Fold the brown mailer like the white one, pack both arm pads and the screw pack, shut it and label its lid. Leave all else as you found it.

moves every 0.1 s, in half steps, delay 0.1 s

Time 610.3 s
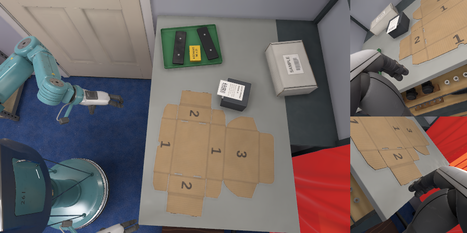C572 R448713214500600500596500527096t515488623i521606624m504606625e415706149 L431701323500600500404500473096t515512623i521394624m504394625e365677372

hold
B502504496
B507515486
B514529473
B520541463
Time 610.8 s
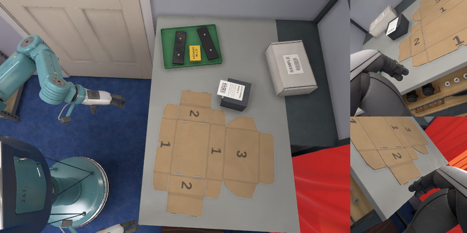C572 R448713215500600500597500524096t515488623i521606624m504606625e414706150 L434700324500600500403500476096t515512623i521394624m504394625e368677374

B524547457
B525548455
B523545457
B519537465
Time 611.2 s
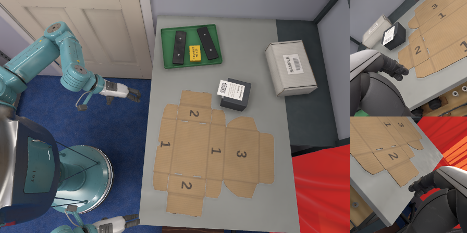C572 R449713222500600500599500511096t515488623i521606624m504606625e407706161 L450701332500600500401500489096t515512623i521394624m504394625e389677389

B512525477
B505511490
B505507494
B512516490
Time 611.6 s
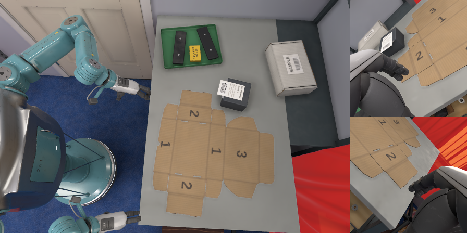C572 R450713224500600500600500505096t515488623i521606624m504606625e403706168 L457701335500600500400500495096t515512623i521394624m504394625e403677396

B522529482
B529538477
B531542475
B529539476
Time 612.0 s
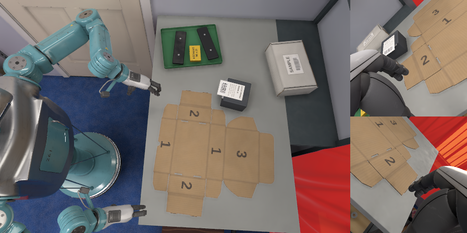C572 R456713231500600500600500499096t515488623i521606624m504606625e406706175 L470701341500600500400500501096t515512623i521394624m504394625e417677404

B523531481
B514520488
hold
hold
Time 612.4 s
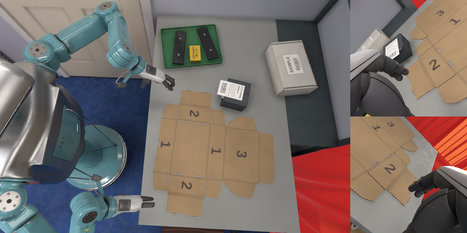C572 R462713238500600500600500494096t515488623i521606624m504606625e409706186 L481701346500600500400500506096t515512623i521394624m504394625e434677413

hold
hold
hold
hold
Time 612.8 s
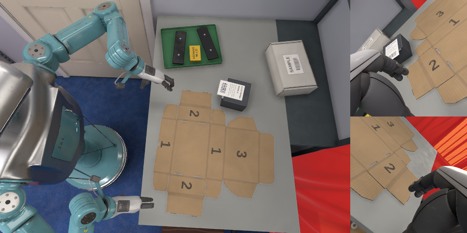C572 R461713237500600500600500494096t515488623i521606624m504606625e409706186 L480701346500600500400500506096t515512623i521394624m504394625e433677413

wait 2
R500498500 L500498500
R498484499e497488503 L498484499e501508492
R498466499e493472506 L498464499e497506484
R497452501501500498500e491460507 L497452501501500498500e495496479
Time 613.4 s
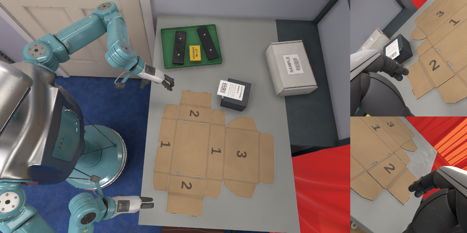C572 R461711237500600500600500494096t515488623i521606624m504606625e409706186 L480699346500600500400500506096t515512623i521394624m504394625e434677412

R497450501e493458508 L497452501e495490479
R502456501e495460509 L500456500e496490477
R503468499499500502500e488464508 L503468499499500502500e495492479
R503484499e489480507 L503486499e494504481
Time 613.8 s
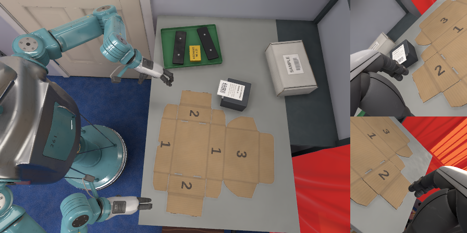C572 R461701237501600500600499494096t515488623i521606624m504606625e408697188 L480689346501600500400501506096t515512623i521394624m504394625e433676408

Le499512487
R502504501
L502500501
hold
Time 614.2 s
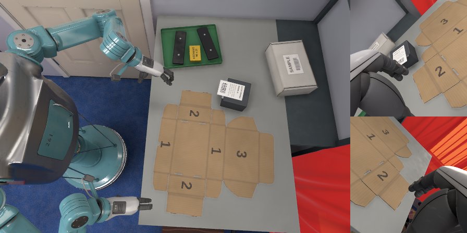C572 R461699237500600500600500494096t515488623i521606624m504606625e406695189 L480688346500600500400500506096t515512623i521394624m504394625e432677405

hold
Le502514488
Le505532476
Le506542466
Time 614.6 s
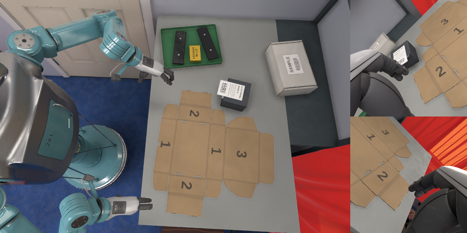C572 R461699237500600500600500494096t515488623i521606624m504606625e406694189 L480687346500600500400500506096t515512623i521394624m504394625e432678405

Le508542462
Le504530472
hold
hold
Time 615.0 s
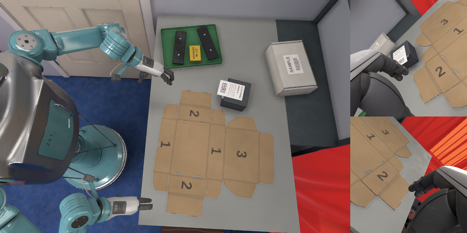C572 R461699237500600500600500494096t515488623i521606624m504606625e406695189 L480687346500600499400500506096t515512623i521394624m504394625e433686398

hold
hold
R515508499e502492494 L515512499502502501500e497494507
R536520501499500502500e505486493 L532528501501504503500e494488517
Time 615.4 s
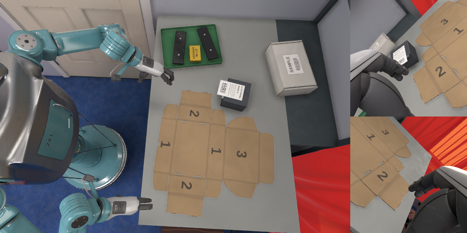C572 R462699237500600500600500494096t515488623i521606624m504606625e406694189 L481688346500600500400500506096t515512623i521394624m504394625e433686398

R564536501e511494504 L557552502499506502500e491486522
R585548502501500503500 L576570503499508502500e494498511
R595556502501500503500 L584578504501510503500e501512492
R598558501501500503500 L587580501499510502500e505520474
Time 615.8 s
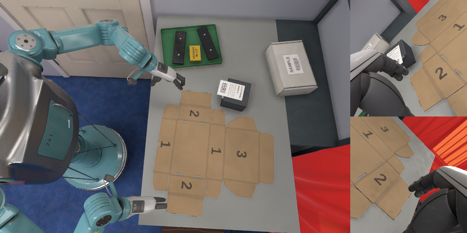C572 R476708237497600500600503494096t515488623i521606624m504606625e409693190 L493699346498600501401498511096t515512623i521394624m504394625e432685401

R598558501501500503500 L589582502499510502500e510524463
R598556501499500502500e537512550 L587582503499510502500
R592556501e535512554 L583580501501510503500
R585556502500498500500 L579576500502510501500
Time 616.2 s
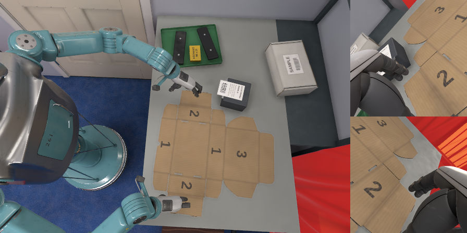C572 R496720237494600500600506494096t515488623i521606624m504606625e416695199 L511716346495600501402495518096t515512623i521394624m504394625e434688394

R573552500 L572566497500506500500
R563548498500500500500 L562562494500504500500
R553544496 L554554493
R544540495 L544546491
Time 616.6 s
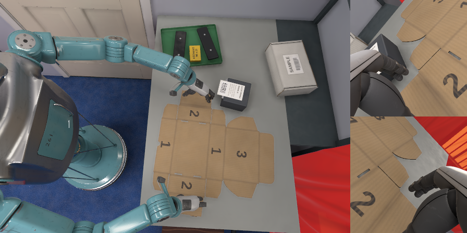C572 R511730236493600500600507495096t515488623i521606624m504606625e423695208 L526730346493600502403493522096t515512623i521394624m504394625e440688383

R533532498 L533534491
R522520498 L522522493
R511510500 L512510496
hold
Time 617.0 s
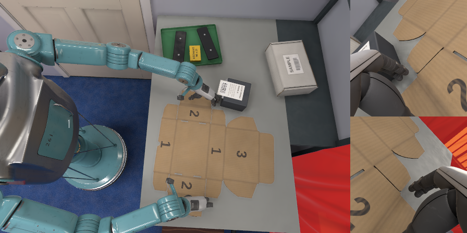C572 R517736235494600500600506495096t515488623i521606624m504606625e427694214 L532736344494600502403493522096t515512623i521394624m504394625e443685373

hold
hold
L499502502
R501504498 L500506500
R501508498 L501510498
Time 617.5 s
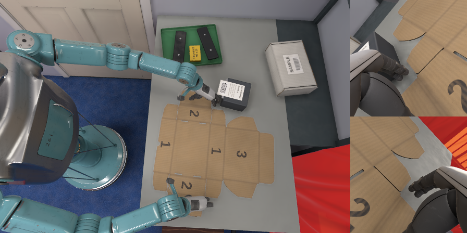C572 R517737235494600500600506495096t515488623i521606624m504606625e427694214 L532737344494600502403494522096t515512623i521394624m504394625e443685372

R500512500 L501512498
R500512500 L500510500
R500512500 L500510500
R500510500 L501512498
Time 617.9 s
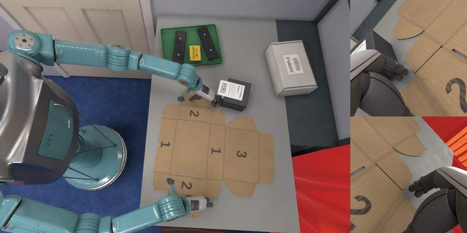C572 R517739235494600500600506494096t515488623i521606624m504606625e427695214 L532739344494600502403494522096t515512623i521394624m504394625e443685371

R500510500 L501512498
R500512500 L500512500
R500500500 L500500500
R500498500
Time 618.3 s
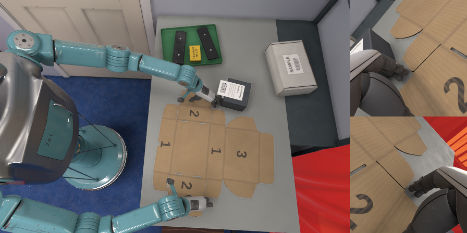C572 R517741235495600500600505495096t515488623i521606624m504606625e426695215 L532741344495600502403494522096t515512623i521394624m504394625e443686370

hold
hold
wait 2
R497502501 L497502503
R490502503 L490504505498502499500
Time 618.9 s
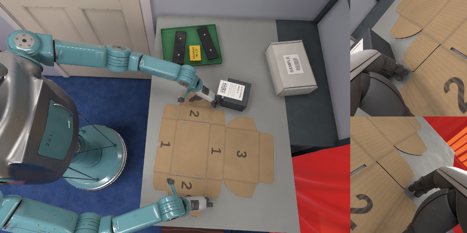C572 R517740235494600500600506495096t515488623i521606624m504606625e427695215 L532740344494600502403494522096t515512623i521394624m504394625e443686370

R473504503 L474504507
R461504502 L459504508
R452504501 L448504506499498502500
R450504502501498503500 L447504505
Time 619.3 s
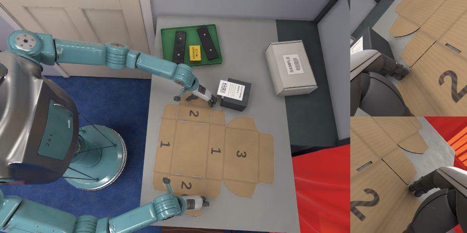C572 R513741236495600500600505495096t515488623i521606624m504607625e423698212 L528741345495600501403495523096t515512623i521394624m504392625e440691378

R452504503 L447504505m500502501
R452504501 L447504504
R454504502m500498501 L447504504501498503500
R454504502499498502500 L447504504m500503501
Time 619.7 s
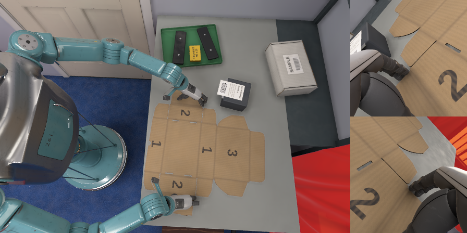C572 R503741237495600500600505496096t515488623i521606624m504608625e416702206 L517741346495600501403495522096t515512623i521394624m504392625e433697387

R454504502m500497501 L450504502i500501501
R457504501i500499501 L452504503
R463504501 L458504503m500503500
R470504501m500497500 L467506502m500503500
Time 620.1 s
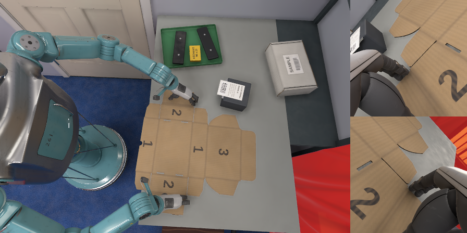C572 R494741237495600500600505496096t515488623i521606624m504607625e409705201 L507741347496600501402495522096t515512623i521395624m504393626e426700394

R478504500 L476506502500498504500m500503500
R485504501501498503500m500497500 L484504503
L491504501
L496506500499500502500
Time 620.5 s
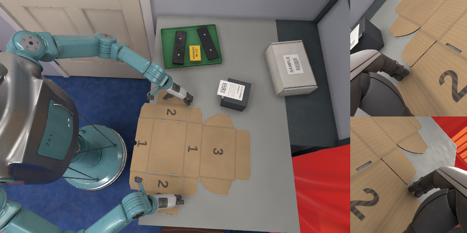C572 R489741237495600500600505497096t515488623i521605625m504606625e406706199 L501741347495600501402495521096t515512623i521395625m504394625e423701397

Li500499500
Rm500499501
Ri500501500 Li500499500 B499500500
Ri500502500 Li500499500 B490500500
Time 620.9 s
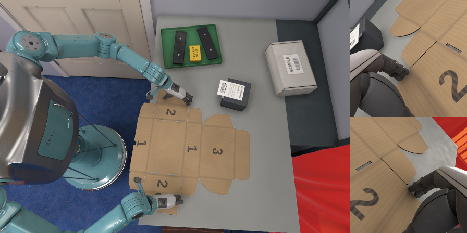C572 R488741237495600501600505497096t515488623i521605625m504605625e406706199 L501741347495600500402495521096t515512623i521394624m504394625e423701397

B476500500
L494504500 B466500500
B465500500
Li500501500 B475500500
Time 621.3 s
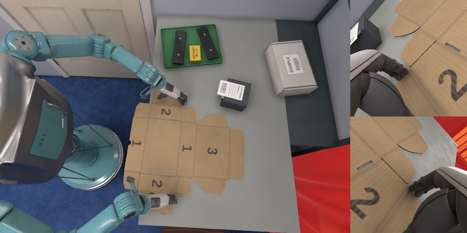C572 R480741238495600500600505497096t515488623i521606624m504607626e397706200 L492741348495600501402495521096t515512623i521393624m504393625e414701398

Rm501498500
hold
hold
Lm501498501
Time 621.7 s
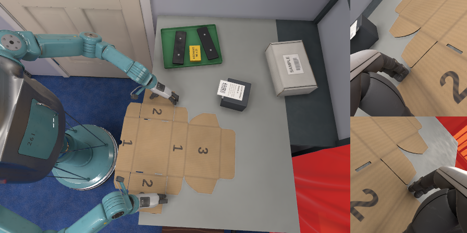C572 R473741238495600500600505497096t515488623i521605624m504604625e391706200 L486741348495600501402495521096t515512623i521394624m504397625e408701398

Rm500503500
Ri500501500m500503500 Lm500496500
Rm500504500 Lm500495500
Rm500504500 Lm500494500
Rm500504500
Rm500504500 Lm500495499
R502500501500500500500t500501500i500495501m500500499 L502500501500500500500t500499500i500504501m500499499
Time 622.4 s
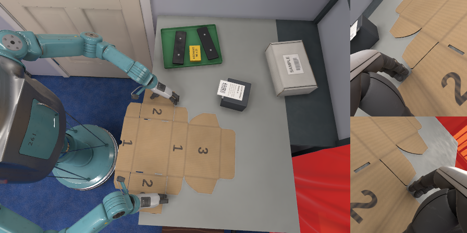C572 R473741238495600500600505497096t515488623i521606624m505606626e391706200 L486740348495600501402495521096t515512623i521394624m504394626e408701398

R509488499t500507501i500489501m500493500 L506488500t500493501i500512501m500507499
R518472498t500511501i500485501m500488500 L512470496501500503500t500489501i500516501m500513500
R531460497507510503500t500515501i500488500m500487500 L500462477502516501500t500485501i500514500m500513500
R541460494520522503500t500513500i500489500m500488500 L479468454501536496500t500487500i500513500m500513500
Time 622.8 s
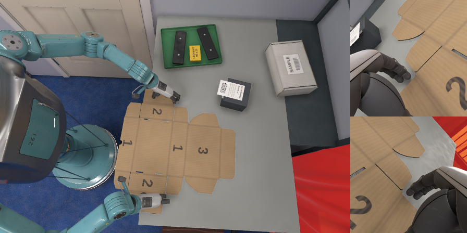C572 R476737238495600501600505497085t515496624i521593625m505598625e393705200 L487737348495600501403495522084t515504624i521408625m505402625e409700398

R545470494531532503500t500511500i500495500m500488500 L457486432502556494500t500488500i500507500m500512500
R545484494539542504500t500506500i500496500m500495500 L445498419501568492500t500489500i500506500m500512500
R543494495544548504500m500495500 L437506412502574490500t500494500i500505500m500505500
R541494494544548502500t500506500i500496500m499500500 L435508411502576490500t500495500m500505500
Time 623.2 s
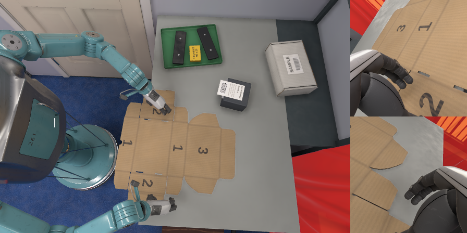C572 R485732238495596526596512473063t515508624i521585625m505586625e398703205 L478734333501600504420499560057t515489624i521418625m505416625e410700398

R541496494544548504500t500501500i500499500m499499500 L433508411502576490500t500498500i500502500m500501500
R541496494544548504500m500499500 L435508411502574490500t500487499i500508500m500505500
R540496496542548503500m500499500 L435508413502574490500t500499500i500500501m500502500
R537496497542548503500 L436508414502574490500i500499500
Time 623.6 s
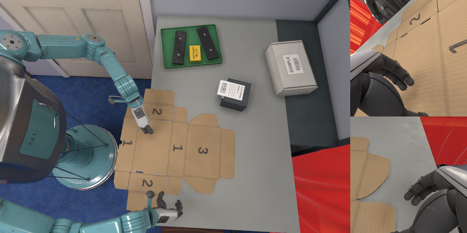C572 R494730237508583555581527448059t515510624i521584625m504585625e401705210 L464736314511599502463502593045t515482624i521424625m505420625e411701395

R537496497542548501500 L441512424501568492500
R537498497544548502500 L449516436500558494500
R539500500544548504500 L466520461500536496500
R538498502544548504500 L480524484501514498500
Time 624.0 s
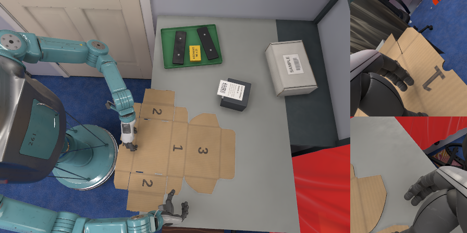C572 R503728237530562573559548435060t515510624i521584625m504585625e403706216 L452738299517598496509502600050t515485624i521421625m505420625e414702387

R538496502542548503500 L492522499
R538498502542548503500 L497518501
R545508506535540503500e518488520 L499518502
R553522512527530502500e527474513 L500516500
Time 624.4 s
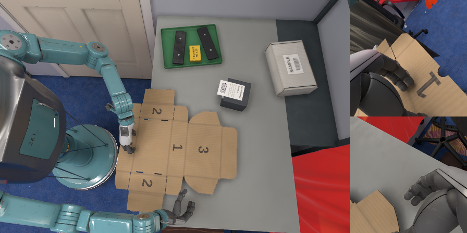C572 R512727238554540574535569437060t515510624i521584625m504585625e405707223 L450742299517598496511502599050t514486624i521421625m505420625e414703386

R549528512515518501500 L500512500
R538528512 L498510499
R522518509
R509508504
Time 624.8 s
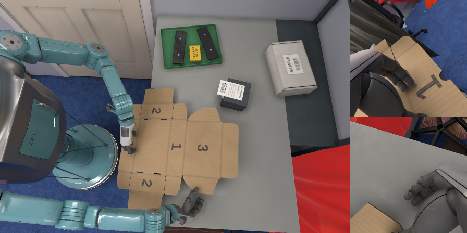C572 R522732240562533572528575441060t515510624i521584625m504585625e411701227 L450745298517598496511502599050t514486624i521421625m505420625e413704385

R502502501500500500500 Lt502500500
L502502501
hold
R500502511
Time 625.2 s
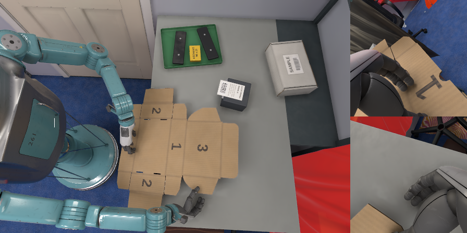C572 R522733240562533571528575441060t515510624i521584625m504584625e413700228 L450745298517598496511502599050t515486624i521421625m505420625e413704385

R502502522
R503502544 Lt501500501
R505500560
R506500564 L500496500
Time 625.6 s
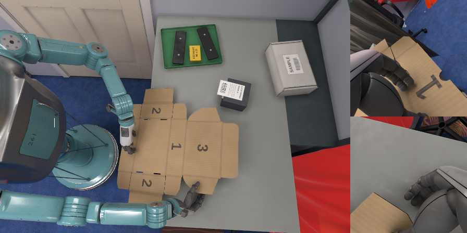C572 R523733247562533571528575440060t515510624i521584625m504584625e413700230 L450745298517598496511502599050t515486624i521421625m505420625e413704385

R506500558m500501500 L500490500
R505500538 L502480501499500497500
R503500516 L503474499
L508468497498500495500t500500499
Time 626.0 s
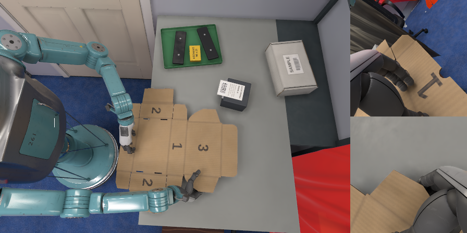C572 R524733257562533571528575440060t515510624i521584625m504584625e414700236 L450742299518598496511502599050t516486625i521421625m505420625e413703386

L516468497497500490500t499500499
L539476498497500484500
L564484494496500477500
L583492491495498473500
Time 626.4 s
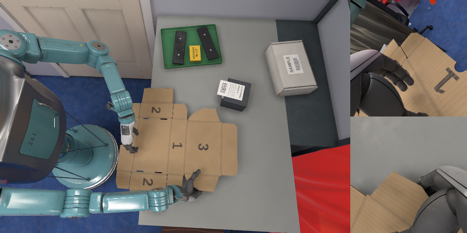C572 R524733257562533571528575441060t515510624i521584625m504584625e414700236 L457736298527596494511503599050t515486624i521421625m505420625e415701386

R500498500 L591498492495498468500
Ri500501500 L579508494496500471500
L562516494496500477500
R500498500503500499500 L537528497497498486500
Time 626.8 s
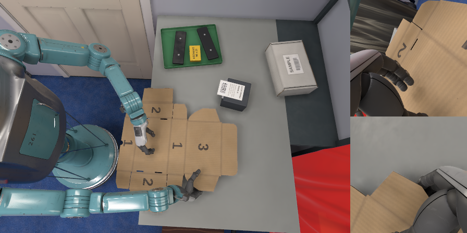C572 R524732257562533571528575441060t515510624i521584625m504585625e414700236 L474736296545589491512504599050t515486624i521421625m505420625e417700382

L516536497
R497488497504496500500 L504534500
R493474495510492497500i500499500 L502528501
R489462494513490494500 L501526503
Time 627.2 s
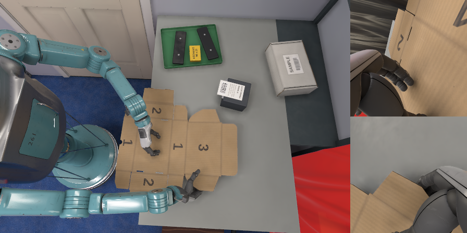C572 R523730257560531574530577443061t515510624i521586625m504585625e414700236 L478740295550586490511505599050t514486624i521421625m505420625e417702380

R486458492512488492500 Lt502499501i501499501
R477450493505484481500i501498500e473526460 Lt503498501
R464440495499478470500e461534440 Lt504498501
R448440502493474463500i501497500e449540438 Li502498501
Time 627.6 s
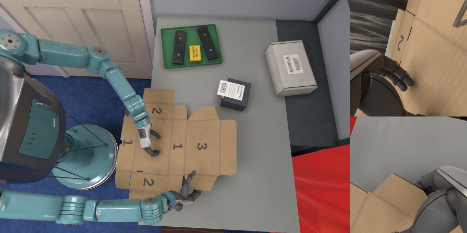C572 R519720256555520581543576452061t515510624i521586625m504585625e410703231 L478740295550586490511506599050t513487624i520422625m505420625e416702380

R438442504489472462500m500499500 Lt505498501
R431448506483474459500i500496500 Li502497501
R425456506480478458500m500498500 Lt505497500
R420468508478482457500
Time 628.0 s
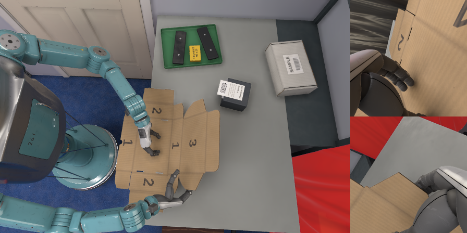C572 R504708257545515588571554455061t515510624i522585625m504586625e398712219 L478740295550586490511505599050t513487625i521422626m505420625e416702380

R415476509475484458500m500497500 Lt506497500i502496500
R413486510474488460500
R412496512473492460500i499498501 Lt506497500
R414508512473494460500m500496499
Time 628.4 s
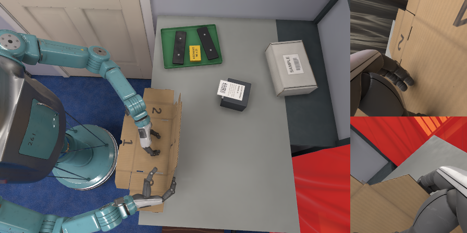C572 R486704259541520589586522455060t515510624i521583625m504586626e382719212 L478740295550586490511505599050t514486624i521421625m505420625e416702380

R417518511474496462500i499500500
R433520509477498470500 Lt506497500
R455516506484500479500i500502500m500496500 Lt507497500
R478510502492500488500i501502500
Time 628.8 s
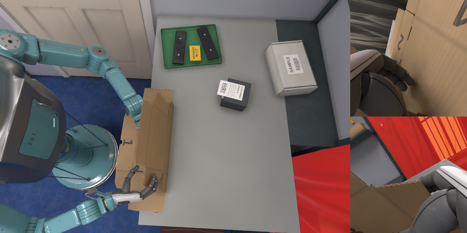C572 R470707261546526585589491455059t515510624i520582626m504585625e363723210 L478740295550586490511505599050t514486624i521421625m505420625e416702380

Li502497501
hold
hold
R520498499505498508500 Lt507497500i501496501
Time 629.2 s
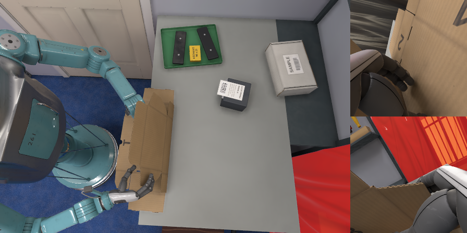C572 R468708261547526584588487455060t515510624i521584626m504584625e359724209 L479740295550586490511506599050t514486624i522421625m505420625e416702380

R541492499513498518500
R570486495521498529500m500499500
R590484489528500538500 L499526502503500503500
R597488475529502541500 Lt508497500
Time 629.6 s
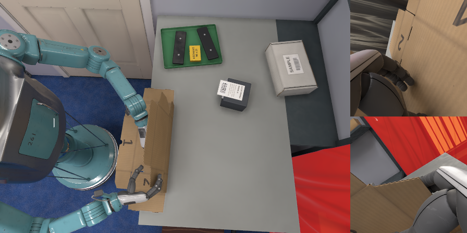C572 R478705261542523588590505456059t515510624i521584626m504583625e368722209 L479740295550586489511506599050t514486624i521421626m505420625e416702380

R591498458527504540500m500500499
R572506435521506534500m500501499
R547510422513506522500
R512514434499500504500 Li501496500
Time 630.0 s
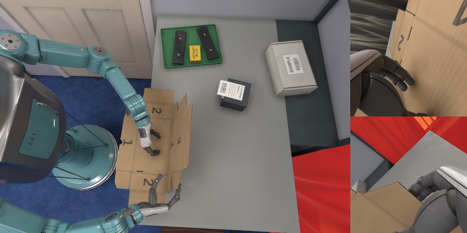C572 R494704251539517591583536458060t515510624i521584626m504584625e386715209 L479740295550586489512506599050t515486624i521421626m505420625e417702380

R482516457487492484500 Lt508497501
R457518479473486469500m500501501 L501526503503498508500
R441516493466482459500 L500526504504498512500
R432518500464478454500 L504526506504500519500
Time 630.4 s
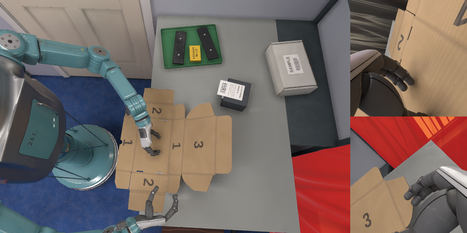C572 R488707243535523591590518460060t515510624i521584626m504584625e381714203 L479740295549587490511505599050t515485625i522420625m505420625e417702379

R431518502464478454500 L506526507505500526500
R431518502464478454500 L506526507506498530500t508499500i500497500
R433518502464478454500 L505526508504500529500t508500500i500498500
R432520511464478454500 L504528506504500529500t508501500i500499500
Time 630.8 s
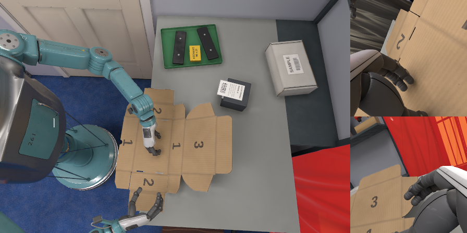C572 R472711243531537588594478475060t515510624i521584626m504585625e367715197 L479740296535593493510503599048t515483625i522418625m505420625e420698376

R429520522462478454500 L502526505505500527500t508502500i500501500
R427524534464478454500 L500526504504500523500t508503500i500502500
R427526545464478454500 L498526506503500516500t508504500i500503500
R426530560463480456500 L496526505t508504501
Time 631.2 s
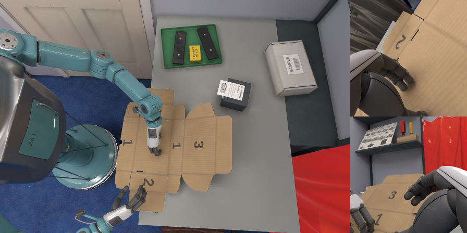C572 R457716248533549581584445499060t515510624i521584626m504585625e354718199 L480740295520598496511502599049t515483624i521417625m505420625e424695370

R426532570465480457500 Lt508505501i500504501
R425534580465478457500 L495526507500498504500t508505501
R424536587465478457500 Lt508505501i500504500
R425538589467480458500 Lt508505501
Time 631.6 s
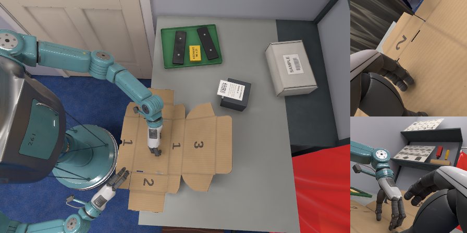C572 R441723264539558572561425528060t515510624i521584626m504585625e342723208 L480740295519598495510503599049t515484624i521419626m505420625e424694368

R434542584470482461500
R458552559476486472500 Lt508506501i500503500
R485558533487492484500
R501552513494496493500 Lt508507501
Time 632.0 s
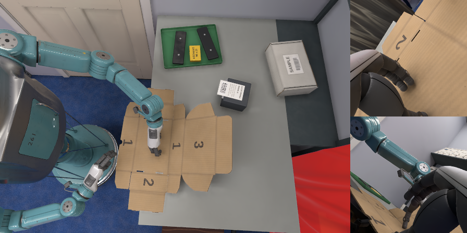C572 R430733278546561564538421548060t515510624i521584626m504585625e333725217 L480740295519598496510502599048t515484624i521420625m505420625e425694368

R507538505
R507520498
Lt509507500
hold
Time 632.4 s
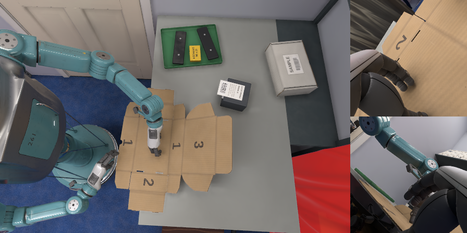C572 R431739279546561564535421550060t515510624i521584626m504585625e333726221 L480740295519598496510502599048t515484624i521421626m505420625e425694368

Lt509508500
hold
hold
R504502501 Lt509508501
hold
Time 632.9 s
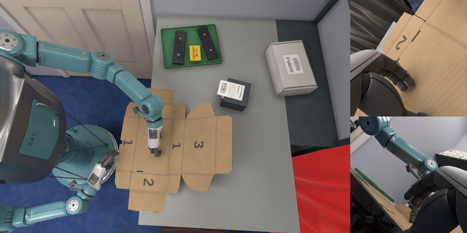C572 R431739279546561564536421550060t515510624i521584626m504585625e333726221 L480740295519598495510503599049t515485624i521421626m505420625e424694368

hold
Li499501500
hold
Lt509509500
R504508500t500505500i500496500m500495500
R506518500
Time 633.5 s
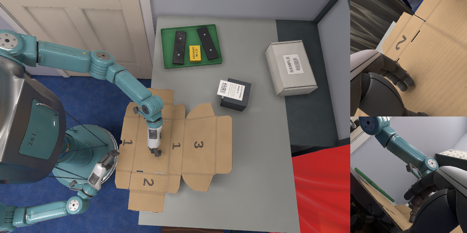C572 R431739279546561564536421550060t515510624i521584626m504585625e334726221 L480740295519598496510502599049t515485624i520421626m505420625e425694368

R518528498i500496500 Li501501499
R533530498t500509499i500494499m500497499 Lt508508501
R542518497497500503500t500501500i500499500m500499500 Li501500500
R541494499493500506500 Lt507507501
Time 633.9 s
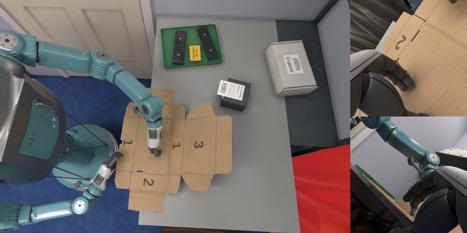C572 R435745279546561564536421550047t515517624i521578625m504579625e337727223 L480740295519598497510502599050t517487624i521422625m505420625e425694368

R533470502486502514500
R521450508477504521500 Li500499500
R520440510473506526500 Lt506507500
R531438509473510531500t498502500e569498492 Li500498500
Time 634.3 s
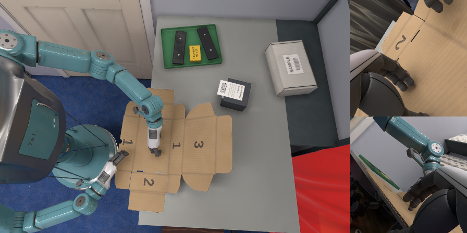C572 R440738279539574555545433558053t517512624i521579626m504579625e345726215 L480740295519598497510501599050t517487625i521422625m505420625e425694368

R544446504476516536500e582510527 Lt505506500
R554454499481526540500t497504500 Lt505506501
R560464495488532543500t497505500 Li500498501
R564474490494536545500 Lt505506501
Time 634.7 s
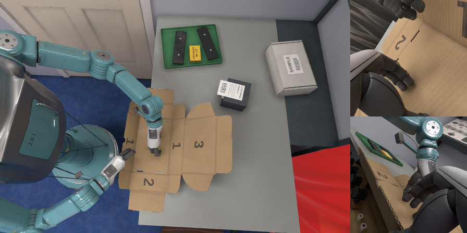C572 R449729279523589539568456558054t516511624i521579626m504579625e361727217 L480740295519598497510502599050t516486624i521421625m505420625e425694368

R566484489500534540500t497506500
R567494487504532534500 Lt504506500i501498500
R565504486507528526500t497508500e555484519 Lt504506501
R563514485509526523500t497509499e544480502
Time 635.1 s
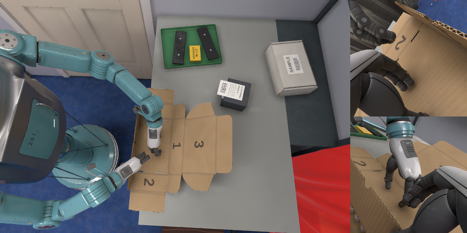C572 R460727276507593537589478539055t516510625i521579626m504579625e378725225 L480740295519598496510502599050t516486624i521421626m505420625e425694368

R556518487509522516500t497510499e532484499 Lt504506501
R543520488508518512500t497510499 Lt503503500i501500500
R528516494505512508500 Lt502494499i500505500m500502500
Rt497509499 Lt502484498i500510499m500505499
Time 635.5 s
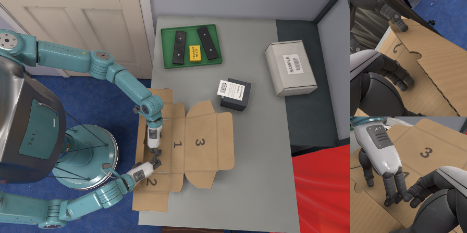C572 R470730274502591542596486524052t516513625i521579626m504579625e385722226 L480740295519598496510502600052t514487625i521420625m505421625e425694368

R500500500499498497500 Lt503477496i500515498m500507499
R484492503495490492500t498509499 Lt503480497i500514498
R462484509490480486500 Lt503490499i500507500m500501500
R440478516489472479500 Lt501503501i501501500m500498500
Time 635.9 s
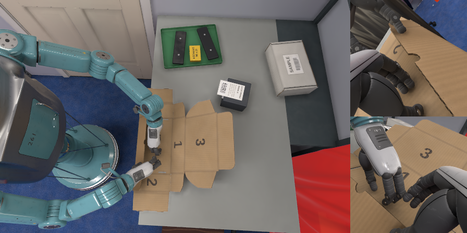C572 R468729274504591540595484527047t514517624i521579626m504579625e384722225 L480741295518598495510504599027t515469622i520427624m505427624e424694369

R427476513490468475500t499503499 Lt500509502i501498501m500496501
R425476506494466472500t500501499 Lt500511502i501497501
R436476478497472484500 Lt500512502i501496501m500497500
R451478438502482507500t501498500 Lt500513502
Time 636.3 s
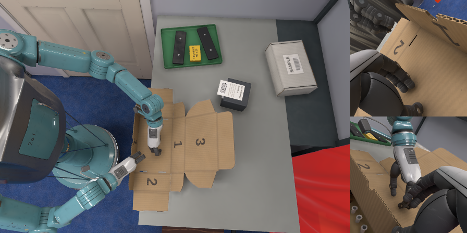C572 R454723276512593536582470548044t513520623i521579626m504579625e376724218 L480741295518598494510504599030t515470622i520428624m505423625e424694369

R461482412506490524500t502495501e486476435 Li501495501
R462486404506492530500t502495501e485474439 Lt500512502
R454496406506492530500t501496501 Lm500499501
R442506410505490527500 Li501494501
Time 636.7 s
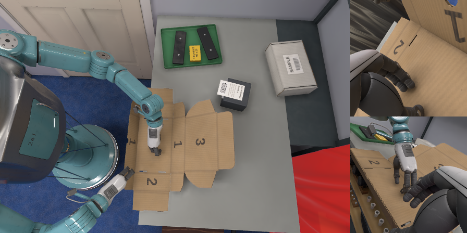C572 R444719258496592539582481553049t515516624i521579626m504579625e371720205 L480741295518598495510504599033t515473622i520427624m505422625e424695369

R435520422503490527500
R438536438503492527500 Lt501511502
R450546457502496524500
R467548479499500519500
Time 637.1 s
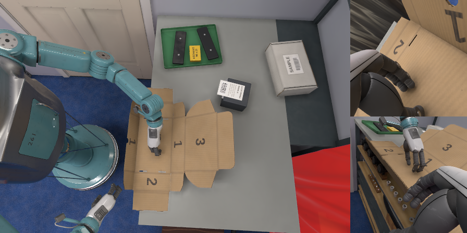C572 R430724243477588542582494557050t515515624i521579626m504579625e361715196 L480741295518598495510503599035t514474623i521427624m505421626e424694369

R483536494498502512500
R496518500
hold
hold
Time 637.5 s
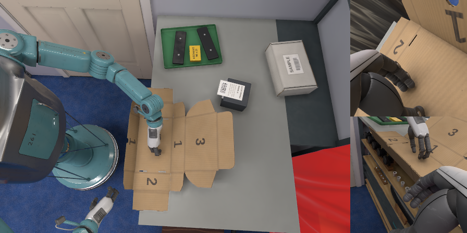C572 R426730242472587541582500557050t515515624i521579626m504579625e356715195 L480741295518598495510503599036t514475623i521427624m505421626e424694369

hold
R515510510500498500500
R531518520500496500500
R555522529500494500500e556512528
R573518532498494499500e575510533
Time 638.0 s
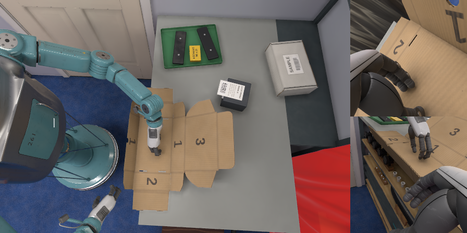C572 R429732244471586541582500558050t515515624i521579626m504579625e359716196 L480741295518598495510503599036t514475623i521427624m505421626e424694369

R584498527e585498530
R586478522498498499500
R576470531495500496500
R559474548494500493500
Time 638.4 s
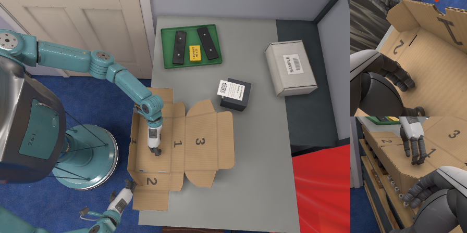C572 R445731249470587539580500560050t515515624i521579626m504579625e376715202 L480741295518598495510503599037t514476623i521427624m505421626e424694369

R540482564492500493500m500501500
R522490572492500493500
R501502577490498492500
R483510573489496489500
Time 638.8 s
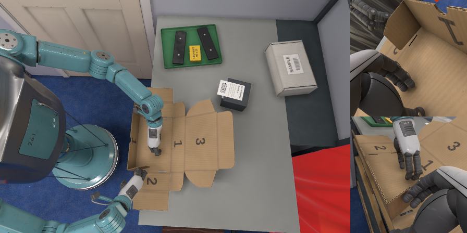C572 R454727261474590534580500561049t515515624i521578626m504579625e387714208 L480741295518598495510503599037t514476623i521427624m505421626e424694369

R479514556490496492500
R481512538493496495500
R490508522497498497500t504504500i500501500
R498504510t504507500i500497500m500498500
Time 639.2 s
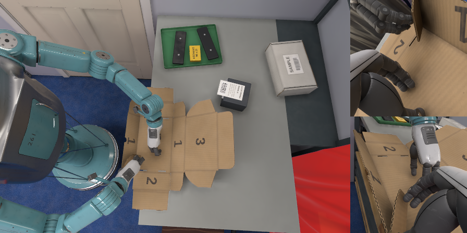C572 R451729272478594527578500563055t511510624i521579626m504580625e388716213 L480740295518598496510503599039t514478623i521427624m505421626e424694369

R513498501t504515499i500491499m500495499
R520492497t505522497i499487498m500493498
R519478488t504521497
R515466478t504514499i500498500m500499500
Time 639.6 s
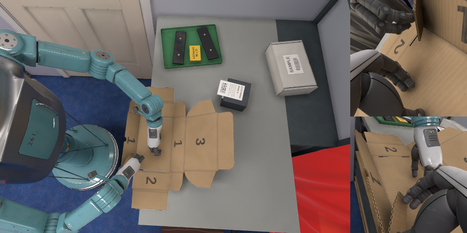C572 R452728273479594526578500563047t512512624i521572625m504575625e389716213 L480740295518598496510503599039t514478623i521427624m505421626e424694369

R515456467504504501500t504505500i500504501m500503501
R518458453504510501500t503497501i501506501
R533476436507520505500t500490501i501511501m500505501
R552498426511528506500
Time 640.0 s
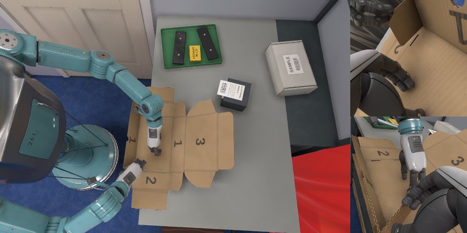C572 R455720266479594528580500561036t516523624i521571625m504575625e392712210 L480740296518598495510503599039t514478623i521426625m505421626e424694369

R566512422511534506500i500506500e497496490
R572522423510538508500i500501500
R577528433511538511500
R581536443510538512500
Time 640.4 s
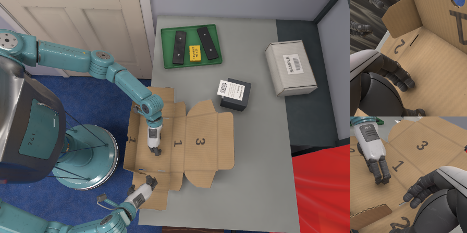C572 R467721251483590540591500541049t515515624i521580625m504579625e391711207 L480740296518598495510503599040t514478623i521426625m505421626e424694369

R587544458509538516500
R591550468508538518500
R596554479507536520500
R594554484507534520500
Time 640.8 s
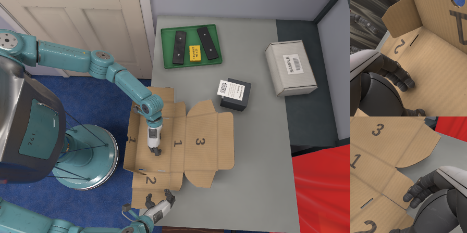C572 R484729241485585551598509515050t515515624i521579625m504579625e399707211 L480740296518598496510503599040t514478623i521426625m505421626e424694369

R572544491504526517500
R549530495503518510500
R527516497500510504500
hold
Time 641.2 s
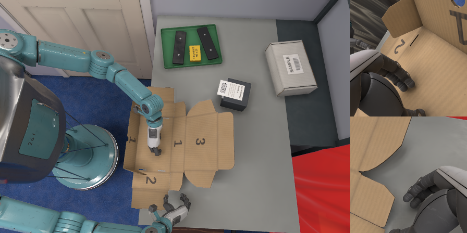C572 R499738239485580558598521497050t515515624i521579625m504579625e411697218 L480740296518598496510503599040t514478623i521426625m505421626e424694369

hold
Rm500501500
hold
hold
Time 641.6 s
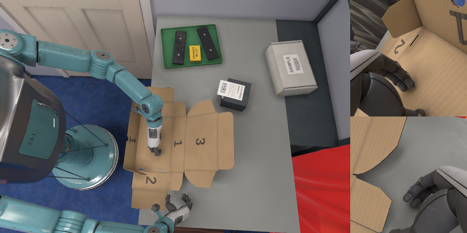C572 R500738238486580558598521495050t515515624i521579625m504579625e412696218 L480740296518598496510503599040t514479623i521426625m505421626e424694369

R503504499m500501500
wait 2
R501504513
R501504530500502500500m500502501
R499502553
R494498566501504498500
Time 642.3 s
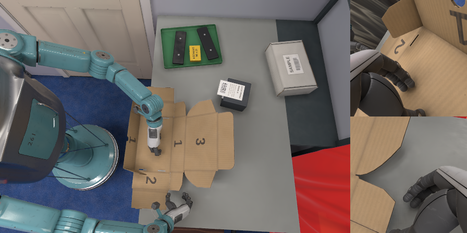C572 R500738241486580558598521495050t515515624i521579625m504579625e411698219 L480740296518598496510503599040t514479623i521426625m505421626e424694369

R480488552500502494500
R465474530500502489500m499500500
R451470518499500485500m500499499
R443472521500500483500
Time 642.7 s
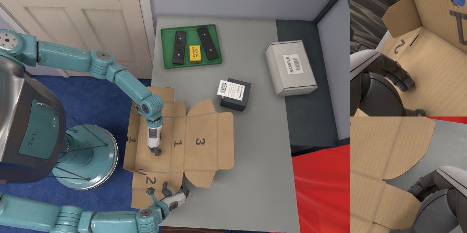C572 R496735251491581558598516493051t515515624i521579625m504580626e405706221 L480740296518598496510503599040t514479623i521426625m505421626e424694369

R444476534500500483500
R454478549500498483500
R472486562501498487500i500498500
R489498569500498494500
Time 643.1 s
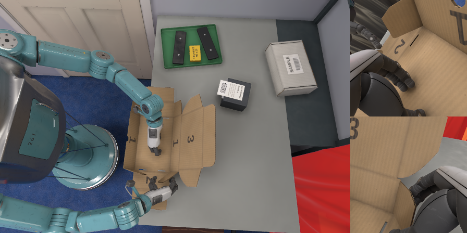C572 R485730258502582557600503492051t515515624i521581625m504579625e393715219 L480740296518598496510503599040t514479623i521426625m505421626e424694369

R508510569
R522520562e519496529
R525522546e522490510
R521518529e518490505
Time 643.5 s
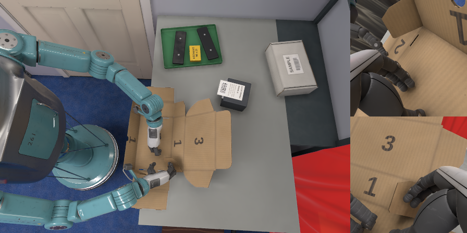C572 R485731272504582557600500493050t515515624i521578625m504579625e394717226 L480740296518598495510503599040t514479623i521426625m505421626e424694369

R508500512
R496480500i500501500
R478448491m500500501
R463426486499498497500
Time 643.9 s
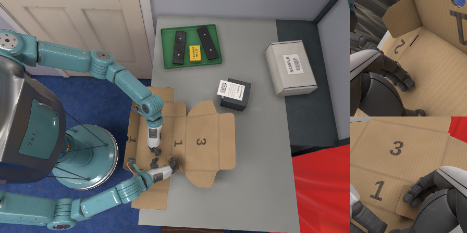C572 R487731276504582557600500493050t515515624i521578625m504579625e396716226 L480740296518598496510503599040t514479623i521426625m505421626e424694369

R452428475491490490500
R445448464483480483500
R442472455476470474500
R439492447472464466500
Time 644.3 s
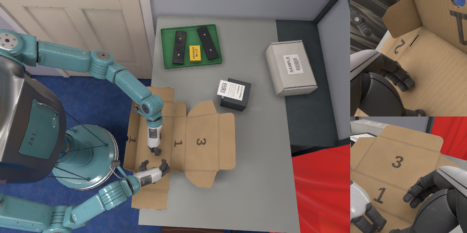C572 R477717271507585552600492500050t515515624i521579625m504579626e393715218 L480740296518598496510503599040t514479623i521426625m505421626e424694369

R442506438472460462500
R449518427475460458500
R457530417480460456500
R464540409485460456500e397474422
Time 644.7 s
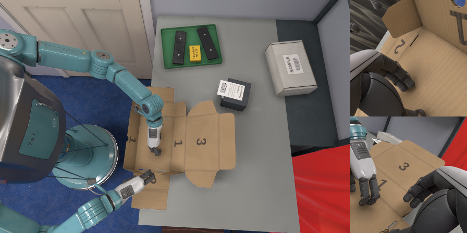C572 R465717258519591537590469530050t515515624i521579625m504579626e378714201 L480740296518598495510503599040t514479623i521426625m505421626e424694369

R470546405490466458500e405472440
R470548403495472464500e417478460
R471550401500482472500e428492486
R472552406503488480500e443512510
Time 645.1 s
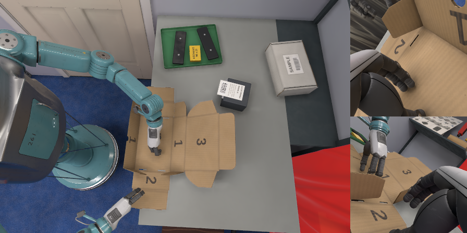C572 R457725238537586537567448553050t515515624i521579625m504579626e357709188 L480740296518598496510503599041t514479623i521426625m505421626e424694369

R471556412508494486500e458524525
R474560422511496487500e475528531
R481566444513494488500
R487572467513492488500
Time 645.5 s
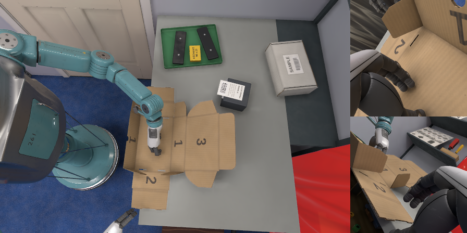C572 R451736219545578543557438553050t515515624i521579625m504579626e348713192 L480740296518598496510503599040t514479623i521426625m505421626e424694369

R497576492514492486500
R503576508514492486500
R505562515511492489500
R505542510507494494500
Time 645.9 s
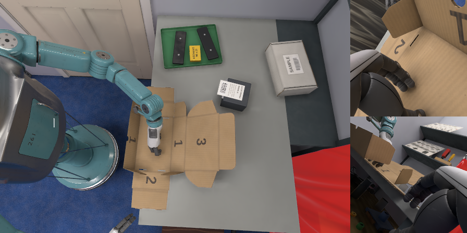C572 R449751216551568553547426549050t515515624i521579625m504579626e353720201 L480740296518598496510503599041t514479623i521426625m505421626e424694369

R502522505503498497500
hold
hold
hold
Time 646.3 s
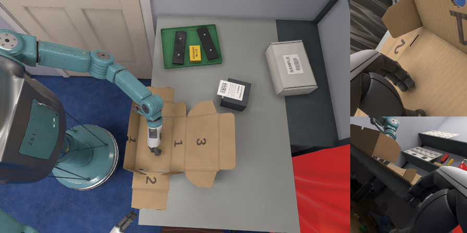C572 R449756217552564557543423547050t515515624i521579625m504579626e357721204 L480740296518598496510503599040t514479623i521426625m505421626e424694369

R503510508
R504516519
R505520532
R505514538
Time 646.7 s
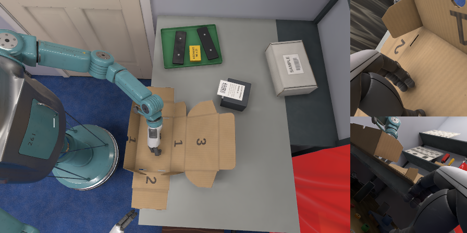C572 R450758219552564557543423548050t515515624i521579625m504579626e358722205 L480740296518598496510503599041t514479623i521426625m505421626e424694369

R505494536502496501500
R505468526503492499500
R511442515503486497500
R515424512503480499500e517482468
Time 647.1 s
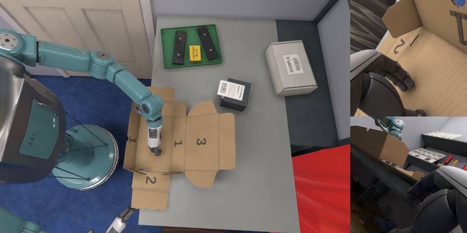C572 R450756226550563559541423548050t515515624i521579625m504579626e357723208 L480740296518598496510503599041t514479623i521426625m505421626e424694369

R524418516499476502500m500501499e532474461
R531420520495474502500
R542428531495474502500
R547438539495474502500
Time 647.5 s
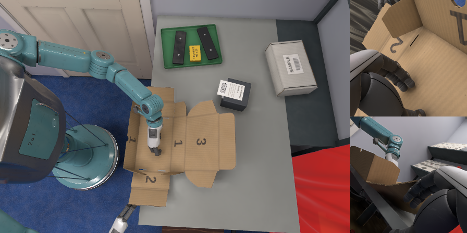C572 R454740230540564566533423555050t515515624i521579625m504578625e363718201 L480740296518598496510503599041t514479623i521426625m505421626e424694369

R554444544494474504500m500502500
R557448547494474504500
R557454554495474502500
R557460558496472500500m500501501
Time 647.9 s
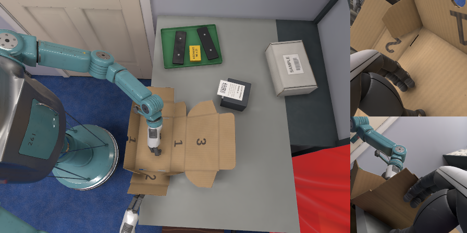C572 R464727239526567569523426563050t515515624i521579625m504579625e381712200 L480740296518598496510503599041t514479623i521426625m505421626e424694369

R554466561496472500500
R549468563491474501500
R534472562484482498500
R520474559472490496500
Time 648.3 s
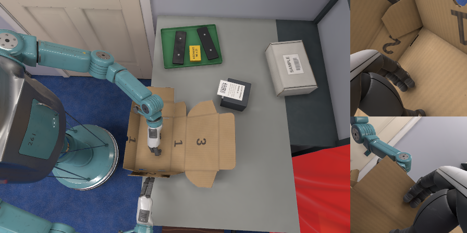C572 R474719251511570570510429570050t515515624i521579625m504579625e401703208 L480740296518598496510503599041t514479623i521426625m505421626e424694369

R510476559460500493500
R504474557452506492500
R501466554446506495500
R503458548443502498500i500502500
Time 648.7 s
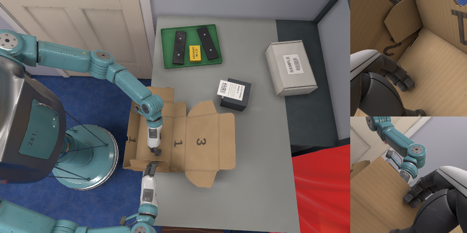C572 R477714263512587549506450587050t515515624i521578625m504580626e405699209 L480740296518598496510503599041t514479623i521426625m505421626e424694369

R504448540445500503500m500500499
R504444529449500504500i500503500
R504452519461500502500
R505466510474500501500i501500500
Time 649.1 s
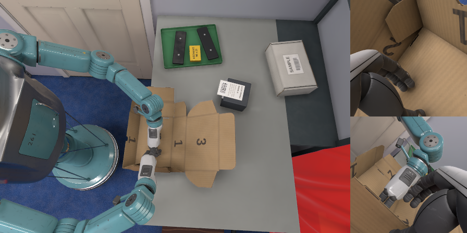C572 R477704270511599511507488599051t515514624i521580625m504579625e415687212 L480740296518598496510503599041t514479623i521426625m505421626e424694369

R502484505i500499500m500500501
R502496501497500501500
hold
hold
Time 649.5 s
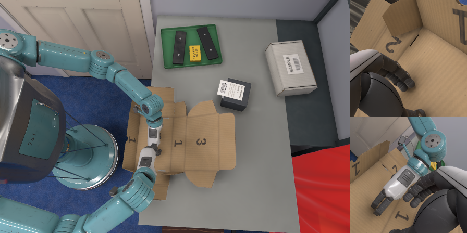C572 R477699271511599499507500600051t515514624i521580625m504580625e419681215 L480740296518598496510503599041t514479623i521426625m505421626e424694369

R503510508 L499514508502500505500
R504520517501500498500 L501504513502498505500
R506532528501500496500e497512507 L502486529502492507500
R505540536502500494500 L501470548502486507500
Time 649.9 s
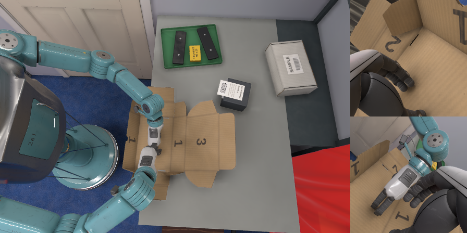C572 R478701272511599499507500600051t515514624i521580625m504580626e419682216 L480740297516599496509502600044t514481624i521423625m505421626e425694369

R505544543502500494500 L496468573500476506500t500503500i500499500e487492574
R505548543500500494500 L487480596500468506500t500502500
R505556543500500494500 L482488611499464508500
R504564540502500494500 L479488612496462509500
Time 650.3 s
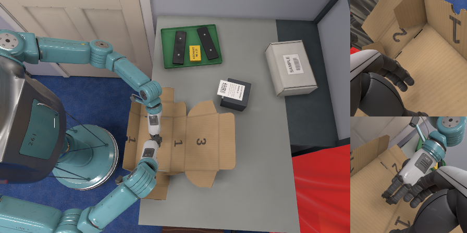C572 R480710280515599500507499600051t515514624i521580625m504580626e418686219 L479735311512599499493502600049t515485624i521421625m505421626e422693383

R503574537 L472488607494462515500
R503580537 L465486604491462522500
R501584537 L457484603485462533500
R502584535 L449486600479462539500
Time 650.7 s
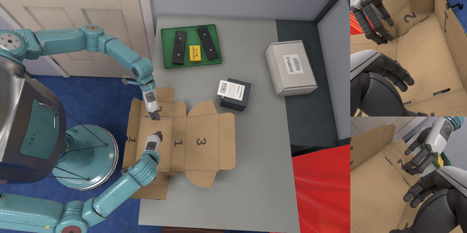C572 R481725289517599501507498600051t515514624i521580625m504580626e417693225 L473732334502600498465503594050t515486624i521421625m505421626e411693403

R501574526 L444488596477462543500
R501562515 L440492591477462543500
R500542506 L430508572478468536500
R500528500 L419528550481476527500e421476556
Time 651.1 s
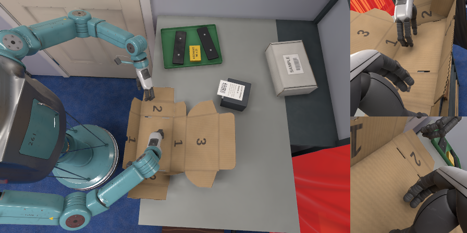C572 R481740295517598501507497600051t515514624i521580625m504580626e415698231 L461729354476595479439502580050t515486624i521421625m505421626e397689418

L417546522486484520500e427476545
R500528496 L421550500491490514500
Rt501504501 L441538482495494507500
L462524475
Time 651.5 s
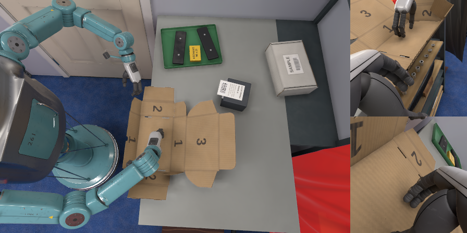C572 R481740295518598501508498600053t514512624i521579625m504580626e415698232 L443736360466587465429500570050t515486624i521421625m505421626e382685428

Rt502505501 L484512481
Ri501501501
hold
Rt502506500
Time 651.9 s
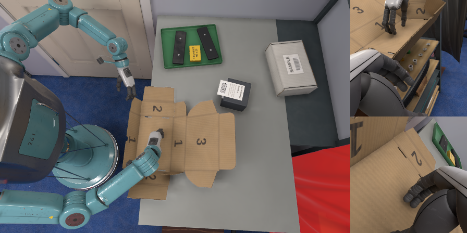C572 R481740295518598500508498600052t514512625i521579625m504580626e415698232 L437739357466587464428500569050t515486624i521421625m505421626e379684429

hold
Ri501502500
Rt502507500 L506504500
hold
Rt502507500
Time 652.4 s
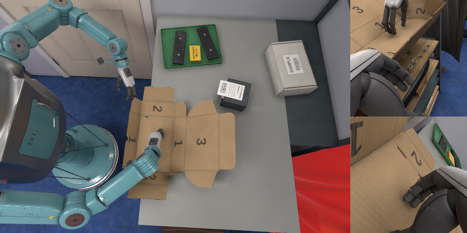C572 R481740295518598500508498600052t515513625i521579625m504580626e415698232 L438739357465587464428500570050t515486624i521421625m505421626e379685429

L504502501
hold
Rt502508500
L507498492
L513494477
L531484465
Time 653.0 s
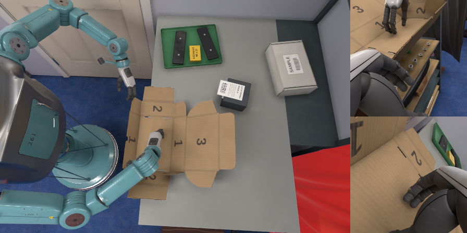C572 R481740295518598500508498600052t515513625i521580625m504580626e415698232 L438739356465587465428500570050t515486624i521421625m505421626e380685429

Rt502509499 L552470458m500498500
L566464455m500496500
L572460461503502499500
Rt503506500i500503501 L564464460504502495500
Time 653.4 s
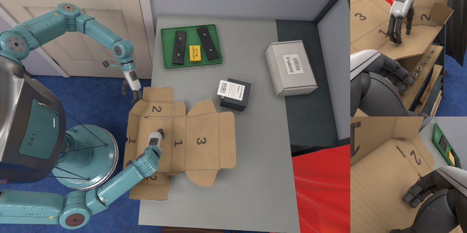C572 R481740295518598501508498600048t514516624i521578625m504580626e415698232 L447734348465587464428500569049t515486624i521421625m504422625e388690423

L552472447507502494500
Rt503502501 L534482434507500494500
Rt503501501 L515490427507500492500
Rt503499501i500504500 L494502425510502491500m500501500
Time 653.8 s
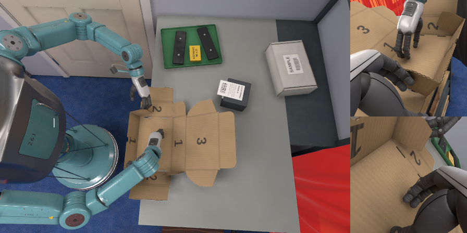C572 R481740295518598501507497600045t515519624i521578626m504580626e415698232 L458727338468589468428500570050t515486624i521421625m504420625e400693414

Rt503498501 L478512429511504489500
Rt503497501 L474516445510504491500i500498500
Rt503496501i500504500 L480512467507504494500
Rt503496501 L490508481
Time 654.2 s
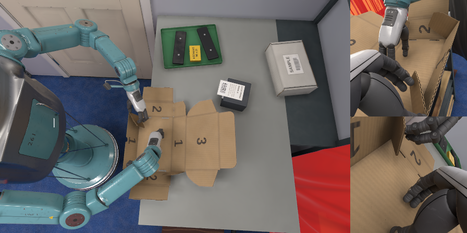C572 R481740295518598501507498600045t515519624i521578625m504580626e415698232 L454729324475594475430500571053t513489624i521421625m504421625e404695408

Rt503496501 Lt505494500
Rt503495501i500504501 L508500495t507491501
L522494498t508489501
Rt503494501 L526480505t509488500
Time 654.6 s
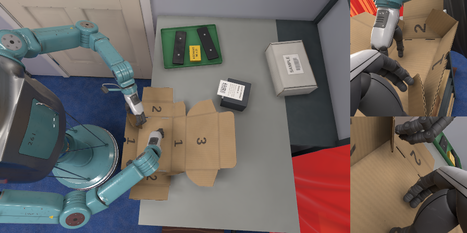C572 R481740295518598500507498600047t515518624i521579625m504580626e415698232 L453729323475594477431500572057t510492624i521420625m504421625e405696407

Rt503493501 L516462519
L513454535497496501500t506490499i500501500
Rt503492501i501505500 L519458546497490503500t503495500
L538476557494482504500t498503500
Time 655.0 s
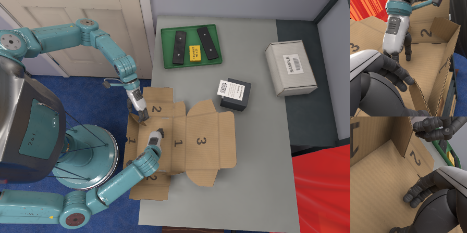C572 R481740295518598501507498600047t515518624i521579626m504580626e415698232 L456722326476594476430500572046t518482624i521420625m504421625e406693409

Rt503491500 L559496565492474505500t497505500
Rt503491500 L574514571491468507500t497505500
Rt503490500i500502499 L580522571490464509500t498503500e497494507
L584526562491462512500
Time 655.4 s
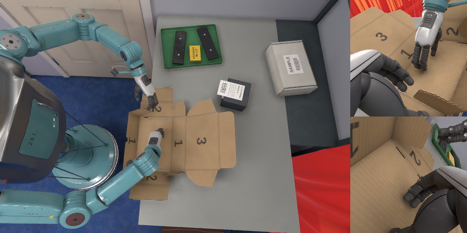C572 R481740296518598501507498600049t515516624i521581626m504580626e415698232 L467720339477591467419501558048t516484624i521421625m504421625e404690413

Rt503490501i500501500 L586532550492464516500
Rt504490501 L589540536493464519500
L593548525494464521500
Rt504490501i500499500 L593550514496466522500
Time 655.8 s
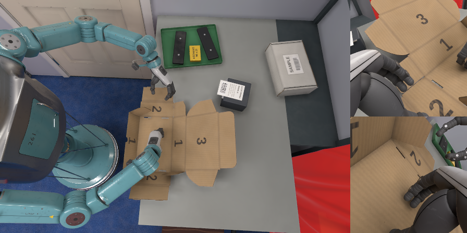C572 R481740296518598501507498600051t515515624i521582625m504580626e415698232 L485726349477586455407494535050t515485624i521421625m504421625e408691409

L588550505498468523500
Rt504490501i500499500 L578546502498472523500
Ri500498500 L562536500498478516500
Rt504490501 L543526499500484511500
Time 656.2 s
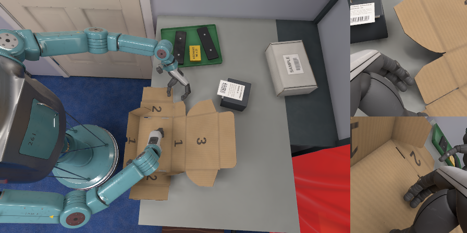C572 R481740296518598501507498600051t515515624i521581625m504580626e415698232 L502736351474580446403478514050t515485624i521421625m504421625e421688392

L524516498
Rt504489501i500497500 L509508499501498503500
Lm500496501
Rt505489501
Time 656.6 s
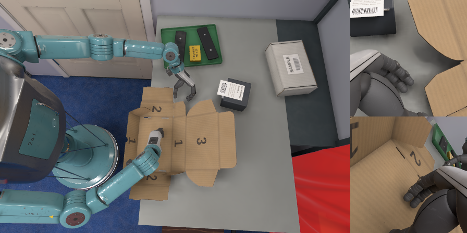C572 R481740296519598501507498600050t515515624i521580625m504580626e415698232 L508738351474579444404473507048t515485624i521421625m504424625e427684383

L501506496t500496500i500503500m500501501
Rt505489501 L499506485t500495500m500500501
Ri500499501 L497504469500498500500t501483498i500511499m500505500
L492502448501498498500t502470492i500519496m500510498
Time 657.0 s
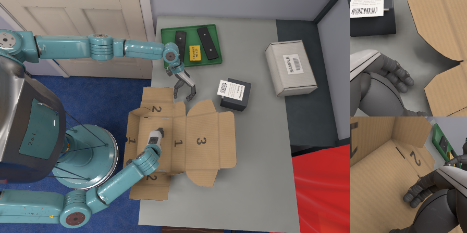C572 R481740296519598500507498600050t515515625i521579625m504580626e415698232 L508738350474579444404473507044t516483624i521423625m504425625e426685383

Rt505488500 L485496437501498496500t503467489i499522494m500512497
Ri500501500 L475484452499498491500t499510502i500494501m500497501
L462474477499498487500t498523506e456522567
Rt504489500 L446470484499500480500t498529506i501484503
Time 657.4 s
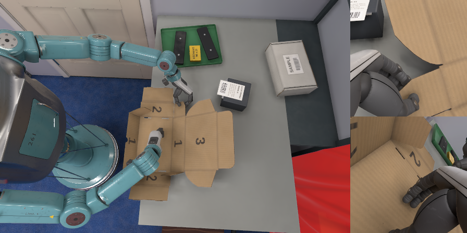C572 R481740296518598501507498600050t515514625i521577626m504580626e415698232 L505737340478580444403477505006t517457618i520438622m504434623e422690388

Ri500503499 L441472482498500478500t499512501i501492501
Rt504490500 L442476467498502478500t500503500
Ri500504500 L451478454498502478500t500498500
Ri500501500 L463486439499502485500i501502500
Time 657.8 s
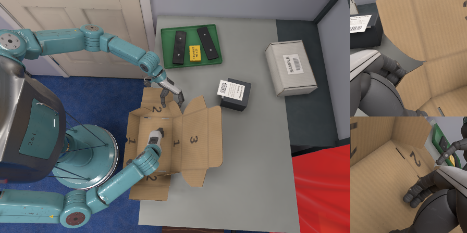C572 R481740296518598500507498600052t515513624i521579625m504580626e415698232 L493731336491582443400492504044t515482624i521421625m504426626e411694402

L477494436498502493500i500503500
L489500449499502497500i500504500
Rt504491501i500499501 L500500478i500504500
L508494529
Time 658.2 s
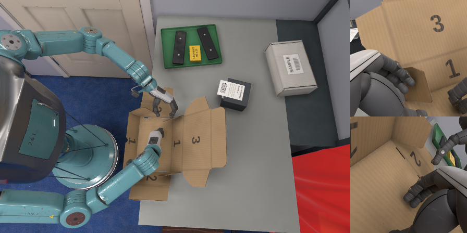C572 R481740296519598500507498600052t515514624i521580625m504580626e415698232 L487728325497582443400500505041t515481624i521423625m504426626e409698401

L517484573i500502500
L526472585503504499500
L527464570507514494500
Rt505492500 L523466536515534484500
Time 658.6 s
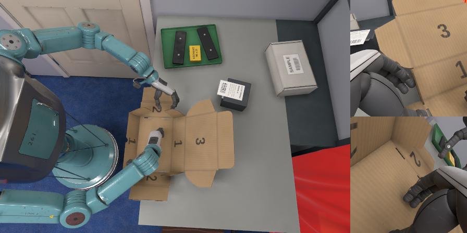C572 R481740296519598501507498600052t515513625i521579626m504580626e415698232 L490725336497582443400501506040t515481624i521426625m504426626e408694406

L516476508522552476500i500499500
L512484492526562471500
Ri501499499 L511486487527564469500
Rt504492500 L509486486527566468500
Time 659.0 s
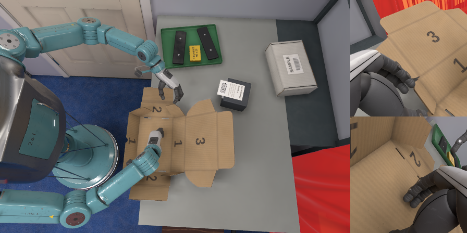C572 R481740296519598501507498600052t515513624i521580626m504580626e415698232 L493719341494590456409513539040t515481624i521426625m504426626e412689406

Rt504493500 L508488484527566468500
L508490486527566468500
Ri500499500 L506494485527566468500
L504498484527566468500
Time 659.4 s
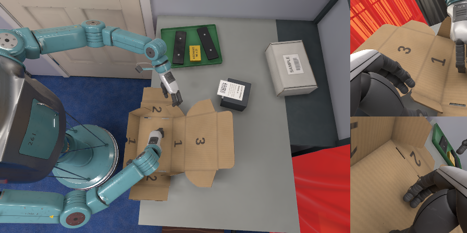C572 R481740296519598500507498600051t515514624i522579625m504580626e415698232 L494716338500597476442520579040t515481624i521425625m504426626e419685399

L502504484529566468500
L500510483529566468500
Rt505494501 L500512483527560469500e521482474
Ri499499501 L501512487519546477500e513484482
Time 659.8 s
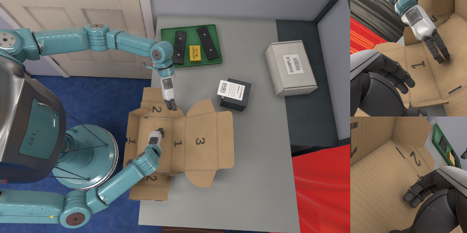C572 R481740296518598501507498600051t515514624i522579625m504580626e415698232 L495717336516598491490510599040t515481624i521425625m504426626e424682392

L501508492512532485500
L502506494507516492500
Rt505494501
hold
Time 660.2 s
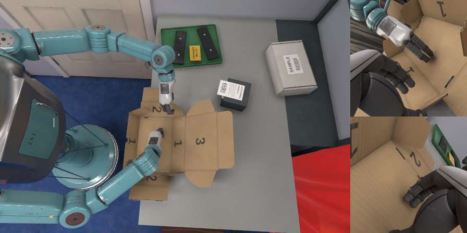C572 R481740296518598501507498600051t515514624i521579626m504580626e415697232 L495718334528596496515500599040t515481624i521425625m504426626e426679389

Rt505495501
Lt500497500i500504500m500504500
L504510500t500495500i500505500m500506500
L506518500i500505500
L509530499t500496500i500505500m500506500
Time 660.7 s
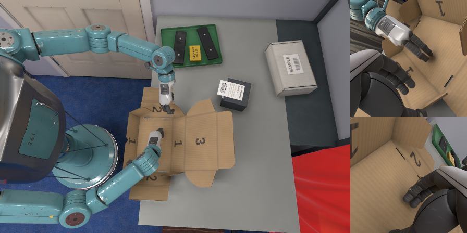C572 R481740296518598501507498600051t515514624i521579626m504580626e415697232 L495718334528596496515499599035t515479624i521428626m504429626e426680389

L511536500t500496500i500505500m500506500
L513540501t500496500i500505500m500506500
Ri500499499 L511538498t500496500i500506500m500506500
L508528495t500495500i500506500m500506500
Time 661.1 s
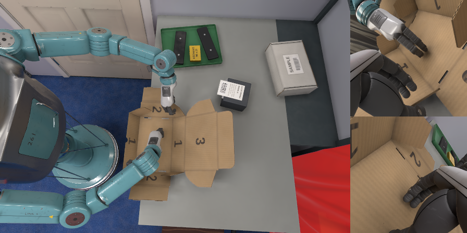C572 R481740296518598501507498600051t515514624i521579626m504580626e415697232 L497725334528596496515500599024t515474624i521434626m504436626e426682386

L504514491t500495500i500506500m500506500
Ri500501500 L501504485500498500500t500495500i500506500m500506500
L499500485t500495500i500506500m500506500
L499498485500498500500t500495500i500506500m500506500
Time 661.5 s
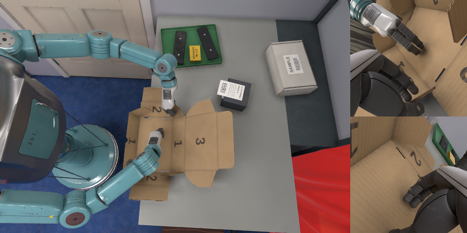C572 R481740296518598500507499600050t515515624i521578625m504580626e415697232 L497728332528596496515500599012t516469625i521441626m504443626e426683385

L499498485t499495500i500506500
Rt505494500i500501501 L498498482499498502500t500499499i500503499m500501499
L500498483t500494498i500504498m500502498
Ri500502501 L501500487500498500500t501488495i499506496m500504497
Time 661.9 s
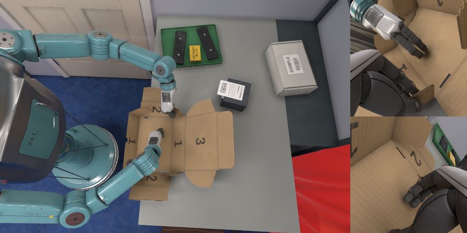C572 R481740296519598500507499600050t515515624i521578625m504580626e415697232 L496727329527596496513500599002t515465625i521448626m504447626e426683384

L501500492t502485495i499508496m500505497
hold
Ri501503500 Lm500505498
Lt501488496i499508497
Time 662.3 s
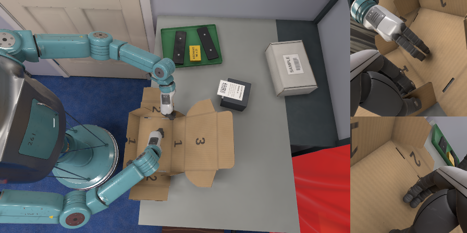C572 R481740296518598501507497600050t515515624i521578626m504580626e415697232 L496727327528596497512500599000t515462623i521448624m504448625e426684384

hold
L502500501t502484494i499512495m501507497
Ri500503500 L498500499500498500500t504472486i499519490m501510494
L492502499500496500500t505468483i499522488m501512493
L484504498500494500500t505467483i499522488m501512493
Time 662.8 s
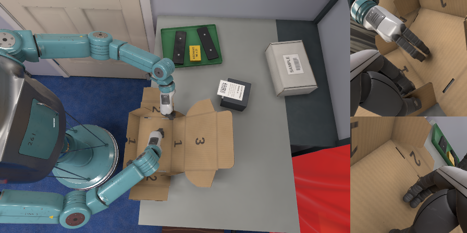C572 R481740295518598501507498600050t515515624i521579625m504580626e415697232 L495727327528596497512500599000t515462623i520449624m504449625e426684384

Rt505494501 L477506498499492502500
L475508497501492503500
Ri500503501 L474512496501492503500t505466482
L474516496501492503500
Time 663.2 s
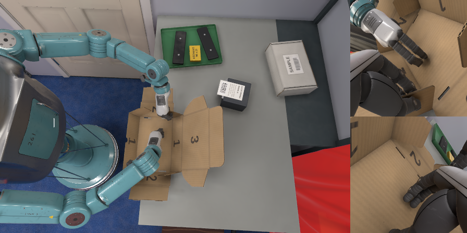C572 R481740295518598501507498600050t515515624i521579625m504580626e415697232 L491728327528596498507500600000t514462623i521451624m502450624e423686389

L473520498499490502500
L475524499501490503500e485510522
Ri500504500 L475526497500490504500e487508518
Rt505494501 L481526495500488504500
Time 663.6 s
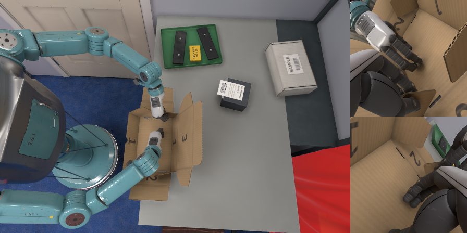C572 R481740295518598501507498600049t515515624i521579626m504580626e415697232 L486731326529596500500500600000t513462623i521451624m502450624e420689393

L484526492500482506500
L493520485500468506500
L500516478499456508500
Rt504494501 L505512476499450508500t509466482i498520489
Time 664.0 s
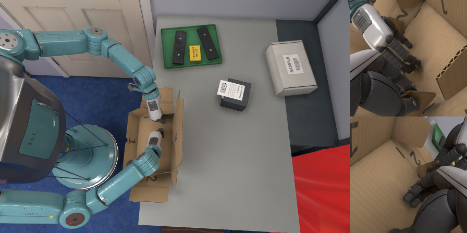C572 R481740295518598501507498600050t515515624i521580625m504580626e415697232 L484733324528596504483500598000t512462623i521451624m502450624e418691395

L507512475498448510500
Rt504493501 L510512474496446509500
L511512476497448507500
L512514481497454507500
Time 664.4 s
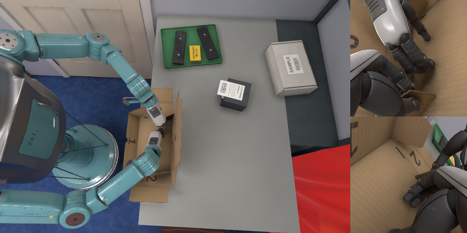C572 R481740295518598501507498600050t515515624i521580625m504580626e415697232 L485733319521597512448501585000t513462623i521451624m502450624e419693390

L508520484498462506500
Rt504493501 L504530489498478506500
L500538496
Ri500502500 L496546500
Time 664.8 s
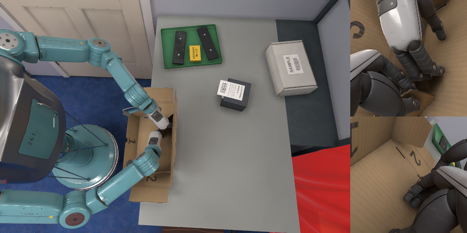C572 R481740295519598500507498600050t515515624i521580625m504580626e415697232 L487734316517597515431501573000t512462623i521451624m502450623e420695384

L496556500500498506500t507466482m503510495
L496560500
L497560501
Rt506493501i501500501 L499558502
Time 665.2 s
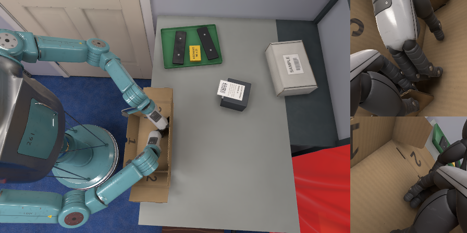C572 R481740296519598500507498600051t514515624i521581625m504580626e415697232 L486735316520597513431504572000t511462623i521452624m503451623e419697385

hold
Rt507493500i501500500
Rt507493500i501500500
R502528490t507489500i501504500m500503500
R499518485t508482500i501510500m500509500
R497502480t508474498i501518499m500514500
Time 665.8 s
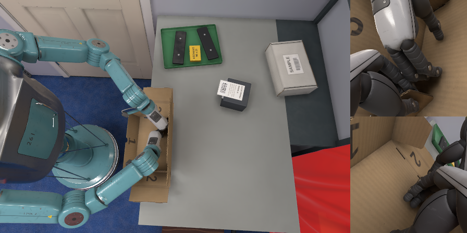C572 R481740296519598501507498600051t514514624i521581626m504580626e415698232 L486736316520597513431504572000t511463623i521452624m503451623e418697385

R495476474501504503500t508469495i501521498m500517499 L501552503
R494444472502512501500t504477494i500512500m500515500
R494418472502532501500t496496500i499506500
R495410474506548502500t494507503i499500501m500504500 L499550502
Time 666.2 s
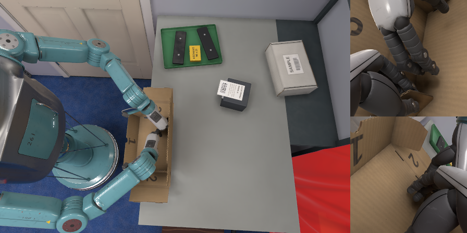C572 R478734291518598500511498599096t522484621i522602625m504598625e414698226 L486736316520597513431504572000t511463623i521453623m503452623e418697385

R499418480517554500500t494510504
R503432486529550496500i500499500
R508452495547540490500
R513466501561532485500
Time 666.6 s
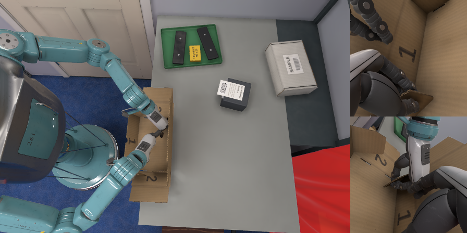C572 R477716287521598504545487588096t516491624i521602625m504602625e410699218 L486736316519597513431504572000t511463623i521453623m503451623e418697385

R514474503568528483500
R514478508569526481500
R518484509565524480500
R526488510556524481500
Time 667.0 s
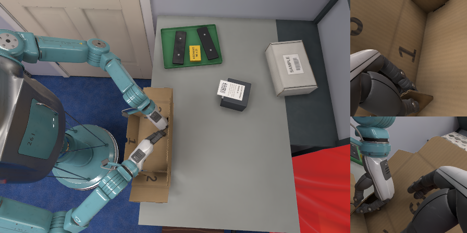C572 R479708289537583541557444561095t516492624i521602625m504602625e396711215 L486736316519597513431504572000t511463623i521453623m503451623e418697385

R543496512539520483500
R554506514520516486500
R563510515511516487500
R565510516508514490500
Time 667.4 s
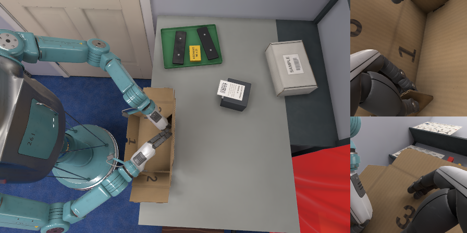C572 R486705292554562556554423533095t516492624i521602625m504601625e390719223 L486736316519597513431504572000t511463623i521453623m503451623e419697385

R558510516505512491500m499503500
R548508510503510493500
R522508500503508499500m499504500
R492504486500504506500
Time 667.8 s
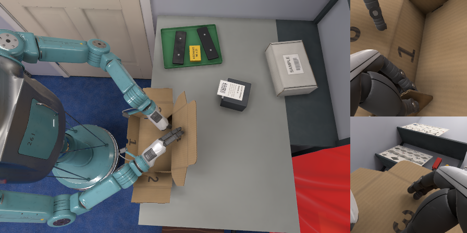C572 R497706295564555554551417525095t516492624i521602625m505600625e394718230 L486736316518597513431503572000t511463623i521452623m503451623e419697384

R455504466497506518500e452530501
R430502448496508528500e439532481
R422502436497512531500e439526468
R422504434499512532500
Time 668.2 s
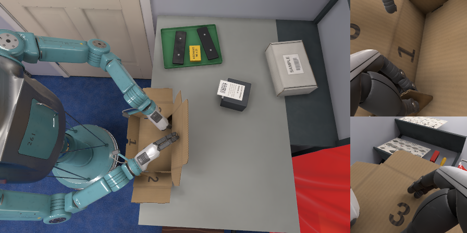C572 R488705289560562550560423523096t516492624i521602625m504603625e386723230 L486736316518597513431503572000t511463623i521452623m503451623e419697384

R429508428502514533500m500499500
R438512421504516534500
R449518414507518533500m500498500
R456520408509520531500
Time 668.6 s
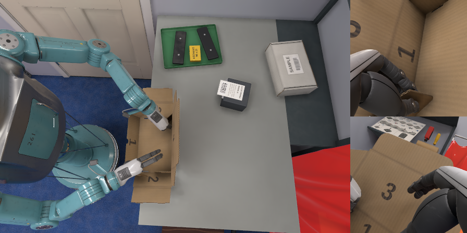C572 R471706274550574546577438515096t516492624i521602625m504603625e374726224 L486736316518597513431503572000t511463623i521453623m503451623e419697384

R460522403509520531500
R462524404509520531500
R463526407511522528500
R464526416513526522500
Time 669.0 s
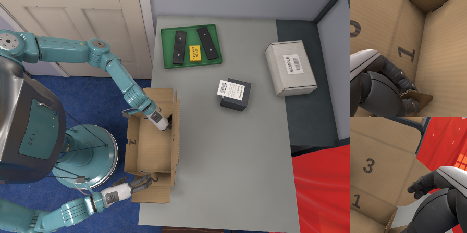C572 R461710254540580545590456498095t516492624i521602625m504602625e364726215 L486736316518597513431503572000t511463623i521453623m503451623e419697384

R467530430514530508500
R471536446514534490500
R474544462516538476500
R479546475514538473500e390506580
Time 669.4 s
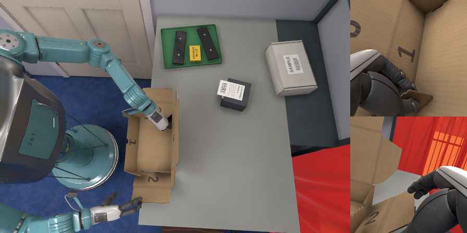C572 R453716239545577545589462475095t516492624i521602625m504602625e348727217 L486736316518597513431503572000t511463623i521453623m503451623e419697384

R489550494512526490500e434498544
R503550510510510508500e483498506
R510540512508498518500e512500492
R511528511506496519500e521502489
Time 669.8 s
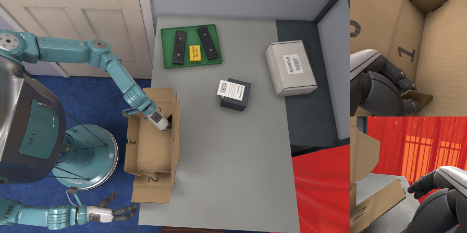C572 R449725237560569541579458455095t516492624i521602625m504602625e334728227 L486736316518597513431503572000t511463623i521453623m503451623e419697384

R508516507502496511500e515502493
Re508500497
hold
hold
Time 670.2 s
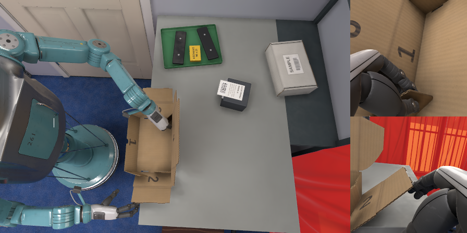C572 R450729239553572545583466456095t516492624i521602625m504602625e336728226 L486736316518597513431503572000t511463623i521453623m503451623e419697384

hold
hold
R509504499
hold
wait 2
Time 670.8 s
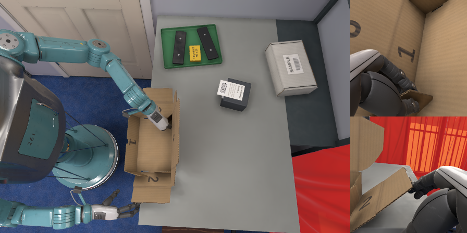C572 R451729239553572545583466456095t516492624i521602625m504602625e337728225 L486736316518597513431503572000t511463623i521453623m503451623e419697384

Re500498494
Re500492466
Re501482441
Re504476429
Re505472429
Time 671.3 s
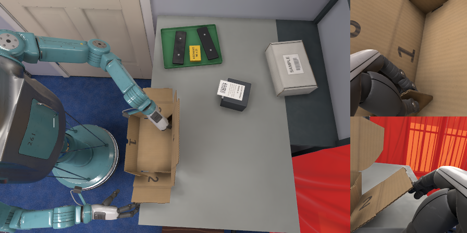C572 R451729238553572544583466456095t516492624i521602625m504602625e337726219 L486736316518597513431503572000t511463623i521453623m503451623e419697384

Re508470433
R506502500e511468436
R506502507501500498500e509478460
R504502517498500493500e499498497
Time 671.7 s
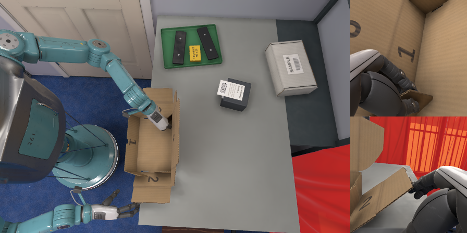C572 R451728239553572544583466456095t516492624i521602625m504602625e338720205 L486736316518597513431503572000t511463623i521453623m503451623e419697384

R502500533497498486500e487516534
R503498548493498478500
R504496557493500474500
R504496562493502474500
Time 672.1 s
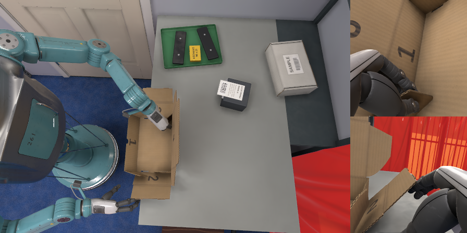C572 R451727245560567543579456458095t516492624i521602625m504602625e336722210 L486736316518597513431503572000t511463623i521453623m503451623e419697384

R507496560495508479500e481526606
R513496556501518487500e491522619
R530490546503510499500e528518562
R550486532502490511500
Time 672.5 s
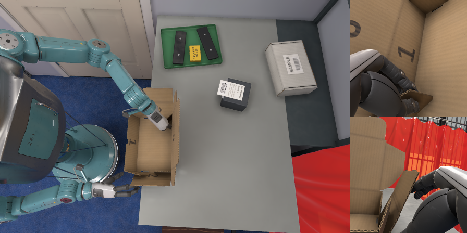C572 R452726257572559536569443454095t516492624i521602625m504602625e333728232 L486736316518597513431503572000t511463623i521453623m503451623e419697384

R560488523496470516500
R555492523491460514500
R544496525488456508500
R529498526486454508500t501502501
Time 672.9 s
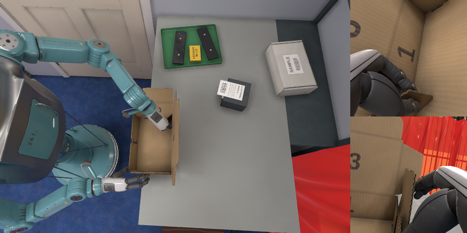C572 R461723264561565545579448468096t515490624i521602625m504602625e351728218 L486736316518597513431503572000t511463623i521453623m503451623e419697384

R519502529486456510500t501503501
R516506532484458513500
R517512528486466525500t501504501i502499501
R519518518490476537500t501504501
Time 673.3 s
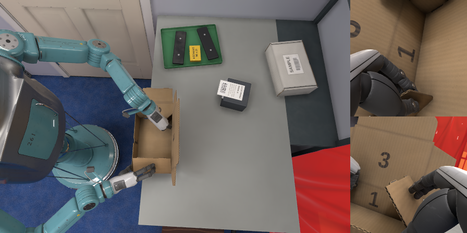C572 R465722269541574554588452499096t515490624i520603625m504602625e369716199 L486736316518597513431503572000t511463623i521453623m503451623e419697384

R517520511494486538500
R514518508497492531500t501504501
R509516505499496521500
Rt501503501
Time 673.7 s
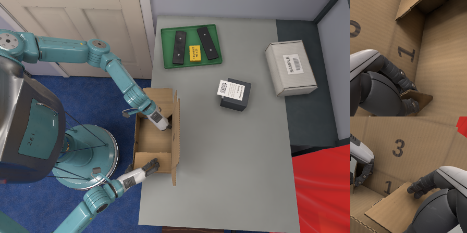C572 R466725271517583554596473512096t515492624i522601626m505602625e382707194 L487736316518597513431503572000t511463623i521453623m503451623e419697384

hold
hold
Ri500501500m499498501
R507508503499496508500t500501500i500496500m499492501
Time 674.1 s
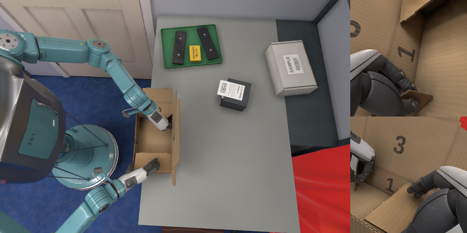C572 R466725271514583554596476512095t515492624i522601626m505603625e384706194 L487736316518597514431503572000t511463623i521453623m503451623e419697384

R510506502497490514500t499500500i500490500m499487501
R511500498493484523500i500492499
R512498496489478528500m500487500
R512496496484472526500t500501500i500495499m499488500
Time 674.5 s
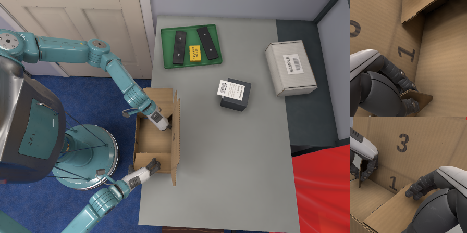C572 R467723271501586552597486521089t515491624i521591626m505597625e388702194 L487736316518597513431503572000t511463623i521453623m503451623e419697384

R514496497478468517500i500489500m499488500
R514498497470462506500i500487500m499488500
R516502497462458492500i500488500m499488500
R516504497459454484500i500489500m499488500
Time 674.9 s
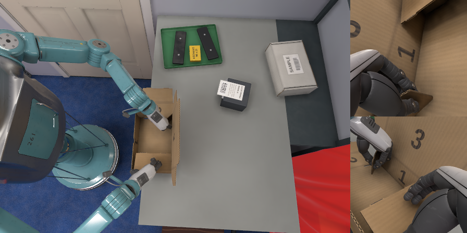C572 R468722269484593533589499545076t515492624i521581625m505586625e399694196 L487736316518597513431503572000t511463623i521453623m503451623e419697384

R518504498463454479500i500495500m499488500
R519508494475452471500i500495500m500495500
R520512493486448463500m500495500
R520514493494446459500t500509502i500495499m500499500
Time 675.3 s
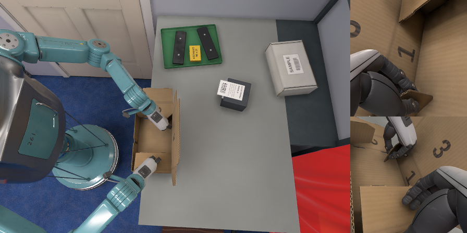C572 R472722267496600506568498573067t515492624i521573625m504574625e406689200 L487736316518597513431503572000t511463623i521453623m503451623e419697384

R521514495499448459500t500525503i499487497m500494499
R524514494504452461500t501540500i499478493m500490497
R523516491511456466500t502540496i499478492m500489496
R522518493515460472500t502528494i499484494m500491497
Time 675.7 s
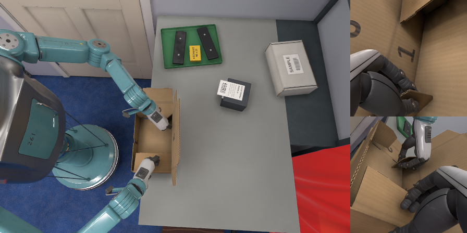C572 R476723267523597510534483592027t516520627i521558622m504566623e403691198 L487736316518597513431503572000t511463623i521452623m503451623e419697384

R521520495518464475500t502527488i499484496m500482497
R522520500517472479500t500517493i499484499m500485500
R520524503513478482500t498508496i500490501m500491501
R514526508508490486500t498500499i502497502m500501503
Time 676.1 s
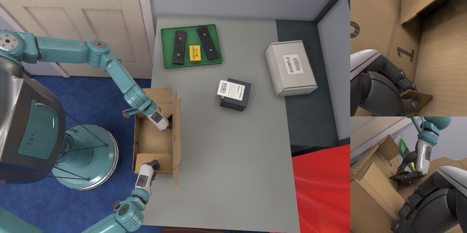C572 R479723266536589528507468594002t517531623i518546621m504549621e401695198 L487736316518597514430503572000t511463623i521452623m503451623e419697384

R512530509502498490500t498498500i502497501m500499502
R509534510495502492500t498497501i501500502m500499502 L497548503
R507536509490504492500t498496501i501502502
R506540507476504491500t499496502i501505503m500500501e502492494
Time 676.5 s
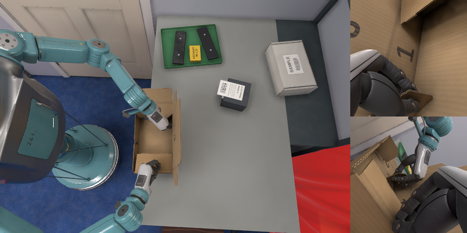C572 R479722267543586529502468595002t517527623i520539621m504549624e400696199 L486736316518597514430503572000t511463623i521452623m503451623e419697384

R506548507462502492500t499495502i501507503m500501501
R506560507454502491500t499498501i501517505m500514501
R508574501453502493500i501532505m500522501
R517582496461502502500t501500500i501511504m500494500
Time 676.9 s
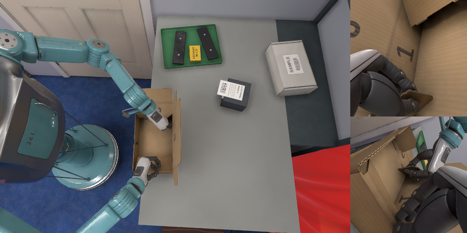C572 R480724268552586504502494600011t512525623i520545623m504555625e402692198 L486736316518598513430503572000t510463623i521452623m503451623e419697384

R527576497473502513500i500493499m500486500
R530544494482502519500t501502500
R527536491487502523500m501493498
R521528489490504520500
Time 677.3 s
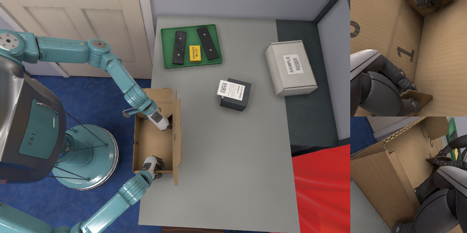C572 R483736267543590488502513599012t515524624i521551626m504550627e408692205 L487736316517598513430503572000t511463623i521452623m503451623e419697384

R514522486492504516500
R508518484
Rm500497500
hold
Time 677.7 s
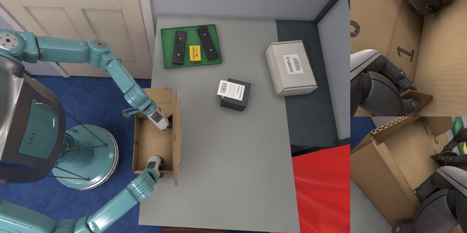C572 R484738267535592484501516599012t514524624i521550626m504550626e412690210 L487736316517598513430503572000t511463623i521452623m503451623e419697384

hold
R509518482t499510498i499490496m500496498
R511518483t500518495i498485493m500493496
R511518483t500518495i498484493m500492496
R510516485497500501500t500515496
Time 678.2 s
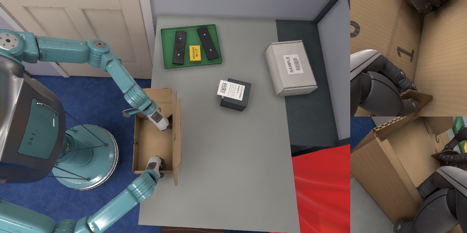C572 R484738266535592484502516599005t514528623i523548625m504548626e412690210 L487736316517598513430503572000t511463623i521452623m503451623e419697384

R511516483t499516496i495485493m501493497
Rt500517495
R512516485499500502500t500518494i497484492m502493496
hold
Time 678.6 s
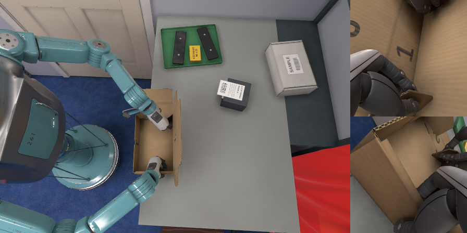C572 R485739265535592484501517599005t514528623i523547625m503547626e413689211 L487736316517598513431503572000t511463623i521453623m503451623e419697384

R510516485500500500500t499520494i496483492m501492496
R510516485502500501500
R510516485506500500500t499522493i497481490
R508516486508500501500
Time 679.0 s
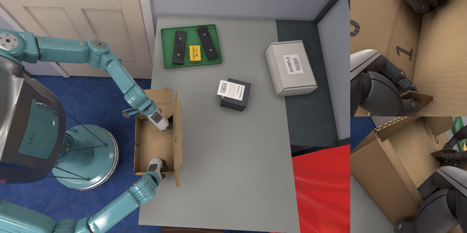C572 R486739265535593486500515599004t513528623i522547624m503547625e413690211 L487736315517598513431503572000t510463623i521453623m503450623e419697384

R508516486511502500500t500525491m503491495
R508516486511502500500i497480489
R508516486510500502500
R509516486510500502500t501526491i497479489m503489494
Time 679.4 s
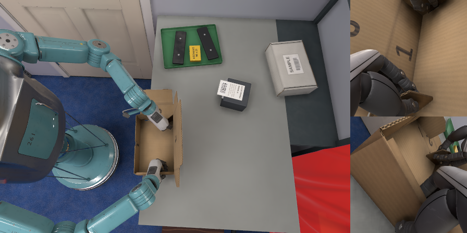C572 R485739265536593494500507600004t512529623i521547625m502547626e411691209 L486736315517598513431503572000t510463623i521453623m503450623e419697384

R508516486510502502500
R508516486511502500500t501527490i496477488m503488493
R507518488511500500500
R507518488508500501500t501528489i496476487
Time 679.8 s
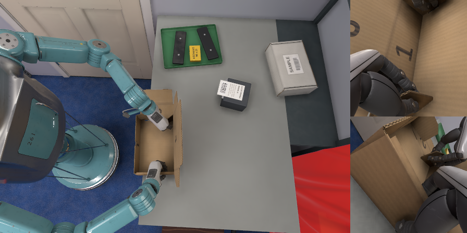C572 R485738264536593502500498600003t512530623i521547625m504548626e409693208 L486736315517598513431503572000t510463623i521453623m503450623e419697384

R507518488508502501500t501529488i496476486m502487492
R509518486510502502500
Rt502530487i496474485m502486491
hold
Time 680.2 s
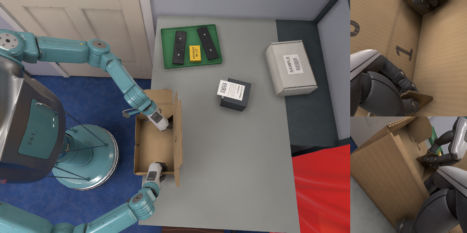C572 R485738264536593508500491600003t512531622i521548625m504549627e408694207 L486736315518598513431503572000t510463623i521453623m503450623e419697384

R508518490
hold
R508518490498500499500t501527489i496476486m501486492
R508516490497500490500t500519494i497480490m500489494
R508514490494500481500t498512497i498485493m500491496
R506510489494502472500t498507499i498488495
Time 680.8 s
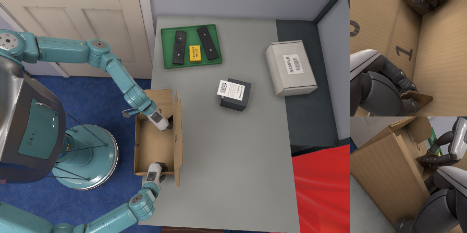C572 R486738264539592508500491600003t511531622i521548625m503549627e407695206 L486736315517598513431503572000t510463623i521453623m503450623e419697384

R507506488493502467500t499505499i499490495m503492495
R507502488492502465500t501503500i500491497m503493496
R509500486492502465500t501502500i500492497
R506502489496502471500t501502500i498493497m501495497
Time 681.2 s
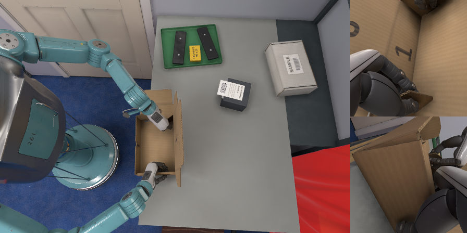C572 R486738263558581503499497600005t511529623i522548625m503549627e401698202 L487736315517598513431503572000t510463623i521453623m503450623e419697384

R505504491498500478500t501501500
R507510492497500484500i499494498m500495498
R508514490499502491500m500496498
R506520489500502494500t502502499
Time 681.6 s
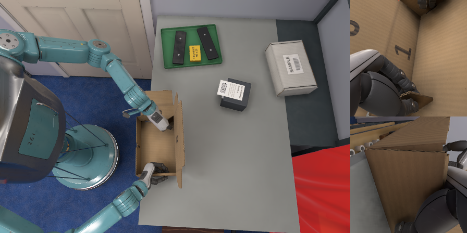C572 R487738263571571502498500600006t511527624i521547625m504549626e397700200 L487736315517598513431503572000t510463623i521453623m503449624e419697384

R506524489500502494500
R504530489498502493500m501497499
R504536489498500493500t504502500i499497499m501497498
R504540489
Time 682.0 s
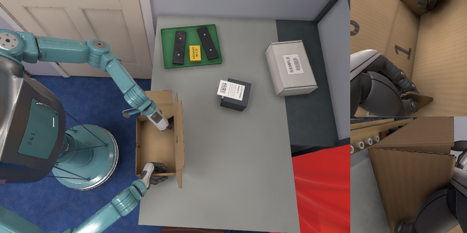C572 R487739263573568501499499600006t512527623i522547625m504548626e396701200 L486736315518598513431503572000t510463623i521454623m503449624e419697384

R504542489498500493500
R504538489
R504532489500498494500
R504522489500498496500
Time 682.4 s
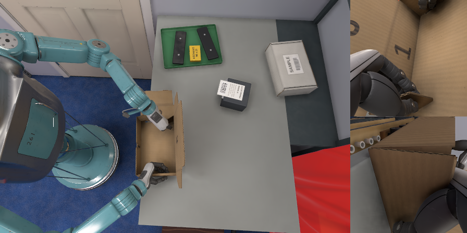C572 R487739263573568500500500600007t515527624i521548625m504549626e396701200 L486736315518598513431503572000t509463623i521454623m503449624e419697384

R504510489501500496500
R506500489501500498500
R505494491503500499500t500501500
R505494491
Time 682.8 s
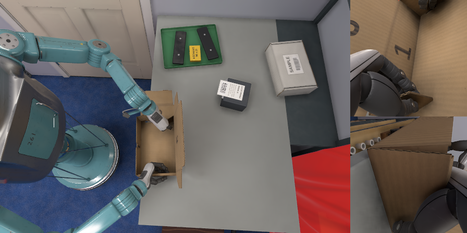C572 R487739263571570500499501600007t515527624i521549625m504549626e396701199 L486736315517598513431503572000t509463623i521454623m503449624e419697384

hold
hold
R507500492
R509504493500500496500
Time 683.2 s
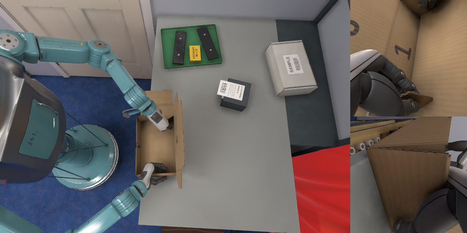C572 R487738263572570501499500600008t515528624i522550625m504550627e396701199 L487736315517598513431503572000t510463623i521454623m503449624e419697384

R509508493
R512514492500500496500
R512518490
R512522490500498496500
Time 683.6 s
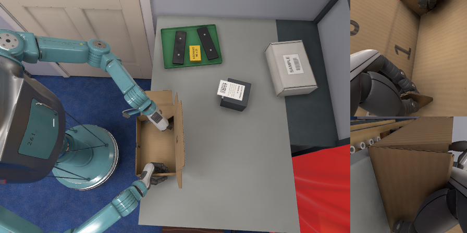C572 R487738263573569501498500600007t515527624i522549625m504549626e396701199 L486736315517598513431503572000t509463623i521454623m503449624e419697384

R515528489500498494500
R515532489
R516536487501498492500
R516540487
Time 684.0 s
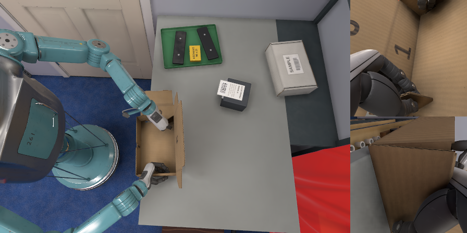C572 R488739263573568501498500600007t515527624i521548625m504548626e397701200 L486736316518598513431503572000t509462623i521454623m503449624e419697384

hold
hold
hold
R513540488
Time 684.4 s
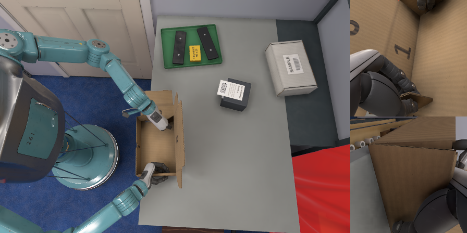C572 R488739263573568501498500600007t515527624i521548625m504548626e397701200 L486736316518598513431503572000t509462623i521454623m503449624e419697384

R511540489
R510542491
R509542493
R507542494
R506544496
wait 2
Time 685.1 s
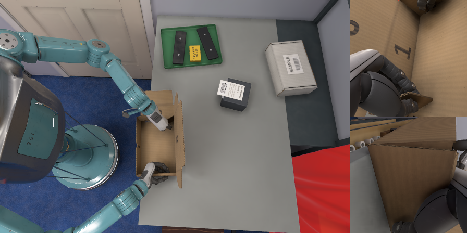C572 R488739264573569501498500600007t515526624i521547624m504547625e397701200 L486736316518598513431503572000t509462623i521454623m503449624e419697384

L509508499499500502500
hold
hold
L506510500502500501500
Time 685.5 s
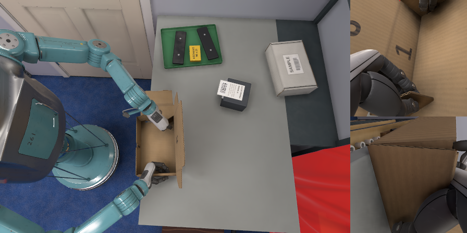C572 R488739264572569501498500600007t515525624i521546624m504547625e397701200 L486736315518598513431503572000t510463623i521453623m503449624e419697384

hold
L507506498
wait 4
L505504498
hold
hold
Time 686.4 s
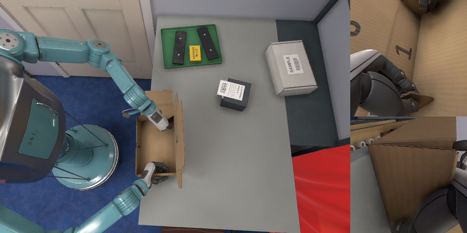C572 R488739264572569501498500600007t515525624i521546624m504547625e397701200 L486736315518598513431503572000t510463623i521453623m503449624e419697384

hold
R507538494t501506499i499496498m500497499 L503528503500500504500t505476490i498512493m502508496
R507532494t502518495i498488495m500493497 L500546506502500507500t501494498i500503498m500502499
R507524494t504530489i497481489m501489494 L497546507t500501500i500499500m500499500
R507514494t504536484i496477486m502487492 L498542506504500506500t501501500i500498501m499498501
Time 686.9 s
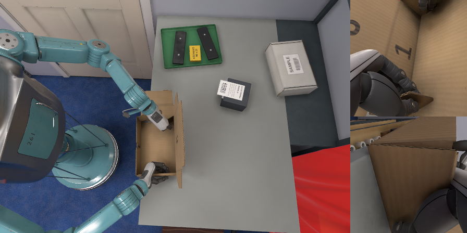C572 R488739264572569501498501600005t515526624i521546624m504546625e397701201 L486736316517598513431503572000t509463623i522454623m504449624e419697384

R505508493 L502518501t502501500i500497501m500498500
R503502497t504536485 L502506501t502501500i500496501m500498500
R503502497 L502504501t503506501i501487502m500490500
Lt505513501i500478502m500487500
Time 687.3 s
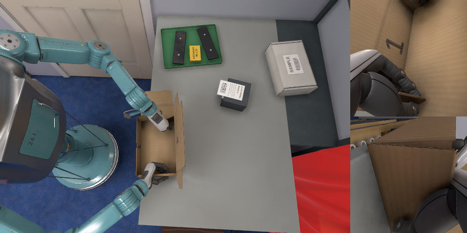C572 R488739263573569501498501600003t515528624i521545624m504546625e397701200 L486741316515598515431500572002t509466623i521452623m503446625e418698384

L500502500t505517500i499474501m501481500
L500502500t504518500i498466499m501483500
Lt502516500i497463497m501482501
L500498500i498469496
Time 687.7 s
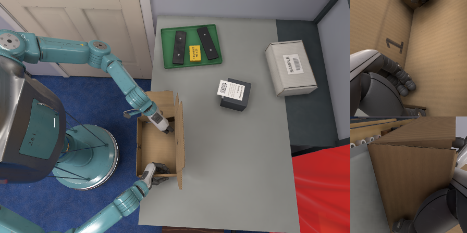C572 R489739263573568501498501600003t515527624i521545624m504546625e397701200 L486740316515598515431500572039t514482624i521428624m504428625e418698384

L496476500i500485498
R502508501 L489450502i502507503
R502512501 L484436503i502515505
R502516501 L483436500497500501500i501514504
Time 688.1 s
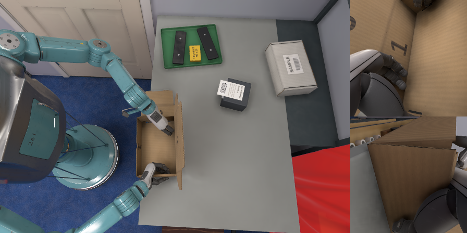C572 R489739263573568501498501600003t515527624i521545624m504546625e396701200 L485735317515598515431500572069t515492624i520401621m504416626e419696385

R500518500 L475442488490496503500t500498501
R500520500 L463452473480494503500t500498500
R500522500 L449464453466490504500
R500526500 L439474436455488506500
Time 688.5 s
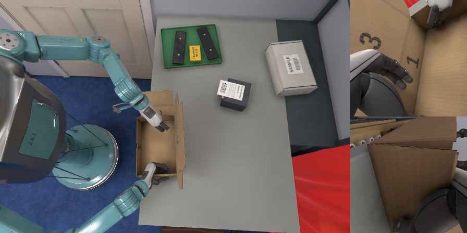C572 R489739263573569501498501600003t515527624i521545624m504546625e397701200 L479722314514599508429505570061t515492625i521415625m504416626e419694387

L433482428450486507500
R501528498 L437488429452486508500
L452506446462490505500
L471528463475494503500e464538495
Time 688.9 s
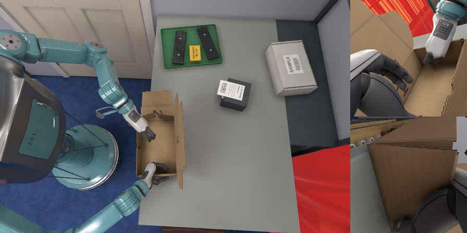C572 R489739263573569501498501600003t515527624i521545624m504546625e397701200 L464717299510596476422523558060t515491624i521415625m504416626e412704386

L492548482488496504500e471526502
L505556493
L515546499499498502500
L521526501499496504500
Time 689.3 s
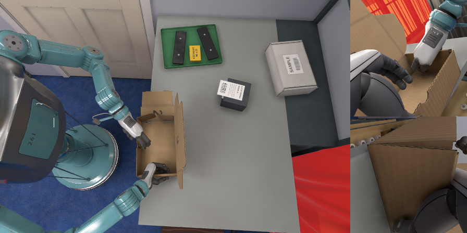C572 R489739263573569501498501600003t515527624i521545624m504546625e397701200 L460725294509593465420528553060t515491624i521415625m504416626e406711386

L525510503500494506500
L527504502499494508500
L523502502500494506500
L515502501
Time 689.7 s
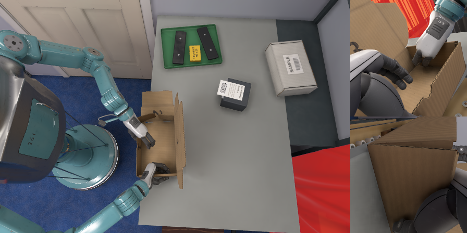C572 R489739263573569501498501600003t515527624i521545624m504546625e397701200 L464728295507593464417525549060t515491624i521415625m504416626e406711384

L511502500
hold
Lt498496501
Lt497495501
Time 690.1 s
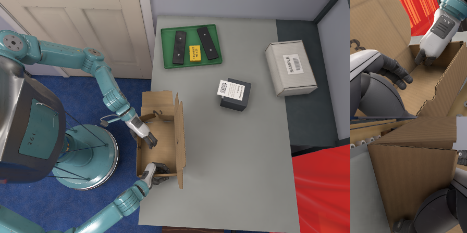C572 R489739263573569501498501600003t515527624i521545624m504546625e397701200 L466728295506593464416524548064t517494624i521415625m504416626e407711384

Lt497494501
Lt497493500
Lt497493500
Rt504533486i496480488m502489493 Lt497492499
R500528500t503526491i497484492m501492495
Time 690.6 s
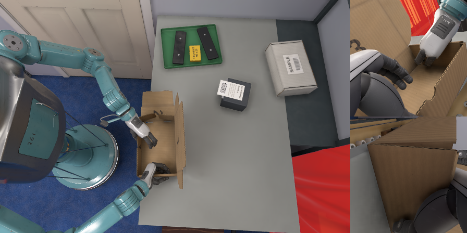C572 R489739263573569501498501600003t515527624i521545624m504546625e397701200 L466728295506593464416524548062t516493625i521415625m504416626e407710384

Rt502520494i498488494m501494496 L508502501
R500530500t502516496i498491496m500495497 L511502500500500500500t497493500
Rt501513497i499492497m498496498 L513502501t497493500
R500532500t501511497i500494497m500497498
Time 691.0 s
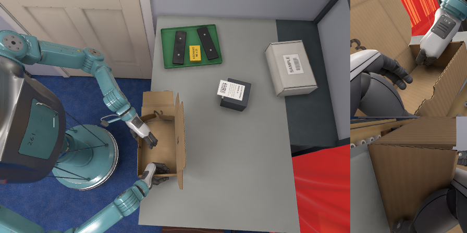C572 R489739263573569501498501600005t515526624i519545624m504546625e397701200 L466728295506593464415524548061t515492624i521415625m504416626e407710384

R500534500t501510498i501495498m501497499 L511502500
R500536500t501510498i499496498m501498499 Lt498493499
R500540500t501509498
R500542500i499497499 Lt498492499
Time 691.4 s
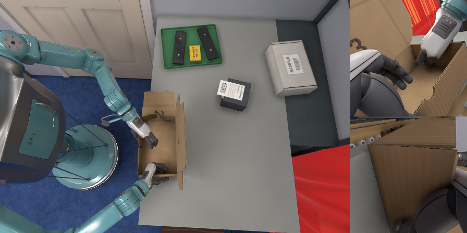C572 R489739263572569501498500600005t515524624i521544623m504545625e397701201 L466728295506593464415523548061t515491624i521415625m504416626e407710383

Rm500499499
R499544497t501509498i500498499
Rt501508499
Lt499493500
R500542500
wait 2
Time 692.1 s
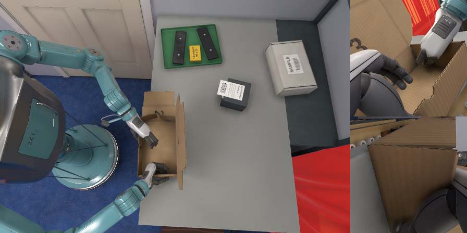C572 R489739263572569501498501600006t514524624i521544623m504545624e397701201 L466728295506593464415524548060t515491624i521415625m504416626e407710383

Rt499494500i500499500
Lt499492500
Rt499494500
Rt499494500
Rt499494500
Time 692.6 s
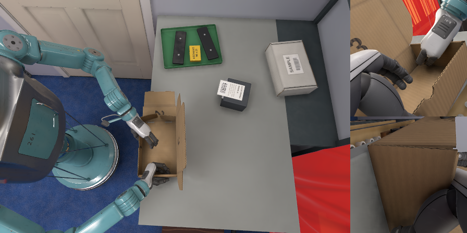C572 R489739263572569502498500600011t513518624i521543623m504544624e397701201 L467728295506593464415524548059t515490624i521415625m504416626e407710383

Rt500494500
Lt499494500
hold
hold
Rt500501500i500502500m500502500 Lt500494500
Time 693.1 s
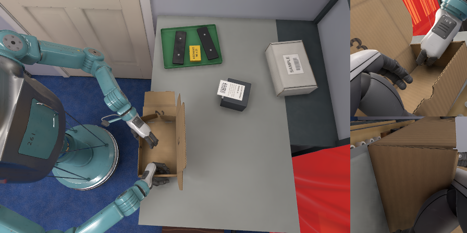C572 R489739263572570502497500600018t513512624i521543623m504544624e398701201 L467728295506593464415524548059t515490624i521415625m504416626e407710383

Rt501503501
hold
Rm500502500
Rt501499500m500502500
Rt500496500i500502501
Lt500494500
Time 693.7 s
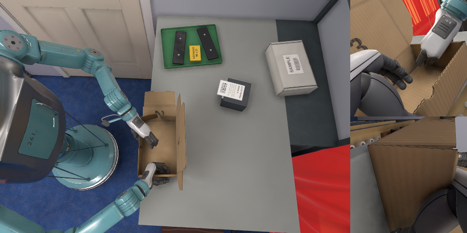C572 R489739263572570502497500600018t514513625i521543623m504547624e398701201 L467728295506593464415524548060t515490624i521415625m504416626e407710383

hold
Ri500502501m500502500 Lt500495500
hold
hold
Ri500502501m500502500
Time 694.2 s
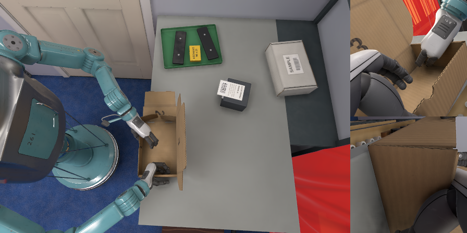C572 R489740263572570501498501600024t514509625i521546624m504549624e398701201 L467728295506593464415524548059t515490624i521415625m504416626e408710383

Rm500502500 Lt501496500
R500542496499498487500t499500499
R500542494492498486500i501502500m500502500
R500542494490498488500t499501499m500503500
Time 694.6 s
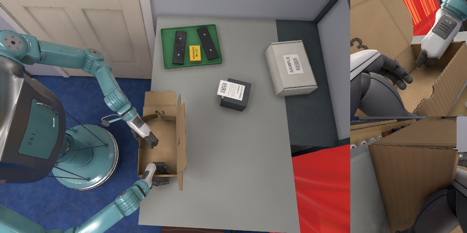C572 R489740263572570500498502600025t513509625i521548625m504551624e398701201 L467728295506593464415524548059t515490625i521415625m504416626e408710383

R500542494488496487500t500502500m500503501
R498542493488496487500t500503500i500504501m500503501 Lt500497500
R498542493488498487500i500502501m500503502
R499542491490498488500t500503501
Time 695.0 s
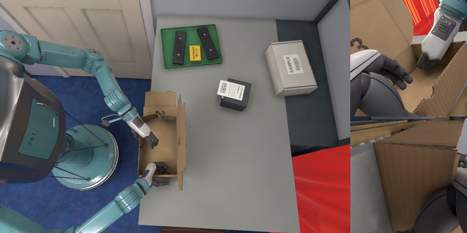C572 R489740262572569494497512599027t513511624i521550625m504555625e399700201 L467728295506593464416524548059t515490625i521415625m504416626e408710383

R501544492490500488500i500499500 Lt500497500
R500544489488500487500i500501501m500501500
R500546489489500489500t499502500i501502501
R500546489491502490500t499501500i501503501 Lt500498500
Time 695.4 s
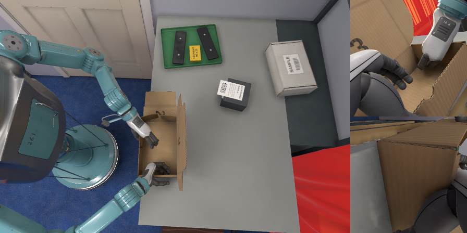C572 R489740262573568492495518598028t513512625i521551626m504557626e400699201 L467728295506593464416524548059t515490625i521415625m504416626e408710383

hold
R499546491
hold
Rt503509500i500499500m500497500
R501540492499504491500m500495500
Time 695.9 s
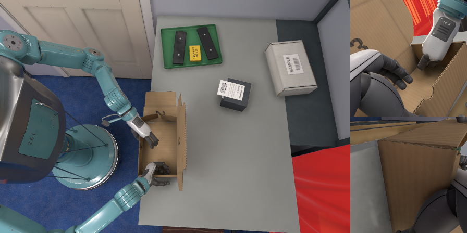C572 R489740261573568491495519598028t512511625i521551626m504557626e400699202 L467728295506593464416524548059t515490625i521415625m504416626e408710383

R501534492505506491500m500494500 Lt499499500
R504526491509506493500t501508499i500497499m500500499
R504518491512506492500t501510499i500495498m500500499
R504510491514504492500t501513498i499493497m500500498
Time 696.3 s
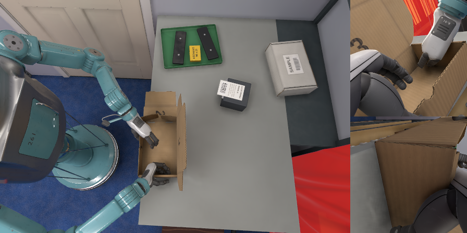C572 R489740262572569493497513599017t515520624i521550625m504553625e399699201 L467728295506593464416524548060t515490625i521415625m504416626e408710383

R505502493514504492500t501511498i499493497
R506496496515504493500 Lt500501500
R505490498515502493500t500506499i500494498
R503490499511500493500
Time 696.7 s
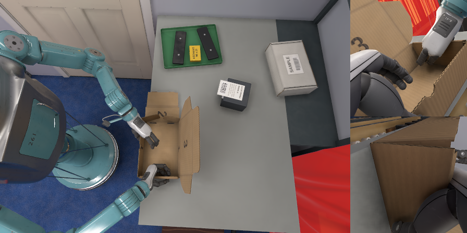C572 R490739260572570497501504600009t516526624i521547624m504552624e397700200 L467728295506593464416524548059t515490625i521415625m504416626e408710383

Lt500501500
Ri499496498
R499500502503498499500
hold
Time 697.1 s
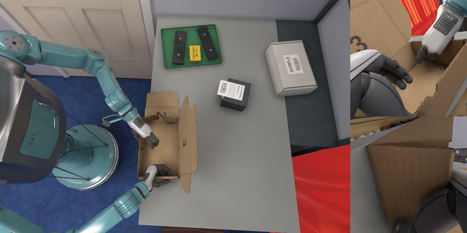C572 R490738261573568499501501600009t515525624i521545624m504552624e396701199 L467728295506593464416524548061t515492625i521415625m504416626e408710383

Ri500498499 Lt500499499
R500500500500500500500
hold
Lt499499500
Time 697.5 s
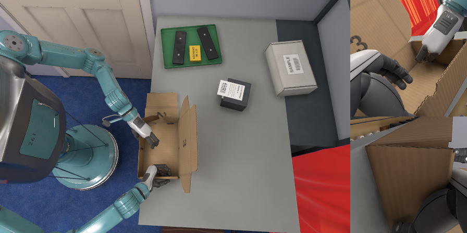C572 R490738260573568499501500600009t515525624i521545624m504552624e396700199 L467728295506593464416524548060t516491624i521415625m504416626e408710383

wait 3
R497500501
R493498502
Rt500508498i500499500
Lt499498501
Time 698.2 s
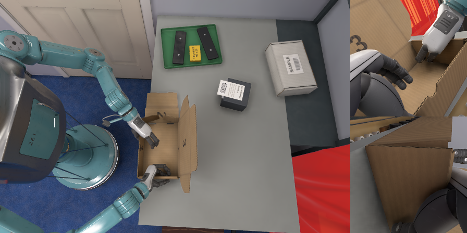C572 R489738261573568499501500600009t515524624i521544623m504552624e396701199 L467728295506593464416524548061t515492624i521415625m504416626e408710383

hold
Rt500507498i499499499
Rt500505499i499500500 Lt500497500
R497502501t500503499i500501500m500501501 Lt500496500
R497506501501500498500t500501500i500503501m500502501
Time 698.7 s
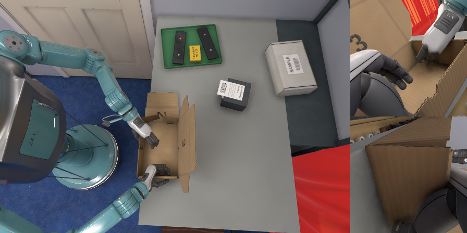C572 R489738261573568499501500600009t515525624i521545624m504552624e396701199 L467728295506593464415524548061t515492625i521415625m504416626e408710383

R497510501500500496500
R497514501500500496500
R498518499500500496500 Lt500498499
R496520499500500496500i501500500 L504500500
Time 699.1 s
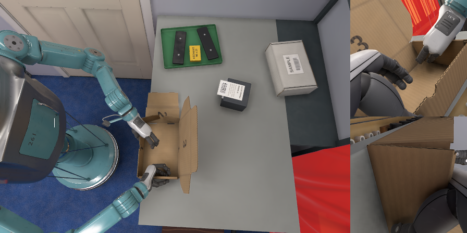C572 R489738261574567499501500600013t515523624i520546624m504554625e395701199 L467728295506593464416524548059t515490625i521415625m504416626e408710383

R494522500 L506500500
R494522500 L506500500
R496524500i500501500 L506500500t500498500
R496526499 L507500498
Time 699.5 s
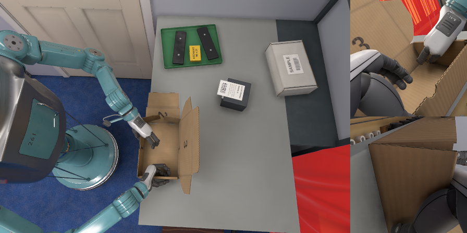C572 R489739261574568499502500600012t515523624i521545624m504554625e396701199 L468728295506593464416524548060t515491624i521415625m504416626e408710383

R496530499
R496534499 L504502500
R496536499
R496538499
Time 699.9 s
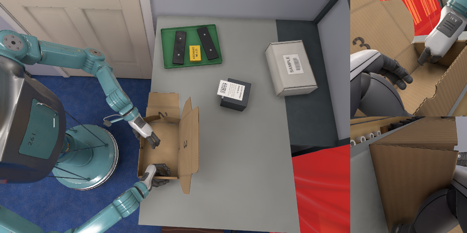C572 R489739261573568499502500600012t514522624i521544623m504554625e396701200 L469728295506593464416524548061t515491624i521415625m504416626e408710383

R496538499
hold
hold
Lt501498501
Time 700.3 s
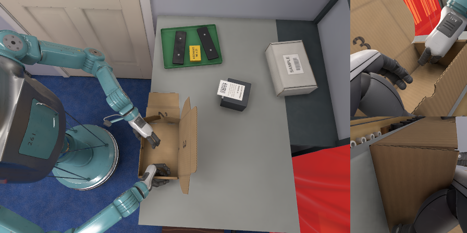C572 R489739261573569498502500600012t514522624i521544623m504554625e396701200 L469728295506593464416524548059t515490624i521415625m504416626e408710383

hold
hold
hold
Lt500499500
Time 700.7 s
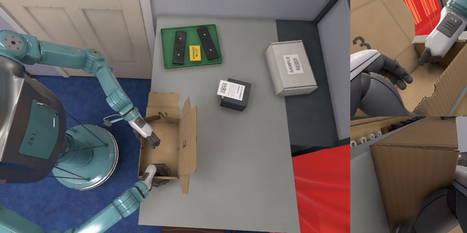C572 R489740261573569498502500600012t514522624i521544623m504554625e396701200 L469728295506593464416524548059t516490625i521415625m504416626e408710383

Rt502510498i500499499m500498499 L501500498t500501500i500504500m500505500
R496532499t503522494i499491495m500494497 L496496499t499502500i500505500
R498528499501500492500t505535488i498484491m501490495 L489488500
R498524499t505537486i498482489m501491495 L481476504t500493499i500504500m500501499
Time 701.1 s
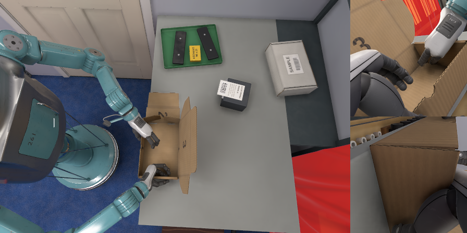C572 R489740261573569498502500600010t514523624i520543623m504552624e396701200 L468727295506593464416524548056t516490625i521418625m504419626e408710383

R498518499501500492500 L478462507t500501500i500501500
R499512502500502494500 L483450511502502501500t500497500
R499508502500502496500 L494450517505510498500t500493499i500505499m500503500
R497502503 L510464525512524492500t501479497i500513498m500507499
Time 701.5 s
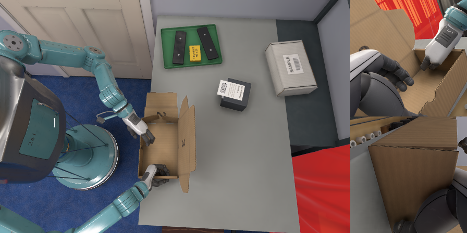C572 R489739261572569497504500600004t514527623i520545624m505546621e396702200 L464720296506593464416524548053t515489625i521421625m504421625e409708385

R493500502501500496500t505532487 L524482533518536487500t500499500i500499500m500500501
R489500500 L534498539521546484500
R487500499500502496500 L538506540524550481500
R485502501 L540508541525552479500m500498500
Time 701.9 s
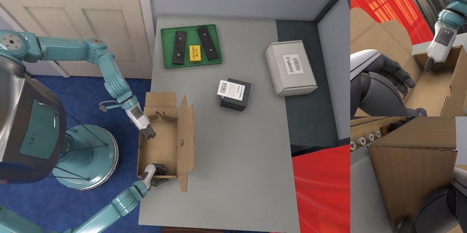C572 R488739261572569497504500600004t514527623i521545624m505547621e395702199 L468715303507596474432524569043t515481624i521424625m504423625e414700391

R483502500 L540508541527554480500t500501500
R481502499 L541510539527554480500
R483502500500502500500 L541510539527554480500
R482502502 L538510540527554480500
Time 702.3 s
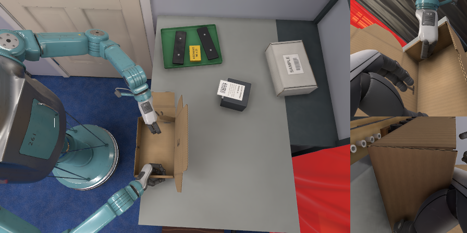C572 R484739261573568496505500600004t514527623i521545624m505547621e392703198 L477717312514598488467516593050t515486625i521421625m504421625e419691393

R485502501 L535508537523548483500
R489502500 L525508529518536487500
R494502500 L517506517512524492500
R496502500 L508502507506512496500
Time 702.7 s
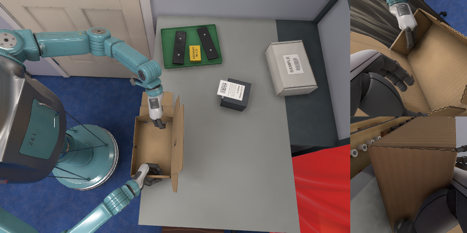C572 R481739261573569495506500600004t514527623i521545624m505547621e390704197 L485718320524597497501502600050t515486625i521421625m504421625e424685390

hold
hold
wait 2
L498502499
L497502501
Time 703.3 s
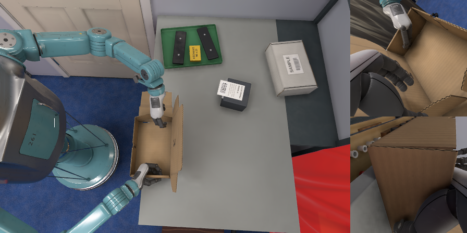C572 R481739262572569496506500600004t514527623i521545624m505547621e390704197 L486719321525597499506500600050t515486625i521421625m504421625e424684389

L497500501
hold
hold
L498514499
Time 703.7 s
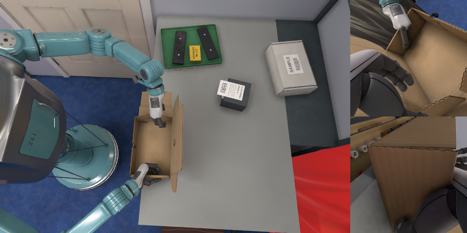C572 R481739262572569496506500600004t514528623i521545624m505547621e390704197 L485719321525597499506500600050t515486625i521421625m504421625e424684389

R500504500 L497528501500498500500
R500506500 L495550502
R500508500 L492564499500496500500
L487558484500494500500
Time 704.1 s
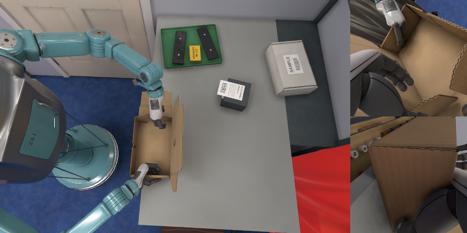C572 R481739262572569496506500600004t514527623i521545624m505547621e390704197 L485726321525597499505500600050t515486625i521421625m504421625e423687389

R500510500 L485540466501492498500
L493522446501488498500
L501508434500486496500
L510502435498502489500
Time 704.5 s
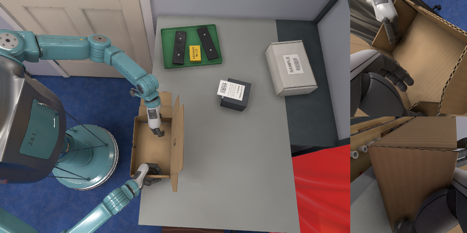C572 R481739262572569496506500600004t514527623i521545624m505547621e390704197 L482733313526596501498500600050t515486625i521421625m504421625e421692387

L514500446498522482500
L523500457499538480500
L528500466498544482500
L520500482500528489500t500499499
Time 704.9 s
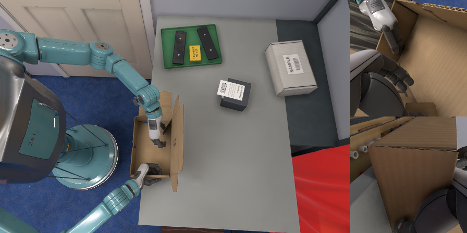C572 R481739262572569496506500600004t514527623i521545624m505547621e390704197 L486733302537593494515500599051t516486625i521421625m504421625e424692378

L502500501501508498500
L479500526502490507500t499499499
L467500547501478513500
L473500560503476516500t499500500e482500559
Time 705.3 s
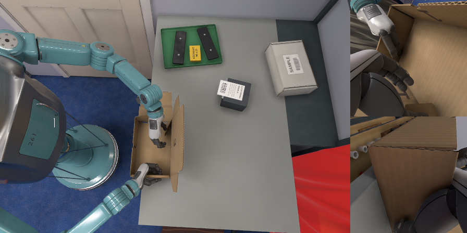C572 R481739262572569496506500600004t514527623i521545624m505547621e390704197 L485733304537593494518500598049t516485624i521421625m504421625e424692377

L487500568501480515500e485492552
L489500564501486515500t500501501e485494546
L478500554501490515500
L455502534501496515500
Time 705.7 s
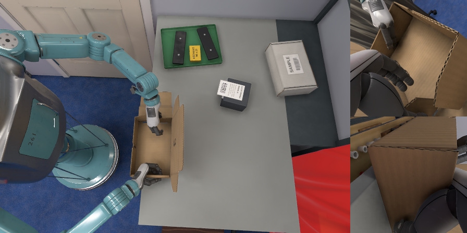C572 R481739262572569496506500600004t514527623i521545624m505547621e390704197 L481733318527596499505500600050t515486624i521421625m504421625e421691389

L440500516501498513500
L446500495501500513500
L465502474500500511500
L484502451500498511500
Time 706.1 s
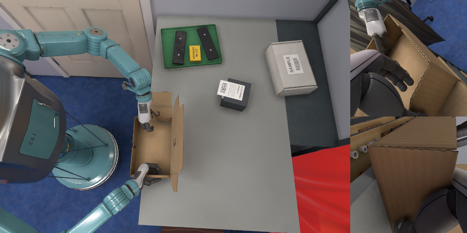C572 R481739262572569496506500600004t514527623i521545624m505547621e390704197 L470733320518598500503500600050t515486625i521421625m504421625e417692395

L495500434500492511500
L488498429499484513500
L475500435498478512500
L465500450498476510500t500499499
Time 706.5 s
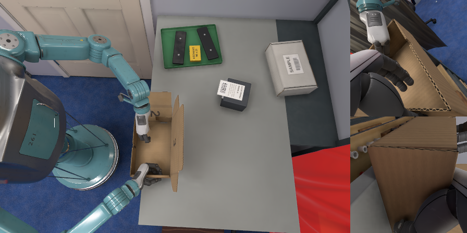C572 R481739262572569496506500600004t514527623i521545624m505547621e390704197 L466733307509600501495500600051t515487625i521421625m504421625e420693387

L464500465500480506500
L482498485499490502500t500498499
L505494504499500497500
R501508498t506531487i498478487m499495497 L529484524500510494500t501499500
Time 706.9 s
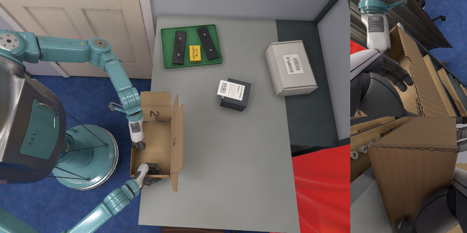C572 R481739262572569496506499600004t514528623i521545624m505547621e390704197 L461733301506600501484500599050t515485624i521421625m504421625e420696385

R499506497 L542474537502516490500
R501504498 L538464546502512488500t501500501
R501502498 L526456549502506488500
R501500498 L514462537501502492500
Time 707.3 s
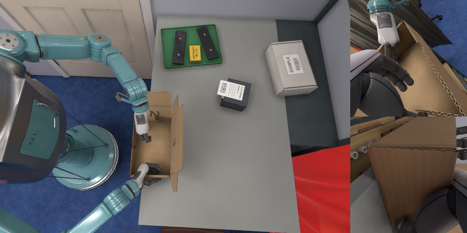C572 R481739262572569496506500600004t514528623i520545624m503547621e390704197 L468727309513599501493500600050t515485624i521421625m504421625e421692388

R501500498 L510472525500500494500
L504488512t500501500
Rt505528490i498481489m501496498
Rt505527490
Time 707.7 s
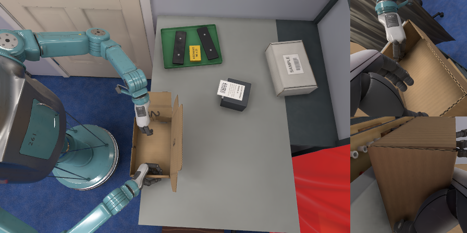C572 R481739262572569496506500600004t514528623i520545624m503547621e390704197 L470722314517598501493500600050t515485625i521421625m504421625e421689392

Rt505528490
Rt505531487i497478487m501495497
hold
Rt503525493i498483491 L499500502
Rt501508498i499494497m501499499 L498496516496492500500
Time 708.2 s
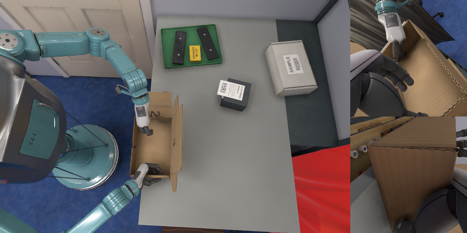C572 R481739262572569496506500600004t514528623i521545624m503547621e390704197 L470722314517599501493500600050t515486625i521421625m504421625e421689392

R500500500t500499500i500501500m500501500 L495494535489482502500e473500543
R500498500m500502500 L489490562476468506500
R502498501500498500500t500499500i500502500m499502500 L484486586469458508500
R502498501t500498500i500502500m500503500 L484488599467454507500
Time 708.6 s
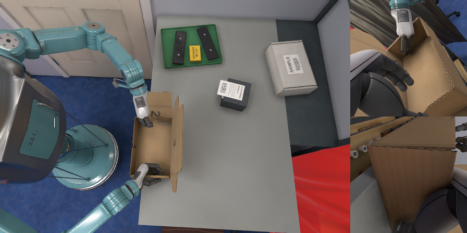C572 R481739261572569496506500600008t514525624i521547624m503549621e390704197 L469720323515599492476511596050t515486625i521421625m504421625e415689401

R500496500499498502500t500496500i500508500m499508501 L482494598468456505500
Rt501491500i501520501m500516503 L479506595468462501500
R500496500499498502500t502486500i500521500m500520503 L477516594469470497500
R502496501499498502500t501485500i500524501m501521503 L476530591473478492500
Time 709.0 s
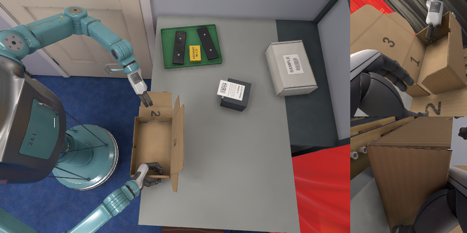C572 R481739261572570497505500600026t514519624i521560625m503560623e390703196 L465720343517595474449531580050t515486625i521421625m504421625e395689420

R503496499501498503500t500492501m501516502 L476542587476486489500
R501496496500498504500t500499501 L475550583480490486500
R502494494500500506500t500504500 L478554580483492483500
R503490493500500506500t500505500 L479558573484496481500
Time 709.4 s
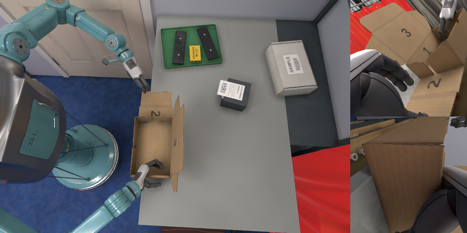C572 R481738261570572498503500600054t515509625i521578625m504578625e391701196 L461728361528587461445549568050t515486625i521421625m504421625e376684430

R505486491499500508500t500504500 L476564570482498480500
R503474493501500515500 L478568558482500480500
R499460497502500524500 L486572537481502482500
R497446503501500532500 L493576512482504485500
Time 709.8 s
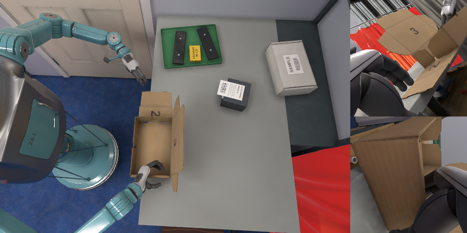C572 R481733260563577498503500600050t515514624i521579625m504579625e394699195 L457741374540576450452565559050t515486625i521421625m504421625e361700423

R496438511500500539500 L500576494484506485500
R494446532500500539500 L501564485487508489500e529546451
R494466555502500535500 L501544485490506492500e527526468
R493496574505500527500 L501524492
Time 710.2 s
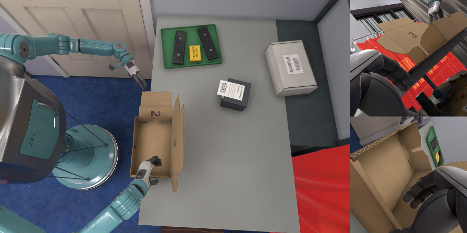C572 R479723264541591499503500600050t515514624i521579625m504579625e404691199 L457754373545566439461575553050t515486625i521421625m504421625e363714410

R493522581505500521500 L499510497498502499500
R493554568503500514500 L500502500
R498576551
R499580532
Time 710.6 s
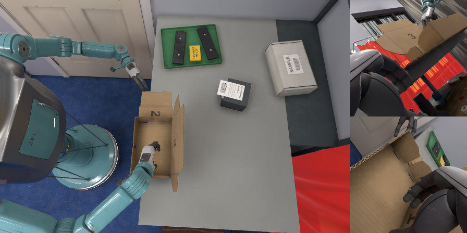C572 R478730279528596502503497600050t515514624i521579625m504579625e411692211 L457756372545564438462577552050t515486625i521421625m504421625e366716407

R500570517
R501548509
R501530503
R501526498
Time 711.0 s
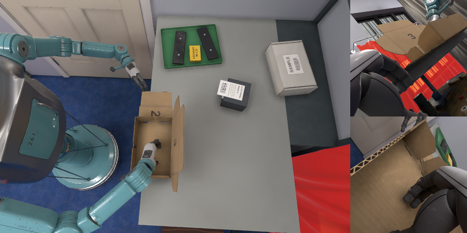C572 R478740283529596502503497600052t515512624i521578625m504579625e410698216 L457756372545564438462577552050t515486625i521421625m504421625e366716408

Rt501503500i500502500
hold
Rt501504500
R501526496i501502501
Rt502505501i501503501
hold
Rt502506501 L506502502
Rt502506500
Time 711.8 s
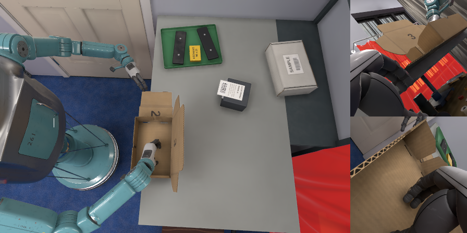C572 R478740283529596502504497600052t515512625i521578625m504579625e410698216 L457756372545564438462577552050t515486625i521421625m504421625e366716407

Ri501503500 L504502500
L503502499
Rt502506500i501504501
Rt502507500i501503501 L503504497t500496500i500504500m500504500
L504508489t500495500i500505500m500505500
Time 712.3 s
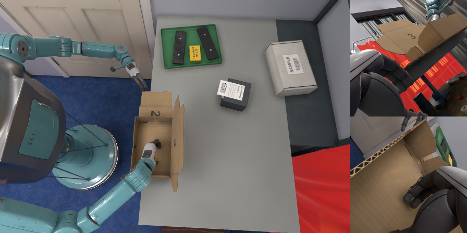C572 R478740283529596501504498600051t515513625i521579625m504579625e410698216 L457756372545564438462577552050t515486625i521421625m504421625e366716407

Ri501504500 L506514479t500495500m500505500
Rt502507499 L507514464t500495500i500505500m500505500
L507506458t500496500
Rt502507499 L507480464498506499500t500494499i500504499m500502499
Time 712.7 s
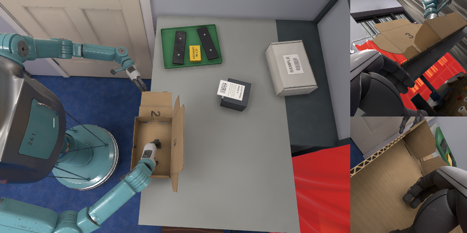C572 R478740283529596501504497600051t515513625i521579625m504579625e410698216 L457758368545564438462577552040t516481625i521426625m504426625e366718405

Rt502508500 L509454476497512497500t499500500i501500500m500501500
Ri500503501 L515430484499518497500t500495499i500503500m500502500e520476531
L522418483500522500500t501486497i500509498m500505499e534468539
L530414477503526503500t500501500i500500501m500499500
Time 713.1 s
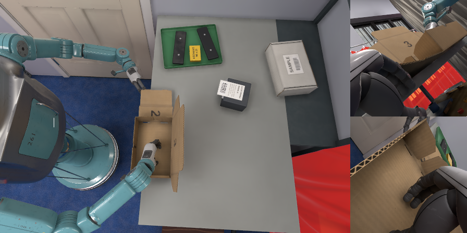C572 R478740283529596502504497600051t515513624i521579625m504579625e410698216 L459749362541563434467578553033t515477624i521429625m504429625e368716407

L537420469505528504500t500504501i500497501
Ri501503500 L545428459507528503500m500495501
L551436451507528503500i500498500m500496501
L555444446506528502500
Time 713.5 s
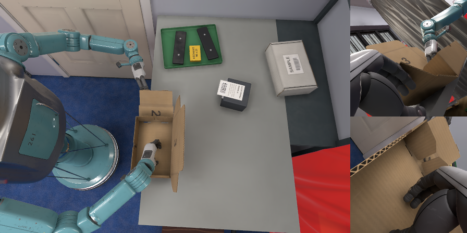C572 R478740283529596502504497600051t515514624i521580626m504579625e410698216 L465733355527565429477576561032t515477624i521429626m504430625e381709411

Rt503508500 L555450440506528502500
L555456435506530502500
Ri502502500 L552462432506530502500
L543466431508528501500
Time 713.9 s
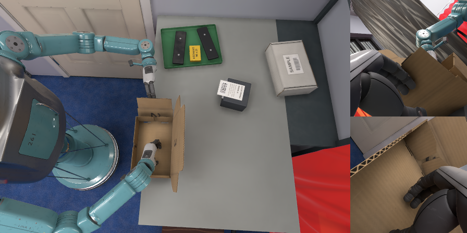C572 R478740283529596501504498600051t515514624i521580625m504579625e410698216 L475722342511569428490573568034t515478625i521429626m504428625e402704403

L532472433515522499500
L519482439528510494500e537466482
Ri501501501 L508494445538498489500
L499504451543490482500m500500501
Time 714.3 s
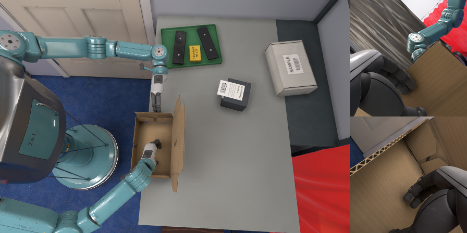C572 R478740283529596501504498600051t515514624i521580625m504579625e410698216 L480716328501577436502564577034t515478625i521429626m504428625e416696392

Ri501500501 L497512456543488478500
L496520464544488474500m500501500
L497522473542488473500i500497500m500501499
Ri501501500 L498524482541492471500m500501499
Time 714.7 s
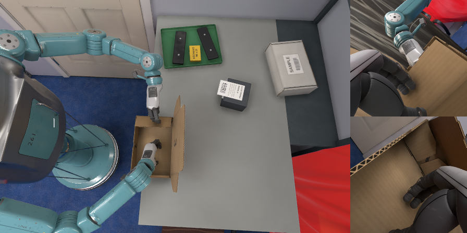C572 R478740283529596502504497600051t515514625i521580626m504579625e410698216 L480718320518591464504536593034t515478625i521430625m504428626e416693396

L501528487539494470500
L500536494535494469500i500498501
L500544500530496471500
Rt502508499i501500500 L500550504524500477500i500500501
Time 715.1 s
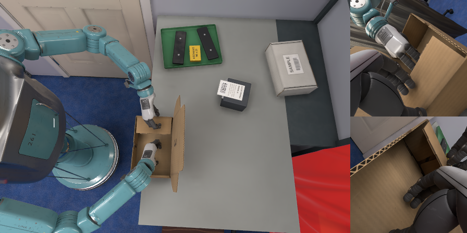C572 R478740283529596501504497600051t515514625i521580626m504579625e410698216 L480723318540591491504508600035t515478625i521428625m504428625e416691398

L506554502520500486500
L514552503517500500500
L523548507517498513500i501502500
L529542509516498521500i501502499
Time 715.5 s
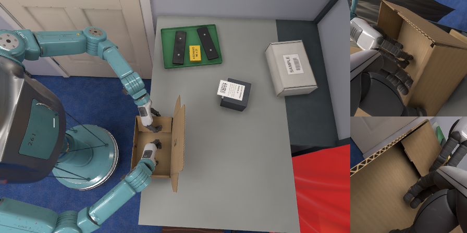C572 R478740283529596501504497600051t515514624i521580625m504579625e410698216 L480732319550586504503493600035t515478625i521427626m504428625e416693396

Rt502508500i501499500 L526534510513496522500i500503499
L518522509510496519500i500503499
L510514508508498514500
Li500504500
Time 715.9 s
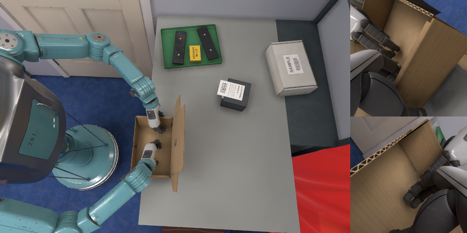C572 R478740283529596501504497600051t515514624i521580625m504579625e410698216 L484738320537592513503484599035t515478625i521427625m504428625e421692388

hold
Ri501498500 Li500505500
Lm500501500
Lt500496500i500502500m501500500
Ri502498501 Lt500495500i500501500m501500500
Ri502497501 L507512511t500495500m500499500
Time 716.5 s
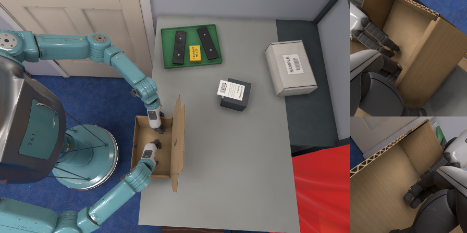C572 R478740283529596501504497600051t515514624i521580625m504579625e410698216 L484738320535593514504483599035t515477625i521426626m504428625e422691387

L507512511502500501500t500495500m499500500
Rt503507500 Lt500495500i500502500
L507512509i500501500m500501500
Rt503504500i501499500 L507512509502500501500t499496500m500501500
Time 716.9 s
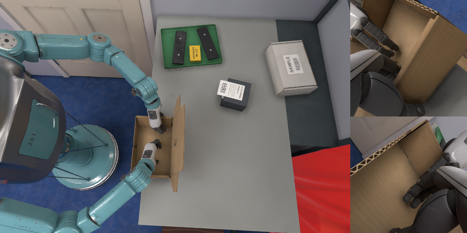C572 R478740283529596502504496600047t515517624i521579626m504579625e410698216 L484739320535593514504484599030t516471625i521424626m504427625e422691387

Rt503502500 L507512511t499496500
Rt503500501 L507512511t500496500i500501500
Rt503498501 L507512509500500500500t500496500m500501500
Rt503497501i501500500 L507514509498500499500t500494498i500506499m500503499
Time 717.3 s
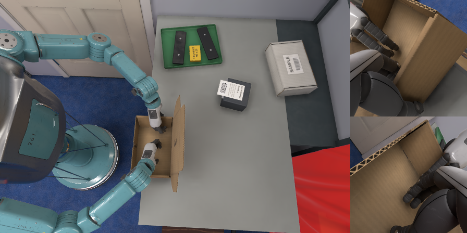C572 R478740283529596502504496600044t515520624i521578626m504579625e410698216 L485739321535593514505484599028t515467625i521423626m504426625e422691387

Rt503496501 L507512511494498500500t500495498
Rt503495501 L507512511494498500500m500504499
Rt504494501i501501500 L507510509492498499500t501495498i499507499
Rt504493501 L507510509492500499500t501495498i499507499
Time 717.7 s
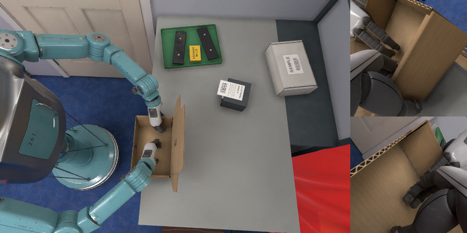C572 R478740284529596502504497600044t515520624i521578625m504579625e410698216 L485739321535593509505489599025t515465624i522424625m504426625e420692389

Rt504492501i501502500 L507508509491500501500t501494498i499508499m500505499
Rt504491500 L507508509489498500500t501493498
Rt504490500 L505508508490498498500t501493498i500509499
Rt504489500i501503500 L505506508490498498500t501492498i500510499m500506499
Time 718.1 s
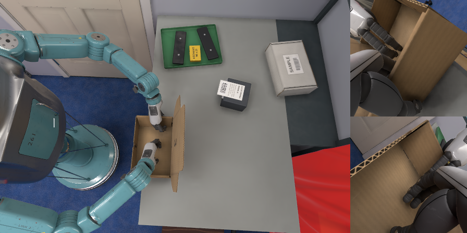C572 R478740284529596502504497600044t515519624i521578625m504579625e410698216 L485739321535594502505496600024t515464623i521424625m504426625e419693390

Rt505489501 L507506509489498500500t502491498
Rt505488501i501504500 L507506509489498500500t502490497i499511498m500507498
Rt505487501 L505506508490498498500i499512498m500508498
Ri501505501 L506506507492500499500t502490497i499513498
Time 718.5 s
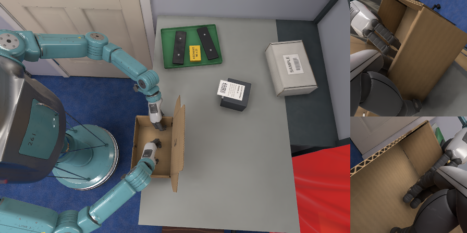C572 R478740284529596502503497600045t514518624i521577625m504579625e410698216 L485740322535594494505504600023t515463623i522424625m504426625e417695392

Rt505486501 L506504507494500500500t503490496m500509497
Rt505485501 L507504505t503489496i499514497
Rt505486501i501505501 Lt503488496m500509498
hold
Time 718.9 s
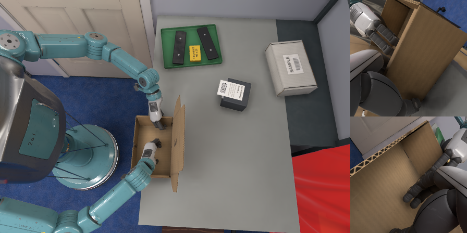C572 R478740284529596502503497600049t515515624i521578625m504579625e410698216 L485740322535593490505509599019t515461622i522427625m504427625e416696393

Rt506489500i500505500 Lt503487495i499513497m500508498
Lt503486495i499513497m500508498
Rt502500500i500499500m500499500 L504502500500498500500t503485494i499513497m500508497
Rt501514499i500492499m501496499 L504502500
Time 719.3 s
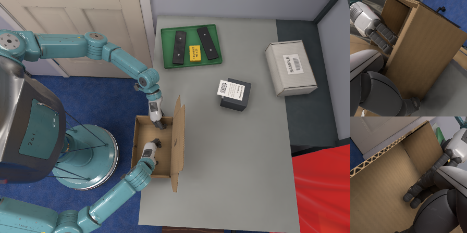C572 R478740284529596502503497600056t515509624i521580625m504579625e410698216 L485740323535593490505508600014t515459622i521430625m504430625e416696393

Rt501527497i500485498m501493498 L504502500t504483493i499513496m500508497
Rt502538493i500477496m501490498
Rt503531494i500480497m500494499 Lt504482493i499513497m500508498
Rt502510498i500491499m500499500 Lt504483493i499512497
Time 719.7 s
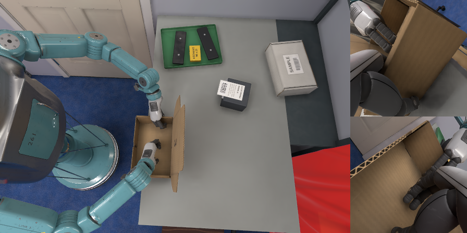C572 R478741284529596503503496600031t514527623i521573624m505572624e410698216 L485740323535593491504508600007t515456621i521434624m504434623e416696393

Rt499479505i501508502m499506502 Li500512496m501508497
Rt499473506i501514502m500510502 L503500499498500499500t504483492i500514495m501510497
Ri502516502 L502500501494500500500t504481491i500515495e498498506
Rt500479502i502516501 L502500501492500499500t503485494i499511497m500508498
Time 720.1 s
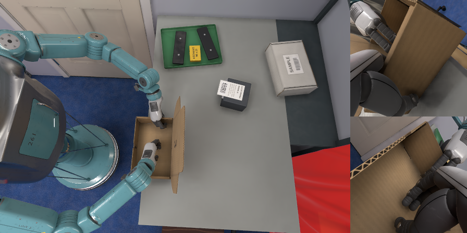C572 R478741284529596504503495600027t515531622i520570624m504575625e410698216 L485740323535593490505509600004t515454621i521436624m505435624e416696393

Rt501478502i502515501 L502500501494500500500
Rt501478501i501513501 L502500501494500500500t503484493i499512496m500508497
Rt502479501i501510501 L502502501494500500500t504480490i499515494m500510495
Rt503480501 L502500501494498500500t504477488i499517494m500511495
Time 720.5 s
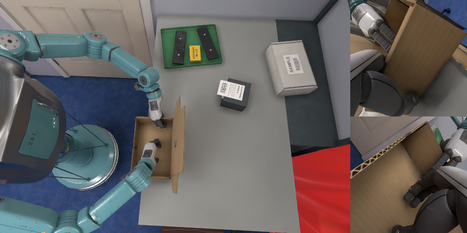C572 R478740284529596503503496600045t513520623i521582625m504579625e410698216 L485740323536592486505514599004t515454622i521436624m504435625e415697394

Rt504485500i501506500 L502500501492498499500t505476487i499518493m500512495
Rt505488500i501505500 L502500501492500499500t505474486i499519492m500513494
Rt506491500i501503500 L504500501494500500500
Rt506494501i501501501 L504500501496500499500
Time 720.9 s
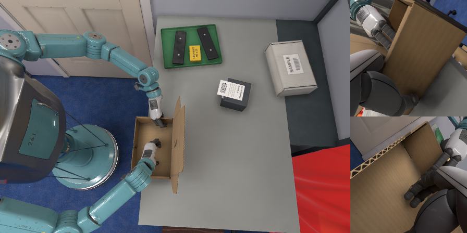C572 R478740284529596503503496600060t512508624i521585626m504579625e410698216 L485740323536591481504519598003t515454622i521436624m504435624e413698395

Rt507497501i501499501
Rt507500501i501497500
Rt507503501i501496500
Rt506505501i501495500 Lt505476488i500518493m501512495
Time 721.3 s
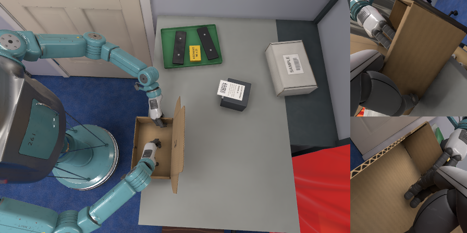C572 R478740284529596502503497600064t514504625i521586626m504579625e410698216 L485740323537591480504519598003t515454622i520436624m504435624e413698395

Rt507508500i501494500 L503498499501500492500t504483492i500514495m501509496
Rt507509500i500492500 L501496498507498481500t503490496i500509497m501507497
Rt507511500 L500494496513498473500t502496499i499505499m500505498
Rt507513500i500490499 L498492495515496467500t501498500i500503499m500504498
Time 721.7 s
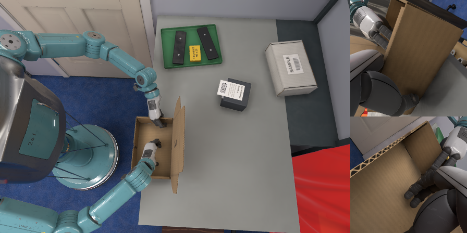C572 R478740284529596502503497600064t514504624i522586626m504579625e410698216 L485740323544588484505515599004t516455622i521436624m505435625e412698396

Rt507515499i500489499 L498490495515496465500t500499500i500501500m500503499
Rt507517499i500488499 L498492495515498465500t499498499i500499500m500503499
Rt507518499 L500500496513498473500t498499500i500498501m500501500
Rt506517499i500490499 L500506496508498479500
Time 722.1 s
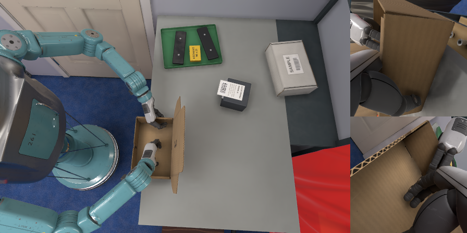C572 R479740283529596502503497600057t515509624i521580625m504579625e410698216 L485737322565576494505503600007t517458624i521436624m504436624e409699399

Rt506516499 L501512498505500487500t499499500i500499500
Rt506515499 L500518500501500492500t499497499i500501500
Ri501497500 L500524500500500494500
Ri501500501 L500530500502500494500m500500501
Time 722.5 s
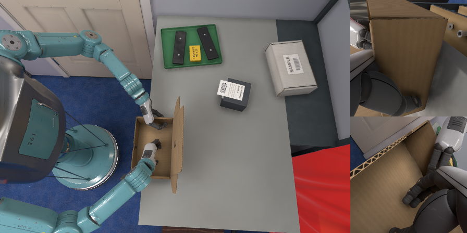C572 R478740283529596501504498600044t516518623i521573624m504579625e410698216 L486737322572570496504501600009t516460624i521435625m504436624e406702400

Rt505506500i501501501 L499536502502502494500
Rt504504501i501503501 L499542502503502493500
Rt503501501i501504501 L499544504503500493500t500495499
Rt502498501i501506501 L499544504503500493500
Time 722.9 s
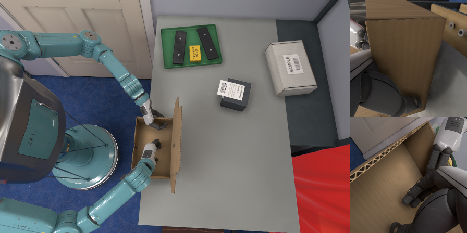C572 R478740283529596502504497600038t517524623i521573625m504579625e410698216 L486738321573568496504501600010t515461625i521435625m504436625e406702399

R506504500500500500500t502495501i501507501 L506504500500500500500
Rt502493502i501508501
Rt501492502i500508501 Lt501495498
Rt499492501 L498504499t501495499i500501500m500501500
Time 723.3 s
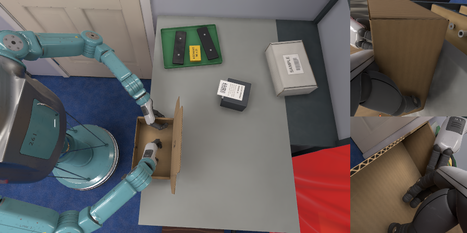C572 R479740283529596501504498600043t519521624i522579626m504579625e410698216 L486738321571570496503502600009t515459625i521435625m504436625e407702399

Rt498491501i499500500
R498514495501500503500t498491500i500498500 L496518500502502494500
R493528491500500504500t497491500 L491540501502504488500t500495498
R493534489500498504500t498491500 L489548502504504489500
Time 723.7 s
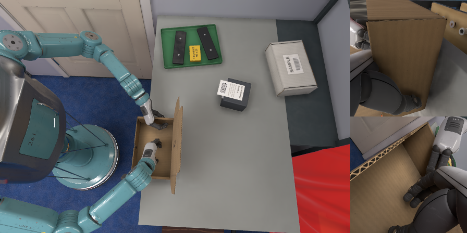C572 R479740284529596502504497600047t516518625i521580626m504579625e410698216 L486737321574568496504502600008t516460625i521436625m504436625e406702399

Rt500490500i500499499 L488546504
R500532489t501489500 L492538505505504498500
R500532489499500504500t502488501 L493526506503504497500
Rt503488501 L495522507
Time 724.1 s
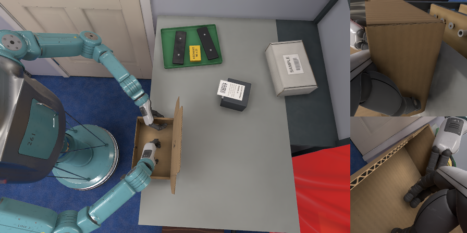C572 R478741284529596503503496600047t513518623i520580625m504579625e410698216 L485738321572569496504501600010t513461625i521436625m504437625e406702399

Rt503487501i501499500
R504502500500500500500t504486501 L504502500500500500500
Ri501498501 L503504499
R503504499t504490501
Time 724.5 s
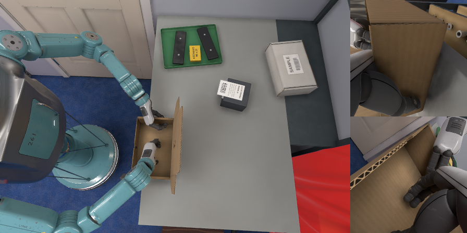C572 R478740284528596502504497600055t514510624i521579625m504579625e410698216 L486738321570571498503499600008t514460624i521436625m504437625e407702399

Rt503495500i500500501 Lm500501499
Rt503498500i500501500
Rt502500500 Lm500502499
Rt501502500 Lt500496499
Rt501504500
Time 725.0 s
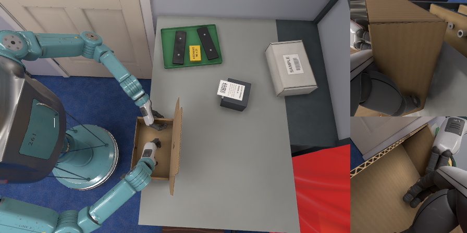C572 R478740284529596502504497600058t517506625i521579626m504579625e410698216 L486738321572570497503500600008t515459624i521436625m504436625e406702399

Rt500505500
Rt500507500
R501510498t500508500 L500508504m500501500
R500522494501500503500t500509500 L497512507500504496500
R501530492t500509500 L496512509
R500532494501498503500t500510500 L496506509501504498500
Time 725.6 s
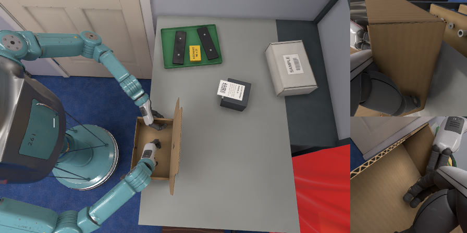C572 R478740283528596502504497600056t516510624i521580626m504579625e410698216 L485738321573569497504500600008t515459624i521436625m504436625e406702399

Ri500498500 L500502506500504500500
Rt501508500 L500500504
Rt501509500i500497500
Ri500496500 Lm500502499
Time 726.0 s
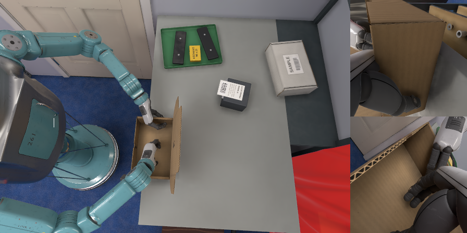C572 R478740283528596502504497600054t515512624i521582626m504579625e410698216 L485737322572569497505500600008t515459624i521436625m504436626e406702400

Lt499496499i500502499
R502530494t502510500i501495500 Lt500490496i500506498m500504498
R502530494502500501500 L504504501499502502500t502478491i499513496m500508497
R502530494501500496500i501494500 Lt504466482i499521492m500513495
R502528494502500494500t502511499i500493499 L504504501501502503500t504465480i499521491m500513494
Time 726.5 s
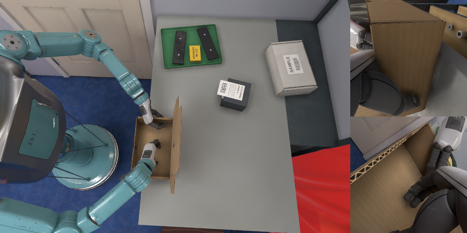C572 R478740283529596502504497600054t515512624i521582626m504579625e410698216 L485737322572569496505500600004t515457624i521438625m504437625e406702400

R503526493503500493500 L504504501500502504500t504465480
R503526493502502490500i500493499 L504506501
R501524496502502490500 L502506501499502504500
R501522496504500491500i500498500 L501506503500502504500m501512495
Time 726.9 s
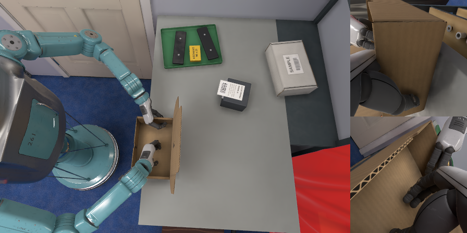C572 R478740282536593501505497600047t514517624i521576624m504579625e408699214 L485737322571571496506500600003t514456624i522439624m504438625e407701400

R503520497503500493500i500500501 L502508505500502504500
R501520503t503504501 L500508511
R499520508501500498500t503501501i500502501 L498508516
R497520514t503499501 L497508520501500503500
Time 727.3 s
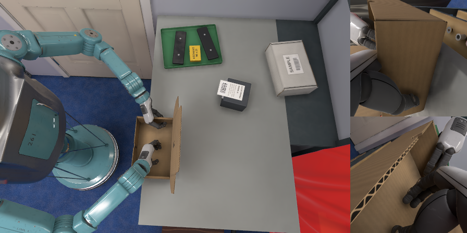C572 R478740283541591503505495600041t514522624i521575625m504579625e406701213 L485737322569572495507500600003t514456624i522438624m504438625e407700401

R497520514t504497501i501504501 L497508520
R497520514t505495501i501505501 L497508520
R495520513t506494501i501506501 L497508520
R496520511t506493501i501508501 L497508518
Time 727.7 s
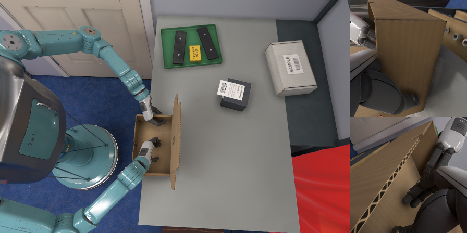C572 R478740286542591503505494600041t513521624i521574625m504579625e406701214 L484737326569572495506500600003t514456624i522438625m504438625e406699403

Rt507492501i501509501
R497520501t507492501
Rt507491501i502508501 L499508508i498522491m500513494
Rt508491501i502507500
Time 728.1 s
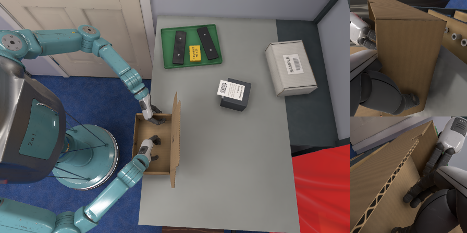C572 R478740288542591503505494600045t513519624i521578626m504579625e406702215 L484737327569572495506500600003t514456624i522438625m504437625e405699404

Rt508490501
B503501499
R500522494499500504500t509492501i500501500 B513504497
Rt509492500i500499500 B527508495
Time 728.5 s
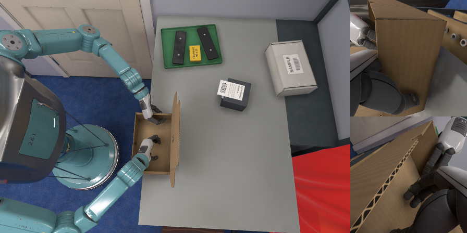C572 R478740288542591502505495600052t514516624i523584626m504579625e407702215 L484737327569572495506500600003t515456624i523438625m504438625e405699405

Ri499496500 B541512492
R507526492t503492500i499495500 B549515490
Rt501492501 B549515490
R505526491t499492501 B543513492
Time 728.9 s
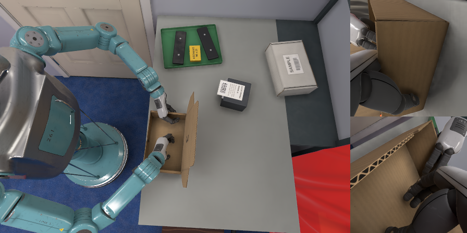C572 R496740289541591500508496600051t521515624i522581626m505579625e421701218 L503737328569572493510501600003t514455623i523438625m504437625e424699407

Rt498492501 B531509494
Rt497492501 L507508505502498501500 B515504497
Rt496492501
hold
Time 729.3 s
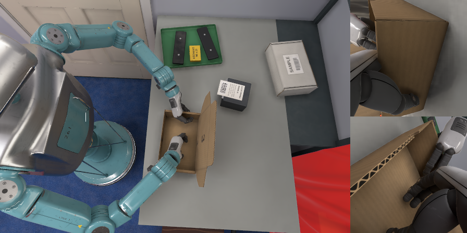C572 R507740290540591499510496599051t518514624i521580626m505579625e435701220 L516737328569572492511501599003t514455623i523438625m504437625e440699409

Rt499492501
hold
Rt502496500
hold
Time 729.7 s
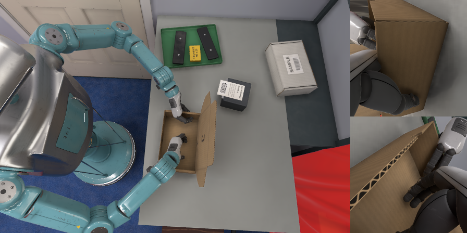C572 R507740289541591500509495599056t512509625i521580626m505579625e434702220 L515737328569572492510501599003t514455623i523438625m504437625e440699408

Rt504500500
Rt505502500i501498500
Rt505503500
Rt506504500
R502502501500500500500t506505500 L502502501500500500500
Rt507506500i501497500
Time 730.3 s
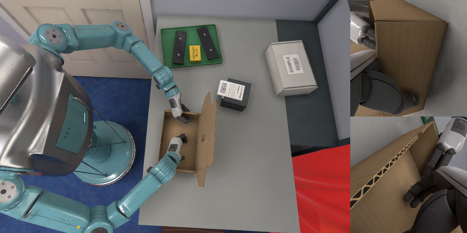C572 R507740289541591501509495599057t512509624i521581625m505579625e433702219 L515737328569572492510501599003t514456624i523438625m504437625e440699408

Rt506507500 L502502501
Rt505507500
Rt504507500i499501500
R500500500500500500500t504507500 L500500500
Rt504507500
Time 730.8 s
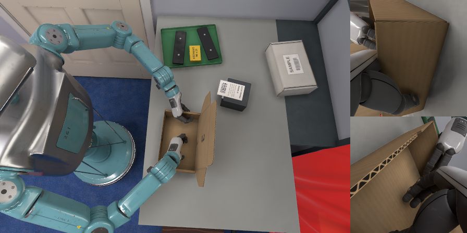C572 R507740289541591500509496599052t516512624i521579625m505579625e434701219 L516737328569572492510501599003t514456624i523438625m504437625e440699409

hold
Rt501504500
R500500500500500500500 L500500500
Rt500502500
hold
Rt499499500 Lt505467481i497522490m501514494
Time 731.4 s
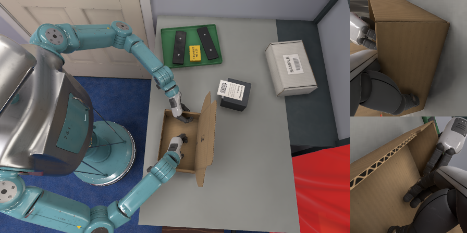C572 R507740289542591500509496600047t518518625i521579625m505579625e434701219 L516737328569572492510501599003t514456624i523438625m504437625e439699409

Rt498496500i500501500m500501500 Lt503474487i498517493m501511496
R500504500502500501500t498490500i500507500m500507500 L501502498t501491497i500506498m500504499
R498506499t498487500i500511500m500510500 Lt500501500i503500500m500499500
Rt499488500i500509500 Lt500501500i501499500
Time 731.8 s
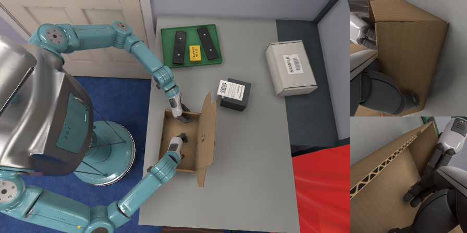C572 R507740289541591501509495599055t516514625i521583626m504583626e434701219 L516737328569572492511501599004t514457624i522438625m504437625e440699409

R501504498t500489500 Lt500501500i501498500m500498500
Rt500492500 Lt500501500i500498500m500498500
Rt501494499 Lt500507500i500494500m500494500
Lt500519500i499487500m500488500
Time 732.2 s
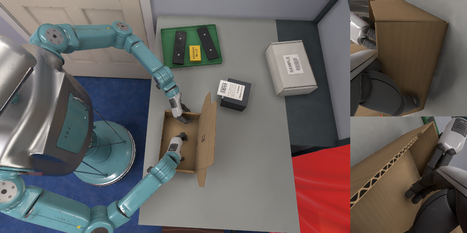C572 R507740289541591500509495599072t514502625i521589626m504589625e434702219 L516737328569572492510501599009t514459624i523435625m504434625e440699408

Lt501523500i499481500m500484500
Rt502498500 Lt501524500i499481500m500482500
Rt502499500 Lt501521500i499482500m500482500
Rt502500500 Lt500516500i499488500m500487500
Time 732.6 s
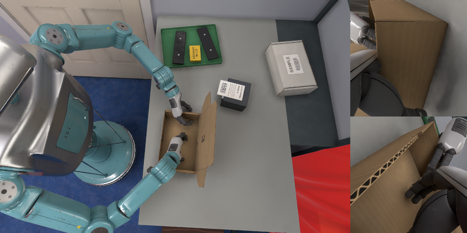C572 R507740289541591500509495599074t514501624i521589626m504589625e434702219 L516737328569572492510501599053t515483625i522414625m504416625e440699408

Rt502501500 Li499495500m500494500
Rt502502501 Lt500505500i500501500m500499500
Li500503500m500503500
Rt503502501 Li500503500
Rt503503501 Li500502500
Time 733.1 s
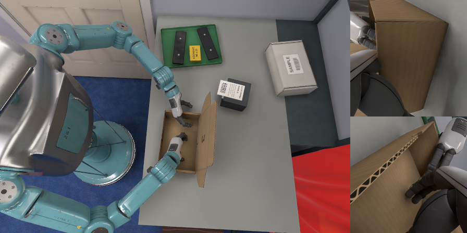C572 R507740289541591500509496599074t514501624i521589626m504589625e434701219 L516737328569572492510501599073t515496625i521408625m504408625e440699408

R500502500t503503500
L500500500
R500500500t503504500
L500496500
R497496501t502503500 L491488501
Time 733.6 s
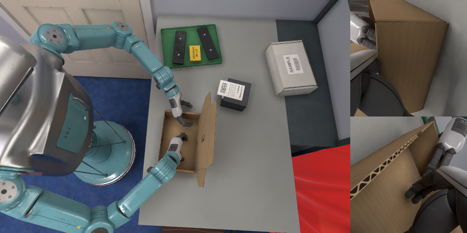C572 R507740289541591500509496599072t516503624i521590626m504589625e434701219 L516737328569572492510501599072t515496625i521410625m504410625e440699408

R493488502 L478478502
R483462500t500501500 L460462504
R473438498t498499500 L448448506499498502500
R468428499t498498500 L453440510495490507500
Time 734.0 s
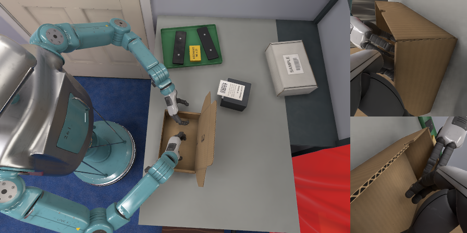C572 R505735289541591501509495599069t517506624i521590626m504589625e433701218 L510731329569572492510501599072t515496625i521410625m504410625e438698412

R467428496501502503500 L462442516489482513500
R466428487504508506500 L477446526481470523500
R468430473509516510500 L492448533475458531500
R471432453516528515500 L503448537471448538500
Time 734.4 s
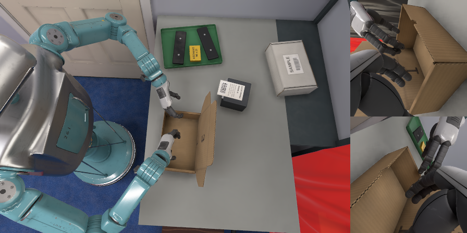C572 R498719287539592501513493599071t515504624i521590626m504589625e433697212 L503719333561579496493511599071t515496625i521410625m504410625e434695417

R472434434522540521500 L509448540468444539500
R470438420528550528500 L510450542466444538500
R471438412529556530500 L509450544465444540500
R473438408530556533500 L509452544467444541500
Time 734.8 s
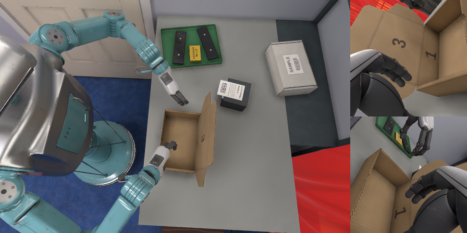C572 R491706273525596508545481587071t515504624i521590626m504589625e427694202 L503709342537593495450524583071t515496625i521410625m504410625e434693419

R473438406530556533500 L509452544467444541500
R473440408531556531500 L508452546468444539500
R473442413527554530500 L506452545468444539500
R479456432521542523500 L506452545468444539500
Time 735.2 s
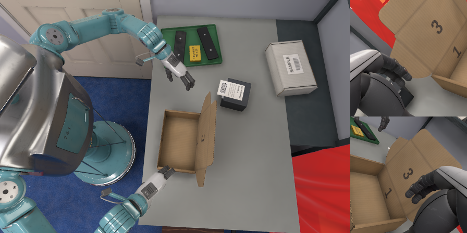C572 R484692254510597523580479557071t515504624i521590626m504589625e415688189 L504699351512598483415519550071t515496625i521410625m504410625e435690420

R485472454515530516500 L507456543468446539500
R493486478507516509500 L506466534475458531500
R498494493 L504478523484472520500
R501500498500500500500 L502490511492486510500
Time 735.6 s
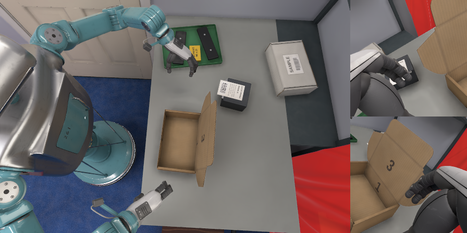C572 R481687246505595530591483539071t515504624i521590626m504589625e408684183 L505690358497593465401502515071t515496625i521410625m504410625e437687421

L500498504
hold
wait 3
L496500499
hold
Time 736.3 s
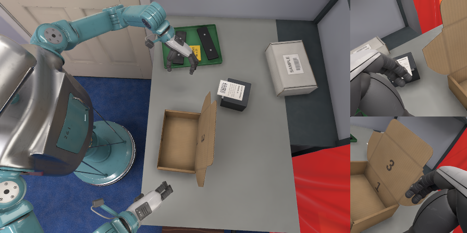C572 R481687246505595530590483539071t515504624i521590626m504589625e408684183 L505689359495593462401500512071t515496625i521410625m504410625e438686421

hold
hold
hold
R502510501e501508498 L502510501e502510501
R502526501e503522497 L503526499e504526501
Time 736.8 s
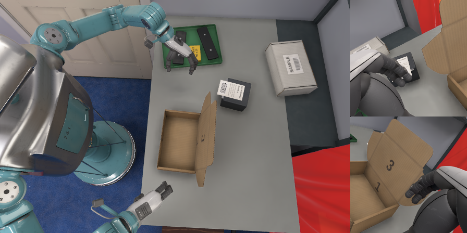C572 R481687246505595530590483539071t515504624i521590626m504589625e408684183 L504690359495593462401500512071t515496625i521410625m504410625e437686421

R503544499501500503500e502536494 L503544499e506540502
R503554499e501542492 L502554501e502548505
R500554500e501544492 L502554501500498500500e504550506
R500548500e503542493 L500548500e507546505
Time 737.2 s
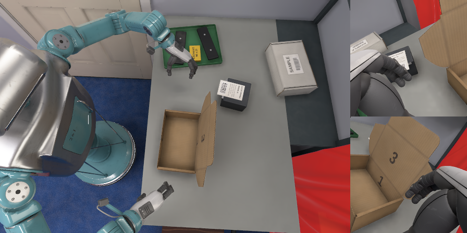C572 R481697246504595531591484539071t515504624i521590626m504589625e408690182 L505700359495593463401499512071t515496625i521410625m504410625e438694422

R500542500e503540493 L500542500e509544505
R500540500e504538491 L498540499e509542505
R498542499e504538491 L500540500e508542507
R498536499e505534491 L498534499e510538508
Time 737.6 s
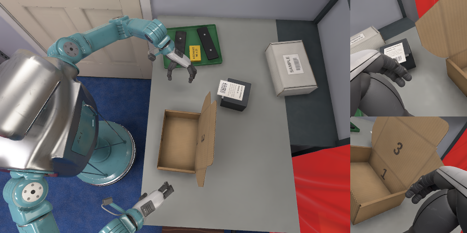C572 R481706246504595531591483539071t515504624i521590626m504589625e409699180 L505709359495593463401500511071t515496625i521410625m504410625e439703423

R497520501e507526492 L498520499e511528506
R497504501499500497500e504508495 L497504501
hold
hold
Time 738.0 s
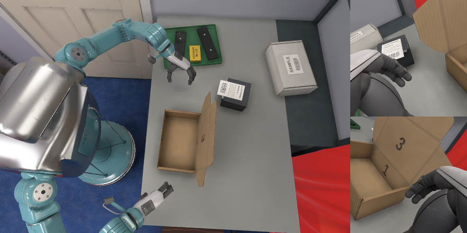C572 R481710246505595530590482539071t515504624i521590626m504589625e410704179 L505712359496593463401500511071t515496625i521410625m504410625e441709424

hold
hold
L500504522
L499506547
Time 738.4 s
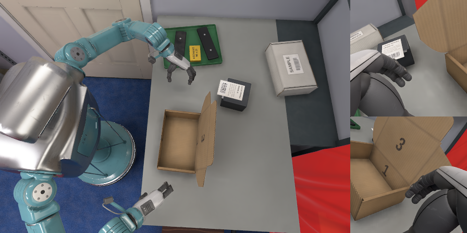C572 R481710246505595530590482539071t515504624i521590626m504589625e409704179 L505712360495593462401500511071t515496625i521410625m504410625e441709424

L500512585
L502514614
L502516629
L502516631e435480531
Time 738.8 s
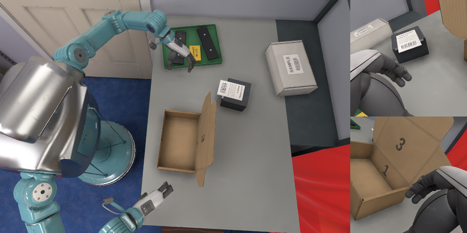C572 R481710246505595531590482539071t515504624i521590626m504589625e409704179 L505715379496593462401500511071t515496625i521410625m504410625e430705432

L502516631e453494516
L499516632
L499516632503500499500
L501518627
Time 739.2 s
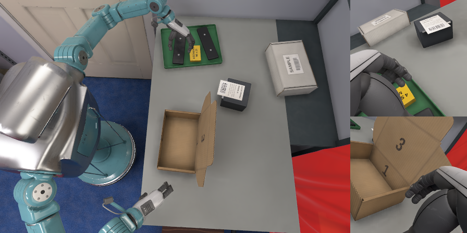C572 R481710246505595531590482539071t515504624i521590626m504589625e409704179 L506718407496592462401500511071t515496625i521410625m504410625e419703437

L501524605
L501532577
L499546536
L499554504
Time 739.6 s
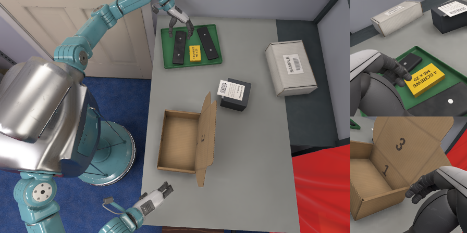C572 R481710246505595530590482539071t515504624i521590626m504589625e409704179 L506723427496593462401501511071t515496625i521410625m504410625e418703437

L498548489
L498532489
L498516493
hold
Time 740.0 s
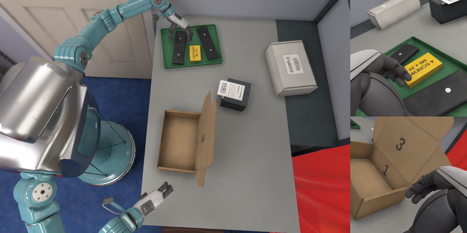C572 R481710246505595530590483539071t515504624i521590626m504589625e409704179 L506732425496593463401500511071t515496625i521410625m504410625e417708435

hold
hold
L500508494
L501518487
L499530487
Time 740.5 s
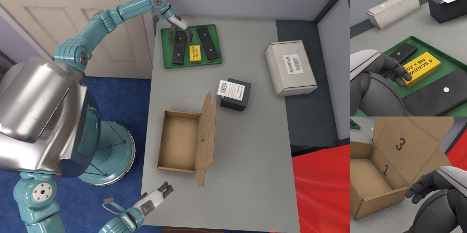C572 R481710246505595530590482539071t515504624i521590626m504589625e409704179 L506733424496593463401500511071t515496625i521410625m504410625e416709435

L499534491
L500528496
L500520500
hold
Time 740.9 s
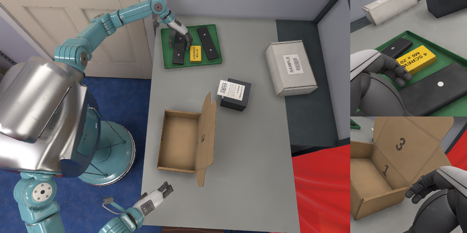C572 R481710246505595530590483539071t515504624i521590626m504589625e409704179 L506739423497593463401501511071t515496625i521410625m504410625e415712434

hold
L500508500
Lm499501500
Lt500498500i500504500m499503500
Lt500493500i500509500m499508500
Lt500489500i500513500m499512500
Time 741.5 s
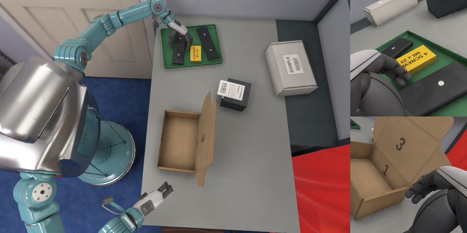C572 R480710246505595530590482539071t515504624i521590626m504589625e409704179 L506739423498593463401502511071t515496625i521410625m505410625e415713434

Lt500489500i500512500m500512500
Lt500490500i500501500m500511501
Lt500494500i500504500m500499501
Lt501479497i499513498m500503499
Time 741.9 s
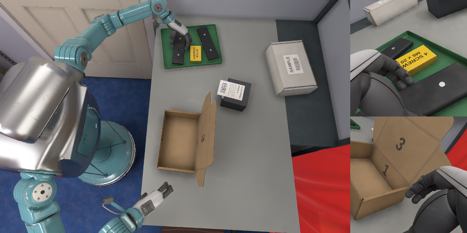C572 R481710246505595530590482539071t515504624i521590626m504589625e409704179 L506739423498593463401502511054t515489625i521419625m505420625e415713434

Lt503465491i499524495m500508497
Lt503462490i499526495m500511498
L498506499t504461488i499529493m500514497
Lm500515498
Lt504462489
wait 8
L498504499
L498490499
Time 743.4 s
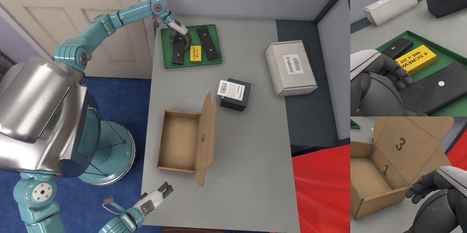C572 R481710246505595530590482539071t515504624i521590626m504589625e409704179 L506739423497593463401502511051t515486624i520420625m505419625e415712434

L497472501
L499452504
L501440509
L502434518
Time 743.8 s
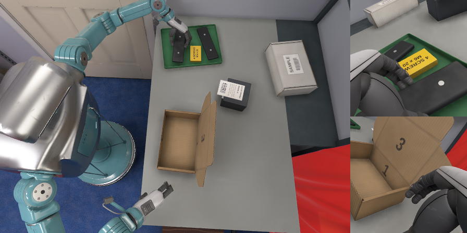C572 R481710246505595530590483539071t515504624i521590626m504589625e409704179 L505734423496593463401500511051t516487624i520420625m504420625e416710435

L503432527
L502444522
L501462515
L501482509
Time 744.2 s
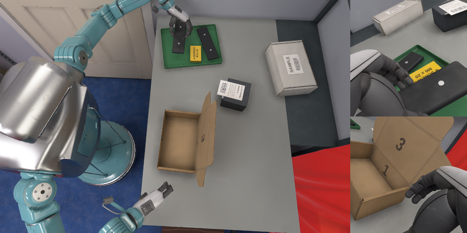C572 R481710246505595530590482539071t515504624i521590626m504589625e409704179 L506721428496593463401500511051t516487624i520420625m504420625e419702437

hold
L500498500
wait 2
Lt502461489i500529493m500513497
L501500487
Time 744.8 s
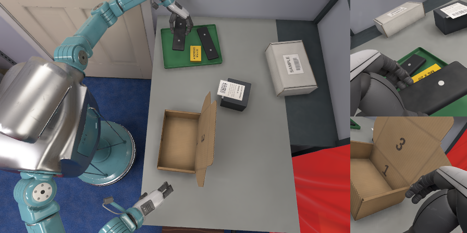C572 R481710246505595530590483539071t515504624i521590626m504589625e409704179 L506719429496593463401500511051t516487624i520420625m504420625e419700437

L500498466
L501494430
L500490393
L501486368
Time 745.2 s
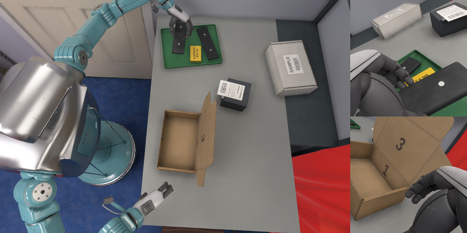C572 R481710246505595530590483539071t515504624i521590626m504589625e409704179 L506718421496593463401500511051t515487624i521420625m504420625e419702437

L499486361
L500486359498502499500
L500488359
L502488360
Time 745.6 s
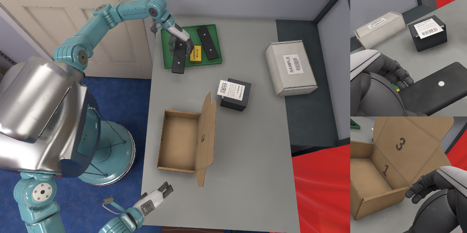C572 R481710246505595530590483539071t515504624i521590626m504589625e409704179 L505716393496593463401500511051t515487624i521420625m504420625e422702436

L501490361
L499494361
L499496363
L498498364500502500500
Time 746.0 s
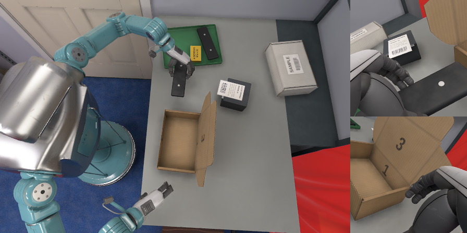C572 R481710246505595530590483539071t515504624i521590626m504589625e409704179 L505714363496593463401500512051t515487624i521420625m504420625e437707427

L498500364
L497504366
L497506368
L498508371
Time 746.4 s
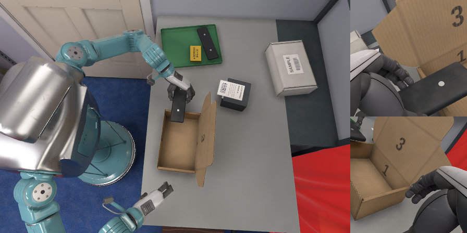C572 R481710246505595530590483539071t515504624i521590626m504589625e409704179 L504714334495593464401500512051t515487624i521420625m504420625e455712409

L496510375
L497518390
L498530409498502499500
R500500500 L500544434
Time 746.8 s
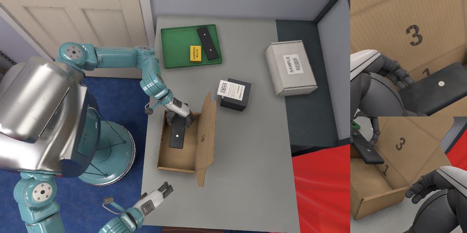C572 R481710246505595530590483539071t515504624i521590626m504589625e409704179 L503717308495593464401500513051t515487624i521420625m504420625e465714387

L499556457
L500564477
L501568487
L500562494
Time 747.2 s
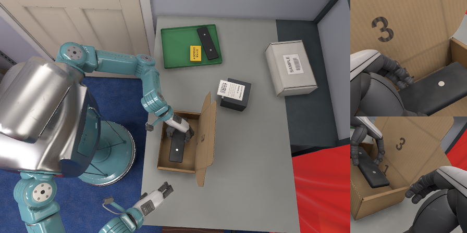C572 R481710246505595530590483539071t515504624i521590626m504589625e409704179 L503728298495593463401500513051t515487624i521420625m504420625e463720381

L501548496
L501534498
L500522500
L499512502t504461489m500514496
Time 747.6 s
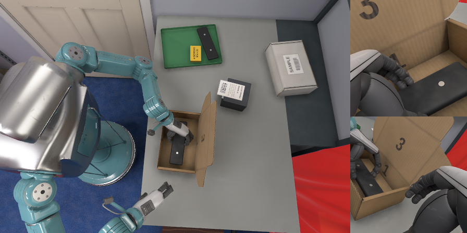C572 R481710246505595530590483539071t515504624i521590626m504589625e409704179 L503739297495593463401500513051t515487624i521420625m504420625e459725382

hold
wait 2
L500500500500500500500
hold
hold
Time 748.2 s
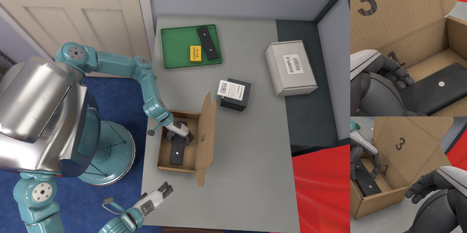C572 R481710246505595530590483539071t515504624i521590626m504589625e409704179 L503740297496593463401501513051t515487624i521421625m504420625e459726382

hold
L500500500500500500500
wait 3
Lt502471494i500520496m500509498
Lt501491500i500506500m500503500
Lt500501500i500499500m500499500
Lt500501500i500498500m500499500
Lt500501500i500498500m500498500
Lt500501500i500498500m500497500
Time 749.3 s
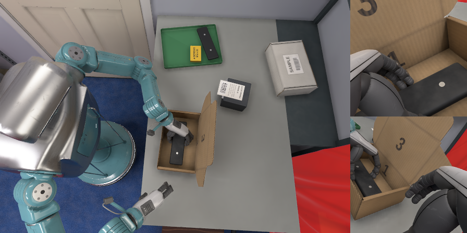C572 R481710246505595530590483539071t515504624i521590626m504589625e409704179 L503740297496593463401502513056t515490625i521419626m504419625e459726382

Lt500506499i500494500m500493500
Lt500509499i500490500m500487500
Lt500507500i500492500m500486500
Lt500503500i500497500m500488500
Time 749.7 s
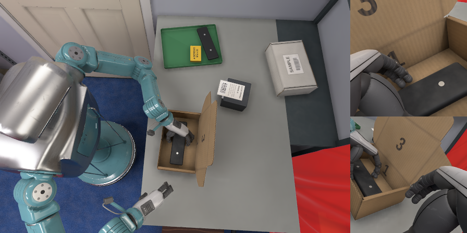C572 R481710246505595530590483539071t515504624i521590626m504589625e409704179 L503740297496593463401501513071t515496624i521411626m504410625e459726382

Lt500499500
Lm500501500
Lm500505500
hold
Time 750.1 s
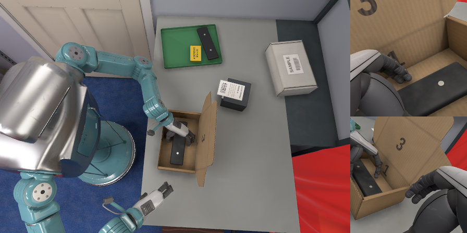C572 R481710246505595530590483539071t515504624i521590626m504589625e409704179 L503740297496593463401501513075t515496624i521410626m504402625e459726382

L500496500
L499480502501500503500
L500458506m500501501
L499434508m500503501
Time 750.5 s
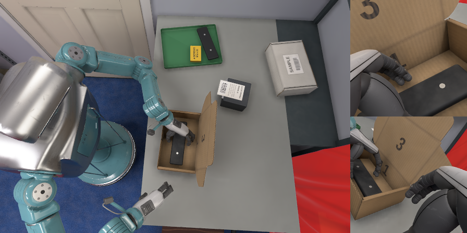C572 R481710246505595530590483539071t515504624i521590626m504589625e409704179 L503737297495593463401500513073t515496624i521410626m504406625e459725382

L499420515m500504500
L501424532500498500500m500503500
L503438555
L502456584500498500500
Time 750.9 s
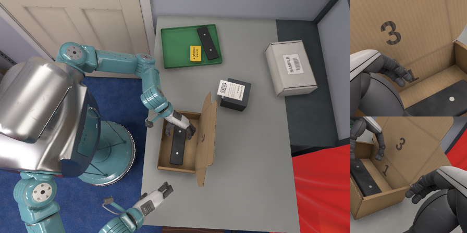C572 R481710246505595530590482539071t515504624i521590626m504589625e409704179 L503721302496593463401501513071t515496624i521410626m504410625e464719382

L504470608500496500500e478482586
L506482626
L507488633499496502500
L510492637501494503500
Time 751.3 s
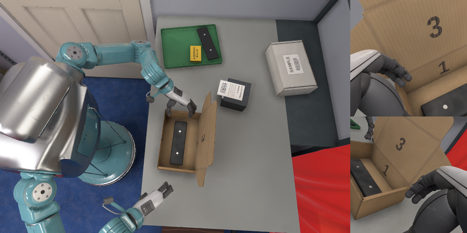C572 R481710246505595531590482539071t515504624i521590626m504589625e409704179 L504716326497593462401501510071t515496624i521410626m504410625e460715398

L515492636502494501500
L519494636500492500500
L525494636500492500500
L531496634502490501500
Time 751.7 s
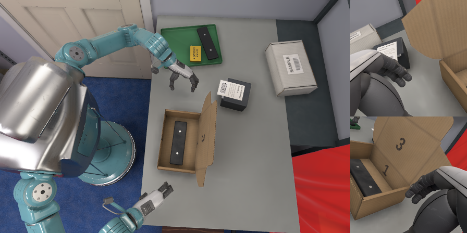C572 R481710246505595531590482539071t515504624i521590626m504589625e409704179 L508714354498593462400500505071t515496624i521410626m504410625e447711418

L536496631502488501500
L540496631500488500500
L542498631500488500500
L545502630500486500500
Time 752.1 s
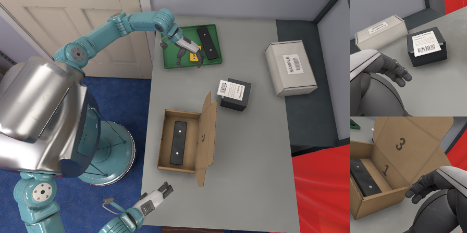C572 R481710246505595531590482539071t515504624i521590626m504589625e409704179 L517713382501593462400500498071t515496624i521410626m504410625e436706428

L547506629503486499500
L551510626503484499500
L551516624500484500500
L555522621500484500500
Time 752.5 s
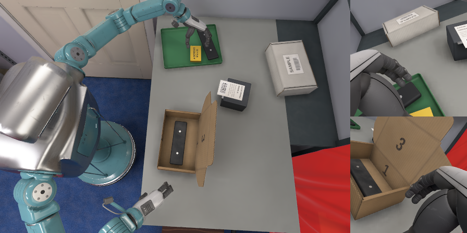C572 R481710246505595530590482539071t515504624i521590626m504589625e409704179 L527714409505593462401500487071t515496624i521410626m504410625e436702430

L557528616503484499500
L551536596503486499500
L544544570503488499500
L531552531502492501500
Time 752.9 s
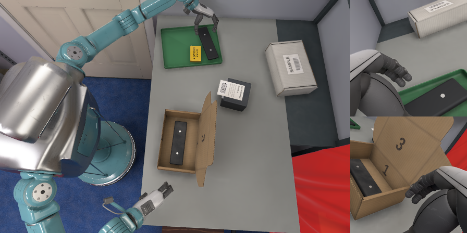C572 R481710246505595530590483539071t515504624i521590626m504589625e409704179 L539721432509592462403500477071t515496624i521410626m504410625e444699426

L519556501
L511548487
L507534488
hold
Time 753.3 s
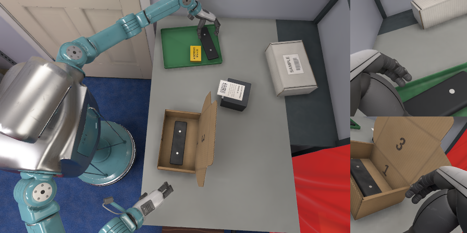C572 R481710246505595530590483539071t515504624i521590626m504589625e409704179 L542731433509593463403500475071t515496624i521410626m504410625e448701422

L501504496
hold
hold
L496504505500498500500
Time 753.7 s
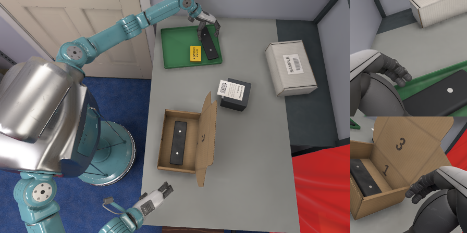C572 R481710246505595530590483539071t515504624i521590626m504589625e409704179 L543732432509593464403500475071t515496624i521410626m504410625e448702422

L495508509500496500500
L501516503
L510522491
L509528488
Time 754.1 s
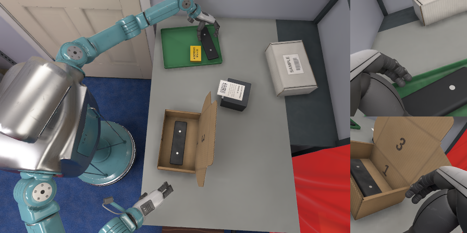C572 R481710246505595530590482539071t515504624i521590626m504589625e409704179 L542735433510593464404500473071t515496624i521410626m504410625e447703422

L504526495
L500522500
L500514500
hold
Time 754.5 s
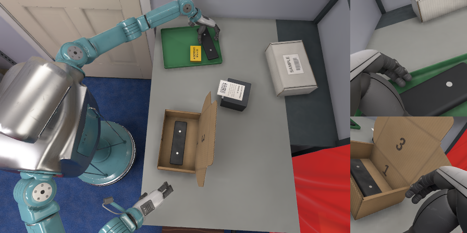C572 R480710246505595530590482539071t515504624i521590626m504589625e409704179 L543739432511593464404501473071t515496624i521410626m505410625e448705421

hold
L500502500
L498492499m499499500
L497476501499500502500
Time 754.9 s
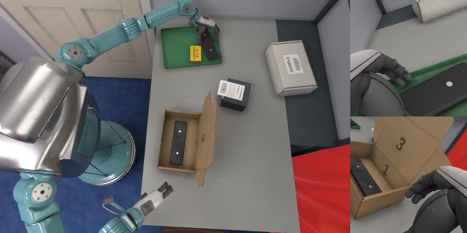C572 R481710246505595530590483539071t515504624i521590626m504589625e409704179 L543739432511593464404501473071t515496624i521410626m505411625e447705421

L496466505
L499480504500498500500
L503504499
L503522497
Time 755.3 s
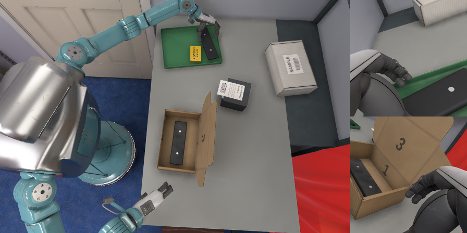C572 R481710246505595530590482539071t515504624i521590626m504589625e409704179 L543734433511593464404501472071t515496624i521410626m504410625e447703422

L503528497
L501524498
L500518500
hold
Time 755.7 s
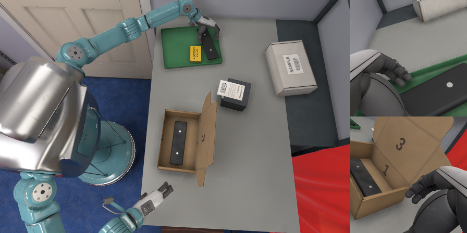C572 R481710246505595530590482539071t515504624i521590626m504589625e409704179 L544739432511593464404501472071t515496624i521410626m504410625e448705421

L500510500
Lm499500500
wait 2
L498502499m499499501
L498492499
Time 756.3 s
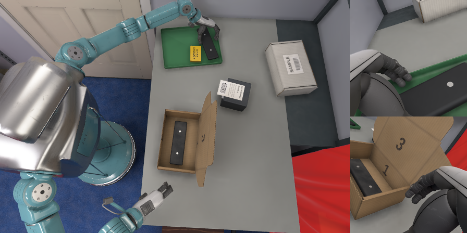C572 R480710246505595530590482539071t515504624i521590626m504589625e409704179 L544739432512593465404502472071t515496624i521410626m505411625e447706421

L497476503m499499501
L496466505
L499480502
L503504497
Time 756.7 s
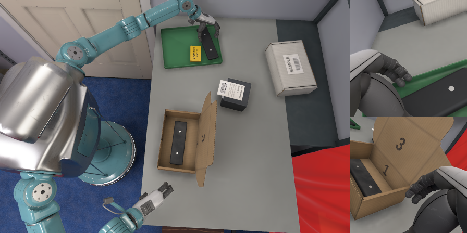C572 R481710246505595530590482539071t515504624i521590626m504589625e409704179 L543734433511593464404501472071t515496624i521410626m504409626e447704422

L504522495m500501499
L501528498
L500524500
L500518500
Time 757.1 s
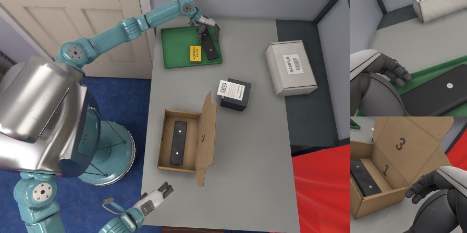C572 R481710246505595530590483539071t515504624i521590626m504589625e409704179 L543738432511593464404500472071t515496624i521410626m504410625e448705421

hold
Lm500499501
hold
hold
Lt500493500i500504500m500506500
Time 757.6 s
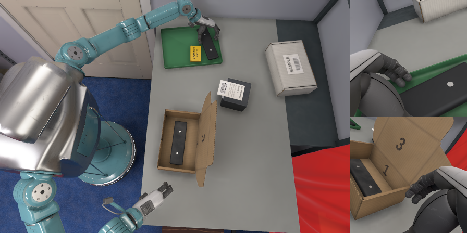C572 R480710246505595530590482539071t515504624i521590626m504589625e409704179 L544739432512593465404502472071t515496624i521410626m504411625e447706421

Lt500487501i500510500m500511500
Lt500487501i500511500m500512500
Lt500502500i500511500m500511500
Lt500496500i500502500m500502500
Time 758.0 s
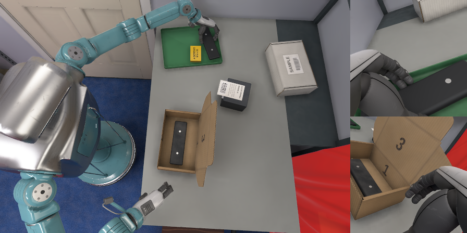C572 R481710246505595530590483539071t515504624i521590626m504589625e409704179 L544739432512593464404502472055t515488625i521418626m505418625e447706421

Lt501479497i500510499m500506499
Lt503461491i500516497m500508498
Lt503459488i499522495m500511497
Lt504459488i499525494m500515497
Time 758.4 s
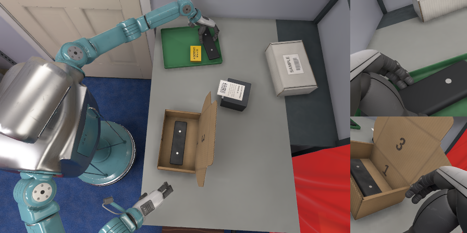C572 R481710246505595530590482539071t515504624i521590626m504589625e409704179 L544739432512593464404501472052t515486624i521420626m505419625e447706421

L500506500t503460488i499526494m499516497
hold
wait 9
L500498500
L500482500
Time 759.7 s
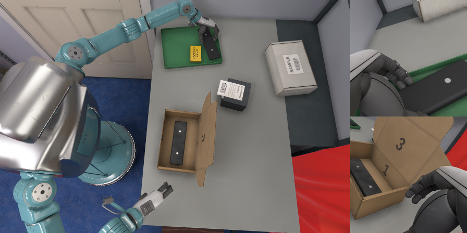C572 R481710246505595530590482539071t515504624i521590626m504589625e409704179 L544739432512593464404501472051t515486625i520420625m504419625e447706421

L499462504
L497444507
L495436513
L492432521
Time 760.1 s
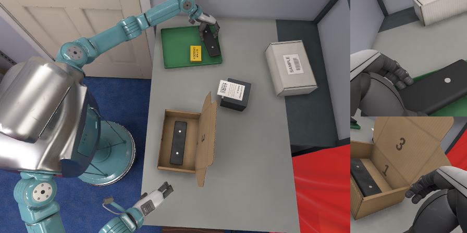C572 R481710246505595530590483539071t515504624i521590626m504589625e409704179 L543733433511593464404501472051t515486625i520420625m504419625e448703421

L491438522
L493452519
L498472512
L500488504
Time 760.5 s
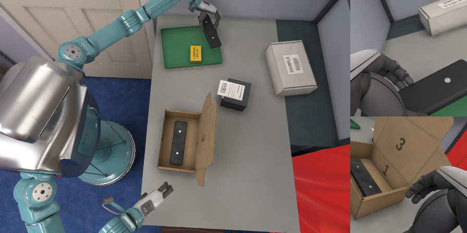C572 R481710246505595530590482539071t515504624i521590626m504589625e409704179 L542720437511593464404500472051t515486625i520420625m504419625e450696422

Lt502460487m501516496
hold
hold
L490494481500502500500
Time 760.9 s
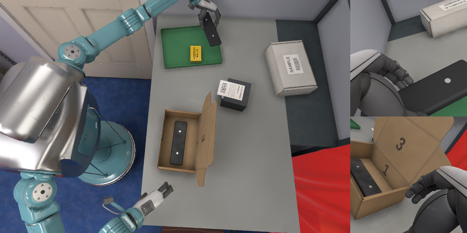C572 R481710246505595530590483539071t515504624i521590626m504589625e409704179 L542719437511593464404500472051t515486624i520420625m504419625e450695422

L476488457500506500500e465518523
L458482424500512500500
L447476397500516500500
L441476379499518502500
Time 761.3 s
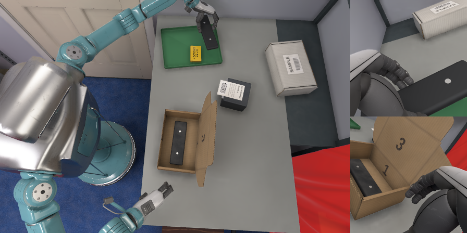C572 R481710246505595530590483539071t515504624i521590626m504589625e409704179 L537717429509593464403501476051t514486624i520420625m504419625e444699426

L441478375497518501500
L446484372497518501500
L449490369497518501500
L454496367498516499500
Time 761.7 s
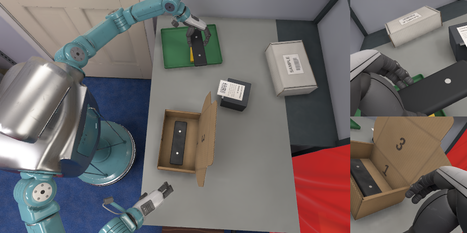C572 R481710246505595530590483539071t515504624i521590626m504589625e409704179 L525712403505593464401500488051t514486624i520420625m504419625e435702430

L457498366498514499500
L459502367499514502500
L460502367499514502500
L465502367498512499500
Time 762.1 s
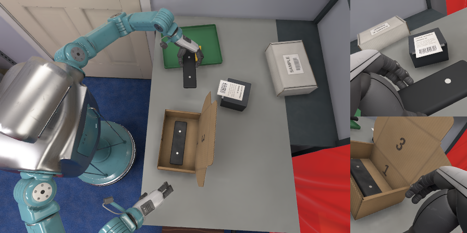C572 R481710246505595530590483539071t515504624i521590626m504589625e409704179 L514712375501593463400500499051t514486624i520420625m504419625e438706427

L471502367498512499500
L477504369499510502500
L481504369499508502500
L486504368498506499500
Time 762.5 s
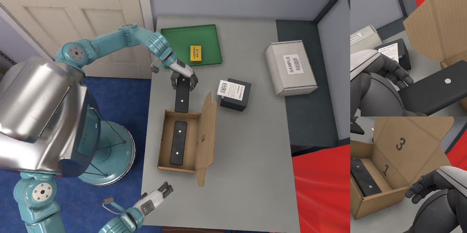C572 R481710246505595530590483539071t515504624i521590626m504589625e409704179 L507713348497593463400500507051t514486624i520420625m504419625e449711416

L490506370498506499500
L493508373500506500500
L493510378500506500500
L495518395
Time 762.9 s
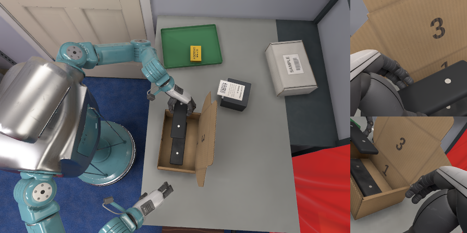C572 R481710246505595530590483539071t515504624i521590626m504589625e409704179 L504714320496593463401500511051t514486624i520420625m504419625e462714396

L497532418498502499500
L499548446498502499500
L499560468e488526491
L502562484
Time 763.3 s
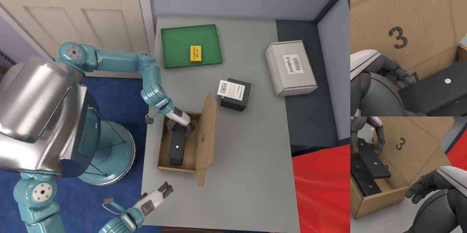C572 R481710246505595530590483539071t515504624i521590626m504589625e409704179 L503721302495593463401500513051t514486624i520420625m504419625e465717382

L501556492
L501546498
L500536500
L502524501
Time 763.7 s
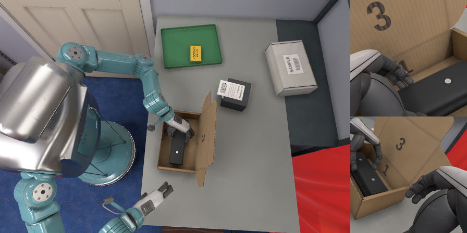C572 R481710246505595530590483539071t515504624i521590626m504589625e409704179 L503733299495593463401500514051t514486624i520420625m504419625e461722383

L500514500
L500506500
hold
hold
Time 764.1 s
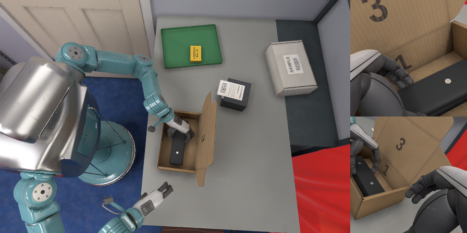C572 R481710246505595530590482539071t515504624i521590626m504589625e409704179 L504736299496593463401501514051t514486624i521420625m504419625e460724384

L500500500500500500500
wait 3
L500500500
hold
Lt504460488
hold
Lt503471494i500518497m500511498
Lt501491499i500505499m500503499
Lt500501500i500499500m500499500
Lt500501500i500499500m500499500
Lt500501500i500498500m500498500
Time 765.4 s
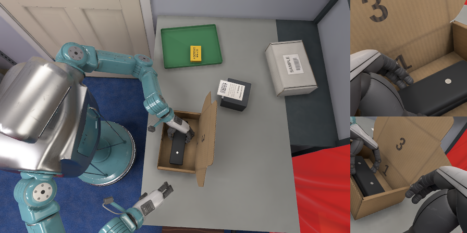C572 R481710246505595530590483539071t515504624i521590626m504589625e409704179 L504736299496593463401501514055t514488624i521418625m504418625e460724384

Lt500501500i500498500m500498500
Lt500506499i500494500m500494500
Lt501510499i500491500m500491500
Lt501506500i500494500m500494500
Li500499500m500499500
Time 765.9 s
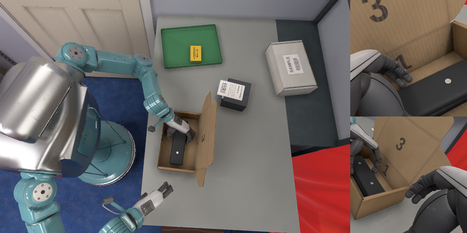C572 R481710246505595530590483539071t515504624i521590626m504589625e409704179 L504736299496593463401501514070t515496624i521411625m504411625e460724384

Lt500499501m500502500
Lt500498500
hold
Lt500499500
L500496500
L499480504502500501500
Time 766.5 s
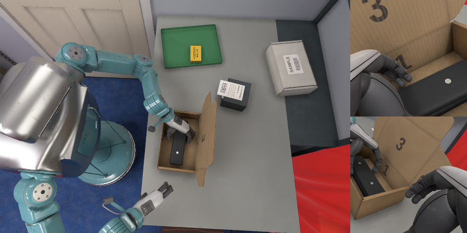C572 R481710246505595530590483539071t515504624i521590626m504589625e409704179 L504736299496593463401501514068t515495624i521411625m504411625e460724384

L499460508
L499438513
L502426524
L503432548
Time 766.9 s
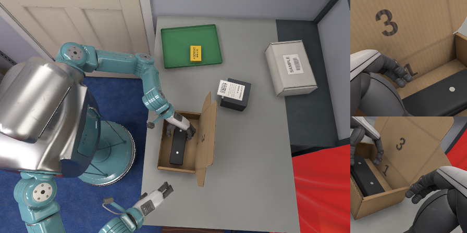C572 R481710246505595530590483539071t515504624i521590626m504589625e409704179 L503726301495593463401501514069t515495624i521411625m504411625e462720383

L508448576500498500500
L512466603
L516478622499496502500
L516486632e453482602
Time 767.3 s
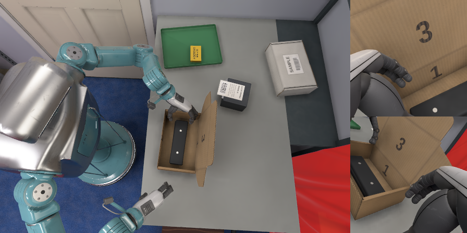C572 R481710246505595531590482539071t515504624i521590626m504589625e409704179 L506716319496593463401501512068t515495624i521411625m504411625e462715393

L517490635500498500500
L518494637500498500500
L521498636502496501500
L524500635502496501500
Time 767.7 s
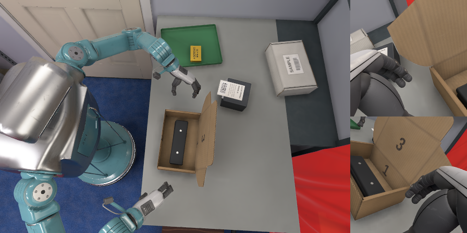C572 R481710246505595531590482539071t515504624i521590626m504589625e409704179 L510714348496593462401500510068t515495624i521411625m504411625e451712414

L526504634500496500500
L528508635500496500500
L528512635
L529514633500496500500
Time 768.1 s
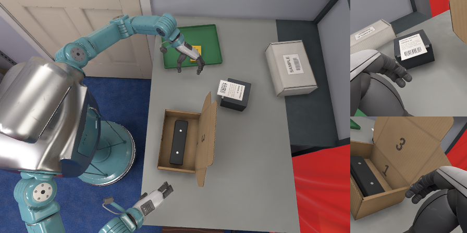C572 R481710246505595531590482539071t515504624i521590626m504589625e409704179 L516715376497593462400500508068t515495624i521411625m504411625e439707427

L531516634
L531518634502496501500
L529518627
L526524606503498499500
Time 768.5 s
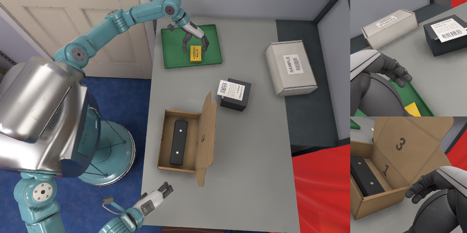C572 R481710246505595530590482539071t515504624i521590626m504589625e409704179 L523718404498592462400500506068t515495624i521411625m504411625e434703431

L520536578503498499500
L512550537
L507554505
L502546490
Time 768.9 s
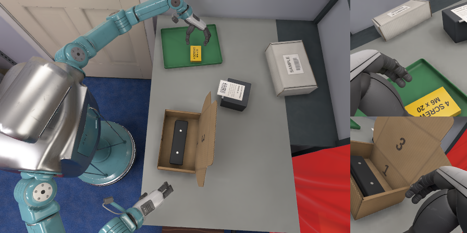C572 R481710246505595530590483539071t515504624i521590626m504589625e409704179 L527727418499593463400500505068t515495624i521411625m504411625e436703430

L501532487500498500500
hold
hold
L500500500
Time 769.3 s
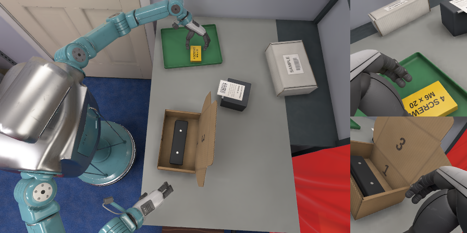C572 R481710246505595530590483539071t515504624i521590626m504589625e409704179 L527732416499593463400500504068t515495624i521411625m504411625e435707429

hold
L501502498
L499508491
L499518485
L499528485
L501534487
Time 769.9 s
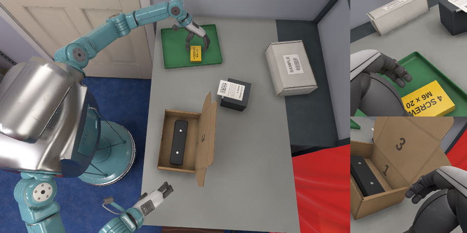C572 R481710246505595530590483539071t515504624i521590626m504589625e410704179 L527734414499593463400500504068t515495624i521411625m504411625e434708429

L500528494
L501520498
hold
hold
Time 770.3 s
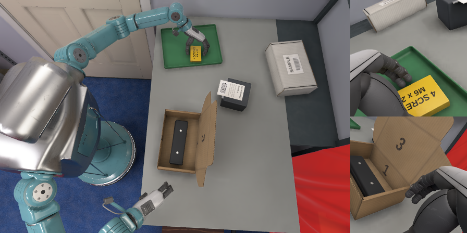C572 R481710246505595530590482539071t515504624i521590626m504589625e410704179 L527739413499593463400501504068t515495624i521411625m505412625e433710428

Lt500499500m499500501
Lt500494500i500506500m499506501
Lt500488500i500512500m499511501
Lt500488500i500512500m500512500
Lt500490500i500510500m500512500
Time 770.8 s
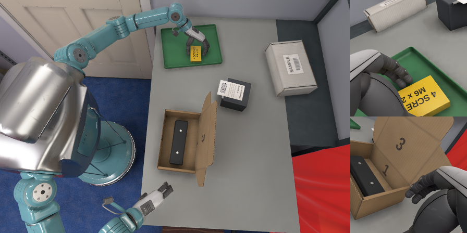C572 R481710246505595530590482539071t515504624i521590626m504589625e409704179 L527739413500593463400501504059t515490624i521417625m504415625e433710428

Lt500497500i500501500m500498500
Lt501491499i500504499m499499499
Lt501484498i500507499m499500499
Lt501486498i500509499
Lt501484498i500512499m500506500
hold
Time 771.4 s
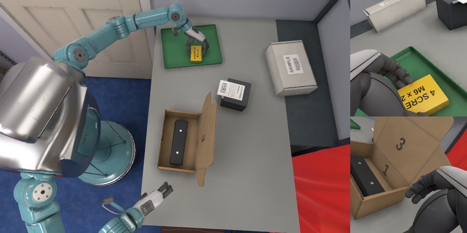C572 R481710246505595530590482539071t515504624i521590626m504589625e409704179 L527739413500593463400501504050t515485624i521420625m504420625e433710428

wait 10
L498496499
L498480499
L499460504
L501446509
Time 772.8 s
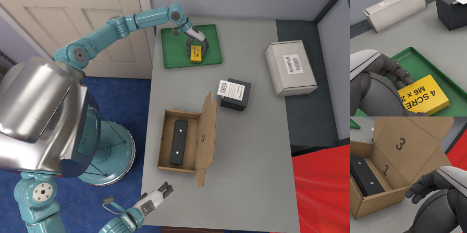C572 R481710246505595530590483539071t515504624i521590626m504589625e410704179 L527738413499593463400500504049t515485624i521421626m505420625e433709429

L501438515
L500432523
L500438523
L500454517
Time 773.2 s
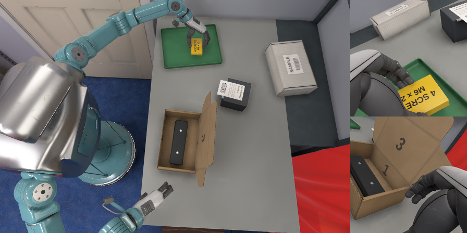C572 R481710246505595530590483539071t515504624i521590626m504589625e410704179 L527725416499593463400500504049t515485624i521421626m505420625e436704430

L500474511
hold
hold
hold
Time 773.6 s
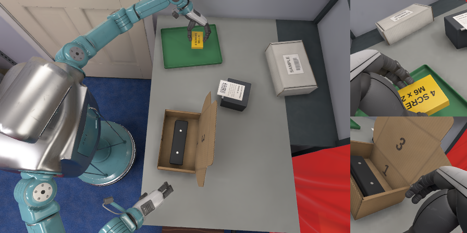C572 R481710246505595530590483539071t515504624i521590626m504589625e409704179 L527719418499593463400500504049t515485624i521421626m505420625e438701430

L496498477
L489496451
L481492416500502500500
L474488388500504500500
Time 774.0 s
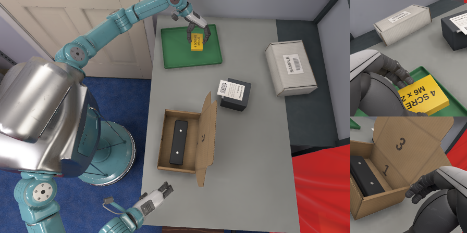C572 R481710246505595530590483539071t515504624i521590626m504589625e410704179 L526718414499593463400500504049t515485624i521421626m504420625e436702430

L470488371500504500500
L469488368
L469488368497504501500
L471488369
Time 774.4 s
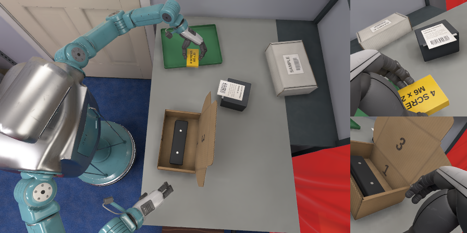C572 R481710246505595530590483539071t515504624i521590626m504589625e410704179 L519716388498593463400500506049t515485624i521421626m504420625e435705429

L472490370500504500500
L474494370500504500500
L476496371
L476498371498504499500
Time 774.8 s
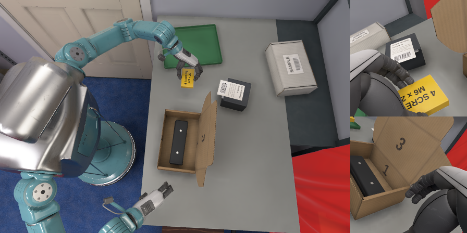C572 R481710246505595530590483539071t515504624i521590626m504589625e410704179 L513714361497593463400500508049t515485624i521421626m504420625e444709422

L478500372498504499500t502484497i499512498
L482504373499504502500
L484506374499504502500
L484508374
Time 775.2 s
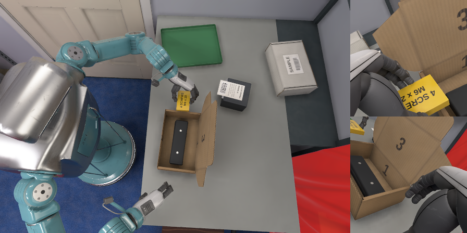C572 R481710246505595530590483539071t515504624i521590626m504589625e410704179 L508714334496593463401500511049t515485624i521421625m504420625e457713406

L485510377498504499500
L486514384
L489524406e519506432
L492538431
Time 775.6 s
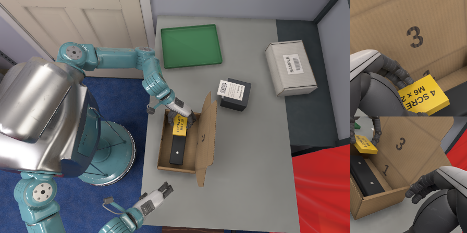C572 R481710246505595530590483539071t515504624i521590626m504589625e410704179 L504716308495593463401500513049t516485624i521421625m504421625e465715386

L499552459
L501558479500502500500
L503552493
L501540498
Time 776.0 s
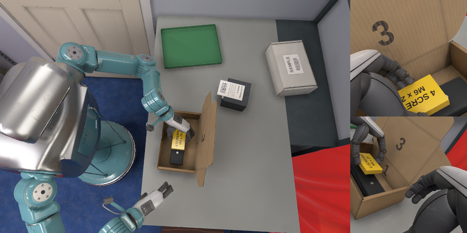C572 R481710246505595530590483539071t515504624i521590626m504589625e410704179 L503726297495593463401500514049t516485624i521421625m504421625e464719380

L500526500
L500516500
hold
hold
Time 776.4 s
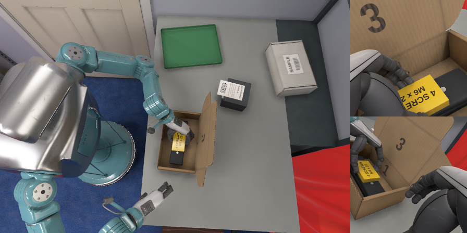C572 R481710246505595530590482539071t515504624i521590626m504589625e410704179 L503732297495593463401500514049t516486624i521422625m504421625e462722381

hold
L500500500500500500500
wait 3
L500500500
hold
hold
Lt500483498i500511499m500503500
R499496502t500497500i500504500m500504500 Lt500488499i500508499m500502500
R499482508502502501500t500491500i500509500m500509500 Lt500497500i500502500m500501500
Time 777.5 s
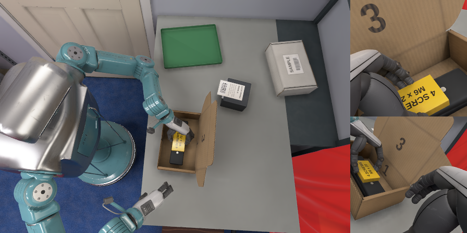C572 R481710246505595530590483539071t515504624i521590626m504589625e410704179 L503732297495593463401501514049t516486624i521422625m504421625e462722381

R500462517503504503500t500486499i500514499m500514500 Lt500501500i500499500m500500499
R501436530505506504500t500487499i500512499m500513500 Lt500501500m500499500
R500414540507508505500i500507499 Lt500502500i500498500m500498500
R497404546507510503500 Lt501502500i500498500m500497500
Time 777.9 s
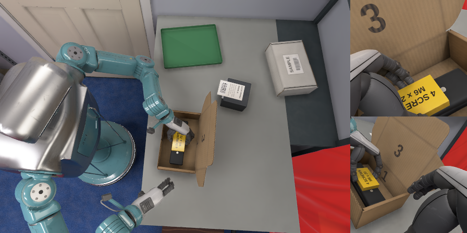C572 R481702250504595532592483536096t515491624i521603625m504602626e416703180 L503732297495593463401500514053t515488624i521420625m504420625e462722381

R499402547507510503500 L500496500t500506500i500494500m500494500
R506408547507508505500 L499478504t500506500i500494500m500494500
R516418549507508505500 L498456510t500504500
R528430551507506503500 L500438517501504496500
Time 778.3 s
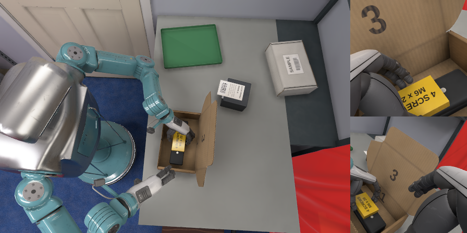C572 R481682259504593537594484529096t515488623i521605624m504606626e434693188 L503730297495593463401500514062t515492624i521415626m504414625e463721381

R538442551506506502500 L503432525501512492500
R553458552504504501500 L508444535501528485500
R567470555502502501500 L512460543502542477500
R579482558 L513472550502550471500
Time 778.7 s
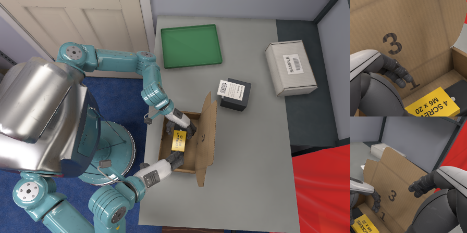C572 R489669270503592540596486524096t515488623i521605624m504606626e448684199 L504718302497593464403506524066t515493624i521413625m504413625e465715385

R588490557 L514478552501554468500
R592496556501502498500 L515480555500556466500
R594498557 L515482555500558466500
R594498557 L515482555502558467500
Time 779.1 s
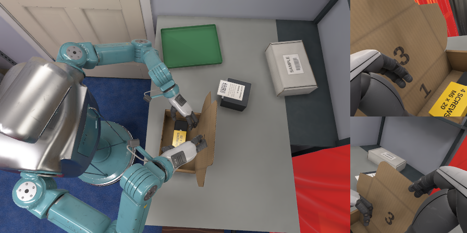C572 R507666282503591540596486524096t515488623i521605624m504606626e457679213 L507712313505593464423526558066t515493624i521413625m504413625e460713400

R587498552 L515482555502558467500
R568498541 L515480555502556467500
R546500526 L515480555502556467500
R524500511 L514480552502558467500
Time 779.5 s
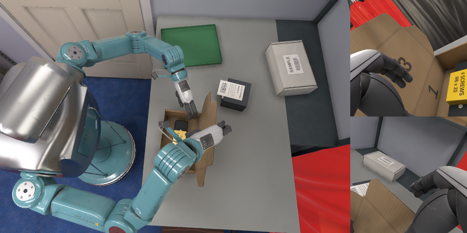C572 R525666293503592540596486524096t515488623i521605624m504606626e462674227 L511708325512591461461540583066t515493624i521413625m504413625e456710409

L514482552502558467500
L516482553503558465500
L515482555503558465500
L515482555505558465500
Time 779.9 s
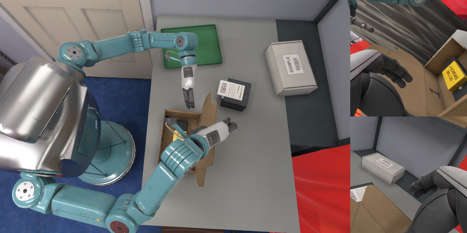C572 R528666294504591540596485523096t515488623i521605624m504606626e463673230 L515704336517588456508543590066t515493624i521413625m504413625e458708408

L516482553504558467500
L518482554504556467500
R500500500 L517484551504552467500e533436476
L513486539503540475500e523440485
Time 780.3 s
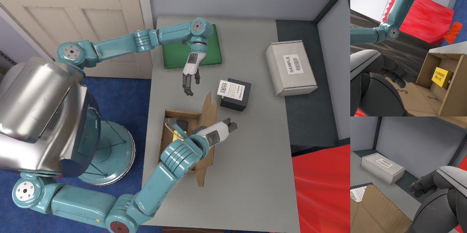C572 R528666294504591541596485523096t515488623i521605624m504606626e463673229 L519700347518584449554535577066t515493624i521413625m504413625e466699402

L507490526504526484500e514452492
L504496512503514493500
L500500504501504496500
L500502500
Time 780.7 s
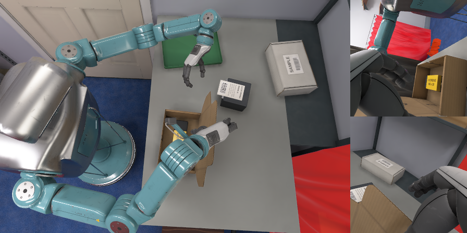C572 R528666294504591541596485523096t515488623i521605624m504606626e463673229 L520698353518582445573526563066t515493624i521413625m504413625e469689399

hold
B501501499
B508504496
B516507491
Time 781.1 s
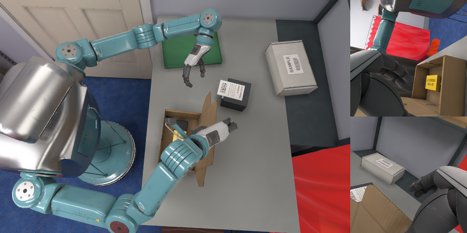C572 R528666294504591541596485523096t515488623i521605624m504606626e463673230 L521698353518582446573526563066t515493624i521413625m504413625e469689399

B517508490
B510505494
hold
hold
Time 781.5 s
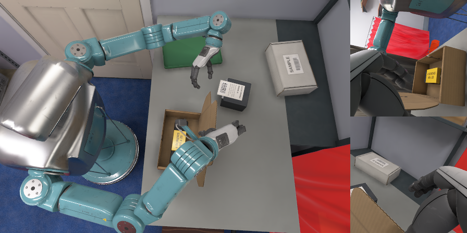C572 R534667292505591540597486521096t515488623i521605624m504606626e467673229 L528698352516582445575526561066t515493624i521413625m504413625e477689399

hold
hold
hold
hold
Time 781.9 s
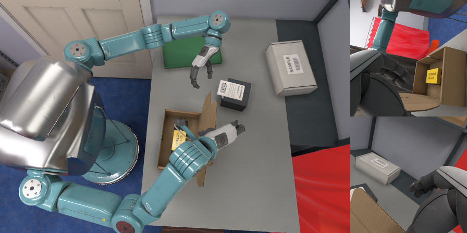C572 R533666292505591540597485521096t515488623i521605624m504606626e467673229 L528698352517582445575526561066t515493624i521413625m504413625e477689399

R500512500
R502526501
R502546501
R499558504501500498500
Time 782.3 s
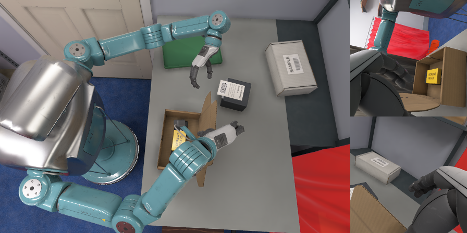C572 R533669292505591540597485521096t515488623i521605624m504606626e467675229 L527698352517582445575526562066t515493624i521413625m504413625e477689399

R494562504
R486554503500500496500
R475544503500498496500
R469536503502498494500
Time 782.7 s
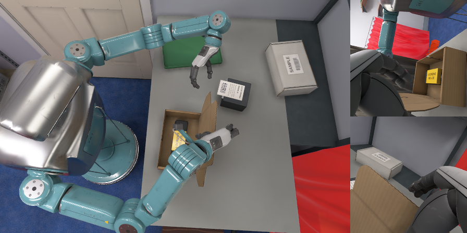C572 R532680293507591540596484521096t515488623i521605624m504606626e466684225 L528698352517582445575526561066t515493624i521413625m504413625e477689399

R464530505504500489500
R461528507505500481500
R460526509507500471500
R462528509507500464500
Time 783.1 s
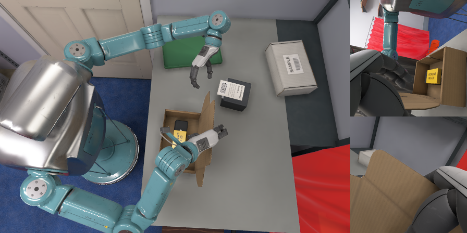C572 R525687294515589543594474521096t515488623i521606624m504606626e462694219 L527698352517582445575526561066t515493624i521413625m504413625e477689399

R473538509510500463500
R484548509512500462500
R493558506513500464500e452582480
R502560505514498463500
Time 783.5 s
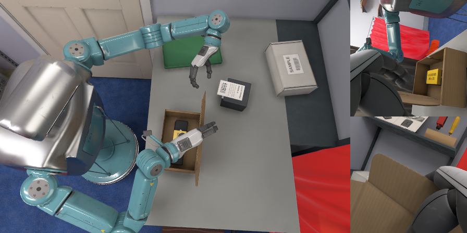C572 R519688297541579546582446519096t515488623i521607624m504606626e455706214 L527698352517582445575526561066t515493624i521413625m504413625e477689399

R507542505515498461500
R507534503512500462500
R510528502511500470500
R510524502508500479500m500499500
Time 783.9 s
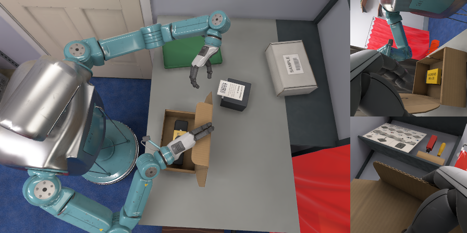C572 R520696298561561551564424514096t515488623i521606624m504607625e445722213 L527698352517582445575526561066t515493624i521413625m504413625e477689399

hold
R505512498503498497500m500497500
hold
Ri501498501m501495501
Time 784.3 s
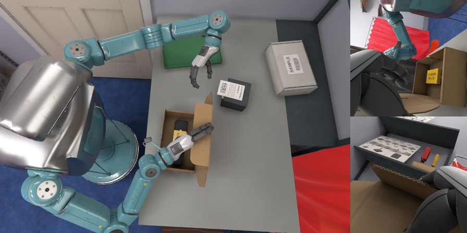C572 R521698298566553553555418512096t515488623i521607624m504609625e441727215 L527698352517582445575526561066t515493624i521413625m504413625e477689399

R505506498500500504500t500507502i500498501m501496501 Lt500496500i500503500m500503500
R501498498499500513500t500513502m501497501 Lt500494500m500502500
R493488497496500522500t500516501i500499501 Lt500482499i500511500m500506500
R480472490494498534500 Lt500497500i500502500m500501500
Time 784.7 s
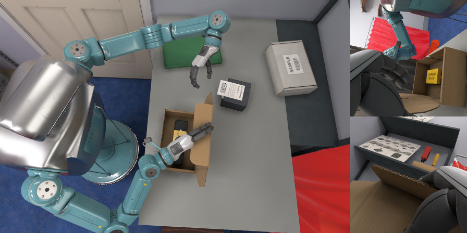C572 R520698298565555553558419512096t515493624i521607624m504609625e442726214 L527698352517582445575526561061t516491624i521415625m504414625e477689399

R468456477493494540500t500509499 Lt500503500m500501500
R459448457496488528500t499500500i500497501m500497500
R456448436499482513500t500514500i500488503m500491500e476432418
R457454422496472500500t501527497i499479504m500486500e445436402
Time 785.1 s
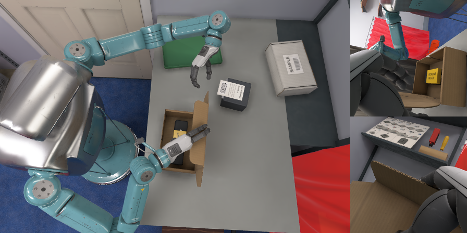C572 R513690293549570553574435518084t515506624i521604625m504606625e447712207 L528698352517582445575526561056t515488624i521418625m504416625e477689399

R459462416490466492500t503540492i499472502m500482500e426436401
R467474417485462484500i499479500
R475484420483460478500t502523491i500480494m500483498
R481486420481460476500t498470505i501511496m500495500e446482462
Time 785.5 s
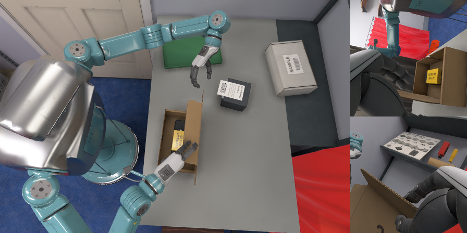C572 R504682277540572557564434539026t517540619i520574629m504588625e433699188 L527698352517582445575526561058t515490624i521417625m504416625e477689399

R480486418479458475500t497463507i502517493e469512486
R478490417476454474500t497459506i502520494
R482494418473450470500t499484501i501507499
R487500420472448468500t500497500i500499502
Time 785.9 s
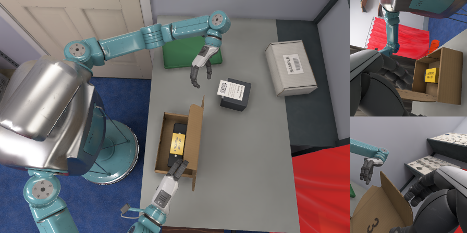C572 R500680259536574557537433564057t515512624i522585623m504583625e425698183 L527698352517582445575526561058t515490624i521417625m504416625e477689399

R503510430473446469500t500504500 L503500499
R522522442473446469500 L505500498
R545540459471448470500 L508500497e503486497
R561552474470450472500e582466555 L510500495e503482497
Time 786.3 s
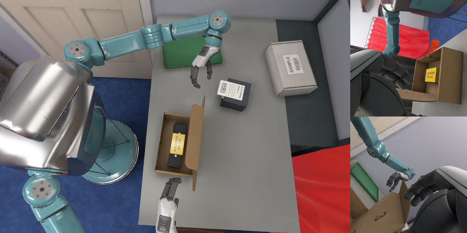C572 R500681244533577555494443582059t515510624i522584625m504583625e433698187 L528698351517582445575526562058t515490624i521417625m504416625e477689399

R573560487470452472500e587454565 L512500496
R576562492472454472500 L513500494
R561552497476464478500 L513500494
R540536500482476487500 L512498496
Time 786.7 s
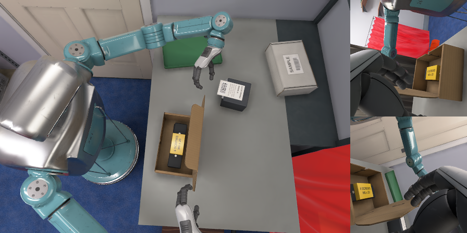C572 R514693239531580551455465582058t515510625i522584625m504583625e450690200 L530698350517582445575526561058t515490624i521417625m504416625e478686397

R521520501488488493500 L510498495501500498500
R507508503494496498500 L513498494
L510500495
L506500496
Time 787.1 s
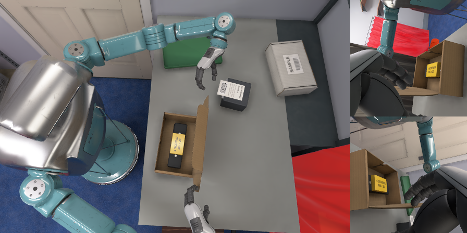C572 R519697239531582548444475579059t515510625i522584625m504583625e457685207 L533697349517582445575525562058t515490624i521417625m504416625e480683393

L504500500500498500500
hold
hold
hold
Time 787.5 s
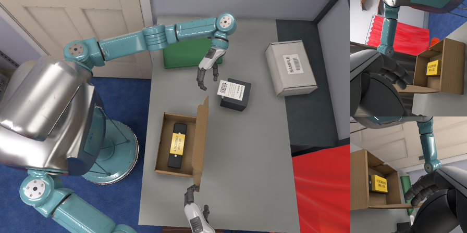C572 R519697239531582548444475579059t515510625i522584625m504583625e457685207 L534697349518582446574525562058t515490624i521417625m504416625e480682392

R498502506 L497500492
R494502511 L494502483
R488502519500502500500 L490502470
R487502527499504497500 L487504456501500498500
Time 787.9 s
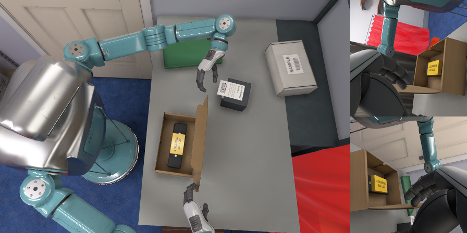C572 R519698240531582548444475579059t515510625i522584625m504583625e456686206 L533698347518582446574525562058t515490624i521417625m504416625e480684393

R494504534 L486504446499498497500
R499504536501504498500 L489504438499498497500
R504504540501506498500 L492504437499496497500
R505504538499512497500 L494504438501492498500
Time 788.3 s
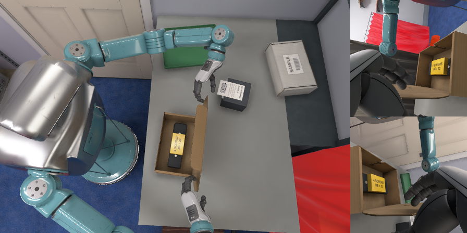C572 R518698247534582546447476581059t515510625i522584625m504583625e454691205 L530698335520582446574524563058t515490624i521417625m504416625e480689392

R505506538498524499500 L495504447503478499500e491518512
R504504536496536500500 L493504457504464500500
R496502528496542500500 L489502472503456497500
R490500520496546499500e461516457 L487502484503454497500
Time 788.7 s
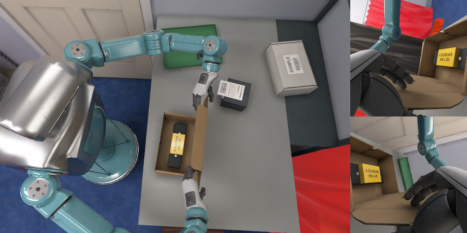C572 R519699255542583536464479591059t515510625i522584625m504583625e452695203 L529699324530583453561521577058t515490624i521417625m504416625e478693394

R487500512497548497500 L484500492503454497500
R484498513497548497500m499500500 L481500493503452497500t500499500
R485498518497546497500t501502500 L481498488501452496500t500498500m499501500
R485498522498546495500 L481498482500452494500t500497500
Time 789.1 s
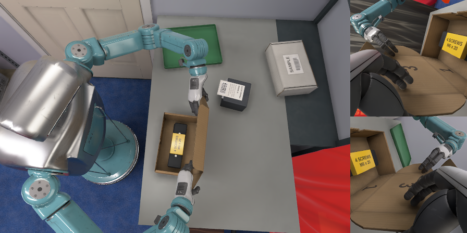C572 R517699257553583517497482598060t514509624i522584625m505583625e443698195 L526699323547583469531517593060t514492624i521417625m505416625e473696404

R486500527497548497500 L479498475502454494500t501497500
R485500535494548498500t502503500 L477498470505454498500t501496500
R487500540495546502500 L477498464504454501500m500499500
R489500545498542506500t502503500 L477498459502458505500t501495501
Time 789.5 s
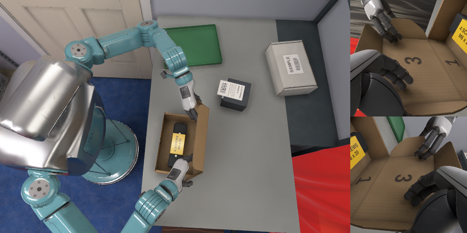C572 R514698262557582495529486595060t514509624i522584625m504583625e441696192 L522698319556582489499514599059t515492624i521417625m504417625e472695407

R493498547501532509500 L480496456501468509500
R496496544503520510500 L486496458500480511500t501496501
R497496535503508508500 L491496467499490508500
R500498523502502505500t501504500 L494498476498498506500
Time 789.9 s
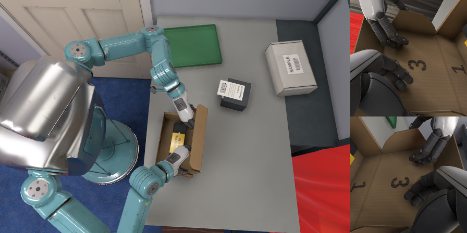C572 R512698271551585485548487587060t515509624i522584625m504583625e449694200 L518698311552585500478513597059t515491625i521417625m504417625e477692398

R501498513
Rm501501500 L498500495t501498500i500501500m500501500
Rt502505500 Lt501491499i500507500m500503500
R500500500 Lt501484498i500512499m500506499
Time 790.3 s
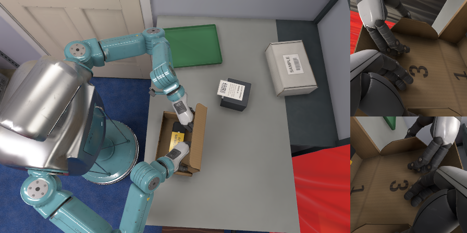C572 R512698273549586485549487586060t515509624i522584625m504583625e452694202 L517698309551586499478514597058t515491625i521418625m504417625e478692395

R499500497t501502500i500503500m500503500 L501500503t502481497i500512498m500506499
R493500489500502500500t501496500i500507500m500508500 L501500515501500498500t501490499i500503500m500501500
R483498478498508499500t501494500 L496498528501498498500t500508501i500489501m500492501
R457490467502512511500t501494500 L474490546501494509500t499519501i500481501m500487501
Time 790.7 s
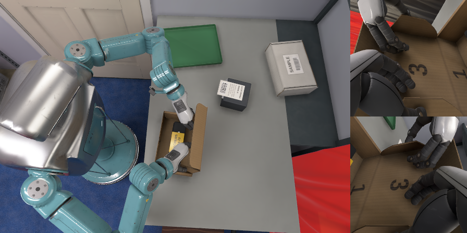C572 R511698272549586485550487586066t515507624i522588625m505588625e451694201 L517698311552586500478514597037t516477623i521428625m504422625e478692396

R435480458509516527500t501496500 L456482560500488523500t499520500i500483500
R435474452517516539500t501497500 L454474566496486539500t500516499e482472542
R450470445522514545500t500499500 L464472568492486548500t500506500
R472470434526512549500t499500500 L486470572488486555500t500501500i500499500m500499500
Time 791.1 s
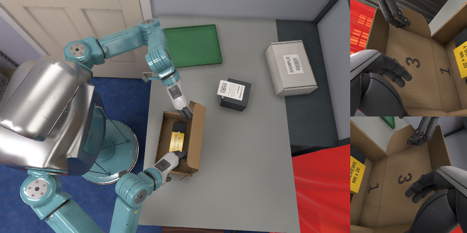C572 R498694263530595489561490579074t516502624i522590625m505591625e446691196 L509694323534594501468510594074t515499624i521409625m504410625e475689404

R490470430530512552500 L507470573484488558500t500498500
R506474434534512551500 L520472565482488558500t500498500
R516476442535514550500 L531476554482486558500
R528482455534518547500 L540482536481482555500
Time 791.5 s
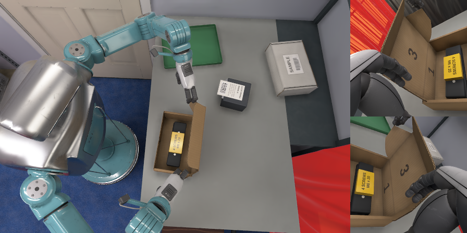C572 R495688250494599511570496572074t515502624i522590625m505591625e442689191 L509688337493599492457504590074t515498624i521409625m504409625e472686409

R542486469534520545500 L548486520479480554500
R553494479533522542500 L555492508480478552500
R556502489534524541500 L559500497481476550500
R559516503533524538500 L558516481479476545500
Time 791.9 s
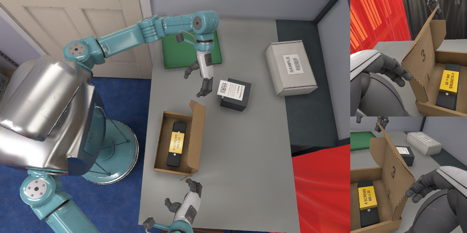C572 R503685245467586538580503560074t515502624i522590625m505591625e446688194 L518685340458587475444497583074t515498624i521409625m504409625e475684404

R563530515533522532500 L555530467476476540500
R564546529531522527500 L553548456476478536500
R561556536530520522500 L550556448478480530500
R547550533524516516500 L539548455481484521500
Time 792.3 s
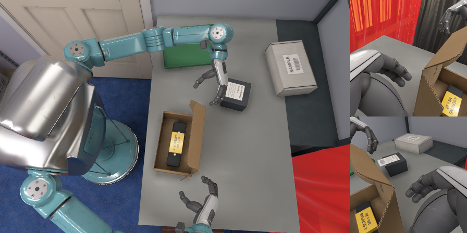C572 R516692250458565563587509548074t515502624i522590625m505591625e451691201 L529692332440565454433491574074t515498624i521409625m504409625e479687394

R532534523516510508500 L525534467489488513500
R515516512507506503500 L511518483493494506500
L504506495
hold
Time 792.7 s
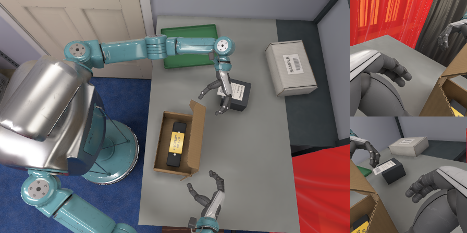C572 R522698254459555572589510544074t515502624i522590625m505591625e454697206 L533698325438556445429490570074t515498624i521409625m504409625e481691387

hold
R500500500
hold
R497498503 L494500498
R491498512499496497500 L488500491499504497500
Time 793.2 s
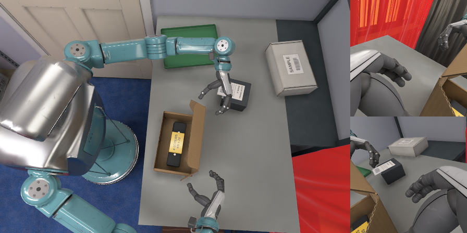C572 R522698254459556572590509544074t515502624i522590625m505591625e454697206 L533697325438556445429491570074t515498624i521409625m504409625e481691387

R483498521500492494500 L479498483498508495500
R475496533501488492500 L467496475498512493500
R474496541501484492500e499506502 L463496469498516493500
R477496549500480494500 L466496461498520495500
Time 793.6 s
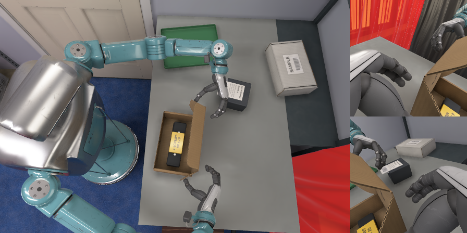C572 R518697259457558569587505549074t515502624i522590625m505591625e453699206 L528697321437558448433494574074t515498624i521409625m504409625e480694388

R483498551500478496500 L470500456498522495500
R488502549500476494500 L474502456497524492500e509494471
R481506540501482485500t501501500 L472504468495520485500
R465510525500490472500 L460510487491510473500
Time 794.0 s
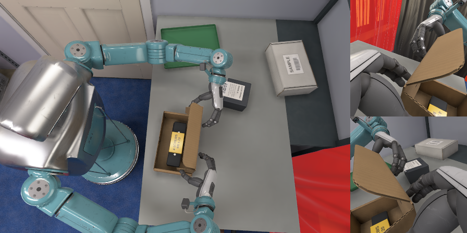C572 R514697269449560562578501563075t514501624i522590625m505591625e456698210 L521697313432560458446499584074t515498624i521409625m504409625e481694384

R455516513502494462500 L452518501488504463500t501498500
R452522509503496458500t501503500 L450522507487504461500
R454528508505496459500t501503500 L455526506486504463500
R456530505504496461500t501504501i499500501 L457528507484504464500t500498501
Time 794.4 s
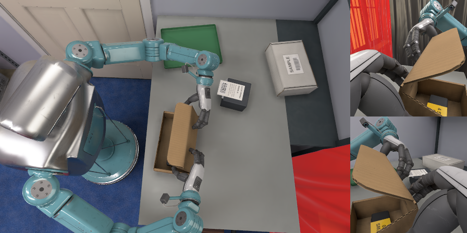C572 R505701272465572560572480566075t515501624i522591625m505591625e449707205 L512701313448572455452520586075t516498624i521408625m504409625e476703392

R458532503504496461500 L459530508484506464500i500501500
R461534502502494460500t500503501 L460532509486506463500
R463536501502492460500 L462534509486508463500t500498500
R465536502502490460500i500498500 L466536511486510463500
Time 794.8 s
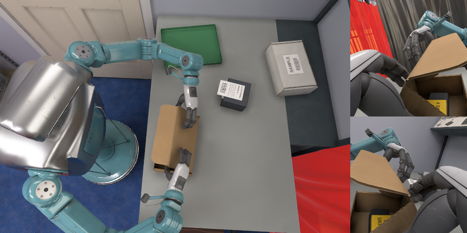C572 R497708273485578560561459568075t516503625i521593626m505591625e438716199 L504708315467578447464541584074t515498625i521408625m504409625e468714401

R470532499500490466500t499505500i500498500m500498500 L471532508491510469500t500497500i500505501m500501500
R478524500500492477500t499506500i500496500 L481524506494508476500t500495501i500507501m500502500
R487514499501496487500m500497500 L489514502497504486500
R496506500500498494500t500505500i501495500 Lt500495500m500503500
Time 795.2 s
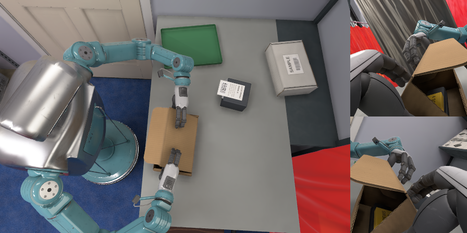C572 R492714273499580560546447571072t515505625i520593625m505590625e429723198 L499714316481580443479553582072t516497625i521409626m504410625e460721406

Rt500506500m500497500 L499502502i500506500
Ri501495500
Lt500496500i500506500m500501500
Rt500503500 Lt500495500i500507500m500502500
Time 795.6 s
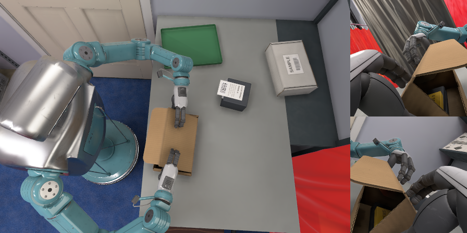C572 R492714273500580560545446571068t515507625i521591625m505587625e428724198 L499714317481580443479553582068t516494625i521410625m504413625e459721406

Rt500502500i500497500 Lt500496500i500506500
R500494494t500501500i500499500 Lt500498500i500503500m500501500
R505482482t500501500i500501500 Lt500501500i500499500m500499500
R512462468t500499500i500502500m500501500 Lt500502500i500498500m500497500
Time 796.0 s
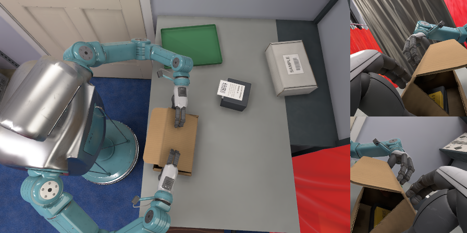C572 R492713272500580560545446571068t515506625i521590625m505587625e428723197 L499714317481580443479553582066t516493625i521410625m504414625e459721406

R521438457t500498500i500503500m500502500 Lt500503500i500498500m500496500
R525428462499502504500t500495500i500504500m500506500 Lt500503500i500498500m500496500
R531432482496508511500t500495500i500502500m500506500 Lt500503500i500498500m500497500
R533456502493516523500i500500501 Li500498500
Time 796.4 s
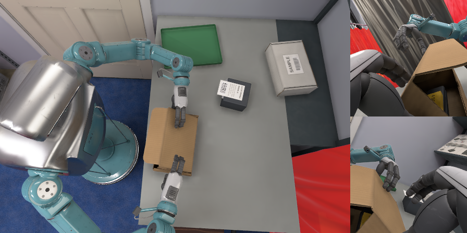C572 R496701265499580560547448571074t515503625i521594625m505590625e433717196 L499714317481580443479553582073t515497625i521408625m504410625e459721406

R533490519488524536500i500499500 Li500498500
R532512529485532546500
R533520532484534547500 Lt501500500
R533522532486536548500
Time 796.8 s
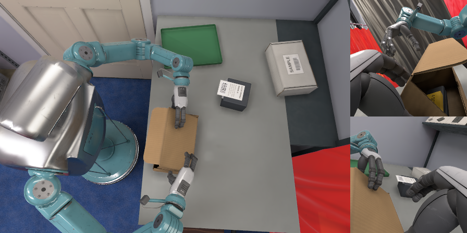C572 R503699269487583554571470563077t515501625i521593625m505593625e441708197 L499714317481580443479553582077t515499625i521405625m504409625e459721406

R533522532485536550500 Li501500501
R531520531483534549500
R531522531483534549500 Lt501499501i501501501
R531522531483536549500
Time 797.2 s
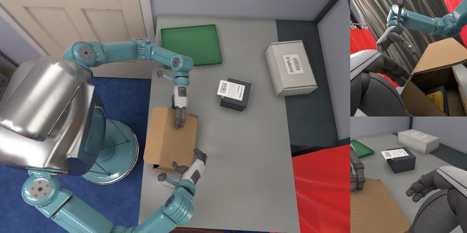C572 R509703275469581550589506544078t515501625i521593625m505593625e450702203 L499714317481580443479553582078t515499624i521405626m504409625e459721406

R532522529484536547500 Li500502500
R532522529484534547500 Lt500495500m500502500
R531524531486534548500 Lt499494500i500502500
R525526529486532544500
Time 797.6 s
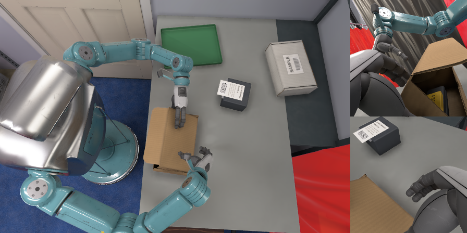C572 R516708281454572552588543519078t515501625i521593625m505593625e459695214 L499714317481580443479553582076t516498625i521405626m504410625e459721406

R519532524487526536500 Li500504501m500502500
R508536518491518524500 Lt500496500
R496542516495510513500e501510509 Lm500502500
R486542510e492520493
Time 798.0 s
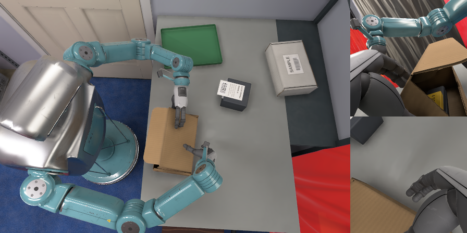C572 R518715286447564555577564500078t515501625i521593625m505593625e465692225 L499714317481580443479553582072t515496625i521405626m504412625e459721406

R480534507e489524485 Li500504500
R481522506 L500494506
R484512503 L502484518t500499500i500502500
R489504502 L503460531
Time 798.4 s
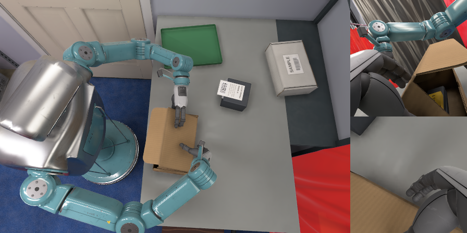C572 R515721288447564555576564499079t516500624i521593625m505593625e463696223 L499713318481580443479553582069t515495625i521408626m504413625e459721407

L500434539t500506499i500498499m500494500
Rt499502500 L495414536
L488406525501502498500t500504500e522450515
L480412507505504493500t500501500e525448507
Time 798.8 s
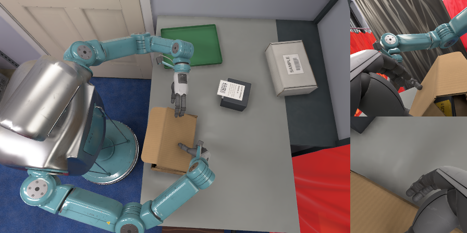C572 R514721288446564555576565500079t516499624i521593625m505593625e463696222 L499699325481580443479553582077t515499624i521407625m504408625e461715410

Rt498503500 L471428493511506487500
L461452479519510477500
L451478464525514467500
Rt498503500 L446496452533516459500
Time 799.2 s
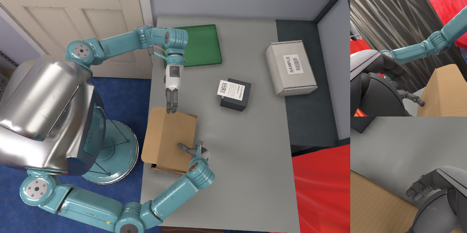C572 R514721288446564555576565500079t516499624i521593625m505593625e462696222 L492686323489588453491546588077t515499624i521407625m504407625e466704410

L440504445537518454500
Rt498504500 L438508444537518454500
Rt498504501 L437510446535518453500
L443518446533518459500
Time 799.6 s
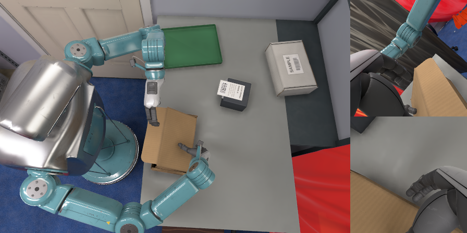C572 R514721288446564555576565500079t516499624i521593625m505593625e463696222 L480687313516596477514521597077t515499624i521407625m504407625e475694402

Rt498505501 L452530447528514466500
L466538453517510477500
Rt497505500 L481538465
L493528478501502498500
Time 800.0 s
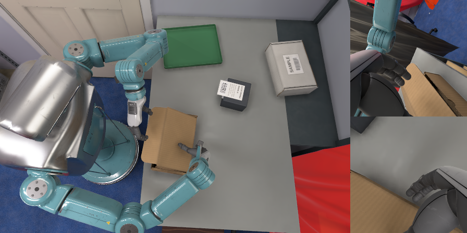C572 R514721288446564555576565500079t516500625i521593625m505593625e463696222 L472693303536593491526500597077t515499624i521407625m504407625e481686389

L499514491
hold
hold
hold
R498502499 L500510500
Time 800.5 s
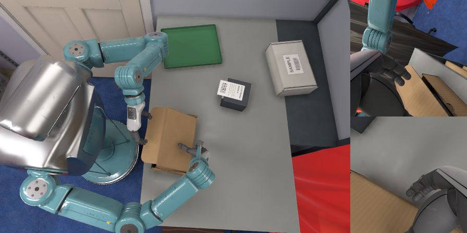C572 R514721288446564555576565500078t515500624i521593625m505593625e463696222 L472696301537593490526500597077t515499624i521407625m504407625e481688386

R496502500 L499520502
R493504502500502500500 L499534502
R491504501 L501544503500502500500
R491502501 L506544502
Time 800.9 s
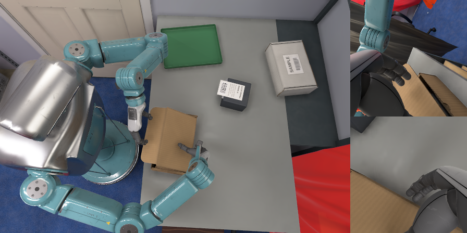C572 R513721288446563556576565499076t515502624i521593625m505593625e462697222 L472700302536593490526500597077t515499624i521407625m504407625e481691388

Rt498501500 L510536502
L513530499
Rt499499500 L518526498
L522524498
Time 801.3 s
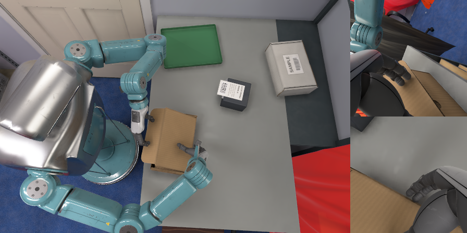C572 R512721288447563556576565499075t514504625i521593625m505593625e462697221 L473708302536593490527500596078t516499624i521407625m504407625e479696390

Rt499498500 L525522497
Rt500498500 L527520495t497500500
R500502500501500498500t500497500m499499500 L529516496t497500500
R497502501t501498500 L529516496
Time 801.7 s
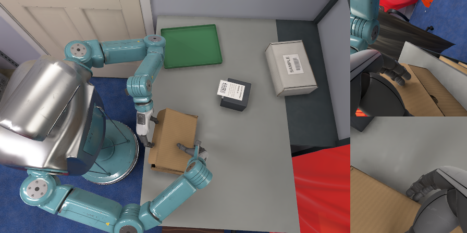C572 R512721288447564556576565499077t514502625i521593625m505594625e462697221 L477712301536593490527500596078t517499624i521407625m505407625e478699391

R497502501501500498500 L527516495t496500500
R496504500498500495500m499497501 L519520496
R493508502497500490500 L509526499
R490510503497500486500m500496501 L500528500
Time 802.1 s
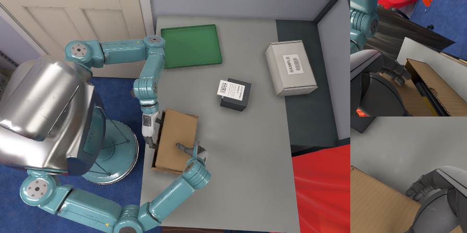C572 R512721288449565556578562499079t515500625i521593625m504595625e461698220 L482715300536593490527500596078t516500625i521407625m505407625e477701391

R490510503497500484500t501500500 L493528502
R490510503497500484500 L489522502m498500500
R490512503497500484500 L484516503
R490510503496500481500 L474504505
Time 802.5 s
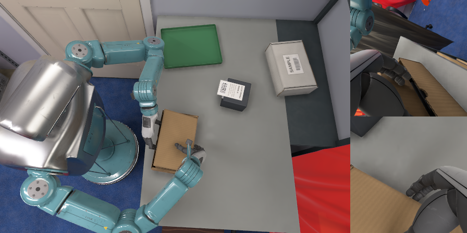C572 R511722288457572554585553497079t516500625i521593625m504593625e459700216 L480721300536593490527500596078t515500625i521407625m505407625e476704393

R490510503496500477500t499502500 L466494506500500500500m499501500
R490510503497500473500t498502500m499498500 L459488506
R495508502497500473500t498504500 L459486506t501500500
R496508500497500480500t497504500 L473488505t502500500m501500500
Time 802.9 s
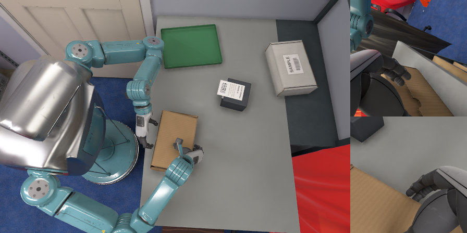C572 R510724288469579552592539496079t517499624i521593625m504591626e456702212 L473721302536593490527500596078t513499624i521407625m503407625e475705393

R497512501497500484500m500501500 L488494504
R498514499500500489500t497504500m501502500 L496498505
R498512499499500491500 L499498504
R500512500 L499496504
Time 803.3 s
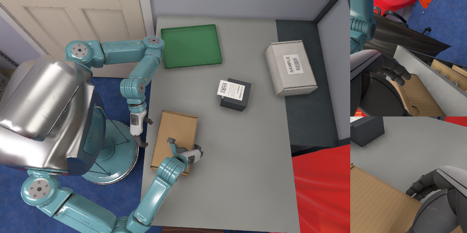C572 R510725289478583551596528496079t516499624i521593625m504592626e454704210 L470719303536593490527500596077t515499625i521407625m504407625e476704393

R501510498500502496500t497504500 L497496503
R501510498
L499498502
Rt497505501
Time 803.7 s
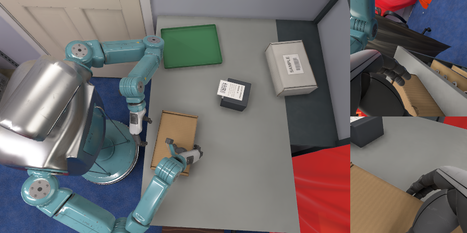C572 R510727289481584551597525495079t516499624i521593625m504593626e453705209 L469718303536593490527500596077t515499625i521407625m504407625e476703393

hold
Rt496506501
hold
L501500503t500498500i500504500m500503500
R503498499 L501494515t500492500i500510500m500508500
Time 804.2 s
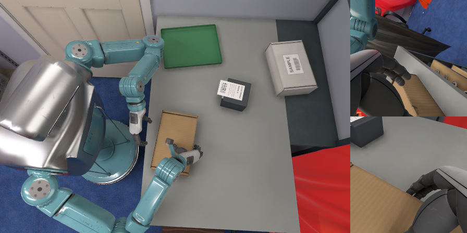C572 R510727289480583551597526495079t516500624i521593625m504593626e453705209 L469718304536593490527500596077t515499625i521407625m504407625e476703394

R503486497 L500484534t500489500i500514500m500512500
R507466494t496506500 L505470560499496502500t500489500i500513500m500512500
R505448491t500501500 L511462579497490503500t500490500i500512500m500512500
R499438480t502497500e505464487 L525466580491478507500t500490500i500512500m500512500
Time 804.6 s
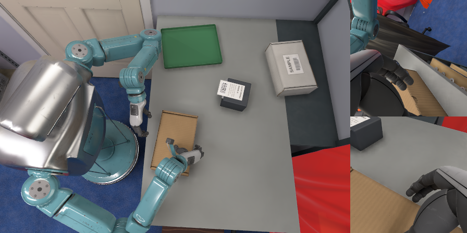C572 R510722288481584551597525495073t512505625i521593625m504593626e454703209 L470713313536593490525501597053t515489625i521421625m504420625e473701401

R489436466t503495500 L540474571486462514500t500490500i500510500m500511500
R479438449499498497500 L552480560483450517500t500490500i500504500m500505500
R465442440497496497500 L560484557480444518500t500501500m500501500
R452456435497492492500 L562486556478442517500t501491498i500507499m500504499
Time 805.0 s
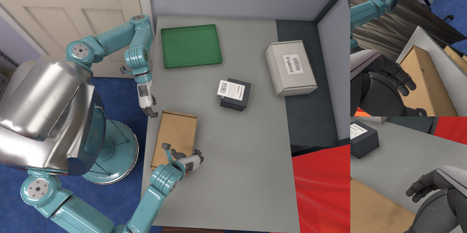C572 R507709279482584551597523496077t515501625i521593625m504593626e453696205 L479708327529595489496513599031t515477625i521431625m504431625e463698418

R443474436495486485500 L562486558478442517500t500498500i500501500m500502500
R435494435491480477500 L562484558478442517500t501491498i500504499m500503499
R426508436487476472500 L562484558478442519500t501480495i500511497m500507498
R422514434485474471500 L560486555480444520500t500498500i500501500m500501500
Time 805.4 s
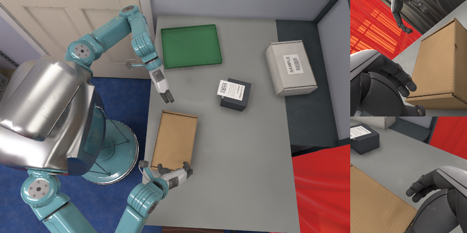C572 R495705266488589544599510506078t515501625i521593625m504593626e441695192 L492705339521597485453524585023t516472624i521435624m504433625e452696428

R422516436487474472500 L557486552481446516500t500491498i500505499m500503499
R424516435489474472500 L546490543485456511500t499511503i500492502m500496501
R427516438489476472500 L530492528490470509500m500497501
R441512452489480479500 L514496514494486504500
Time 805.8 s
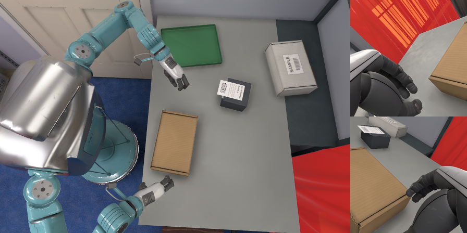C572 R478708252501594534597490524078t515501625i521593625m504593626e415692177 L503702349516596478424526560016t515467623i521437624m504435624e447694432

R461508468492486486500
R483504483
hold
R501500498500500500500 L500500500502500501500
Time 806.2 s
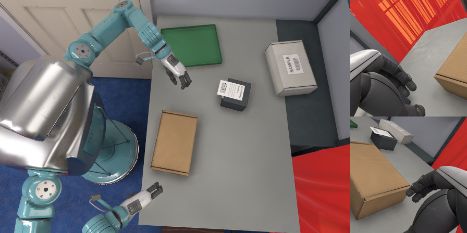C572 R471709246507595530593483533078t515501625i521593625m504593626e394680173 L504702350516596477422526556025t515473624i521433625m504433625e446694432

L500500500
hold
L500500500499500497500
L504502506497496492500
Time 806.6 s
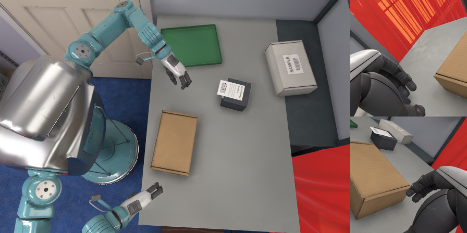C572 R471709246507595530593483533078t515501625i521593625m504593626e393680173 L504702350516596478422526556025t515473624i521433625m504433625e447694432

L510506514493492485500
L516510525490484470500e435476535
L521514534485480460500e416462541
L520514533486480458500
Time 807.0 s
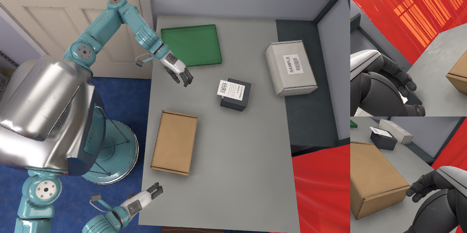C572 R471709246507595530593483533078t515501625i521593625m504593626e394680173 L507703353533591474422541548025t515473624i521433625m504433625e439692436

L517512530487482461500
L516512525488484463500
L517514523487486465500e476496506
L519512522487486465500e487526499
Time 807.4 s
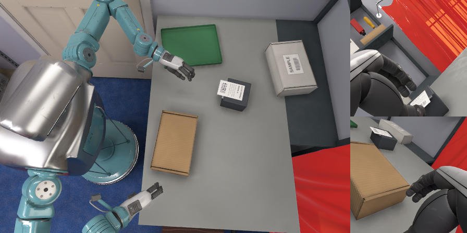C572 R471709246507595530593483532078t515501625i521593625m504593626e394680173 L512706359559576472432565533025t515473624i521433625m504433625e427684442

L524518522487486465500e486576492
L530524522487484465500
L535532520490484470500
L541536511491488477500
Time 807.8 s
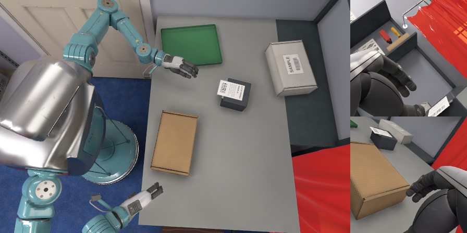C572 R471709246507595530593483532078t515501625i521593625m504593626e394680173 L518709364578556472447583519025t515473624i521433625m504433625e423698440

R500500500 L544540502495492485500
L547546494497496490500
L549548489
L551548485
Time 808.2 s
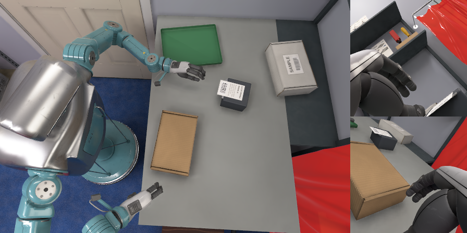C572 R471709246507595530593483532078t515501625i521593625m504593626e394680173 L528718364584547474455588514025t515473624i521433625m504433625e423721430

L542540486
L530530490
L517516496
hold
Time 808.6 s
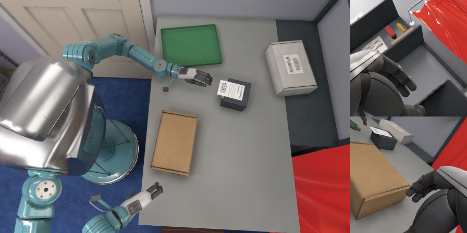C572 R471709246507595530593483532078t515501625i521593625m504593626e394680173 L536725361585547474455588514025t515473624i521433625m504433625e427731421

hold
L500500500
hold
L502500501
L507500498
L517500496e518496498
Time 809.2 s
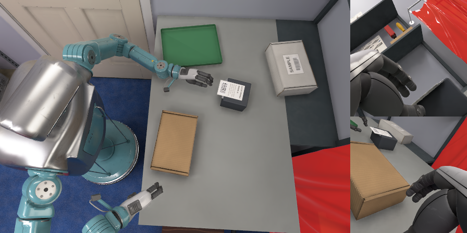C572 R471709246507595530593483532078t515501625i521593625m504593626e394680173 L537725361585547474455588514025t515473624i521433625m504433625e427732420

L529500492
L538498491
L538500489
L536500490
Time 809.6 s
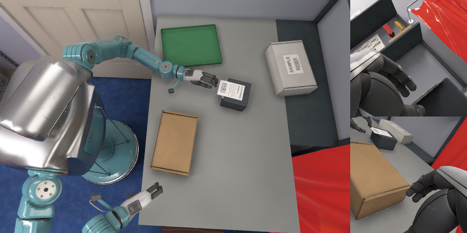C572 R471709246507595530593483532078t515501625i521593625m504593626e394680173 L543725359585547474455588514025t515473624i521433625m504433625e432732418

L533500491
L529500492
L522500493
L514500497
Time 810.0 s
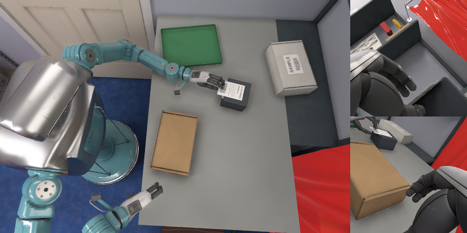C572 R471709246507595530593483532078t515501625i521593625m504593626e394680173 L550726357584547474455588514025t515473624i521433625m504433625e438732414

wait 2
Lt500498500
Lt500494500i500504500m500505500
hold
Lt500495500i500504500m500505500
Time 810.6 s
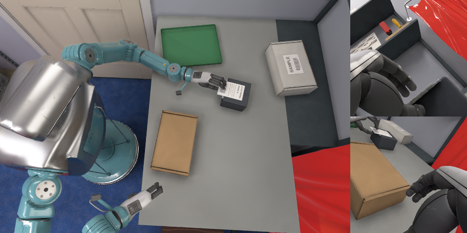C572 R471709246507595530593483532078t515501625i521593625m504593626e394680173 L551725357584547474455588514023t515472624i521434625m504434625e440732413

Lt500495500i500504500m500505500
Lt500496500i500504500m500505500
Lt500496500i500504500m500505500
Lt500495500i500505500m500505500
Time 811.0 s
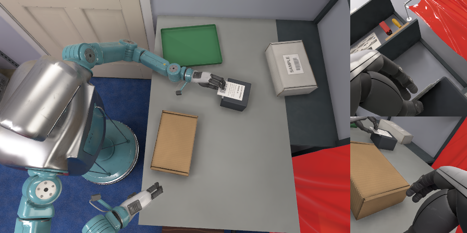C572 R471709246507595530593483532078t515501625i521593625m504593626e394680173 L551725357584547474455588514011t515465625i521439625m504440625e440732413

Lt500495500i500505500m500505500
Lt500495500i500505500m500505500
Lt500495500i500505500m500501500
Li500505500m500500499
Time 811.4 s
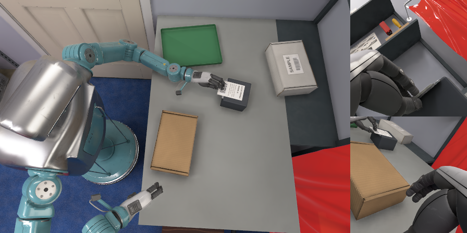C572 R471709246507595530593483532078t515501625i521593625m504593626e394680173 L551725357585547474455588514002t515462625i521444625m504445626e440732413

Lt501489497i500505498m500505498
Lt503475489i499514493m501510495
Lt505464480i498523487m501514493
Lt505464479i498524487m501515492
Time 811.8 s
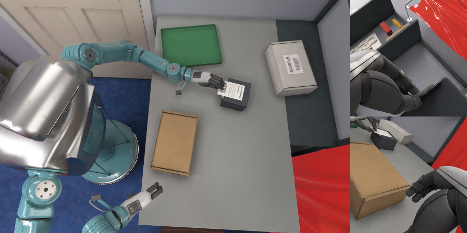C572 R471709246507595530593483532078t515501625i521593625m504593626e394680173 L551725357585547474455588514000t515458625i521445626m504445626e439732413

Lt504467480i498524487
Lt504468481m500515492
hold
Lm498516492
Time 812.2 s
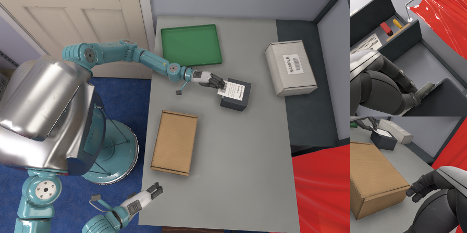C572 R471709246507595530593483532078t515501625i521593625m504593626e394680173 L551725357585546475456589514000t516456624i521446625m507445626e440733412

hold
hold
hold
hold
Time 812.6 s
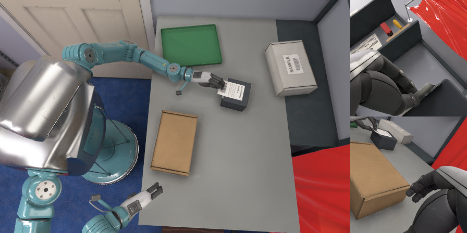C572 R471709246507595530593483532078t515501625i521593625m504593626e394680173 L551725356585546474456589514000t514456623i520447625m504446626e440733412

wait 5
L499506502
L497502503
L490492505
L481480506
L473468509t507468482m501515492
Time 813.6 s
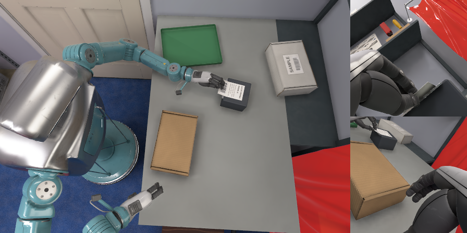C572 R472710246507595530593483532078t515501625i521593625m504593626e394680173 L550723357585547474455588514000t514456623i520447625m504446626e440732413

L476466508
L478464507
L479464505i499524487m504512493e497466531
L476464506e497464531
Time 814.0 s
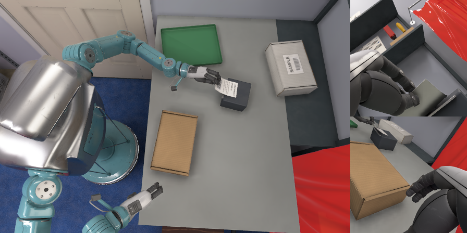C572 R471709246507595530593483532078t515501625i521593625m504593626e394680173 L545716359584547475455588514000t515455623i520446625m501448625e438726420

L476462508
L473460509t504469482m498514492
L469456509
L467456509
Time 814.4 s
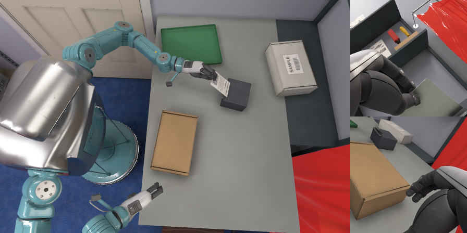C572 R471709246507595530593483532078t515501625i521593625m504593626e394680173 L539708360585547474455588514000t517456623i521447625m509447625e437718427

L467456509m496515491
L471462508
L478472507
L488484504
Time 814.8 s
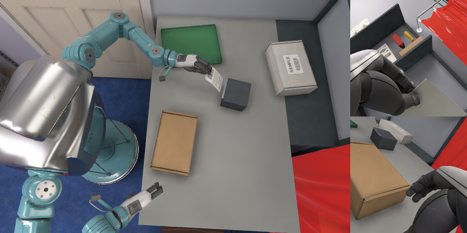C572 R471709246507595530593483532078t515501625i521593625m504593626e394680173 L533699362584547474455588514000t516456623i521447625m506447625e434710432

L496494500m499514492
hold
hold
Rt500502500i500496500m500497500 L492494486500510500500m497515491
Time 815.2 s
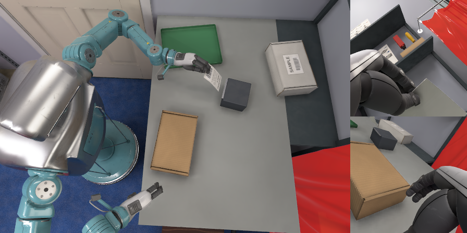C572 R471709246507595530593483532078t515501625i521593625m504593626e394680173 L531698362584547474455588514000t516456623i521447625m508447625e434708434

Rt500507500i500490500m500491500 L484484468500524500500
Rt500510500i500487500m500488500 L472470444502542501500
Rt500510500i500487500m500488500 L463464424503556503500
Rt500510500i500488500m500488500 L460462414503562503500
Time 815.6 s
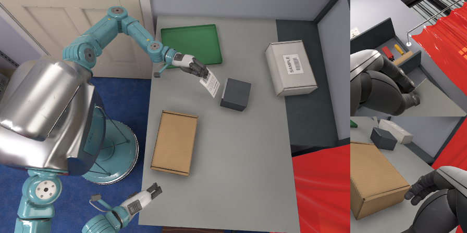C572 R471709246507595530593483532060t515508625i521583625m505583626e394680173 L527694353577548457459588524000t516456623i521447625m506447625e434705435

Rt500509499i500488500m500488499 L460464414504564501500
Rt500509500i500490500m500489500 L461470417502562501500
Rt500510500i500495500m500495500 L462478419502560501500
Rt500499500i500499500m499500500 L461488417501562503500
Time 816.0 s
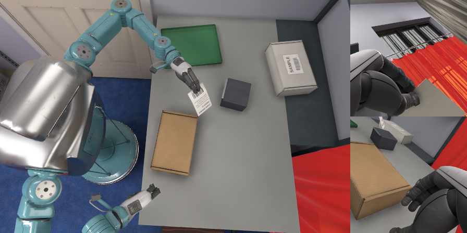C572 R471709246507595530593483532036t515518624i521569625m505570625e394680173 L517687334550550429473587542000t516456623i521447625m506447625e442694435

Rt501510498i500492498m500496498 L461498412503564503500e571480459
R505498504501494496500t500502500i500499500m500498500 L460508408504566501500e582498441
R512494509505486491500t500505500 L461516406504566501500
R521490517511472483500t500505499i500499500m500499500 L465522412503560503500
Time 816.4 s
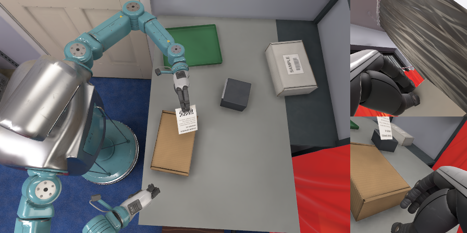C572 R472709247508595531592481535026t516525624i521565625m504567625e394680173 L507687315513552415494586551000t516456623i521447625m506447625e456689426

R531484525517458472500t501519495i499488497m500494498 L468528420503550503500t506469483
R537480531519450467500t500504499i500498499m500498499 L477538438502534501500
R543478533520448465500t499496501i500504501m500502501 L485548456500516500500
R545478534521448463500t499490503e565566516 L494550472500506500500
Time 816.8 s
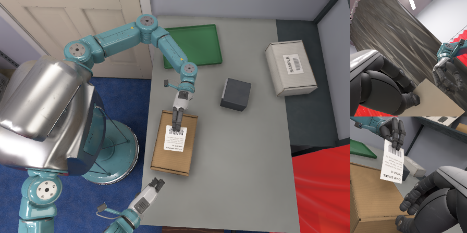C572 R479705252515588545571459557012t516535622i521560623m504564624e398685174 L500694300485553417509585552000t516456623i521447625m506447625e470692410

R543478533521448463500 L497546484
R540482535517450466500 L498540493
R535490537516456470500i500501500 L500534500
R530498539514466475500 L501528509
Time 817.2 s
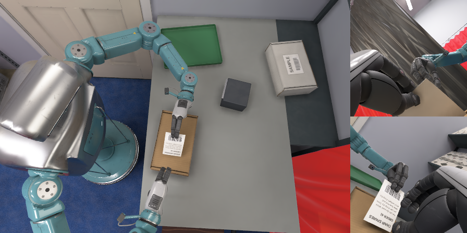C572 R488701260515577562534437570026t515526624i521567625m504568625e414700179 L499704297484553417510585552000t516456623i521447625m506447625e471698406

R526506540509474482500 L503526516
R520516542504484489500 L505526521
R515524544503492493500 L505526521
R511530545 L504524519
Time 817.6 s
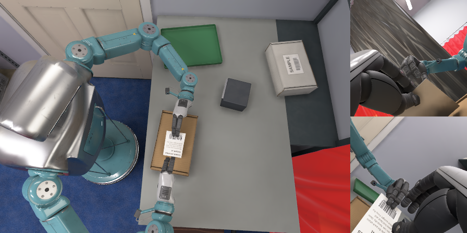C572 R493702269513571569514430570027t515526625i521567625m504568625e427711188 L500709300484553417510585552000t516456623i521447625m506447625e470700408

R508532546 L502526518
R506534545500500500500e514514520 L504528519
R506534545e514512520 L503528516
R508532546 L501528513
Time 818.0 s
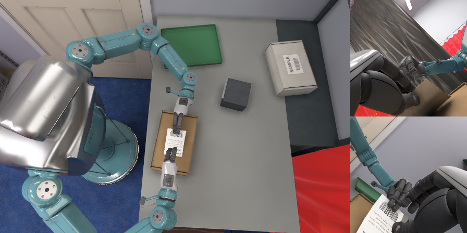C572 R495709279513571570513429569027t515526625i521567625m504568625e431715193 L500715304484553417510585552000t516456623i521447625m506447625e468703409

R508532546 L502530511
R507528537 L503526510
R503520525 L502518507
R501510513 L501510503
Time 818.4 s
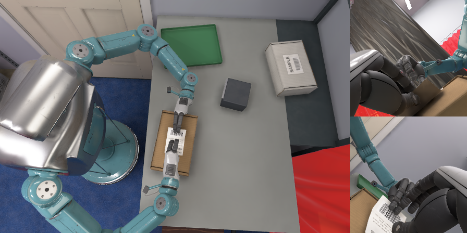C572 R497716287513571570513429569027t515526625i521567625m504568625e434718198 L501721306484553417510585552000t516456623i521447625m506447625e467705409

R502504507
R501502503 L500502500t505470484
hold
hold
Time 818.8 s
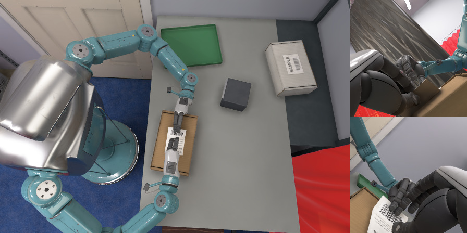C572 R497716289513571570513429569027t515526625i521567625m504568625e435719199 L501721307484553417510585552000t516456623i521447625m506447625e467706409

hold
hold
R501500498
hold
R501500498
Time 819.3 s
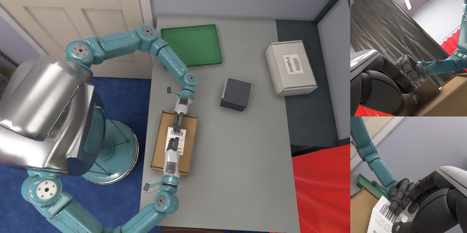C572 R497716289513571570513429569027t515526625i521567625m504568625e435719199 L501721307484553417510585552000t516456623i521447625m506447625e467706409

hold
hold
R500504500 Lt504478490i499518492m499511494
R500510500 Lt501493498i500505498m499503499
R500516500 Lt500501500i500499500m500499500
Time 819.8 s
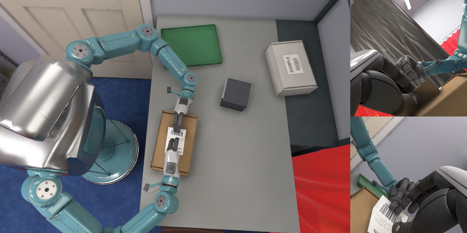C572 R497717289513571570513429569027t515526625i521567625m504568625e434719199 L501721307484553417510585552000t516456624i520447625m506447625e467706409

R500520500 Lt500501500i501498500
R500518500 Lt500502500i500498500m501498500
R500514500 Lt500502500i500498500m501498500
R502510501 Lt499508500i500494500m500494500
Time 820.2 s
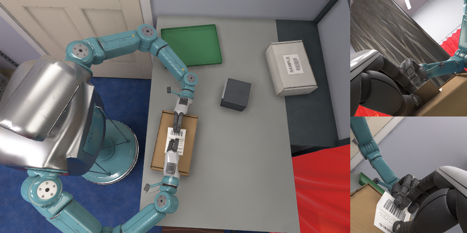C572 R497720288513571570513429569024t515529624i521567625m504568625e433721200 L501721307484553417510585552000t516458624i521444625m506445626e467706409

Rt500496501 Lt499516500i500489500m499489500
Rt500494501 L501498498t498518500i500491500
R499506502 L501496498t498517500m498494500
Rt499492501 L502496501t498515500
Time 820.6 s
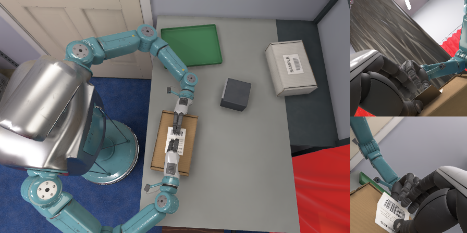C572 R497721288513571570513429569022t516531624i521567625m504568625e433721200 L500721306484553417510585552018t516468623i521435625m506435626e467705409

L501498503t498514501
Rt500490502 L501498503t498513501
Rt500489502 L503498503t498512502
Rt500488502 L503496503
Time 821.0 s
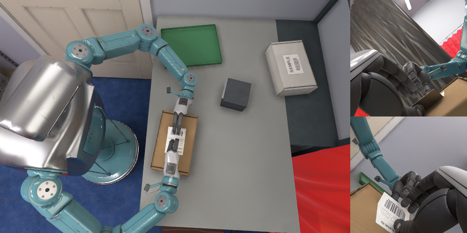C572 R497721288513570570513429569022t515531623i521567625m504568625e433722200 L500719306484553417510585552025t515474623i521434625m504434626e467705409

L504498501
Rt500487502 L504498501t498507502
Rt500487502 Lt498505502
Rt500486502 Lt498503501
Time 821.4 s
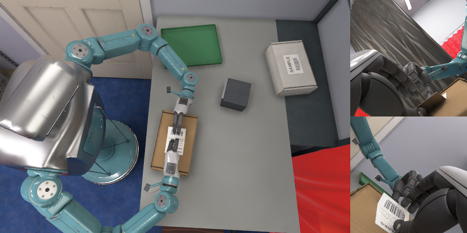C572 R497720289513570570513429569023t515530624i521567625m504568625e433721200 L500718306484553417510585552029t515478624i521434625m504434626e467704409

Rt500486502 L502502501t498502501
Rt500485502 Lt498501500
Lt498500500
Rt500484502 Lt498503500i501496500m500496499
L502502505t498510500i501491501m500490500
Rt499483502 L502500511t498515499i500488500m500487500
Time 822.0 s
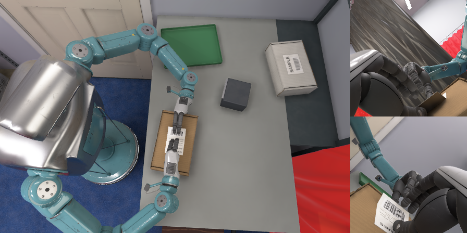C572 R497720289513570570513429569024t515529624i521567625m504568625e433721200 L500718306484553417510585552030t515477625i521432625m504432625e467704409

L507500522t498516499
Rt499482502 L506502528t499516499
L507506533t499515499i500498500
L507504537t500515499
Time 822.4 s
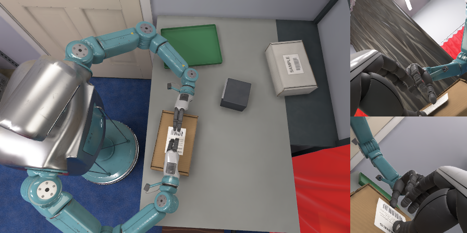C572 R497720289514570570513429569025t515528624i521567625m504568625e433721200 L501717310484553417510585552047t514483624i521421625m504421626e466703411

Rt500482502 L510494542t500515500
L509480550t500515500
R502508501t500481502 L502462567
R501506503 L491446580t500506500
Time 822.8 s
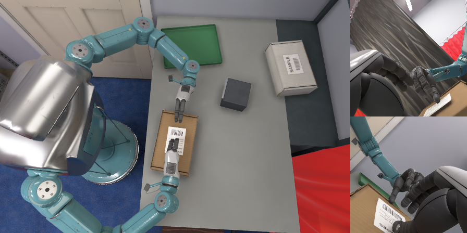C572 R497720289513570570513429569025t515528624i521567625m504568625e433721200 L503715320484553417510585552059t514494624i521421625m504420626e463701415

R502500507 L474446586t500494501
R501496513 L460456583t501489501
R505498526t499485500 L463468565
R506504534 L475480544t501493500
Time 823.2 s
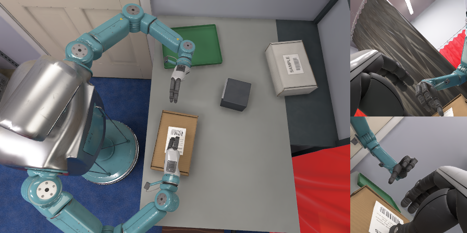C572 R498718290514571570513429569034t516519626i521567625m504568625e435721201 L497704338485554417510584553055t515490624i521421625m504420626e454694427

R507514533t499493500 L489490524t500497500
R503520525t498496500
R501522513t498497500
R501526509t498497500e499506504
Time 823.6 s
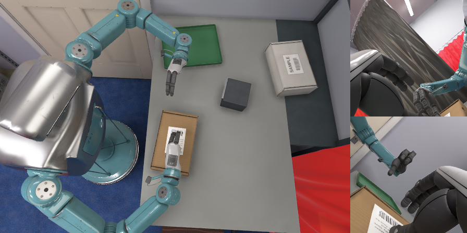C572 R499718296513571569513429569032t515521625i521567625m504568625e438721204 L494702342484553417510585552050t515486624i521421625m504420626e449692431

Rt499495501
Rt499493501
R502506511
R503498520
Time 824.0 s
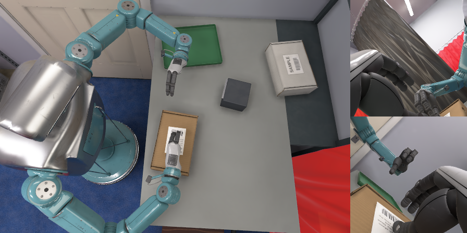C572 R499720296513571569513429569025t515528624i521567625m504568625e438721203 L495702342484553417510585552050t515486624i521421625m504420626e449692431

R506494530
R506494534
R505500536t499495501
R506508534t500498501
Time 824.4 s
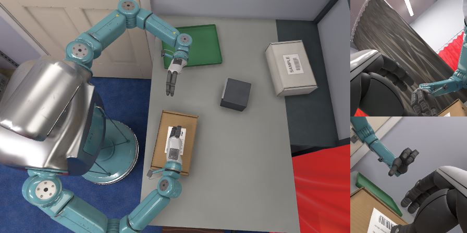C572 R500718302513571569513429570032t514521625i521567625m504568625e441721206 L495702342484553417510585552050t515486624i521421625m504420626e449692431

R504514523t500499501
R501518509t500499501
R499518504t500498501
hold
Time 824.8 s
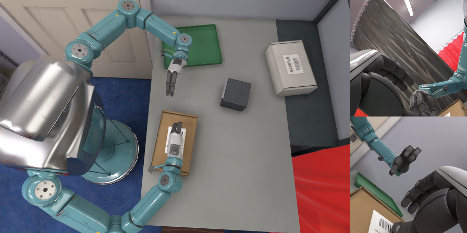C572 R501720305514571569513429569026t515527625i521567625m504568625e443721209 L495702342484553417510585552050t515486624i521421625m504420626e449692431

R499502502t500494501
R499486497t500492501
R496464488
R491448477t500497500
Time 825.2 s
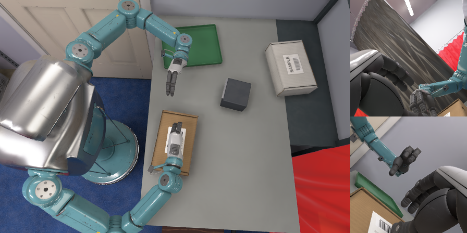C572 R500718305513571569513429570029t515524625i521567625m504568625e443721209 L495702342484553417510585552050t515486624i521421625m504420626e449692431

R482446457t500503499
R474452434e471472446
R462460413e453474433
R456464402t500502500e438476432
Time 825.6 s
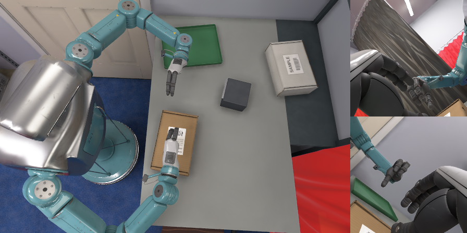C572 R496707294514571569513429569028t515525625i521567625m504568625e440716201 L495702342484553417510585552050t515486624i521421625m504420626e449692431

R454468397t500501500e430478435
R454468397e426474440
R454468397
R456468402
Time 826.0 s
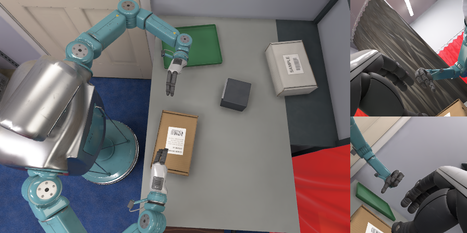C572 R486700273514571569513429569027t515526625i521567625m504568625e425711188 L495702342484553417510585552050t515486624i521421625m504420626e449692431

R465476423
R477484448
R488492474
R497498490
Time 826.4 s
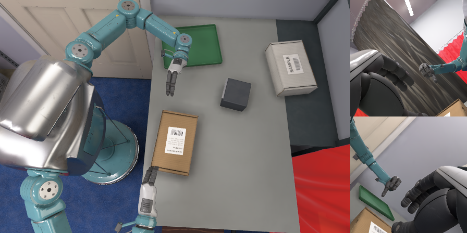C572 R479695258514571570513429569027t515526625i521567625m504568625e413705180 L495702342484553417510585552050t515486624i521421625m504420626e449692431

hold
hold
hold
hold
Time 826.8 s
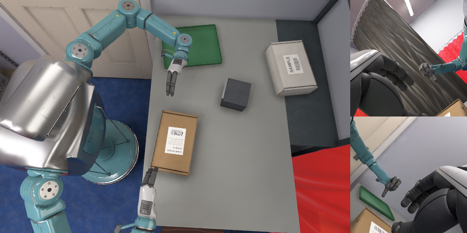C572 R479695258513571570513429569027t515526625i521567625m504568625e412705180 L495702342484553417510585552050t515486624i521421625m504420626e449692431

hold
hold
hold
hold
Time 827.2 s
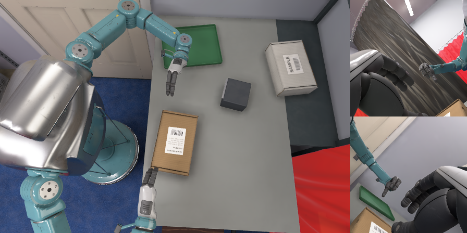C572 R479695258513571570513429569027t515526625i521567625m504568625e412705180 L495702342484553417510585552050t515486624i521421625m504420626e449692431

hold
hold
hold
hold
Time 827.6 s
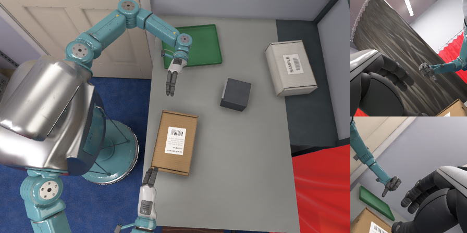C572 R479695258513571570513429569027t515526625i521567625m504568625e412705180 L495702342484553417510585552050t515486624i521421625m504420626e449692431

done
